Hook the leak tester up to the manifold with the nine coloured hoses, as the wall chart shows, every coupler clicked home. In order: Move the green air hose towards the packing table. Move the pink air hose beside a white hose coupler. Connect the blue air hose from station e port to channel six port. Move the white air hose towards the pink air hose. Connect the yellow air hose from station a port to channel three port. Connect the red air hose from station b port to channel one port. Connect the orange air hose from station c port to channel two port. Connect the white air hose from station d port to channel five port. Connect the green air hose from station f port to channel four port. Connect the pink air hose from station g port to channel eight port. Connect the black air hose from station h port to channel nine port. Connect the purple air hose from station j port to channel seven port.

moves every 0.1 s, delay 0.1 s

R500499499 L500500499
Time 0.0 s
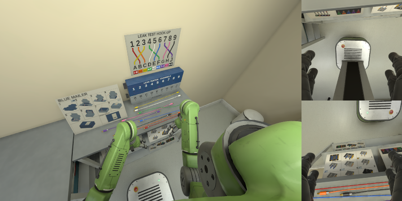C549 R550665330500600500405500470126t518426647i518574647m482574647r482426647e545628257 L475665299500600500596500530126t518574647i518426647m482426647r482574647e450620228

hold
R500500499
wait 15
R501500500500500499500 Lt500499500i500501500m500501500r500499500
R509502503500498495500t500506500i500494500m500494500r500506500 L498499500500498500500t500494500i500506500m500506500r500494500
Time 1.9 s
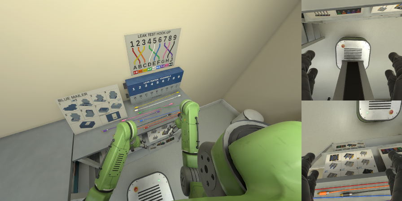C549 R550665330500600500405500470126t518426647i518574647m482574647r482426647e545629258 L475665299500600500596500530126t518574647i518426647m482426647r482574647e450620228

R520504508500495491500t500512500i500489500m500489500r500511500e500498506 L497498501500496500500t500488500i500512500m500512500r500488500
R532505514500491485500t500511500i500489500m500489500r500511500e501498510 L495497502500494500500t500489500i500512500m500512500r500488500
R543504520499489480500t500509499i500489499m500490499r500510499 L492496503500491500500t500491500i500511500m500511500r500489500
R555501526499485474500t500506500i500489500m500489500r500511500 L489495505500487500500t500494500i500511500m500511500r500489500
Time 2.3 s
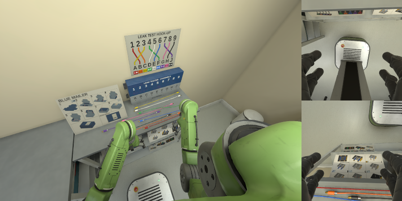C549 R561668334516599500409515462108t518438647i518562647m482562647r482438647e545629260 L473665300500600500593500536107t518562647i518439647m482439647r482561647e450620228

R564496532498482469500t500505500i500489500m500489500r500511500 L487493506500484500500t500495500i500511500m500511500r500489500
R565489536497481468500t500505500i500488500m500488500r500512500 L485492507500481500500t500495500i500511500m500511500r500489500
R561482539497480468500t500507500i500489498m500489498r500511498 L484492507500479500500t500493500i500511497m500511497r500489497
R556476541497479468500t500508500i500489493m500489493r500511493 L484492507500479501500t500492499i500511492m500511492r500489492
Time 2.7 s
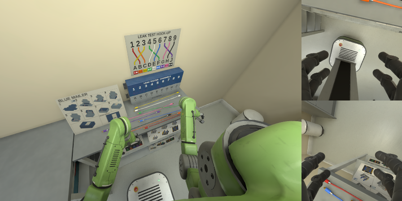C549 R588665348554584505434545440086t518445647i518548647m482548647r482452647e546631269 L467662302501600500582500558087t518554647i518452647m482452647r482548647e450620230

R550471542496478468500t500508500i500488487m500488487r500512487 L483491507500479501500t500491500i500512487m500512487r500488487
R542467543495477469500t500509497i500488486m500488486r500512486 L484491507500479500500t500491497i500512487m500512487r500488487
R535465544495476470500t500509494i500489491m500489491r500511491 L484491506500479500500t500491493i500511491m500511491r500489491
R527464546495475470500t500509490i500490496m500489496r500511496 L484492506500479501500t500491490i500510496m500510496r500490496
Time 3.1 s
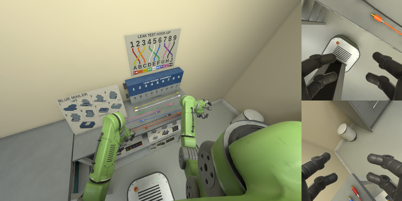C549 R610651369582552524486559421056t518458644i518530632m482531632r482469632e548632279 L460659306500600500557500582055t518541644i518470632m482470632r482530632e451619233

R520464547494475471500t500511487i500491499m500490499r500510499 L484492506500478501500t500489487i500510499m500510499r500490499
R511464547494475471500t500511490i500494499m500494499r500506499 L484491506500478500500t500490491i500505500m500505500r500495500
R503465546494474472500t500509495i500495500m500495500r500505500 L484491506500479500500t500492495i500505500m500505500r500495500
R493467544493473472500t500507498i500496500m500496500r500504500 L485491506500479500500t500494499i500504500m500504500r500496500
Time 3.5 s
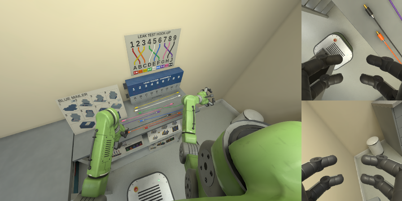C549 R616638388585524547531549419035t518471632i518522631m482522631r482478631e549633283 L454656309500600500532500595036t518529631i518478631m482478631r482522631e451618235

R485468542493473473500t500506499 L485492505500479501500t500494500
R476472540493473473500t500506500 L485491505500479501500t500494500
R469475537493472473500t500505500 L485491505501479500500t500496499i500503499m500503499r500497499
R460480533493471473500t500499500i500499500 L486492506501479500500t500492496i500511495m500511495r500489495
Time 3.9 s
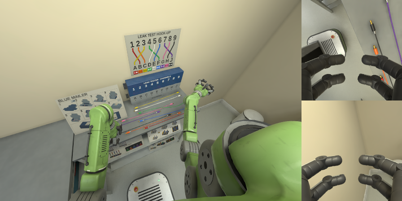C549 R606624408563500577577516438023t518479631i518519631m482518631r482482631e550632285 L447652312500600500497500600024t518521631i518482631m482482631r482518631e450616239

R454484528493471473500t500502498i500494497m500495497r500506497 L486493506500479500500t500499500i500501500m500501500r500499500
R449491523492472474500t500502500i500499500m500501500r500500499 L487494505500479500500t500499501i500497501m500497501r500503501
R445496518492472474500i500501500m500501500r500499500 L487494505500479500500
R439503512492470474500 L487496505500479500500
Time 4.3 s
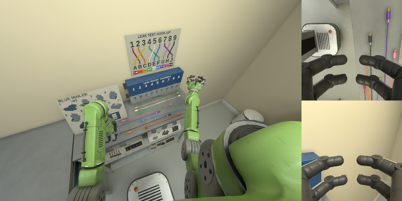C549 R585620420527493596593478472019t518481630i518517630m482518630r482483629e551623284 L441649314500600500467500594020t518519631i518483630m482483630r482517630e449615243

R435509507492469474500 L487496506500479500500
R432513501491469474500e501474504 L487497506500479501500
R430515497491468474500e500491504 L487497507500479501500
R431515492492468473500e499499505 L488498507500479500500
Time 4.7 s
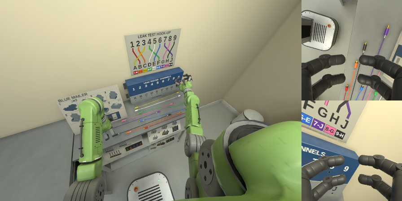C549 R560624422489500599584447510021t518481631i518518630m482518630r482482630e551611285 L437648317500600499443500582021t518519631i518482630m482482630r482518630e448613246

R434511488493468472500e499503507 L489498506501479500500e498498506
R437513482493467472500e498503508 L488498506501478500500e498498502
R441515476493467472500 L488498506500478500500
R445518470493467471500 L489497507500479500500
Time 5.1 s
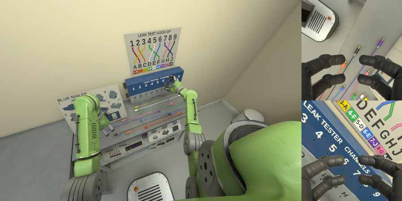C549 R529630414447525581538422549021t518481631i518518630m482518630r482482630e550610287 L431646321500600500417500556021t518519631i518482630m482482630r482518630e446610250

R450521465493467471500 L489498507500479500500
R457523461493467471500 L489498508501479501500
R465524457494466470500 L489498508500479500500
R474522455494466469500 L489498508500479500500
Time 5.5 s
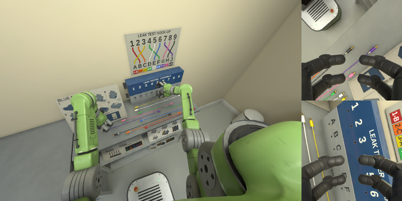C549 R510641398434557549478423560021t518481631i518518630m482518630r482482630e547606290 L427646324500600500404500529021t518519631i518482630m482482630r482518630e444611255

R481520455494466469500 L489498508501478500500
R489517456494467469500 L489498508501478500500
R497513457494467469500 L490498508500479500500
R505507461495467468500 L491498508500481500500
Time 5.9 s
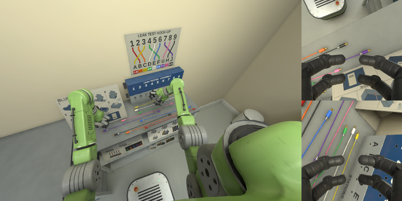C549 R506649381447583520430444544021t518481631i518518630m482518630r482482630e544602291 L423645328500600500400500501021t518519631i518482630m482482630r482518630e442610258

R510503465496468468500 L491498508500483501500e496495509
R513497473496471471500e491490503 L492498506501485501500e496494507
R514493480497476475500e492497506 L494498504501488500500e497495505
R512493487498482480500 L497499502501492500500e498498504
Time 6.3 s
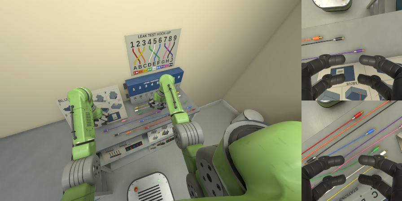C549 R512651367486599500401486506021t518481631i518518630m482518630r482482630e537599293 L419646331500600500403500475021t518519631i518482630m482482630r482518630e440609262

R509492492499487486500 L498498502500495500500
R505495495499493492500
L500500499500499500500
L501499499
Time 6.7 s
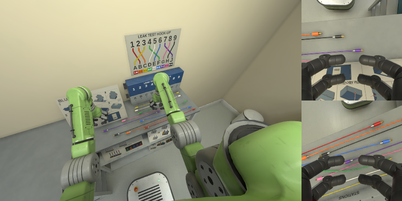C549 R515649365500600498400500494021t518481631i518518630m482518630r482482630e536598293 L418646332500600499404500471021t518519631i518482630m482482630r482518630e440609263

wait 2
L500499499
R501499498
R501499497 L500498498
hold
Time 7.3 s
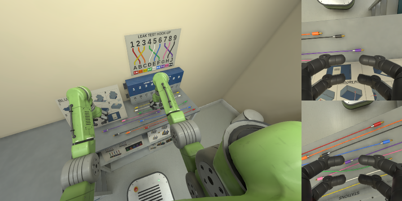C549 R515649365500600498400500494021t518481631i518518630m482518630r482482630e535598293 L418646332500600500404500470021t518519631i518482630m482482630r482518630e440609263

hold
Re498520507
Re498520507
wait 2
B501498501
B503490503
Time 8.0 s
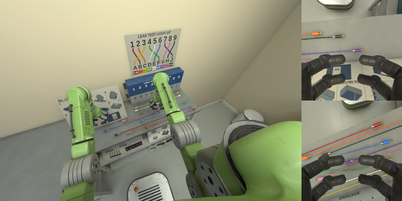C549 R515649365500600498400500494021t518481631i518518630m482518630r482482630e536598293 L418645332500600500404500470021t518519631i518482630m482482630r482518630e440609263

B507478506
B512466509
L507499503500500501500 B516456511
B518448513
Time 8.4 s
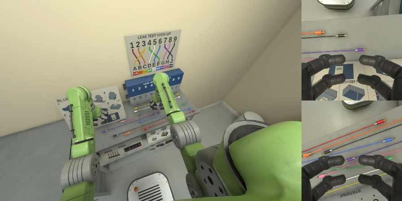C548 R517648366501600498400501494021t518481631i518518630m482518630r482482630e538598295 L419646333501600500404501470021t518519631i518482630m482482630r482518630e443609265

B520444514
B520442515
B520443515
B518447514
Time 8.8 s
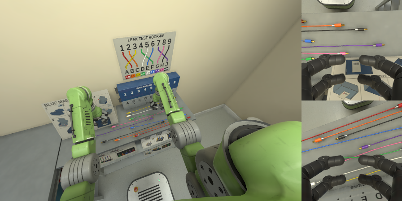C549 R515649365500600498400500494021t518481631i518518630m482518630r482482630e535598292 L418645332500600500404500470021t518519631i518482630m482482630r482518630e439609262

B516454512
B513462510
B510473508
L497500497 B505485504
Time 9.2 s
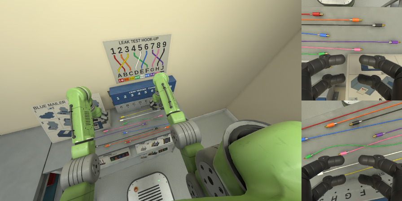C549 R515649365500600498400499494021t518481631i518518630m482518630r482482630e535598292 L418645332500600500404500470021t518519631i518482630m482482630r482518630e439609262

hold
hold
hold
hold
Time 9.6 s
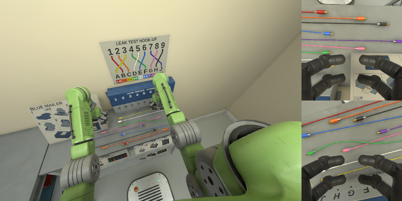C549 R514649364500600498400500494021t518481631i518518630m482518630r482482630e535598292 L418645331500600500404500470021t518519631i518482630m482482630r482518630e439609262

hold
hold
hold
hold
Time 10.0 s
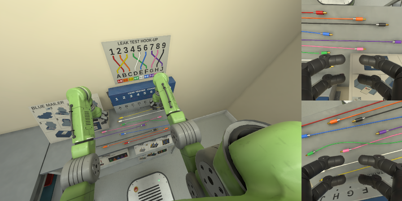C549 R515649365500600498400500494021t518481631i518518630m482518630r482482630e535598292 L418646332500600500404500470021t518519631i518482630m482482630r482518630e440609262

hold
hold
R501500498500502500500 L502501499500497500500
R504503500500504500500 L505504502500494500500
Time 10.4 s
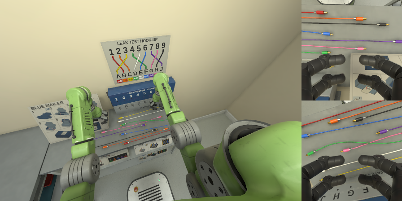C549 R515649365500600498400500494021t518481631i518518630m482518630r482482630e536598293 L418646332500600500404500470021t518519631i518482630m482482630r482518630e440609263

R508506501500507500500 L509508505500489500500e502504503
R511509501500510500500 L513511506500485500500e504505503
R513511500501513500500e502503500 L515513506500482500500e505506503
R515512500501514500500 L515514507501481500500e505506503
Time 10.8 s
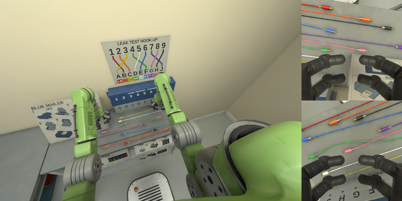C549 R518651365500600498400500504021t518481631i518518630m482518630r482482630e537599292 L422649334500600500410500457021t518519631i518482630m482482630r482518630e441610263

R515511501501515500500 L515513507501481500500
R515513500500515500500 L515514507500481500500
R515512501500515500500 L514514508500481500500
R515512502501515500500 L514514509501481500500
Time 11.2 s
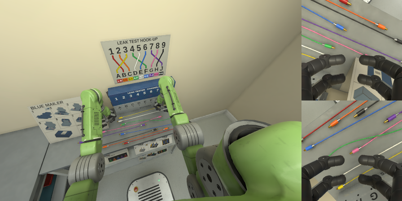C549 R524656366499600498403500525021t518481631i518518630m482518630r482482630e539600292 L428654338500600499425500434021t518519631i518482630m482482630r482518630e443613265

R515512502501515500500 L514514509501481500500
R515512502501515500500 L514514508501481500500
R516513501500515500500 L514514508501481500500
R515512501500515499500 L514513508501481500500
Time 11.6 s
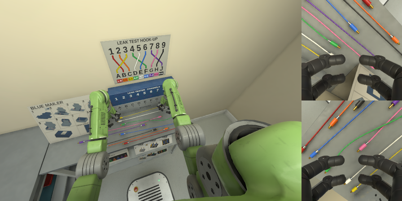C549 R530661367499600499411499545021t518481631i518518630m482518630r482482630e541602291 L434661342500600500447499415021t518519631i518482630m482482630r482518630e445618268

R515512502501515499500 L514513508500480500500
R515512502501515500500 L513513509500481499500
R515512502501515500500 L513512509501481499500
R515512502500515500500 L513511509501481500500
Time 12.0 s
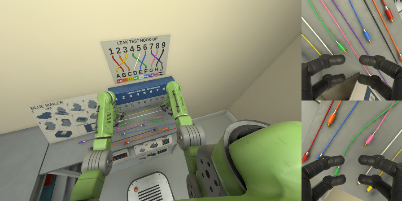C549 R537667369499600499423500564021t518481631i518518630m482518630r482482630e543603292 L439667346500600499472499404021t518519631i518482630m482482630r482518630e447622271

R516512503500515499500 L513511508501481500500
R516512503501515499500 L512511508501481500500
R516513502501515500500 L512512509501481500500
R515512502501514500500 L511512509500481500500
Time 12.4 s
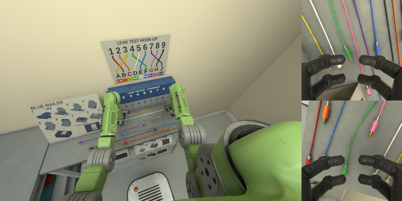C549 R544673370500600500441500581021t518481631i518518630m482518630r482482630e545605293 L445672350500600500503500400021t518519631i518482630m482482630r482518630e449625275

R513513502501513499500 L511512508500481500500
R511515501500511499500 L510513507501482500500
R508516501500508500500 L508516506501486500500
R505515500501505500500 L505518504501490499500
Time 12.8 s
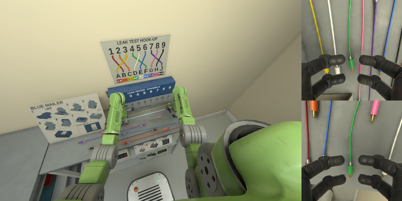C549 R549679371500600500455500589021t518481631i518518630m482518630r482482630e546607295 L449677354499600499527499404021t518519631i518482630m482482630r482518630e450626278

R502512499 L503516501501495499500
R500508498 L500512499501498500500
R499503499 L499506498
hold
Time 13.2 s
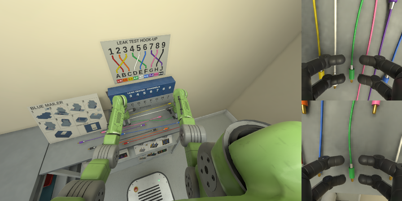C549 R551685372500600500459500591021t518481631i518518630m482518630r482482630e547609295 L451685355500600499536500407021t518519631i518482630m482482630r482518630e451628278

R499499499
L500499499
hold
L500502499
L501506500500499500500
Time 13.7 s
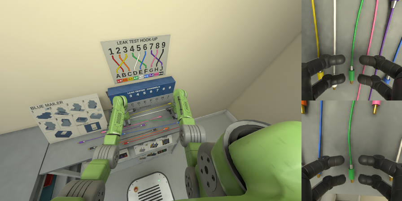C549 R550685372500600500459500591021t518481631i518518630m482518630r482482630e547609295 L451685355500600500536500407021t518519631i518482630m482482630r482518630e451628278

L501510500500498500500
L501512500
L500512499
L498511497
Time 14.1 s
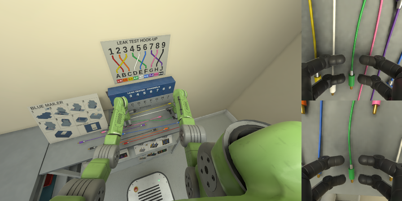C549 R550685372500600500459499591021t518481631i518518630m482518630r482482630e547609295 L452690356500600499538500407021t518519631i518482630m482482630r482518630e451628279

L495507497
L493504496
L494503496
L497503497
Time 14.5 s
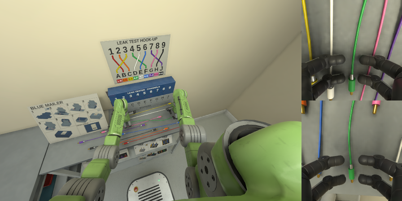C549 R550685372500600500459499591021t518481631i518518630m482518630r482482630e547609295 L450693355500600500538500407021t518519631i518482630m482482630r482518630e450629278

hold
hold
Lm500499501r500501501
hold
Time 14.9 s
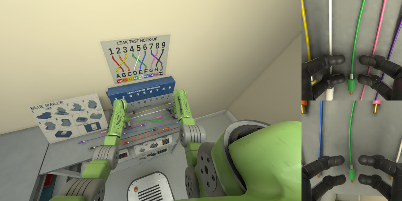C549 R550685372500600500459499591021t518481631i518518630m482518630r482482630e547609296 L450693355500600500538500407021t518518630i518482630m482482630r482518630e450629278

Lt500495501i500503501m500503501r500497501
Lt500495500i500504500m500505500r500495500
Lt500495500i500505500
Lt500497500i500505500m500505500r500495500
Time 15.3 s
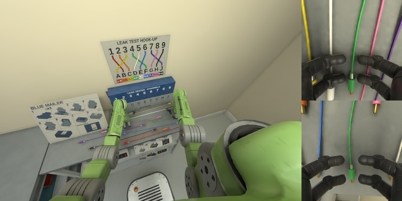C549 R550685372500600500459499591021t518481631i518518630m482518630r482482630e547609296 L450693355500600500538500407015t518515631i518484631m482484631r482516631e450629278

Lt500497500i500505500m500505500r500495500
Lt500497500i500505500m500505500r500495500
Lt500497500i500505500m500499500r500501500
Lt500496500i500505500r500501500
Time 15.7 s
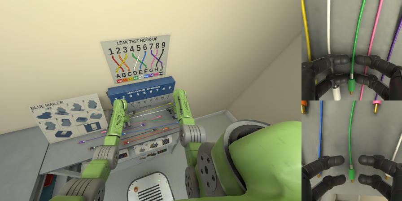C549 R550685372500600500459499591021t518481631i518518630m482518630r482482630e547609296 L450693355500600500538500407005t518511631i518490630m482488631r482513631e450629278

Lt500496500i500505500
Lt500496500i500505500
Lt500496500i500505500
Lt500499499i500502498m500502499r500499499
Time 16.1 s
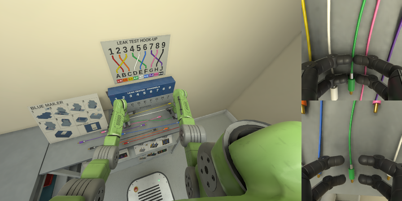C549 R550685372500600500459499591021t518481631i518518630m482518630r482482630e547609296 L450693355500600500538500407000t518508631i518493632m482486631r482514631e450629278

Lt500491493i500515490m500515492r500486492
Lt500483486i500525479m500525482r500475482
L499501498t500480483i500530473m500529476r500471477
L499498498i500529474m500528478r500472479
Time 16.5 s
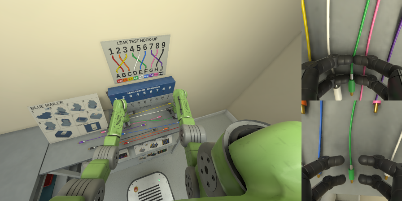C549 R550685372500600500459499591021t518481631i518518630m482518630r482482630e547609296 L450693355500600500538500407000t518508630i518495630m482489629r482511628e450629278

Re500503501 L499495498t500480484r500473480
L499490498r500473481
Re500505501 L499486499
R499499499 L497485499
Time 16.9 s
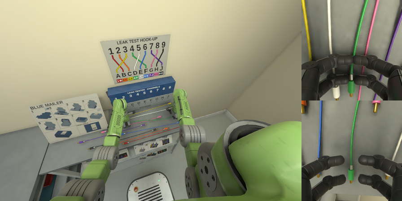C549 R550684372500600500459500591021t518481631i518518630m482518630r482482630e547610295 L449691355500600500538500407000t519507630i518495630m482489629r482511628e450629277

L495488498
R498499499 L493492497500501500500
L493496497
hold
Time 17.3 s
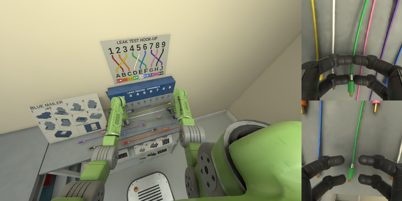C549 R550684372500600500459500591021t518481631i518518630m482518630r482482630e546610295 L447686354500600500537500407000t519507630i518495630m482489629r482511628e449629277

hold
hold
hold
hold
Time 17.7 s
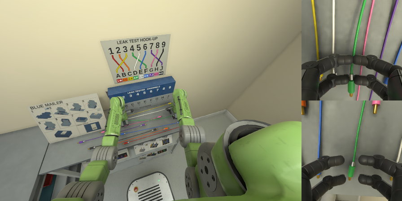C549 R550684372500600500459500591021t518481631i518518630m482518630r482482630e547610295 L447685354500600500537500407000t519507630i518495630m482489629r482511628e449628277

hold
hold
hold
R499501499500505500500
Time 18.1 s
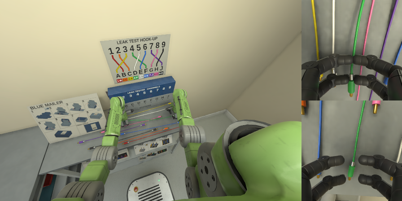C549 R550684372500600500459500591021t518481631i518518630m482518630r482482630e547610295 L447685354500600500537500407000t519507630i518495630m482489629r482511628e449628277

R498504500500509500500
R497508500500513500500
R496511500500514500500
R498514500500510500500
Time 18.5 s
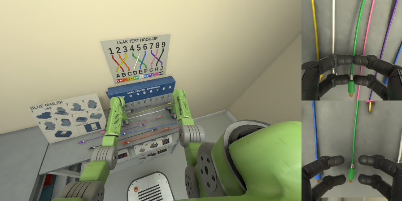C549 R549687372500600500472500596021t518481631i518518630m482518630r482482630e546611296 L447685354500600500537500407000t519507630i518495630m482489629r482511628e449628277

R499514500500505500500
R499511499
R499506498
R500502498
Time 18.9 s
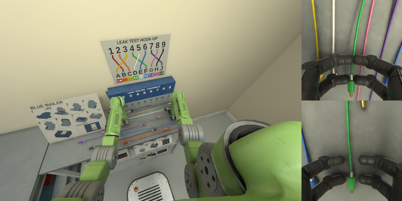C549 R549692373500600499479500598021t518481631i518518630m482518630r482482630e546612297 L447685354500600500537500407000t519507630i518495630m482489629r482511628e449628277

Rm500500501
Ri500500501r500499501
hold
Rt500502501i500498501m500498501r500502501
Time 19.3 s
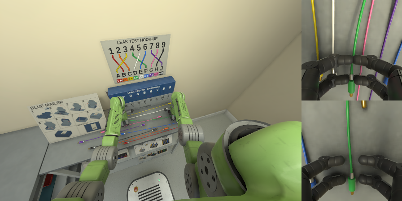C549 R549692373500600500479500598020t518482630i518518630m482518630r482482630e546612298 L447685354500600500537500407000t519507630i518495630m482489629r482511628e449628277

Rt500505500i500495500m500495500r500505500
hold
Rt500504500i500495500m500495500r500505500
Rt500503500i500495500m500495500r500504500
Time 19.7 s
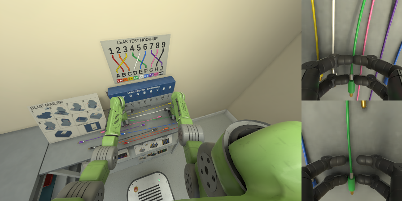C549 R549692373500600500479500598012t518486630i518514630m482514630r482485630e546612298 L447685354500600500537500407000t519507630i518495630m482489629r482511628e449628277

Ri500495500m500500501r500500501
Rt500503500i500495500m500501500r500499500
Rt500503500i500495500
Rt500504500i500495500
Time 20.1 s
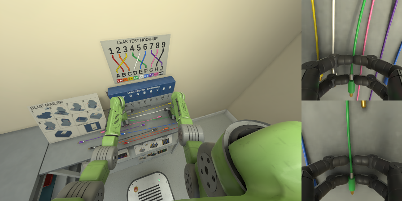C549 R549692373500600500479500598002t518490630i518508630m482513630r482486630e546612298 L447685354500600500537500407000t519507630i518495630m482489629r482511628e449628277

Rt500504500i500495500
Rt500504500i500495500
Rt500503498i500494497m500495498r500505498
Rt500511492i500482488m500482490r500518490
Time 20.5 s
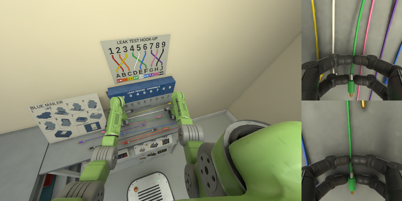C549 R549692373500600500479500598000t518491631i518507631m482514630r482486630e546612298 L447685354500600500537500407000t519507630i518495630m482489629r482511628e449628277

Rt500518485i500473476m500473480r500527480
Rt500520484i500471474m500472478r500528478
R500499498
R500496498i500472476
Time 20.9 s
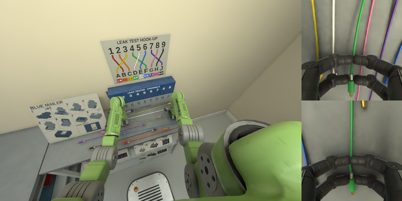C549 R549692373500600500479500598000t518493630i518505629m482510629r482489629e546612297 L447685354500600500537500407000t519507630i518495630m482489629r482511628e449628277

R500492498r500528479
R500487499
R499486499
R499486499i500472475
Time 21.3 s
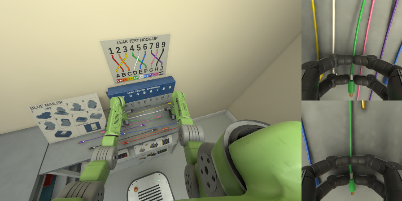C549 R549689373500600500479500598000t518493630i518505630m482510629r482489629e546611297 L447685354500600500537500407000t519507630i518495630m482489629r482511628e449628277

R499490498
R500493499
hold
R500498499
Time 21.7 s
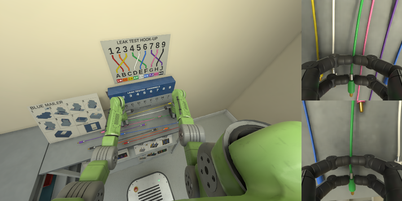C549 R549686373500600500479500598000t518493630i518505630m482510629r482489629e546610296 L447685354500600500537500407000t519507630i518495630m482489629r482511628e449628277

hold
hold
R494495496 L494495495
R486491493 L487491489
R474484488 L476484481500501500500
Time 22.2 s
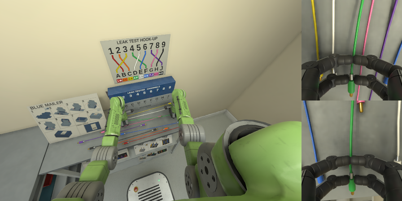C549 R547684372500600500479500598000t518493630i518505630m482510629r482489629e545609295 L445684353500600500537500407000t519507630i518495630m482489629r482511628e448629275

R464478484500499500500e489500485 L466479475
R458474481500498500500e488502484 L461475471500501500500e492498491
R456474481 L459474469
R455475481e488506489 L459475469499501500500
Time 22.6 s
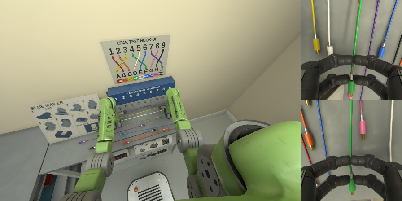C549 R535678367500600501478499597000t518493630i518505630m482510628r482489629e542610289 L434678345500600500536501407000t519507630i518495630m482489629r482511628e445631269

R455475481499498500500e488511492 L459476469499501500500e492496493
R455480481e488510494 L457481471499501500500
R453487481 L455487472499501500500
R451497480499499501500 L453497474
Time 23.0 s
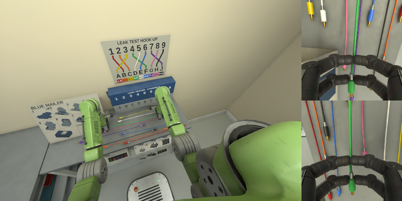C549 R516668359501600501476500597000t518493630i518505630m482510628r482489629e537613285 L417668333500600501535501406000t519507630i518495630m482489629r482511628e440630262

R450505478 L450506475499501501500
R450510478500499501500 L449510476
R450511478500499501500 L450511477
R450512479500499501500 L450512476
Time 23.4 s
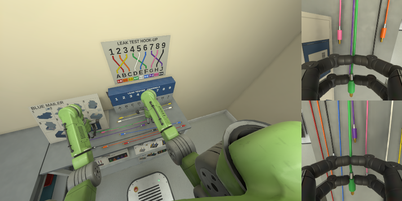C549 R493670350501600500474500597000t518493630i518505630m482510629r482489629e530613283 L394670321500600500533500406000t519507630i518495630m482489629r482511628e432630258

R450511479500499501500 L450511476500501501500
R450511479500499501500e479504503 L450511477
R450511478500499501500 L450511477500501501500
R450511478500499501500 L451511477
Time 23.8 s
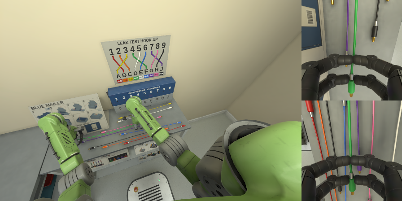C549 R472674341501600500473500596000t518493630i518505629m482510629r482489629e522612283 L373674311501600500532500405000t519507630i518495630m482489629r482511628e423630257

R450510479500499501500 L451509477500501501500
R450512479500499501500m500472479 L451510476
R451511479500499501500 L451511477
R451511479 L451511477
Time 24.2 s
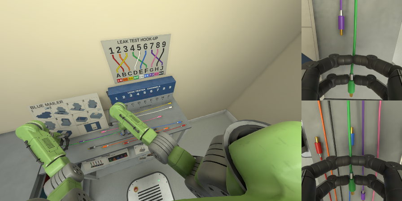C549 R453678333501600500472500596000t518493630i518504629m482510629r482489629e513611284 L355678303501600500531500405000t519507630i518495630m482489629r482511628e415628257

R454511480500499502500 L454510478500501501500
R462511484 L463510482
R474511488 L474511488
R487511493 L487512493
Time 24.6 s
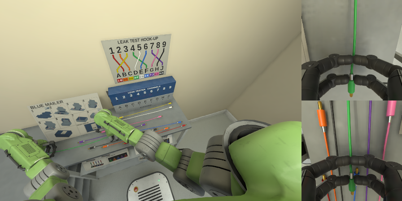C549 R435683325501600500471500596000t518493630i518504629m482510629r482489629e500609286 L336684294501600500530499405000t519507630i518495630m482489629r482511628e403623256

R497511498 L496511497
R501510500 L501511499
R502509500 L503511500
R501507500 L502508500
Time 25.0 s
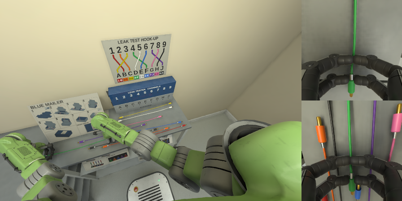C549 R430688324500600500471500596000t518493630i518504629m482510629r482489629e497609286 L331689292501600500530499405000t519507630i518495630m482489629r482511628e400622256

R501505500 L501505500
R501502499
L501500499
hold
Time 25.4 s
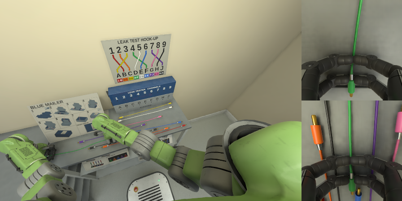C549 R430691324500600500471500596000t518493630i518504629m482510629r482489629e496610286 L331692292500600500530500405000t519507630i518495630m482489629r482511628e400622256

hold
hold
L502500499
R502499500 L503500500
L504500500
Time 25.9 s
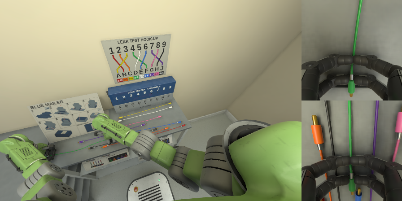C549 R430691324500600500471500596000t518493630i518504629m482510629r482489629e496610286 L331692292500600500530500405000t519507630i518495630m482489629r482511628e400622256

R502499500
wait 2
Ri500472476 Li500528475m500528479
Rt500513490i500480484m500480486r500521486 Lt500487489i500520483m500521486r500480487
Rt500500497i500498496m500495497r500506497 Lt500500497i500502495m500506496r500495497
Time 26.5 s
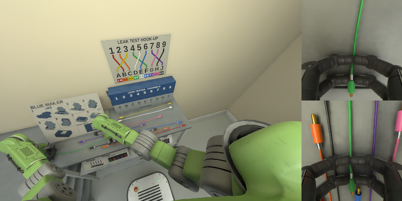C549 R430691324500600500471500596000t518493630i518504630m482510629r482489629e496610286 L332692293500600500530500405000t519507630i518495630m482489629r482511628e400622257

Rt500490500i500512500m500507501r500494501 Lt500510501i500488500m500494501r500506502
Rt500488501i500515501m500508502r500492502 Lt500512502i500485501m500492501r500508502
Rt500489502i500515502m500508501r500492502 Lt500512502i500485502m500492502r500508502
Rt500496501i500507501m500504501r500495501 Lt500509502i500493502
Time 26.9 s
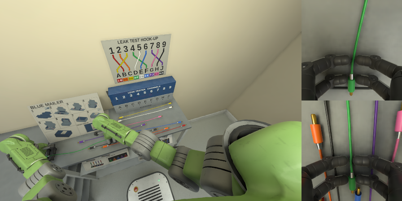C549 R430691324500600500471500596017t518483630i518515630m482516630r482483630e496610286 L332692293500600500530500405016t519516630i518484630m482484630r482516630e400622256

Ri500501500r500499500 Li500499501m500499501r500502501
Rt500501500
R501497500t500501500m500499500 L501498499
R501495500i500499500 L501496498t499501500
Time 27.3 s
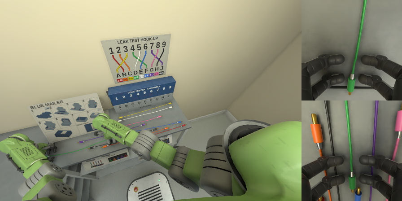C549 R430691324500600500471500596022t518481631i518519630m482519631r482481631e496610286 L332692293500600500530500405025t519522631i518481631m482481631r482520631e400622257

R501490499 L501491499t500499500i500501500m500501500r500499500
R503487499 L501486499t500494498i500505498m500505498r500495498
R507483501 L502482500500501500500t500492497i500509496m500509496r500491496
R513482504 L504479500500502500500t500498500i500499500m500499500r500501500
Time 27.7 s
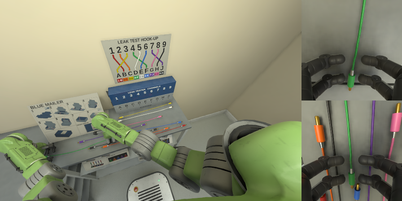C549 R431687324499600500471500596021t518481631i518518630m482518631r482481631e497609286 L332689293500600500530500405022t518521631i518482631m482483630r482518630e401622256

R524485511 L507476505500506500500r500503501
R535491518 L511475509500510500500r500505502
R544496522e526510502 L515476513500514500500r500502501
R549498524 L518477517500518500500
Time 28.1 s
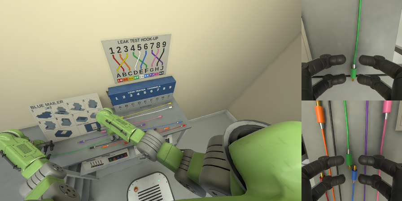C549 R442681330499600500471500596021t518481631i518518630m482518631r482481631e507611286 L335679295500600500520500402020t518518630i518482630m482482630r482518630e403621257

R551500525500500499500 L519479518500520500500
R550500525 L519480517500519500500
R550500525 L518479517500519499500
R550500525 L519480517500519499500
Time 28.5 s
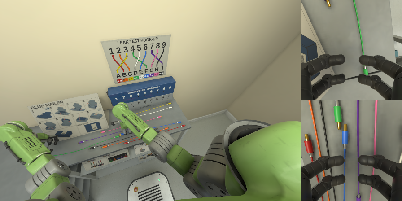C549 R459682339499600500471500596021t518481631i518518630m482518631r482481631e516614286 L341672302499600500496500400021t518519631i518482630m482482630r482518630e405621259

R550499525 L518479517500519500500
R550499525 L518479517499519500500
R550499525 L518478518500520500500
R550500525 L518479518500520499500
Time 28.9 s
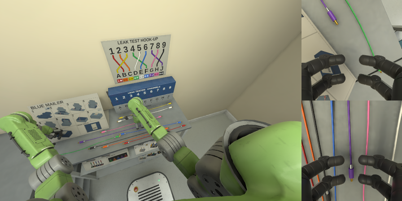C549 R483682352499600500471500596021t518481631i518518630m482518631r482481631e527616288 L349662311500600500464500407021t518519631i518482630m482482630r482518630e409616264

R550500525 L518480518500519499500
R549499525e514505510 L517480518500519500500
R546498523 L517479517500519500500
R541497520 L517479518500519500500
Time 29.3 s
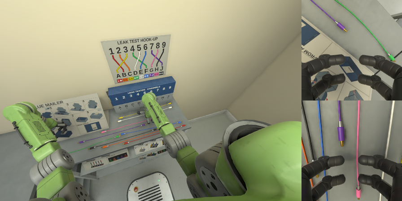C549 R500682361499600500471500596021t518481631i518518630m482518631r482481631e532616290 L355655317500600500442500418021t518519631i518482630m482482630r482518630e410612267

R530499514 L516480517500519500500
R518503508 L515482515500517500500
R508506503 L511486512500513500500
R502508500 L507490507500508500500
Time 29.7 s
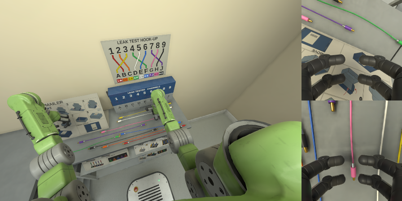C549 R513682368499600500471500596021t518481631i518518630m482518631r482481631e535617293 L361647325500600500422500437021t518519631i518482630m482482630r482518630e412606270

L504494503500504499500
R500501499
hold
Le503487497
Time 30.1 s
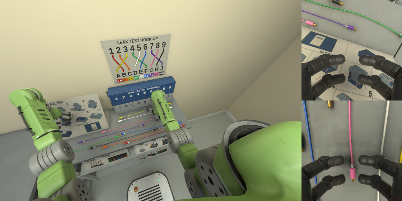C549 R513684368500600500471500596021t518481631i518518630m482518631r482481631e535617294 L363644327500600500418500443021t518519631i518482630m482482630r482518630e412604272

Le503487497
Re499501502 Le502488498
L501499499
hold
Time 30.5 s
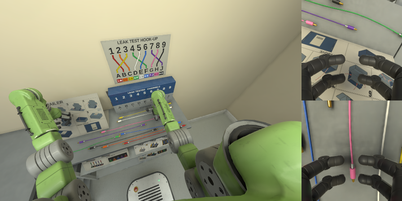C549 R513684368500600500471500596021t518481631i518518630m482518631r482481631e535618294 L363645327500600500418500443021t518519631i518482630m482482630r482518630e413601271

hold
hold
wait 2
L501498499
hold
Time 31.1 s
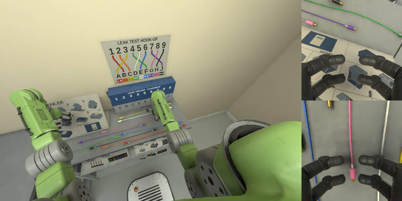C549 R513685368500600500471500596021t518481631i518518630m482518631r482481631e535618294 L363645327500600500418500443021t518519631i518482630m482482630r482518630e413601271

hold
hold
R501503499500499500500
R502507500
R502513500500499500500
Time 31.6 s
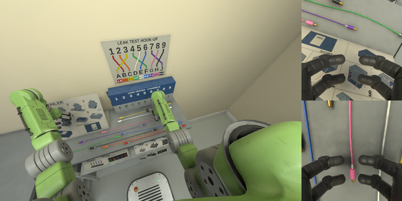C549 R514686368500600500470500595021t518481631i518518630m482518631r482481631e535619294 L363645327500600500418500443021t518519631i518482630m482482630r482518630e413601271

R502515500
R501515500500499500500
R501511500
R501507499
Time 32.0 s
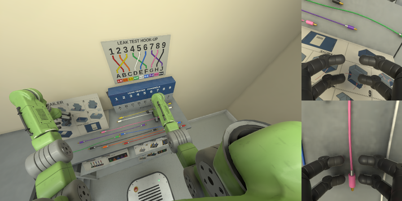C549 R514692368500600499469501595021t518481631i518518630m482518631r482481631e535620295 L363645327500600500418500443021t518519631i518482630m482482630r482518630e413601271

R501504499
R501502498
R501502498m500501500
hold
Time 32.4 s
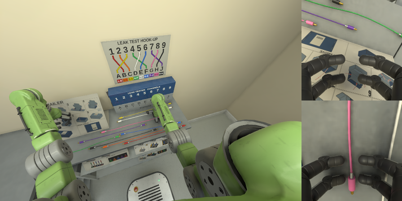C549 R514693369500600500469500595020t518482630i518518630m482518630r482481630e535621295 L363645327500600500418500443021t518519631i518482630m482482630r482518630e413601272

hold
Rt500504500i500496500m500496500r500505500
hold
Rt500504500i500496500m500496500
Rt500503501i500496501m500496501r500504501 L501499499
Ri500496501m500496501r500504501
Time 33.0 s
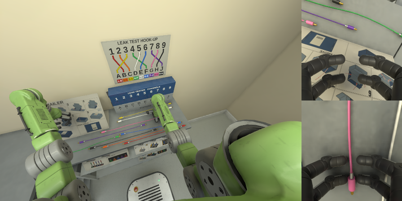C549 R514693369500600500469500595012t518486630i518514630m482514630r482486630e535621295 L363645327500600500418500443021t518519631i518482630m482482630r482518630e413601272

Rt500503501i500496501m500496501r500504501
Rt500503500i500495500m500501500r500499500
Rt500504500i500495500
Rt500504500i500495500
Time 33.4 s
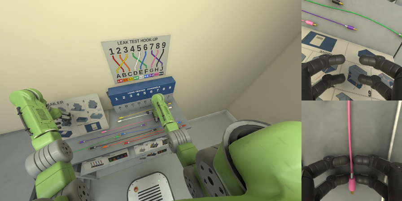C549 R514693369500600500469500595003t518490631i518509631m482513631r482487631e535621295 L363645327500600500418500443021t518519631i518482630m482482630r482518630e413601272

Rt500504500i500495500
R502502498500500500500t500504500i500495500 L501499499
Rt500502500i500497500
Rt500507495i500488492m500488494r500512494
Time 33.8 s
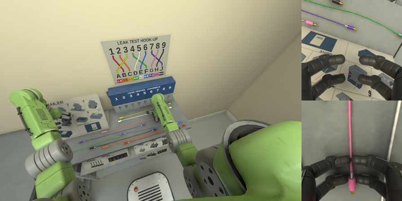C549 R514693369500600500469500595000t518492631i518507631m482514631r482486631e535621295 L362645327500600500418500443021t518519631i518482630m482482630r482518630e413601272

Rt500515488i500477481m500477484r500523484
Rt500520483i500470473m500471477r500529477
hold
R501500499i500471476m500473480
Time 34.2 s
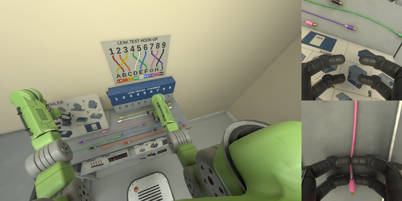C549 R514693369500600500469500595000t518493630i518506629m482511628r482489629e535621295 L362645327500600500418500443021t518519631i518482630m482482630r482518630e413601272

R501497499r500527480
R501493499
R501488499
R504485500r500528479
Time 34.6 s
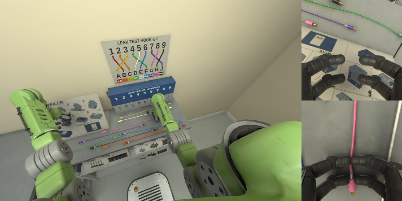C549 R514692368500600500469500595000t518493630i518505630m482511628r482489628e535620294 L362645327500600500418500443021t518519631i518482630m482482630r482518630e413601271

R510486502
R520490504
R530494508m500473479
R538497511500501500500
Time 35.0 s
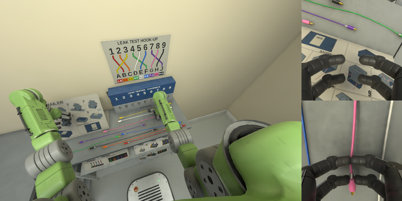C549 R520687370500600500469500595000t518493630i518505630m482511628r482489629e538619295 L363645327500600500418500443021t518519631i518482630m482482630r482518630e413601271

R542499512
R543500512
R543499512
R539500511500501500500
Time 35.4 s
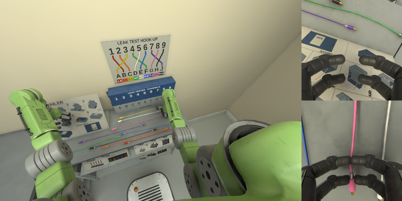C549 R534686375500600500470500595000t518493630i518505630m482511628r482489629e542618298 L362645327500600500418500443021t518519631i518482630m482482630r482518630e412601271

R534502509
R524505506
R513508503501500499500
R505510501
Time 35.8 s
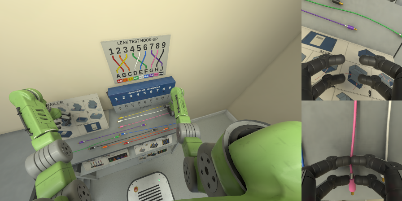C549 R548688379499600499470500596000t518493630i518505630m482511628r482489629e546618302 L362645327500600500418500443021t518519631i518482630m482482630r482518630e412601271

R502511499
R500509499
R500507499
R500503499
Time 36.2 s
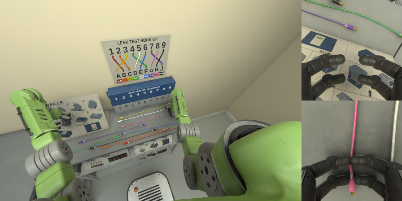C549 R549692379500600500470500595000t518493630i518505630m482511628r482489629e547619303 L362645327500600500418500443021t518519631i518482630m482482630r482518630e413601271

R501501499
hold
hold
hold
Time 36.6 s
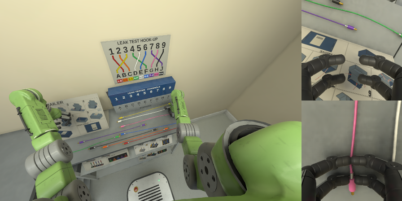C549 R549693380500600500470500596000t518493630i518505630m482511628r482489629e547619303 L362645327500600500418500443021t518519631i518482630m482482630r482518630e413601271

Rt500517487i500474479m500475482r500525482
Rt500506494i500488490m500487492r500514492
Rt500493500i500506499m500502500r500498500
Rt500488502i500513501m500508502r500492502
Rt500488502i500515502m500508502r500491502
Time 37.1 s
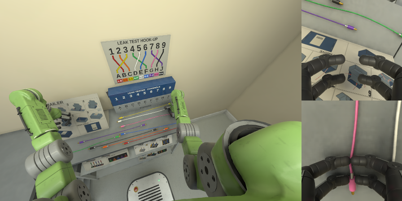C549 R549693380500600500470500596006t518487630i518510629m482514629r482487629e547619303 L362645327500600500418500443021t518519631i518482630m482482630r482518630e413601271

Rm500508502r500492502
Rt501495501i500504501m500503501r500497501
hold
Rm500499500 L504501499500499500500
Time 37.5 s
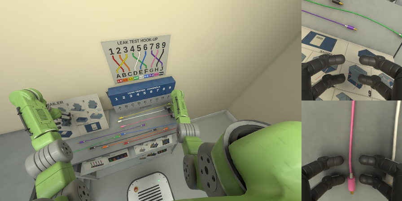C549 R549693380500600500470500596023t519480630i518519631m482520631r482481630e547619303 L362645327500600500418500443021t518519631i518482630m482482630r482518630e413601271

R500500498 L511503499500497500500
R500498498 L523507500500493501500
R501496499i500499500m500499500r500501500 L535512501500488500500
R501493500t499504499i500495498m500495498r500505498 L545517501500484500500
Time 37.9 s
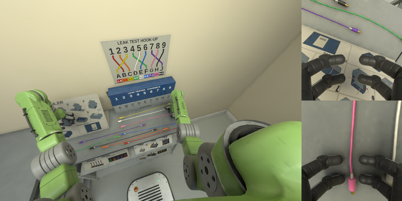C549 R549693379500600500470500595024t519479631i518519631m482519631r482480631e547619303 L369647327500600500422500437021t518519631i518482630m482482630r482518630e416604270

R501491499t499507497i500491496m500491496r500509496 L550519501500482500500
R500490499t500502500i500501500m500501500r500499500 L551519501500482500500
R500488499t500499501r500497502 L551519501500482499500
R500486497i500505502 L551521501500481499500
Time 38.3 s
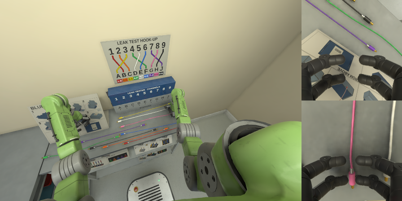C549 R549689380500600500470500596016t518483630i518515629m482515629r482485629e547618302 L389655328499600500441500419021t518519631i518482630m482482630r482518630e427614266

R501487493r500498501 L550521502500482499500
R502488488 L550520502500482499500
R503490482500501500500 L550518501500482499500
R504493475 L549517501500482499500
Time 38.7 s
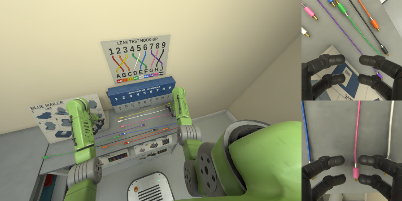C549 R550684375500600501471499596021t518482631i518518630m482518630r482482631e547618297 L413665330499600500468500405021t518519631i518482630m482482630r482518630e439625260

R504495468 L549517501500481499500
R504497466499501500500 L549517502500481499500
R504496467 L549517502500482499500e515512497
R504498472499501500500 L547517502501482500500e514509496
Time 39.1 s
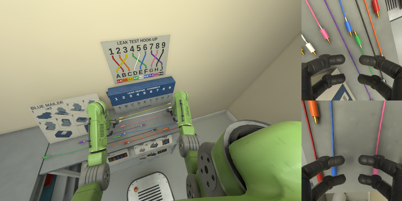C549 R551682364500600501472499596021t518482631i518518630m482518630r482482631e547619288 L431671331500600500491499400021t518519631i518482630m482482630r482518630e444631259

R503501478e500501489 L546517502501482499500e513510497
R502504484e500505488 L540518502500485499500e507506499
R501506490 L529520501500489499500
R500507495 L517519500501493499500
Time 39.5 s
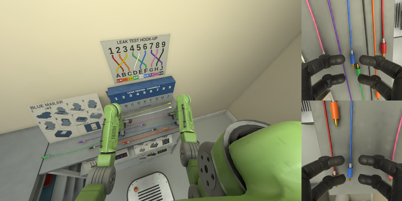C549 R553682356500600501473500596021t518482631i518518630m482518630r482482631e546620279 L449678333499600499514499401021t518519631i518482630m482482630r482518630e450633258

R500507498 L506515500
R500504499 L501508499
L499503498
hold
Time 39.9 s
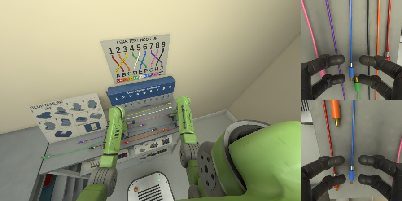C549 R553684355500600500473500596021t518482631i518518630m482518630r482482631e547621278 L452684332500600500519500402021t518519631i518482630m482482630r482518630e451636257

hold
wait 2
R499499499
R498499499 L498500499
hold
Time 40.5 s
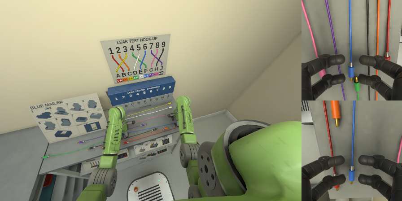C549 R553684355500600500473500596021t518482631i518518630m482518630r482482631e546621278 L452684333500600500518500402021t518519631i518482630m482482630r482518630e451636256

L499500499
hold
hold
L501503499500499500500
L501507500500498500500
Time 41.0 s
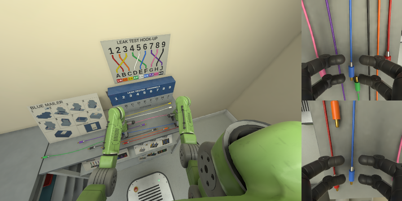C549 R552684355500600500473500596021t518482631i518518630m482518630r482482631e546621278 L452685333500600500519500402021t518519631i518482630m482482630r482518630e451636257

L501512500500497500500
L501515500
L501514499500499500500
L500511499
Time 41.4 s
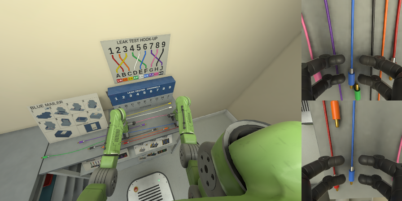C549 R552684355500600500473500596021t518482631i518518630m482518630r482482631e546621278 L452690333500600500521500402021t518519631i518482630m482482630r482518630e451637257

L499507499
L499504499
hold
R499500499 Lm500499501
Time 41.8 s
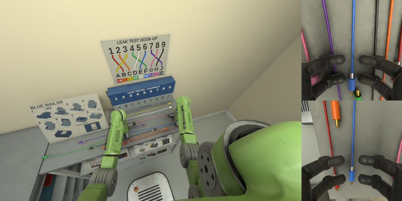C549 R552684355500600500473500596021t518482631i518518630m482518630r482482631e546621278 L452692333500600500522500402021t518518630i518482630m482482630r482518630e451638257

R499500499
hold
Lt500497501i500502501m500502501r500498501
Lt500495501i500504501m500504501r500496501
Li500505500m500504500r500495500
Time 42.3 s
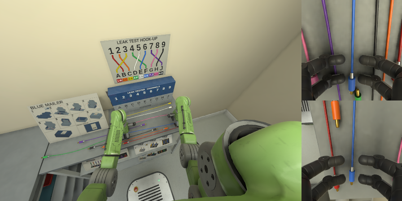C549 R552685355500600500473500596021t518482631i518518630m482518630r482482631e546621278 L452692333500600500522500402020t518518630i518482630m482482630r482518630e451638257

Lt500496500i500505500m500505500r500495500
Lt500497500i500505500m500505500r500495500
Lt500497500i500505500m500505500r500495500
Lt500497500i500505500m500499500r500501500
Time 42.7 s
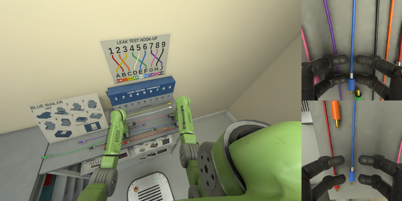C549 R552685355500600500473500596021t518482631i518518630m482518630r482482631e546621278 L452692334500600500522500402008t518512631i518488631m482486631r482513631e451638257

Lt500497500i500505500m500499500r500501500
Lt500496500i500505500
Lt500496500i500505500
Lt500496500i500505500
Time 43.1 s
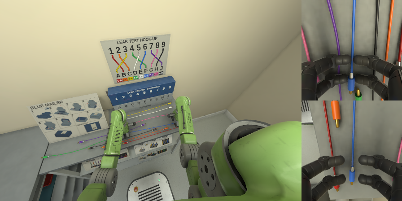C549 R552685355500600500473500596021t518482631i518518630m482518630r482482631e546621278 L452692334500600500522500402001t518508631i518492631m482486630r482513631e451638257

Lt500496499i500501499
Lt500497497i500507496m500506497r500494497
Lt500489492i500519487m500518490r500482489
Lt500483485i500528477m500527480r500473479
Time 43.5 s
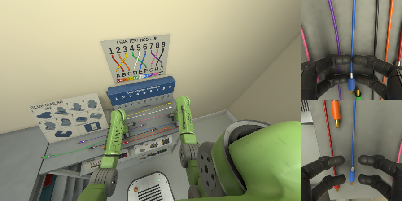C549 R552685355500600500473500596021t518482631i518518630m482518630r482482631e546621278 L452692334500600500522500402000t518507631i518492631m482487630r482512630e451638257

Lt500480484i500530474m500528478r500472477
Li500529475r500472478
L500499497m500527480
R500499499 L500497498
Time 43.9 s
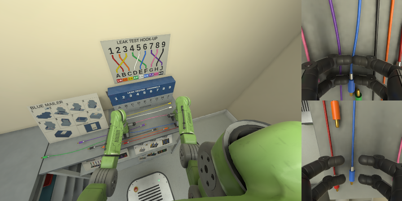C549 R552685355500600500473500596021t518482631i518518630m482518630r482482631e546621278 L452692333500600500522500402000t518506630i518494629m482489628r482510629e451638256

L500492498
L499487499
R500498499 L497485499500499500500
L495487498
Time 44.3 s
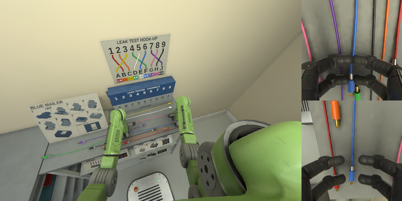C549 R552684355500600500473500596021t518482631i518518630m482518630r482482631e546621278 L452689333500600500522500402000t518506630i518494630m482489628r482510629e451637256

L494491497
L494495498
R500499499
hold
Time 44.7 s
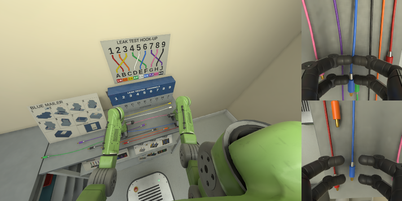C549 R553684355500600500473500596021t518482631i518518630m482518630r482482631e546621278 L450685333500600500522500403000t518506630i518494629m482489628r482510629e450636257

hold
hold
hold
hold
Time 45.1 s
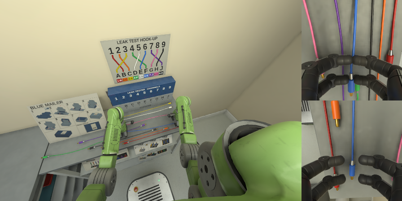C549 R553684355500600500473500596021t518482631i518518630m482518630r482482631e546621278 L450685333500600500523500403000t518506630i518494629m482489628r482510629e450636257

hold
hold
hold
hold
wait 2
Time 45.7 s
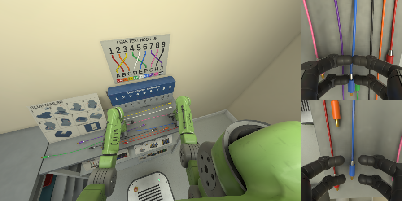C549 R553684355500600500473500596021t518482631i518518630m482518630r482482631e546621278 L450685333500600500523500403000t518506630i518494630m482489628r482510629e450636257

hold
hold
hold
hold
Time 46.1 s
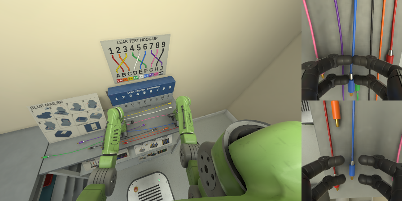C549 R553684355500600500473500596021t518482631i518518630m482518630r482482631e546621278 L450685333500600500523500403000t518506630i518494630m482489628r482510629e450636257

R498503499500502500500
R497507499500503500500
R496512499500503500500
R496514499500503500500
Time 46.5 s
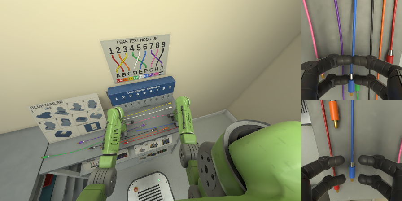C549 R552686355500600500475500597021t518482631i518518630m482518630r482482631e546622278 L450685333500600500523500403000t518506630i518494630m482489628r482510629e450636257

R498513499
R500511499
R500508499
R499504499
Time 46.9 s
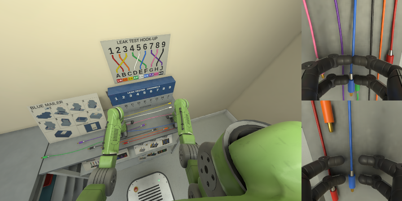C549 R551692355500600499477501597021t518482631i518518630m482518630r482482631e546624279 L450685333500600500523500403000t518506630i518494630m482489628r482510629e450636257

R499502499
hold
hold
Lm500528480r500472479
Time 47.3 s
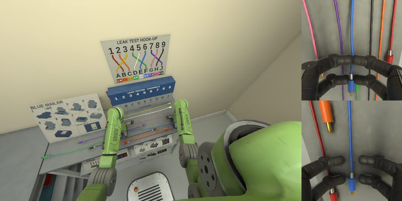C549 R551692356500600500477500597020t518482630i518518630m482518630r482482630e546624279 L450685333500600500523500403000t518506630i518494630m482489628r482510629e450636257

Rt500501501i500500501m500500501r500501501
Rt500505501i500496501m500496501r500505501
L500499499
Rt500504500i500495500m500495500r500505500
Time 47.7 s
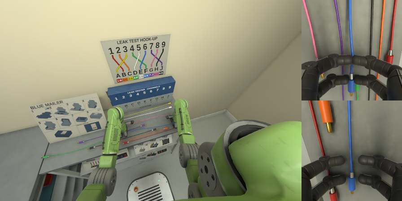C549 R551692356500600500477500597018t518484631i518518630m482518631r482483631e546624279 L450685333500600500523500403000t518506630i518494630m482489628r482511629e450636257

Rt500503500i500495500m500495500r500505500
Ri500495500m500495500r500505500
Rt500503500i500495500m500501500r500499500
Rt500503500i500495500m500501500r500499500
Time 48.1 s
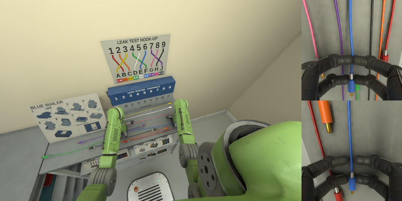C549 R551692356500600500477500597007t518488630i518512630m482513631r482487631e546624279 L450685333500600500523500403000t518506630i518494630m482489628r482511629e450636257

Rt500504500i500495500
Ri500495500
Rt500504500i500495500
Ri500495500
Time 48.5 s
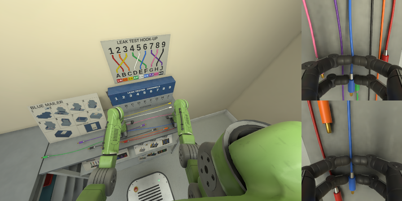C549 R551692356500600500477500597000t518491631i518507631m482514631r482487630e546624279 L450685333500600500523500403000t518506630i518494630m482489628r482511629e450636257

Rt500504497i500492495m500492496r500508496
Rt500512490i500480485m500480487r500520487
Rt500519484i500472475m500471478r500529478
R500500498t500519485i500471475m500472478r500528478
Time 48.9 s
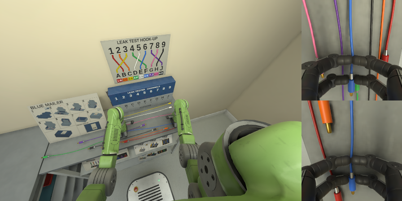C549 R551692356500600500477500597000t518493630i518506630m482512629r482488629e546624279 L450685333500600500523500403000t518506630i518494630m482489628r482511629e450636257

R500497498i500472477m500473480
R500493499r500528479
R500489499
R500487499
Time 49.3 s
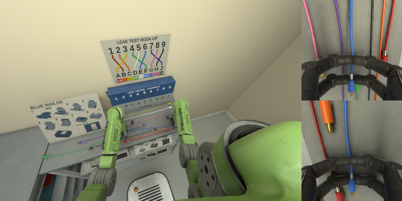C549 R551691355500600500477500597000t518495628i518503628m482511628r482489629e546623278 L450685332500600500523500403000t518506630i518494630m482489628r482511629e450636257

R500487499
R500488499
R500492499
R500496499
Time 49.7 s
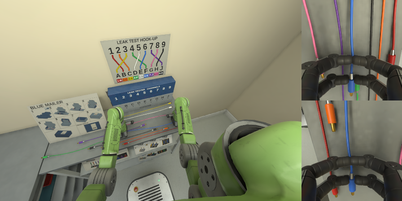C549 R551686355500600500477500597000t518495628i518504628m482511628r482489629e546621278 L450685333500600500523500403000t518506630i518494630m482489628r482511629e450636257

hold
hold
hold
hold
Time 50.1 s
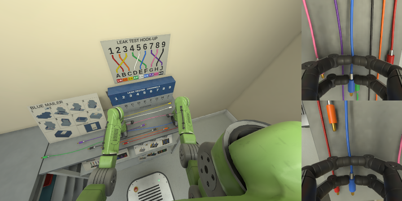C549 R551686355500600500477500597000t518495629i518504628m482511628r482489629e546621278 L450685332500600500523500403000t518506630i518494630m482489628r482511629e450636257

hold
R498496500501498500500 L501496499500502500500
R495492500501495500500 L502493500500506500500
R492487501500490500500 L504487500500511500500
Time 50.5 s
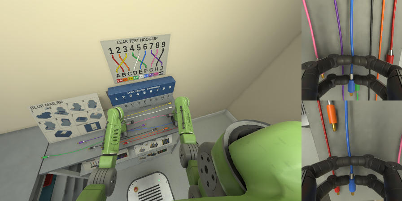C549 R551685355500600500476500597000t518495629i518504628m482511628r482489629e546621278 L450685332500600500522500402000t518506630i518494630m482489628r482511629e450636257

R489483502500485500500 L506483500500515500500
R487479503500483500500 L507480500501518500500
R486478502500482500500 L507479500500519500500
R487478502500482500500 L507478501500519500500e502492506
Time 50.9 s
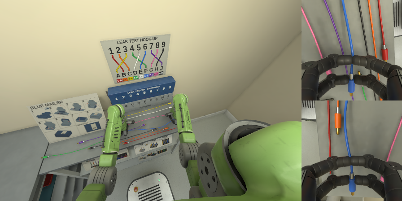C549 R547679356500600501458500591000t518495629i518504628m482511628r482489629e545619279 L452679333500600500501500400000t518506630i518494630m482489628r482511629e451634258

R487478503500482500500 L507479501500519500500e502492508
R487478503499482500500 L507479501500520500500
R487479504499482500500e497496509 L507479501500520500500
R485480504500482500500e496496510 L507480502499519500500e501492503
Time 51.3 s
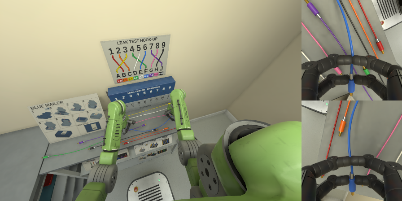C549 R541669358500600500433500575000t518495629i518504628m482511628r482489629e544616282 L456669334500600500470500405000t518506630i518494630m482489628r482511629e452629260

R482480506500482500500 L508480503499519500500
R478481507500482500500 L511481504500519500500
R475481509500482501500 L512482505500520500500
R474482510500482501500 L512483505500520500500
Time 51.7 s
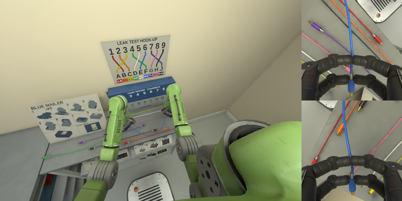C549 R534663361500600500418500557000t518495629i518504628m482511628r482489629e542614285 L459662335500600500447500415000t518506630i518494630m482489628r482511629e453626263

R475482510500482500500 L512483506500519500500
R475483510500482500500 L513483506500519500500
R474483510500482500500 L512482506500519500500
R474482510500482500500 L512482506500519500500
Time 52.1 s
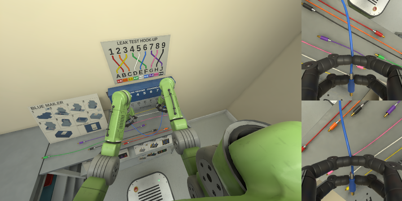C549 R523655365500600500406500534000t518495629i518504628m482511628r482489629e538610291 L464656338500600500425500433000t518506630i518494630m482489628r482511629e455619266

R474482510500482500500 L512483506500519500500
R475483510500483500500 L511483506500519500500
R477484509501484501500 L510484506501518499500
R483487507501488501500 L508488504501513499500
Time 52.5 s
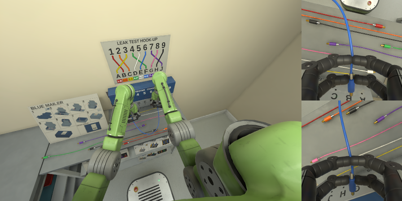C549 R513649370500600500400501508000t518495629i518504628m482511628r482489629e533605298 L469649341500600500410499457000t518506630i518494630m482489628r482511629e458612270

R489492504500492500500 L505492502500508500500i500529475
R495495501500496500500 L502496500500504500500
R498498499
hold
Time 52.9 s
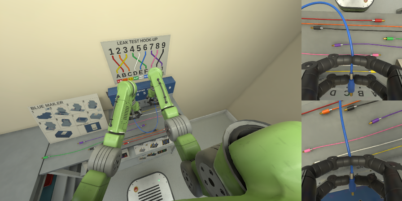C549 R507645373500600500400500495000t518495629i518504628m482511628r482489629e531602301 L472645343500600500405500470000t518506630i518494630m482489628r482511629e459609271

Le500482497
hold
L500499499
hold
B500499500
B500498500
B501496500
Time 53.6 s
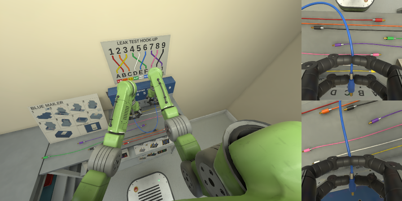C549 R507645373500600500400500495000t518495629i518504628m482511628r482489629e531603302 L472645343500600500405500470000t518506630i518494630m482489628r482511629e459609272

B501494500
B501493500
B501492500
B501491500
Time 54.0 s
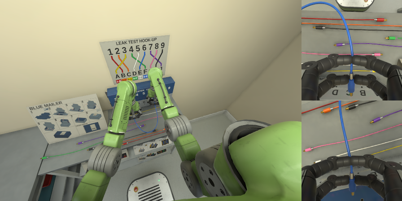C549 R507645373500600500400500495000t518495629i518504628m482511628r482489629e531603302 L472645343500600500405500470000t518506630i518494630m482489628r482511629e459609272

B501490500
B501490501
B502489501
B502489500
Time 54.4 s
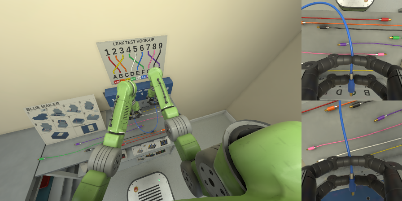C549 R507645373500600500400500495000t518495629i518504628m482511628r482489629e531603302 L472645343500600500405500470000t518506630i518494630m482489628r482511629e459609272

B501490500
B501491500
B501491500
B501492500
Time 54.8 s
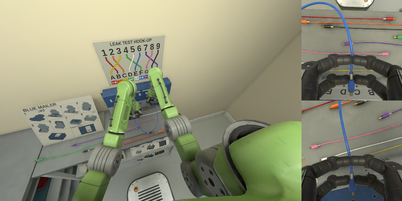C549 R507645372500600500400500495000t518495629i518504628m482511628r482489629e530602301 L472645343500600500405500470000t518506630i518494630m482489628r482511629e458609271

B501494500
B501496500
B500497500
hold
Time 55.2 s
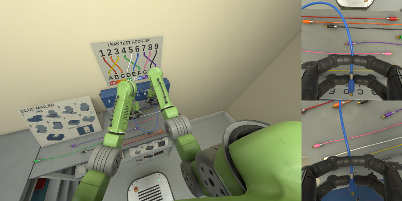C549 R507645373500600500400500495000t518495629i518504628m482511628r482489629e530603301 L472645343500600500405500470000t518506630i518494630m482489628r482511629e458609271

B500499500
B501498500
B501496501
B501495501
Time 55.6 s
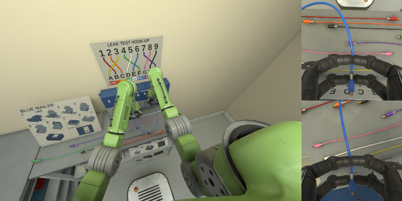C549 R507645373500600500400500495000t518495629i518504628m482511628r482489629e531603302 L472645343500600500405500470000t518506630i518494630m482489628r482511629e459609272

B501494500
B501492500
B501491500
B501490500
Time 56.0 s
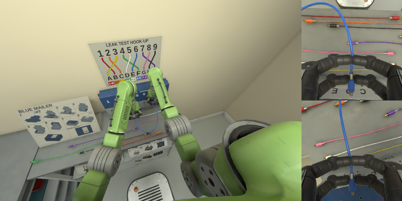C549 R507645373500600500400500495000t518495629i518504629m482511628r482489629e531603301 L472645343500600500405500470000t518506630i518494630m482489628r482511629e459609271

B501490500
Rm500472480 B501489501
B501489500
B501490500
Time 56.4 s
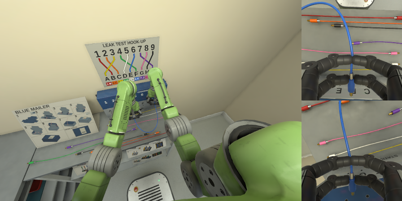C549 R507645373500600500400500495000t518495629i518504629m482511628r482489629e531603302 L472645343500600500405500470000t518506630i518494630m482489628r482511629e459609272

B502491500
B502491501
B501492500
B500493500
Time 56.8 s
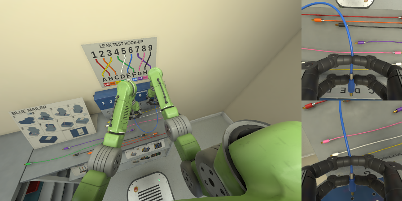C549 R507645373500600500400500495000t518495629i518504629m482511628r482489629e530603302 L472645343500600500405500470000t518506630i518494630m482489628r482511629e458609272

B501495500
B501496500
hold
B500499500
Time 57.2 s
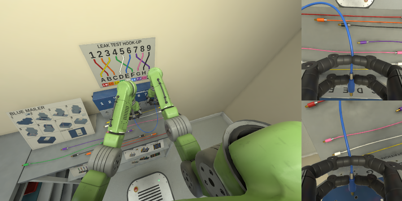C549 R507645373500600500400500495000t518495629i518504629m482511628r482489629e530603302 L472645343500600500405500470000t518506630i518494630m482489628r482511629e458609271

B500497501
B501494501
B501492500
B501492500
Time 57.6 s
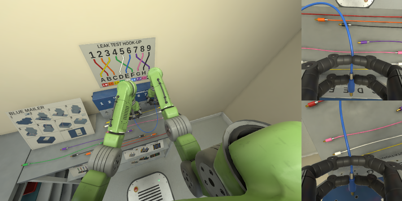C549 R508645373500600500400500495000t518495629i518504629m482511628r482489629e532603302 L472645343500600500405501470000t518506630i518494630m482489628r482511629e460609272

B501493500
B501495500
hold
hold
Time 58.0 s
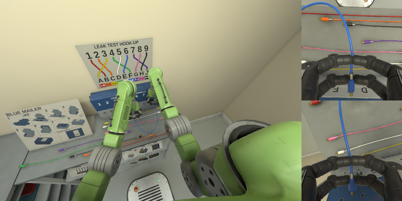C549 R507645372500600500400500495000t518495629i518504629m482511628r482489629e530603301 L472645343500600500405500470000t518506630i518494630m482489628r482511629e458609271

hold
hold
hold
hold
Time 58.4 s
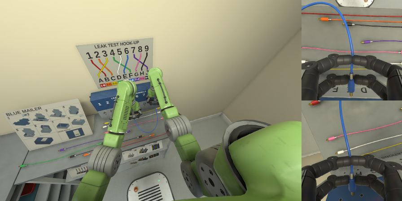C549 R508645373500600500400500495000t518495629i518504629m482511628r482489629e531603302 L472645343500600500405500470000t518506630i518494630m482489628r482511629e459609272

hold
hold
hold
hold
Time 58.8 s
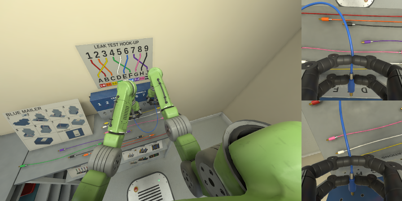C549 R507645373500600500400500495000t518495629i518504629m482511628r482489629e530603301 L472645343500600500405500470000t518506630i518494630m482489628r482511629e458609271

hold
hold
hold
hold
R500499498 L499505503
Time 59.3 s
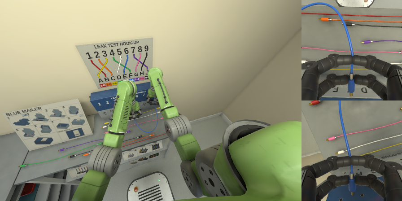C549 R507645373500600500400500495000t518495629i518504629m482511628r482489629e530603302 L472645343500600500405500470000t518506630i518494630m482489628r482511629e459609271

R500499497 L497512508e499504508
R501500496 L495523516e499503510
R502500495 L493532522
R503500494 L492538527
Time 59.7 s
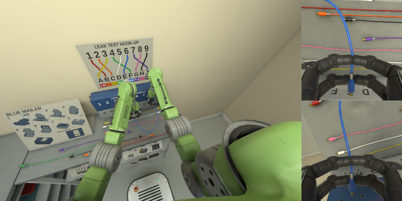C549 R508645372500600500400500495000t518495629i518504629m482511628r482489629e531603301 L471652348500600499405500470000t518506630i518494630m482489628r482511629e458610274

R503499493 L492540529
R503500493 L492541529
R502500494 L492540528
R502499495 L492534524501501499500
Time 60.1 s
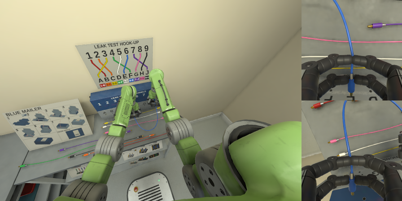C549 R509645369500600500400500495000t518495629i518504629m482511628r482489629e532604298 L467672362500600498405500470000t518506630i518494630m482489628r482511629e458614286

R501499496 L493527519
R500499497500501500500 L496518511501501499500
R500499497 L498509505
L499503501
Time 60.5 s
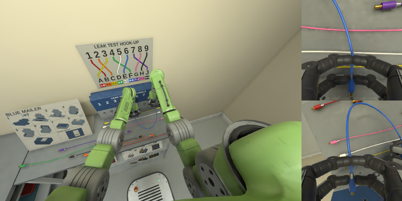C549 R509645368500600500400500496000t518495629i518504629m482511628r482489629e532604297 L465680368501600498404500471000t518506630i518494630m482489628r482511629e457612291

hold
hold
hold
L498499501500500501500
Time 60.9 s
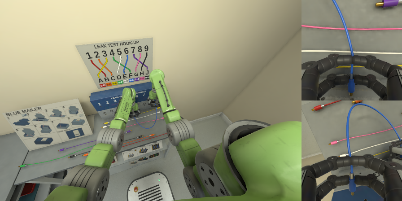C549 R509645368500600500400500496000t518495629i518504629m482511628r482489629e532604297 L465680368501600499404501471000t518506630i518494630m482489628r482511629e457613292

L496499503
L496499504
L497499504
L498499504
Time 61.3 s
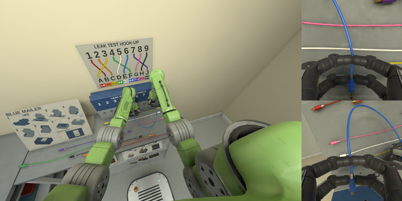C549 R510645368500600500400500496000t518495629i518504629m482511628r482489629e532604297 L464680370500600498404500471000t518506630i518494630m482489628r482511629e457611294

L498499504
L497499503
L497498504
hold
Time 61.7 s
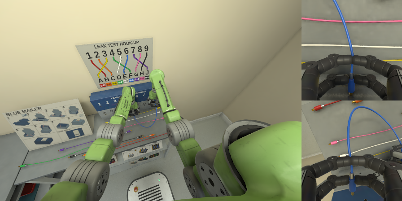C549 R509645368500600500400500496000t518495629i518504629m482511628r482489629e532604298 L463681372500600498404500471000t518506630i518494630m482489628r482511629e456609297

hold
hold
L498498503
L497497505
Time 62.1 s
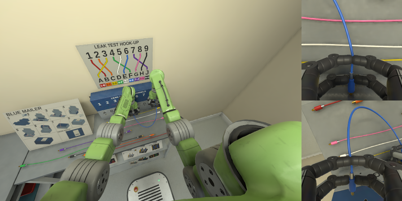C549 R509645369500600500400500496000t518495629i518504629m482511628r482489629e532604298 L463681373500600498404500471000t518506630i518494630m482489628r482511629e456608297

L496496506
L494495508
L495494509
L496495509
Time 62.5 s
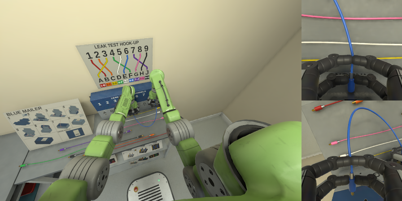C549 R509645369500600500400500496000t518495629i518504629m482511628r482489629e532604299 L462680375500600498404500471000t518506630i518494630m482489628r482511629e456606300

L498497508
hold
L497497506r500471478
L496498506
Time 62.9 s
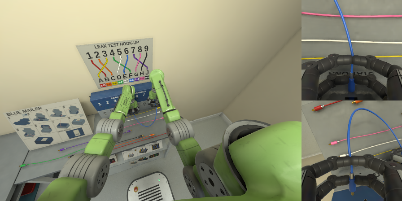C549 R509645369500600500400500496000t518495629i518504629m482511628r482489629e532604299 L463680376500600498404500471000t518506630i518494630m482489628r482511629e456605301

hold
L496497505
L497498502500501500500
L499498499
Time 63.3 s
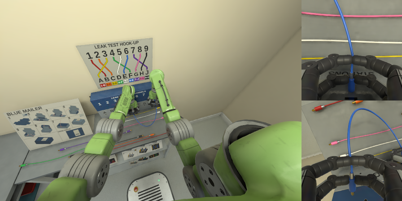C549 R509645369500600500400500496000t518495629i518504629m482511628r482489629e532604299 L462680375500600498404500471000t518506630i518494630m482489628r482511629e456605301

L499499498
hold
hold
hold
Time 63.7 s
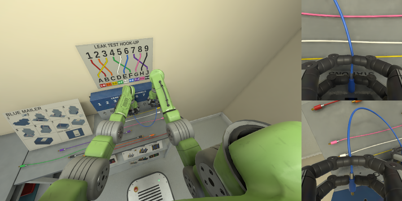C549 R509645369500600500400500496000t518495629i518504629m482511628r482489629e532604298 L463680374500600498404500472000t518506630i518494630m482489628r482511629e456607298

hold
Lt500480484
Lt500484487i500524480m500523485r500475483
Lt500497495i500509492m500510495r500489493
Lt500509499i500492499m500496501r500504500
L499499499t500512501i500487501m500492502r500508501
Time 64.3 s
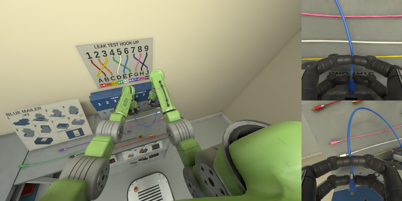C549 R509645368500600500400500496000t518495629i518504629m482511628r482489629e532604297 L463680374500600498404500472000t518507630i518494630m482489629r482511630e456606299

Lt501513502i500485501m500492502r500508501
Lt501507501i500491502
Lt500501500i500497501m500498501r500502501
hold
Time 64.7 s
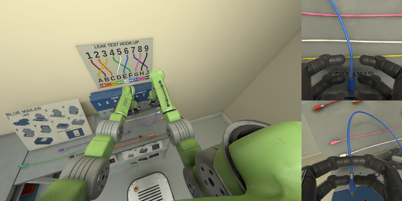C549 R510645368500600500400500496000t518495629i518504629m482511628r482489629e532604297 L463680374500600498404500472023t519520631i518481630m482481630r482519630e456606298

L500498496i500501500m500501500r500499500
L501498494
L502495491
L503491488
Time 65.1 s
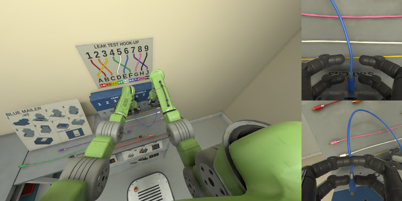C549 R510645368500600500400500496000t518495629i518504629m482511628r482489629e532604297 L463680373500600498404500472022t518519630i518481631m482481631r482519631e456607298

L504484486500499500500
L504477484501499500500
L504468484501499500500
L504460485501499500500
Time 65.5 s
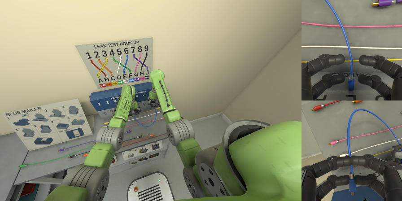C549 R510645368500600500400500496000t518495629i518504629m482511628r482489629e532603297 L465672367500600500404500471021t518519630i518481631m482481631r482518631e457612290

L503453488
L501449490
R495499499500498500500 L494454488499498500500
R487499499500497500500 L485464484499495500500
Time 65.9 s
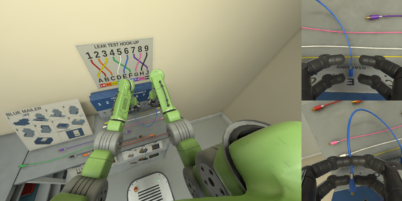C549 R509645368500600500400500496000t518495629i518504629m482511628r482489629e532603298 L465653363500600502405501470021t518518630i518481631m482481631r482518631e457606287

R475499498500494500500 L472479479498492500500
R462499497501491500500 L461490475498490500500
R453499496501489500500 L456497473499489500500
R450499496500488500500 L456499473499488500500
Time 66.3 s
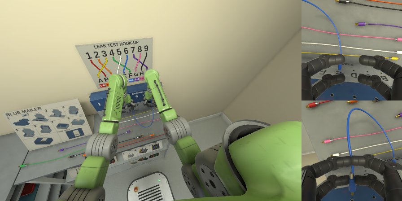C549 R497645368500600500401500485000t518495629i518504629m482511628r482489629e525602300 L453645354501600501409501459021t518518630i518481631m482481631r482518631e450606279

R455503499500490500500 L464500478499490500500
R465508503500492500500 L476500485499494501500
R477513508500495501500 L488500492499497501500
R488515511
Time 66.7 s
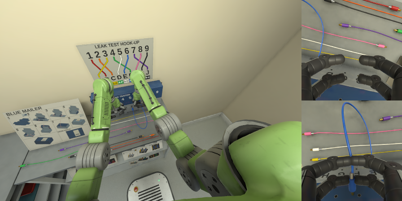C549 R481648369501600499404501472000t518495629i518504629m482511628r482489629e518601305 L441645347501600501414501448021t518518630i518481631m482481631r482518631e447608273

R496513510
R499508507500501500500
hold
R501500500
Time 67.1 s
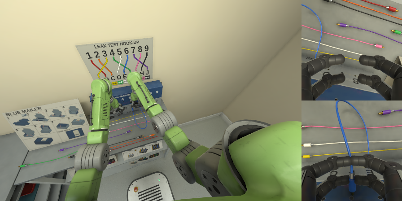C549 R478653372501600498404500472000t518495629i518504629m482511628r482489629e516602307 L440645346500600500415500448021t518518630i518481631m482481631r482518631e447607273

R501499499
hold
hold
hold
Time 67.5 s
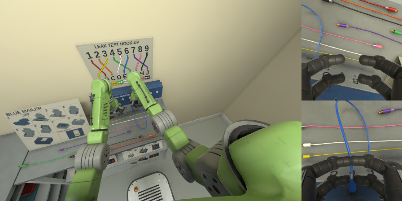C549 R478653373501600499404500472000t518494629i518504629m482511628r482489629e516602308 L440645347500600500415500448021t518518630i518481631m482481631r482518631e447607273

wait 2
R501499498
hold
Rt501518486
hold
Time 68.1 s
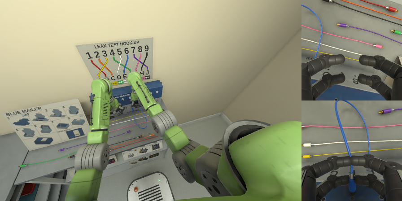C549 R478653373501600499404500472000t518494629i518504629m482511628r482489629e516602307 L440645347500600500415500448021t518518630i518481631m482481631r482518631e447607273

R501499500t500518486
R501499502
R500499503501500501500i500472476
R499499504t500519484i500472474r500529478
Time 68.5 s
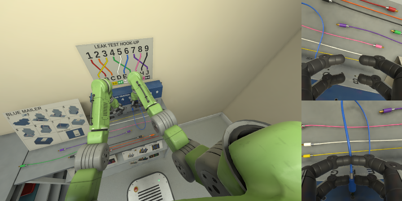C549 R478652374500600499404500472000t519494630i518505630m482511628r482489629e516602308 L440645347500600500415500448021t518518630i518481631m482481631r482518631e447607273

R499500504m500472479
R499500504
R499499504
R499499503
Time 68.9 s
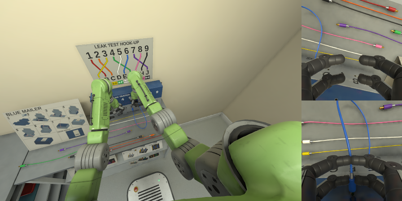C549 R477653376500600499404500472000t519494630i518504630m482511628r482489629e515601310 L440645347500600500415500448021t518518630i518481631m482481631r482518631e447607273

R499498503
hold
R500499502
hold
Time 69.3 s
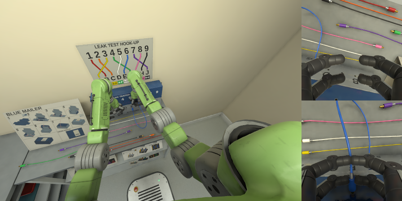C549 R477653377500600499404500472000t519494630i518504630m482511628r482489629e515601311 L440645347500600500415500448021t518518630i518481631m482481631r482518631e447607274

hold
hold
R500498501 Le499488499
R499498502 Le499488499
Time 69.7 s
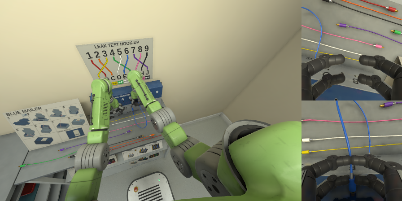C549 R477653377500600499404500472000t519494630i518504630m482511628r482489629e515601311 L440645347500600500415500448021t518518630i518481631m482481631r482518631e447607273

R498497505e498499504 Le500490499
R496497508e495497511
R497496508
R498496508
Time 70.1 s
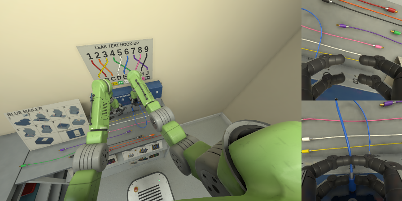C549 R476653379500600499404500472000t519494630i518504630m482510628r482489629e514601314 L440646347500600501415500448021t518518630i518481631m482481631r482518631e446605274

R500497507
R500498506
R500498505
R499499505
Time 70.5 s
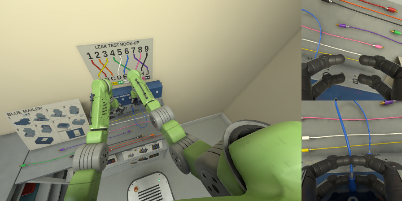C549 R476653380500600499404500472000t519494630i518504630m482511629r482489629e514601315 L440645347500600501415501448021t518518630i518481631m482481631r482518631e447605274

R498498505
R498497504
R499498501
R501499498
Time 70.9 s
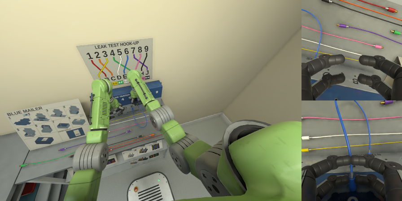C549 R476653380500600500404500472000t519494630i518504630m482511628r482489629e513601315 L440645347500600500415500448021t518518630i518481631m482481631r482518631e446605274

R501499497
hold
hold
hold
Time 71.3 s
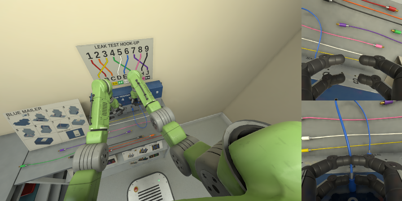C549 R477653378500600500404500472000t519494630i518505630m482511628r482489629e515602312 L440646347500600500415500448021t518518630i518481631m482481631r482518631e447605272

Rt500517486i500475478m500474482r500526481
Rt500506493i500488489m500486492r500514491
Rt500493500i500507498m500502500r500499499
R501499498t500489500i500513500m500508501r500493501
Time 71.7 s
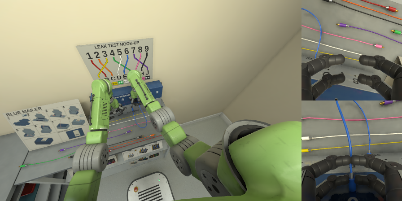C549 R477653378500600499404500472000t519492629i518506629m482511629r482488630e515601312 L440646346500600500415500448021t518518630i518481631m482481631r482518631e447605272

Rt500488502i500515501m500509502r500492501
Ri500510502m500508502r500493501
Rt500498501i500503501m500503501r500497501
Rm500499500
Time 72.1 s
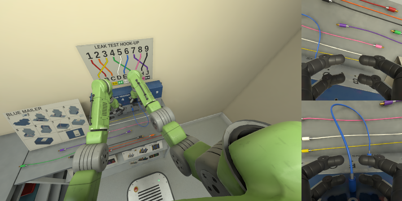C549 R477653378500600499404500472023t519480631i518519630m482520631r482480630e515601312 L440646347500600500415500448021t518518630i518481631m482481631r482518631e447605272

R501499498r500501500 L500501499500499500500
R501498496m500499500 L499502499500497500500
R502495493 L498504499500494500500
R504491488 L498507500500491500500
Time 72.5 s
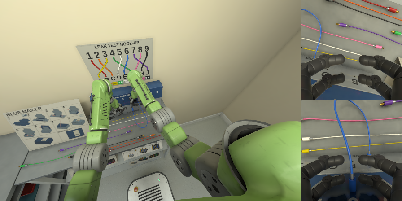C549 R477652377500600499404500472021t519481631i518519631m482519631r482481631e515602311 L440647347500600500417500444021t518518630i518481631m482481631r482518631e447606272

R506487484500501500500 L497510500500489500500
R508484481500502500500 L496512500500487500500
R511485481500506500500 L496513500500485500500
R514490484500512500500 L496513501500485500500
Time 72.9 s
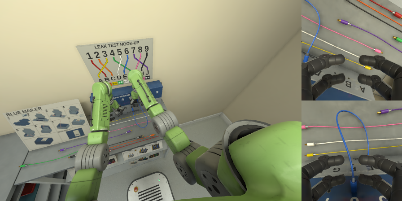C549 R480646370499600501403499476021t519481631i518519631m482519631r482481631e518602305 L438652347500600500429500430021t518518630i518481631m482481631r482518631e446610273

R516496488499516499500 L495513502501485500500
R517499490499519499500 L495514502501485500500
R517500492499520500500 L496514501500485500500
R517500492499520500500 L495513501500485500500
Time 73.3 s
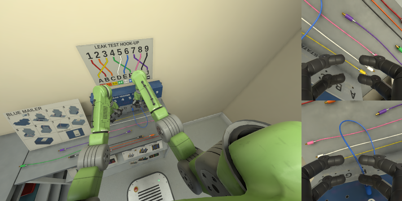C549 R486646367500600501400500498021t519481631i518519631m482519631r482481631e521601301 L436657348501600500444500417021t518518630i518481631m482481631r482518631e445614274

R517499492499520500500 L495513501501485500500
R517499492500520500500 L495513501501485500500
R517499493500519499500 L495513501500485500500
R517500493500520499500 L494513501500485500500
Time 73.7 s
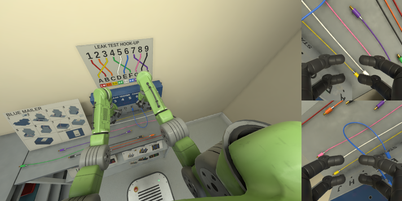C549 R494645364500600500405500530021t519481631i518519631m482519631r482481631e527601296 L434664349501600500466500406021t518518630i518481631m482481631r482518631e444619275

R516503495499520500500 L494513502501485501500
R516508499499520500500 L494512502501485501500
R515515504500520500500 L495512502500485500500
R512523510500519500500 L494511502500485500500
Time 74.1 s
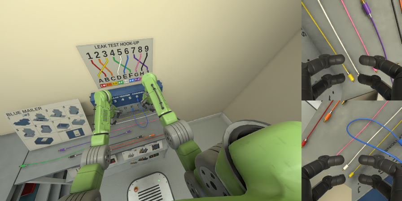C549 R500649364500600500418500557021t519481631i518519631m482519631r482481631e530601294 L431669351500600500488500401021t518518630i518481631m482481631r482518631e443621276

R511530514500519500500 L494512501500485500500
R511532516500520500500e501516512 L493511502501485500500e498502502
R511533516501520500500 L493511502501485500500
R511532516501519500500 L494511501500485500500
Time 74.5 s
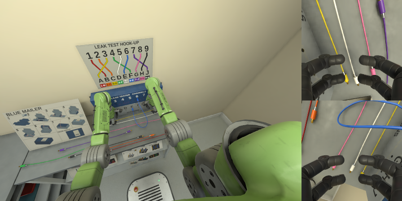C549 R504660369500600499435501576021t519481631i518519631m482519631r482481631e531605297 L429674352500600500507500400021t518518630i518481631m482481631r482518631e442622276

R511533516501519500500 L494511501500486500500
R511533517501519500500 L495513501501488500500
R510533515501517500500 L496516500501491500500
R507531511502513500500 L497516500500494500500
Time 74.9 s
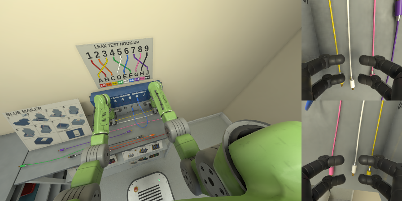C549 R509674377500600499458501591021t519481631i518519631m482519631r482481631e531609303 L426679353500600500526500404021t518518630i518481631m482481631r482518631e441624277

R504526506502508500500 L498514499500497500500
R502519502 L499510499
R501511500501501500500 L500505499
hold
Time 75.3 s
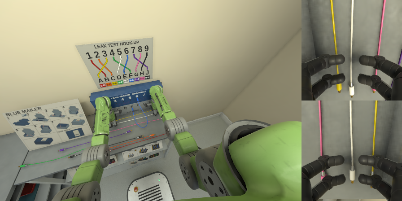C549 R510685379500600500468500595021t519481631i518519631m482519631r482481631e531613305 L425685353500600500530500405021t518518630i518481631m482481631r482518631e441626277

hold
hold
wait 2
R499499499
hold
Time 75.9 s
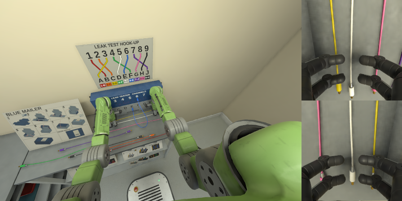C549 R510685380500600500468500595021t519481631i518519631m482519631r482481631e531613305 L426685353500600500530500405021t518518630i518481631m482481631r482518631e441626277

hold
hold
R500503498500501500500
R499507499500502500500
R499510499500502500500
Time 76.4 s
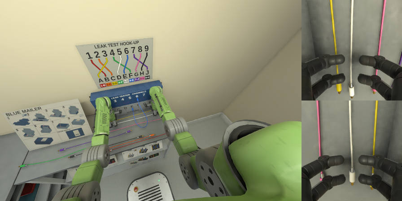C549 R510686379500600500468500595021t519481631i518519631m482519631r482481631e531613306 L426685353500600500530500405021t518518630i518481631m482481631r482518631e441626277

R499512499
R501512499
R502510500
R506507501
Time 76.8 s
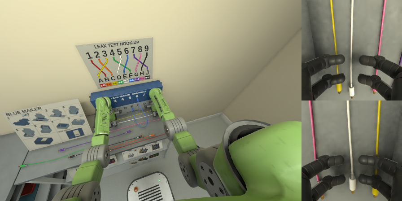C549 R510691380500600500470500595021t519481631i518519631m482519631r482481631e531614306 L426685353500600500530500405021t518518630i518481631m482481631r482518631e441626277

R508504501
R506502500
R503502499
R501502499500501500500
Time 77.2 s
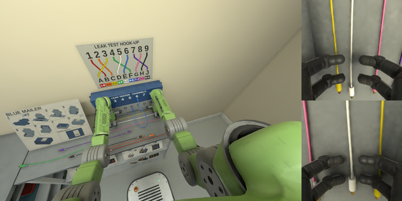C549 R512693381500600500470500595021t519481631i518518631m482519631r482481631e532615307 L426685353500600500530500405021t518518630i518481631m482481631r482518631e441626277

L500500499
hold
Rt499500500
Rt499502500i500497500m500497500r500503500
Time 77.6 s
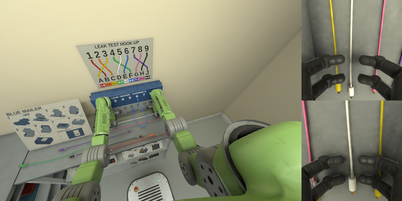C549 R512693381500600500470500596021t519481631i518518630m482518630r482481630e532615308 L426685353500600500530500405021t518518630i518481631m482481631r482518631e441626277

Rt500504500i500495500m500495500r500505500
Rt500504500
Rt500503500i500495500m500495500r500504500
Rt500503500i500496500m500496500r500504500
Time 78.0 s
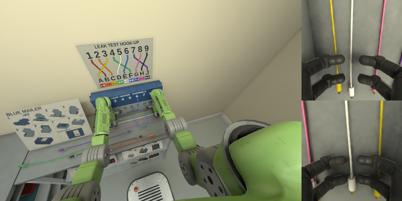C549 R512693381500600500471500596012t518485630i518514630m482514630r482486630e532615308 L425685353500600500530500405021t518518630i518481631m482481631r482518631e441626277

Ri500496501m500498501r500504501
Rt500503501i500496501m500501501r500499501
Rt500504500i500495500m500501500r500499500
Rt500504500i500495500
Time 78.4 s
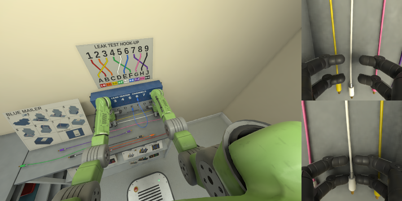C549 R513693381500600500471500596004t518489631i518509631m482513631r482487631e532615308 L426685353500600500530500405021t518518630i518481631m482481631r482518631e441626277

Rt500504500i500495500
Rt500504500i500495500
Ri500497500
Rt500507495i500488492m500488494r500512494
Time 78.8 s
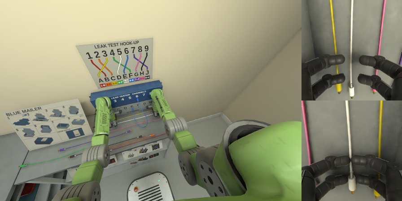C549 R512693381500600500471500596000t518491631i518507631m482514630r482486630e532615308 L425685353500600500530500405021t518518630i518481631m482481631r482518631e441626277

Rt500514489i500477482m500477485r500523485
Rt500520483i500470473m500471477r500529477
R500499498m500472478
R500495498t501519485i500472475m500473479r500528479
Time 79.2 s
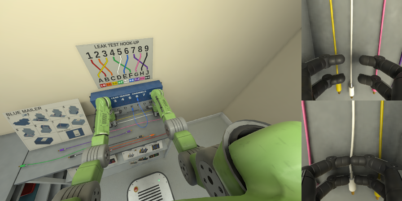C549 R513693381500600500471500596000t518494629i518503629m482510628r482489628e532615307 L425685353500600500530500405021t518518630i518481631m482481631r482518631e441626277

R500490499t501517487i500474477 L499499498
R501486499
R506485500
R512487502 L499499499
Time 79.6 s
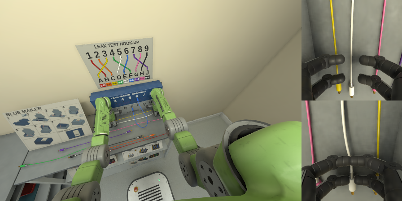C549 R513689381500600500471500596000t519494628i518503629m482511628r482489628e533614306 L425685353500600500530500405021t518518630i518481631m482481631r482518631e441626277

R520491505
R526495507m500472479 L500499499500499500500
R523497506 L500499499
R517499504
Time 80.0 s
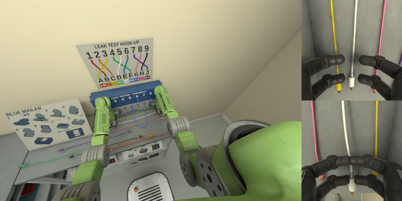C549 R522686383500600500471500596000t519494629i518503629m482511629r482489628e536613308 L425685353500600500531500405021t518518630i518481631m482481631r482518631e441626277

R509499501t499518486 L499499498
hold
hold
L500500499
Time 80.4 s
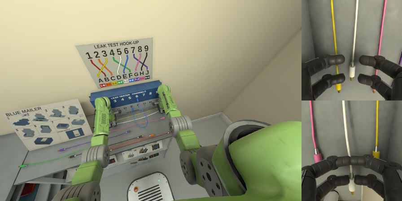C549 R525686384500600500471500596000t518494629i518503629m482511629r482489629e537613308 L424685352500600500531500405021t518518630i518481631m482481631r482518631e440626277

hold
Rt501518486
hold
hold
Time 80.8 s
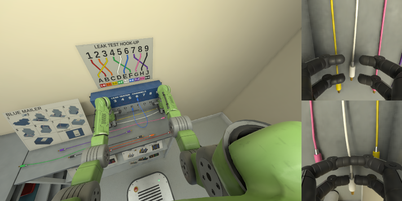C549 R525686384500600500471500596000t518494629i518503629m482511629r482489629e537613308 L425685353500600500531500405021t518518630i518481631m482481631r482518631e440626277

hold
hold
L501502498500501500500
L501506498500502500500
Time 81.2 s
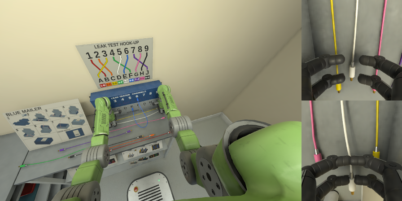C549 R525686384500600500471500596000t519494629i518503629m482510629r482489629e537613308 L425685353500600500531500405021t518518630i518481631m482481631r482518631e441626277

L502512498500502500500
L501515498
L501514498500501500500
L500511498
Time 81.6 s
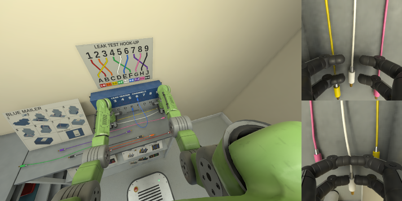C549 R525686384500600500471500596000t519494629i518503629m482510629r482489629e537613308 L425690352500600500529500404021t518518630i518481631m482481631r482518631e441627277

L500507498
L500504498501500500500
hold
hold
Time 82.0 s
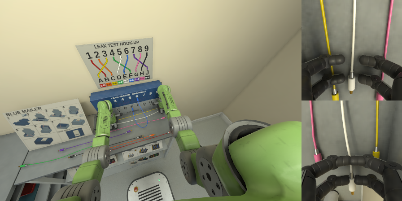C549 R525686384500600500471500596000t519494629i518503629m482510629r482489629e537613309 L425693352500600500528500404021t518518630i518482631m482482630r482518630e441628276

hold
Lt500498500i500503500m500502500r500498500
Lt500496500i500505500m500505500r500495500
Lt500496500
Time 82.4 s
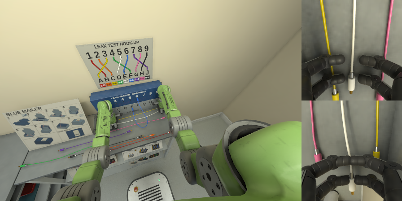C549 R524686384500600500471500596000t519494629i518503629m482510629r482489629e537613309 L425693352500600500528500404019t518517630i518483630m482483630r482517630e441628276

Lt500496500i500505500m500505500r500496500
Lt500497500i500505500m500505500r500496500
Lt500497500i500505500m500502500r500498500
Lt500497500i500505500m500499500r500501500
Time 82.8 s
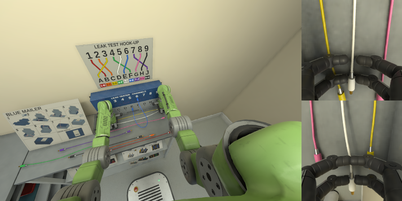C549 R524686384500600500471500596000t519494629i518503629m482510629r482489629e537613309 L425693352500600500528500404009t518513630i518488630m482487630r482513630e441628276

Lt500496500i500505500r500501500
Lt500496500i500505500
Lt500496500i500505500
Lt500496500i500505500
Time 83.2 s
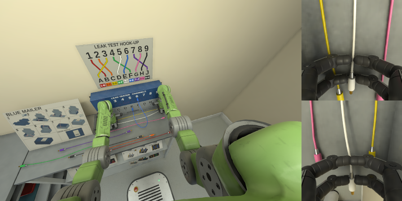C549 R524686384500600500471500596000t519494629i518503629m482510629r482489629e537613309 L425693352500600500528500404000t518509631i518493631m482486630r482514630e441628276

L500502498t500500499i500501499
Lt500492495i500513492m500512494r500488494
Lt500485489i500523482m500523485r500477485
L500501498t500480483i500529473m500529477r500471477
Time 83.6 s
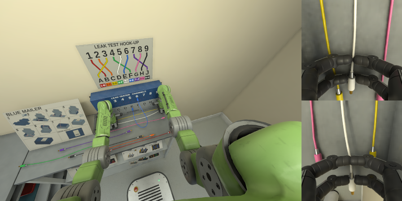C549 R524686384500600500471500596000t519494629i518503629m482510629r482489629e537613309 L425693353501600501528500404000t518509630i518494631m482487630r482513630e441628276

L500499498t500480484i500529474m500528478r500473478
L500496498i500528475m500527479r500473479
L500492498i500528476r500473480
L500488499
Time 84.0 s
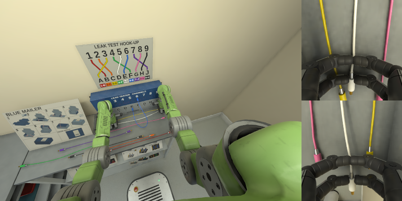C549 R525686384500600500471500596000t519494629i518503629m482510629r482489629e537613308 L425693352500600500528500404000t518507629i518496629m482489628r482511628e441628276

L500486499
L500486499i500528475
L500490499
L500493499
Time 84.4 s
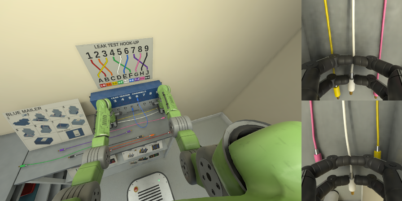C549 R525686384500600500471500596000t519494629i518503629m482510629r482489629e537613308 L425687352500600500528500404000t518507630i518495630m482489628r482511628e441627276

hold
hold
hold
hold
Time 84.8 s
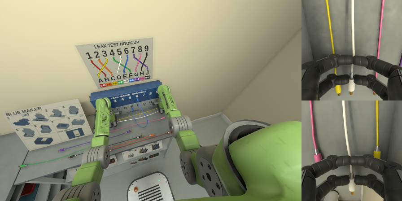C549 R525686384500600500471500596000t519494629i518503629m482510629r482489629e537613308 L425686352500600500528500404000t518507630i518496630m482489628r482511628e441626276

R502499491 L501499492
R504499481 L503498482
R507498465 L506497467500499500500
R510496453 L509496455
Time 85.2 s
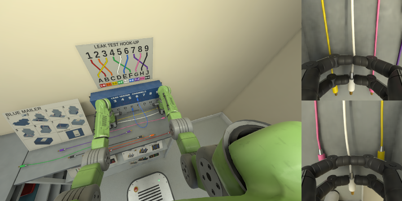C549 R526686379500600500471500596000t519494629i518503629m482510629r482489629e538615300 L426686347500600500528500404000t518507630i518496630m482489628r482511628e442630268

R512497445e509515449 L511497448
R511498445 L510498447499499500500
R508503454 L508502456499499500500
R506507467 L505506467
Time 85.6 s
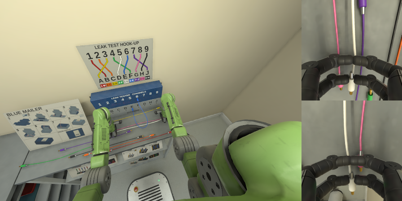C549 R530686361500600501470499596000t519494629i518503629m482510629r482489629e541620284 L430686330500600501529501404000t518507630i518495630m482489628r482511628e445635255

R503511482 L502509482
R501513493 L501511493
R500513498 L501512499
R500512499 L501511499
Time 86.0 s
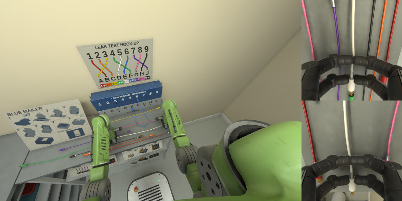C549 R531690352500600500471500596000t519494629i518503629m482510629r482489629e542622276 L431689321500600500530500404000t518507630i518495630m482489628r482511628e447637246

R501509498 L500507498
R501505498 L500504498
R500502498
L500500499
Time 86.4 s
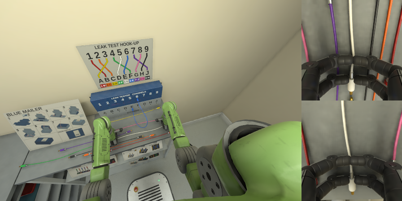C549 R531694351500600500471500596000t519494629i518503629m482510629r482489629e542624276 L431693321500600500530500404000t518507630i518496630m482489628r482511628e447638246

R500500500
hold
hold
hold
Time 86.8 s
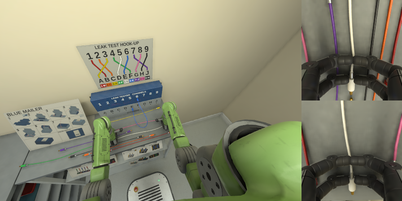C549 R531694352500600500471500596000t519494629i518503629m482510629r482489629e542624276 L431693321500600500530500404000t518507630i518496630m482489628r482511628e447638246

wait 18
Rt499512490i500480483m500478485r500522485 Lt500486490i500521483m500521486r500479486
Rt500500498i500498496m500493496r500507496 Lt500499497i500504495m500507496r500493496
Rt500489502i500513501m500506501r500495501 Lt500510500i500489500m500494501r500506501
Rt500488503i500516502m500508502r500492502 Lt501511501i500486501m500492502r500508502
Rt500489502i500516502m500509502r500492502 Lt501511502i500485502m500492502r500509502
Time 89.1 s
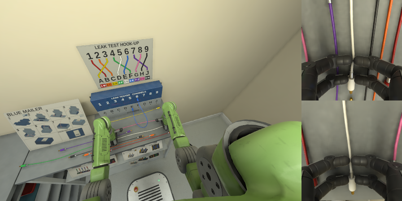C549 R531694352500600500471500596006t519488630i518509629m482513629r482487629e542624276 L431693321500600500530500404006t518512629i518491629m482486629r482513629e447638246

Ri500507501 Lt500505501i500492501m500495501r500505501
Rt500495501m500503501r500498501 Lt500501500i500498500m500499500r500501500
Lt500499500
R500499498 L500498499
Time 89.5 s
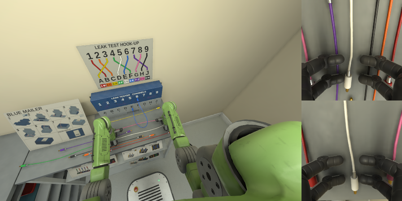C549 R531694352500600500471500596024t519479630i518519630m482519630r482481630e542624276 L431693321500600500530500404023t519519630i518481631m482481631r482519631e447638246

R500497498t500499501i500499501 L500496499i500501500
R500492499t500501500i500499500 L501492499
R500487500t500503499i500498499m500497499r500503499 L501487500
R500483500i500499500m500499500r500501500 L499484500500501500500
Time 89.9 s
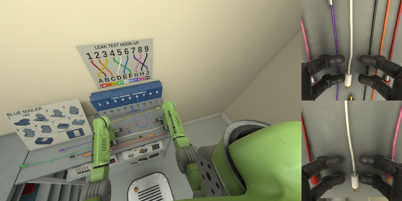C549 R531691352500600500471500596023t519480631i518519630m482519631r482481631e542623275 L432690321500600500530500405021t519519631i518481631m482481631r482519630e447638246

R500481500500499500500t500502500 L498482500500503500500
R498483504500494500500 L498485502500508500500
R496486508501490499500 L497490504500513500500
R495491512501485498500 L495495506500516501500
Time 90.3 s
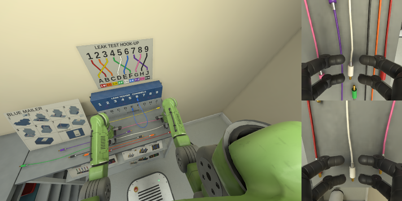C549 R530684354500600501463500593020t519482631i518518631m482519631r482482631e542620277 L430684322500600500519500402021t519519631i518482631m482481631r482519630e446636248

R494497515501482498500 L494499507500518501500
R494500516501480498500 L494500507500518501500
R494500516501480498500 L494499507500518501500
R494499516501481499500 L494499506500519501500
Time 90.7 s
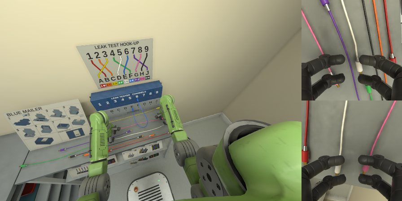C549 R528684360503600502439500579020t519482631i518518631m482519631r482482631e540621283 L428684325499600500493500400021t519519631i518482631m482481631r482519630e446634251

R494499516501481499500 L494499506500519500500
R494499516502480499500 L493499506500519500500
R494499516503480499500 L493499507501519501500
R495500516502480499500 L493500507501519501500
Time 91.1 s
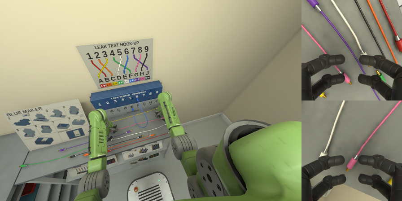C549 R525684368504600505419500559020t519482631i518518631m482519631r482482631e539621289 L425684328499600500465500406021t519519631i518482631m482481631r482519630e444633254

R495499517502480499500 L493500507501518501500
R495499517502481499500 L493500506500518501500
R495499518503481499500 L493499506500519500500
R495500518503480500500 L492499507501519500500
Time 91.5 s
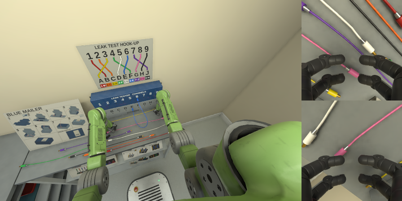C549 R523684375503600508406500533020t519482631i518518631m482519631r482482631e537621295 L422684331498600501441500419021t519519631i518482631m482481631r482519630e443631256

R495500517503480500500 L492499508501519501500
R495499517502481500500 L491499509501518501500
R495499518502481500500 L490497512501518500500
R496499519503480500500 L489497519501519500500
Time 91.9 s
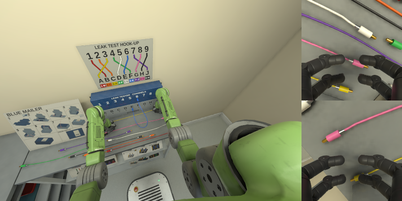C549 R521684383500599511400500505020t519482631i518518631m482519631r482482631e536620301 L418684336498600503422501438021t519519631i518482631m482481631r482519630e441630260

R496499519503480500500 L486495527501519501500
R495498518503482500500 L484494532501518501500
R495496516502483500500 L484494534501517501500
R497498512502487500500 L487500528501514500500
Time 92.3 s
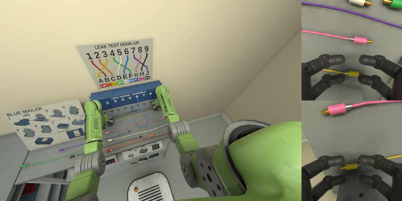C549 R519684391497599514402500481020t519482631i518518631m482519631r482482631e536619305 L413682347498600504409500458021t519519631i518482631m482481631r482519630e438626269

R499501507501492501500 L491506519501510500500
R500506501 L495510509501505500500
R500508499501499500500 L499510502
L500506499
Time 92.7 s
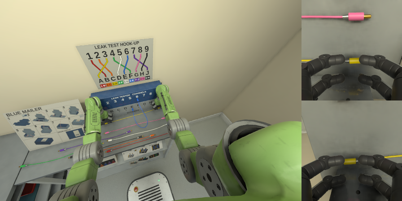C549 R518686393495599514404500471020t519482631i518518631m482519631r482482631e536618308 L409686354499600504405500470021t519519631i518482631m482481631r482519630e434621278

R500501499
L500500499
hold
hold
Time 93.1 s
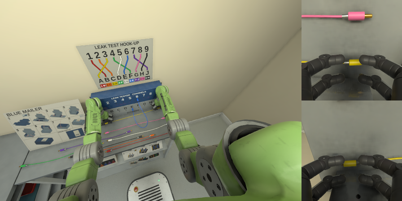C549 R518687393495599515404500470020t519482631i518518631m482519631r482482631e536619308 L409686354499600504405501470021t519519631i518482631m482481631r482519630e434622278

R500502501 L499502500
R499506502 L497506501
R499510503 L496511501
R499512502 L497514501
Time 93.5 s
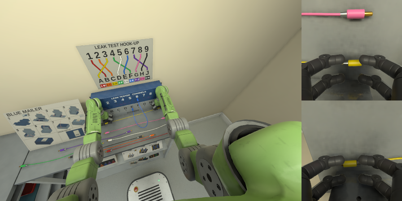C549 R518689394495599515404500471020t519482631i518518631m482519631r482482631e535618309 L408688355499600504405500470021t519519631i518482631m482481631r482519630e434622279

R500510500 L499513500
R501507497500500500500 L500508498
R502504493497500499500 L501504495500500500500
R504501488494500498500 L502501493499500500500
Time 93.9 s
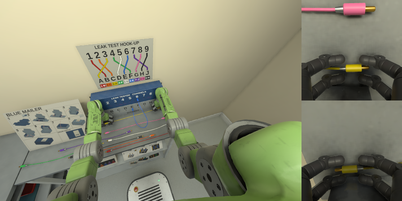C549 R518693394496599514404500470020t519482631i518518631m482519631r482482631e535619310 L408693355499600504405500470021t519519631i518482631m482481631r482519630e434622279

R505500484492500498500i500501500 L502500492498500499500
R505500481491500498500 L503499492497500499500
R505500481493500498500 L503499489
R505499481496500498500 L505499485498500500500
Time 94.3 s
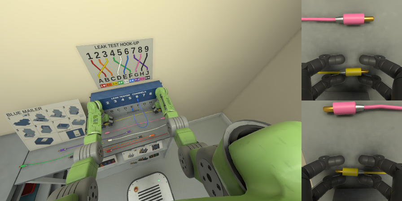C549 R520694387499600502404500470021t519482631i518519631m482519631r482482631e535618310 L409694351500600501405500470021t519519631i518482631m482481631r482519630e434623277

R506497481498500499500 L505497483
R505494482 L505494483
R504489487499501500500 L504489487
R502485492499502500500 L503485492500498500500
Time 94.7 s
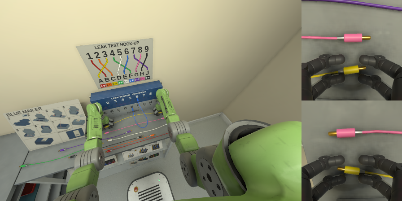C549 R522692381500600500404500471021t519482631i518519631m482519631r482482631e536619305 L411692346500600500405500470021t519519631i518482631m482481631r482519630e436626273

R500487497500507500500 L502487497500493500500
R498492498500512500500 L503492499500487500500
R497496498499516500500 L503496500500483500500
R497497498500517500500e498500502 L503497500500481499500
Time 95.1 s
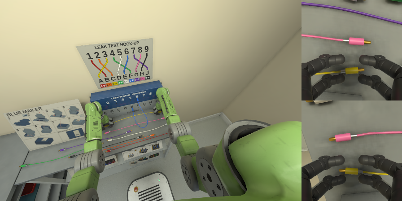C549 R522688380500600500401500483021t519482631i518519631m482519631r482482631e537618303 L412688345500600501409500458021t519519631i518482631m482481631r482519630e436626271

R497498498500518500500e499503501 L504498500500481499500e500496504
R497498498500518500500 L504499501500481500500e500497504
R497498499500518500500 L503499501500480500500e500498504
R497500498500518500500 L503500500499480500500
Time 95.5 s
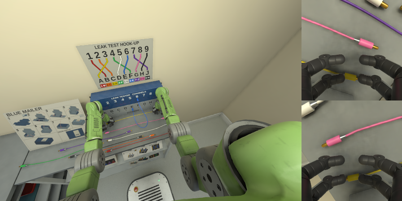C549 R521687379500600500401500512021t519482631i518519631m482519631r482482631e536618303 L413687345500600500428500431021t519519631i518482631m482481631r482519630e437625272

R496498499500518500500 L503497502500481500500
R496499499500518500500 L503498502500481500500
R497498500500518500500 L503499501500480500500
R498499499500518500500 L502499501500480500500
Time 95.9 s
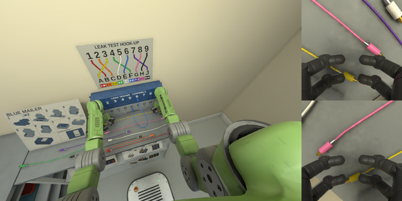C549 R519687379500600500406500535021t519482631i518519631m482519631r482482631e535618304 L414687346500600500447500415021t519519631i518482631m482481631r482519630e437625272

R497498500500518501500 L502498502500481500500
R497499500500518501500 L502498502500481500500
R498498500500518500500 L502499501500480500500
R498499500500518500500 L501499502501480500500
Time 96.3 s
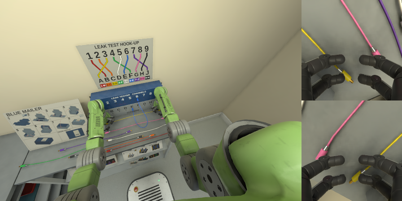C549 R518686380500600500421500561021t519482631i518519631m482519631r482482631e535616304 L415686348500600500477500403021t519519631i518482631m482481631r482519630e437626274

R497499500500519500500 L501499502501480500500
R497498500500518500500 L501498502500481500500
R498498500500518500500 L501498502500481500500
R498499500500518500500 L501499502500481500500
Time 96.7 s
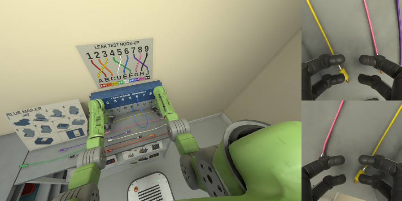C549 R517686380500600500440500580021t519482631i518519631m482519631r482482631e534614305 L416686349500600500505500400021t519519631i518482631m482481631r482519630e437626275

R498499501501518500500 L501499502500480500500
R498498501501518500500 L500499502500481500500
R499498500500515500500 L500499501500484500500
R499498500500511500500 L500498501501488500500
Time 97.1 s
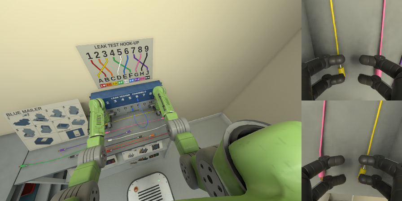C549 R516686381500600500460500592021t519482631i518519631m482519631r482482631e534613306 L416686350500600500530500404021t519519631i518482631m482481631r482519630e437626276

R500499500500506500500
L500499498500498500500
L500499498
hold
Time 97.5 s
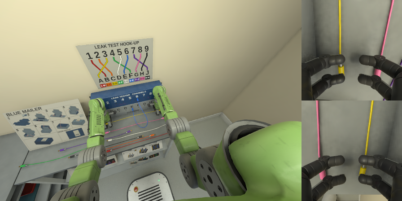C549 R516686381500600500467500594021t519482631i518519631m482519631r482482631e534613306 L416686350500600500537500407021t519519631i518482631m482481631r482519630e437626276

hold
R500499499500498500500 L500499499500502500500
R500498499500495500500 L500499499500506500500
R500498499500490500500 L500498499500511500500
R501497499500486500500 L500497499500515500500
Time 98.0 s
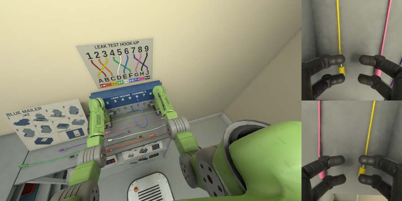C549 R516685381500600500462500593021t519482631i518519631m482519631r482482631e534613306 L416686350500600500532500405021t519519631i518482631m482481631r482519630e437626276

R501497499500484500500 L500496499500517500500
R501497500501483500500 L499496499500519500500
R501497500501482500500 L499497499501520500500
R502496500500482499500 L499497499500519500500
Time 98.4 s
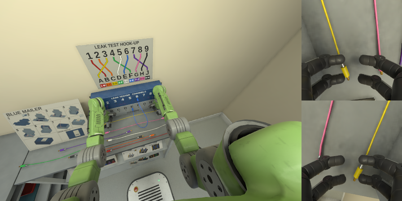C549 R516684382500600501439499579021t519482631i518519631m482519631r482482631e534613306 L415684350500600500503500400021t519519631i518482631m482481631r482519630e437625276

R502497500500482499500 L499497499500519500500
R501497501500482500500 L498496499500519500500
R502497501500482500500 L498496499500519500500
R502496501501482500500 L498497499500519500500
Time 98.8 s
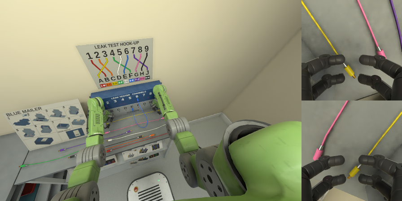C549 R517683382500600500420500560021t519482631i518519631m482519631r482482631e534613307 L414683351500600500475500403021t519519631i518482631m482481631r482519630e437624276

R502496501501482500500 L498497499500519500500
R502496501500482500500 L498497499500519500500
R502496501500482500500 L497496499500519500500
R503497501500482500500 L497497499500519500500
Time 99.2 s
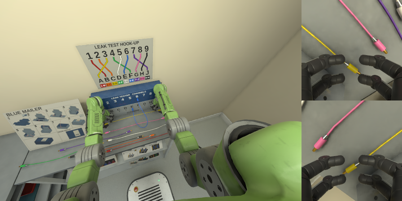C549 R518682383500600501407500537021t519482631i518519631m482519631r482482631e534614307 L413682351500600500449500414021t519519631i518482631m482481631r482519630e436623277

R503497501501482500500 L497497500500519500500
R503497502501482500500 L497497500500519500500
R503497502500482499500 L497496500501520500500
R502496502500482500500 L497496500501520500500
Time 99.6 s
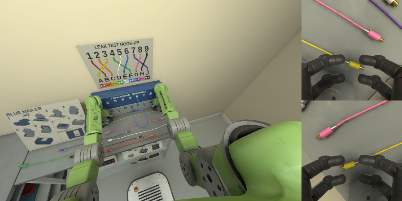C549 R519681384500600502401500514021t519482631i518519631m482519631r482482631e535614307 L412681351500600500430500429021t519519631i518482631m482481631r482519630e435622277

R502497502501482500500 L497496500500519500500
R502496503501482500500e500502502 L496496500500519500500e498491504
R502497503500483500500e500500505 L496497500500519500500e498494503
R502500502500484500500e500500505 L496499500500518500500e498494504
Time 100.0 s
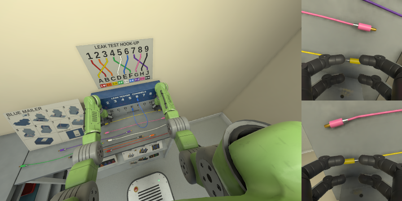C549 R519681386499600502401500488021t519482631i518519631m482519631r482482631e535615308 L411681351501600500412501452021t519519631i518482631m482481631r482519630e435620278

R502506501500487500500 L497505500500514500500
R502510501501491500500 L498510501500510501500
R501512500501495500500 L499513499500505500500
R500510499 L500511499501502500500
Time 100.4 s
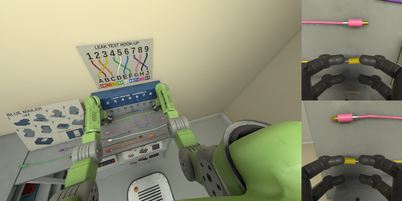C549 R520685387499600502404500471021t519482631i518519631m482519631r482482631e535617309 L409684352500600500405500470021t519519631i518482631m482481631r482519630e434620279

R500506499
hold
hold
L500500498
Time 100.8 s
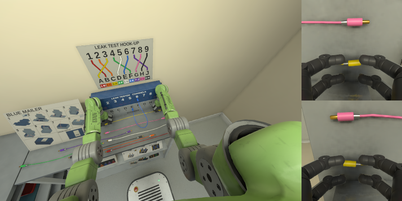C549 R520686387499600502404500470021t519482631i518519631m482519631r482482631e535617309 L409686352500600500405501470021t519519631i518482631m482481631r482519630e434620278

L500501499
R500502501 L499504501
R500506503499500500500 L498507502
R499511504 L497511503
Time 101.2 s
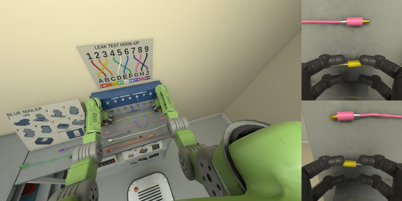C549 R520688388499600502404500471021t519482631i518519631m482519631r482482631e535617311 L409688353500600500405500470021t519519631i518482631m482481631r482519630e434620279

R499513503 L498513503
R500512500 L499512500501500501500
R501509498 L501509497
R502505493500500500500 L502505493500500500500
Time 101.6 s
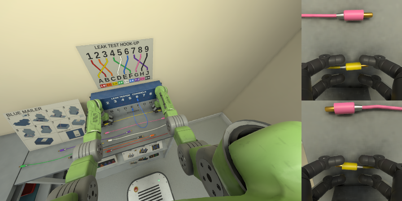C549 R520693388499600501404500470021t519482631i518519631m482519631r482482631e535617312 L408693353500600501405500470021t519519631i518482631m482481631r482519630e434621279

R503501488499500499500 L503501489
R505500484 L504500485
R505498483 L505499483
R505495483 L505495484
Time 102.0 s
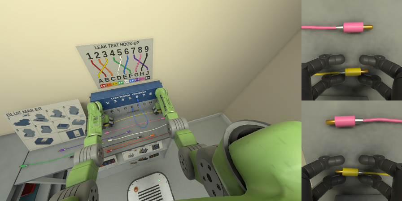C549 R521693384500600500404500470021t519482631i518519631m482519631r482482631e535619309 L410694349500600500405500470021t519519631i518482631m482481631r482519630e434623276

R504490486 L504490487
R502486491499503500500 L503486491500498500500
R500485495499506500500 L503485495499494500500
R499489498500511500500 L503490498499489500500
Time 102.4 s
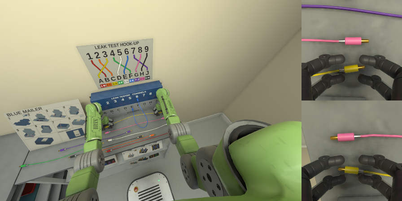C549 R522688380500600500403500475021t519482631i518519631m482519631r482482631e536620304 L411689345500600500406500466021t519519631i518482631m482481631r482519630e436625271

R498495498500516500500 L503495500500484499500
R496498498500519500500 L503498501500481499500
R496499498500519500500 L503498501500480500500
R497499498500519500500 L503498501500481500500
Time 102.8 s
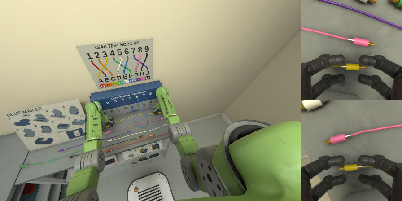C549 R521687379500600500400500499021t519482631i518519631m482519631r482482631e536619303 L413688345500600500417500444021t519519631i518482631m482481631r482519630e437626271

R497498499500519500500 L503498500500481500500
R496498499500520501500 L504499501500480500500
R496499499500520501500 L504499501500480500500
R497499499500519500500 L503499502500481500500
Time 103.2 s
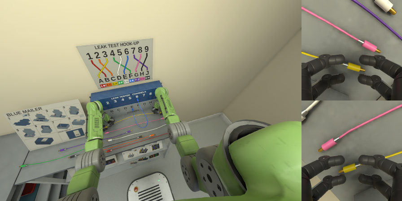C549 R520687379500600500403500525021t519482631i518519631m482519631r482482631e536618303 L414687346500600500434500425021t519519631i518482631m482481631r482519630e437626272

R497498500500519500500 L502499502500481500500
R497498500500519500500 L502499501500480500500
R497499500500520500500 L502498501500480500500
R497499500500520500500 L502498501500481500500
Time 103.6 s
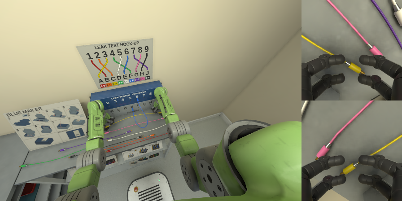C549 R518687379500600500416500554021t519482631i518519631m482519631r482482631e535616304 L415687347500600500462500408021t519519631i518482631m482481631r482519630e437626273

R497498501500519500500 L502498502500481500500
R498498501500519500500 L502498502500480500500
R498498501500519500500 L501499502500480500500
R497499500500519500500 L501499502500481500500
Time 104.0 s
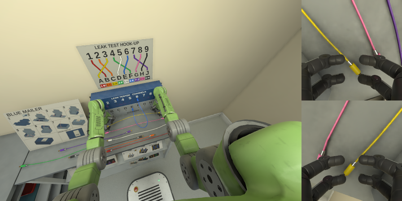C549 R517686380500600500434500576021t519482631i518519631m482519631r482482631e534614305 L415687348500600500490500401021t519519631i518482631m482481631r482519630e437626274

R497499501500519500500 L501498502501481500500
R498498501500520500500 L501498502501481500500
R499498501500520500500 L501499502500481500500
R499499501500519501500 L500499502500480500500
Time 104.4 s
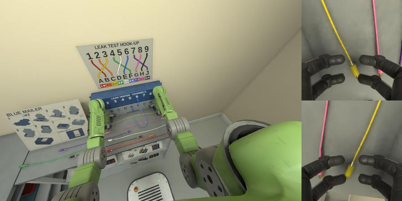C549 R516686381500600500456500590021t519482631i518519631m482519631r482482631e534613306 L416686350500600500514500401021t519519631i518482631m482481631r482519630e437627275

R498499501501519501500 L500499501500480500500
R499498501501516500500 L500498502500484500500
R499499500500511500500 L500499501500489500500
R500498500500506500500 L500499499500494500500
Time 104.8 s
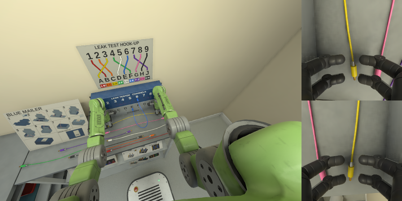C549 R516686382500600500481500598021t519482631i518519631m482519631r482482631e533612307 L416686351500600500540500409021t519519631i518482631m482481631r482519630e437626276

R500499499 L500499499
hold
hold
R500502499500501500500 L501502499501498500500
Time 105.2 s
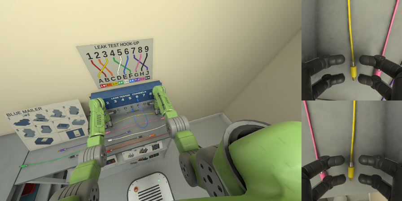C549 R515686382500600500483500598021t519482631i518519631m482519631r482482631e533611307 L416686351500600500542500409021t519519631i518482631m482481631r482519630e437626276

R499506498500503500500 L502506499500496500500
R499512498500503500500 L503511498500495500500
R499516498500503500500 L503514498500496500500
R500514498 L502514498500497500500
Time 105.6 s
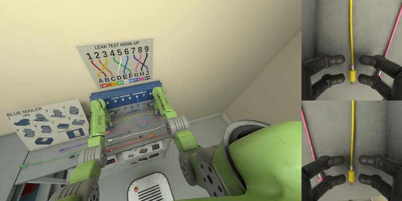C549 R515690382500600500486500599021t519482631i518519631m482519631r482482631e533612308 L416690351500600500547500412021t519519631i518482631m482481631r482519630e437627276

R500510498 L501511499
R500507499 L501507499
R500504499 L500504498
hold
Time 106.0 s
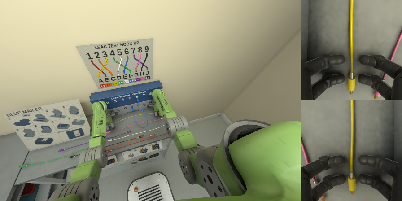C549 R515694382500600500487500599021t519482631i518519631m482518631r482482631e533614308 L417694351500600500549500413021t519519630i518482630m482481630r482519630e438628276

hold
Rr500499500
Rt500499500 L500501499
Rt500502500i500497500m500497500r500503500 Lt500498500i500502500m500502500r500498500
Rt500505500i500495500m500495500r500505500 Lt500496500i500505500m500505500r500495500
hold
Rt500504500i500495500m500495500r500505500 Lt500497501i500504501m500504501r500496501
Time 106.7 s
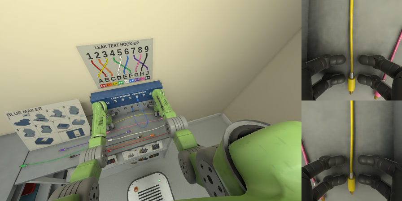C549 R515694382500600500487500599016t519484630i518516630m482516630r482484630e533614309 L417694351500600500549500413017t519517630i518483630m482483630r482517630e437628277

Rt500503500i500495500m500495500r500505500 Lt500497501i500504501m500504501r500496501
Ri500495500m500498500r500500501 Li500505500m500504500r500496500
Rt500503500i500495500m500501500r500499500 Lt500496500i500505500m500500499r500501500
Rt500504500i500495500 Lt500496500i500505500m500499500r500501500
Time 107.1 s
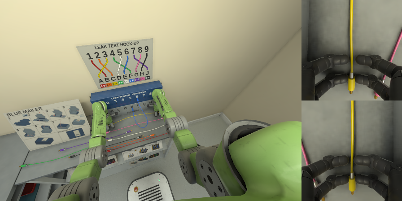C549 R515694382500600500487500599005t519489630i518510630m482513631r482487631e533614309 L417694351500600500549500413007t519512631i518490631m482487631r482513631e437628277

Ri500495500 Lt500496500i500505500
Rt500504500i500495500 Lt500496500i500505500
Rt500504500i500495500 Lt500496500i500505500
Rt500502500i500497500 Lt500496500i500503500
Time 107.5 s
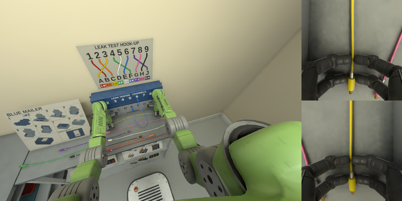C549 R515694382500600500487500599000t519491631i518507631m482514631r482486630e533614309 L417694351500600500549500413000t519509631i518493631m482486631r482514631e437628277

Rt500507495i500487492m500488494r500512494 Lt500493495i500512492m500512493r500488493
Rt500515488i500477481m500477484r500523484 Lt500486488i500523482m500523484r500477484
Rt500520482i500470472m500471476r500529476 Lt500480482i500530472m500530476r500470476
R501499498t500519484i500472475m500472478r500528478 L500498499t500482485i500527476m500528478r500472478
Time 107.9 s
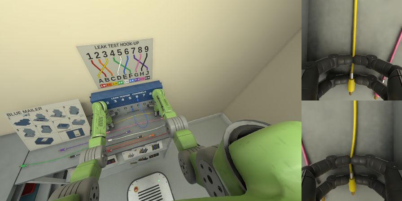C549 R515694382500600500487500599000t519493630i518505630m482511629r482489629e533614309 L417694351500600500549500413000t519507629i518495629m482489629r482511629e437628276

R501495498t500517487i500474478m500473480r500528480 L500495499t499483487i500526478m500527480r500472479
R500491498 L500491498
R500487499i500474477 L501488498
R500486499i500473477 L501486498
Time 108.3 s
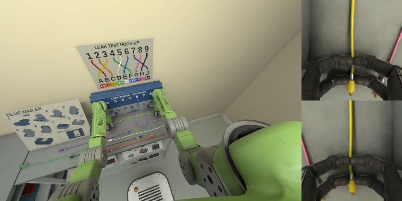C549 R515693381500600500487500599000t519495629i518503629m482511628r482489628e533613308 L417693350500600500549500413000t518505628i518497628m482490628r482511628e438628276

R500486499t499518486m500472480 L500486499t501483487
R500490498 L500490499
R500493499r500528479 L500493500
Rm500472479 L500497499i500527477
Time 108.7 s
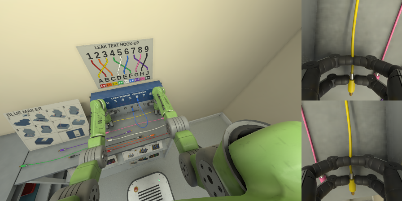C549 R515688382500600500487500599000t518495629i518504629m482511629r482489629e533612307 L417688351500600500549500413000t519506629i518496629m482490628r482511628e438627276

Rt501518486
hold
hold
hold
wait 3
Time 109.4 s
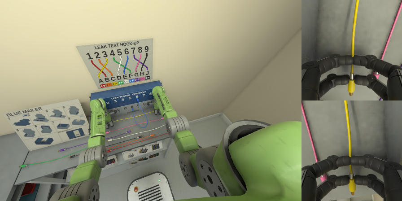C549 R515687382500600500487500599000t519494629i518504629m482511629r482489629e533611307 L417687351500600500549500413000t519506629i518496629m482490628r482511628e438627276

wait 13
R503498492 L502498492
R505498482 L505497483
R509497468 L509497469
R512495457 L513496458
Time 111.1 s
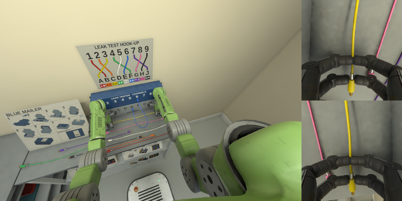C549 R517687375500600500487500599000t519494629i518504629m482511629r482489629e535614299 L419687344500600500549500413000t519506629i518496629m482490628r482511628e440630269

R515495450 L515495451
R516495447 L516495448
R516496447 L516496449
R514496450e511512453 L515496451499501499500
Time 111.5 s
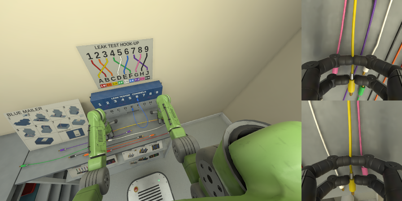C549 R523684355500600501487499599000t519494629i518504629m482511629r482489629e540616279 L425685324500600501549501413000t519506629i518496629m482490628r482511628e445637251

R509494458499497500500e509516461 L512494459499504499500
R503492467499494500500e506511471 L509492470499508500500
R495490479499490499500 L506489483499512500500
R488488489499486499500 L502488493499516500500
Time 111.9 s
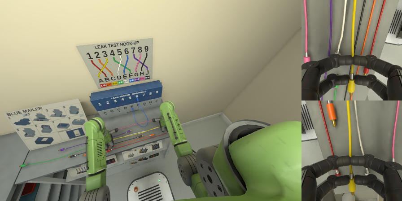C549 R525681341500600501479499598000t519494629i518504629m482511629r482489629e543620266 L429681312500600501539501408000t519506629i518496629m482490628r482511628e448637239

R485486494499484500500e498502502 L500487499499518500500
R484486496499484500500 L499486500499519500500
R484486496499484500500 L500485500499519500500
R484485496499484500500 L500485499500519500500
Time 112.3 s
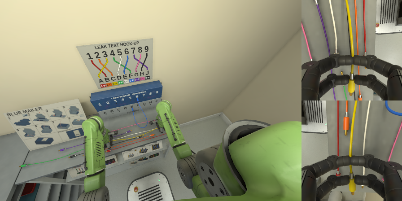C549 R518675339500600500457500590000t519494629i518504629m482511629r482489629e542620266 L429675311500600500513500401000t519506629i518496629m482490628r482511628e448633239

R484485495500484500500 L499485500500519500500
R485485496500485500500e497501504 L498486500500518500500
R484486496500485501500 L499486501500518500500
R483486498499484501500 L498487502500519500500
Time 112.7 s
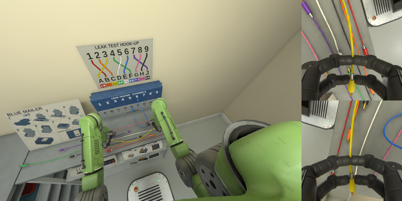C549 R512670338500600501440500580000t519494629i518504629m482511629r482489629e541619267 L428670312500600500489500401000t519506629i518496629m482490628r482511628e448630240

R480485500499484500500 L496491506500519500500
R476485503500484500500 L495496512500519500500
R470486506500484500500 L493501518500519500500
R467486508500485500500e484496521 L491505522500518500500
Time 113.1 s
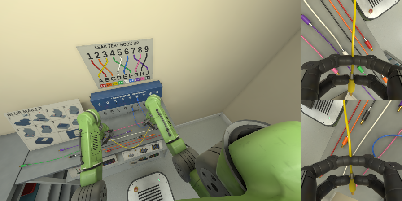C549 R503664338500600500423500564000t519494629i518504629m482511629r482489629e539617271 L427667316500600500462500407000t519506629i518496629m482490628r482511628e447627244

R465486509500485501500 L490507524500518500500
R465486510500484501500 L490507525501519500500
R465485510500484501500 L490506525501519500500
R466485509500484500500 L490507524501519500500
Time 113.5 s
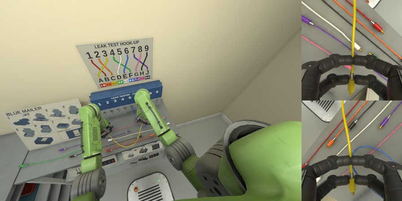C549 R488658342500600500410500544000t519494629i518504629m482511629r482489629e531614279 L422670326501600499438500421000t519506629i518496629m482490628r482511628e444625253

R466485509500484500500 L490507525501519501500
R466485509501484501500 L489508525501518501500
R465485510501485501500 L489507525501518500500
R465485510500485501500 L489507525501519500500
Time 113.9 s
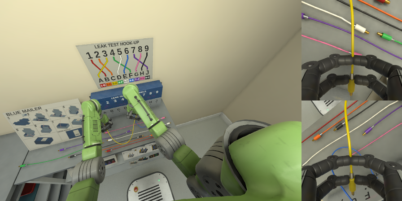C549 R472651347500600500402500520000t519494629i518504629m482511629r482489629e519608290 L417674338501600499417500444000t519506629i518496629m482490628r482511628e440622266

R467486510500485501500 L490507526502518500500
R469487510501485501500e487495510 L490508525501517500500e492483523
R476489508501488501500e481491514 L492509521501513500500e493484521
R483491505500492500500 L495509517501509500500
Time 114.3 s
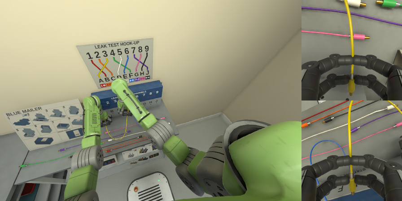C549 R460647351500600500400500501000t519494629i518504629m482511629r482489629e512605295 L413678347501600499407500463000t519506629i518496629m482490628r482511628e437619273

R492495501500496500500 L498509511
R498497500 L499505506
L501503501
R502499499501500501500 L501500499
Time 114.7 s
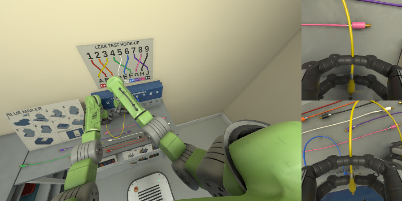C549 R456646352500600500400500496000t519494629i518504629m482511629r482489629e508602297 L412681352501600499405501469000t519506629i518496629m482490628r482511628e435617278

hold
hold
hold
hold
hold
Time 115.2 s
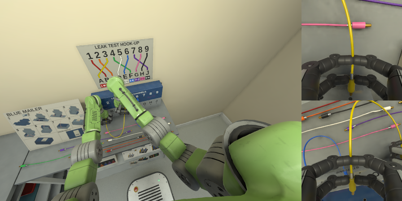C549 R456646352500600500400500495000t519494629i518504629m482511629r482489629e508602297 L412681352501600499405501468000t519506629i518496629m482490628r482511628e435617278

R502499499 L502499499
hold
hold
hold
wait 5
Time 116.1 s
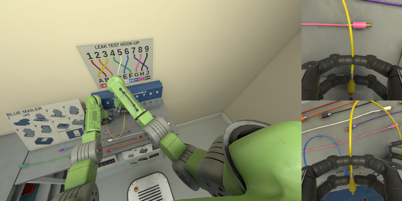C549 R456646352500600500400500495000t519494629i518504629m482511629r482489629e508602297 L412681352501600499405501468000t519506629i518496629m482490628r482511628e435617278

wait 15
L499499501500500501500
L498499504500501501500
L498499505500501501500
L499499505
L500499505
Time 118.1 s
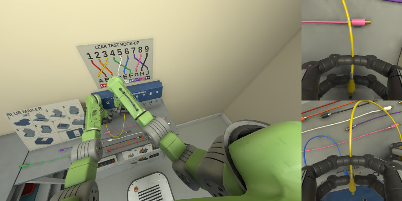C549 R456646352500600500400500495000t519494629i518504629m482511629r482489629e508602297 L411681353500600499405500469000t519506629i518496629m482490628r482511628e435616280

L500499504
L499499503
L499499504
R501500499
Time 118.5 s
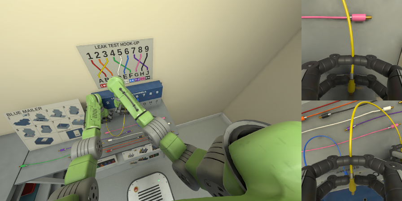C549 R456646352500600500400500495000t519494629i518504629m482511629r482489629e508602297 L411681355500600499405500469000t519506629i518496629m482490628r482511628e434615282

hold
hold
hold
hold
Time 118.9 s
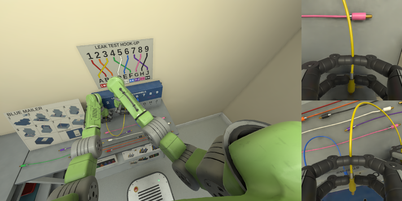C549 R456646353500600500400500495000t519494629i518504629m482511629r482489629e508602298 L410681356500600499405500469000t519506629i518496629m482490628r482511628e434615283

hold
hold
hold
hold
hold
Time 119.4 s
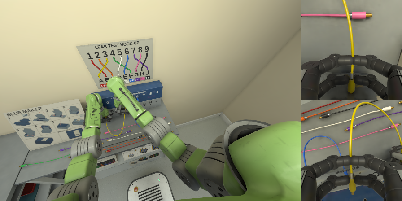C549 R456646352500600500400500495000t519494629i518504629m482511629r482489629e508602298 L410681356500600499405500469000t519506629i518496629m482490628r482511628e434615283

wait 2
L499498502
L499497504
L497496506
L496496509
L497496509
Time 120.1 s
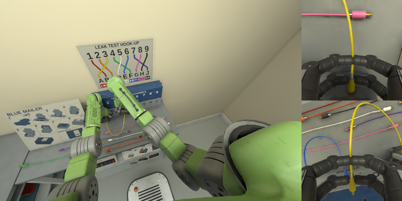C549 R456646353500600500400500495000t519494629i518504629m482511629r482489629e508602298 L410681357500600499405500469000t519506629i518496629m482490628r482511628e433614285

L498495509
L499496509
L499498507
hold
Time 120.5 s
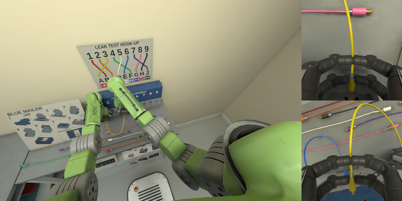C549 R456646353500600500400500495000t519494629i518504629m482511629r482489629e508602299 L410681359500600499405500469000t519506629i518496629m482490628r482511628e433613287

L498498506
L497498506m500527480
L497497505
L499497502
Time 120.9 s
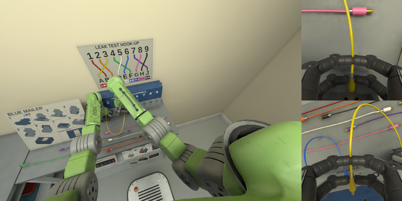C549 R456646353500600500400500495000t519494629i518504629m482511629r482489629e507602299 L409681359500600499405500469000t519506629i518496629m482490628r482511628e433613287

L500498499
L500498499
L500498499
hold
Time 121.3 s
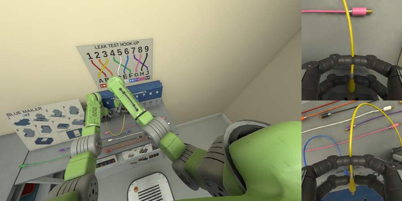C549 R456646353500600500400500496000t519494629i518504629m482511629r482489629e508602298 L410681358500600500405500469000t519506629i518496629m482490628r482511628e434614284

hold
hold
hold
hold
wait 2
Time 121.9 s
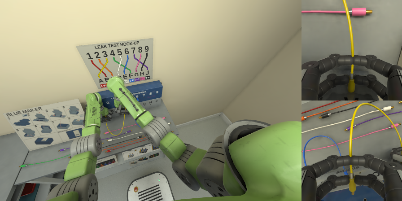C549 R456646352500600500400500495000t519494629i518504629m482511629r482489629e508602297 L410681358500600499405500469000t519506629i518496629m482490628r482511628e433614284

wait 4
Li500526478m500526481r500473480
Lt500491493i500515488m500518490r500482489
Lt500505500i500497498m500502499r500497498
Lt500512503i500486502m500493502r500507502
Lt500513503i500484502m500492502r500508502
L501500499t499511502i500485502m500492502r500508502
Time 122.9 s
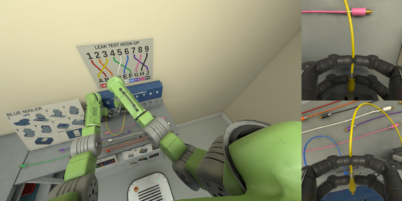C549 R456646352500600500400500495000t519494629i518504629m482511629r482489629e508602297 L410681358500600499405500469003t519511629i518492629m482487629r482513629e433614284

Lt499503500i500494501m500496501r500504501
Li500499500m500499500r500501500
Li500502500m500501500r500499500
L502498496
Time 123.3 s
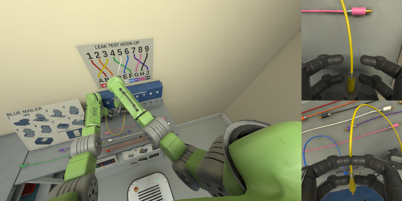C549 R456646352500600500400500495000t519494629i518504629m482511629r482489629e508602297 L410681358500600499405500469024t518520631i518480631m482481631r482520631e434614284

L502497494
L503493490t501499500
L504487488
L506480485
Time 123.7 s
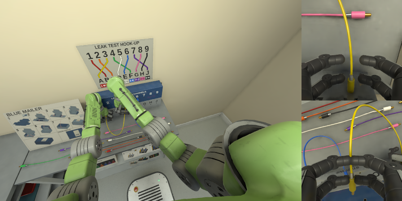C549 R456646352500600500400500495000t519494629i518504629m482511629r482489629e508602297 L410680356500600499405499469022t518519631i518481631m482481631r482519631e434615282

L507473484500501500500
L506463485500501499500
L505455487
L503449489
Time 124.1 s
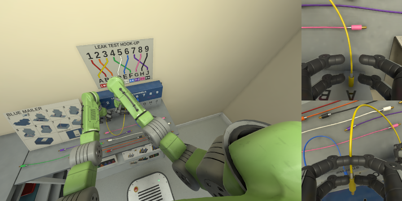C549 R456646352500600500400500495000t519494629i518504629m482511629r482489629e508602297 L413666349500600501405500470021t519518631i518481631m482481631r482519631e436613275

R500499500500499500500 L500451489499498500500
R494499500500497500500 L492458486499495500500
R486499501500494500500 L485471481499491500500
R475499503500489500500e491498505 L476485476499487500500e492488488
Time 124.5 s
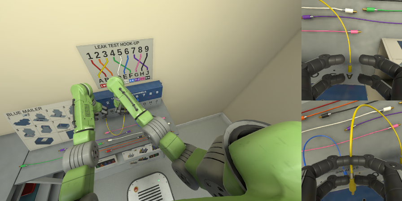C549 R454646353500600500400500493000t519494629i518504629m482511629r482489629e505601299 L411648344500600501406500465021t519518631i518481631m482481631r482519631e435605272

R469501505501486500500 L473495475499485499500
R469505507501487500500 L479499479499488499500
R474510510500490500500 L487499487499492500500
R485514512 L495499494
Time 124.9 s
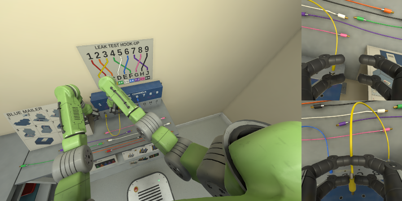C549 R444647355501600500403500477000t519494629i518504629m482511629r482489629e499599303 L402646336501600501413501450021t519518631i518481631m482481631r482519631e433604268

R494514512 L500499498
R499510509
R500505505501501501500
hold
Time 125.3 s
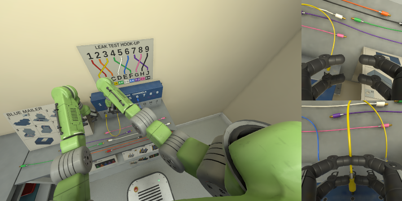C549 R439653359501600499404500473000t519494629i518504629m482511629r482489629e494597306 L401646334501600500415501447021t519518631i518481631m482481631r482519631e433604267

R501500500
hold
hold
hold
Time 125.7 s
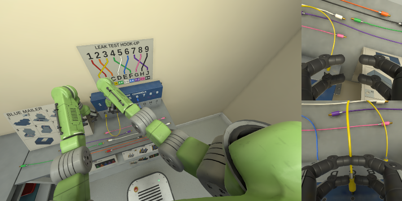C549 R438654360500600500404500473000t519494629i518504629m482511629r482489629e494597307 L401646334501600500415501447021t519518631i518481631m482481631r482519631e433604267

R502499499
hold
hold
hold
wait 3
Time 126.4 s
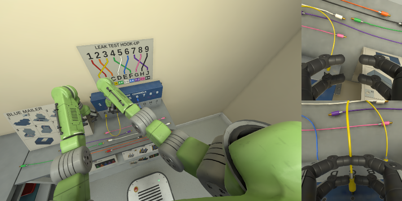C549 R438654360500600500404500473000t519494629i518504629m482511629r482489629e494597307 L401646334501600500415501447021t519518631i518481631m482481631r482519631e433604267

hold
R502499501
R501498504
R500498505
R500499505
R500499504
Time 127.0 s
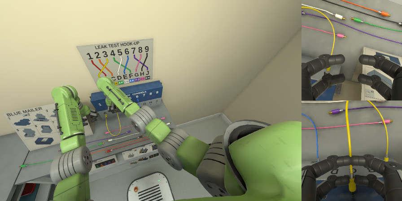C549 R438653362500600500404500473000t519494629i518504629m482511629r482489629e493595309 L401646334501600500415500447021t519518631i518481631m482481631r482519631e433604267

R501499504
R501499503
R500499504501500501500
hold
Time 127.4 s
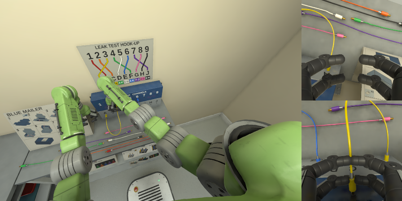C549 R438654364500600499404500473000t519494629i518504629m482511629r482489629e493594310 L401646334501600500415501447021t519518631i518481631m482481631r482519631e433604267

hold
hold
hold
hold
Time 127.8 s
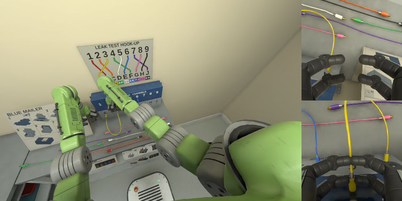C549 R437654365500600500404500473000t519494629i518504629m482511629r482489629e493594310 L400646335501600500415500447021t519518631i518481631m482481631r482519631e433604267

hold
hold
R501499501
R501498503
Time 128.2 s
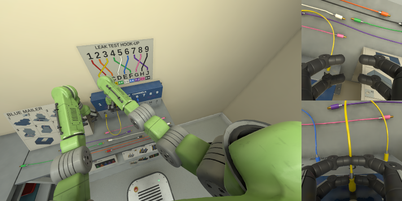C549 R437654365500600500404500473000t519494629i518504629m482511629r482489629e492594310 L401646334501600500415501447021t519518631i518481631m482481631r482519631e433604267

R499497506
R497497509 L501499500
R499496509
R500495509
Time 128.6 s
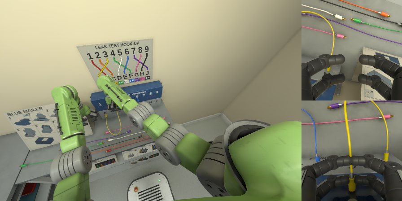C549 R436653367500600500404500473000t519494629i518504629m482510629r482489629e491591313 L400646335500600500415501447021t519518631i518481631m482481631r482519631e432604269

R501498507
R502498506
R501498506
R500499506500500500500
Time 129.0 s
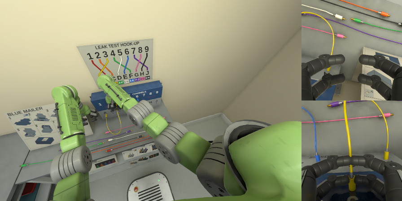C549 R436653368500600500404500473000t519494629i518504629m482510629r482489629e491591314 L400646335501600500415501447021t519518631i518481631m482481631r482519631e432604269

hold
R499498505
R501498502
R502499499
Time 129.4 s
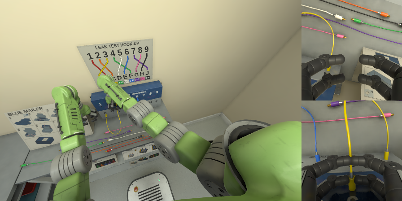C548 R436654368500600500404500473000t519494629i518504629m482510629r482489629e490591314 L400646335500600500415501447021t519518631i518481631m482481631r482519631e432604269

R502499498
hold
R502499499
hold
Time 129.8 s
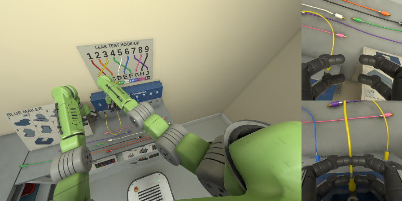C549 R437653366500600501404500473000t519494629i518504629m482510629r482489629e492593311 L400646335501600500415501447021t519518631i518481631m482481631r482519631e433604267

Rm500473479
Rt500511491i500481485m500480486r500521486
Rt500498498i500499496m500495496r500506496
Rt500488501i500513501m500507501r500494501
R502500499t500487502i500516502m500508502r500492502
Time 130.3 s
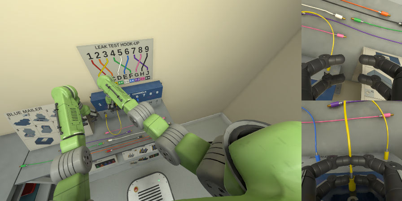C549 R437653366500600500404500473000t519492628i518504628m482511629r482488629e492592311 L400646334501600500415501447021t519518631i518481631m482481631r482519631e433604267

Rt499488503i500516503m500508502r500492502
Ri500507501m500505501r500495501
Rt500499500i500501500m500501500r500499500
Rt500502500
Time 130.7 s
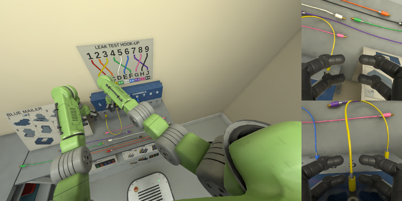C549 R437654366500600500404500473024t518479631i518520631m482519631r482481631e492592311 L401646334501600500415501447021t519518631i518481631m482481631r482519631e433604267

R503498497 L503499499500499500500
R503497495 L505499499500498500500
R504494491 L509499499500497501500
R505491488 L512499499500496501500
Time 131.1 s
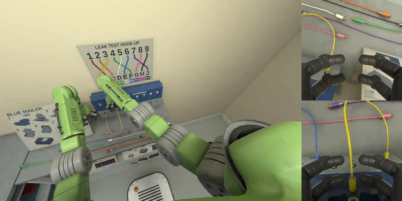C549 R437653366500600500404500473022t518481631i518519631m482519631r482481631e492593311 L401646334501600500416501446021t519518631i518481631m482481631r482519631e433604267

R509487484 L516499498500494500500
R515484483 L519499498501493500500
R526487486500504500500 L522499498501492500500
R537491490499507500500 L524499499500491500500
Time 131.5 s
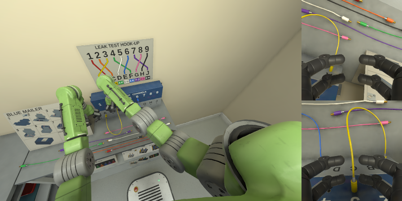C549 R441647359499600501404500474021t518481631i518519631m482519631r482481631e498598304 L408646334500600501421500439021t519518631i518481631m482481631r482519631e437606265

R547496496499510499500 L524499499500490500500
R551499501499513499500 L524499500500490500500
R553501502499514499500e530513493 L525499499500490500500
R553500502500514499500 L524499499500491500500
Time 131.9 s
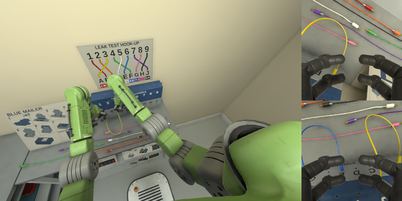C549 R460646358499600501401499489021t518481631i518519631m482519631r482481631e511603300 L417646334500600501431500428021t519518631i518481631m482481631r482519631e440608264

R553500502500513499500 L523499499500491500500
R553500502500513499500 L523499499500490500500
R553501502499514499500e515503496 L523500498500490500500e508500498
R553500502500514499500e512504499 L523500498500490500500e508498497
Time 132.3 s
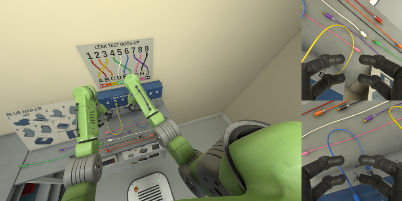C549 R481646359500600502400499508021t518481631i518519631m482519631r482481631e522606296 L427645334499600501442500419021t519518631i518481631m482481631r482519631e444609263

R553500503500514500500 L523500499500491500500e507500498
R553501502500514500500e514505496 L523499500501491500500e507502500
R553500502500514500500 L523499499501490500500
R552500502500513499500 L523499499500490500500
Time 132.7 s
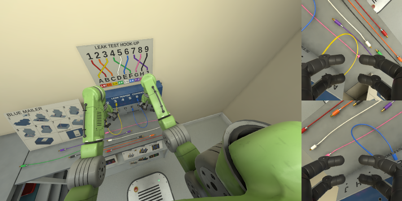C549 R503646361500600502404499528021t518481631i518519631m482519631r482481631e532609292 L436646334498600501454500411021t519518631i518481631m482481631r482519631e447610261

R552500502500513499500 L522500499500490500500
R552500503500514499500 L522499499500491500500
R552500503500514499500e509501499 L522499499500491500500e507498500
R551500503500513499500 L522500499500491500500
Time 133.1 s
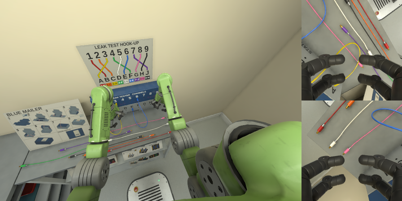C549 R525646363500600502411499547021t518481631i518519631m482519631r482481631e540609290 L446646335498600501467500406021t519518631i518481631m482481631r482519631e450610262

R551500502501513499500 L520500499500491500500
R551500502501514499500 L518499499500492500500
R549499502500513499500 L515499499501493500500
R545499502500511499500 L512500498501495500500
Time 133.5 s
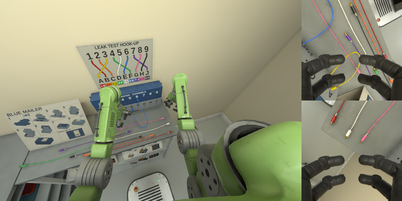C549 R544647364501600502421499561021t518481631i518519631m482519631r482481631e544610290 L453646335497600500478500403021t519518631i518481631m482481631r482519631e452610262

R533499502500508499500 L508500498500496499500
R521499501501506499500 L504499499
R509499499 L501499499500499500500
R502498498500501499500
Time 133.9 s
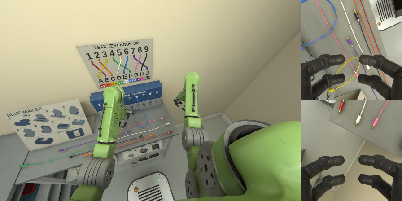C549 R559647365501600502430499571021t518481631i518519631m482519631r482481631e549610291 L457646335498600501484500401021t519518631i518481631m482481631r482519631e453611262

hold
R499499499
hold
hold
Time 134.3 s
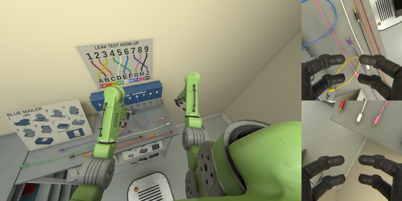C549 R559647365502600502430500571021t518481631i518519631m482519631r482481631e549609292 L457646335497600501484500401021t519518631i518481631m482481631r482519631e453611262

hold
R499498498
R498498498 L498500498
hold
hold
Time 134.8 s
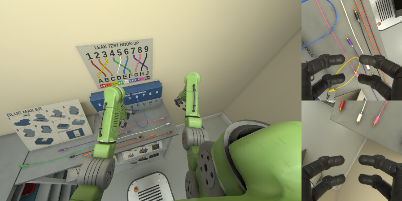C549 R559646365502600502430500571021t518481631i518519631m482519631r482481631e549609292 L457646335497600501484500401021t519518631i518481631m482481631r482519631e453611262

hold
L500499499 B500501500
B499508500
B498522500
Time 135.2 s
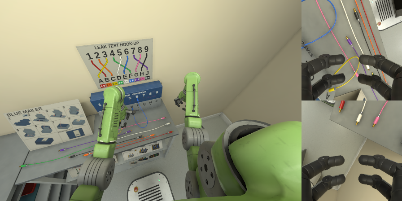C549 R559647365502600502430500571021t518481631i518519631m482519631r482481631e548609291 L456646334497600501484500401021t519518631i518481631m482481631r482519631e452611262

B496537501
B495548501
B494553501
B495552501
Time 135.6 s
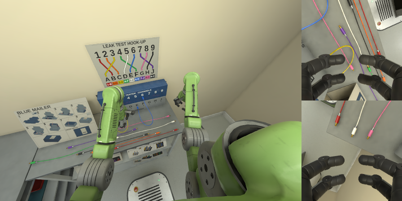C549 R558646365502600502430500571021t518481631i518519631m482519631r482481631e548609291 L455646334497600501484500401021t519518631i518481631m482481631r482519631e452611261

B496544501
B497532500
B498516500
hold
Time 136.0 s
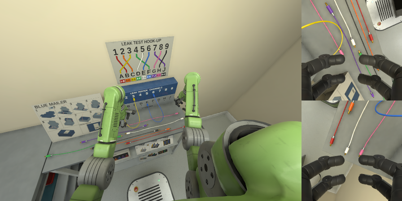C549 R561646366503600502430500571021t518481631i518519631m482519631r482481631e552609293 L458646335498600501484501401021t519518631i518481631m482481631r482519631e456611264

hold
hold
hold
hold
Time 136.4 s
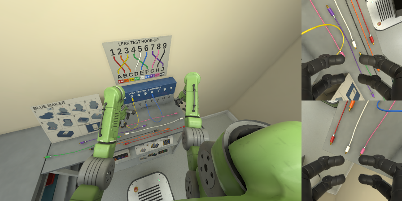C549 R558647365502600502430500571021t518481631i518519631m482519631r482481631e547609291 L456646334497600501484500401021t519518631i518481631m482481631r482519631e451611261

hold
hold
hold
hold
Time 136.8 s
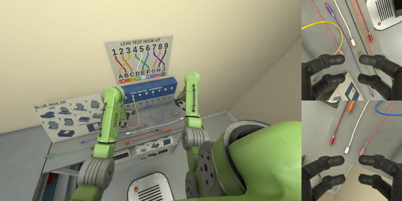C549 R559646365502600502430500571021t518481631i518519631m482519631r482481631e550609292 L457646335497600501484500401021t519518631i518481631m482481631r482519631e454611263

hold
R501505496500502500500 L501506495500498500500
R501513491500505500500e500505491 L502514491500495499500e500510493
R503525485500510500500 L504526485500490499500e500513484
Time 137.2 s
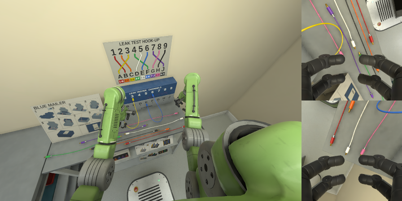C549 R559649364502600502432500574021t518481631i518519631m482519631r482481631e549610290 L457649333498600500487500401021t519518631i518481631m482481631r482519631e453613260

R505535480500514501500e500510491 L507535481500486499500e500519479
R507542476499516501500 L509542477500484499500
R508543476500517501500 L510543476500483499500
R509544476500518501500 L510544476500483499500
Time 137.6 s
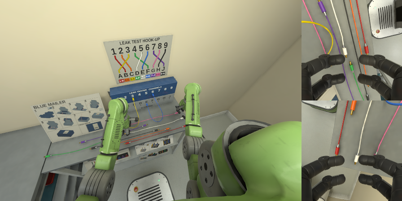C549 R562662357501600500447500585021t518481631i518519631m482519631r482481631e549614284 L460662326498600500506500400021t519518631i518481631m482481631r482519631e453619254

R508542477500517501500 L509543477501483499500
R506538482500513500500 L507539481501486499500
R504533487500509500500 L505534486500490499500
R502524492500505500500 L502524493500495499500
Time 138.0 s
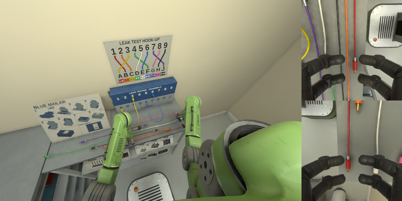C549 R565680349500600500467500594021t518481631i518519631m482519631r482481631e548622275 L464680318499600500528500404021t519518631i518481631m482481631r482519631e453632244

R501514497 L501514497
R500506499 L500507498
hold
hold
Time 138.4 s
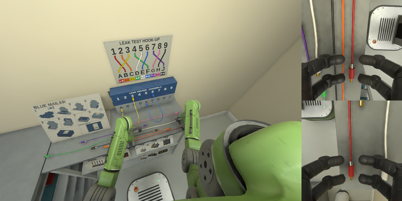C549 R565685348500600500470500595021t518481631i518519631m482519631r482481631e548624273 L465685317500600500530500405021t519518631i518481631m482482631r482519631e452635241

hold
R498503498 L499503499
R497507498 L498508499
R497511497 L498512498500501500500
R498513498 L499513498
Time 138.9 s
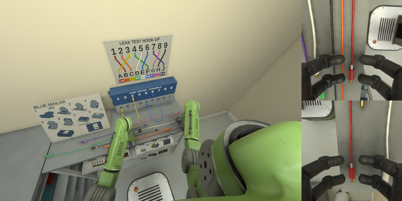C549 R565687347500600500470500595021t518481631i518519631m482519631r482481631e548625273 L464687317500600500530500405021t519518631i518481631m482482631r482519631e452636242

R499512498 L500511497
R499508499 L500508495
L501504492
R499500499 L502501491
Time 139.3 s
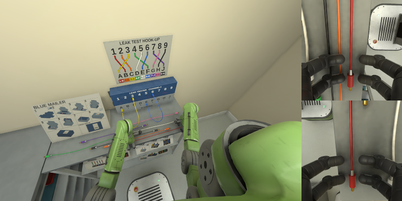C549 R564692347500600499470501595021t518481631i518519631m482519631r482481631e548626272 L464692316500600500529500404021t519518631i518481631m482482631r482519631e452637240

L502500493
hold
R500501499 L499501501
R500502499 L498502503
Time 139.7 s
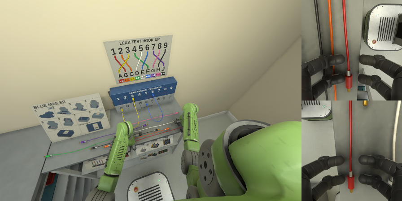C549 R564692347500600500470500595021t518481631i518519631m482519631r482481631e548627272 L465692314500600500529500404021t519518631i518481631m482481631r482519631e452637238

R500503499 L499503502
R500503499 L499503500
hold
hold
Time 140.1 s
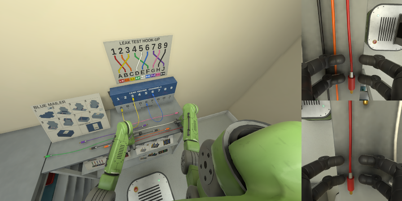C549 R564693347500600500470500595021t518481631i518519631m482519630r482481630e548627272 L465693315500600500529500404021t519518631i518482630m482482630r482518631e452638239

L500502499t499500500
hold
Rt500502500i500497500m500497500r500503500 Lt500498500i500503500m500503500r500497500
Rt500504500i500495500m500495500r500505500 Lt500496500i500505500m500505500r500495500
Lt500496500
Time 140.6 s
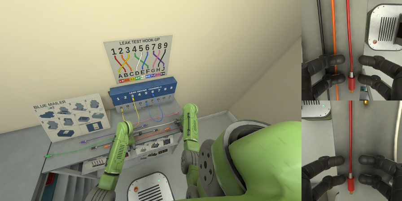C549 R564693347500600500470500595020t518482631i518518630m482518630r482482630e548627273 L465693315500600500529500404020t518518631i518482630m482482630r482518630e452638239

Rt500503500i500495500m500495500r500505500 Lt500496500i500505500m500505500r500495500
Rt500503500i500495500m500496500r500504500 Lt500497500i500505500m500505500r500495500
Rm500496500r500502500 Lt500497500i500505500m500505500r500495500
Rt500503500i500496500m500501500r500499500 Lt500497500i500505500m500499500r500501500
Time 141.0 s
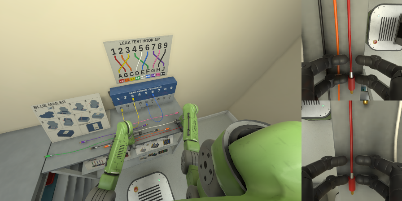C549 R564693347500600500470500595008t518487630i518511630m482513630r482487630e548627272 L465693315500600501529501404008t518512631i518488630m482487631r482512631e452638239

Rt500504500i500495500 Lt500496500i500505500m500499500
Lt500496500i500505500
Rt500504501i500496501 Lt500496500i500505500
Rt500504500i500495500 Lt500496500i500505500
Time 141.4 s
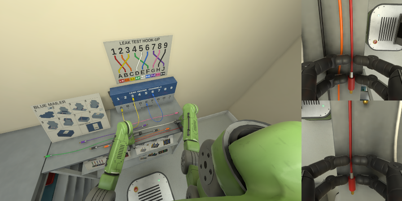C549 R564693347500600500470500595001t518491630i518507630m482514630r482486630e548627272 L465693315500600501529500404001t518508631i518492631m482486630r482514631e452638239

Lt500496500i500500499
Rt500503498i500494497m500495498r500505498 Lt500500499i500501499
Rt500511491i500482487m500483490r500517490 Lt500493494i500514491m500512493r500488493
Rt500518485i500473477m500474481r500526481 Lt500486488i500525482m500524484r500477484
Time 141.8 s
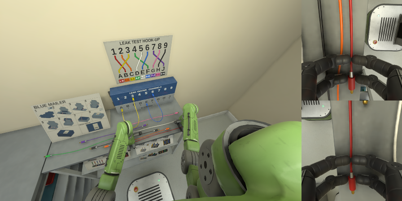C549 R564693347499600500470500595000t518492631i518507631m482512630r482487630e548627273 L465693315500600501529500404000t518507631i518491631m482486631r482514630e452638239

Rt500520484i500471474m500472478r500528478 Lt500480483i500530474m500529477r500471477
Rm500473480r500527480 Lm500528479r500473479
R500498498i500473477 L500499497t500481485i500528476
R500496498 L500497497r500473480
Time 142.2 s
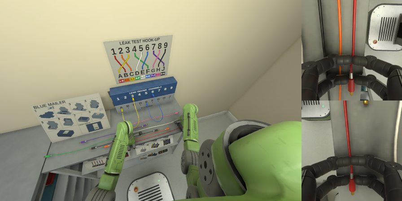C549 R564693347500600500470500595000t518494629i518504629m482511628r482489628e548627272 L465693315500600500529500404000t518506630i518494630m482489628r482511628e452638239

R500492499i500472476 L500493498
R500488499t501519485i500472475e500503500 L500489499i500529475e500492501
R500486499e500502501 L499487499e500492501
R500487499r500528480e500500501 L500487499
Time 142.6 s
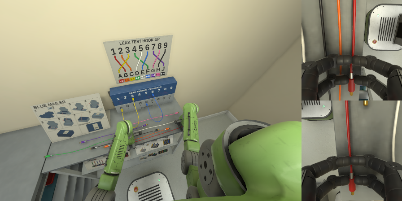C549 R564690347500600500470500595000t518494630i518505630m482511628r482489628e548628272 L465690315500600500529500404000t518506630i518494630m482489628r482511628e452636239

R500490499m500473479r500528479 L500490499t500481484
R500493499i500471474 L499494499
Rm500472479 L499497499
hold
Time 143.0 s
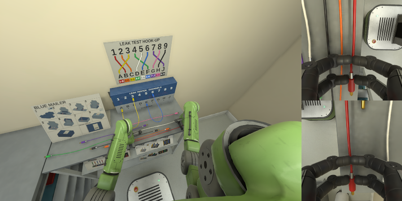C549 R564687347500600500470500595000t518494630i518505630m482511629r482489629e548628272 L465688315500600500529500404000t518506630i518494630m482489628r482511628e452636239

hold
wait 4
R499495499500499500500 L500495499500501500500
R497490499500498500500 L500490500500503500500
R492485499500495500500t500520484 L500487501500507500500
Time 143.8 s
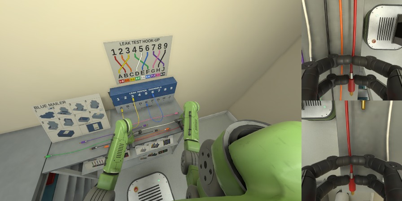C549 R564686347500600500469500595000t518494630i518505630m482511629r482489629e548627272 L465686315500600500528500404000t518506630i518494630m482489628r482511628e452635239

R487484499500491500500 L501485503500511500500
R484485499500487500500 L501486504500515500500
R482486499500486500500 L501488505500517500500
R481486499500485500500 L501489506500518500500
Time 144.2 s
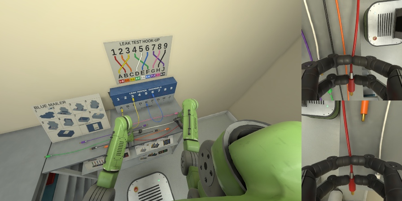C549 R559680347500600500456500590000t518494630i518505630m482511629r482489629e547625271 L465681316500600500511500401000t518506630i518494630m482489628r482511628e453632242

R480487498500485500500 L501489506501518500500
R481488499500485500500 L501489505501518500500
R481488499500485501500 L501490505500518500500
R481487499500485501500 L501489506500518500500
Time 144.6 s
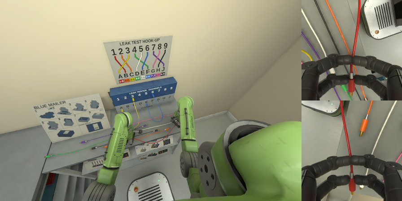C549 R551675347500600500437500578000t518494630i518505630m482511629r482489629e545624271 L466676319500600500485500401000t518506630i518494630m482489628r482511628e453629245

R481487499500485500500 L500489505500518500500
R481487499500485500500 L500489505500518500500
R481487499499485500500 L500489505500518500500
R481487499499485501500 L500489506500518500500
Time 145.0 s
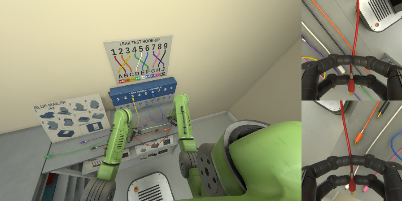C549 R543670347500600500422500562000t518494630i518505630m482511629r482489629e544622271 L466672322500600500459500409000t518506630i518494630m482489628r482511628e454626248

R482487500500485501500 L500490506500518500500
R481487501500485500500 L499491508500517500500
R479486504500485500500 L498492512501517500500
R474484510500485500500 L495498522501518500500
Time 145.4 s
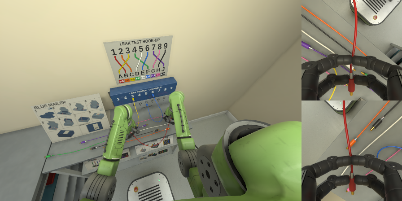C549 R535664347500600500410500543000t518494630i518505630m482511629r482489629e543619274 L466668325500600500437500422000t518506630i518494630m482489628r482511628e454623252

R470483516500486500500 L493504531500518500500
R465481521500486501500 L490509540500517500500
R463480525500486501500 L490512546501516500500
R463480526500486501500 L489513548501516500500
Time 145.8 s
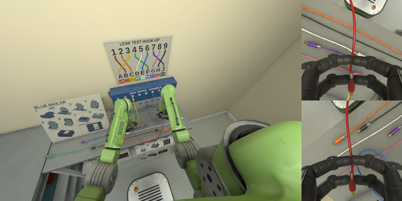C549 R524658354500600500403500526000t518494630i518504630m482511629r482489629e540616281 L463670337500600499421500438000t518506630i518494630m482489628r482511628e454621262

R463480526500486500500 L489512548501517500500
R464480524501487500500 L489512546502516500500
R467481522501488501500 L490513543502515500500
R475485516501491501500 L491513534502512500500e497481535
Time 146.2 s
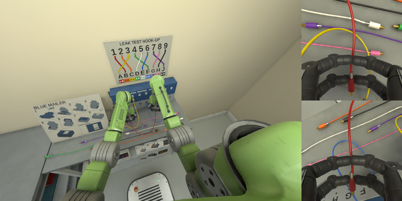C549 R508650364501600499400501506000t518494630i518504630m482511629r482489629e532608294 L459675357500600499409500459000t518506630i518494630m482489628r482511628e454616280

R483489510501493501500 L493512526502509500500e497482528
R492495503 L496509514501505500500
L498506506
R500498498
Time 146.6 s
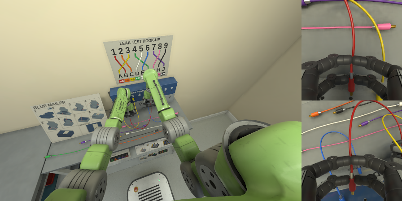C549 R501646369500600499400500496000t518494630i518504630m482511629r482489629e528604300 L456681369500600498404500472000t518506630i518494630m482489628r482511628e453608293

hold
R500499499 L500499498501500500500
hold
hold
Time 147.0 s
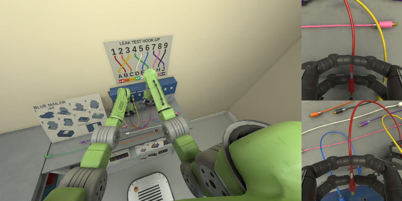C549 R500646370499600500400499496000t518494630i518504630m482511629r482489629e528604301 L455681369500600499404500472000t518506630i518494630m482489628r482511628e453608293

hold
hold
L499499501
L498500504500501499500
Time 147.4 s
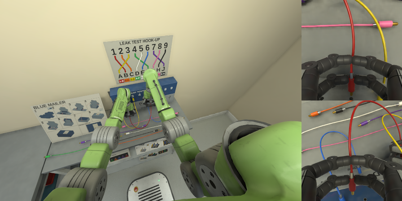C549 R501646370499600500400499496000t518494630i518504630m482511629r482489629e528604300 L456681369500600500404500472000t518506630i518494630m482489628r482511628e453608292

L497500505
L497499505
L498499504
L498499503
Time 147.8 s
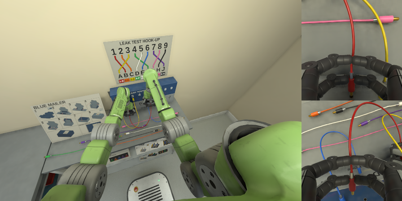C549 R501646370499600500400499496000t518494630i518504630m482511629r482489629e528604300 L455681372501600499404501473000t518506630i518494630m482489628r482511628e452606296

L498499503
L498498504
hold
hold
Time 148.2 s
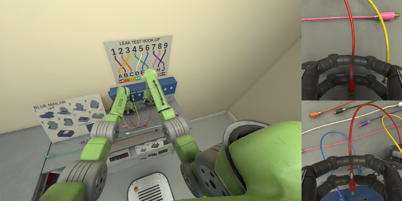C549 R500645370499600500400499496000t518494630i518504630m482511629r482489629e528604301 L454682374501600499404501473000t518506630i518494630m482489628r482511628e452605298

hold
L498498504
L497497505
L495496508
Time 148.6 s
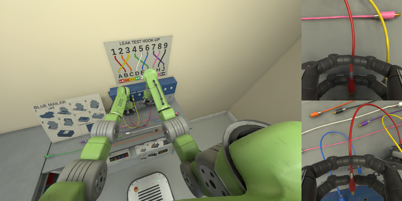C549 R500645370499600500400499496000t518494630i518504630m482511629r482489629e528604301 L454682374501600499404501473000t518506630i518494630m482489628r482511628e452604299

L494496510
L495494511501500501500
L496493511
L497495511
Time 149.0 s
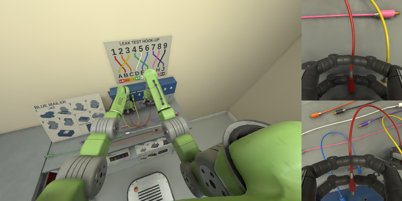C548 R500645371499600500400499496000t518494630i518504630m482511629r482489629e527604303 L453681377500600499404500473000t518506630i518494630m482489628r482511628e451602303

L498498509
L498498506
L496498506m500527481
hold
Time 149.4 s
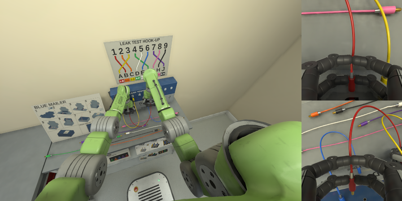C549 R500645371499600500400499496000t518494630i518504630m482511629r482489629e528604302 L454681377500600499404500473000t518506630i518494630m482490628r482511628e452601303

L496497505
L497498502
L499499499
L499499499
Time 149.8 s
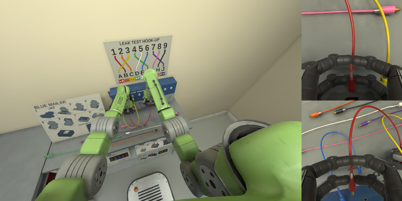C549 R500645371499600500400499496000t518494630i518504630m482511629r482489629e527604302 L453681377500600500404500473000t518506630i518494630m482489628r482511628e451602302

L499499499
hold
hold
hold
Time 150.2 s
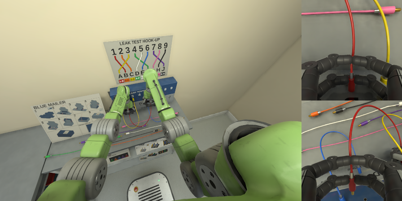C549 R500646370499600500400499496000t518494630i518504630m482511629r482489629e528604301 L454681376500600500404500473000t518506630i518494630m482489628r482511628e452603300

Lt501481485i500528476m500526482r500473481
Lt501489490i500519484m500519488r500481488
Lt501502498i500501496m500504499r500496498
Lt501511500i500489500m500493502r500507502
Lt500512501i500487501m500492503r500508502
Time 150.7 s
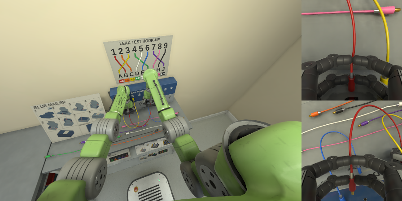C549 R500645370499600500400499496000t518494630i518504630m482511629r482489629e528604301 L454681376500600500404500473002t519510629i518492629m482488629r482513629e452603300

Lt500511502i500486502m500492502r500508502
Lt500504501i500494501m500496501r500504501
Li500499500m500499500r500501500
Lt500499500
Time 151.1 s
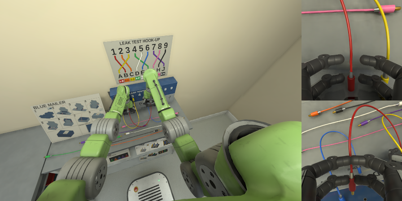C549 R501646370499600500400499496000t518494630i518504630m482511629r482489629e528604300 L454681375500600500404500473023t518520631i518480631m482481631r482519631e452603299

L501498496m500501500r500499500
L501497494
L502494490
L503490487
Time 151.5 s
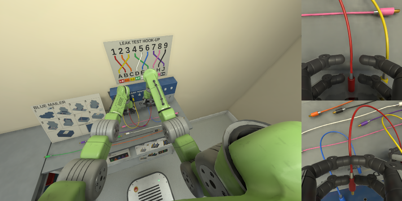C549 R501646370499600500400499496000t518494630i518504630m482511629r482489629e528604300 L454680374500600500404500473022t518519631i518481631m482481631r482518631e452605297

L504485485500499500500
L505478484
L506469484500498500500
L505462485
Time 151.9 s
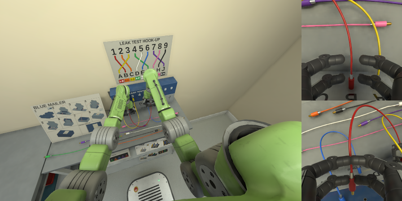C549 R501646370499600500400499496000t518494630i518504630m482511629r482489629e528604300 L456671368500600501404501472022t518519631i518481631m482482631r482518631e453607290

L504455488
L501452490499499500500
L496454490
R498499498 L487461488499498500500
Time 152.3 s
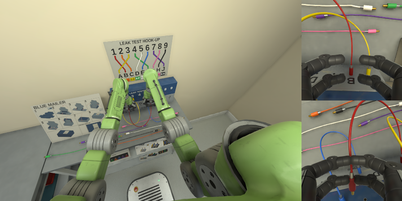C549 R501646370499600500400499496000t518494630i518504630m482511629r482489629e528604300 L456653364500600501405501470022t518519631i518481631m482482631r482518631e453602286

R492499497500499500500 L475475484499496500500
R482499495500497500500 L464487481499495500500
R467499493500496500500 L456496479499494500500
R454499491500495500500 L451499478499494500500e481500486
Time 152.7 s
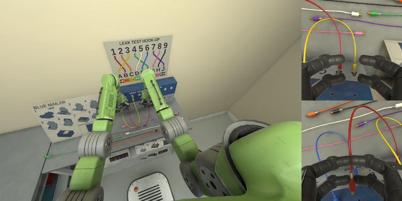C549 R495646369499600499400499493000t518494630i518504630m482511629r482489629e526604301 L445646358500600501406501465022t518519631i518481631m482482631r482518631e449600282

R447499490501493500500 L450500478499494500500e481499487
R446499489501493500500 L451500478499494500500e482499488
R446499489500493500500 L453501477499493501500e483501489
R446498490500493501500 L454500478499493501500e483499489
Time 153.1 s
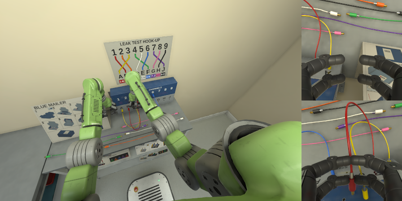C549 R471646365500600499401500483000t518494630i518504630m482511629r482489629e514601303 L423647348501600501410501455022t518519631i518481631m482482631r482518631e440601274

R447499490501493501500 L456500479499494500500
R448500491501493501500 L461499481500495500500
R455504494500494501500 L471499485500496501500
R465509499500496501500 L482500491
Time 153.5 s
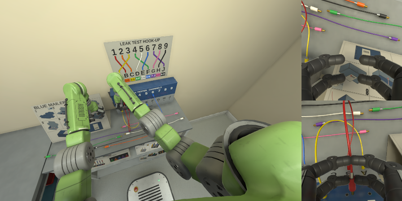C549 R449647362501600499404500473000t518494630i518505630m482511629r482489629e501596306 L407646340501600501414501449022t518519631i518481631m482482631r482518631e435601270

R479514506 L493500496499499501500
R491515511500500501500
R498511510500501501500
R500506507500501501500
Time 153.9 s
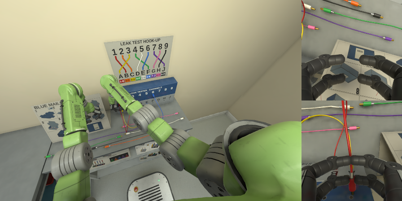C549 R443653365501600498404500472000t518494630i518505630m482511629r482489629e496594309 L405647339500600500415500448022t518519631i518481631m482482631r482518631e434601269

hold
hold
hold
hold
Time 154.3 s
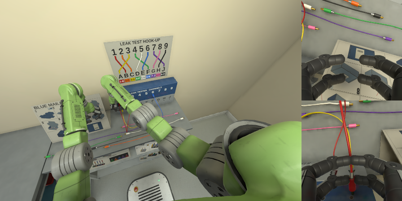C549 R442653365500600498404500473000t518494630i518505630m482511629r482489629e495593310 L405647339500600500415500448022t518519631i518481631m482482631r482518631e434601269

R503500499
R504500500 L503499499
hold
R503499499 L502498499
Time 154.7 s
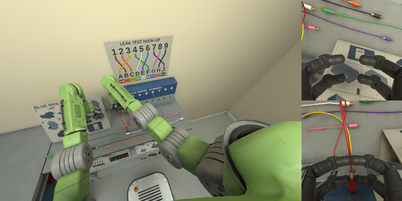C549 R443654366500600498404500473000t518494630i518505630m482511629r482489629e496594310 L405647339500600500415500448022t518519631i518481631m482482631r482518631e434601269

R502499498
hold
hold
hold
hold
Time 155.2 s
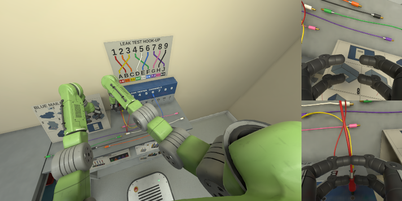C549 R443654366500600498404500473000t518494631i518504630m482511629r482489629e496594310 L405646339500600500415500448022t518519631i518481631m482482631r482518631e434601270

hold
hold
R501499501
R501499503
R501499504
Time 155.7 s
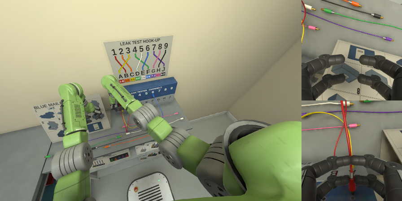C549 R443653366500600498404500473000t518493631i518505630m482511629r482489629e495593311 L405646339500600500415500448022t518519631i518481631m482482631r482518631e434601270

R500499505
R500498505
R500498504
R501499503
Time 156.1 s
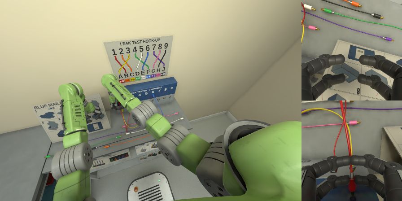C549 R442653368500600498404500473000t518493631i518505630m482511629r482489629e495591313 L405646339500600500415500448022t518519631i518481631m482482631r482518631e434601269

R501499504
hold
hold
R501499501
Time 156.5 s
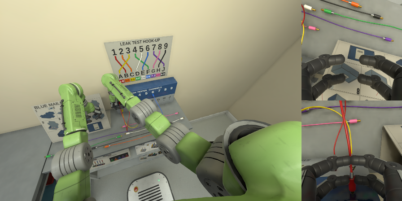C549 R442653370500600498404500473000t518493631i518505630m482511629r482489629e494590314 L405646340500600500415500448022t518519631i518481631m482482631r482518631e434601270

hold
hold
hold
hold
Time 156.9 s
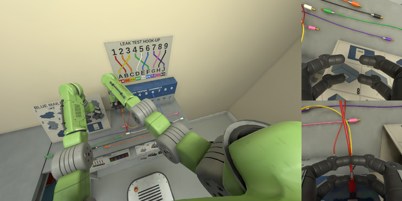C549 R442653370500600498404500473000t518493631i518505630m482511629r482489629e494590314 L405646340500600500415500448022t518519631i518481631m482482631r482518631e434601270

R501499501
R500499503
R498498506
R497497509
R499496509
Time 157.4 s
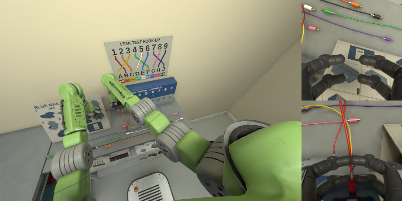C549 R441654371501600498404500473000t518493631i518505630m482510629r482489629e492588317 L405646340500600500415500448022t518519631i518481631m482482631r482518631e434601271

R500495509t501520483
R501498507m500472478
R501498506
hold
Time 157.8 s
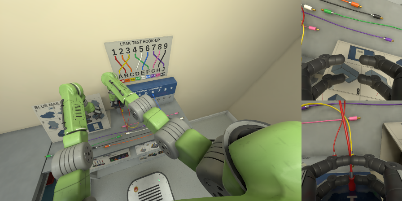C549 R441653373501600498404500472000t518493631i518505630m482510629r482489629e492587317 L405646340500600500415500448022t518519631i518481631m482482631r482518631e434601271

R500499506
R499499506
R499498505r500529478
R501498502
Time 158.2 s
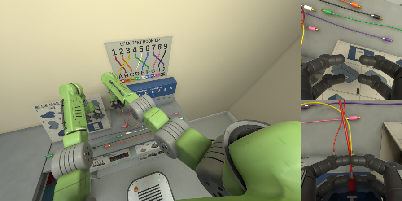C548 R440654373501600498404500472000t519493631i518504630m482510629r482489629e492586318 L404646341500600500415500448022t518519631i518481631m482482631r482518631e433601272

R502499499
R502500498
hold
hold
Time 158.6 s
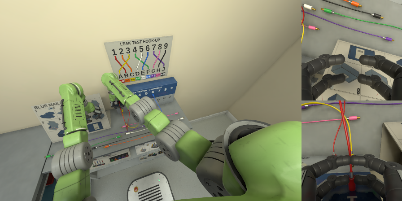C549 R441653372500600499404500473000t519493631i518504630m482510629r482489629e493589315 L405647340500600500415500448022t518519631i518481631m482482631r482518631e434601270

Rt500520483m500473479
Rt500514488i500479483m500479486r500521485
Rt500500496i500498495m500495496r500506496
Rt500490500i500512500m500507501r500494501
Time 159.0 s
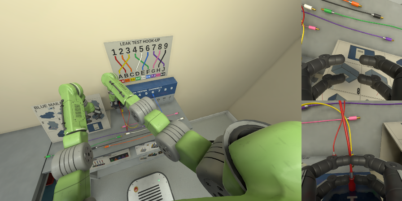C549 R441653371500600499404500473000t518493631i518505630m482510629r482489629e493588315 L405646340500600500415500448022t518519631i518481631m482482631r482518631e434601270

R502500499t500489500i500514500m500509501r500493501
Rt500488502i500514502m500509502r500492502
Rt500495500i500507501m500505501r500495501
Rt500499500i500501500m500501500r500499500
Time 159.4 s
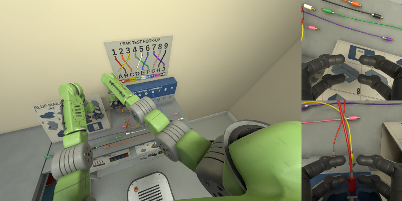C549 R441654371500600498404500473019t518482631i518517630m482518630r482482630e493588315 L405646339500600500415500448022t518519631i518481631m482482631r482518631e434601270

Rt500502500i500499500m500499500 L502499498
R503498496r500501500 L503501497500498500500
R504497494t500501500 L504503496500496500500
R505493490 L506506494500494500500
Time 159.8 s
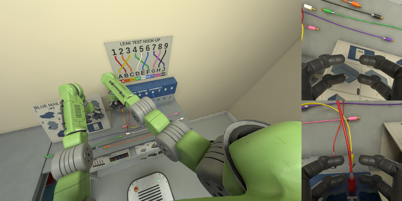C549 R441653371500600498404500473021t518481631i518519630m482519630r482481630e494589315 L405647339500600500415500447022t518519631i518481631m482482631r482518631e434601269

R506489486 L508508492501491500500
R510485482501502500500 L510511488500488500500
R516484479501504500500 L511512487500486500500
R525488479500508500500 L512513486500485500500
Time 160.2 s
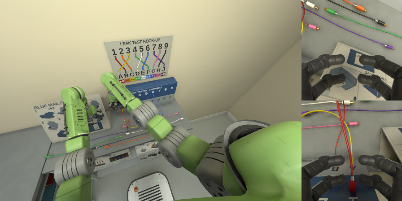C549 R444649365500600500403500474021t518482631i518518630m482519630r482481631e498594307 L408651335500600500424500435022t518519631i518481631m482482631r482518631e437607264

R532493482500513500500e522514483 L512513487500486500500
R537498485499518500500e525514485 L512514488500486500500
R539500488499520499500 L511514488500486500500
R539500489499520499500 L511514487500485500500
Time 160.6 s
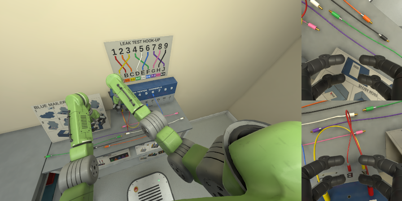C549 R457646358499600501400499494021t518482631i518518630m482519630r482481631e509599300 L413657331500600501440501420022t518519631i518481631m482482631r482518631e440613259

R539500489499520499500 L510514487500485500500
R539500488499520500500 L510514487499486500500
R540500488499520500500 L510513488499486500500
R540501489499520499500 L510513488500486500500e505509488
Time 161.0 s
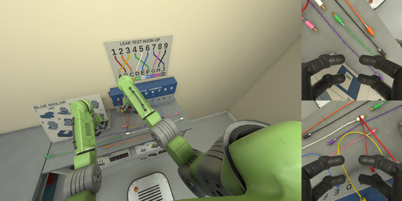C549 R473646354499600501403499523021t518482631i518518630m482519630r482481631e520601292 L416663326500600500458500409022t518519631i518481631m482482631r482518631e442618254

R539502489499521499500e521506485 L510513488500486500500e505507487
R539506489499521499500e520513486 L510513487500486500500e503502494
R540512490499520499500 L510513488500485499500
R540520490499520499500 L509511488501485500500
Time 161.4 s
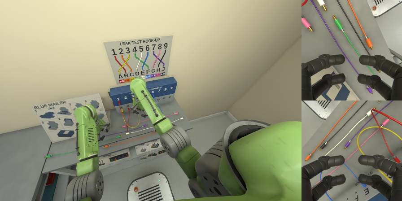C549 R489647350499600501413499550021t518482631i518518630m482519630r482481631e529606285 L420668321500600500478500402022t518519631i518481631m482482631r482518631e444620248

R539528490499520500500 L509512487500486500500
R539532490499520500500 L509512487500486500500
R539533490500520499500 L509512488500486500500
R539534490500520499500 L509512488500486500500
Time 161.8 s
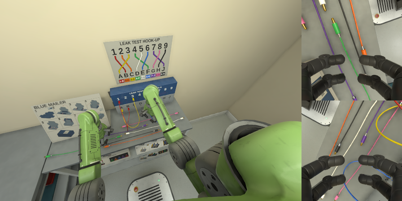C549 R505659346499600500432500573021t518482631i518518630m482519630r482481631e537612276 L424674316500600500499500400022t518519631i518481631m482482631r482518631e447625243

R539534490500520499500 L508512489500486500500
R539533490500520500500 L507514489500487500500
R537533491500519500500 L506515491500490500500
R530533493500515499500 L504516494500493500500
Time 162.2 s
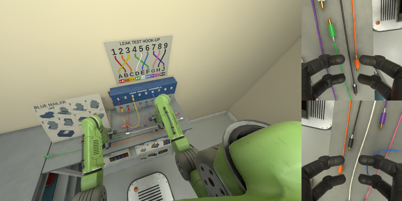C549 R519671343499600499452500588021t518482631i518518630m482519630r482481631e542617270 L427679312500600500517500401022t518519631i518481631m482482631r482518631e448628239

R521531495501510499500 L503515496500496500500
R511524496501505499500 L501512498
R504515498 L500508499
R501506499
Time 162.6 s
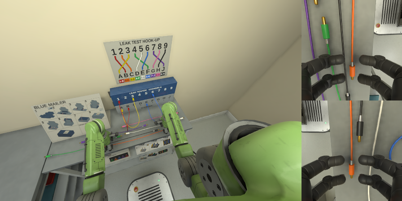C549 R529685341500600500468500595021t518482631i518518630m482519630r482481631e543622266 L428685311500600500523500403022t518519631i518481631m482482631r482518631e448631237

R500501499500500500500
hold
hold
Re501515499
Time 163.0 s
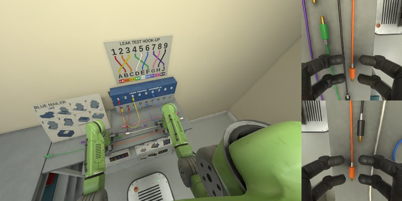C549 R529686341500600499468501595021t518482631i518518630m482519630r482481631e544622266 L428686311500600500523500403022t518519631i518481631m482482631r482518631e448631237

Re501515499
Re500511500 L499500500e500499500
hold
hold
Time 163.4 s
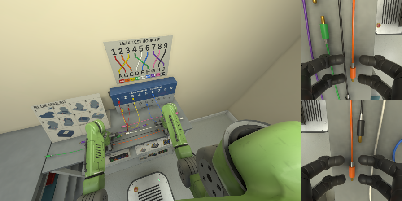C549 R529686341500600500468500595021t518482631i518518630m482519630r482481631e544626266 L428686311500600500523500403022t518519631i518481631m482482631r482518631e448630237

hold
hold
R500504499500501500500 L500504498500498500500
R499509499500502500500 L500509498500497500500
R499513499500502500500 L500513498
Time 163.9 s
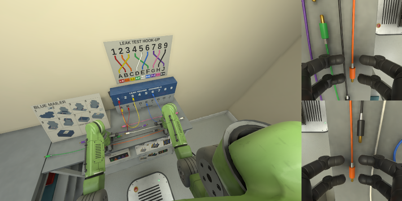C549 R529687341500600499469501595021t518482631i518518630m482519630r482481631e543626266 L428687311500600500526500403022t518519631i518481631m482482631r482518631e448631237

R499514499500502500500 L500514498501498500500
R499511499 L501512495
R500507499 L502507493
R500503499 L503503491
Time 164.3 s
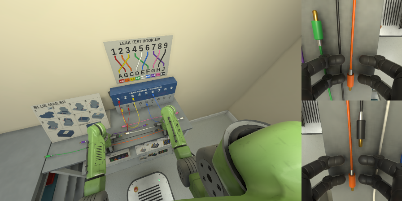C549 R528692341500600499471501596021t518482631i518518630m482519630r482481631e543627266 L428692310500600501527501404022t518519631i518481631m482482631r482518631e449633235

R500501499 L503501489
L502500492
L501500495
R500501499 L500500500
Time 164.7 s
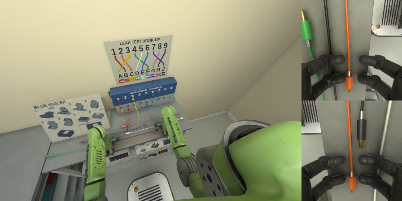C549 R528693341500600499471501596021t518482631i518518630m482519630r482481631e543628266 L429693307500600501527501404022t518519631i518481631m482482631r482518631e450633232

R500502499 L499502503
R500503499 L499503503
R500503499 L500503501
L501503499
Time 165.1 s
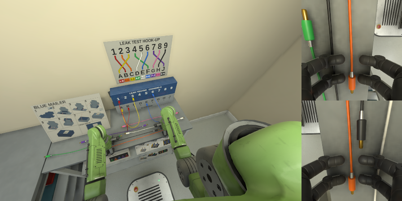C549 R528693341500600499471500596020t518482630i518518630m482518630r482482630e543628266 L428693308500600501527501404021t518519631i518481631m482482631r482518630e449633233

Lr500501500
R501503499500500500500
Lm500499500
Ri500501501 Lr500501501
Rt500502501i500498501m500498501r500502501 Lt500498501i500503501m500502501r500498501
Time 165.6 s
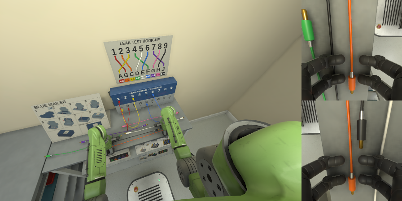C549 R528694341500600500471500596020t518482630i518518630m482518630r482482630e544628266 L428694308500600501527501404021t518518630i518481630m482482630r482518630e449633234

Rt500504501i500496501m500496501r500504501 Lt500496501i500505501m500504501r500496501
Rt500504500i500495500m500495500 Lt500496500i500505500m500505500
Rt500504500i500495500m500495500r500505500 Lt500496500i500505500m500505500r500495500
Rt500503500i500495500m500495500r500505500 Lt500497500i500505500m500505500r500495500
Ri500495500m500496500 Lt500497500i500505500m500505500r500495500
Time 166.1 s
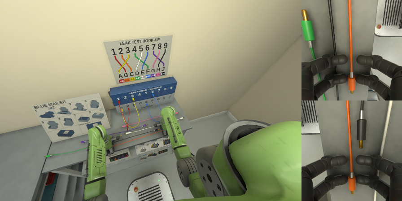C549 R528694341500600500471500596011t518486630i518514630m482514630r482486630e543628266 L428693308500600501527501404012t518514630i518486631m482486630r482514630e449633234

Rt500503500i500495500m500501500r500499500 Lt500497500i500505500m500499500r500501500
Rt500503500i500495500 L500503498t500497500i500505500m500499500
Rt500504500i500496500 Lt500496500i500505500
Rt500503501i500496501r500499501 Lt500496500i500505500
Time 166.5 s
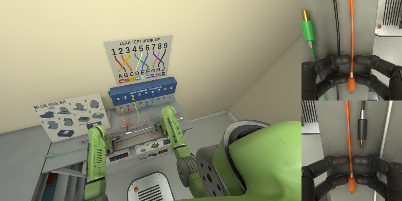C549 R528694341500600500471500596002t518490630i518508630m482513630r482487630e543628266 L428693308500600501527501404003t518510630i518491631m482487630r482513630e449633233

Rt500503501i500496501 Lt500496500i500505500
Rt500504500i500498500 Lt500496500i500501500
R500503498t500507495i500489492m500489494r500512494 Lt500497498i500506497m500505498r500495498
Rt500514489i500478483m500478486r500523485 Lt500490492i500518487m500518489r500483490
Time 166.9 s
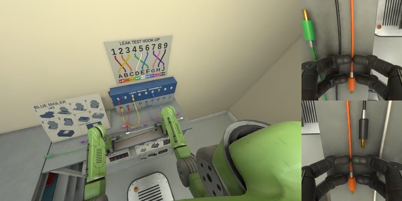C549 R528693342499600500471500596000t518492631i518507631m482514630r482486631e543628266 L428693308500600501527501404000t518507631i518492631m482486631r482514630e449633234

Rt500519484i500470474m500471478r500529477 L500503499499500500500t500483486i500528477m500527480r500473481
Lt500481484i500530474m500528477r500472478
Ri500472477m500473480 Lm500528479
R501499499t500517487r500528480 L501500498i500528476
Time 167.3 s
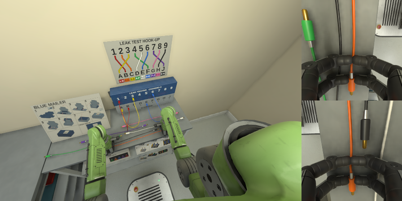C549 R528694341499600500471500596000t518495628i518503628m482510628r482489628e543628266 L428694308500600501527501404000t519506629i518494629m482489628r482511629e449633233

R501496499 L501497498t500482486
R500492499 L500493498
R500488499 L500489498i500528476
R500487499 L500487498r500472479
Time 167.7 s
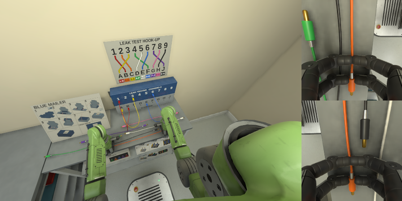C549 R528692341500600500471500596000t518494628i518503628m482511628r482489628e544627265 L428692307500600501527500404000t519506629i518495629m482490628r482511628e449633233

R501487499 L500487499
R500490499 L500490500
R500493500 L500493500
hold
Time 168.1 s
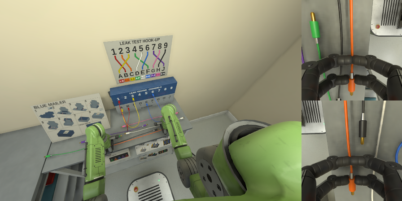C549 R528688341500600500471500596000t518494628i518503629m482511628r482489629e543626266 L428688308500600501527501404000t519506629i518495630m482490628r482511629e449632233

hold
hold
Lt500481485
hold
R499499498
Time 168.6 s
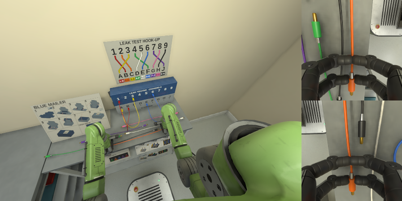C549 R528687341500600500471500596000t518494628i518503629m482511628r482489629e543626266 L428687307500600500527500404000t519506630i518495630m482490628r482511629e449631233

hold
hold
hold
hold
hold
hold
hold
hold
hold
hold
Rr500528479
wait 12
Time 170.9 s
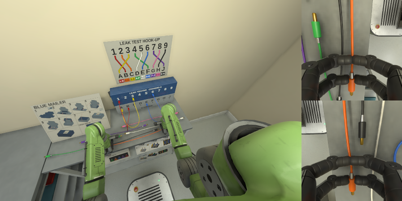C549 R528687341500600500471500596000t518494629i518503629m482511628r482489628e543626266 L428687307500600500527500404000t519506630i518495630m482490628r482511629e449631233

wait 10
Li500529475
hold
hold
hold
hold
hold
hold
Lt500481484m500528480
Li500529474
hold
hold
hold
hold
hold
hold
hold
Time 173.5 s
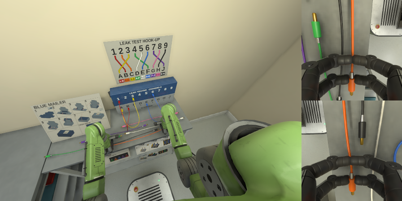C549 R528687341500600500471500596000t518494629i518503629m482511628r482489628e543626266 L428687307500600500527500404000t519506630i518495630m482490628r482511629e449631233

hold
hold
hold
hold
hold
Lm500528479
hold
hold
hold
hold
hold
hold
hold
hold
hold
hold
hold
hold
hold
hold
hold
hold
hold
hold
hold
hold
Ri500473477
Rt500518486
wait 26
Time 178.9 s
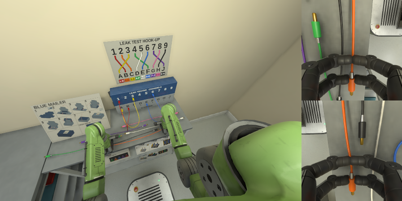C549 R528687341500600500471500596000t518494629i518504629m482511628r482489628e543626266 L428687307500600500527500404000t519506630i518494630m482490628r482511629e449631233

hold
R500494500500499500500 L500494499500501500500
R499489500501496500500 L501489500500503500500
R496486500501492500500 L501486503500507500500
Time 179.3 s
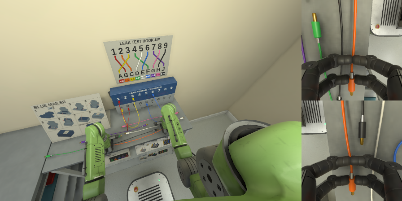C549 R528685341500600500469500595000t518494629i518504629m482511628r482489628e543625266 L428685307500600500526500404000t519506630i518494630m482490628r482511629e449631234

R494485500502488500500 L502485505500511500500
R492485501502484501500 L502485507500514500500
R492488501502481501500 L503488507500515500500
R492489501502480501500 L503489508500516500500
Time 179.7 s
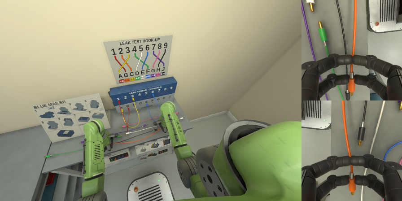C549 R525680342499600502455498589000t518494629i518504629m482511628r482489628e543624265 L429680310500600500513500401000t519506630i518494631m482490628r482511629e449629236

R491489501503480501500 L502489508500516500500
R492489501502481502500 L502488508500516500500
R492489501502481502500 L502488508500516500500
R491488503502481502500 L502488509500516500500
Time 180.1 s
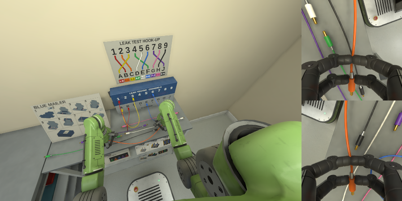C549 R522676342496600505431494572000t518494629i518504629m482511628r482489628e543624265 L430676313500600500489500401000t519506630i518494631m482490628r482511629e448626239

R490487506502481502500 L502487510500516500500
R487485511502481502500 L502484514500516500500
R483482516502481502500 L502482519500516500500
R479480520502480503500 L502481522500516500500
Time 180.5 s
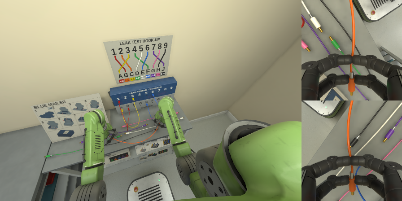C549 R517671345492599506414490550000t518494629i518504629m482511628r482489628e542623269 L431670318500600500466500406000t519506630i518494631m482490628r482511629e447622245

R478479523501480503500 L501479524501516500500
R478479524501481502500 L501478524501516500500
R478478524501481503500e489491531 L501478524500516500500
R478478523501481503500e488490531 L501478524500516500500
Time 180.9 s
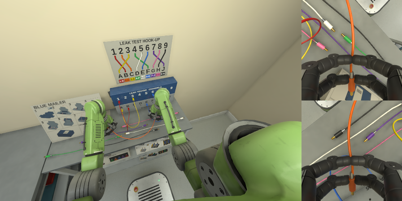C549 R507661356487599505403486520000t518494629i518504629m482511628r482489628e537619283 L431661329500600500443500418000t519506630i518494631m482490628r482511629e445615257

R479477524502481503500e488487533 L502478525501516500500
R478478525501481503500 L501478525501516500500
R478479525501481503500 L501479524501516500500
R479483523501482504500 L501480523500515500500
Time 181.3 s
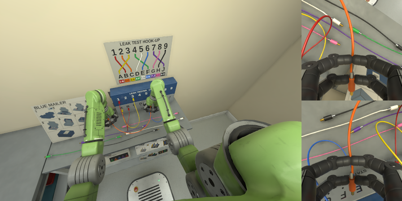C549 R499654365482598501402482496000t518494629i518504629m482511628r482489628e533615294 L432654339500600500427500431000t519506630i518495631m482490628r482511629e444609265

R480490520500484505500 L500482520500513500500
R483506514499488508500 L500486514501509500500
R486522509499493510500 L500492507501505500500
R489536503498497512500 L501496501
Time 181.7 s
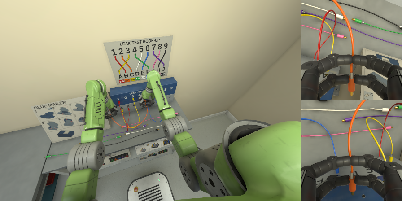C549 R490651373475597495407475474000t518494629i518504629m482511628r482489628e529610305 L432647347500600500416500446000t519506630i518494631m482490628r482511629e444602273

R490542501497500513500
R491546500497501513500
R490543500498501512500 L500499499
R487536499498501509500
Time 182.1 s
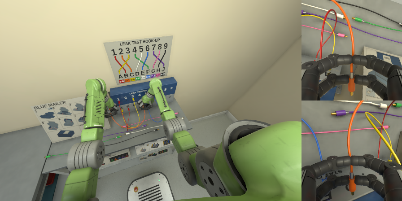C549 R484667375459591490413458472000t518494629i518504629m482511628r482489628e531617307 L432646348500600500415500448000t519506630i518494631m482490628r482511629e444602274

R483526498499502507500
R480516497
R479509495500502501500
R479505495500502500500
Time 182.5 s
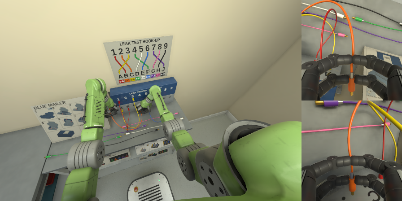C549 R477679375451586488418449474000t518494629i518504629m482511628r482489628e530620308 L432646348500600500415500448000t519506630i518494631m482490628r482511629e444602273

R480504495500502500500
R485503496
R490502497
R496500499500501500500
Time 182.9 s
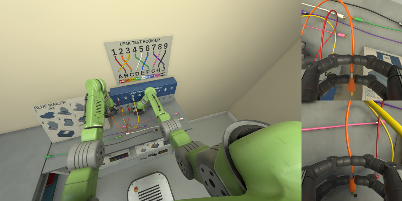C549 R469681373450586488417449476000t518494629i518504629m482511628r482489628e526620308 L432646348500600500415501448000t519506630i518494631m482490628r482511629e444602274

R499499499
hold
hold
R500498499501500500500
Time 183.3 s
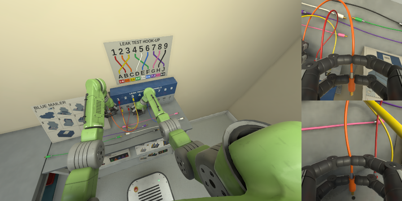C549 R468682373450586489417449477000t518494629i518504629m482511628r482489628e526620308 L432646348500600500415500448000t519506630i518494631m482490628r482511629e444602274

hold
hold
hold
hold
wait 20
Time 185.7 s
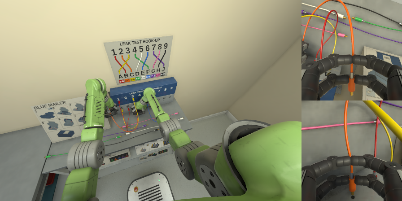C549 R468681373450586489417449477000t518494629i518504629m482511628r482489628e526620308 L432646348500600500415500448000t519506630i518494631m482490628r482511629e444602274

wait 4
R500500500
R500500502
R499499504
R499499504
R499500504
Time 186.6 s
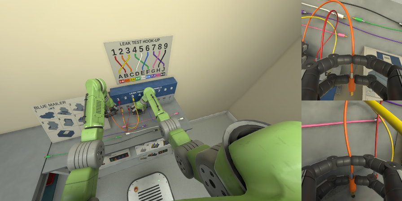C549 R467681375450586489417449477000t518494629i518504629m482511628r482489628e526619309 L432646348500600500415500448000t519506630i518494631m482490628r482511629e444602274

R499499504
R499498503
R499499503m500472480
hold
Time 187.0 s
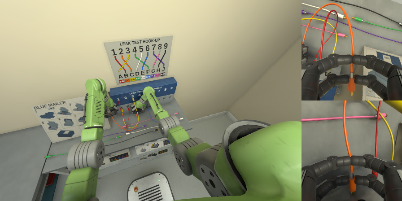C549 R467682377450586489417449477000t518494629i518504629m482511628r482489628e525618311 L432646348500600500415501448000t519506630i518494631m482490628r482511629e444602274

hold
hold
hold
hold
hold
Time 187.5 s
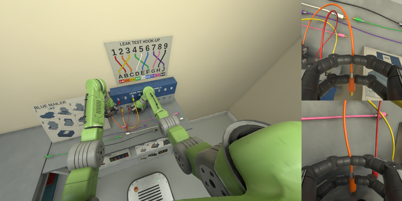C549 R467682377451586489417449477000t518494629i518504629m482511628r482489628e525618312 L432646349500600500415501448000t519506630i518494631m482490628r482511629e444602274

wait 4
R500498503
R500497505
R499495508
R498495509
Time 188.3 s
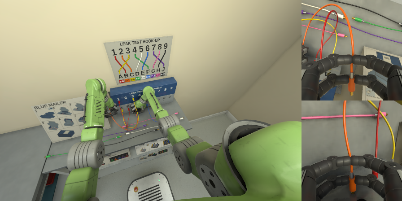C549 R466682378450586489417449477000t518494629i518504629m482511628r482489628e524617313 L432646349500600500415501448000t519506630i518494631m482490628r482511629e443602274

R499495509
R500495509
R500497509
R500499507m500472479
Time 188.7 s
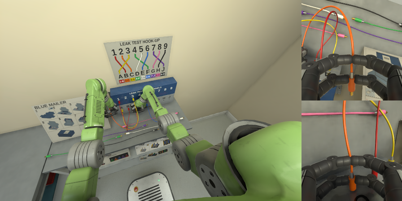C549 R466681380451586489417449477000t518494629i518504629m482511629r482489629e523615317 L432646349500600500415501448000t519506630i518494631m482490628r482511629e443602275

R499499505i500473476
hold
R499497505
R499496504
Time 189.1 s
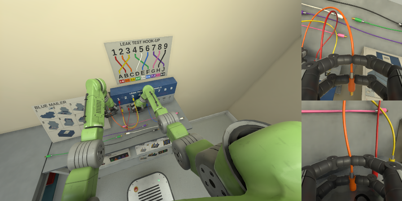C549 R466681381451586489417450476000t518494629i518504629m482511629r482490629e524615317 L432646349500600500415501448000t519506630i518494631m482490628r482511629e443602275

R500497501
R501498497
hold
hold
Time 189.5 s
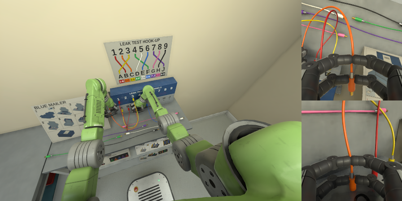C549 R466681379450586490417449477000t518494629i518504629m482511629r482489629e524616314 L432646349500600500415500448000t519506630i518494631m482490628r482511629e444602274

hold
hold
R501499498
hold
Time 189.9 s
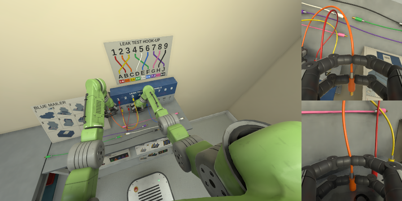C549 R466681379450586489417449477000t518494629i518504629m482511629r482489629e524616313 L432646348500600500415501448000t519506630i518495631m482490628r482511629e444602273

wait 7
Rt500515488i500477480m500475482r500524482
Rt500504496i500491493m500488493r500512493
Rt500491501i500509500m500503500r500497500
Rt500488503i500515502m500507502r500492502
Rt500488502i500517502m500508501r500492501
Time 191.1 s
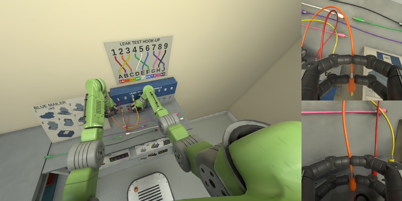C549 R466681379450586489417449477007t518487630i518510629m482514629r482486630e524616313 L432646348500600500415500448000t519506630i518495631m482490628r482511629e444602273

Rm500507502r500493501
Rt500498500i500504501m500503501r500498501
Rt500501499i500500501m500500501
R501499498t500501500m500499500r500501500
R502498496t500501500i500499500
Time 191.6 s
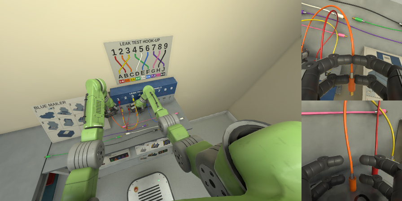C549 R466681379450586489417449477023t518480631i518520631m482520631r482481631e524616313 L432646348500600500415500448000t519506630i518495631m482490628r482511629e444602274

R504496493
R506493490
R511490490
R517487491
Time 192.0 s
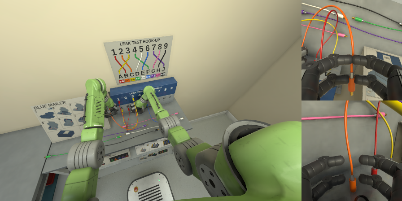C549 R468680377451586490417450477022t518481631i518519631m482519631r482481631e526618311 L432646348500600500415500448000t519506630i518495631m482490628r482511629e444602274

R523486494500498500500 L506500499500501500500
R527485498 L513500499500503500500
R528480499501498497500 L526499500500506500500
R525472499502498493500 L539499502500510500500
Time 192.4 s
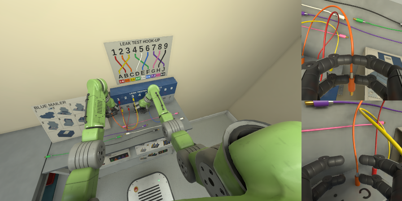C549 R478673375451587489417450475022t518481631i518519631m482519631r482481631e531619307 L435646348500600500413500450000t519506630i518495631m482490628r482511629e446602274

R521462498503499489500e499489500 L544499511500511500500
R518453497504500485500 L541499523500511500500
R515453496504501483500 L531502533501510500500
R515458496503503483500 L522507536501508499500
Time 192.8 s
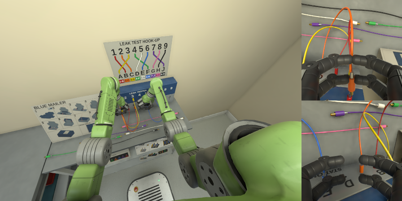C549 R486660374463593494411463472022t518481631i518519631m482519631r482481631e531615306 L450646354500600499407500462000t519506630i518495631m482490628r482511629e450601279

R517471494502506484500 L511511531500506499500
R519483492501510485500 L503514523499504499500
R520492490500512487500 L498513515499502499500
R519496490499512488500 L497509509
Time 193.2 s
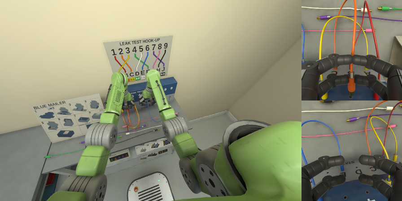C549 R494647372485599500403485480021t518481631i518519631m482519631r482481631e529608302 L457651366500600497404500471000t519506630i518494631m482490628r482511629e453598291

R516498492499510490500 L498504504500500499500
R511499494499508493500
R506500496499504496500e499492500 Le499501502
Re499494501 L499499499501500500500
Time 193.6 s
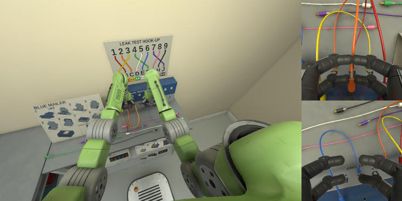C549 R501646370498600500400498494021t518481631i518519631m482519631r482481631e529606300 L456654370501600496404500472000t519506630i518494631m482490628r482511629e453597295

hold
hold
hold
L500499498
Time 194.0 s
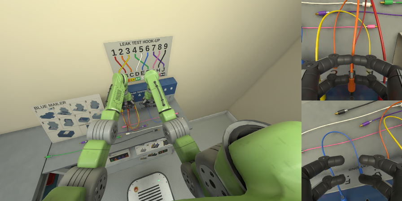C549 R502647370500600500400500495021t518481631i518519631m482519631r482481631e529605300 L456654370501600496404500472000t519506630i518495631m482490628r482511629e453598295

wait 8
L499500500
L497500502500501500500
Re499501502 L497499504e499492507
L498499505e499492508
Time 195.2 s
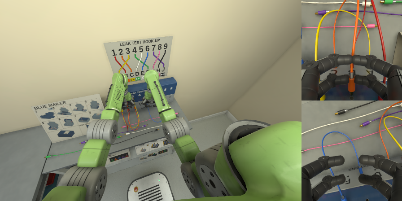C549 R502647370500600500400499495021t518481631i518519631m482519631r482481631e529605300 L455654370501600496404500473000t519506630i518495631m482490628r482511629e453598295

L498499504e499495507
L498500503e499497506
L498499503e499496506
L498499503e499495506
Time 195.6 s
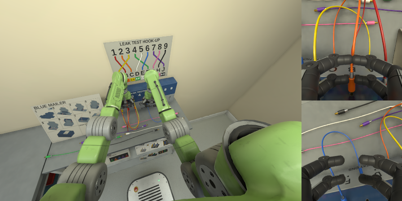C549 R502647370500600500400499495021t518481631i518519631m482519631r482481631e529605300 L455654373501600496404500473000t519506630i518495631m482490628r482511629e452595298

R500499499 L498498503
hold
hold
hold
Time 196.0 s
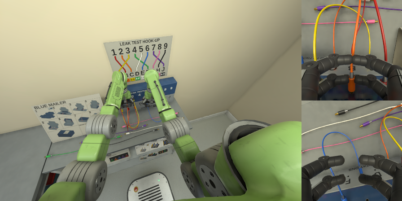C549 R502646370499600500400499495021t518481631i518519631m482519631r482481631e529605301 L454654374501600496404500473000t519506630i518495631m482490628r482511629e452594299

hold
hold
hold
hold
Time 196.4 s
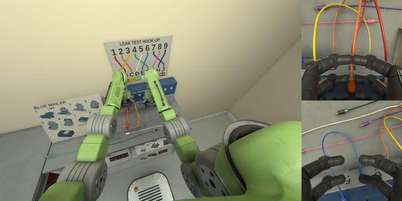C549 R502646370499600500400499495021t518481631i518519631m482519631r482481631e529605301 L454654374501600496404500473000t519506630i518495631m482490628r482511629e452594299

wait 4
L499499501
L498499503
L496498506
L495497508
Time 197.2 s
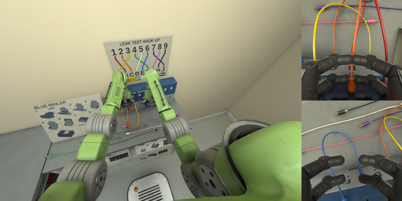C549 R502646370499600500400499495021t518481631i518519631m482519631r482481631e529605301 L454654375501600496404500473000t519506630i518495631m482490628r482511629e452594300

L495496509
L496496509
L498498507
L499498506
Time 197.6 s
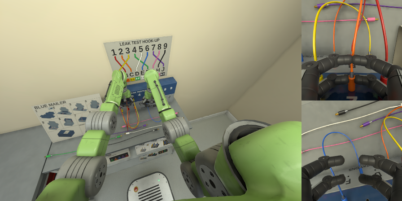C549 R502646370499600500400499495021t518481631i518519631m482519631r482481631e528605302 L453654377502600496404500473000t519506630i518495631m482490628r482511629e451592303

L498499506
L497499506
L496498505
hold
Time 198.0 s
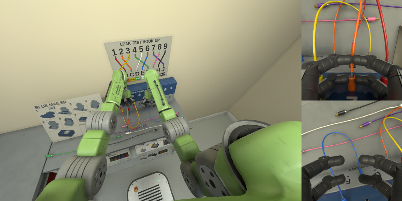C548 R502646371499600500400499495021t518481631i518519631m482519631r482481631e528605302 L454654377502600496404501473000t519506630i518495631m482490628r482511629e451592303

L498499502
L499499498
L499499498
hold
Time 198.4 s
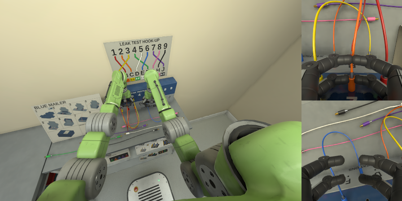C549 R502647370499600500400499495021t518481631i518519631m482519631r482481631e528605301 L454654376501600497404500473000t519506630i518495631m482490628r482511629e452593301

L500499498
hold
hold
hold
hold
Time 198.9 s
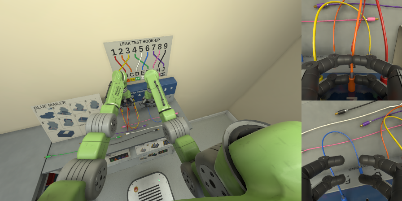C549 R502646370499600500400499495021t518481631i518519631m482519631r482481631e529605300 L454654375501600496404500473000t519506630i518494631m482490628r482511629e452593300

Lt500483486i500527477m500525482r500474482
Lt500494494i500513489m500514492r500486492
Lt500507499i500494498m500498500r500501500
Lt500512501i500487500m500492502r500507502
Lt500513502i500486500m500491502r500508501
Lt500508501m500492501r500507501
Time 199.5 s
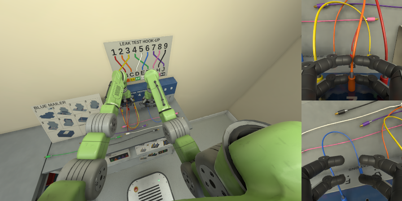C549 R502646370499600500400499495021t518481631i518519631m482519631r482481631e529605300 L454654375501600496404500473012t519515630i518487630m482485630r482515630e452593300

Lt500502500i500496500m500497500r500503500
Li500500501r500500501
R502499498500502500500 Li500501500m500501500r500499500
R505499498500503500500 L500498496t500499500i500501500
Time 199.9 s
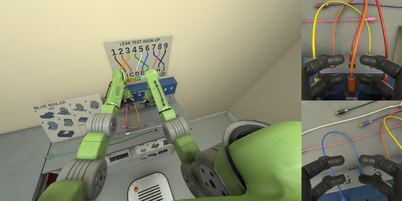C549 R502646369500600500400499495021t518481631i518519631m482519631r482481631e529605300 L454654375501600496404500473023t519519630i518481631m482480630r482519631e452593300

R510499497500506500500 L501496493
R516499496500510500500 L503492489
R522499495500513500500 L505488484501499501500
R527499495500515499500 L508484480502497501500
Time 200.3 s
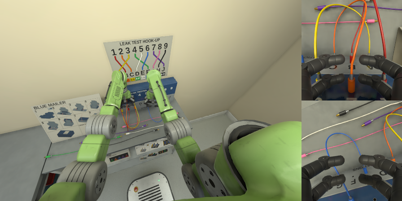C549 R506646369499600500400499504021t518481631i518519631m482519631r482481631e531605298 L454652373501600497404500473021t519519630i518481631m482481630r482519631e452594297

R528500495500516499500 L513485479502493500500
R528502495500517500500 L519489481502489500500
R528507496500517500500 L524494485501485501500
R528512497500516500500 L527497489500483501500
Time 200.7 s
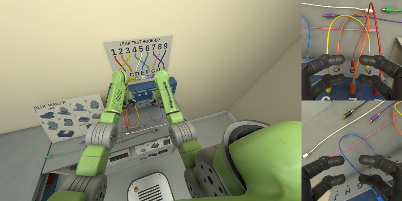C549 R519647368499600500405499530021t518481631i518519631m482519631r482481631e537606295 L461646365501600501408501461021t519518630i518481631m482481630r482519631e456599288

R527517497500516500500 L528499492500482500500
R528520496500516499500 L529500492500481500500
R528522496500516499500 L528500492500481500500
R528521496500516500500 L528499492500481499500
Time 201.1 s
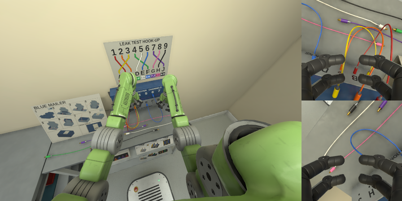C549 R529654367499600500413500549021t518481631i518519631m482519631r482481631e540609292 L471646362500600501419500441021t519518630i518481631m482481630r482519631e460600287

R527521495500516500500 L527499492500482499500
R527521496500516499500 L527499492500482500500e512499500
R528522496500516499500 L527499492500481500500
R528521497501517500500 L527499493500481500500
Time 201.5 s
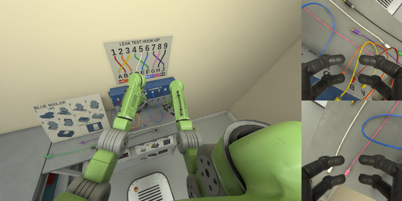C549 R541663366499600499427500568021t518481631i518519631m482519631r482481631e544613290 L483646360499600501438500421021t519518630i518481631m482481630r482519631e465602286

R528521497501517500500 L527499493500481500500
R528522497500516499500 L527499492500481499500
R527522497500515499500 L526499492500481499500
R525522497501514499500 L526500493500482500500
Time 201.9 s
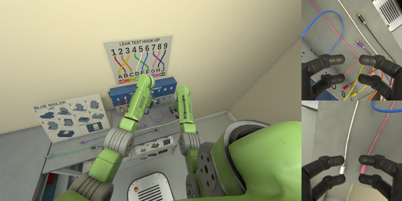C549 R553673365499600499445500584021t518481631i518519631m482519631r482481631e547617289 L495646357499600500463500407021t519518630i518481631m482481630r482519631e471603286

R520522497501512499500 L526499494500482500500
R513521498500508500500 L524499493500483500500
R507518498500504500500 L519499494501486500500
R503512499501502499500 L513499496501490500500
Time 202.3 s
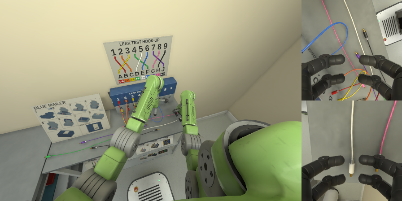C549 R562684365499600499461501592021t518481631i518519631m482519631r482481631e550621289 L507646355498600500491500400021t519518630i518481631m482481630r482519631e477603287

R499506498 L507499497500494499500
R498502498
hold
hold
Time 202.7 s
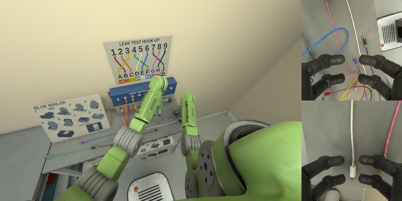C549 R562686364500600500462500593021t518481631i518519631m482519631r482481631e549622288 L510646354499600500498500400021t519518630i518481631m482481630r482519631e478604287

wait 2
L499499498
R499498499
L498499498
hold
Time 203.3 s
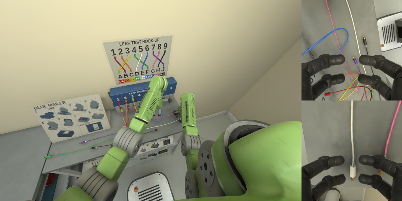C549 R562686364500600500462500593021t518481631i518519631m482519631r482481631e549622288 L510646354499600500498500400021t519518630i518481631m482481630r482519631e478604287

R499499499
hold
hold
R498502499500502500500
R498506500500504500500
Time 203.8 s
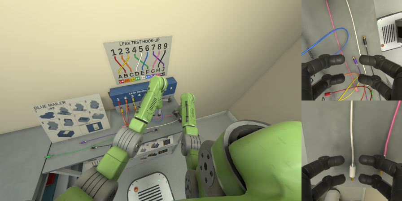C549 R562686365500600500462500593021t518481631i518519631m482519631r482481631e549622288 L510646354499600500498500400021t519518630i518481631m482481630r482519631e478604287

R497512500500504500500
R497515500500504500500
R498514499
R499511499
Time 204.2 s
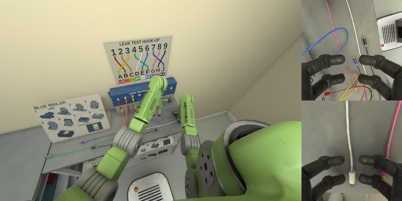C549 R562691365500600499467501595021t518481631i518519631m482519631r482481631e549623289 L510646354499600500498500400021t519518630i518481631m482481630r482519631e478604287

R499507499
R500504498
hold
hold
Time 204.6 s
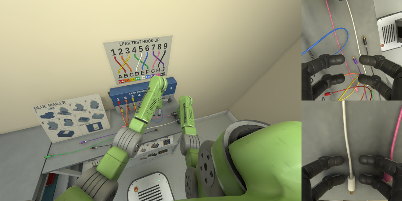C549 R561694365500600500468500595021t518481631i518519631m482519631r482481631e549624289 L510646354499600500498500400021t519518630i518481631m482481630r482519631e478604287

hold
Rt500502500i500497500m500497500r500503500
Rt500504500i500495500m500495500r500505500
hold
Rt500503500i500495500m500495500r500505500
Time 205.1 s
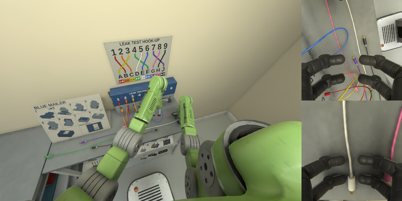C549 R562694365500600500468500595015t518484630i518516630m482515630r482485630e550624290 L510646354499600500498500400021t519518630i518481631m482481630r482519631e478604287

Rt500503500i500495500m500496500r500505500
Rm500496500r500502500
Rt500503500i500496500m500501500r500499500
Rt500504500i500496500
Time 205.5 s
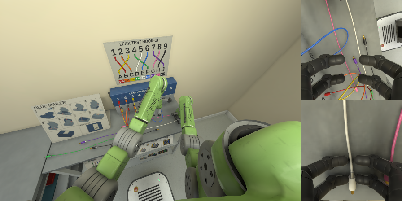C549 R562694365500600500468500595007t518487630i518511630m482513630r482487630e550624290 L510646354499600500498500400021t519518630i518481631m482481630r482519631e478604287

Ri500496500
Rt500504501i500496501
R499501498i500496501
Rt500504500i500495500
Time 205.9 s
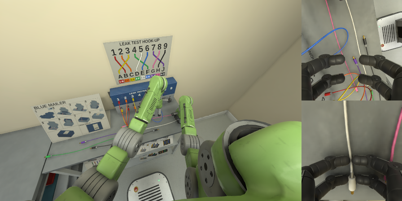C549 R562694365500600500468500595001t518491630i518507630m482514630r482486630e550624290 L510646354499600500498500400021t519518630i518481631m482481630r482519631e478604287

Rt500500499i500498499m500499500r500501500
Rt500508494i500487491m500487493r500513493
Rt500515488i500477481m500477484r500523484
Rt500520484i500471474m500472478r500529477
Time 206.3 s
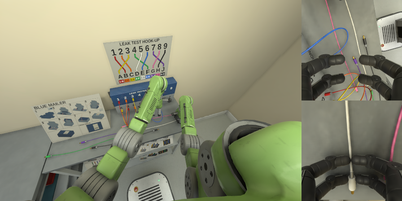C549 R562694365500600500468500595000t518492630i518507630m482512630r482488630e550624290 L510646354499600500498500400021t519518630i518481631m482481630r482519631e478604287

Ri500472476r500527479 L499499498
R499497499i500473477m500474480r500527480 L496499497500499500500
R499494499t501517487 L491499496500497500500
R499490499i500474478m500473480 L483499494500495500500
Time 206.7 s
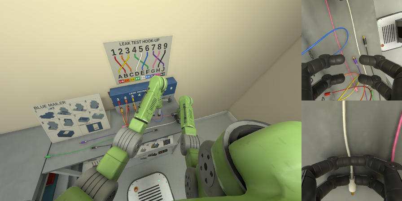C549 R561694365500600499468501595000t518495628i518503628m482511628r482489628e549624289 L509646354499600500499500400021t519518630i518481631m482481630r482519631e477604286

R500487498e500500500 L476499493500493500500
R504485499t499517487 L468500491500491500500
R510486502500501500500 L464500490500490499500
R521490506 L462500489500489500500
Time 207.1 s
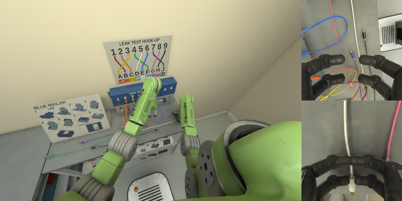C549 R563689365500600500468500595000t519494628i518504629m482511628r482489628e550623290 L498646351500600500510501401021t519518630i518481631m482481630r482519631e470608282

R529495508500501500500 L463500490500489500500
R534497509500502500500 L467500491499490500500
R533499509e508498510 L472500492499492500500e486497491
R526499507e511498512 L480500494500494500500e490496494
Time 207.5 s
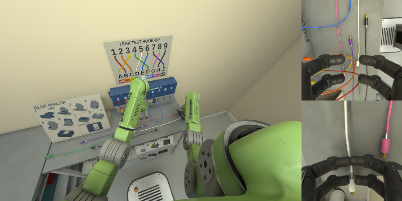C549 R573687369499600499470501595000t518494629i518504629m482511628r482489628e554621294 L485646348501600501524501403021t519518630i518481631m482481630r482519631e465610278

R516498504501501499500e507498508 L487500495500496500500e494497496
R507498500e503499504 L493499497
Re501499502
hold
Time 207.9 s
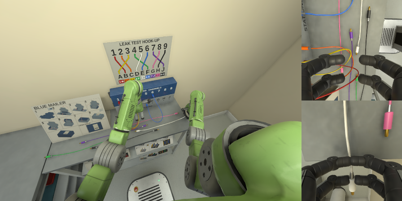C549 R581688371500600500471500596000t518494629i518504629m482511628r482489628e557621297 L479647346501600501530500404021t519518630i518481631m482481630r482519631e461609275

R499499499500500500500
hold
hold
hold
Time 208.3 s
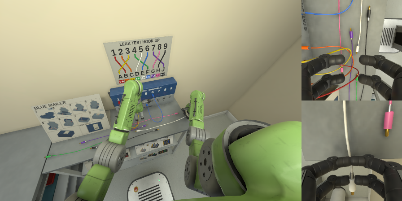C549 R581688371500600500471500596000t518494629i518504629m482511628r482489628e557621297 L479647347501600500529500404021t519518630i518481631m482481630r482519631e462609275

hold
B500495500
B501485500
B502474500
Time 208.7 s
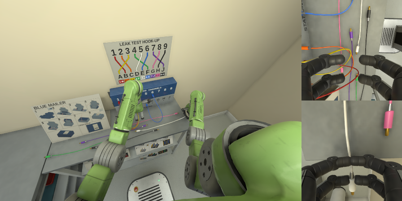C549 R582688371500600500471500596000t518494629i518504629m482511628r482489628e558621298 L480647347501600501530500404021t519518630i518481631m482481630r482519631e462609275

B502465500
B502457500
B503451500
B503447500
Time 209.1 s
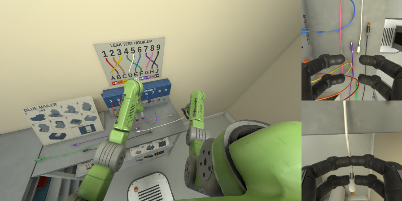C549 R582688371500600500471500596000t518494629i518504629m482511628r482489628e558621298 L480647347501600500529500404021t519518630i518481631m482481630r482519631e462609275

B503445500
B503445500
B503447500
B503450500
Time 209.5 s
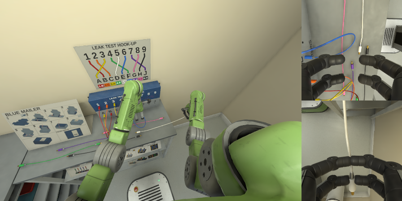C549 R581688371500600500471500596000t518494629i518504629m482511628r482489628e557621297 L479647346500600500529500404021t519518630i518481631m482481630r482519631e461609275

B503455500
B502462500
L497499498500500500500 B502471500
B501480500
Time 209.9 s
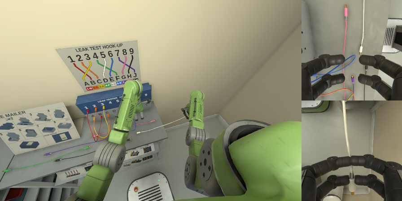C549 R580688370499600499471500596000t518494629i518504629m482511628r482489628e554621296 L478647346500600500529500404021t519518630i518481631m482481630r482519631e458609274

L496499497
hold
hold
hold
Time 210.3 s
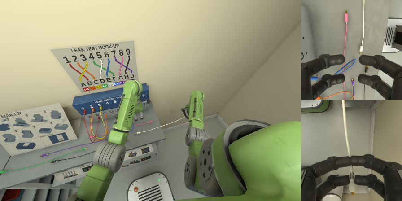C549 R580688371500600500471500596000t518494629i518504629m482511628r482489628e556621297 L478647346500600500530500404021t519518630i518481631m482481630r482519631e460609275

hold
hold
hold
R500499499
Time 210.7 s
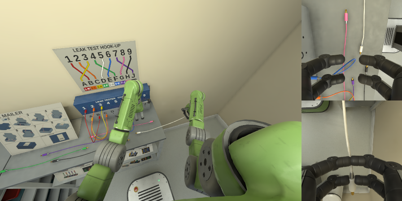C549 R581688371500600500471500596000t518494629i518504629m482511628r482489628e558621298 L479647347500600500529500404021t519518630i518481631m482481630r482519631e462609275

hold
hold
hold
hold
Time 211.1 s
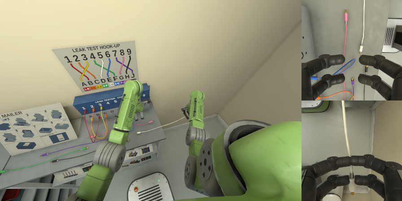C549 R581688371500600500471500596000t518494629i518504629m482511628r482489628e558621298 L479647346500600500529500404021t519518630i518481631m482481630r482519631e462609275

hold
hold
hold
hold
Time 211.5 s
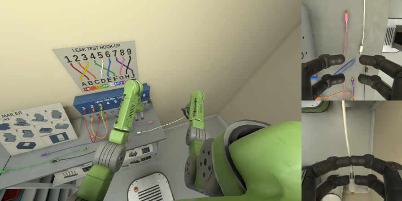C549 R581688371500600500471500596000t518494629i518504629m482511628r482489628e557621297 L479647346500600500529500404021t519518630i518481631m482481630r482519631e461609275

Re500505501 L499506497
L500514495500501500500
L502526492500502500500
L503535490500502500500
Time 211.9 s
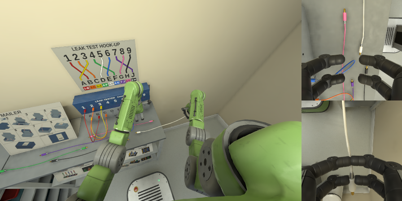C549 R581686371500600500471500596000t518494629i518504629m482511628r482489628e558621297 L480651345500600500528500404021t519518630i518481631m482481630r482519631e462612274

L504545487500503500500
L504547486501503500500
L504546486501503500500
L503543486500503500500
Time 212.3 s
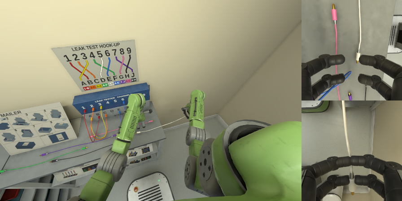C549 R581686371500600500471500596000t518494629i518504629m482511628r482489628e557621298 L482670340500600500524500403021t519518630i518481631m482481630r482519631e461625268

L503537487500503499500
L503530490501502499500
L502520494
L500512497501501500500
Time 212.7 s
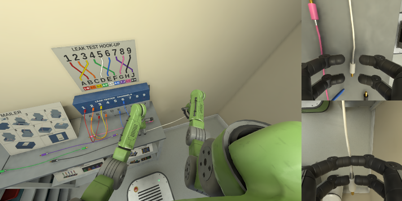C549 R581686371500600500471500596000t518494629i518504629m482511628r482489628e557621298 L483684337500600500521500402021t519518630i518481631m482481630r482519631e461631263

L499505498
L499501498500500500500
hold
hold
L499503499
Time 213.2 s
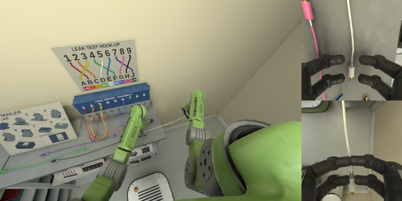C549 R581686371500600500471500596000t518494629i518504629m482511628r482489628e557621298 L483685336500600500521500402021t519518630i518481631m482481630r482519631e461632263

L500507499
L500512499
L500515499
L500515499
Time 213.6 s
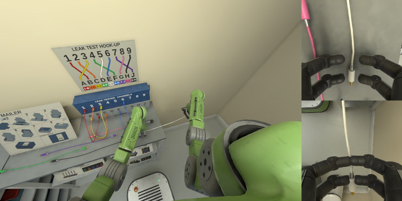C549 R581686371500600500471500596000t518494629i518504629m482511628r482489628e557621298 L483690336500600500521500402021t519518630i518481631m482481630r482519631e461633263

L500511499
L499507499
L499504498
hold
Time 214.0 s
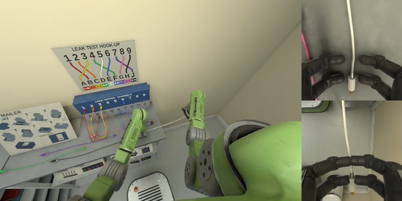C549 R581686371500600500471500596000t518494629i518504629m482511628r482489628e557621298 L483693337500600500521500402021t519518630i518482630m482481630r482519630e461634263

hold
Lr500500501
Lt499500501
Lt500498501i500502501m500502501r500498501
Lt500496501i500505501m500504501r500496501
Lt500496500i500505500m500505500r500495500
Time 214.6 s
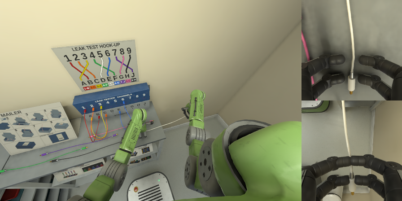C549 R581686371500600500471500596000t518494629i518504629m482511628r482489628e557621298 L483693337500600501521500402019t518517630i518482631m482482630r482518630e461634263

Lt500496500i500505500m500505500r500495500
Lt500497500i500505500m500505500r500495500
Li500505500m500505500r500496500
Lt500497500i500505500m500499500r500501500
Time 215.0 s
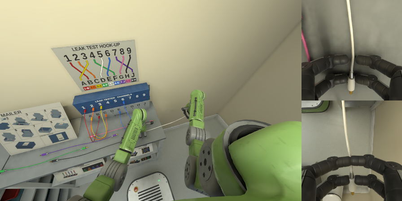C549 R581686371500600500471500596000t518494629i518504629m482511628r482489628e557621298 L483693337500600501521501402007t518512630i518490630m482487631r482513630e460634263

Lt500497500i500505500r500501500
Lt500496500i500505500
Lt500496500i500505500
Li500505500
Lt500501500i500501500
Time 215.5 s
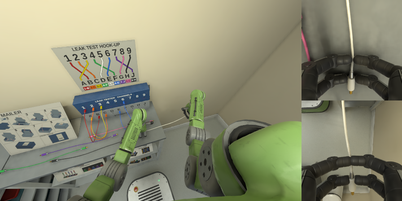C549 R581686371500600500471500596000t518494629i518504629m482511628r482489628e557621298 L483693337500600501521501402000t518509631i518493631m482486630r482513630e461634263

Lt500493495i500512492m500512494r500488494
Lt500485489i500523482m500523485r500477485
Lt500480484i500529474m500529477r500471477
L499499499i500528476m500528479r500473479
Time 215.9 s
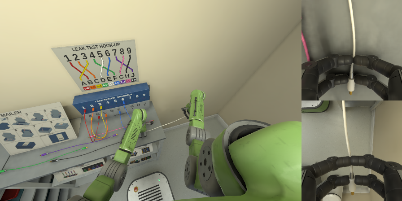C549 R581686371500600500471500596000t518494629i518504629m482511628r482489628e557621298 L483693337500600501521500402000t518507629i518496629m482489629r482511629e460634262

L499496499t500482486
L499491499r500473480
L499488499
L500487498
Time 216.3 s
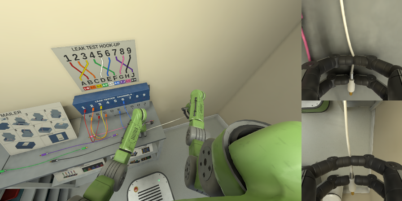C549 R581686371500600500471500596000t518494629i518504629m482511628r482489628e557621298 L483691337500600500521500402000t518507629i518496629m482489628r482511628e461633262

L499487498
L499490498
L499493500
hold
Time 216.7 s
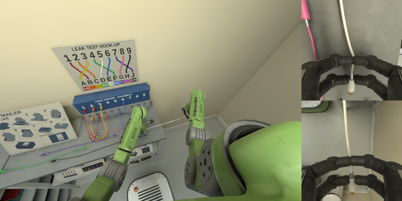C549 R581686371500600500471500596000t518494629i518504629m482511628r482489628e557621298 L483687336500600501521501402000t518507629i518496629m482489628r482511628e460633262

L500498499
hold
hold
hold
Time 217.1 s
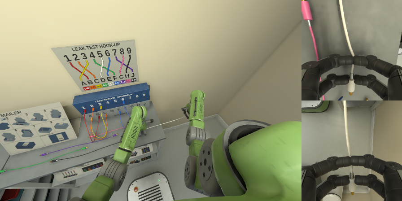C549 R581686371500600500471500596000t518494629i518504629m482511628r482489628e557621298 L483686336500600500521500402000t518507629i518496629m482489628r482511628e461632263

hold
hold
hold
R500498493 L499499497500501500500
R498496487500498500500 L498497496500502500500
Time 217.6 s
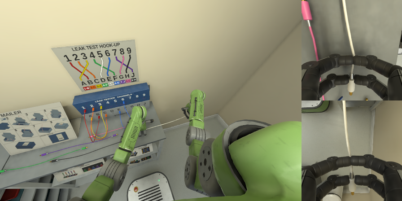C549 R581686371500600500471500596000t518494629i518504629m482511628r482489628e557621297 L483686336500600500521500402000t519507629i518496629m482489628r482511628e461632262

R491490482500495500500 L496491494500506500500
R482484482500491500500 L492484494500510500500
R472478485500487500500 L487478496500515500500
R464475489500484500500 L484474498500518500500
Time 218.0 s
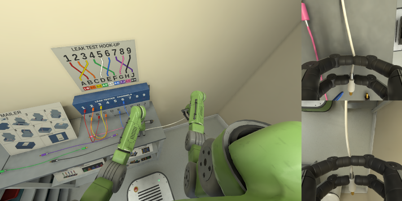C549 R578683365500600500465500594000t518494629i518504629m482511628r482489628e555622291 L482683335500600500513500401000t519507629i518496629m482489628r482511628e460632261

R460473492499483500500 L483473499500519500500
R459472493499482500500 L483473499500519500500
R460472494499482501500 L483473499500519500500
R460472493499482501500 L483472499499519501500
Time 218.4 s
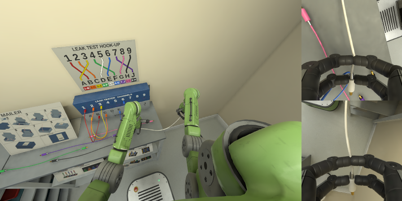C549 R561670362501600501441500581000t518494629i518504629m482511628r482489628e548618285 L474671335501600501482501402000t519507629i518496629m482489628r482511628e457626261

R461472493499483501500 L482472499499519501500
R460472492499483501500 L482473499500519501500
R460472492499483500500 L482473499500519500500
R460472493500483500500 L482473499500519500500
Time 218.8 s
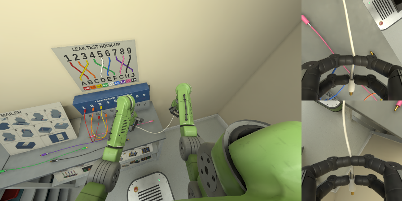C549 R547660359500600500425500566000t518494629i518504629m482511628r482489628e545614284 L468661335500600501459501409000t519507629i518496629m482489628r482511628e456621261

R460472494500482501500 L481473499500519500500
R460473494499483501500e489493507 L480476500500519501500
R457478495499484500500e487497510 L479487504500518501500
R454485498499484500500 L477500510499517500500
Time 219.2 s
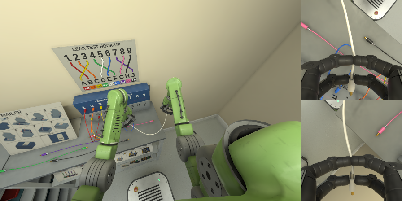C549 R528648357500600500410500543000t518494629i518504629m482511628r482489628e540609285 L459649335500600501433501426000t519507629i518496629m482489628r482511628e453611262

R450492500499485501500 L474515516499516500500e492498513
R448496501500487501500 L472526519500515501500e491504513
R447499501500487501500 L471532520501514501500
R447499501500487501500 L471533521501514500500
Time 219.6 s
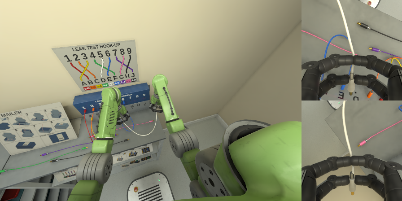C549 R510645357500600500403500526000t518494629i518504629m482511628r482489628e534607288 L450655341500600499419500441000t519506629i518496629m482489628r482511628e450610266

R446498501500487501500i500473476r500527480e477490514 L471533521501514500500
R447499501501488501500t501519485e476488513 L471533521502514500500e494505510
R452499501501489501500 L472531519502513500500
R459498500501490501500 L473528517501511500500
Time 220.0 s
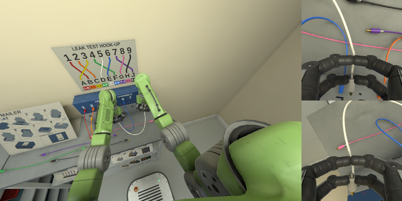C549 R485645358500600499400500505000t518494630i518504629m482511628r482489628e522603295 L436671351501600499408500461000t519506629i518497629m482489628r482511628e445613275

R473499500500493501500 L476522512501507501500
R486499500500496501500i500472475 L481516507
R496499499 L487509503
L493504500
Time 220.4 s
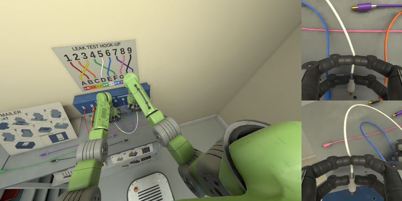C549 R475645358500600499400500496000t518494630i518504630m482511628r482489628e518601297 L428679355500600499405500469000t519506629i518497629m482489628r482511628e442613279

L497501499501500500500
R501500499 L499501499501500500500
hold
hold
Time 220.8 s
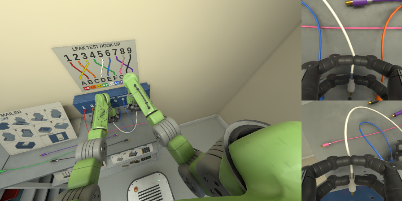C549 R475644358500600499400500496000t518494630i518504630m482511628r482489628e518602297 L425680356500600500405500469000t519506629i518497629m482489628r482511628e440614280

L501499499
hold
R502499498 L502498498
R503499498 L503499499
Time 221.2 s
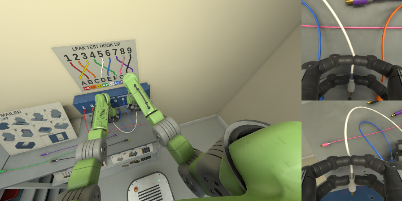C549 R475645358500600499400500496000t518494630i518504630m482511628r482489628e518602297 L425680356500600500405500469000t519506629i518497629m482489628r482511628e441614280

L503499499
hold
hold
L498499502
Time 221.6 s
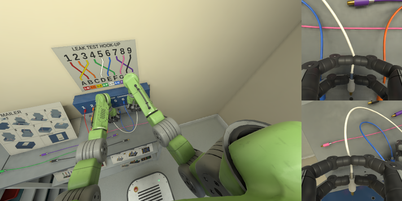C549 R475645358500600499400500496000t518494630i518504630m482511628r482489628e518602297 L426680356500600500405500469000t519506629i518497629m482489628r482511628e441614280

L497499504500501500500
L497499505
L498499505
L499499504
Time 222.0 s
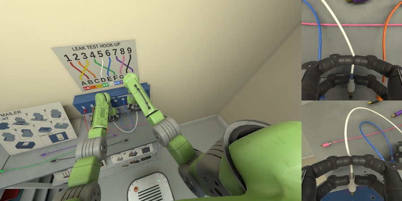C549 R475645358500600499400500496000t518494630i518504630m482511628r482489628e518602297 L425680358500600500405500470000t519506629i518497629m482489628r482511628e440613282

L499498504
L499499504
L499499504
L499498503
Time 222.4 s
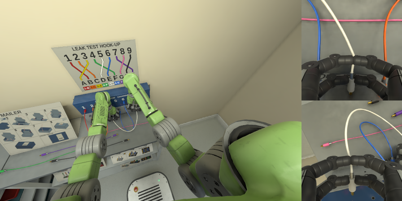C549 R475645358500600499400500496000t518494630i518504630m482511628r482489628e518602297 L424680360500600500405500470000t518506629i518497629m482489628r482511628e439612285

Lt500482486
L499499502
hold
hold
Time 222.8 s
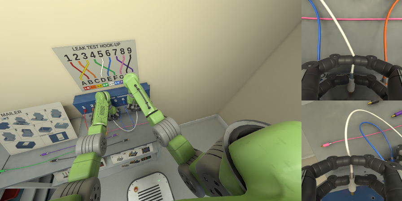C549 R475645358500600499400500496000t518494630i518504630m482511628r482489628e518602297 L424680361500600500405500470000t518506629i518496629m482489628r482511628e439611285

Lr500472479
hold
hold
hold
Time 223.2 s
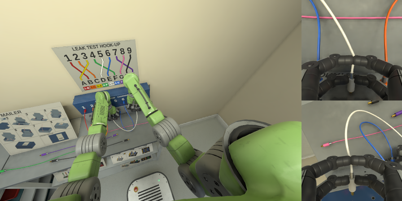C549 R475645358500600499400500496000t518494630i518504630m482511628r482489628e518602297 L424680361500600500405500470000t518506629i518496629m482489628r482511628e439611285

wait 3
L500498501
L499498503
L497498506
L496497508
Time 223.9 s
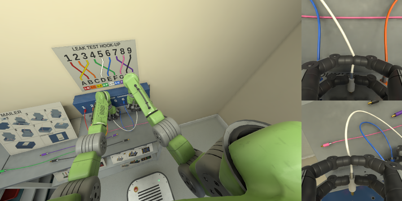C549 R475645358500600499400500496000t518494630i518504630m482511628r482489628e518602297 L424680361501600500405501470000t518506629i518496629m482489628r482511628e439611286

L496496509
L497495509
L498496509
L500499507
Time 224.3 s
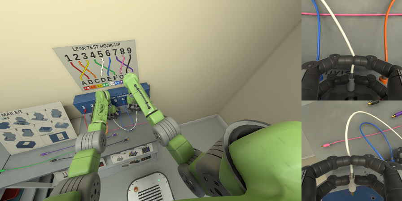C549 R475645359500600499400500496000t518494630i518504630m482511628r482489628e517602298 L423680363501600500405500470000t518506629i518496629m482489628r482511628e438610289

L499498506
L497498505
hold
L497497505
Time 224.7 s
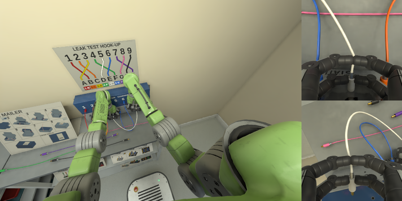C549 R475644359500600500400500496000t518494630i518504630m482511628r482489628e517602299 L423680364500600500405501470000t518506629i518496629m482489628r482511628e438610289

L498498501
L500499498
L500499498
hold
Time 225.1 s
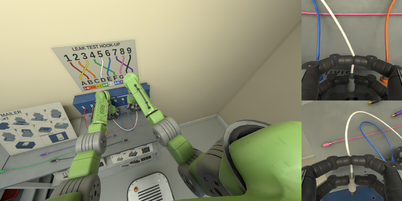C549 R475645358500600499400500496000t518494630i518504630m482511628r482489628e518602297 L423680362500600500405500470000t518506629i518496629m482489628r482511628e439611286

hold
hold
hold
hold
hold
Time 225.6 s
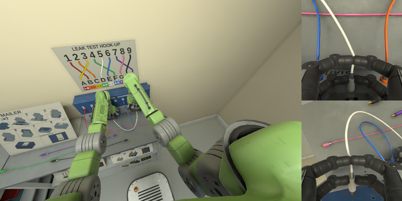C549 R475645358500600499400500496000t518494630i518504630m482511628r482489628e518602297 L423680362500600500405500470000t518506629i518496629m482489628r482511628e439611286

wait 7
Lt500484488i500524480m500525483r500475482
Lt500495495i500510492m500513493r500486492
Lt500507501i500492500m500498500r500502500
Lt500512503i500485502m500493502r500508502
Lt500513503i500483503m500492502r500508502
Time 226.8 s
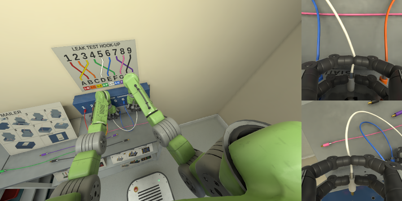C549 R475645358500600499400500496000t518494630i518504630m482511628r482489628e518602297 L423680362500600500405500470001t518510629i518493629m482487629r482512629e439611286

Lt500508501m500493502r500507502
Lt500502500i500496501m500497501r500502501
Li500501500
L502499497t500499500m500501500
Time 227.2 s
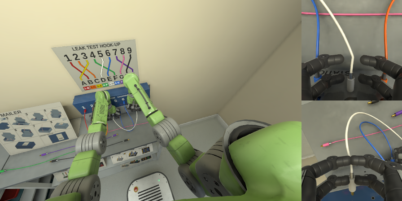C549 R475645358500600499400500496000t518494630i518504630m482511628r482489628e518602297 L423680362500600500405500470023t518520631i518480631m482480631r482519631e439611286

L502498496
L503495493
L504491490t500499500
L507487487
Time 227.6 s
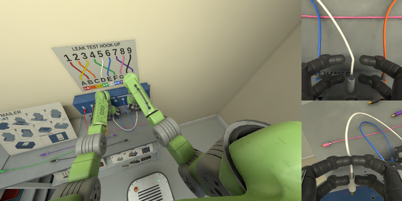C549 R475645358500600499400500496000t518494630i518504630m482511628r482489628e518602297 L424679360500600500405500470021t518519631i518482631m482481631r482519631e440612283

L512482487
L515476488
L516468490
L513459491
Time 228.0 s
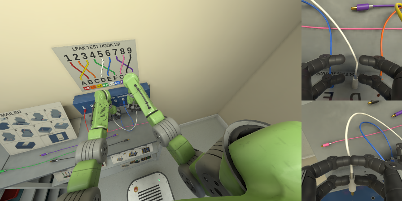C549 R475645358500600499400500496000t518494630i518504630m482511628r482489628e518602297 L430669355500600501405500470021t518518631i518482631m482481631r482519631e443611278

L508450492
R497500497501499500500 L502450489
R491499494501498500500 L498456482499499500500
R481499488500495500500 L490469472499497500500
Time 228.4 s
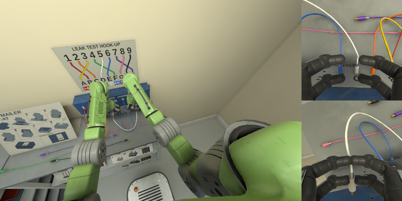C549 R473645357500600500400500495000t518494630i518504630m482511628r482489628e517602296 L431650350500600501405500470021t518518631i518482631m482481631r482519631e443604275

R469499483500493500500 L482482464499494500500
R460499479500491500500 L471493465499492499500
R456498479501490500500 L461499473499491499500
R456499487500490500500 L454500483499490500500
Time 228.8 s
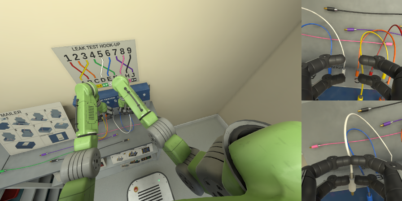C549 R461645351500600500401500484000t518494630i518504630m482511628r482489628e512601296 L422645339500600502408501462021t518518631i518482631m482481631r482519631e442603267

R458501501500491501500m500472480r500528480 L451500491498490500500
R464503514500493501500 L457500495499491500500e482492505
R472508522500496501500e485494512 L470500497499494501500e487494504
R482511523500498501500m500472479r500528479 L485499498500497501500
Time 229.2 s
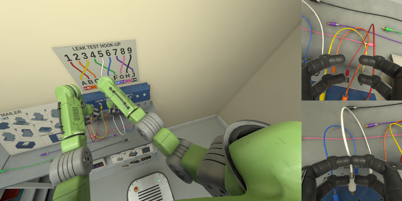C549 R444646352501600499404501473000t518493630i518504630m482511629r482489629e501597300 L404645335501600501414502450021t518518631i518482631m482481631r482519631e435601266

R491513520499499501500r500528478 L496498498
R496510514499500501500t500520483
R500509508
R501504505
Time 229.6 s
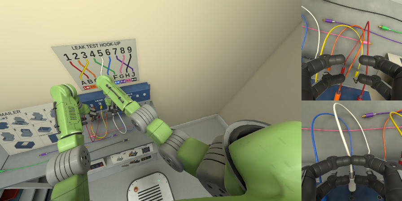C549 R439651360501600497404500472000t518494630i518505630m482511629r482489629e494592308 L401644335501600501414501448021t518518631i518482631m482481631r482519631e433600266

R502501502500500500500
R501499500
hold
hold
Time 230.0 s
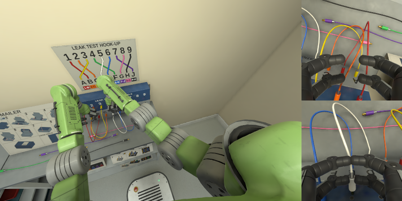C549 R439651361501600497404500472000t518493630i518505630m482511629r482489629e494592308 L401644335501600500414501448021t518518631i518482631m482481631r482519631e433600266

hold
hold
R503499499
hold
hold
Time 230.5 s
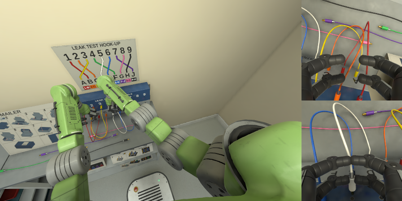C549 R439651361501600497404500472000t518493630i518505630m482511629r482489629e494592308 L401644335501600500414501448021t518518631i518482631m482481631r482519631e433600266

hold
R501498501501501500500
R500498503
R500498504
R501499505
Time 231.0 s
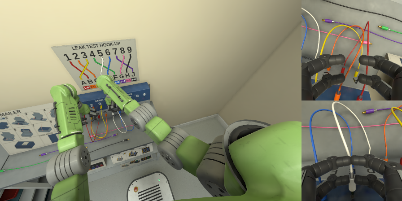C549 R439651362501600497404500472000t518493630i518505630m482511629r482489629e493591309 L401644335501600501414501448021t518518631i518482631m482481631r482519631e433600266

R500499505501500501500
R500499504
R501498503
R501498504
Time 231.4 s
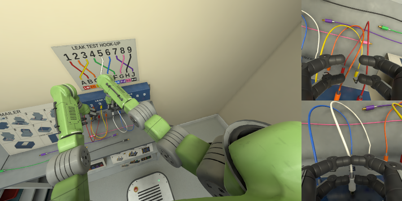C549 R438651364500600498404500472000t518493630i518505630m482511629r482489629e493590310 L401644335501600501414501448021t518518631i518482631m482481631r482519631e433600266

hold
hold
hold
R500498503
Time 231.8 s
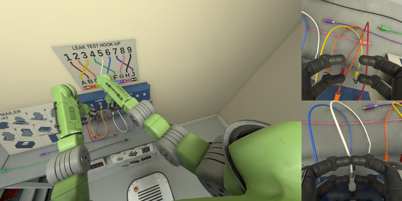C549 R438651365500600498404500472000t518493630i518505630m482511629r482489629e492590311 L401644335501600501414501448021t518518631i518482631m482481631r482519631e433600267

R500498505
R499498506
R498496509
R499496509
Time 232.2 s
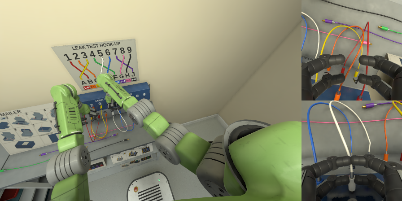C549 R437651366501600498404500472000t518493630i518505630m482510629r482489629e491588313 L401644335500600501414501448021t518518631i518482631m482481631r482519631e433600267

R500495509
R501497508m500472478
R501498507
hold
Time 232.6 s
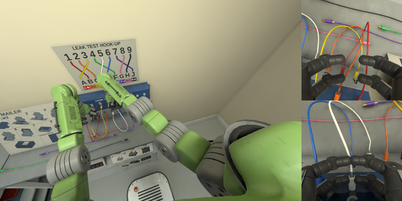C549 R437651368501600498404500472000t518493630i518505630m482510629r482489629e491587314 L401644335501600501414501448021t518518631i518482631m482481631r482519631e433600268

R500498506
R499498506
R499497505
R501497502
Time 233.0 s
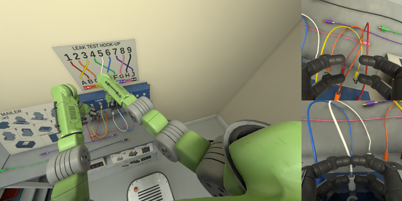C548 R437651368500600498404500472000t518493630i518505630m482510629r482489629e490587315 L401644336500600501414501448021t518518631i518482631m482481631r482519631e432600268

R502498499
R502499498
hold
R502498499
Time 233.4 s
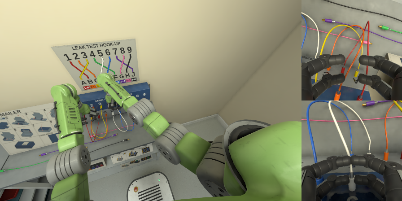C549 R437651366500600499404500472000t518493630i518505630m482510629r482489629e492588312 L401644335501600500414501448021t518518631i518482631m482481631r482519631e433600267

hold
Rt501520484i500472475r500528478
Rt501513489i500480483m500479485r500521485
Rt501499497i500498495m500495496r500506496
Rt500489501i500512500m500507501r500494501
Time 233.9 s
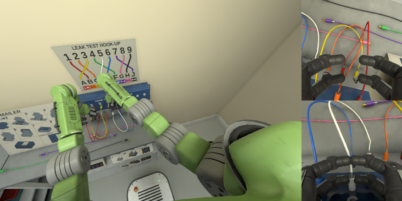C549 R437651366500600498404500472000t518493630i518505630m482510629r482489629e492588312 L401644335501600501414501448021t518518631i518482631m482481631r482519631e433600266

Rt500488501i500514500m500509501r500492501
Rt500489502i500514502m500508502r500492502
Rt500496500i500506501m500504501r500496501
Rt500500499m500501500r500499500
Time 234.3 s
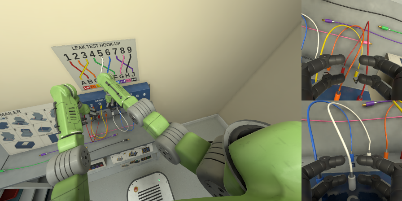C549 R437651366500600498404500473020t518481631i518517630m482518630r482482630e492588312 L401644335501600500414501448021t518518631i518482631m482481631r482519631e433600266

Rt500501500
R503498497t500501500 L500499497500498500500
R503497494 L499499496500497500500
R505493490e503507495 L497499494500496501500e499499501
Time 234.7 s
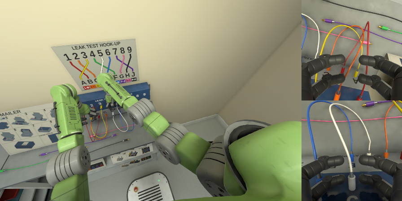C549 R438651366500600498404500473022t519481631i518519630m482519630r482481631e492588312 L401644334501600500415501447021t518518631i518482631m482481631r482519631e433600266

R506489485e505508492 L495499491500494501500e498501497
R509486479500502500500e507510487 L492499488501491500500
R511485474501504500500 L490499486501489500500
R514489471501509500500 L489500485500489501500
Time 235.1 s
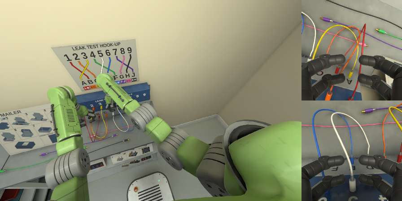C549 R440647359500600499403500474021t518481630i518519630m482519630r482481631e496595305 L398645330500600501421501438021t518518631i518482631m482481631r482519631e433602263

R516494470500514500500 L489499485500488501500
R517498472500518500500 L489499485501488501500
R517500474500520499500 L489500485501488501500
R516501478499520499500 L488500485500488501500
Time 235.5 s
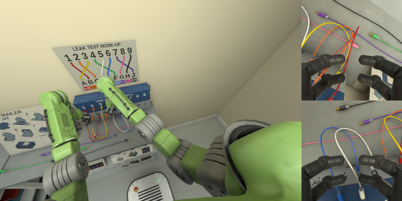C549 R445645350499600501400499491021t518481630i518519630m482519630r482481631e502598298 L393645325499600502432501427021t518518631i518482631m482481631r482519631e432604261

R514500483499520499500 L488499485500488500500
R513500487500520499500 L488499486500488500500
R513500489500520499500 L488500486500489501500
R513500490500520500500 L488500485500488501500
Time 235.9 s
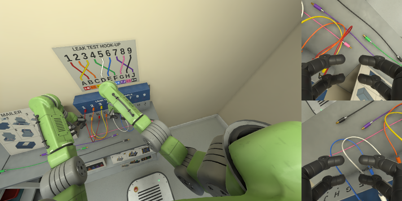C549 R451645342500600502402500520021t518481630i518519630m482519630r482481631e507599291 L387646320499600502445501416021t518518631i518482631m482481631r482519631e431605258

R514500490500521500500 L488499485500488501500
R514500490500520499500 L488499485500488501500
R513500491500520499500 L489499486500489501500
R512499491500519499500 L491499488500491501500
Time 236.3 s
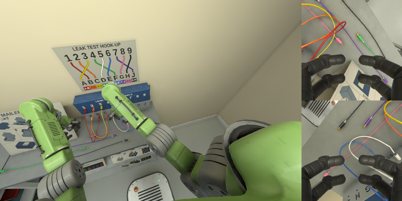C549 R456645338501600502414500551021t518481630i518519630m482519630r482481631e513599286 L381646313497600502463501407021t518518631i518482631m482481631r482519631e430607255

R512500492500518500500e507501494 L493499491500493501500
R509500494500513500500e505504497 L495499494500495500500
R507500496500509500500e502504499 L498499496500497500500
R504499498e501501500 L499498498
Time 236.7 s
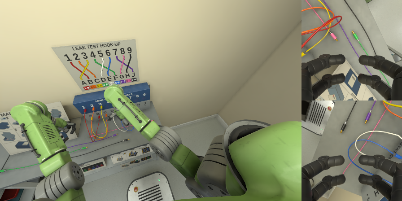C549 R460644336502600502427500568021t518481630i518519630m482519630r482481631e516599284 L378645310497600502471501404021t518518631i518482631m482481631r482519631e429606254

Re498500501
hold
L502499499
R501499499500500500500
B500506500
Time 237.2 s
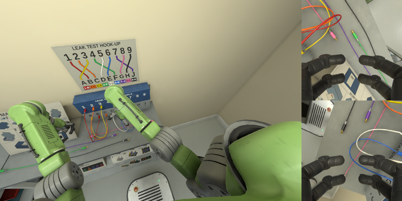C549 R461644335502600502430500571021t518481630i518519630m482519630r482481631e516599284 L377645309496600502472501404021t518518631i518482631m482481631r482519631e429606254

B500517500
B500529500
B500539500
B500547500
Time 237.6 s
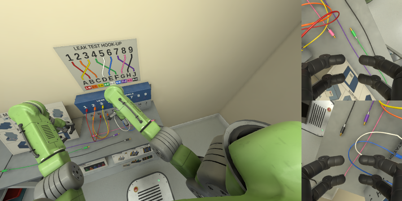C549 R460644335501600502430499571021t518481630i518519630m482519630r482481631e513599283 L376644309496600501472500404021t518518631i518482631m482481631r482519631e426606253

B500552499
L499500498500499500500 B500554499
B500553500
B500548500
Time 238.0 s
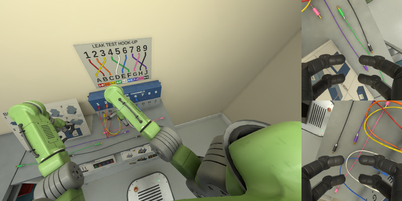C549 R461644335502600502430500571021t518481630i518519630m482519630r482481631e514599283 L378645309496600501473500404021t518518631i518482631m482481631r482519631e427606253

B500540500
B500530500
B500519500
B500508500
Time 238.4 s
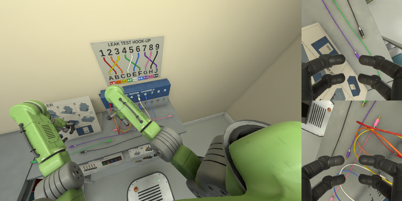C549 R462644336502600502430500571021t518481630i518519630m482519630r482481631e518599285 L379645310497600501473500404021t518518631i518482631m482481631r482519631e431606254

hold
hold
hold
hold
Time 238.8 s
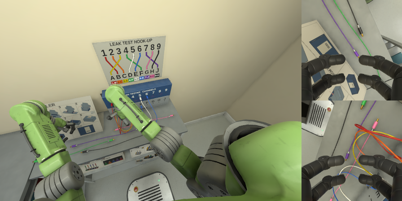C549 R461644335502600502430500571021t518481630i518519630m482519630r482481631e515599284 L378644309496600501473500404021t518518631i518482631m482481631r482519631e428606254

hold
hold
hold
hold
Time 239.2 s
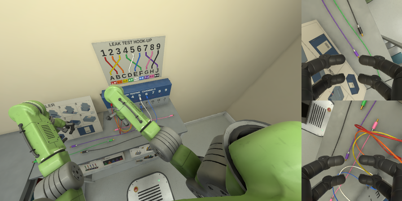C549 R461644335502600502430500571021t518481630i518519630m482519630r482481631e516599284 L378645309496600501473500404021t518518631i518482631m482481631r482519631e429606254

hold
R502500499 L501499499
R497503496500501500500 L495503497500499500500
R492508492500503500500e495510500 L489508494500497500500e497501501
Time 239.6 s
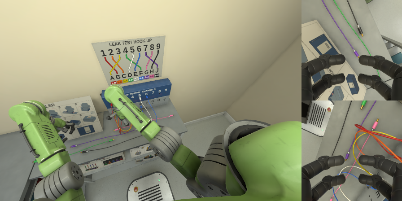C549 R460644335502600502430500571021t518481630i518519630m482519630r482481631e515599284 L377645309496600501473500404021t518518631i518482631m482481631r482519631e428607254

R486516487500505500500 L479516490500495499500
R480523481500507501500 L470522486500494499500
R476527478500509501500 L464526484500492500500
R474530476499510501500 L462528483500491500500
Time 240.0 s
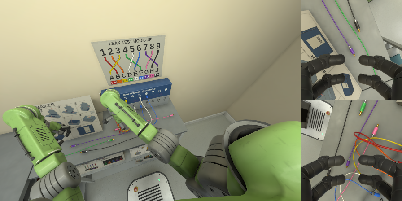C549 R455650330502600502435500576021t518481630i518519630m482519630r482481631e513602283 L369650306497600501479500402021t518518631i518482631m482481631r482519631e425607254

R473531475499510501500 L461528482500491500500
R473531475500510501500 L461528482500492500500
R473531475500510502500 L461528482501492500500
R473530476500510502500 L461528482501491500500
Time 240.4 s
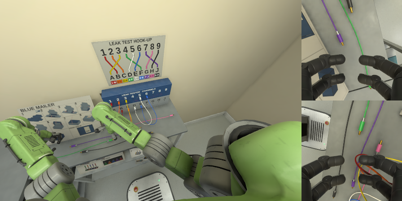C549 R443663320502600501446500584021t518481630i518519630m482519630r482481631e508606280 L352662299499600500491500400021t518518631i518482631m482481631r482519631e415612255

R472527481500510502500 L460527482500491501500
R470523488500510502500 L459524482500491501500
R468517499500509502500 L459519482501491501500
R469512509500508502500 L460514483501491500500
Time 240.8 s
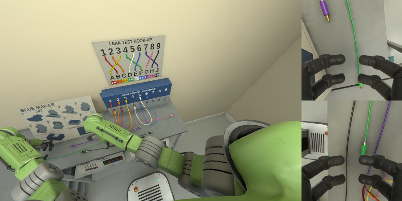C549 R429676313501600500461500592021t518481630i518519630m482519630r482481631e497607281 L333675291501600500506500400021t518518631i518482631m482481631r482519631e400612255

R476511511500506502500 L468513486500493501500
R485512509500504501500 L479512490500495501500
R494511505 L491512494
R499507502 L498508498
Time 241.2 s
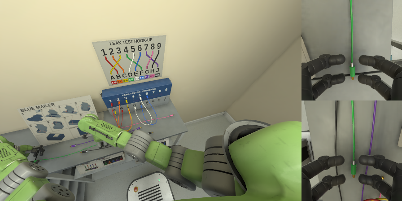C549 R420681316501600500468501595021t518481630i518519630m482519630r482481631e489604284 L321681285501600500515500401021t518518631i518482631m482481631r482519631e392608255

R502504500 L502504499
L502500499
hold
hold
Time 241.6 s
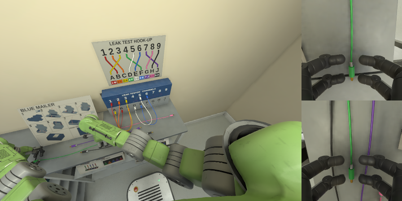C549 R420683317500600500468500595021t518481630i518519630m482519630r482481631e489605285 L321683285501600500515500401021t518518631i518482631m482481631r482519631e391609255

hold
hold
R501499499
R501499499
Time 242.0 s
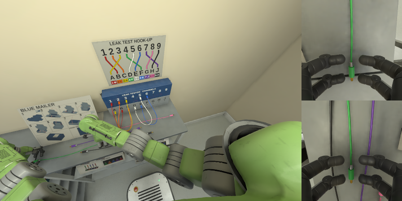C549 R420683317500600500468500595021t518481630i518519630m482519630r482481631e489605285 L321684285501600500515500401021t518518631i518482631m482481631r482519631e391609255

hold
hold
R503502500500501500500 L502502500500498500500e497493501
R504506500 L502506500500496500500
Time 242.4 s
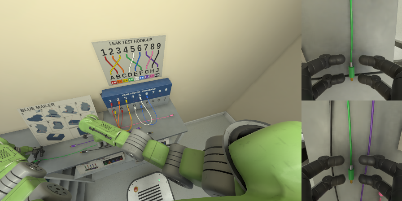C549 R419683317500600500468500595021t518481630i518519630m482519630r482481631e489605285 L321684285501600500515500401021t518518631i518482631m482481631r482519631e391609255

R504512499500501501500 L503510500500496500500
R505515499500501501500 L503514500500496500500
R504514499 L502512500
R502511500 L502510499
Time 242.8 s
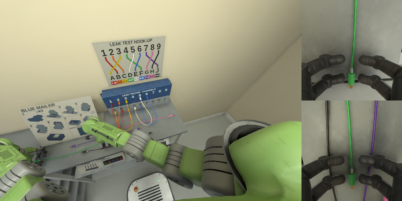C549 R421690317500600500470500595021t518481630i518519630m482519630r482481631e489607285 L321690286501600500521500402021t518518631i518482631m482481631r482519631e390609256

R501507499e497506501 L502506499e497498501
R502504499 L502504499
hold
hold
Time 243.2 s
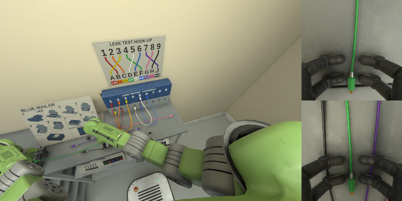C549 R420692317499600500470500595021t518481630i518519630m482519630r482481630e489609285 L321692286501600500521500402020t518518631i518482631m482482631r482518631e389609256

hold
Rt500502500i500498500m500498500r500502500 Lt500498500i500503500m500503500r500497500
Rt500504500i500495500m500496500r500504500 Lt500496500i500505500m500505500r500495500
Rt500504500 Lt500496500i500505500
Rt500504500i500495500m500496500r500504500 Lt500496500i500505500m500505500r500495500
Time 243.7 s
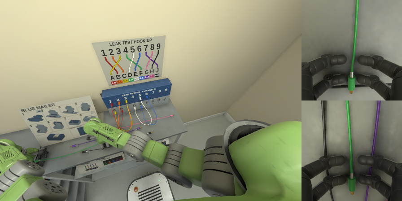C549 R420692317499600500470500595014t518485630i518515630m482516630r482484630e489609285 L320692286501600500521500402013t518515630i518486630m482485630r482514630e389609256

Ri500495501m500496501r500504501 Li500505500m500505500r500495500
Rt500503501m500496501r500504501 Lt500497500i500505500m500502500r500500501
Rt500503500i500495500m500496500r500504500 Lt500497500i500505500m500499500r500501500
Rt500504500i500495500m500501500r500499500 L503501499500500500500t500496500i500505500
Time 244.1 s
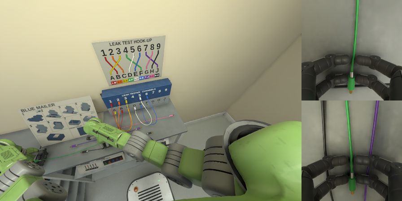C549 R420692317499600500470500595006t519489631i518510631m482513631r482487631e489609285 L320692286500600500521500402004t518511630i518491630m482487630r482513630e389609256

Rt500504500i500495500m500501500 Lt500496500i500505500
Rt500504500i500495500 Lt500496500i500505500
Rt500504500i500495500 Lt500496500i500505500
Rt500504499i500494499 L503502498t500497498i500506497m500505498r500495498
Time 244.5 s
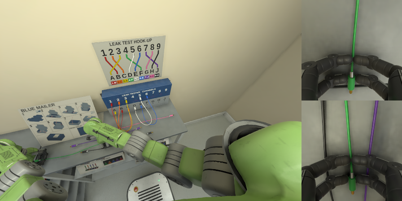C549 R420692317499600500470500595000t519492631i518507632m482514631r482486631e489609285 L320692286500600500522500402000t518509631i518494632m482486630r482514630e389609256

Rt500503497i500493496m500494497r500506497 Lt500489492i500518487m500518490r500483490
Rt500512491i500481486m500482489r500518489 Lt500482485i500527476m500527480r500473480
Rt500518485i500473476m500473480r500527480 Lt500480484i500529474m500528478r500472478
Rt500520484i500471474m500472478r500528478
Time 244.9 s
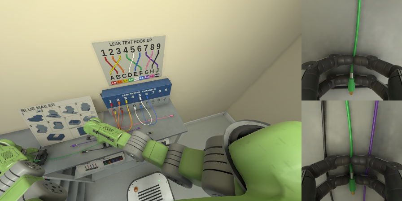C549 R420692317499600500470500595000t518492630i518506630m482512629r482489629e489609285 L321692286501600500522500402000t518507629i518495629m482489629r482511629e389609256

Li500528476
R502499499 L502498499r500473480
R502496499 L502496499
R502492499 L502491499
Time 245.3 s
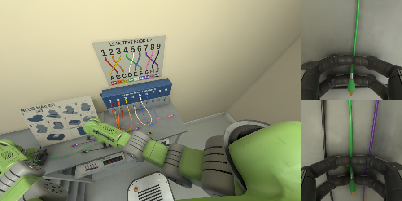C549 R421692317499600500470500595000t519493630i518505630m482511628r482489628e489609285 L321692286501600500521500402000t518507629i518496629m482489629r482511628e390609256

R502488499i500471475 L502487499
R502485499 L502485499
R502486499 L503486498
R501490499t500520484 L502488499
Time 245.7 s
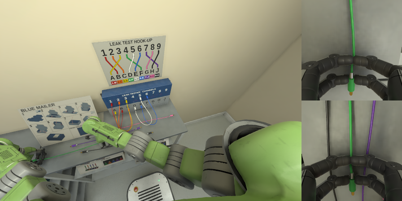C549 R421687317499600500470500595000t519493630i518505630m482511628r482489628e490609285 L321688286500600500521500402000t518507629i518496629m482489629r482511628e391609255

R501493499 L501493499
L501496499
Ri500471474m500472479r500528479 L501498499
hold
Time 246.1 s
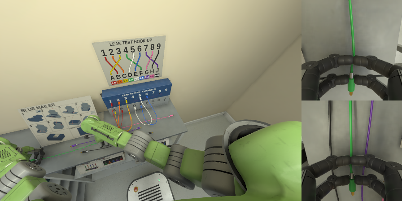C549 R421685317499600500470500595000t519493630i518505630m482511628r482489628e490608284 L321685286501600500521500402000t518507629i518496629m482489629r482511628e391608255

hold
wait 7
R502497499 L502497499
R502491499 L502490499
R503483499 L503482499
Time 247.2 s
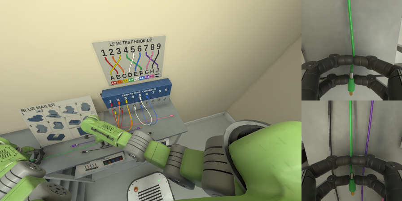C549 R421685317499600500470500595000t519493630i518505630m482511628r482489629e490608284 L321685286501600500521500402000t518507629i518496629m482489629r482511628e391608255

R507472500501497500500 L508470501500502500500
R512464502501494500500e509496498 L516463504500505500500
R519463506501489500500 L526462509500509500500e518502501
R525466511502484500500 L535465514500513500500
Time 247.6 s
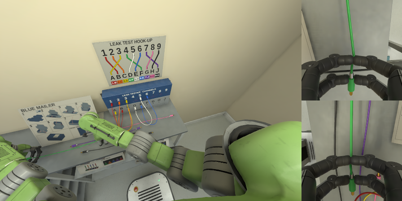C549 R423675317499600501466499594000t519493630i518505630m482511628r482489629e494607283 L324675286500600500518500402000t518506629i518496629m482489629r482511628e395608255

R528471514502482500500 L541471516500515499500
R528470516503481500500 L541470518500515499500
R529472516503480500500 L541471518499515499500
R530472516502480500500 L541471518499516499500t501481485i500528475
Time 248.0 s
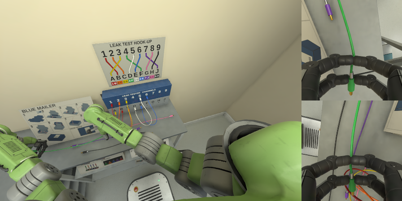C549 R434662324497600504441495581000t519493630i518505630m482511628r482489629e504608283 L340661294499600501496501400000t518507630i518496630m482489629r482511628e408610255

R530471516502480501500 L541471518500516499500
R530471516502481501500 L542472518500516499500m500528479
R531475517502482501500 L543475519499515499500i500529474r500472479
R532481518502482501500 L545480521499514499500
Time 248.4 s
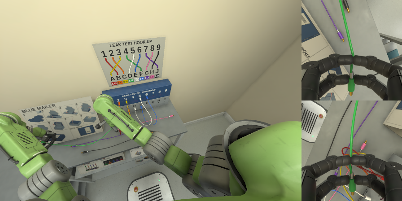C549 R445651330494600506423491564000t518493630i518505630m482511628r482489629e510607283 L355651301499600501476501403000t518507630i518496630m482489629r482511628e416608256

R534488520501484501500 L547487523500512499500
R535494521501486500500 L550493523500511499500
R536498522501487500500 L551497524500510499500
R536499522501487501500 L551499524500510499500
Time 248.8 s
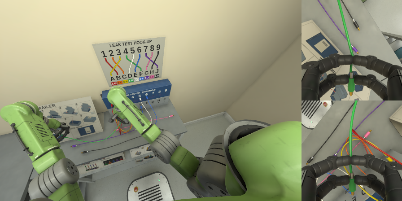C549 R458646339490599506411488544000t518494630i518505630m482511628r482489629e517608284 L373645310499600501459500409000t518507630i518496630m482489629r482511628e425606257

R536500522501488502500 L551500524500510499500
R536500522501488501500 L552500524500510499500
R537500522501488501500e512507508 L552499524500510499500
R536500522501488501500e512506509 L550498524500510500500
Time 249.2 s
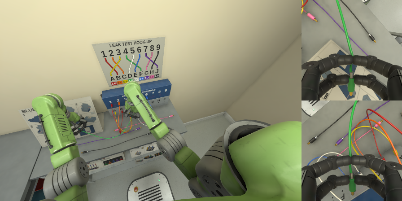C549 R474646349487599505404486524000t518494630i518505630m482511628r482489629e525611288 L397645322500600500445500416000t518507630i518496630m482489629r482511628e435607259

R536500522501488501500e511505511 L550499524500510499500t500480484e508500507
R535499522501488501500 L550499525500510499500e514496511
R536499522501487501500 L550499524500510499500e514495512
R535499522501487502500 L550498524501510500500
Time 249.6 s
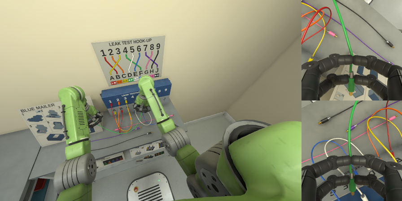C549 R489645359484599504402483507000t518494630i518505630m482511628r482489629e530611292 L418643333500600500433500425000t518507630i518496630m482489629r482511628e441604264

R536500522500488502500 L550499524501510500500
R536500522500488501500 L550499524500510499500
R536499523501488501500 L550499524500510499500e515494519
R534500522501488501500 L549499523501509499500
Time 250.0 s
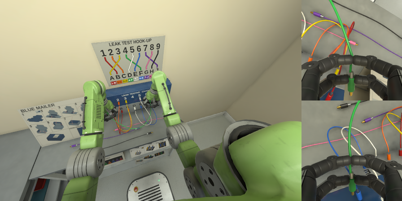C549 R503645369481598500403481488000t518494630i518505630m482511628r482489629e535609299 L438643344500600499423499436000t518507630i518496630m482489629r482511628e447603271

R531502521501489502500 L545499522501509499500
R527507518500490503500 L539499519501508499500
R516518513499493506500 L528498513501506500500
R504530508498496509500 L516499507501503500500
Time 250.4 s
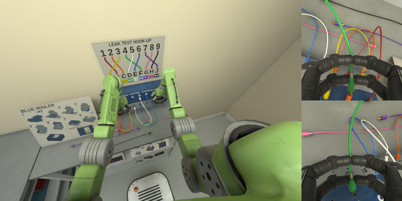C549 R515647377476597496407476473000t518494630i518505630m482511628r482489629e539610307 L456644352500600499416500446000t518507630i518496630m482489629r482511628e453601279

R495538503498498511500 L505499502
R490542501498499512500
R488544500497500512500 L499499498501500499500
R487542499497501511500 L499499498
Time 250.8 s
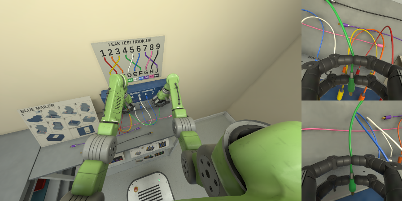C549 R513664379461592491413460471000t518494630i518505630m482511628r482489629e542617309 L459643354500600500415500447000t518507630i518496630m482489629r482511628e454601279

R485534499498501509500
R482525498499501507500
R478515496500502503500
R476508494
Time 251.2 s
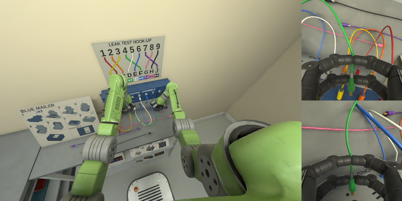C549 R507676379451586487418450474000t519494630i518504630m482511628r482489629e542620310 L459643354500600500415501447000t518507630i518496630m482489629r482511628e454601279

R476504494500502500500
R478504495500502500500
R484502496500502500500
R490501497
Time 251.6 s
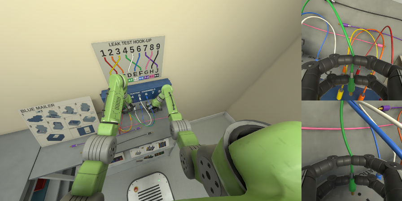C549 R497679378450586489417449476000t519494630i518504630m482511628r482489629e538622308 L459643354501600500415501447000t518507630i518496630m482489629r482511628e454601279

R495500499
hold
hold
hold
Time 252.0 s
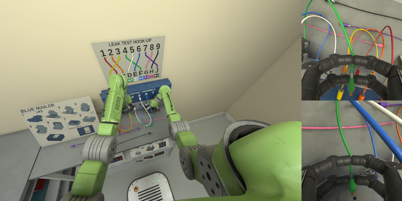C549 R495680378450586489417449477000t519494630i518504630m482511628r482489629e538622308 L459643354501600500415501447000t518507630i518496630m482489629r482511628e454601279

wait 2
R499499498 L498500498
R498499498 L497500498
hold
L499499499
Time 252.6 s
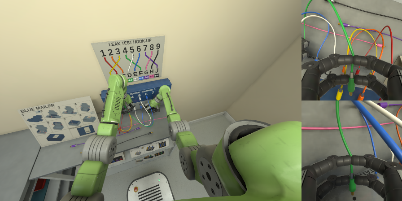C549 R495680377450586489417449477000t519494630i518504630m482511628r482489629e537623308 L459644354501600500415501447000t518507630i518496630m482489629r482511628e454602279

hold
hold
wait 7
R499498501
R498497503
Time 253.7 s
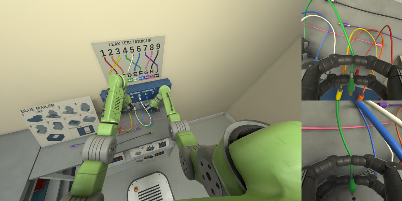C549 R495680378450586489417449477000t519494630i518504630m482511628r482489629e537622308 L458644354501600500415501447000t518507630i518496630m482489629r482511628e454602279

R497498504501499500500
R497499504
R498499504
R498499504i500472475
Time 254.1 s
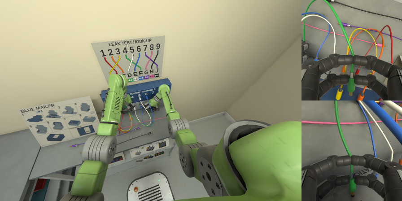C549 R494679380450586489417449476000t519494630i518504630m482511628r482489629e537621310 L459644354501600500415501447000t518507630i518496630m482489629r482511628e454602279

R499499504
R499499504
hold
R499498502
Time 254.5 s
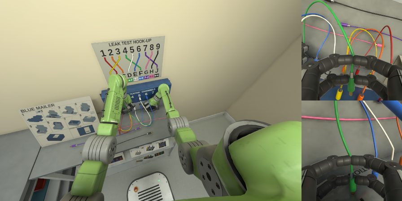C549 R494680382450586489417449476000t519494630i518504630m482511629r482489629e536620313 L458643354500600500415501447000t518507630i518496630m482489629r482511628e454602280

hold
R499498502500501500500
R499498501
hold
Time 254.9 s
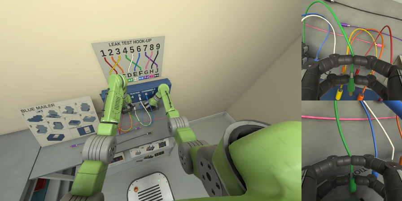C549 R494680382450586489417449476000t519494630i518504630m482511629r482489629e536620313 L458644354501600500415501447000t518507630i518496630m482489629r482511628e454602280

hold
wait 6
R499497503
R499496505
R498495508
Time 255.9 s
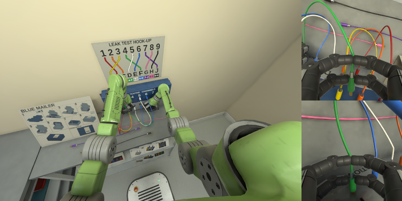C549 R493679382450586489417449476000t519494630i518504630m482511629r482489629e536620313 L458643354501600500415501447000t518507630i518496630m482489629r482511628e454602280

R497495509
R498495509
R499495509
R500497508
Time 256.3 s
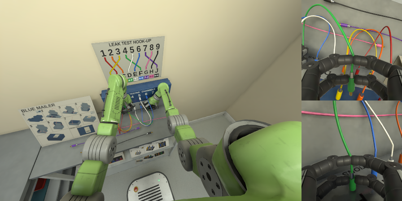C549 R493679385450586489417449476000t519494630i518504630m482511629r482489629e536618316 L458643355500600501415501447000t518507630i518496630m482489629r482511628e453602280

R500498506
R499498505
R498498505
R497497505
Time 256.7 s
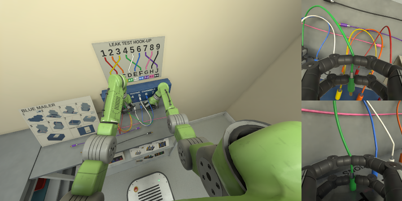C549 R493679385451586489417449476000t519494630i518504630m482511629r482490629e536618317 L458643355501600501415501447000t518507630i518496630m482489629r482511628e454602281

R498496504
R499497501
R500498498
R500498497
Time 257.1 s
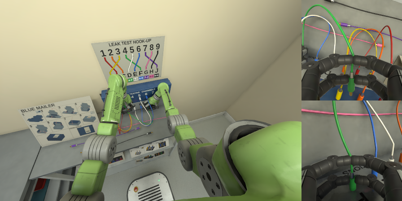C549 R493679384450586489417449476000t519494630i518504630m482511629r482490629e536618315 L458644355501600500415501447000t518507630i518496630m482489629r482511628e453602280

hold
hold
hold
hold
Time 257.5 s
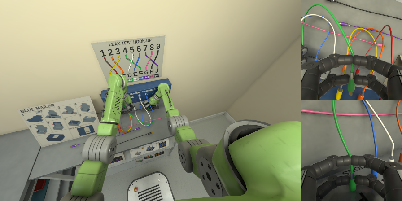C549 R493679383450586489417449476000t519494630i518504630m482511629r482490629e536619313 L459644354500600500415501447000t518507630i518496630m482489629r482511628e454602279

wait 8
R500499498
Rt500513489i500479482m500478484r500522484
Rt500500497i500497495m500492495r500507495
Rt500489502i500512501m500505501r500494501
Rt500487502i500516501m500508501r500492501
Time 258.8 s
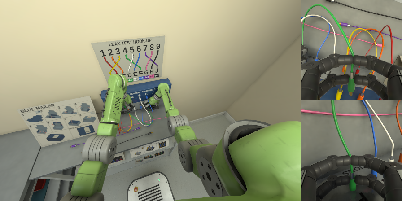C549 R493679383450586489417449476000t519493629i518505629m482512629r482489629e536619313 L459644354501600500415501447000t518507630i518496630m482489629r482511628e454602279

Rt500488501i500516502m500508501r500492501
Rt500495500i500508501r500495501
Rt499500500i500502501m500501501r500499501
Rt500501500i500499500 L500499499i500530472
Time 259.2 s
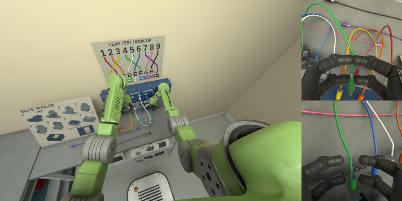C549 R493679383450586489417449476024t519480630i518520630m482519630r482481630e536619314 L459644354501600500415501447000t518507630i518495631m482489629r482511628e454602279

R500498497t500501500m500499500r500501500 L504499502500503500500
R501498495i500499500 L510499506500506500500
R504495492 L518499514500510500500
R508492490 L525501520500514500500
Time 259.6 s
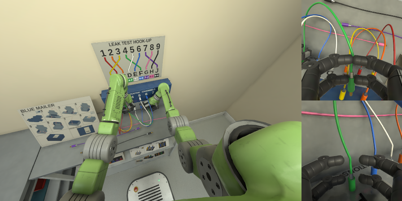C549 R494679383450586489417449476022t519481631i518519631m482519631r482481631e537619313 L461644355501600500413501451000t518507630i518495631m482489629r482511628e455601281

R514489491500499500500 L524505522500514500500
R518487492 L518510521500511500500
R523486495500498500500 L509514518500507499500
R527485498500498499500 L501516515499503498500
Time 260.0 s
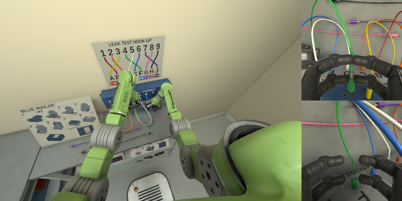C549 R499675379450586490417449476022t519481631i518519631m482519631r482482631e539620309 L469646365500600498405499467000t518507630i518495631m482489629r482511628e459598290

R525477499501498496500 L496512510498500498500
R522468498503499492500 L496507506
R518459497504499487500 L497502502500500499500
R515452495504500484500 L499500499500500500500
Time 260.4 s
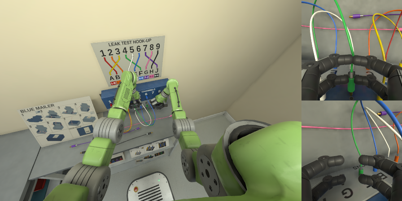C549 R511664379457590492414457473021t519481631i518519631m482519631r482481631e542616307 L470652370502600495405500470000t518507630i518495631m482489629r482511628e459596296

R512453494504502483500
R510461492503504484500
R507474490501508485500e491481493 Le500501501
R503486488500511486500
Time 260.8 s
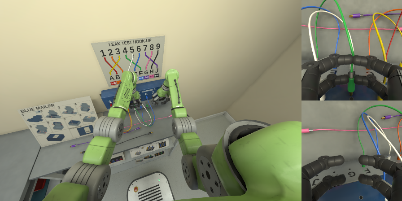C549 R517646377479598499406479475021t519481631i518519631m482519631r482482631e539608304 L470652370502600495405500470000t518507630i518495631m482489629r482511628e459596297

R502495486500512487500
R501498486499512489500
R500498489499509492500
R500499492499506494500
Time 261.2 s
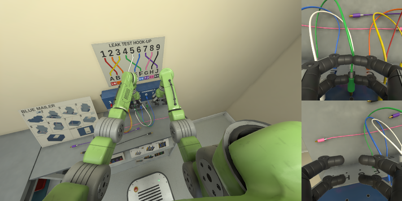C549 R519646373494600501401494490021t519481631i518519631m482519631r482482631e536607300 L470653370502600495405500470000t518507630i518495631m482489629r482511628e459597297

L499499498
R500499498500501499500
hold
R499499498
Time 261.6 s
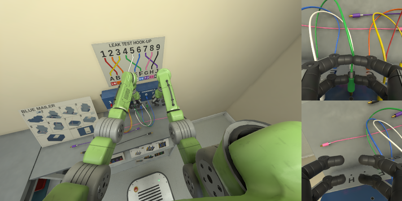C549 R519645371499600500400499495021t519481631i518519631m482519631r482482631e535607299 L470653370502600495405500470000t518507630i518495631m482489629r482511628e459598296

hold
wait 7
L498499500
L497499502499501499500
L497499504
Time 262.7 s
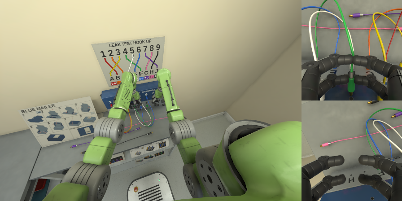C549 R519645371499600500400499495021t519481631i518519631m482519631r482482631e535607299 L469653370502600495405500470000t518507630i518495631m482489629r482511628e459597297

L497499505
L497499504500500500500
L498499503
L498499503
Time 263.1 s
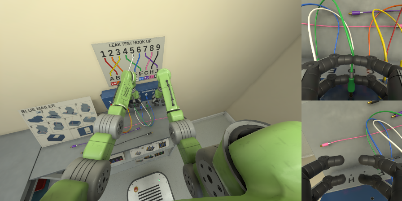C549 R519646371499600500400499495021t519481631i518519631m482519631r482482631e535607299 L468653373502600494404500470000t518507630i518495631m482489629r482511628e459595299

L497499504
hold
hold
hold
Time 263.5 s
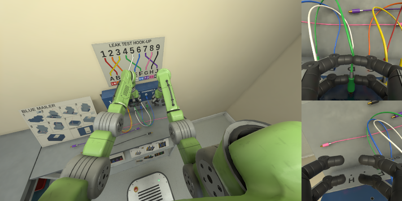C549 R519645372499600500400499495021t519481631i518519631m482519631r482482631e535607300 L468653375502600494404500470000t518507630i518495631m482489629r482511628e458594302

hold
L498497501
L498497503
L496497506
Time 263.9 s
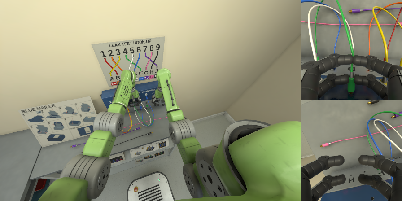C549 R519645371499600500400499495021t519481631i518519631m482519631r482482631e535607300 L468653375502600494405500470000t518507630i518495631m482489629r482511628e458593302

L494497508
L495496509
L496495509
L498497506
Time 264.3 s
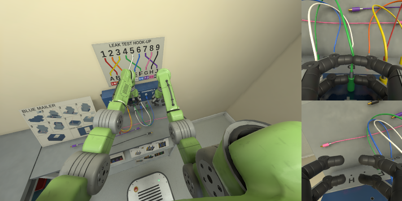C549 R519645372499600500400499495021t519481631i518519631m482519631r482482631e535607301 L467653377502600493404500470000t518507630i518495631m482489629r482510628e458591305

L498497506
L497498506
L497499506
L496498506
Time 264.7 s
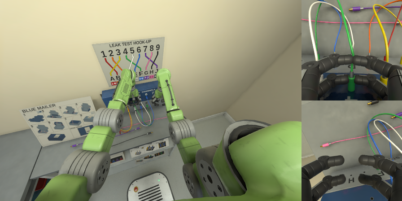C548 R519645372499600501400499495021t519481631i518519631m482519631r482482631e535607301 L467653378503600493405501470000t518507630i518495631m482489629r482511629e458591306

L496497505
L497498502
L499499499
L499499498
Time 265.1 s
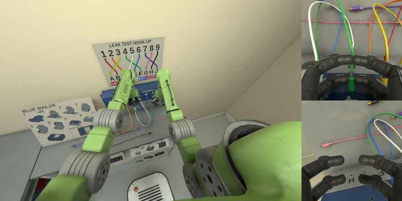C549 R518645372499600500400499495021t519481631i518519631m482519631r482482631e535607301 L467653377502600494405501470000t518507630i518495631m482489629r482511629e458592305

hold
hold
hold
Lt501483486i500527476m500526482r500474482
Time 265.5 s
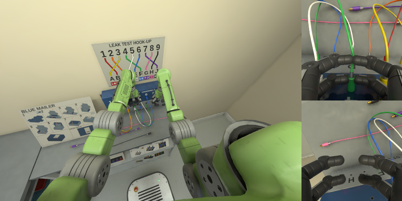C549 R519645371499600500400499495021t519481631i518519631m482519631r482482631e535607299 L468653376502600494404501470000t518507630i518495631m482489629r482511629e458593302

Lt501493493i500513488m500514492r500486492
Lt500506499i500494498m500498500r500502500
Lt500511500i500486499m500493501r500508501
Lt500512502i500484501m500492501r500508501
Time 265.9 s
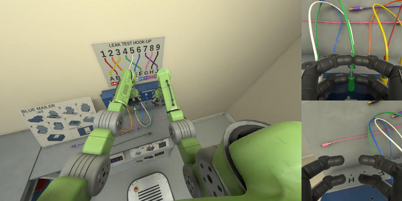C549 R519645371499600500400499495021t519481631i518519631m482519631r482482631e535607299 L467653376502600494404500470006t518512629i518491629m482486629r482514629e458593303

Li500489501m500493501r500507501
Lt500502501i500496501m500497501r500502501
Li500501500
R500500498500501500500 L500499496t500499500i500501500m500501500
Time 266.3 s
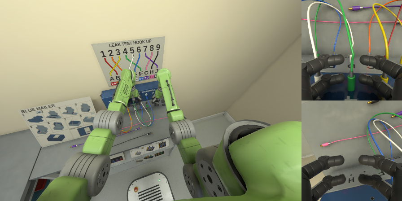C549 R519646371499600500400499495021t519481631i518519631m482519631r482482631e535607299 L467653376502600494404500470023t518519631i518481631m482480631r482519631e458592302

R501502498500504500500 L501498495
R503506498500507500500e501499499 L501495493e500501500
R506510498500511500500 L502491489
R507513497500514500500 L504488483502499501500
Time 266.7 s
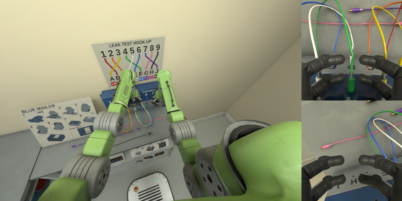C549 R520649371499600500400499505021t519481631i518519631m482519631r482482631e536607298 L468652374502600494404500470022t518519631i518481631m482481631r482519631e458595300

R508515496500517499500 L507486478503498501500
R508515497500518499500 L509486475504495501500
R508515498500517500500 L511490473503490501500
R508516498500517500500 L513495473502485501500
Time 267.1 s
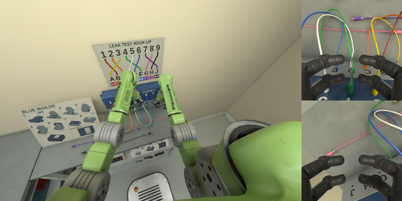C549 R523655371500600499404500527021t519481631i518519631m482519631r482482631e537610297 L471647366501600499406501465022t518519631i518481631m482481631r482519631e459599293

R509516498501518500500 L514497476500482501500
R509516499501518500500 L515499479499481500500
R509515499500517500500 L514500481499481500500
R508515499500517500500 L512500485499481500500
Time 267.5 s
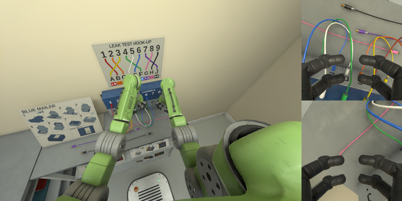C549 R528663371499600499415500553021t519481631i518519631m482519631r482482631e539613295 L478646356500600501420501440022t518519631i518481631m482481631r482519631e462606283

R509515498501517500500 L510499491499481500500
R509514499501517500500 L508500495499481500500
R509513499500517500500 L507500498500481500500
R509513499500518500500 L507499499500481499500
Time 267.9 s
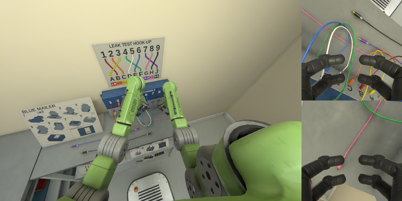C549 R531669371499600500429499570021t519481631i518519631m482519631r482482631e540615294 L482646354500600500437500422022t518519631i518481631m482481631r482519631e464607282

R509513499500518499500 L507499499500481499500
R509513500500517499500 L507499499500481500500
R509513500501517500500 L507499499500481500500
R509513499501517500500 L506499499500481500500
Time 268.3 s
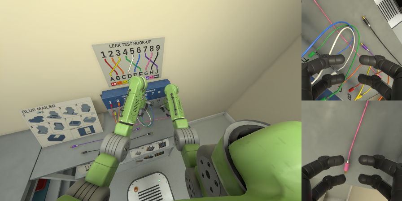C549 R535675371500600499450500586021t519481631i518519631m482519631r482482631e541616294 L485646354500600500461500408022t518519631i518481631m482481631r482519631e465609283

R509514499500516500500 L505500499500481500500
R507516500500514500500 L505499500500482500500
R505518500501510500500 L505499500500483500500
R503516499501505500500 L504499499500485500500
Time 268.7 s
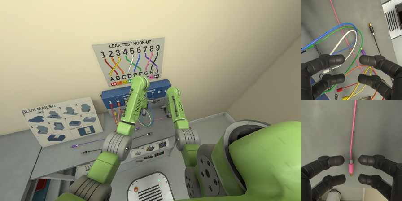C549 R539681371499600499470500595021t519481631i518519631m482519631r482482631e543618294 L487646355500600500488500401022t518519631i518481631m482481631r482519631e467609285

R501513498 L503499498501489499500
R499507498 L502499498501494499500
R499503498 L500499498500498500500
hold
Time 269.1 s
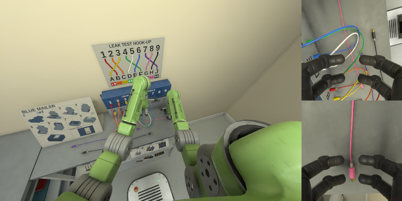C549 R539687371499600500472500596021t519481631i518519631m482519631r482482631e543620294 L489646355500600500501500400022t518519631i518481631m482481631r482519631e468610285

hold
hold
R499502499
R499506498500499500500
R499511498500498500500
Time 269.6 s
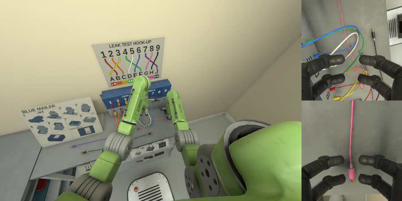C549 R539688371499600500472500596021t519481631i518519631m482519631r482482631e543620294 L489646355500600500501500400022t518519631i518481631m482481631r482519631e468610285

R499514498500498500500
R499513499
R500511499
R500507498
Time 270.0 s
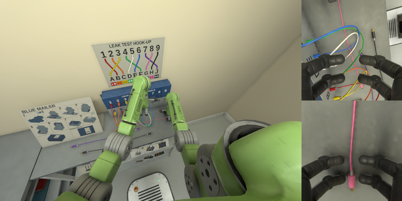C549 R539694371499600500470500595021t519481631i518519631m482519631r482482631e543622295 L489646355500600500501500400022t518519631i518481631m482481631r482519631e468610285

R499504498
hold
hold
hold
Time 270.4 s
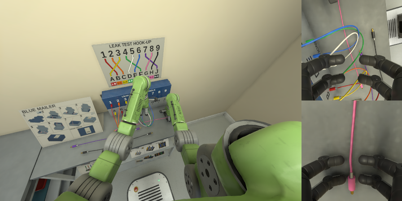C549 R539694372499600500470500595021t519481630i518519630m482518630r482482630e543622295 L489646355500600500501500400022t518519631i518481631m482481631r482519631e468610285

Rt500502500i500497500m500498500r500502500
Rt500504500i500495500m500495500r500505500
Rt500504500
Rt500504500i500495500m500496500r500504500
Ri500495501m500496501r500504501
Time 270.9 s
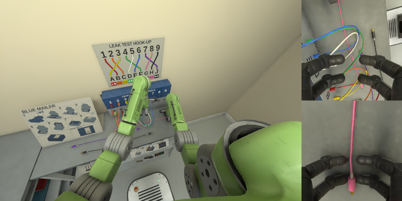C549 R539694372499600500470500595013t519485630i518514630m482514630r482486630e543622295 L489646355500600500501500400022t518519631i518481631m482481631r482519631e468610285

Rt500503501m500496501r500504501
Rt500503500i500495500m500501500r500499500
Rt500504500i500495500r500499500
Rt500504500i500495500
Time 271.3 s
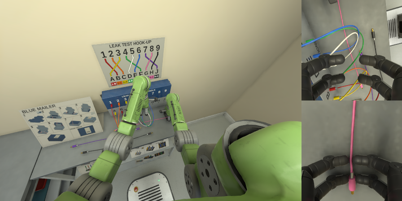C549 R539694372499600500470500595002t519490630i518508630m482514630r482487630e543622295 L489646355500600500501500400022t518519631i518481631m482481631r482519631e468610285

Rt500504500i500495500
Rt500504500i500495500
Rt500504499i500494499
Rt500504497i500493496m500494497r500507497
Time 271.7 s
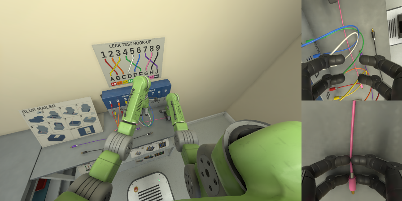C549 R539694372499600500470500595000t519491631i518507632m482514630r482486631e543622295 L489646355500600500501500400022t518519631i518481631m482481631r482519631e468610285

Rt500512491i500481486m500482489r500519488
Rt500519485i500472476m500473480r500527479
Rt500520484i500471474m500472479r500528478
hold
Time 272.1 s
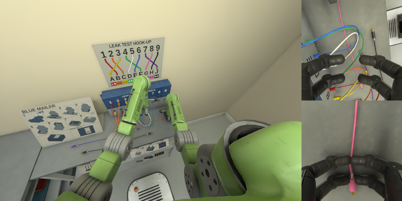C549 R539695371499600500470500595000t518493630i518505630m482511628r482489628e543622295 L489646355500600500501500400022t518519631i518481631m482481631r482519631e468610285

R500498498 L498499498500499500500
R500494498 L496499498500498500500
R499488499 L492500497500496500500
R500484500e500498502 L489500496500495500500e494499496
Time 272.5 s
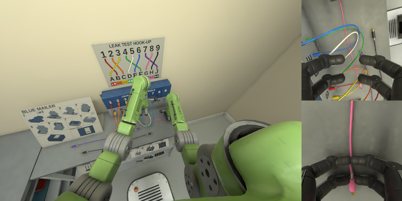C549 R539692371499600500470500595000t519493630i518505630m482511628r482489628e543622294 L487646354500600500504500400022t518519631i518481631m482481631r482519631e467610285

R505485505e500501502 L486499495500493500500e492497495
R511487513 L483499495500492500500e491497495
R519493521e503495513 L481500495500491500500e490498494
R527496528 L480500495500490500500e490497494
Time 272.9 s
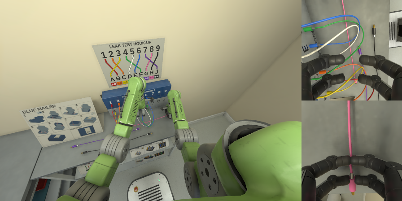C549 R544689377499600500470500595000t519493630i518505630m482511628r482489628e545622300 L481647353500600500515500401022t518519631i518481631m482481631r482519631e464610282

R535499526 L480500495500490500500e490498494
R539497522 L482499496500491500500e492497495
R541499515 L485500495500492500500
R539498511501501499500 L488499495500494500500
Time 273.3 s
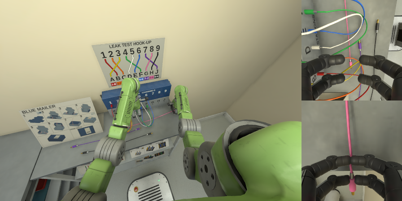C549 R557688385499600499470501595000t519493630i518505630m482511628r482490628e549618308 L474647352501600500527500404022t518519631i518481631m482481631r482519631e461609279

R530498507 L491499496500496500500
R519498504 L494499497
R509499502 L496500498500499500500
hold
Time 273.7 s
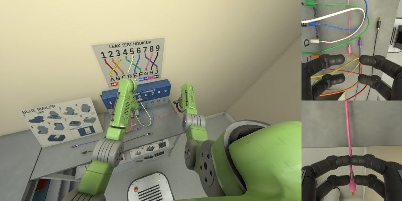C549 R569688389499600499471500596000t519493630i518505630m482511628r482490628e555615314 L471647351501600501532500405022t518519631i518481631m482481631r482519631e458610278

hold
hold
hold
hold
B500494500
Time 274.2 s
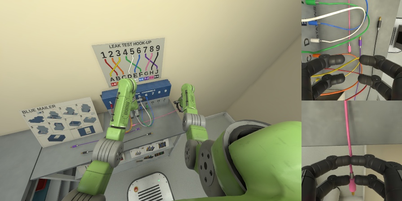C549 R569688389500600500471500596000t519493630i518505630m482511628r482490628e555615314 L471647351501600501532500405022t518519631i518481631m482481631r482519631e459610278

B500484500
B500473500
B500464500
B500456500
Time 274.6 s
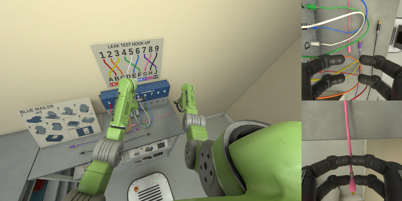C549 R570688390500600500471500596000t519493630i518505630m482511628r482490628e560615315 L472647351501600501532500405022t518519631i518481631m482481631r482519631e463610280

B500450500
R502500499 B499447500
B499445500
B500447500
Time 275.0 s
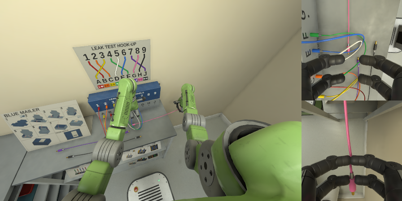C549 R569689389500600500471500596000t519493630i518505630m482511628r482490628e558615314 L471647351500600500532500405022t518519631i518481631m482481631r482519631e461610279

B500449500
B500455500
Re500494501 B500462500
B500471500
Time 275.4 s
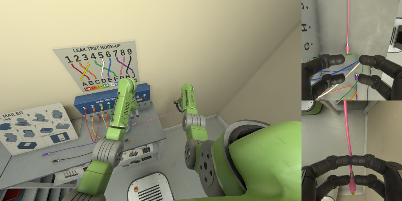C549 R568689389499600500471500596000t519493630i518505630m482511628r482490628e554615314 L471647351500600500532500405022t518519631i518481631m482481631r482519631e458610278

B500481500
B500491500
hold
hold
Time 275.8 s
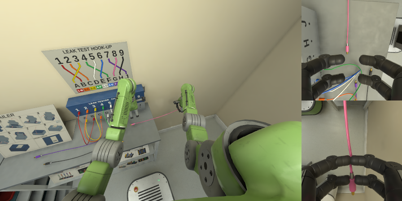C549 R568689389499600500471500596000t519493630i518505630m482511628r482490628e553614313 L470647350500600500532500405022t518519631i518481631m482481631r482519631e456610277

hold
hold
hold
L502499499
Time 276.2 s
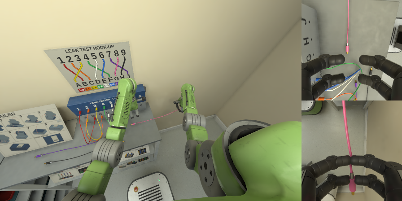C549 R569688389500600500471500596000t519493630i518505630m482511628r482490628e556614314 L471647351501600501532500405022t518519631i518481631m482481631r482519631e460610279

hold
hold
hold
hold
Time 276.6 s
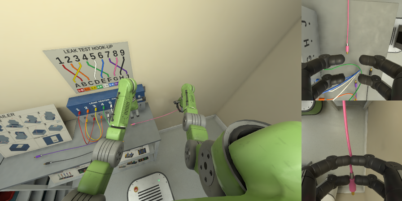C549 R569688389500600500471500596000t519493630i518505630m482511628r482490628e555614314 L471647351500600500532500405022t518519631i518481631m482481631r482519631e458610278

hold
hold
hold
hold
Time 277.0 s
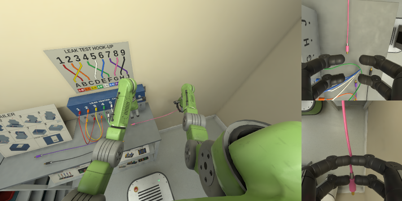C549 R569688389500600500471500596000t519493630i518505630m482511628r482490628e555614314 L471647351501600501532500405022t518519631i518481631m482481631r482519631e459610278

Re500506501 L499500498
L499505499
L499513500e500507502
L499524502e499511500
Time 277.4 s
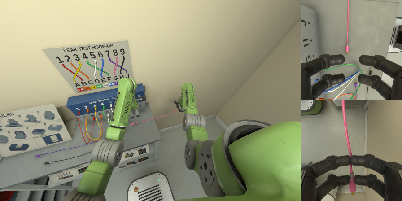C549 R569687389500600500471500596000t519493630i518505630m482511628r482490628e555615314 L471647351501600500532500405022t518519631i518481631m482481631r482519631e459610279

L498536503
L498543504
L498546505
L498546505501499500500
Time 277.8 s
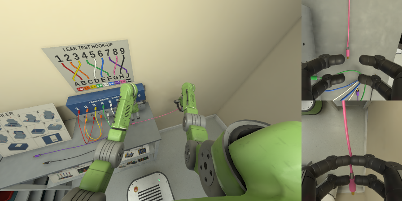C549 R569686389500600500471500596000t519493630i518505630m482511628r482490628e555614314 L471659353500600500532500405022t518519631i518481631m482481631r482519631e458616279

L498543505
L498537504
L498531503
L498521502
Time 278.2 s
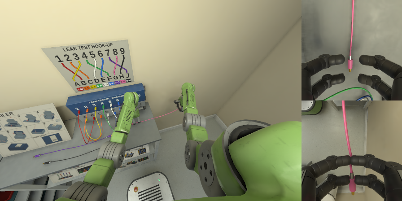C549 R569686389500600500471500596000t519493630i518505630m482511628r482490628e555614313 L470680355500600500533500406022t518519631i518481631m482481631r482519631e458623279

L499512500
L499504499
hold
hold
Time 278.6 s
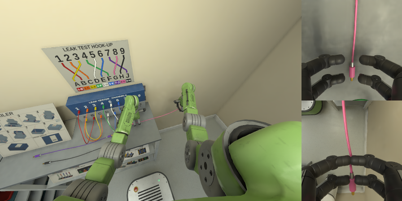C549 R569686389500600500471500596000t519493630i518505629m482511628r482490628e555614313 L470684356500600500533500406022t518519631i518481631m482481631r482519631e458624279

hold
L500503499
L500507498
L500512498
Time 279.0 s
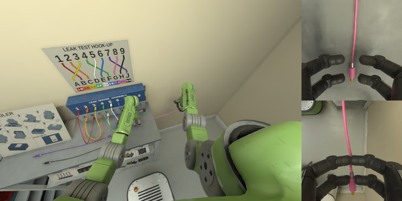C549 R569686389500600500471500596000t519493630i518505629m482511628r482490628e555614314 L470686356500600500533500406022t518519631i518481631m482481631r482519631e458624279

L501515498
L500514498
L500511499
L499507499
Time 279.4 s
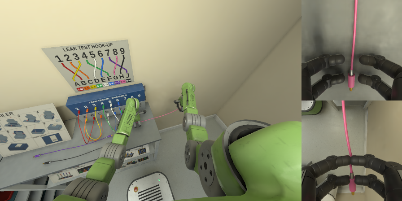C549 R569686389500600500471500596000t519493630i518505629m482511628r482490628e555614314 L470691356500600500533500406022t518519631i518481631m482481631r482519631e458626279

L499503499
L499502498
hold
hold
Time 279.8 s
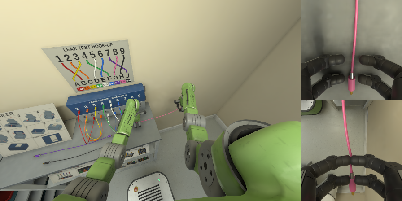C549 R569686390500600500471500596000t519493630i518505629m482511628r482490628e555614314 L470693356500600501533501406021t518519630i518481630m482481630r482518630e458626280

Lt500496500i500505500m500505500r500495500
Ri500472475
Lt500496500i500505500
Lt500497500i500505500m500505500r500496500
Li500505500r500496500
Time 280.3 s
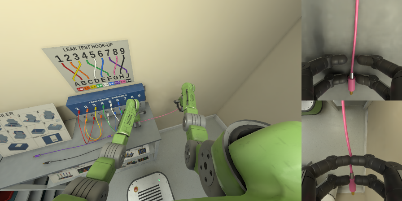C549 R569686389500600500471500596000t519493630i518504629m482511628r482490628e555614314 L470693356500600501533501406012t518514630i518486630m482486630r482514630e458626279

Lt500497500i500505500m500500501r500501500
Lt500497500i500505500m500499500
Lt500496500i500505500r500501500
Lt500496500i500505500
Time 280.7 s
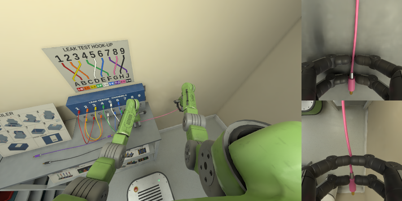C549 R569686389500600500471500596000t519493630i518505629m482511628r482490628e555614314 L470693356500600501533501406003t518511630i518492630m482487630r482514630e458626279

Lr500501501
Lt500496500i500505500
Lt500496500i500505500
Lt500497497i500506496m500506497r500494497
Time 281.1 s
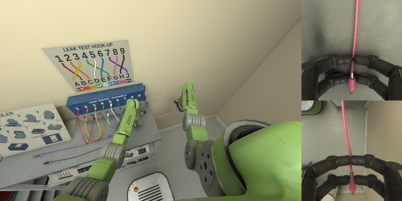C549 R569686389500600500471500596000t519493630i518504629m482511628r482490628e555614314 L470692357500600501533501406000t518509631i518494631m482486630r482515630e458626279

Lt500489491i500518486m500518489r500482489
Lt500482485i500527476m500527481r500473480
Lt500480484i500529474m500528479r500472479
L499500497t500481485i500528475m500527480r500473480
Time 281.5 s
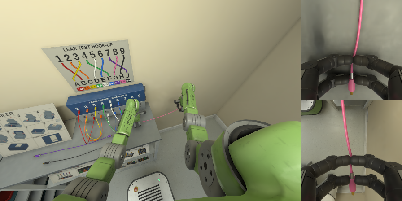C549 R569686389500600500471500596000t519493630i518504629m482511628r482490628e555614314 L470693356500600501533501406000t519508629i518495630m482489628r482511628e458626279

L499498497
L500494498i500528476
L500489499
L499486499
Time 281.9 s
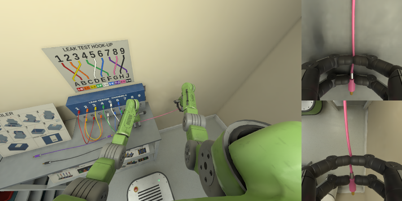C549 R569686389500600500471500596000t519493630i518504629m482511628r482490628e555614314 L471692356500600501533500406000t519507629i518496629m482490628r482511628e458626279

L499486499t500481485
L499488499i500528475
L499491499
L499495498
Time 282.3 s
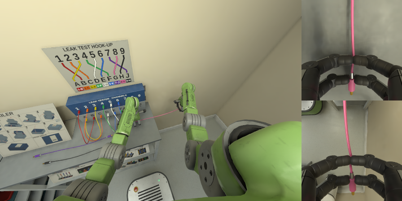C549 R569686389500600500471500596000t519493630i518504629m482511628r482490628e555614314 L470687356500600501533501406000t519507629i518496630m482490628r482511628e458625279

hold
hold
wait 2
R497497497500498500500 L499499499500502500500
R494495496500495500500 L499498499500506500500
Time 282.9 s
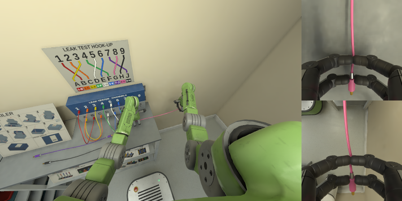C549 R569686389500600500471500596000t519493630i518504629m482511628r482490628e555614314 L470686356500600501533500406000t519507629i518496630m482490628r482511628e458625279

R489492494500491500500 L499497500500511500500
R485490492500487500500 L499497500500516500500
R482488491500485500500 L498497500501518500500
R482487492500484500500 L497497499501519500500
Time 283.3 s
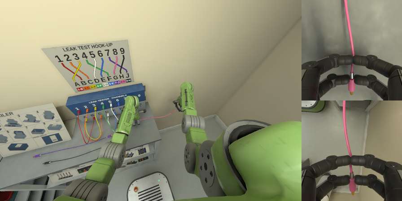C549 R564683387500600500457500590000t519493630i518504629m482511628r482490628e552616310 L470685356500600500515500401000t519507629i518495630m482490628r482511628e458624279

R482488492500484500500 L497497499500519500500
R482488491500484500500 L498496500500520500500
R482488491499484500500t500520484 L498496501500520500500
R482487492499484500500 L497496500500519500500
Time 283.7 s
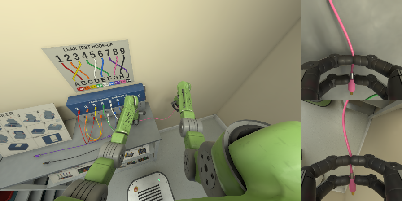C549 R558678385500600500439500579000t519493630i518504629m482511628r482490628e550616307 L469684357500600501491501400000t519507629i518496630m482490628r482511628e458624280

R480486492500484500500 L497496500500519500500
R477485490500484500500i500471475m500472480r500528479 L496496501500520500500i500527476m500527479r500472479
R473483489500484501500 L496495502500520500500
R469480488499484501500 L495494503501519500500
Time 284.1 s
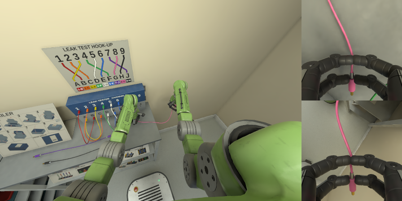C549 R548672381500600500421500561000t519493630i518505630m482511628r482489629e545616303 L468683358501600500459500409000t519506629i518497629m482490629r482511629e457622281

R466478488499484500500 L495495504501519500500
R465476488500484500500 L494495504500520500500
R464476488500484500500 L494494504500520500500
R464476487499484500500 L494493505500519500500
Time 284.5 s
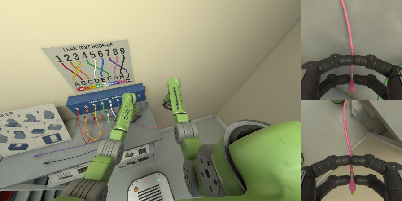C549 R536664377500600500410500543000t519493630i518505630m482511629r482489629e542614300 L467681360501600500438501422000t519506629i518497629m482490629r482511629e457620282

R465477487499484500500 L494494505501519500500
R465476488499484501500m500472479 L494494505501519500500
R464476488499484501500 L493494505500519501500
R465477489499485500500 L493494505500519501500
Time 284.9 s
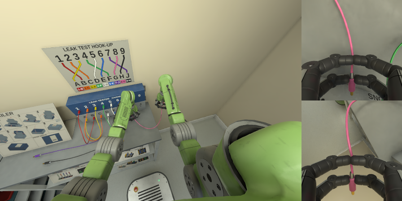C549 R520653372500600500402500518000t519493630i518505630m482511629r482489629e535608298 L464679362501600501416501445000t519506629i518497629m482490629r482511629e456617285

R467479490500486500500 L492496505500518500500
R472482491500488500500 L491498505501516500500
R481487493499491501500 L488501504501511500500
R490492495499495501500e496491502 L486505502501506500500
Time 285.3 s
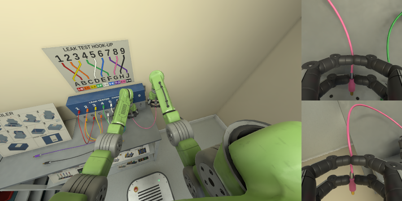C549 R508646368500600500400500500000t519493630i518505630m482511629r482489629e532605297 L461677365501600501406501466000t519506629i518497629m482490629r482511629e455615287

R496497497500498500500e498494502 L488505501500503500500
Re499497502 L491504501
hold
R500499499
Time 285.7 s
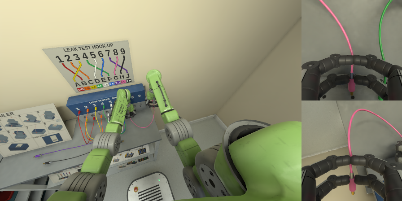C549 R506645367500600500400500495000t519493630i518505630m482511629r482489629e531603297 L456680366501600500404501472000t519506629i518497629m482490629r482511629e453615288

hold
hold
L500499499501500500500
hold
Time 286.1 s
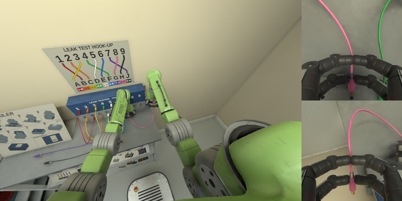C549 R505645367500600500400500495000t519493630i518505630m482511629r482489629e531603297 L456680366501600501404501472000t519506629i518497629m482490629r482511629e453615288

L499500500500501500500
L498500502499502501500
L497499503499502501500
L497499504
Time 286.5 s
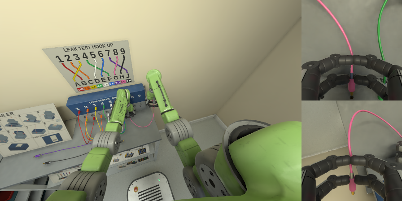C549 R506645367500600500400500496000t519493630i518505630m482511629r482489629e531603297 L455681367500600500404500474000t519506629i518497629m482490629r482511629e453614290

L498499504
L498499504
L498498505
L497498507
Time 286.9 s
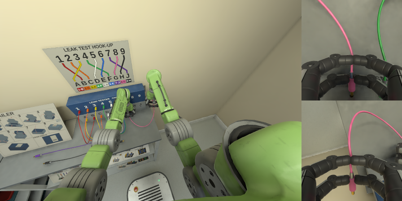C549 R505645368500600500400500496000t519493630i518504630m482511629r482489629e531603298 L455681369500600500404500474000t519506629i518497629m482490629r482511629e453613292

L497498508
hold
hold
hold
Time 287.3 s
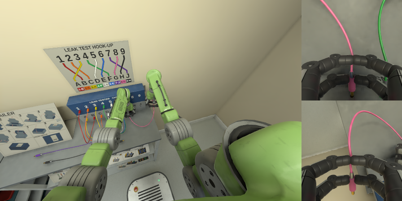C549 R505645368500600500400500496000t519493630i518504630m482511629r482489629e530603299 L455681370500600500404500474000t519506629i518497629m482490629r482511629e452612294

hold
hold
hold
L497496506
L498496503
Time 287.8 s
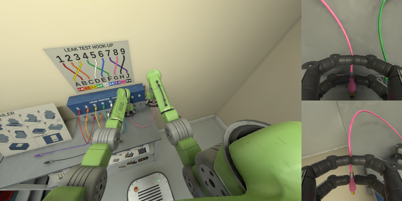C549 R505645368500600500400500496000t519493630i518504630m482511629r482489629e530603299 L455681370500600500404500473000t519506629i518497629m482490629r482511629e452612294

L499496499499500500500
L500497496
L501498493
L502498492
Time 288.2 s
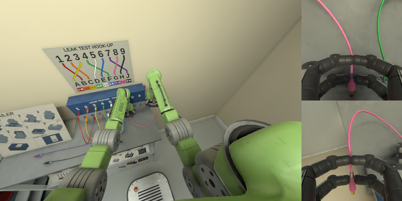C549 R505645368500600500400500496000t519493630i518504630m482511629r482489629e531603297 L455681368500600499404500473000t519506629i518497629m482490629r482511629e453613291

L503499491
L502498494
hold
hold
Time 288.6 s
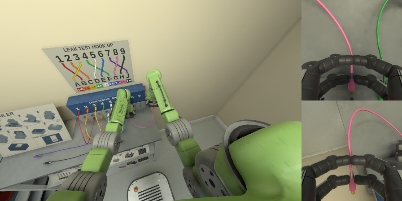C549 R506645367500600500400500496000t519493630i518504630m482511629r482489629e531603297 L456680366500600499404500473000t519506629i518497629m482490629r482511629e453614289

hold
hold
hold
hold
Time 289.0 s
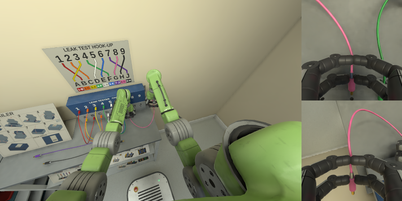C549 R506645367500600500400500496000t519493630i518504630m482511629r482489629e531603297 L456681366500600499404500473000t519506629i518497629m482490629r482511629e453614289

hold
L501499498
hold
L500499499
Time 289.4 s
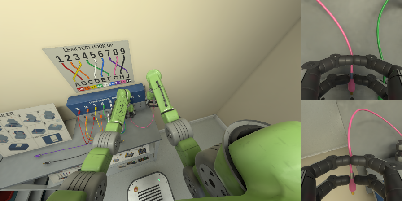C549 R505645367500600500400500496000t519493630i518504630m482511629r482489629e531603297 L456681366500600499404500473000t519506629i518497629m482490629r482511629e453614289

hold
L499498500
L498497502
L497497503500500499500
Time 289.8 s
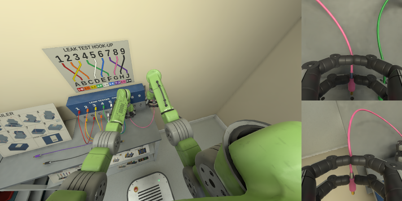C549 R506645367500600500400500496000t519493630i518504630m482511629r482489629e531603297 L456680367500600499404500473000t519506629i518497629m482490629r482511629e453614290

L497498504
L498499505
L498499504
L498499503
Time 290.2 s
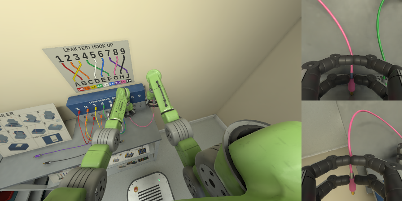C549 R506645367500600500400500496000t519493630i518504630m482511629r482489629e531603297 L455680369501600498404500473000t519506629i518497629m482490629r482511629e452612292

L498499503
L498498504
L498498503
hold
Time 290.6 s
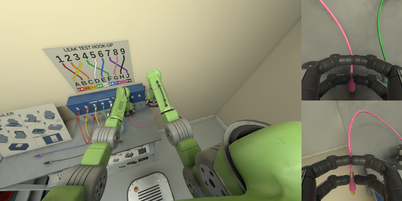C549 R505645368500600500400500496000t519493630i518504630m482511629r482489629e530603298 L454680370501600499404500474000t519506629i518497629m482490629r482511629e452611294

hold
hold
L498498502
L498497504
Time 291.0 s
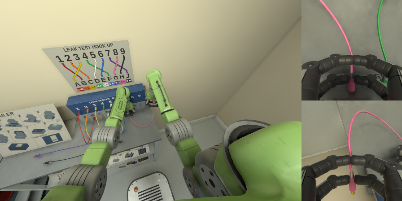C549 R505645368500600500400500496000t519493630i518504630m482511629r482489629e531603298 L454680370501600499404501474000t519506629i518497629m482490629r482511629e452611294

L496496506
L494496509
L495496509
L497495509
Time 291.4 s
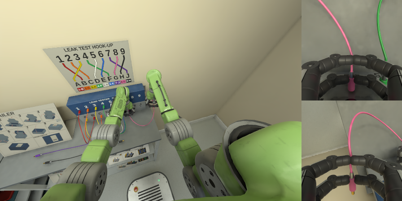C549 R505645368500600500400500496000t519493630i518504630m482511629r482489629e530603298 L454680372501600498404500474000t519506629i518497629m482489629r482511629e452609297

L498497507
L499497506
L498498506
L497498506
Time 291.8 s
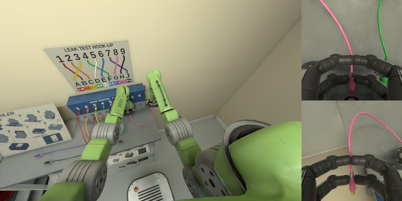C549 R505644368500600500400500496000t519493630i518504630m482511629r482489629e530603299 L454680373501600498404501473000t519506629i518497629m482490629r482511629e452608298

L496498506
L496497505
L498498502
L499499499
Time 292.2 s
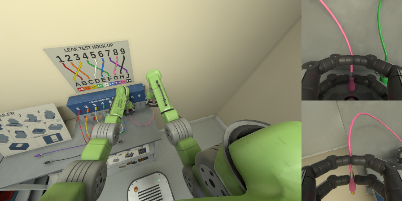C549 R505645368500600500400500496000t519493630i518504630m482511629r482489629e530603299 L454680373501600499404500473000t519506629i518497629m482490629r482511629e451608297

L499499498
hold
hold
hold
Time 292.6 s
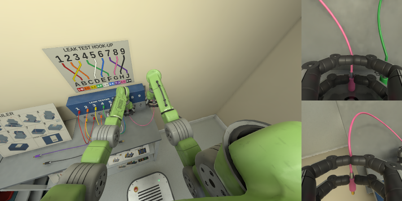C549 R505645367500600500400500496000t519493630i518504630m482511629r482489629e531603297 L454680371501600499404501473000t519506629i518497629m482490629r482511629e452610295

Lt499484488i500524480m500525482r500475482
Lt499494495i500510491m500514492r500486492
Lt500508501i500492500m500498500r500502500
Lt500512503i500485502m500492502r500508502
Li500483502m500491501r500508501
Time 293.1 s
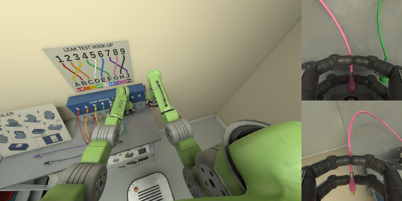C549 R505645367500600500400500496000t519493630i518504630m482511629r482489629e531603297 L454680372501600499404500474005t518513630i518492629m482487630r482513630e452609295

Lt500506500i500486502m500492501r500507501
L500499498t500502499i500495500m500497500r500503500
Li500500501m500501500r500500501
L501498497i500502500r500499500
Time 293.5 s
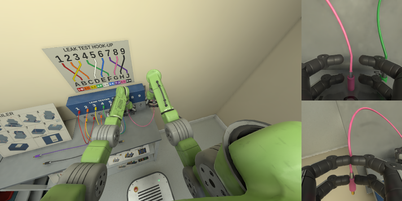C549 R506645367500600500400500496000t519493630i518504630m482511629r482489629e531603297 L454680371501600499404500473023t518518630i518479630m482480631r482519630e452609295

L501498496m500501500
L502496493
L503492489
L507487487
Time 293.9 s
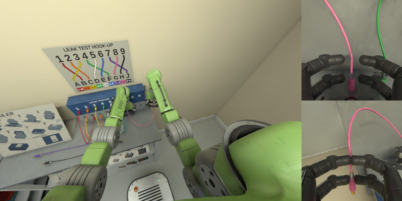C549 R506645367500600500400500496000t519493630i518504630m482511629r482489629e531603297 L455678369501600499404500473022t518519630i518481631m482481630r482519631e452611292

L512482486500499500500
L515476487501498500500
L515469489501498500500
L512460491500498500500
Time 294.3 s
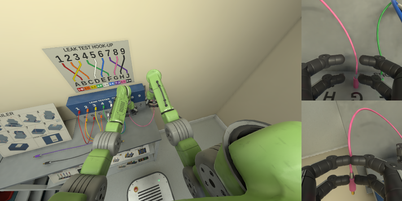C549 R506645367500600500400500496000t519493630i518504630m482511629r482489629e531603297 L460669365501600501404501471022t518519630i518481631m482481630r482519631e455612287

L507451492
R497499499500499500500 L501450488499499500500
R491499498500498500500 L496456481499498500500
R481500497500496500500 L489469472499496500500
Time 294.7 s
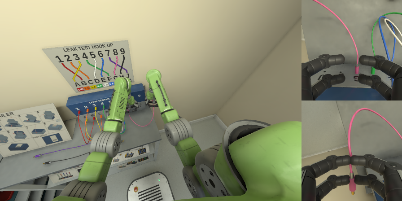C549 R504645367500600499400500494000t519493630i518504630m482511629r482489629e530602297 L461649360501600501405501469022t518519630i518481631m482481630r482519631e455606284

R470500495501494500500 L481484464499495500500
R461499495501492500500 L471494465499493500500
R454499494500491500500 L460498473499491500500
R453500496500491501500 L453500483498490500500
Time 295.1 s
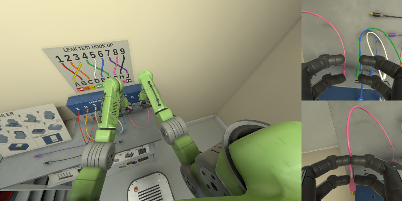C549 R489645366500600500401500484000t519493630i518504630m482511629r482489629e523601300 L450645347501600502408502460022t518519630i518481631m482481630r482519631e450607273

R455501497500491501500 L450502491498490500500
R462504500501492501500 L457501495499491500500
R471508503501494500500 L470500496499493501500
R481512506 L483499497
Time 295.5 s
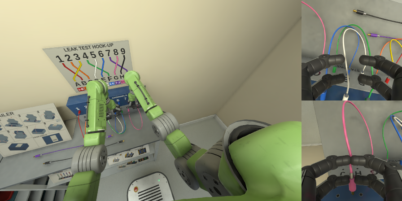C549 R474647366500600500404500473000t519493630i518504630m482511629r482489629e517600302 L435645344502600501414502450022t518519630i518481631m482481630r482519631e446607271

R491513508500500501500
R497511508 Le499489497
R499507507500501501500e499503505 Le500489498
R500503504e498504507
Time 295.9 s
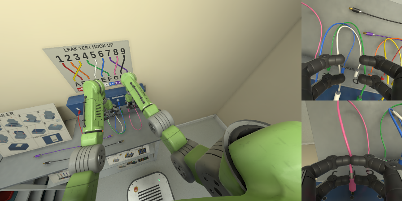C549 R470652369500600499404500472000t519493630i518504630m482511629r482489629e512600306 L431645344501600500415501448022t518519630i518481631m482481630r482519631e444606271

Re499503504
hold
hold
hold
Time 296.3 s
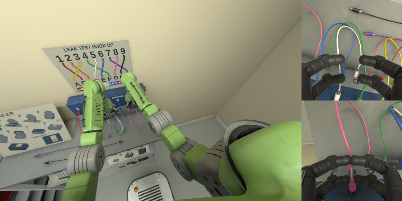C549 R469652370500600499404500473000t519493630i518504630m482511629r482489629e512601307 L432645344500600500415501448022t518519630i518481631m482481630r482519631e444604271

hold
hold
R503500499
L501499499
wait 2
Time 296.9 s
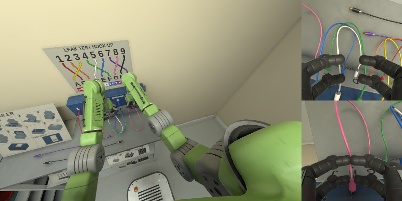C549 R470652370500600499404500473000t519493630i518504630m482511629r482489629e512602307 L432645344500600500415501448022t518519630i518481631m482481630r482519631e444604271

hold
R500499501500501500500
R498499503
R498499504 L501500499
R498499505
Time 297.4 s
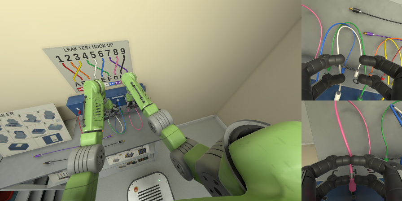C549 R470652371500600499403500474000t519493630i518504630m482511629r482489629e512601308 L432645344500600500415501448022t518519630i518481631m482481630r482519631e444604271

R500500504
R500499504501500500500
R500499503
R499499503
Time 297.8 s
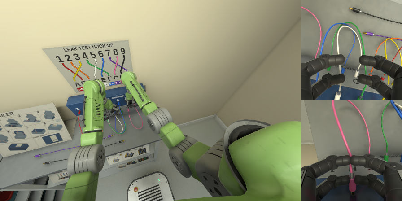C549 R469652373500600499404500474000t519493630i518504630m482511629r482489629e511600310 L432645344500600500415501448022t518519630i518481631m482481630r482519631e444604271

R499499503
hold
hold
hold
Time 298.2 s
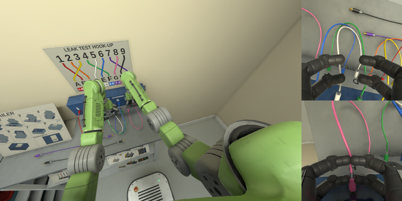C549 R468652375500600500404500474000t519493630i518504630m482511629r482489629e510600311 L432645345500600500415501448022t518519630i518481631m482481630r482519631e444604271

hold
hold
hold
R500499501
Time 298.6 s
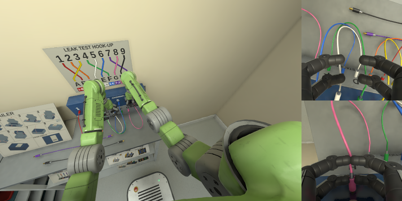C549 R468652375500600500403500474000t519493630i518504630m482511629r482489629e510600311 L432645344500600500415501448022t518519630i518481631m482481630r482519631e444604271

R500498503
R498498506
R496497508
R497496509
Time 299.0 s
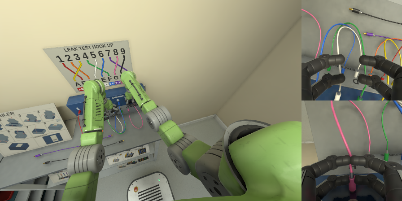C549 R468652376500600499404500474000t519493630i518504630m482510629r482489629e509599313 L432645345500600501415501448022t518519630i518481631m482481630r482519631e443604272

R499496509
R500498507r500529478
R500498506
hold
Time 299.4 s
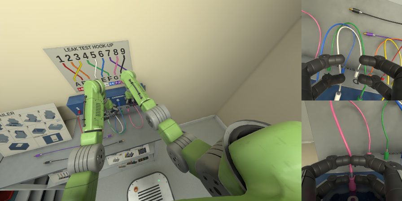C549 R468652377500600499404500473000t519493630i518504630m482511629r482489629e509598314 L431645345500600500415501448022t518519630i518481631m482481630r482519631e444604272

R499499506
R498499506
R498498505
R499498502
R501499498
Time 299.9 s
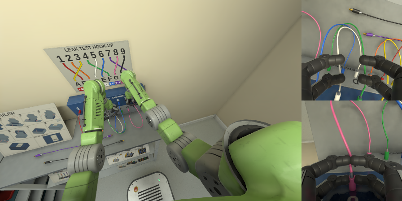C549 R467652378500600500404500474000t519493630i518504630m482511629r482489629e509599314 L431645345500600501415501448022t518519630i518481631m482481630r482519631e443604273

hold
hold
R501499499
hold
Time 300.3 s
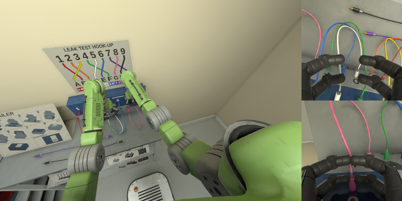C549 R468652376500600500404500474000t519493630i518504630m482511629r482489629e510599312 L432645344500600500415501448022t518519630i518481631m482481630r482519631e444604271

Rr500528478
Rt500513489i500480484m500479486r500521486
Rt500500496i500498495m500494496r500506496
Rt500490500i500512501m500506501r500494501
Rt500489500i500515501m500508501r500492501
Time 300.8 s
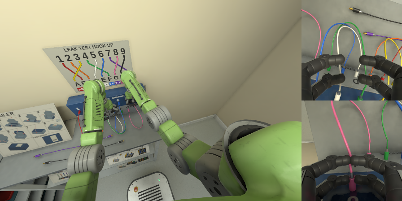C549 R468652376500600500404500474000t519492630i518505629m482511629r482489629e510599312 L432645344500600500415501448022t518519630i518481631m482481630r482519631e444604271

Rt500489501i500516502m500508501r500492501
Rt500496501i500507501m500505501r500495501
Ri500501500m500501500r500499500
Rt500501500 L500499498500499500500
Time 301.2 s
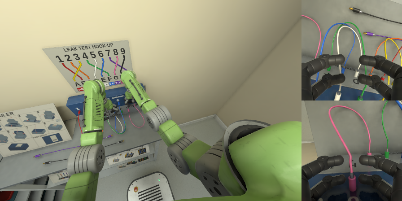C549 R468652376500600499404500474024t519480630i518520630m482519630r482481630e510599311 L432645344500600500415500448022t518519630i518481631m482481630r482519631e444604271

R501499496t500501500r500501500 L497499496500498500500
R502498494 L492499493500497500500
R503494491 L484499487501494500500
R504489487 L476499482500491500500
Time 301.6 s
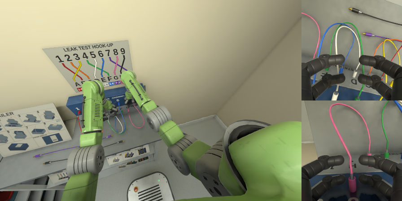C549 R468652375500600500403500474021t519481631i518519630m482519630r482481630e511599310 L429645342501600500416501445022t518519630i518481631m482481630r482519631e443605268

R505486480 L470500478500488500500
R504485474500501500500 L467499476500487500500
R502488466500506500500 L465500475500486500500
R499492460499511500500 L465501476499486500500
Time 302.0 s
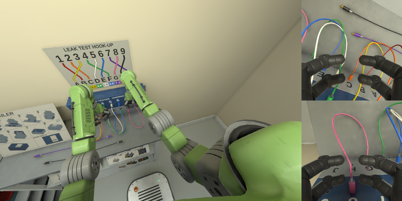C549 R470646366499600501403500475021t519481631i518519630m482519630r482482630e514600302 L416645334501600501427502431022t518519630i518481631m482481630r482519631e439606262

R496496455499515500500e503500486 L466503476499487500500e490500490
R494499454499518499500e501503487 L466506477499487501500e491502490
R493501454499519500500 L467510477500487501500e491506491
R493502455500519500500 L468514477500487500500
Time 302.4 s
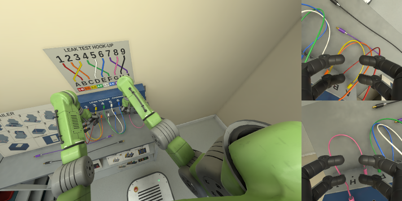C549 R468645348500600500400500498021t519481631i518519630m482519630r482482630e517603290 L402648324501600501442501418022t518519630i518481631m482481630r482519631e435608258

R491505461499519500500 L468516478500487500500
R489509468499519500500e500504486 L468516478500487501500
R486514477499519500500e497508492 L468516479499488501500e495508497
R485518483499519500500 L468517479499488501500
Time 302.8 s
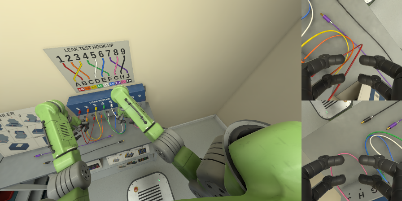C549 R464647335500600501402499521021t519481631i518519630m482519630r482482630e519603283 L389653316501600501456502410022t518519630i518481631m482481630r482519631e432612256

R484519486499519500500 L467516479500487501500
R484521486499519500500 L468517478500487500500
R484519487500519501500 L468517477500488500500
R485519487500519501500 L468516478500488501500
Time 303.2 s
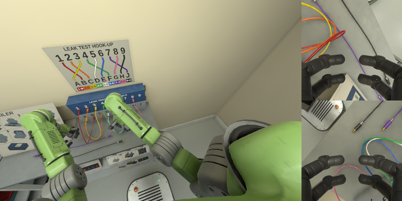C549 R456655328500600499414501551021t519481631i518519630m482519630r482482630e516606281 L374661306502600500476501403022t518519630i518481631m482481630r482519631e426615253

R485519487500518501500 L468516478500487501500
R485520487500518500500 L468516478500487501500
R485520487500519500500 L468516478500488501500
R485519488500519501500 L467516478500488501500
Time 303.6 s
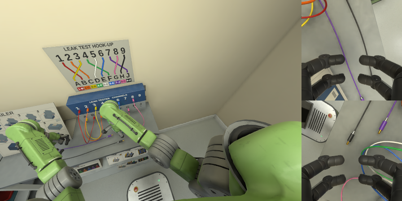C549 R449664323500600500431501572021t519481631i518519630m482519630r482482630e512607280 L360668297501600501494501400022t518519630i518481631m482481630r482519631e419618252

R486519488500518501500 L467516479500487501500
R486519488500518501500 L468516479500487501500
R486520488500518501500 L472517480500489501500
R487520489501517501500 L476518483500491501500
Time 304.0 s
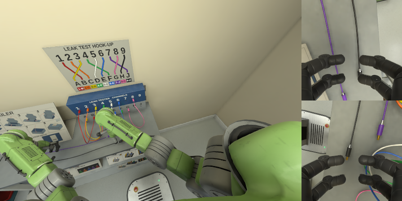C549 R444671318500600499450501586021t519481631i518519630m482519630r482482630e510608279 L347675289501600500510500401022t518519630i518481631m482481630r482519631e413619251

R491521491501513500500 L483518488500493501500
R495522494500509500500 L490517493500496501500
R498518496500505501500 L497513497
R500513498 L501508499
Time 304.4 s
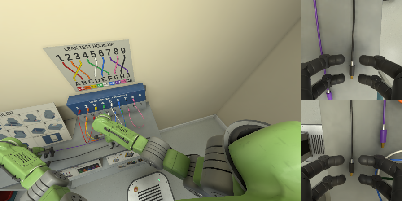C549 R439682315501600499469501595021t519481631i518519630m482519630r482482630e507611279 L339684284501600500521500402022t518519630i518481631m482481630r482519631e408621250

L502503500
hold
R502499500
hold
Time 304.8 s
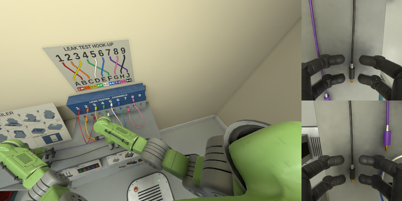C549 R438684315500600500470500595021t519481631i518519630m482519630r482482630e507612279 L339685284501600500521500402022t518519630i518481631m482481630r482519631e408622250

hold
hold
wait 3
R502503499500501500500 L502500499500499500500
R502507500 L502503499
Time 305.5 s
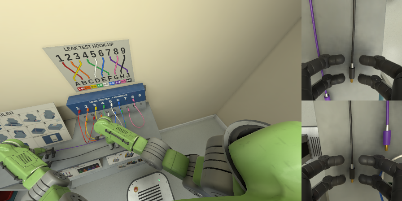C549 R439684315500600500470500595021t519481631i518519630m482519630r482482630e507612279 L339686284501600500521500402022t518519630i518481631m482481630r482519631e408622250

R503512500500501500500 L503508500
R503515500500501500500 L503511500
R502514500 L502512499
R501511500500501501500 L501510499
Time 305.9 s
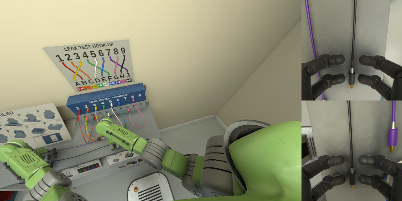C549 R439690315500600500471500596021t519481631i518519630m482519630r482482630e506614279 L339690284501600500521500402022t518519630i518481631m482481630r482519631e409623250

R501508499 L501507499
R502505499 L502504499
hold
hold
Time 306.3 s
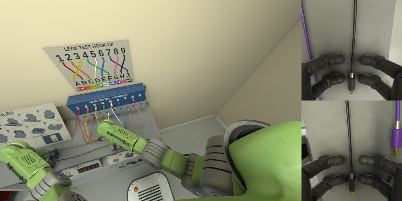C549 R439692315499600500472500596021t519481630i518519630m482519630r482482630e506615279 L339692284501600500521500402022t518519630i518481631m482481630r482518630e408624250

Rt500504500i500495500m500496500r500504500 Lt500496500i500505500m500505500r500495500
hold
Rm500496500r500504500 Lt500496500i500505500
Rt500503501i500496501m500496501r500504501 Lt500497500i500505500m500505500r500496500
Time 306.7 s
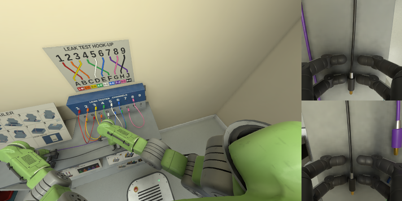C549 R439692315499600500472500596014t519485630i518515630m482516630r482485630e506615280 L339692284501600500521500402014t518515630i518485630m482485630r482514630e408624250

Ri500496501m500496501r500504501 Lt500497500i500505500r500496500
Rt500503500i500495500m500496500r500504500 Lt500497500i500505500m500500501r500500501
Rt500504500i500495500m500501500r500499500 Lt500497500i500505500m500499500r500501500
Rt500504500i500495500m500501500 Lt500496500i500505500
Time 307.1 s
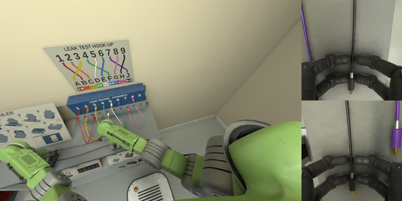C549 R439692316499600500472500596004t519489631i518509631m482513631r482487630e506615280 L339692284500600500521500402004t518511630i518491630m482487631r482513630e408624250

Rt500504500i500495500 Lt500496500i500505500
Rt500504500i500495500 Lt500496500i500505500
Ri500495500 Lt500496500i500505500
Rt500500499i500499499 Lt500500499i500501499
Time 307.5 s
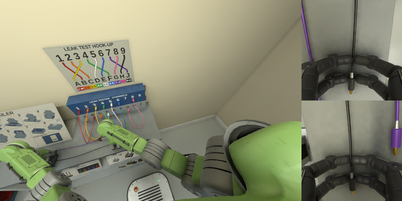C549 R439692316499600500472500596000t519492631i518507631m482514631r482486630e506615280 L339692284501600501521500402000t518509631i518493632m482486630r482514630e408624250

Rt500507494i500487491m500487493r500512493 Lt500492494i500513491m500513493r500487493
Rt500515488i500477481m500477484r500523484 Lt500484488i500524481m500524485r500477485
Rt500520484i500471474m500471477r500529477 Lt500479483i500530473m500529477r500471477
Ri500472476m500473479r500528479 Lt500480484i500529474m500528478r500473478
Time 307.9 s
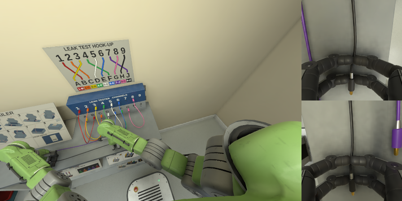C549 R439693315499600500472500596000t519493629i518505629m482511628r482488629e507615279 L339692284501600500521500402000t518508630i518495630m482489629r482511629e408624250

R501499499t499519486 Lr500473480
R501497499i500473477m500474481 L501497500i500528475
R501494499 L501493500
R501489499i500472476 L501488499
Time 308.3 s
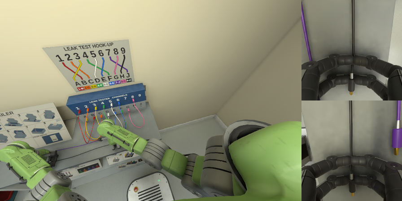C549 R439692315499600500472500596000t518494630i518505630m482510628r482489628e507615279 L340692284501600500521500402000t518507630i518496630m482489629r482511628e409624250

R502486499 L501486499
R502486499t500519485i500471475m500473481e500499500 L501486499e498496501
R501488499 L501487499e498493501
R501492499 L501491499e498495501
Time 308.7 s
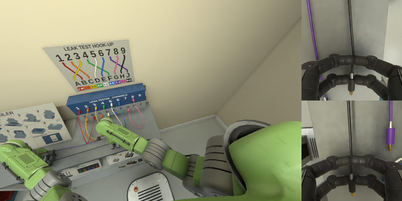C549 R439687315499600500472500596000t518493630i518505630m482510628r482489628e507614279 L339687284501600500521500402000t518507630i518496630m482489629r482511628e409622250

R501495500i500471474m500473480 L501495500e499497501
Le499499501
hold
hold
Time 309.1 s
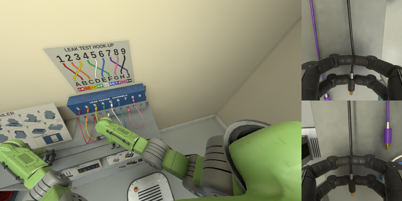C549 R439686315500600500472500596000t518493630i518505630m482510628r482489628e507614279 L339686284501600500521500402000t518507630i518496629m482489629r482511628e409623250

hold
R504495500501497500500t500519484 L505494500500502500500
R507490501501494500500 L510489502500504500500
R511483502501489500500 L518482504500508500500
R515477503502485500500 L525476506500512500500
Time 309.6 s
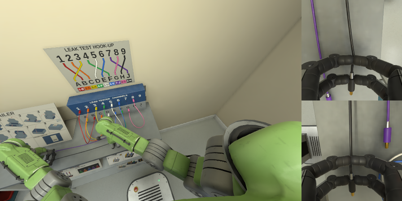C549 R441684316500600501466499594000t518493630i518505630m482510628r482489628e510613278 L342684285501600500517500402000t518507630i518496629m482489629r482511628e412622250

R518472503503482501500e515501495 L529472508500515500500e509499500
R519471504503481501500 L530470508500515500500
R519471505502481501500 L530470509500515500500
R518471505502481500500 L530470509500515499500
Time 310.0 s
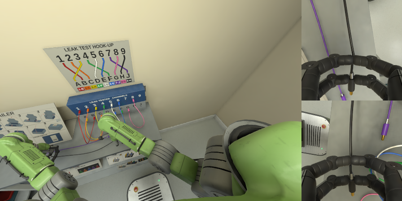C549 R447674317497600504446495584000t518493630i518505630m482510628r482489628e515613276 L352673288500600501499501400000t518507630i518496629m482489629r482511628e418622249

R518471505502480500500 L529470509500516499500
R519471505502480501500e512499497 L529471509500516499500
R520473508502481501500 L531473511500515499500
R521477512502482501500 L534476515499514499500
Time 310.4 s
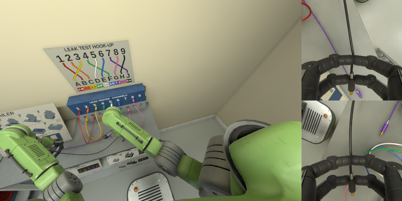C549 R455661320494600506422491562000t518493630i518505630m482510628r482489628e523612274 L365660293500600501475501403000t518507630i518496629m482489629r482511628e426617248

R522483519501482501500e507503505 L538482522499514500500
R522487526501483501500 L540487528500514500500
R523491531501484501500 L542490532500514499500
R523492532502484502500 L543491534500513499500
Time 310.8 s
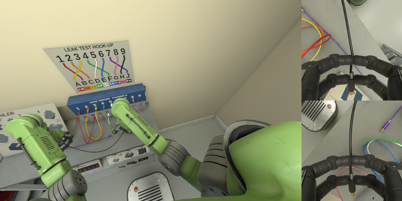C549 R463653329490599506409488540000t518493630i518505630m482510628r482489628e525613277 L380653303500600501456501410000t518507630i518496629m482489629r482511628e432613250

R524494532501483502500 L543492533500513499500
R524493532501484502500r500528479 L543492532500513499500
R524492532502484502500 L543492533501513500500
R524493532502484502500 L544492534501513500500
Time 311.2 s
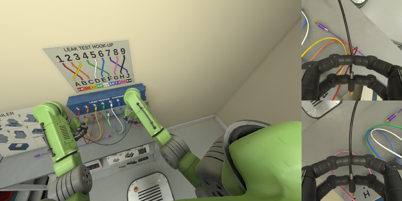C549 R472651343485599504403485517000t518493630i518505630m482510628r482489628e527613283 L398650317500600500440500420000t518507630i518496629m482489629r482511628e436611255

R523493533501484502500 L543492533501513499500
R523493533501484502500 L543492533500513499500
R523493533501483502500 L542493533500513500500
R523494532501484502500 L541492533501513500500
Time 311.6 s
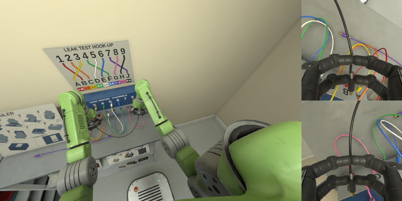C549 R481648355482598502402482497000t518493630i518505630m482510628r482489628e527611290 L413647330500600500427500431000t518507630i518496629m482489629r482511628e439609261

R521497530500485503500 L538492530501512499500
R517503526500487505500 L534493525501510499500
R508516518499491507500 L523495517501506499500
R499529510499495509500 L512497509501503500500
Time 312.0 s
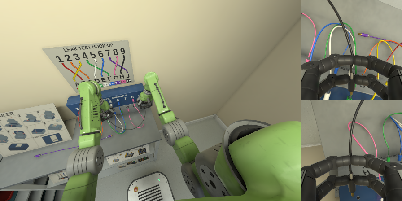C549 R489648368477597497406477475000t518493630i518505630m482510628r482489628e529609300 L429644342500600500417500445000t518507630i518496629m482489629r482511628e443606270

R493539504498498511500 L504498502501502500500
R490543501497500512500
R489544500497501512500 L500499498
R487541499498501512500
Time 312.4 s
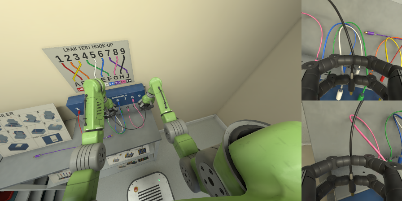C549 R486665372461592490413460472000t518493630i518505630m482510628r482489628e532617304 L432644345500600501415501448000t518507630i518496629m482489629r482511628e444606272

R486533498498501509500
R483524497499502506500
R479514496499502503500e497506499 Le500490499
R477508494500502501500
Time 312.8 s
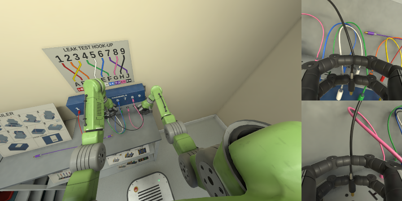C549 R479678371451586488418449475000t518493630i518505630m482510628r482489628e531621304 L432644345500600501415501448000t518507630i518496629m482489629r482511628e444605272

R477504494500502500500
R480504495500503500500
R484502497
R490502497500501500500
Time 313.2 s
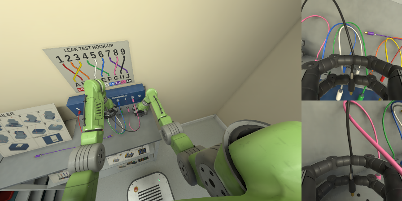C549 R470681370450586489417449477000t518493630i518505630m482510628r482489628e528622304 L432644345501600501415501448000t518507630i518496629m482489629r482511628e444604272

hold
hold
hold
hold
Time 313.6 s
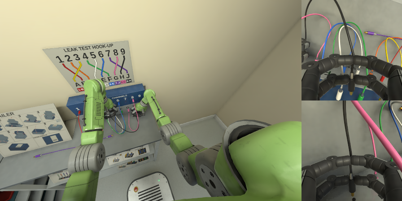C549 R468681369450586489417449478000t518493630i518505630m482510628r482489628e527622304 L432644345500600501415501448000t518507630i518496629m482489629r482511628e444604272

R500499499
L499500498
hold
hold
L500499498
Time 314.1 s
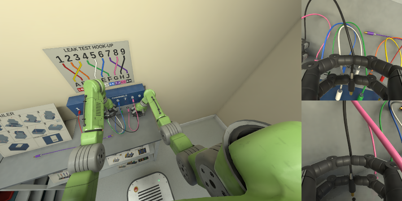C549 R468681369450586489417449478000t518493630i518505630m482510628r482489628e527622304 L432645345500600501415501448000t518507630i518496629m482489629r482511628e444604271

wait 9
R500499499
R499499501
R498499503
R498499504
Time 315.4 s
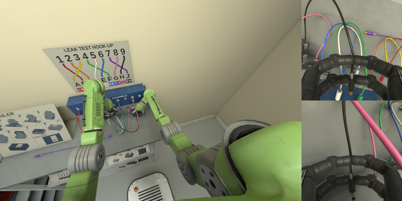C549 R468681370450586489417449478000t518493630i518505630m482510628r482489628e527622305 L432645345500600501415501448000t518507630i518496629m482489629r482511628e444604271

R498499504
R498498505
R499499504
R499499504
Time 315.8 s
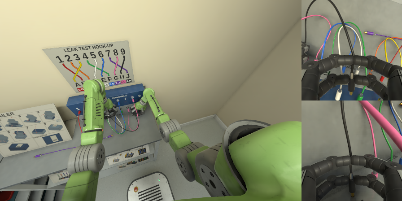C549 R467681372450586489417449478000t518493630i518505630m482510628r482489628e526621307 L432645345500600501415501448000t518507630i518496629m482489629r482511628e444604271

R499499503
hold
R500498502
hold
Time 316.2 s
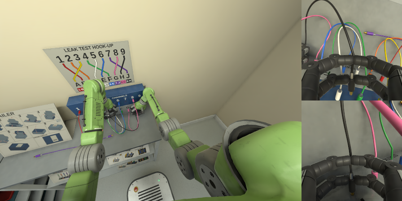C549 R466681373450586489417449478000t518493630i518505630m482510628r482489628e525620309 L432644345500600501415501448000t518507630i518496629m482489629r482511628e444604272

hold
hold
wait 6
R500497502
R500496504
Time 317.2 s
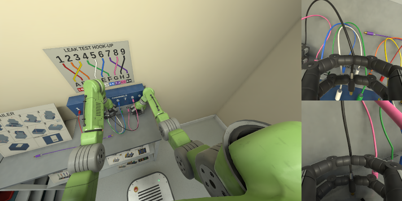C549 R466681374451586489417449478000t518493630i518505630m482510628r482489628e525620309 L432645345500600501415501448000t518507630i518496629m482489629r482511628e444604272

R499495507
R498494509
R499494509
R501495509
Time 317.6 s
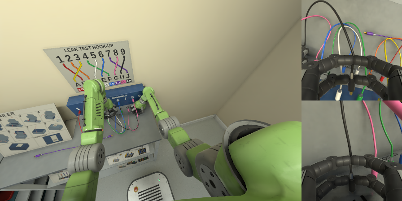C549 R466680376451586488417449478000t518493630i518505630m482510628r482489628e525618312 L432644345500600501415501448000t518507630i518496629m482489629r482511628e443604272

hold
R500497508
R498498508t500520484r500528479
hold
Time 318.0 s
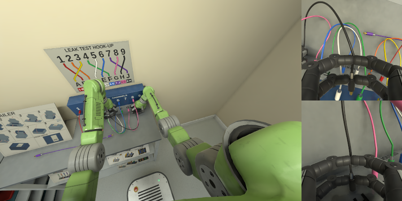C549 R466681377451586489417449478000t518493630i518505630m482510628r482489629e525618313 L432645346501600501415501448000t518507630i518496629m482489629r482511628e444604273

R499497504i500471474
R499496503
R500496500
R501497497
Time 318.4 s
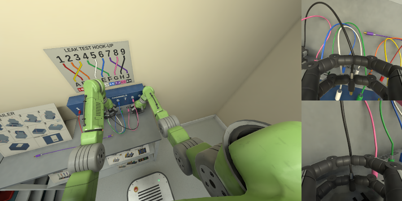C549 R466680376451586489417449478000t518493630i518505630m482510628r482489629e525618312 L432645345500600501415501448000t518507630i518496629m482489629r482511628e444604272

R501498497m500472479
hold
hold
Rr500529478
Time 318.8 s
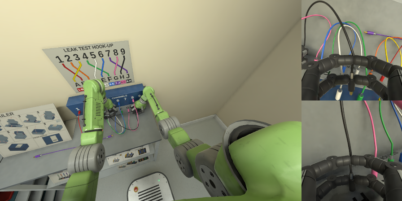C549 R467680375450586489417449478000t518493630i518505630m482510629r482489629e525618310 L432645345501600501415501448000t518507630i518496629m482489629r482511628e444604271

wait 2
Rt500519484i500472475m500473480r500528479
Rt500511490i500482485m500482488r500519487
Rt500497497i500501496m500498498r500503497
Rt500489500i500513500m500508501r500494501
Rt500489501i500515501m500509502r500493501
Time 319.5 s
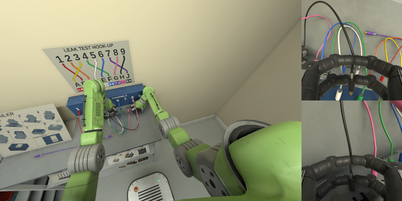C549 R466680375450586489417449478000t518491629i518506629m482511629r482487630e525618310 L432645345500600501415501448000t518507630i518496629m482489629r482511628e444604271

Rt500491502m500509501r500493501
Rt500497501i500505501m500504501r500497501
Rm500501500
R501499499m500499500r500501500
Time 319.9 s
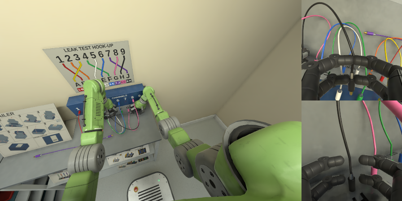C549 R466680375450586489417449478022t518481631i518519631m482520631r482481631e525619310 L432645345500600501415501448000t518507630i518496629m482489629r482511628e444604271

R502499497
R503498494m500499500
R506494491
R510491490500499500500
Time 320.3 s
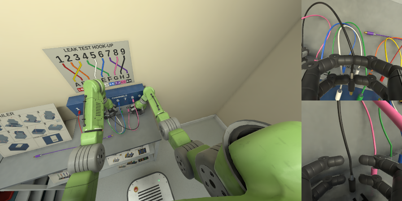C549 R467679374450586489417449478022t518481631i518519631m482519631r482481631e526619309 L432645345501600500415501448000t518507630i518496629m482489629r482511628e444604271

R515488491
R520487493500498500500
R526485497501498500500
R528483500501498498500 L502499500
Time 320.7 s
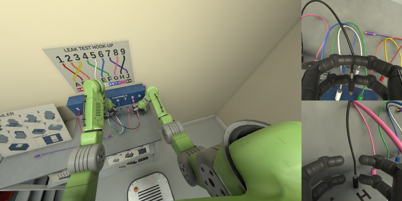C549 R474675371451586489417449476022t518481631i518519631m482519631r482482631e529621305 L432645345501600501415501448000t518507630i518496629m482489629r482511628e444604271

R526475500502498495500 L509499501500501500500
R522465499503498491500 L518499502500502500500
R518456497504499486500 L531499504500504500500
R517452497504501484500 L542498506501505500500
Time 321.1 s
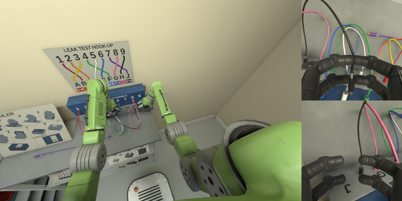C549 R485663371459591492414458472022t518481631i518519631m482519631r482482631e532618303 L437645346500600500414500449000t518507630i518496629m482489629r482511628e445604272

R521456497504502484500 L549498507501506500500
R528465499503503485500 L552499507500507500500
R538479501501506487500 L553499508500507499500
R546490503500508489500 L552500510500506499500
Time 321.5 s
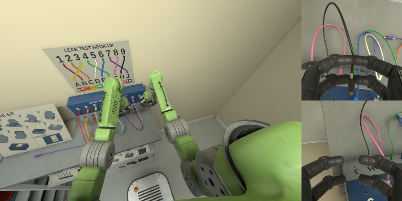C549 R498647371481598499405481476022t518481631i518519631m482519631r482482631e532608302 L460644350500600500409500459000t518507630i518496629m482489629r482511628e455604277

R551496504499510490500 L549499513501506499500
R551499504499510490500 L544499518501506500500
R549499504499509491500e512493501 L536501527501506500500
R543499503500508492500e511490500 L528503534501505499500e515485533
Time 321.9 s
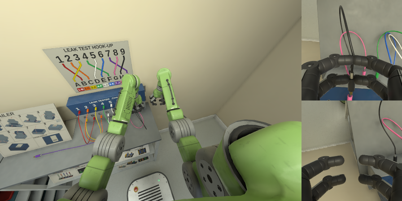C549 R516646373492600500401492488022t518481631i518519631m482519631r482482631e535607301 L477645357500600500406500466000t518507630i518496629m482489629r482511628e461603282

R531499502500506494500 L517507535501503499500e510485532
R519499501500504496500 L509511530501502499500
R508500499 L501515522
L496513516
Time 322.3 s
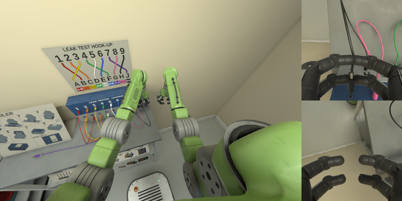C549 R529645374499600500400499496022t518481631i518519631m482519631r482482631e539604300 L484648371500600499404500470000t518507630i518496629m482489629r482511628e466595297

L495510508502500499500
L496505504
L497502501
hold
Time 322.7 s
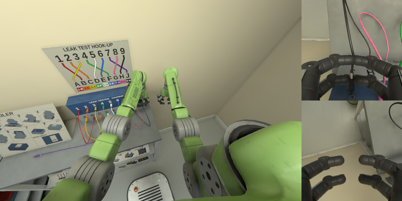C549 R529645374499600500400499495022t518481631i518519631m482519631r482482631e539604300 L483652374501600500404501470000t518507630i518496629m482489629r482511628e466596299

L499499499501500500500
hold
hold
hold
R498498498 L498499497
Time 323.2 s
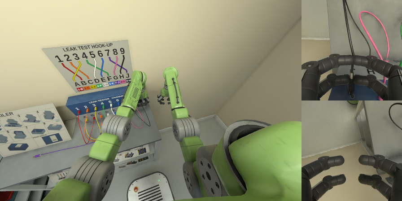C549 R529645374499600500400499495022t518481631i518519631m482519631r482482631e539604300 L483652375500600501404501470000t518507630i518496629m482489629r482511628e466596298

R497498498
L498499498
hold
hold
hold
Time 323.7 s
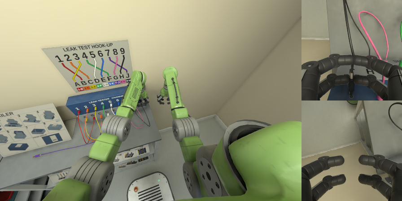C549 R528645374499600500400499495022t518481631i518519631m482519631r482482631e539603300 L483652374501600501404501470000t518507630i518496629m482489629r482511628e466596298

L498500500499500500500
L497501501
L497501503
L497500504
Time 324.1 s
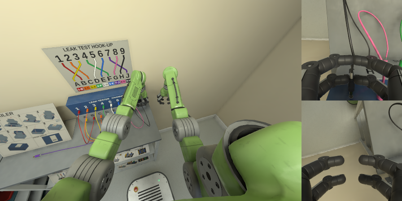C549 R528645374499600500400499495022t518481631i518519631m482519631r482482631e539603300 L482652376500600500404500471000t518507630i518496629m482489629r482511628e466595300

L497499504
L497499503
L498499503
L497499503
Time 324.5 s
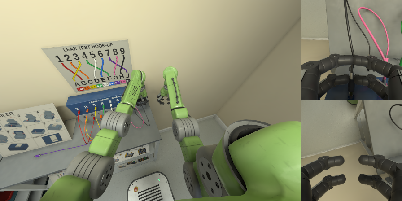C549 R528645374499600500400499495022t518481631i518519631m482519631r482482631e539603300 L481653377500600500404500471000t518507630i518496629m482489629r482511628e465593302

L497499503
hold
hold
hold
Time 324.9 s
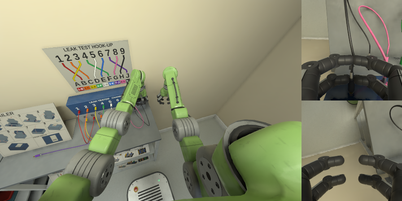C549 R528645375499600500400499495022t518481631i518519631m482519631r482482631e539604301 L481653379501600500404500470000t518507630i518496629m482489629r482511628e465592303

hold
L498498502
L497497503
L495496506
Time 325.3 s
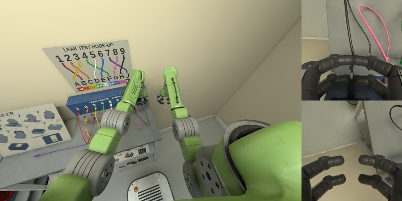C549 R528645375499600500400499495022t518481631i518519631m482519631r482482631e539604301 L481652379501600500404500470000t518507630i518496629m482489629r482511628e465592304

L494496509
L495496509
L496496508
L497497506r500472479
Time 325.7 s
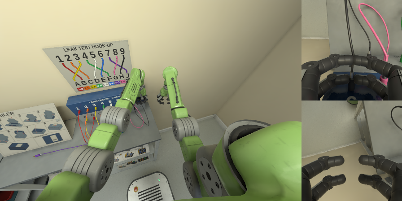C549 R528645375499600500400499495022t518481631i518519631m482519631r482482631e538604302 L480652381501600499405500470000t518507630i518496629m482490629r482511629e465589306

L497498506
hold
L496499506
hold
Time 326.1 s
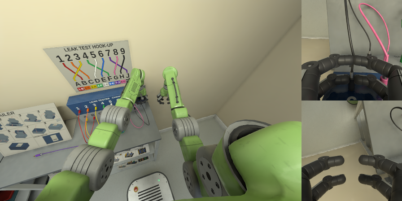C548 R528644376499600500400499495022t518481631i518519631m482519631r482482631e538604303 L480652382501600500405500470000t518507630i518496629m482490629r482511628e465589307

L495498505
L497498502
L498499499
L498499498
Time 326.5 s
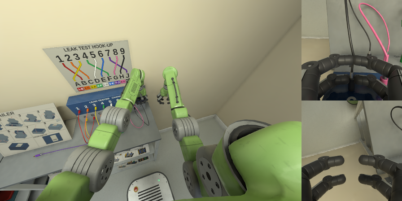C549 R528645375499600500400499495022t518481631i518519631m482519631r482482631e538604302 L480652381500600500405500470000t518507630i518496629m482489629r482511628e465590305

hold
L499499499
hold
Li500528476m500527480r500473480
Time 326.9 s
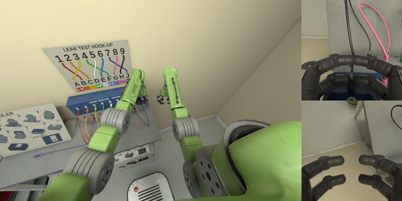C549 R528645375499600500400499495022t518481631i518519631m482519631r482482631e539604301 L481652380500600500404500470000t518507630i518496629m482489629r482511628e465591304

Lt500487489i500520484m500520486r500480486
Lt500500498i500501496m500505497r500494497
Lt501510501i500487501m500494502r500506502
Lt501511501i500486501m500492502r500508502
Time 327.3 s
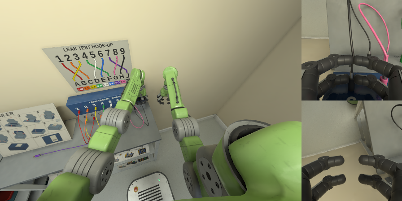C549 R528645375499600500400499495022t518481631i518519631m482519631r482482631e539604301 L481652380500600500404500470001t518510629i518493629m482487629r482512629e465591304

Lt500511501i500486502m500492501r500508502
L499500498t500504500i500494501m500495501r500505501
Lm500499500r500501500
Lt500499500
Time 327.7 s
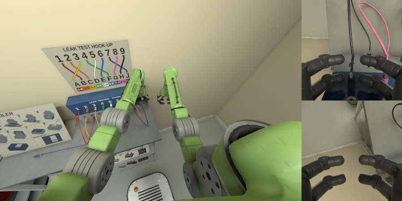C549 R528645374499600500400499495022t518481631i518519631m482519631r482482631e539603300 L481652380500600500404500470023t518520631i518481631m482480631r482519631e465591303

L500498495t500499500i500501500
L500497494
L501494491
L502490487
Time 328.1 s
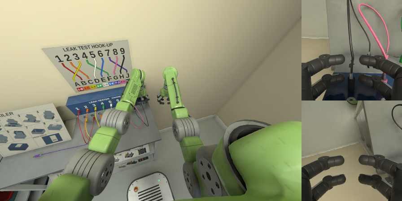C549 R528645374499600500400499495022t518481631i518519631m482519631r482482631e539603300 L481652379501600500404500470021t518519631i518481631m482481631r482519631e465592303

L502487481
R498499497 L498485476500498500500
R493499494500502500500 L486487472500495500500
R484499489500504500500 L474491470500492500500
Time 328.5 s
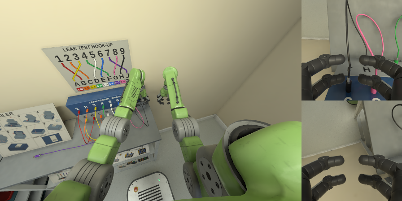C549 R528645374499600500400499496022t518481631i518519631m482519631r482482631e539603300 L481646371501600501405501469021t518519631i518482631m482481631r482519631e465596297

R471499481501507499500 L463496470500489500500
R460499475501509499500 L456499471499487500500
R453499471501511500500 L453500471499486500500
R451500470501512501500e486504483 L453501472499487501500e480506476
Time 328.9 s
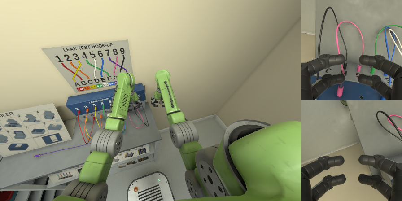C549 R513645365500600502400500509022t518481631i518519631m482519631r482482631e534603293 L463645358501600502413502452021t518519631i518482631m482481631r482519631e456604283

R451500470501512500500e486508486 L454501472499487501500
R451500470501512500500e485507489 L454501472499487501500
R451499470501512500500e484504490 L454501473499486501500
R451500470501512500500 L454500473499486501500
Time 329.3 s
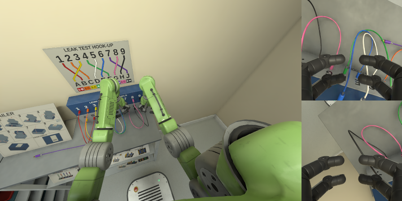C549 R492645353501600504404500526022t518481631i518519631m482519631r482482631e528606287 L445646347500600502423502436021t518519631i518482631m482481631r482519631e448607272

R451500470501512500500 L454500473499487500500
R452499470501512500500 L453501472499487501500
R453498472501512501500e480500497 L453501472500486501500e487498481
R457499474501511501500e480502498 L454501472500486501500e487499483
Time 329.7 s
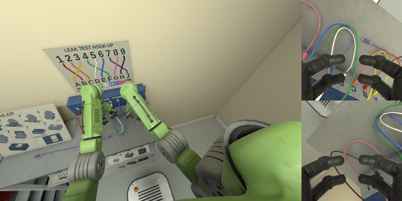C549 R472645341503600505410500543022t518481631i518519631m482519631r482482631e521605284 L426646336499600503437502422021t518519631i518482631m482481631r482519631e443609263

R468500480500508500500 L455500473499487501500
R480500487500505500500 L454500474499487501500
R491499494 L455500474499487501500
R498499497500501501500 L456501473499487501500
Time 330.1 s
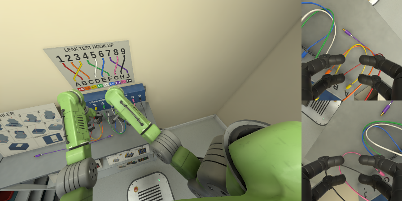C549 R462645335504600506414500551022t518481631i518519631m482519631r482482631e516604283 L406646325499600502453501412021t518519631i518482631m482481631r482519631e438609258

R502499499 L455500473500487501500
L455499473500487501500
L457499475500487501500
L461500477499488501500
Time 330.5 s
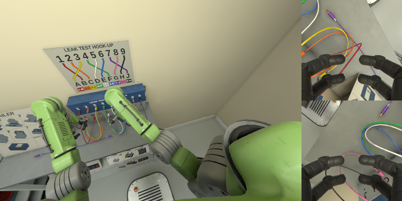C549 R462645335503600506414500551022t518481631i518519631m482519631r482482631e516604283 L387646314498600502470501405021t518519631i518482631m482481631r482519631e432609255

L471500483499491501500
L482500488500495501500
L492499494500498501500
L499498498500499501500
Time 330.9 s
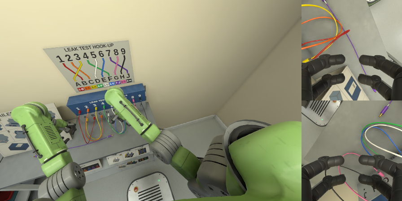C549 R462645335503600506414500551022t518481631i518519631m482519631r482482631e517604283 L378647309498600501479501402021t518519631i518482631m482481631r482519631e429610254

hold
L502499499
hold
hold
L502499500
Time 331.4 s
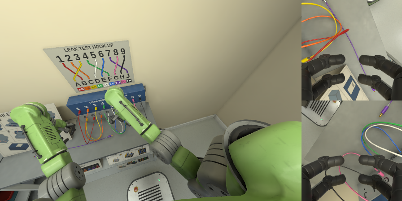C549 R462645335503600506414500551022t518481631i518519631m482519631r482482631e516604283 L378647309497600501479501402021t518519631i518482631m482481631r482519631e429610254

R503500500 L503499500
L503499500
hold
hold
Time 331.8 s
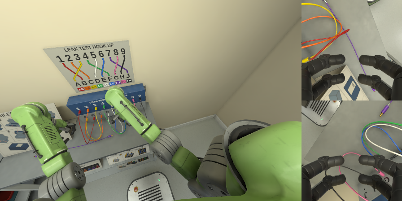C549 R462645335503600506414500551022t518481631i518519631m482519631r482482631e516604283 L378647309497600501479501402021t518519631i518482631m482481631r482519631e429610254

hold
B500502500
B500508500
B500519500
B500531500
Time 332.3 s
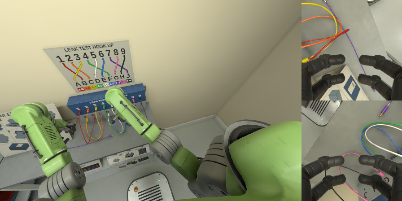C549 R462645335503600505414500551022t518481631i518519631m482519631r482482631e515604283 L378646309497600501479501402021t518519631i518482631m482481631r482519631e428610254

B500541500
B500549500
B501553500
B501555500
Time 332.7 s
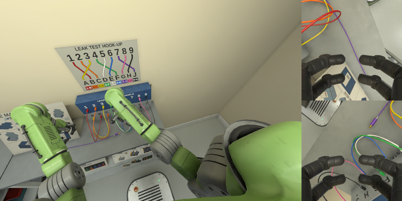C549 R461645335503600505414500551022t518481631i518519631m482519631r482482631e515604283 L378646309497600501479501402021t518519631i518482631m482481631r482519631e427610254

B500554500
B500550500
B500543500
B500535500
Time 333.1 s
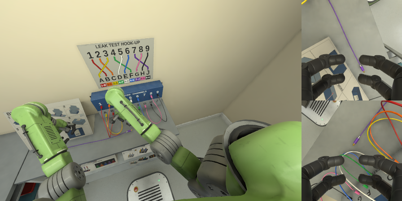C549 R463645335504600506414500551022t518481631i518519631m482519631r482482631e516604283 L379647309498600501479501402021t518519631i518482631m482481631r482519631e428610254

B500525500
B501513500
hold
hold
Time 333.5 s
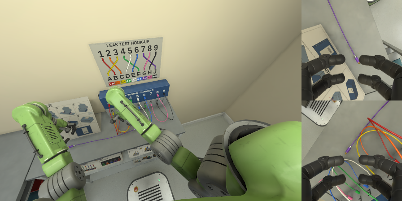C549 R464645336504600506414500551022t518481631i518519631m482519631r482482631e519604284 L380647310498600502479501402021t518519631i518482631m482481631r482519631e431610255

hold
hold
hold
hold
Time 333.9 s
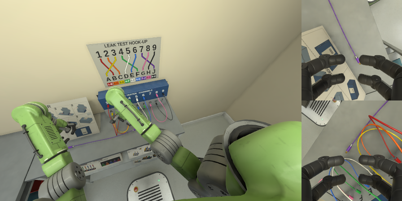C549 R462645335503600505414500551022t518481631i518519631m482519631r482482631e515604283 L378646309497600501479501402021t518519631i518482631m482481631r482519631e428610254

hold
hold
hold
R502499499 L502500500
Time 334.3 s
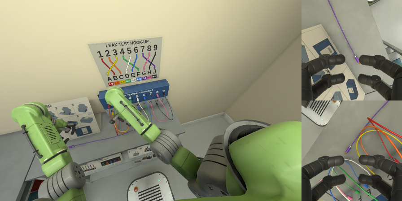C549 R463645335503600506414500551022t518481631i518519631m482519631r482482631e517604283 L379647309497600501479501402021t518519631i518482631m482481631r482519631e429610254

R495499497500501500500 L499506499500498500500
R486499495500503500500 L495515499500495500500e497506502
R473499492499506501500e493496502 L490528499500490499500e495512501
R462499489499509501500e476491506 L485540499500487499500e496509500
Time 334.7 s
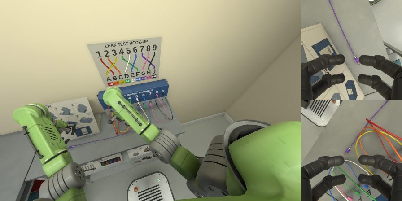C549 R458645334503600505416500554022t518481631i518519631m482519631r482482631e512602284 L376651309498600501484500401021t518519631i518482631m482481631r482519631e427612254

R454500486499510500500 L483547500500485499500
R451498485499511501500 L482548500501483499500
R451499485499511502500 L483544500501483499500
R451498485499511503500 L484537500501484500500
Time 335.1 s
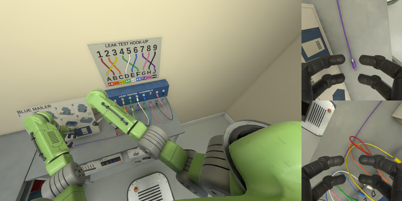C549 R442646329504600503423501564022t518481631i518519631m482519631r482482631e503598286 L370668309500600500504500400021t518519631i518482631m482481631r482519631e425617255

R454498485500510503500 L487528499501487500500
R459498487500509502500 L491521499501491500500
R469498490500507502500 L496515499501495501500
R481499494500505502500 L499511499
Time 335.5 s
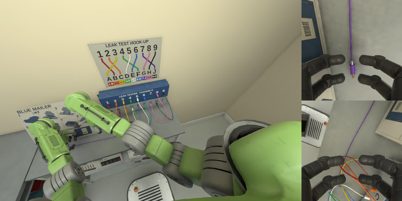C549 R422645323503600501434501575022t518481631i518519631m482519631r482482631e489590287 L365682309501600500522500403021t518519631i518482631m482481631r482519631e421622257

R492499497 L501506499
hold
R502499499 L502499499500500500500
hold
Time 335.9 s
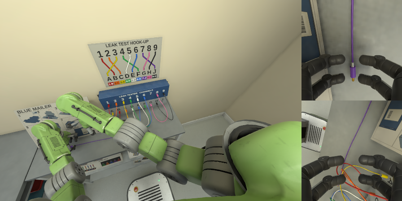C549 R416645322502600501437500578022t518481631i518519631m482519631r482482631e485588287 L364685309501600501524501403021t518519631i518482631m482481631r482519631e421623257

L501499499500499500500
L501502499500498500500
L502506499500497500500
L502511499500496500500
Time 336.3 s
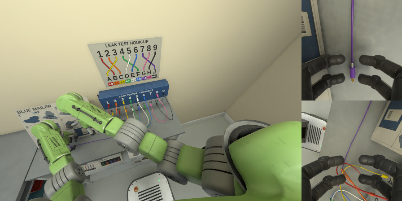C549 R416645322502600501437500578022t518481631i518519631m482519631r482482631e485588287 L364686309501600501525500403021t518519631i518482631m482481631r482519631e421623257

L502514499500496500500
L502514499
L502511499
L501507499
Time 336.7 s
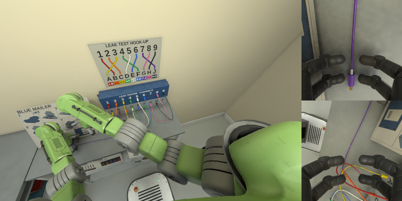C549 R416645322502600501437500578022t518481631i518519631m482519631r482482631e485588287 L364692309501600500530500405021t518519631i518482631m482481631r482519631e421625257

L501503499
hold
L502501499
hold
Lr500500501
Lt500498500i500503500m500502501r500498501
Lt500496500i500505500m500505500r500496500
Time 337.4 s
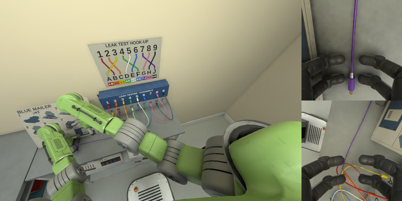C549 R416645322502600501437500578022t518481631i518519631m482519631r482482631e485588288 L364693309501600501530500405021t518519630i518482631m482482630r482518630e421626257

Lt500495500i500505500r500495500
Lt500496500i500505500m500505500r500495500
Lt500497500i500505500m500504500r500496500
Lt500497500i500505500m500504500r500496500
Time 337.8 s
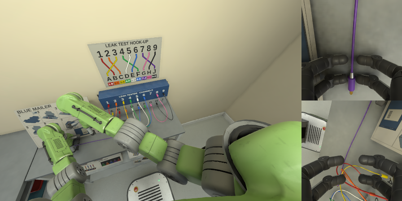C549 R416645322502600501437500578022t518481631i518519631m482519631r482482631e485588288 L364693309501600501530500405010t518513630i518488630m482487630r482514630e421626257

Lt500497500i500505500m500499500r500501500
Lt500496500i500505500
L501501499500500500500t500496500i500505500
Lt500496500i500505500
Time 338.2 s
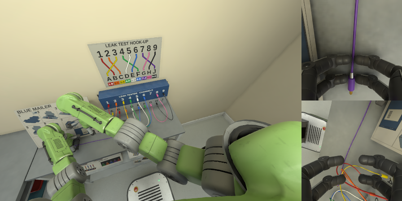C549 R416645322502600501437500578022t518481631i518519631m482519631r482482631e485588288 L364693309501600501530500405002t518510630i518493630m482487630r482514630e421626257

Lt500496500i500505500
Lt500497498i500506497m500505498r500495498
Lt500489492i500518487m500518490r500483490
Lt500482485i500527476m500527481r500473481
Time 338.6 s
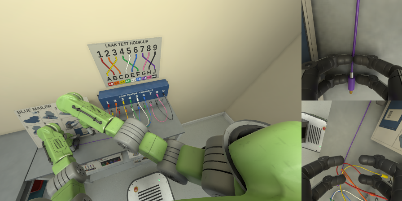C549 R416645322502600501437500578022t518481631i518519631m482519631r482482631e484588288 L364693309501600501530501405000t518509631i518494631m482487630r482513629e421626257

Lt500480484i500529474m500528478r500472479
L502498498
R502500499500501500500 L502495499m500527479
R501500499500502500500e499504502 L502489499t500480484
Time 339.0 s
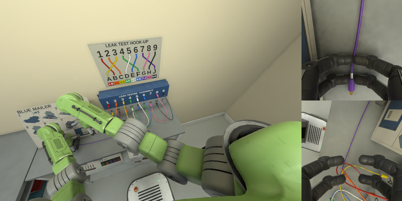C549 R416645322502600501437500578022t518481631i518519631m482519631r482482631e485588287 L364693309501600501530500405000t518508630i518495630m482489629r482511629e421626257

R501499499500502500500e498506502 L502484498i500529474
R501498499500503501500 L503484491
R500499499500503501500 L505487483
R500500499500504500500 L509492472
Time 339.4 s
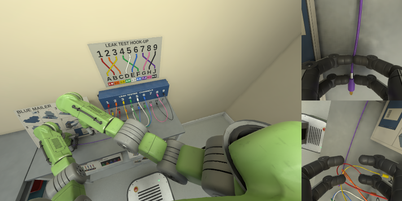C549 R416645322501600501440500580022t518481631i518519631m482519631r482482631e485590287 L365687307501600501530501405000t519508630i518495630m482489629r482511629e423625254

R500499499500504500500 L510496465
R499498499500505501500 L503499464
R499499499500506501500e498501502 L492500468
R499500499500506501500 L477500475
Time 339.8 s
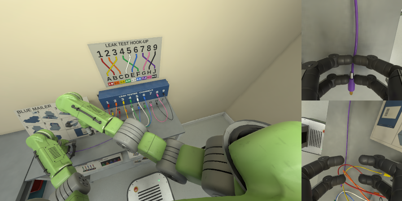C549 R415645322501600501445500584022t518481631i518519631m482519631r482482631e483589288 L366686294501600501530501405000t519508630i518495630m482489629r482511629e428627246

R499500500500506500500 L465500482
R498499500500506500500e496500502 L458499486e469487507
R498499499499506501500 L457500487
R499499499500505501500 L457499487
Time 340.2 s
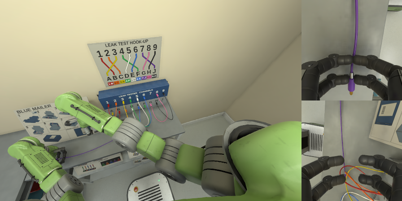C549 R414645322501600500453500588022t518481631i518519631m482519631r482482631e483589288 L352686286502600501530500405000t519508630i518495630m482489629r482511629e417623248

R501499499500505500500 L457498487
R501499499500504500500 L458498487
R501499499500504501500 L457499487
R501500499 L458499488
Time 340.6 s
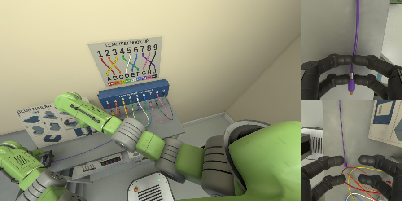C549 R413645322500600500458500591022t518481631i518519631m482519631r482482631e483589289 L335686281502600500530500405000t519508630i518495630m482489629r482511629e405619250

R501500499500502500500 L462498489
L472498491
R502499499500501500500 L482498494
L493498497
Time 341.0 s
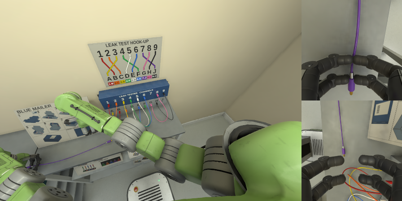C549 R413645322500600500462500592022t518481631i518519631m482519631r482482631e483589288 L319687276502600500530500405000t519508630i518495630m482489629r482511629e389609251

L499498499
hold
hold
R501499499
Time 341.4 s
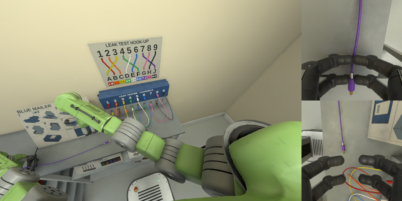C549 R413645322500600500462500592022t518481631i518519631m482519631r482482631e483589289 L317687276501600501530500405000t519508630i518495630m482489629r482511628e389609251

R501501498
R502507497
R503515495 L502498499
R503527493500499500500
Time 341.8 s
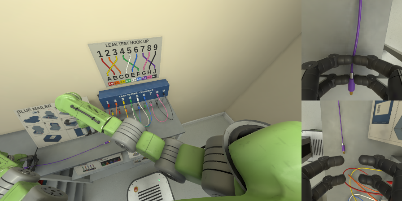C549 R413647322500600500462500592022t518481631i518519631m482519631r482482631e483590288 L317687276501600501530500405000t519508630i518495630m482489629r482511629e389609251

R503537491
R503545489500499500500
R503547488500499501500
R503546486500498501500
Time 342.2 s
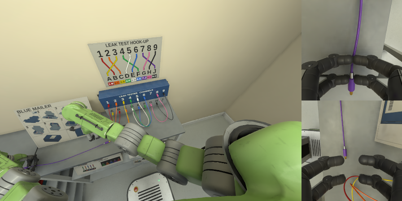C549 R413661319501600500461501592022t518481631i518519631m482519631r482482631e484597287 L317687276501600501530500405000t519508630i518495630m482489629r482511628e389609251

R503542487e502523494 Le498497501
R503535489
R504528491500499501500
R502517495
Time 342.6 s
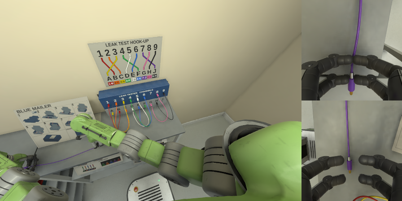C549 R414679314501600499459501591022t518481631i518519631m482519631r482482631e485606284 L317686276501600501530500405000t519508630i518495630m482489629r482511628e389608251

R502510498
R501503499
R502501499
hold
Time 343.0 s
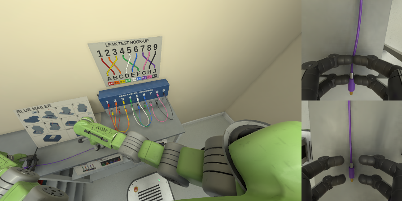C549 R414684313500600499459501591022t518481631i518519631m482519631r482482631e485608284 L317686276501600501530500405000t519508630i518495630m482489629r482511628e389608251

hold
hold
R502502499
R502507499
R503512499
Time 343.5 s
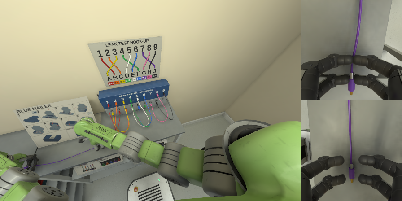C549 R414686313500600499459501591022t518481631i518519631m482519631r482482631e485608284 L317686276501600501530500405000t519508630i518495630m482489629r482511628e389608251

R502514499
R502513498
R502510499
R502507499
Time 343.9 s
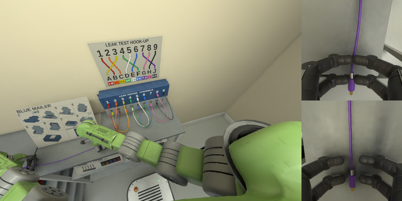C549 R415691312500600499459501591022t518481631i518519631m482519631r482482631e484609284 L317686276501600501530500405000t519508630i518495630m482489629r482511628e389608251

R501503499
hold
hold
hold
Rt500505500i500495500m500495500r500505500
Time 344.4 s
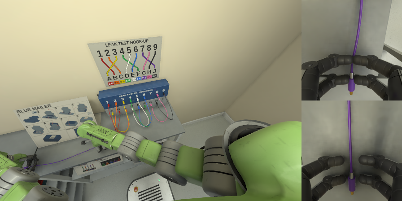C549 R414692313500600499459500591021t518481631i518519630m482518630r482482630e483609284 L317686276501600501530500405000t519508630i518495630m482489629r482511628e388608251

R503501499
Ri500495500
R503501499t500503500i500495500m500496500r500505500
Ri500495500m500496500
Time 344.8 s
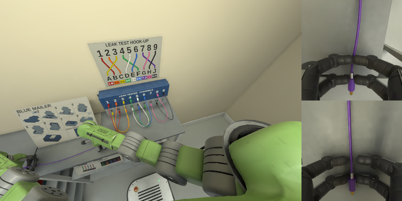C549 R414692313500600499459500591012t518486630i518514630m482514630r482486630e484609284 L317686276501600501530500405000t519508630i518495630m482489629r482511628e389608251

Rt500503500i500495500m500501500r500499500
Rt500503500i500495500m500501500r500499500
Rt500504500i500495500
Rt500504500i500495500
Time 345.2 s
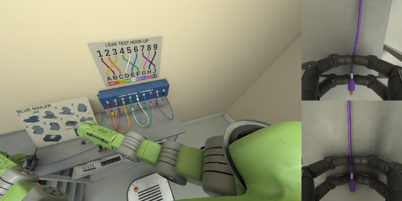C549 R414692313500600499459500591002t518490630i518508630m482514630r482487630e483609284 L317686276501600501530500405000t519508630i518495630m482489629r482511628e389608251

Rt500504500i500495500
Rt500504500i500495500
Rt500503498i500494497m500495498r500505498
Rt500511492i500482487m500482490r500518490
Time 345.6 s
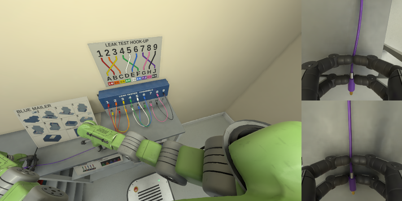C549 R414692313499600499459500591000t518491632i518507632m482514630r482486630e483609284 L317686276501600501530500405000t519508630i518495630m482489629r482511628e388608251

Rt500518485i500473476m500473480r500527480
R503500499t500520484i500471474m500472478r500528478
R503498499
R503494499
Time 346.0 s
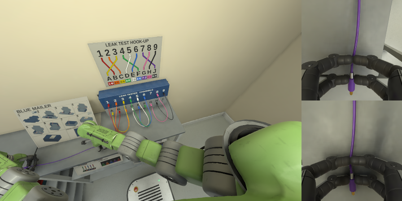C549 R414692313500600499459501591000t518493630i518505629m482511628r482489629e484609284 L317686276501600501530500405000t519508630i518495630m482489629r482511628e389608251

R502489498i500472476
R502486498m500473480
R502486499
R502488500
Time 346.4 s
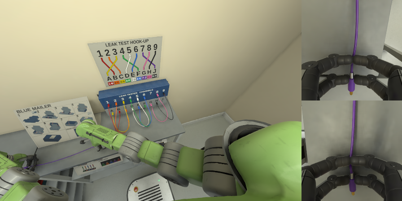C549 R415689312500600499459500591000t518493630i518505629m482511628r482489629e485609284 L317686276501600501530500405000t519508630i518495630m482489629r482511628e389608251

R501491500
R502495499
hold
hold
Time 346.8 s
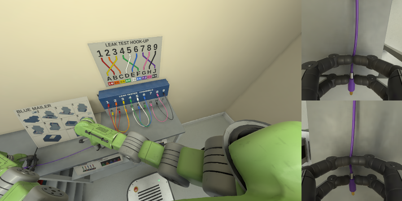C549 R415686313500600499459501591000t518493630i518505629m482511629r482489629e485608284 L317686276501600501530500405000t519508630i518495630m482489629r482511628e389608251

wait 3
R504495493 L503495498500501500500
R507491488501499500500 L505490498
R514487485501496500500 L513485500500504500500
R522484487500492500500 L523481503500507500500
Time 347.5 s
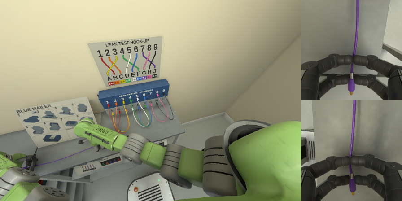C549 R416683309500600500457500591000t518493630i518505629m482511629r482489629e490610280 L318684276501600501529500404000t519508630i518495630m482489629r482511628e392609250

R530482495500487499500 L536480508500511500500
R535481505500484499500e525512497 L545481513500515500500
R538482511500482499500 L550482516500517500500
R538483513500481499500 L551483517499518500500
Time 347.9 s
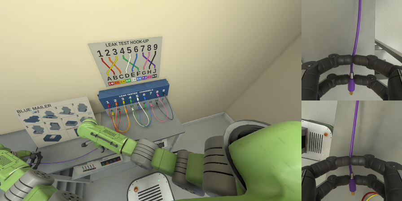C549 R428677309499600501441499581000t518493630i518504629m482511629r482489629e501617278 L333677281500600501511501401000t519508630i518495630m482489629r482511628e406614250

R538484514500481498500 L551484516499518499500
R538483514500482499500 L550483516500518499500
R538483513500482499500t501519485m500473479r500528479 L549483516500517499500
R538483514500482499500 L550484517499517499500
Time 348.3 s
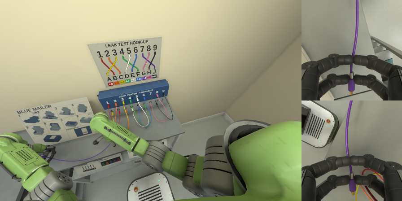C549 R441671314499600501424499565000t518493630i518504629m482511629r482489629e509619277 L350671286499600501489501401000t519508630i518495630m482489629r482511628e418616248

R538485516500484498500i500472475 L550485518499515499500
R538488519500485498500m500472479 L550487520500513499500
R537490521500487499500 L550489522500512499500
R536491523500489499500 L550491523500510499500
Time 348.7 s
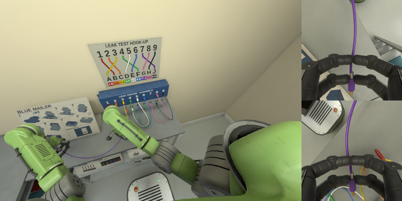C549 R456665321500600501410500545000t518493630i518504630m482511629r482490629e518619277 L370664294499600500468500405000t519508630i518495630m482489629r482511628e430616246

R536491523501491499500 L550491523500509499500
R536491523501491499500 L550491522499509499500
R536491522500490500500 L550491523500510499500
R535491522500490500500 L550492523500509499500
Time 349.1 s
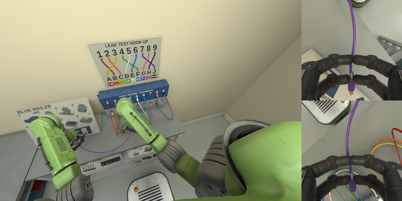C549 R473660332500600502404500529000t518493630i518504630m482511629r482489629e526619278 L393660305499600500454499411000t519508630i518495630m482489629r482511628e439615245

R536491522501490499500e511493504 L550492523500509499500e506500503
R536491523501491499500 L549491523500509499500
R536491523501491499500 L549491523500509500500
R535491523501490499500 L549492522500509500500
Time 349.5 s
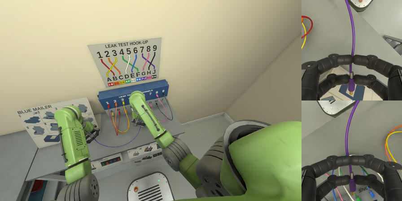C549 R488658342500600502401499515000t518494630i518504630m482511629r482490629e530618281 L413658315499600500442499418000t519508630i518495630m482489629r482511628e443615248

R535491522500490500500 L548491522501509499500
R536491522500491500500 L548491522501509499500
R535491522501491499500 L549491522500510499500
R535491523501490499500 L548491522500510499500
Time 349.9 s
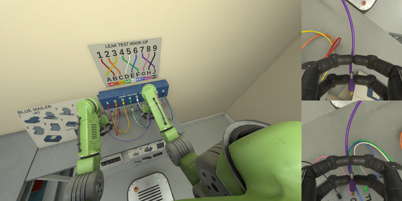C549 R500654350499600502400499502000t518493630i518504630m482511629r482490629e533617283 L430655324499600500433499426000t519508630i518495630m482489629r482511628e446614252

R535491523501490500500 L548490523501509499500
R535490523501491500500 L547490523501509499500
R535490522501491499500 L548491522500509499500
R535491522501490499500 L547491522500509499500
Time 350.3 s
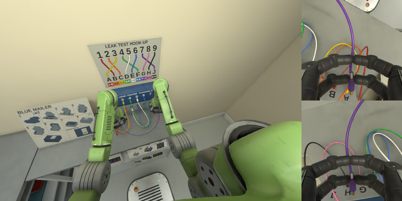C549 R517650362499600503401499487000t518493630i518504630m482511629r482490629e537615291 L453650335499600500422499437000t519508630i518495630m482489629r482511628e452611263

R533491521501490500500 L545491521501508500500
R531492519501492500500 L541491520501508500500
R523493514501494500500 L531493515501506499500
R514495508500496499500 L520495509501504499500
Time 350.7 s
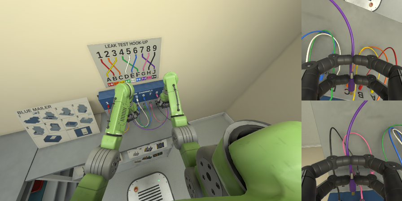C549 R529648370498600503403499475000t518493630i518504630m482511629r482490629e539613297 L469648343498600499416498445000t519508630i518495630m482489629r482511628e458608271

R506496503 L508498502
L501498499
hold
R499499498501500500500
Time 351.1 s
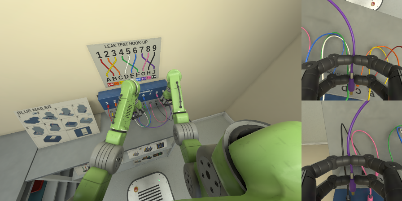C549 R533647372499600503404499471000t518493630i518504630m482511629r482490629e540612299 L475647346499600500414499448000t519508630i518495630m482489629r482511628e460607273

hold
hold
hold
hold
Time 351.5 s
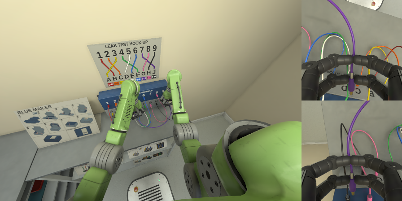C549 R533647372499600503404500471000t518493630i518504630m482511629r482490629e541613299 L475647346499600500414499448000t519508630i518495630m482489629r482511628e460607274

R498498498 L498499498
R497498498 L497499498
hold
hold
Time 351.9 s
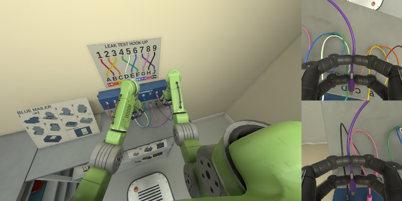C549 R532646372499600503404500471000t518493630i518504630m482511629r482490629e540612299 L474646346499600500414499448000t519508630i518495630m482489629r482511628e460607273

hold
hold
B500496500
R499499498 B500485500
B500471499
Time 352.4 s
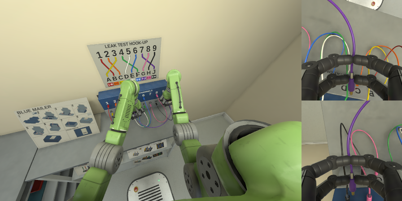C549 R533646373499600504404500471000t518493630i518504630m482511629r482490629e542612299 L475647346500600500414500448000t519508630i518495630m482489629r482511628e462607274

B499460499
B499456498
B500460499
B500472499
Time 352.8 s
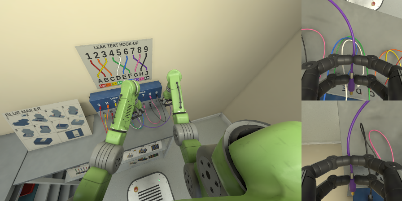C549 R532647372498600503404499471000t518493630i518504630m482511629r482490629e539612298 L474646346499600500414499448000t519508630i518494630m482489629r482511628e458607273

B500487500
hold
hold
hold
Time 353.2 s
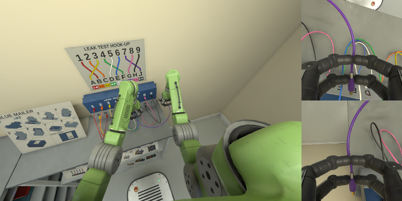C549 R530646372499600503404500471000t518493630i518504630m482511629r482490629e538612298 L472647345499600500414499448000t519508630i518494630m482489629r482511628e458607272

hold
hold
hold
hold
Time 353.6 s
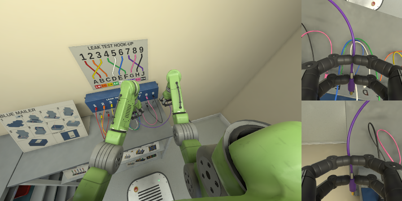C549 R532646372499600503404500471000t518493630i518504630m482511629r482490629e541612299 L474646346499600500414499448000t519508630i518494630m482489629r482511628e460607273

hold
hold
hold
hold
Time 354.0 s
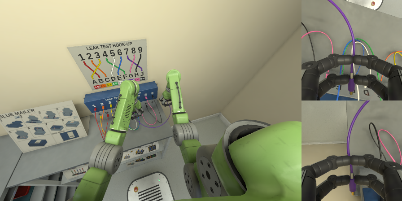C549 R532646372499600503404500471000t518493630i518504630m482511629r482490629e540612299 L474647346499600500414499448000t519508630i518494630m482489629r482511628e460607273

hold
hold
R501499499 L501499499
hold
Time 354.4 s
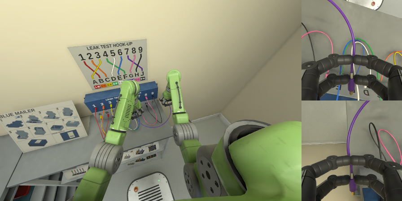C549 R532647372499600503404500471000t518493630i518504630m482511629r482490629e540612299 L474647346499600500414499448000t519508630i518494630m482489629r482511628e460607273

hold
R497499503499500503500 L497499503
R496499509498500506500 L496499510
R495501518497499511500e506489521 L495498519
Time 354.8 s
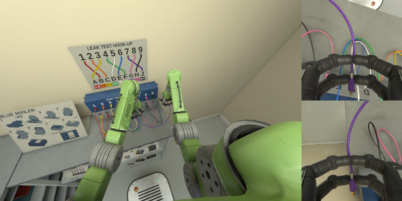C549 R531646375495600502404495471000t518493630i518504630m482511629r482490629e541611302 L474646348499600500414499448000t519508630i518494630m482489629r482511628e460606276

R493504523496499514500e508486524 L493498524
R492514520496499516500e509491520 L494498520
R491526513497500516500 L495498513
R489536506497500515500 L498498504
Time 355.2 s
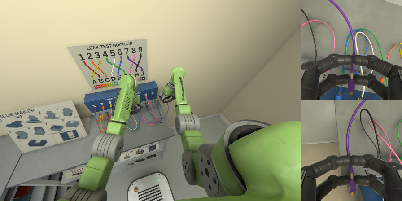C549 R528651381476597495407476471000t519494630i518504630m482511629r482490629e543607308 L471646355499600499414499448000t519508630i518494630m482489629r482511628e460604281

R488542501497499513500 L499498499
R488544499497500513500
R488544499498500512500 L499499498
R486537500498501510500
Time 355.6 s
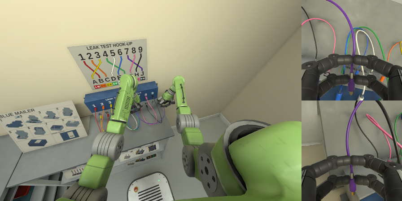C549 R523668383458590490414457473000t519494630i518504630m482511629r482490629e546613312 L471646357499600500414499448000t519508630i518494630m482489629r482511628e460604283

R483528498499501507500
R479516497500502504500
R477509494500502501500
R476505494500502500500
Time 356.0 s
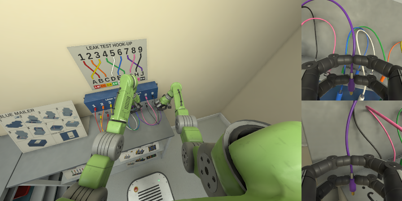C549 R515679383450586488418449475000t519494630i518504630m482511629r482490629e546617313 L471646357499600500414499448000t519508630i518494630m482489629r482511628e459604282

R478503495500502500500
R483502496500502500500
R489502497
R494501498500501500500
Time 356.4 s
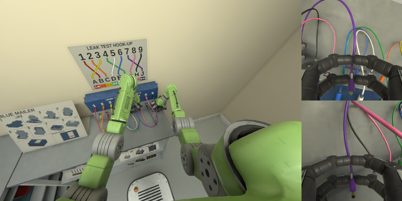C549 R507680382450586489417449477000t519494630i518504630m482511629r482490629e542619311 L471646357499600500414499448000t519508630i518494630m482489629r482511628e460604283

hold
hold
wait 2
R500498499
R501498499 L500499498
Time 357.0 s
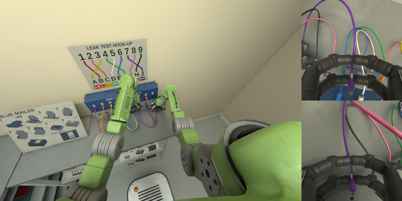C549 R506681381450586489417449478000t519494630i518504630m482511629r482490629e542619311 L471646357499600500414499448000t519508630i518494630m482489629r482511628e460604283

hold
hold
hold
R500500500
R500501503500499499500
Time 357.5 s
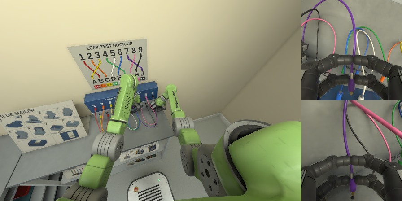C549 R507680381450586489417449478000t519494630i518504630m482511629r482490629e542619311 L472646357499600500414499448000t519508630i518494630m482489629r482511628e460604283

R499500504
R498499505
R498499504
R498499503
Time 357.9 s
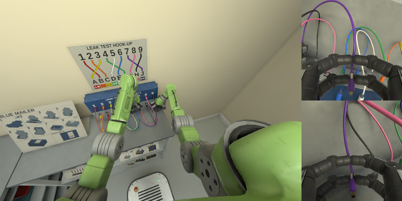C549 R507681383451586488417449477000t519494630i518504630m482511629r482490629e542618314 L472646357499600500414499448000t519508630i518494630m482489629r482511628e460604283

R498499503
R498498504
hold
hold
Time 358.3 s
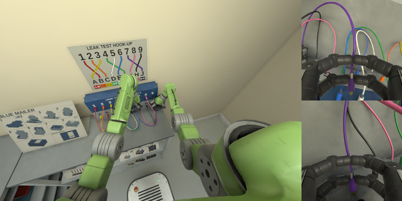C549 R506681386451586488417450477000t519494630i518504630m482511629r482490629e541616316 L472645357499600500414499448000t519508630i518494630m482489629r482511628e460604283

L499500500
hold
hold
hold
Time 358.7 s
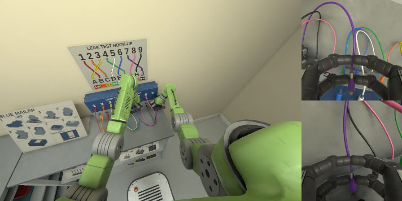C549 R506681386451586489417450477000t519494630i518504630m482511629r482490629e541616316 L471646357499600500414499448000t519508630i518494630m482489629r482511628e460604283

R499497503
R499496505
R497495508
R497495509
R498494509
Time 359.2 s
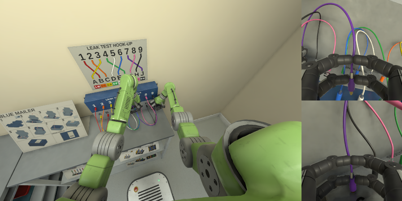C549 R506681387451586488417450477000t519494630i518504630m482511629r482490629e541615318 L471646357499600500414499448000t519508630i518494630m482489629r482511628e459604284

R499495509
R499497509t500519484
R499498508
R498498505r500528478
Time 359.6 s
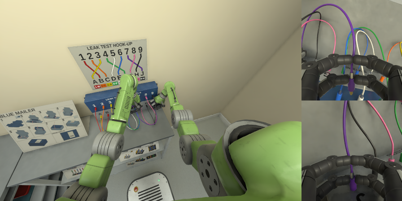C549 R506681389451586488417450477000t519494630i518504630m482512629r482490629e541614320 L471646357499600500414499448000t519508630i518494630m482489629r482511628e460604284

R497498505
R497497505
R497497504
R498497501
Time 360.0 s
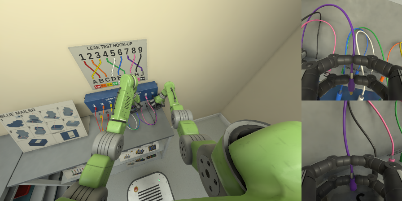C549 R505681389451586488417450477000t519494630i518504630m482511629r482490629e540614320 L471646357499600500414499448000t519508630i518494630m482489629r482511628e459604284

R499498497
R500499497
hold
hold
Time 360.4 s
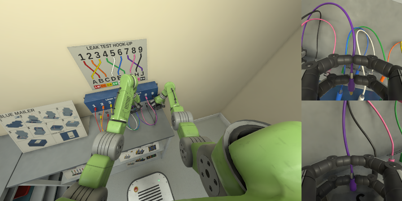C549 R506680387451586489417450477000t519494630i518504630m482511629r482490629e541615317 L471646357499600500414499448000t519508630i518494630m482489629r482511628e460604283

hold
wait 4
R500499497
hold
hold
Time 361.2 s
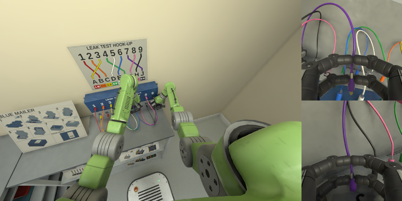C549 R506680387451586489417450477000t519494630i518504630m482511629r482490629e541615317 L472646356499600500414499448000t519508630i518494630m482489629r482511628e460604282

hold
Rt500513489i500480483m500479485r500521485
Rt500499497i500499495m500494496r500505496
Rt500489502i500513501m500506501r500493501
Rt500488501i500515501m500508501r500491501
Rt500488502i500514502m500508501r500491501
Rt500496500i500506501m500505501r500495501
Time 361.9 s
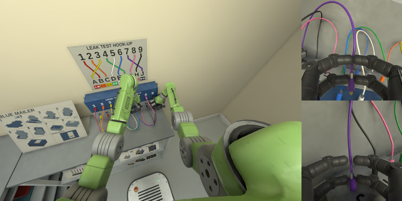C549 R506681387451586488417450477017t518483631i518515630m482517630r482483630e541615317 L472646356499600500414499448000t519508630i518494630m482489629r482511628e460604283

R499499499m500501500r500499500
Rt500502500i500499500m500499500r500501500 L500499499
R500498497 L505499497500502500500
R501497495 L512499497500505500500
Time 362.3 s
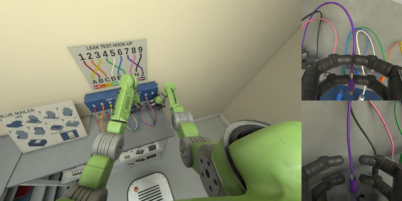C549 R506681387451586489417450477022t518481631i518519631m482519631r482481630e541615317 L472646357499600500414499449000t519508630i518494630m482489629r482511628e460604283

R504495492 L520500505500510500500
R508492489 L525500517500514500500
R514489490500499500500 L522504528500514500500
R519487493 L514509533501511500500
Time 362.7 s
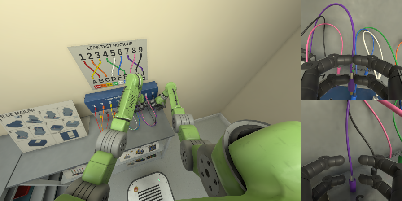C549 R508679385451586489417450477021t518482631i518519631m482519630r482481630e542617314 L479646360499600499408499460000t519508630i518494630m482489629r482511628e464602287

R523486496500498500500 L505514529501507499500
R526484498501497499500 L499515521502504499500
R525476498502498496500 L496512512
R522466497503499492500 L496507506
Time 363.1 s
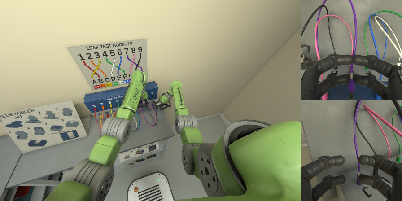C549 R517673383452587489417450474021t518482631i518518631m482519630r482481630e546616312 L483652371499600499404498471000t519508630i518494630m482489629r482511628e466597296

R518457496504499487500
R515452495504500484500e494484497
R512455494504502484500
R509462493503505484500 L499500499
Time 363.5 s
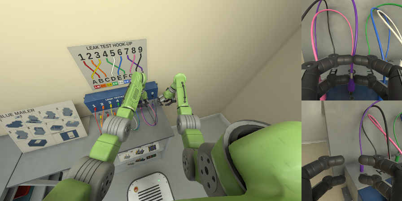C549 R526658382466594494410466472021t518482631i518518631m482519630r482481630e546611309 L482654374499600500404499471000t519508630i518494630m482489629r482511629e466598298

R506476490501508485500
R503487488500511486500
R502495486500512487500
R501497486499512489500
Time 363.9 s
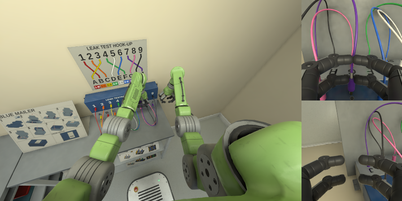C549 R531647379486599500403487481021t518482631i518518631m482519630r482481630e542607305 L482654374499600500404499471000t519508630i518494630m482489629r482511629e466598298

R500499489499509492500
R500499492499506495500
R500499495499503497500
Re499492500 Le500500502
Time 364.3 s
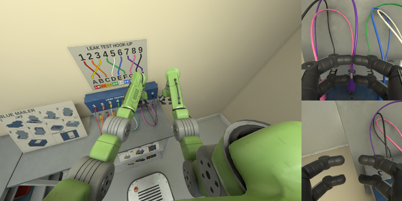C549 R532646375499600500400499495021t518482631i518518631m482519630r482481630e540607301 L482654374499600501404499471000t519508630i518494630m482489629r482511629e466598298

R499499499
hold
hold
hold
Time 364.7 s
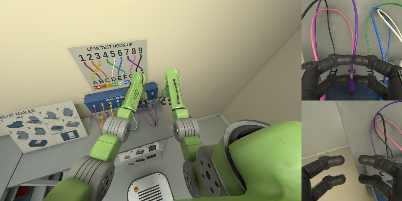C549 R532647375500600500400500496021t518482631i518518631m482519630r482481630e540605301 L482655374499600501404499471000t519508630i518494630m482489629r482511629e466599298

hold
L498498500499500499500
L497498502
L496498504
L496499504
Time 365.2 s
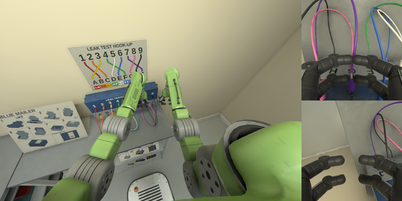C549 R532647375500600500400500496021t518482631i518518631m482519630r482481630e540605301 L482655375500600500404500471000t519508630i518494630m482489629r482511629e466598299

L497498504
L498499503
L498499503
L497499504
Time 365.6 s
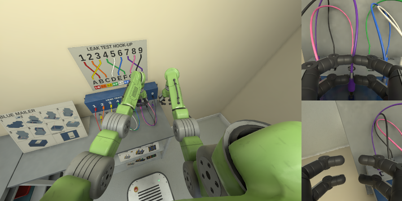C549 R532647375500600500400500496021t518482631i518518631m482519630r482481630e540605301 L481655377500600499404500471000t519508630i518494630m482489628r482511628e465595302

hold
hold
hold
hold
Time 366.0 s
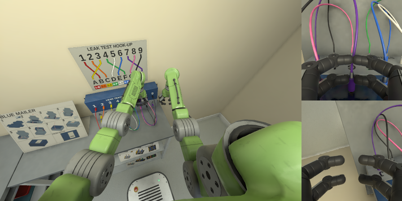C549 R531647375500600500400500496021t518482631i518518631m482519630r482481630e540605302 L480655378500600499404500471000t519508630i518494630m482489628r482511628e465594303

L498498502
R499500499 L497497504
L495496507
L494496509
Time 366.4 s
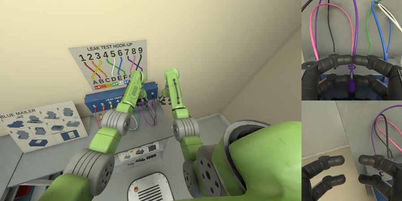C549 R531647375500600500400500496021t518482631i518518631m482519630r482481630e540606302 L480654379500600499404500471000t519508630i518494630m482489628r482511628e465593304

L495496509
L497496508
Lm500527479
L498497507501500500500
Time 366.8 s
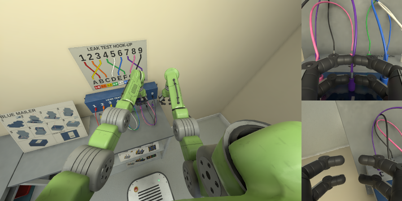C549 R531647376500600500400500496021t518482631i518518631m482519630r482481630e539606303 L480654381500600499404500471000t519508630i518494630m482490628r482511629e465591306

L497498507r500472479
L496499506
L495498506i500530473
L495497505
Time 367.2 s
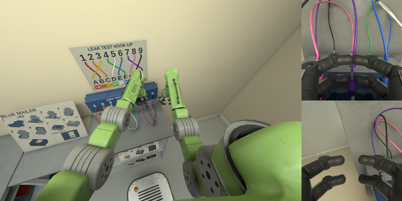C548 R531647376500600500400500496021t518482631i518518631m482519630r482481630e539606303 L480654382500600499404500471000t519508630i518494630m482490628r482511629e465590307

L497498502
L498499499
L499499499
L499499499
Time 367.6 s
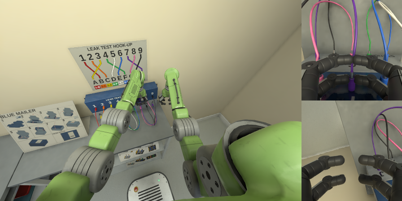C549 R531647376500600500400500496021t518482631i518518631m482519630r482481630e539606302 L480654381500600500404500471000t519508630i518495630m482490628r482511629e465592305

hold
hold
Lt500482486i500527477m500525482r500475482
Lt500493493i500513489m500513492r500486492
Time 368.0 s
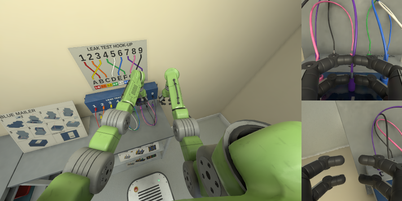C549 R531647375500600500400500496021t518482631i518518631m482519630r482481630e540606301 L480654380500600500404500471000t519508630i518494631m482490629r482511629e465593304

R499499499 Lt500506499i500494498m500498500r500501500
Lt500510500i500487500m500492502r500507502
Lt500511502i500485501m500491502r500508502
Lm500492502r500508502
Lt500502501i500496501m500497501r500503501
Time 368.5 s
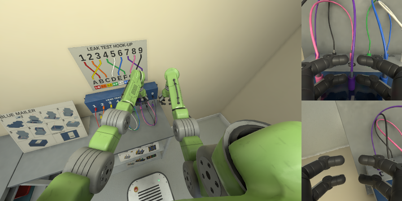C549 R531647375500600500400500496021t518482631i518518631m482519630r482481630e540605301 L480654380500600500404500471020t519518631i518483630m482482630r482518631e465592304

Li500501500
R500498497 L499498496t500499500i500501500m500501500r500499500
R502499496501500500500 L500498494
R504500494 L500497492
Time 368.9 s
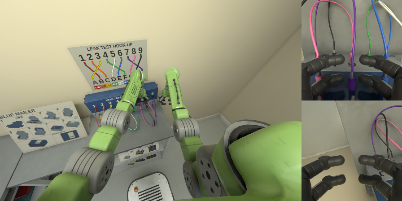C549 R532647375500600500400500496021t518482631i518518631m482519630r482481630e540606300 L480654380500600500404500471022t519519631i518481631m482481631r482519631e465593303

R507500491502501500500 L502493489
R511499489503501500500 L503488484
R514499486503501500500 L504485478501499501500
R517499483504501500500 L503486470502497501500
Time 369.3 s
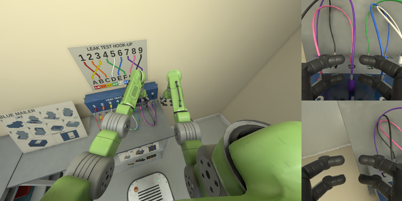C549 R536648371499600503400500497021t518482631i518518631m482519630r482481630e542608294 L481651375500600500404500471021t519519631i518481631m482481631r482519631e466598298

R519499481504502500500 L502489461502494502500
R519499481504502500500 L499494453503490502500
R518500483504502500500 L497498449504488502500
R516500485504501499500 L495501449504487503500
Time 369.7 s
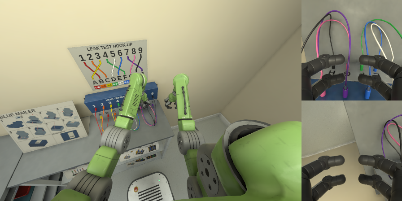C549 R543647365499600509400499499021t518482631i518518631m482519630r482481630e545612286 L482647359498600506408500461021t519519631i518481631m482481631r482519631e464609281

R512500488503501499500 L495501451504487503500
R508500491 L496501460503489503500
R506500494501501500500 L497501472501492502500
R504500497 L498501484500495501500
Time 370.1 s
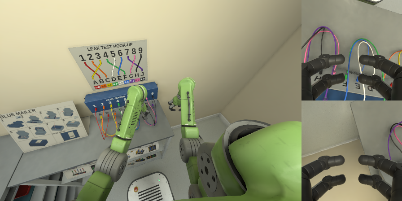C549 R548648362500599513400500500021t518482631i518518631m482519630r482481630e546614282 L481647343493599512415500448021t519519631i518481631m482481631r482519631e463615268

hold
hold
hold
hold
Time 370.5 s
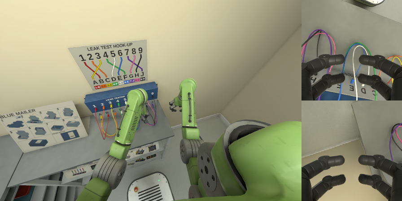C549 R549648361500599514400499501021t518482631i518518631m482519630r482481630e546615281 L480647339492599512417500444021t519519631i518481631m482481631r482519631e462616265

hold
hold
hold
hold
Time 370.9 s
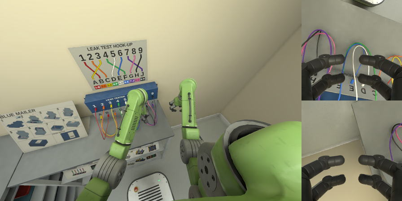C549 R549648361500599514400500501021t518482631i518518631m482519630r482481630e546615281 L480647339492599511417500444021t519519631i518481631m482481631r482519631e463616265

hold
hold
hold
hold
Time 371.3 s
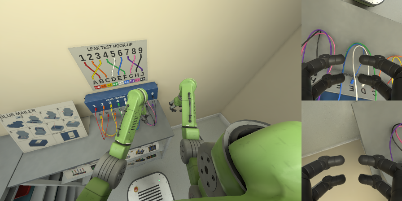C549 R549648361500599514400500501021t518482631i518518631m482519630r482481630e546615281 L480647339492599511417500444021t519519631i518481631m482481631r482519631e463616265

hold
hold
hold
hold
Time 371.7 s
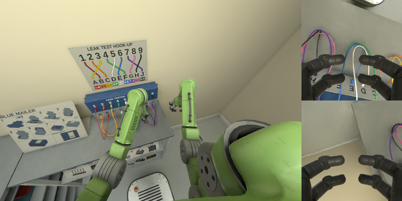C549 R549648361500599514400500501021t518482631i518518631m482519630r482481630e546615281 L480647339492599511417500444021t519519631i518481631m482481631r482519631e463616265

done
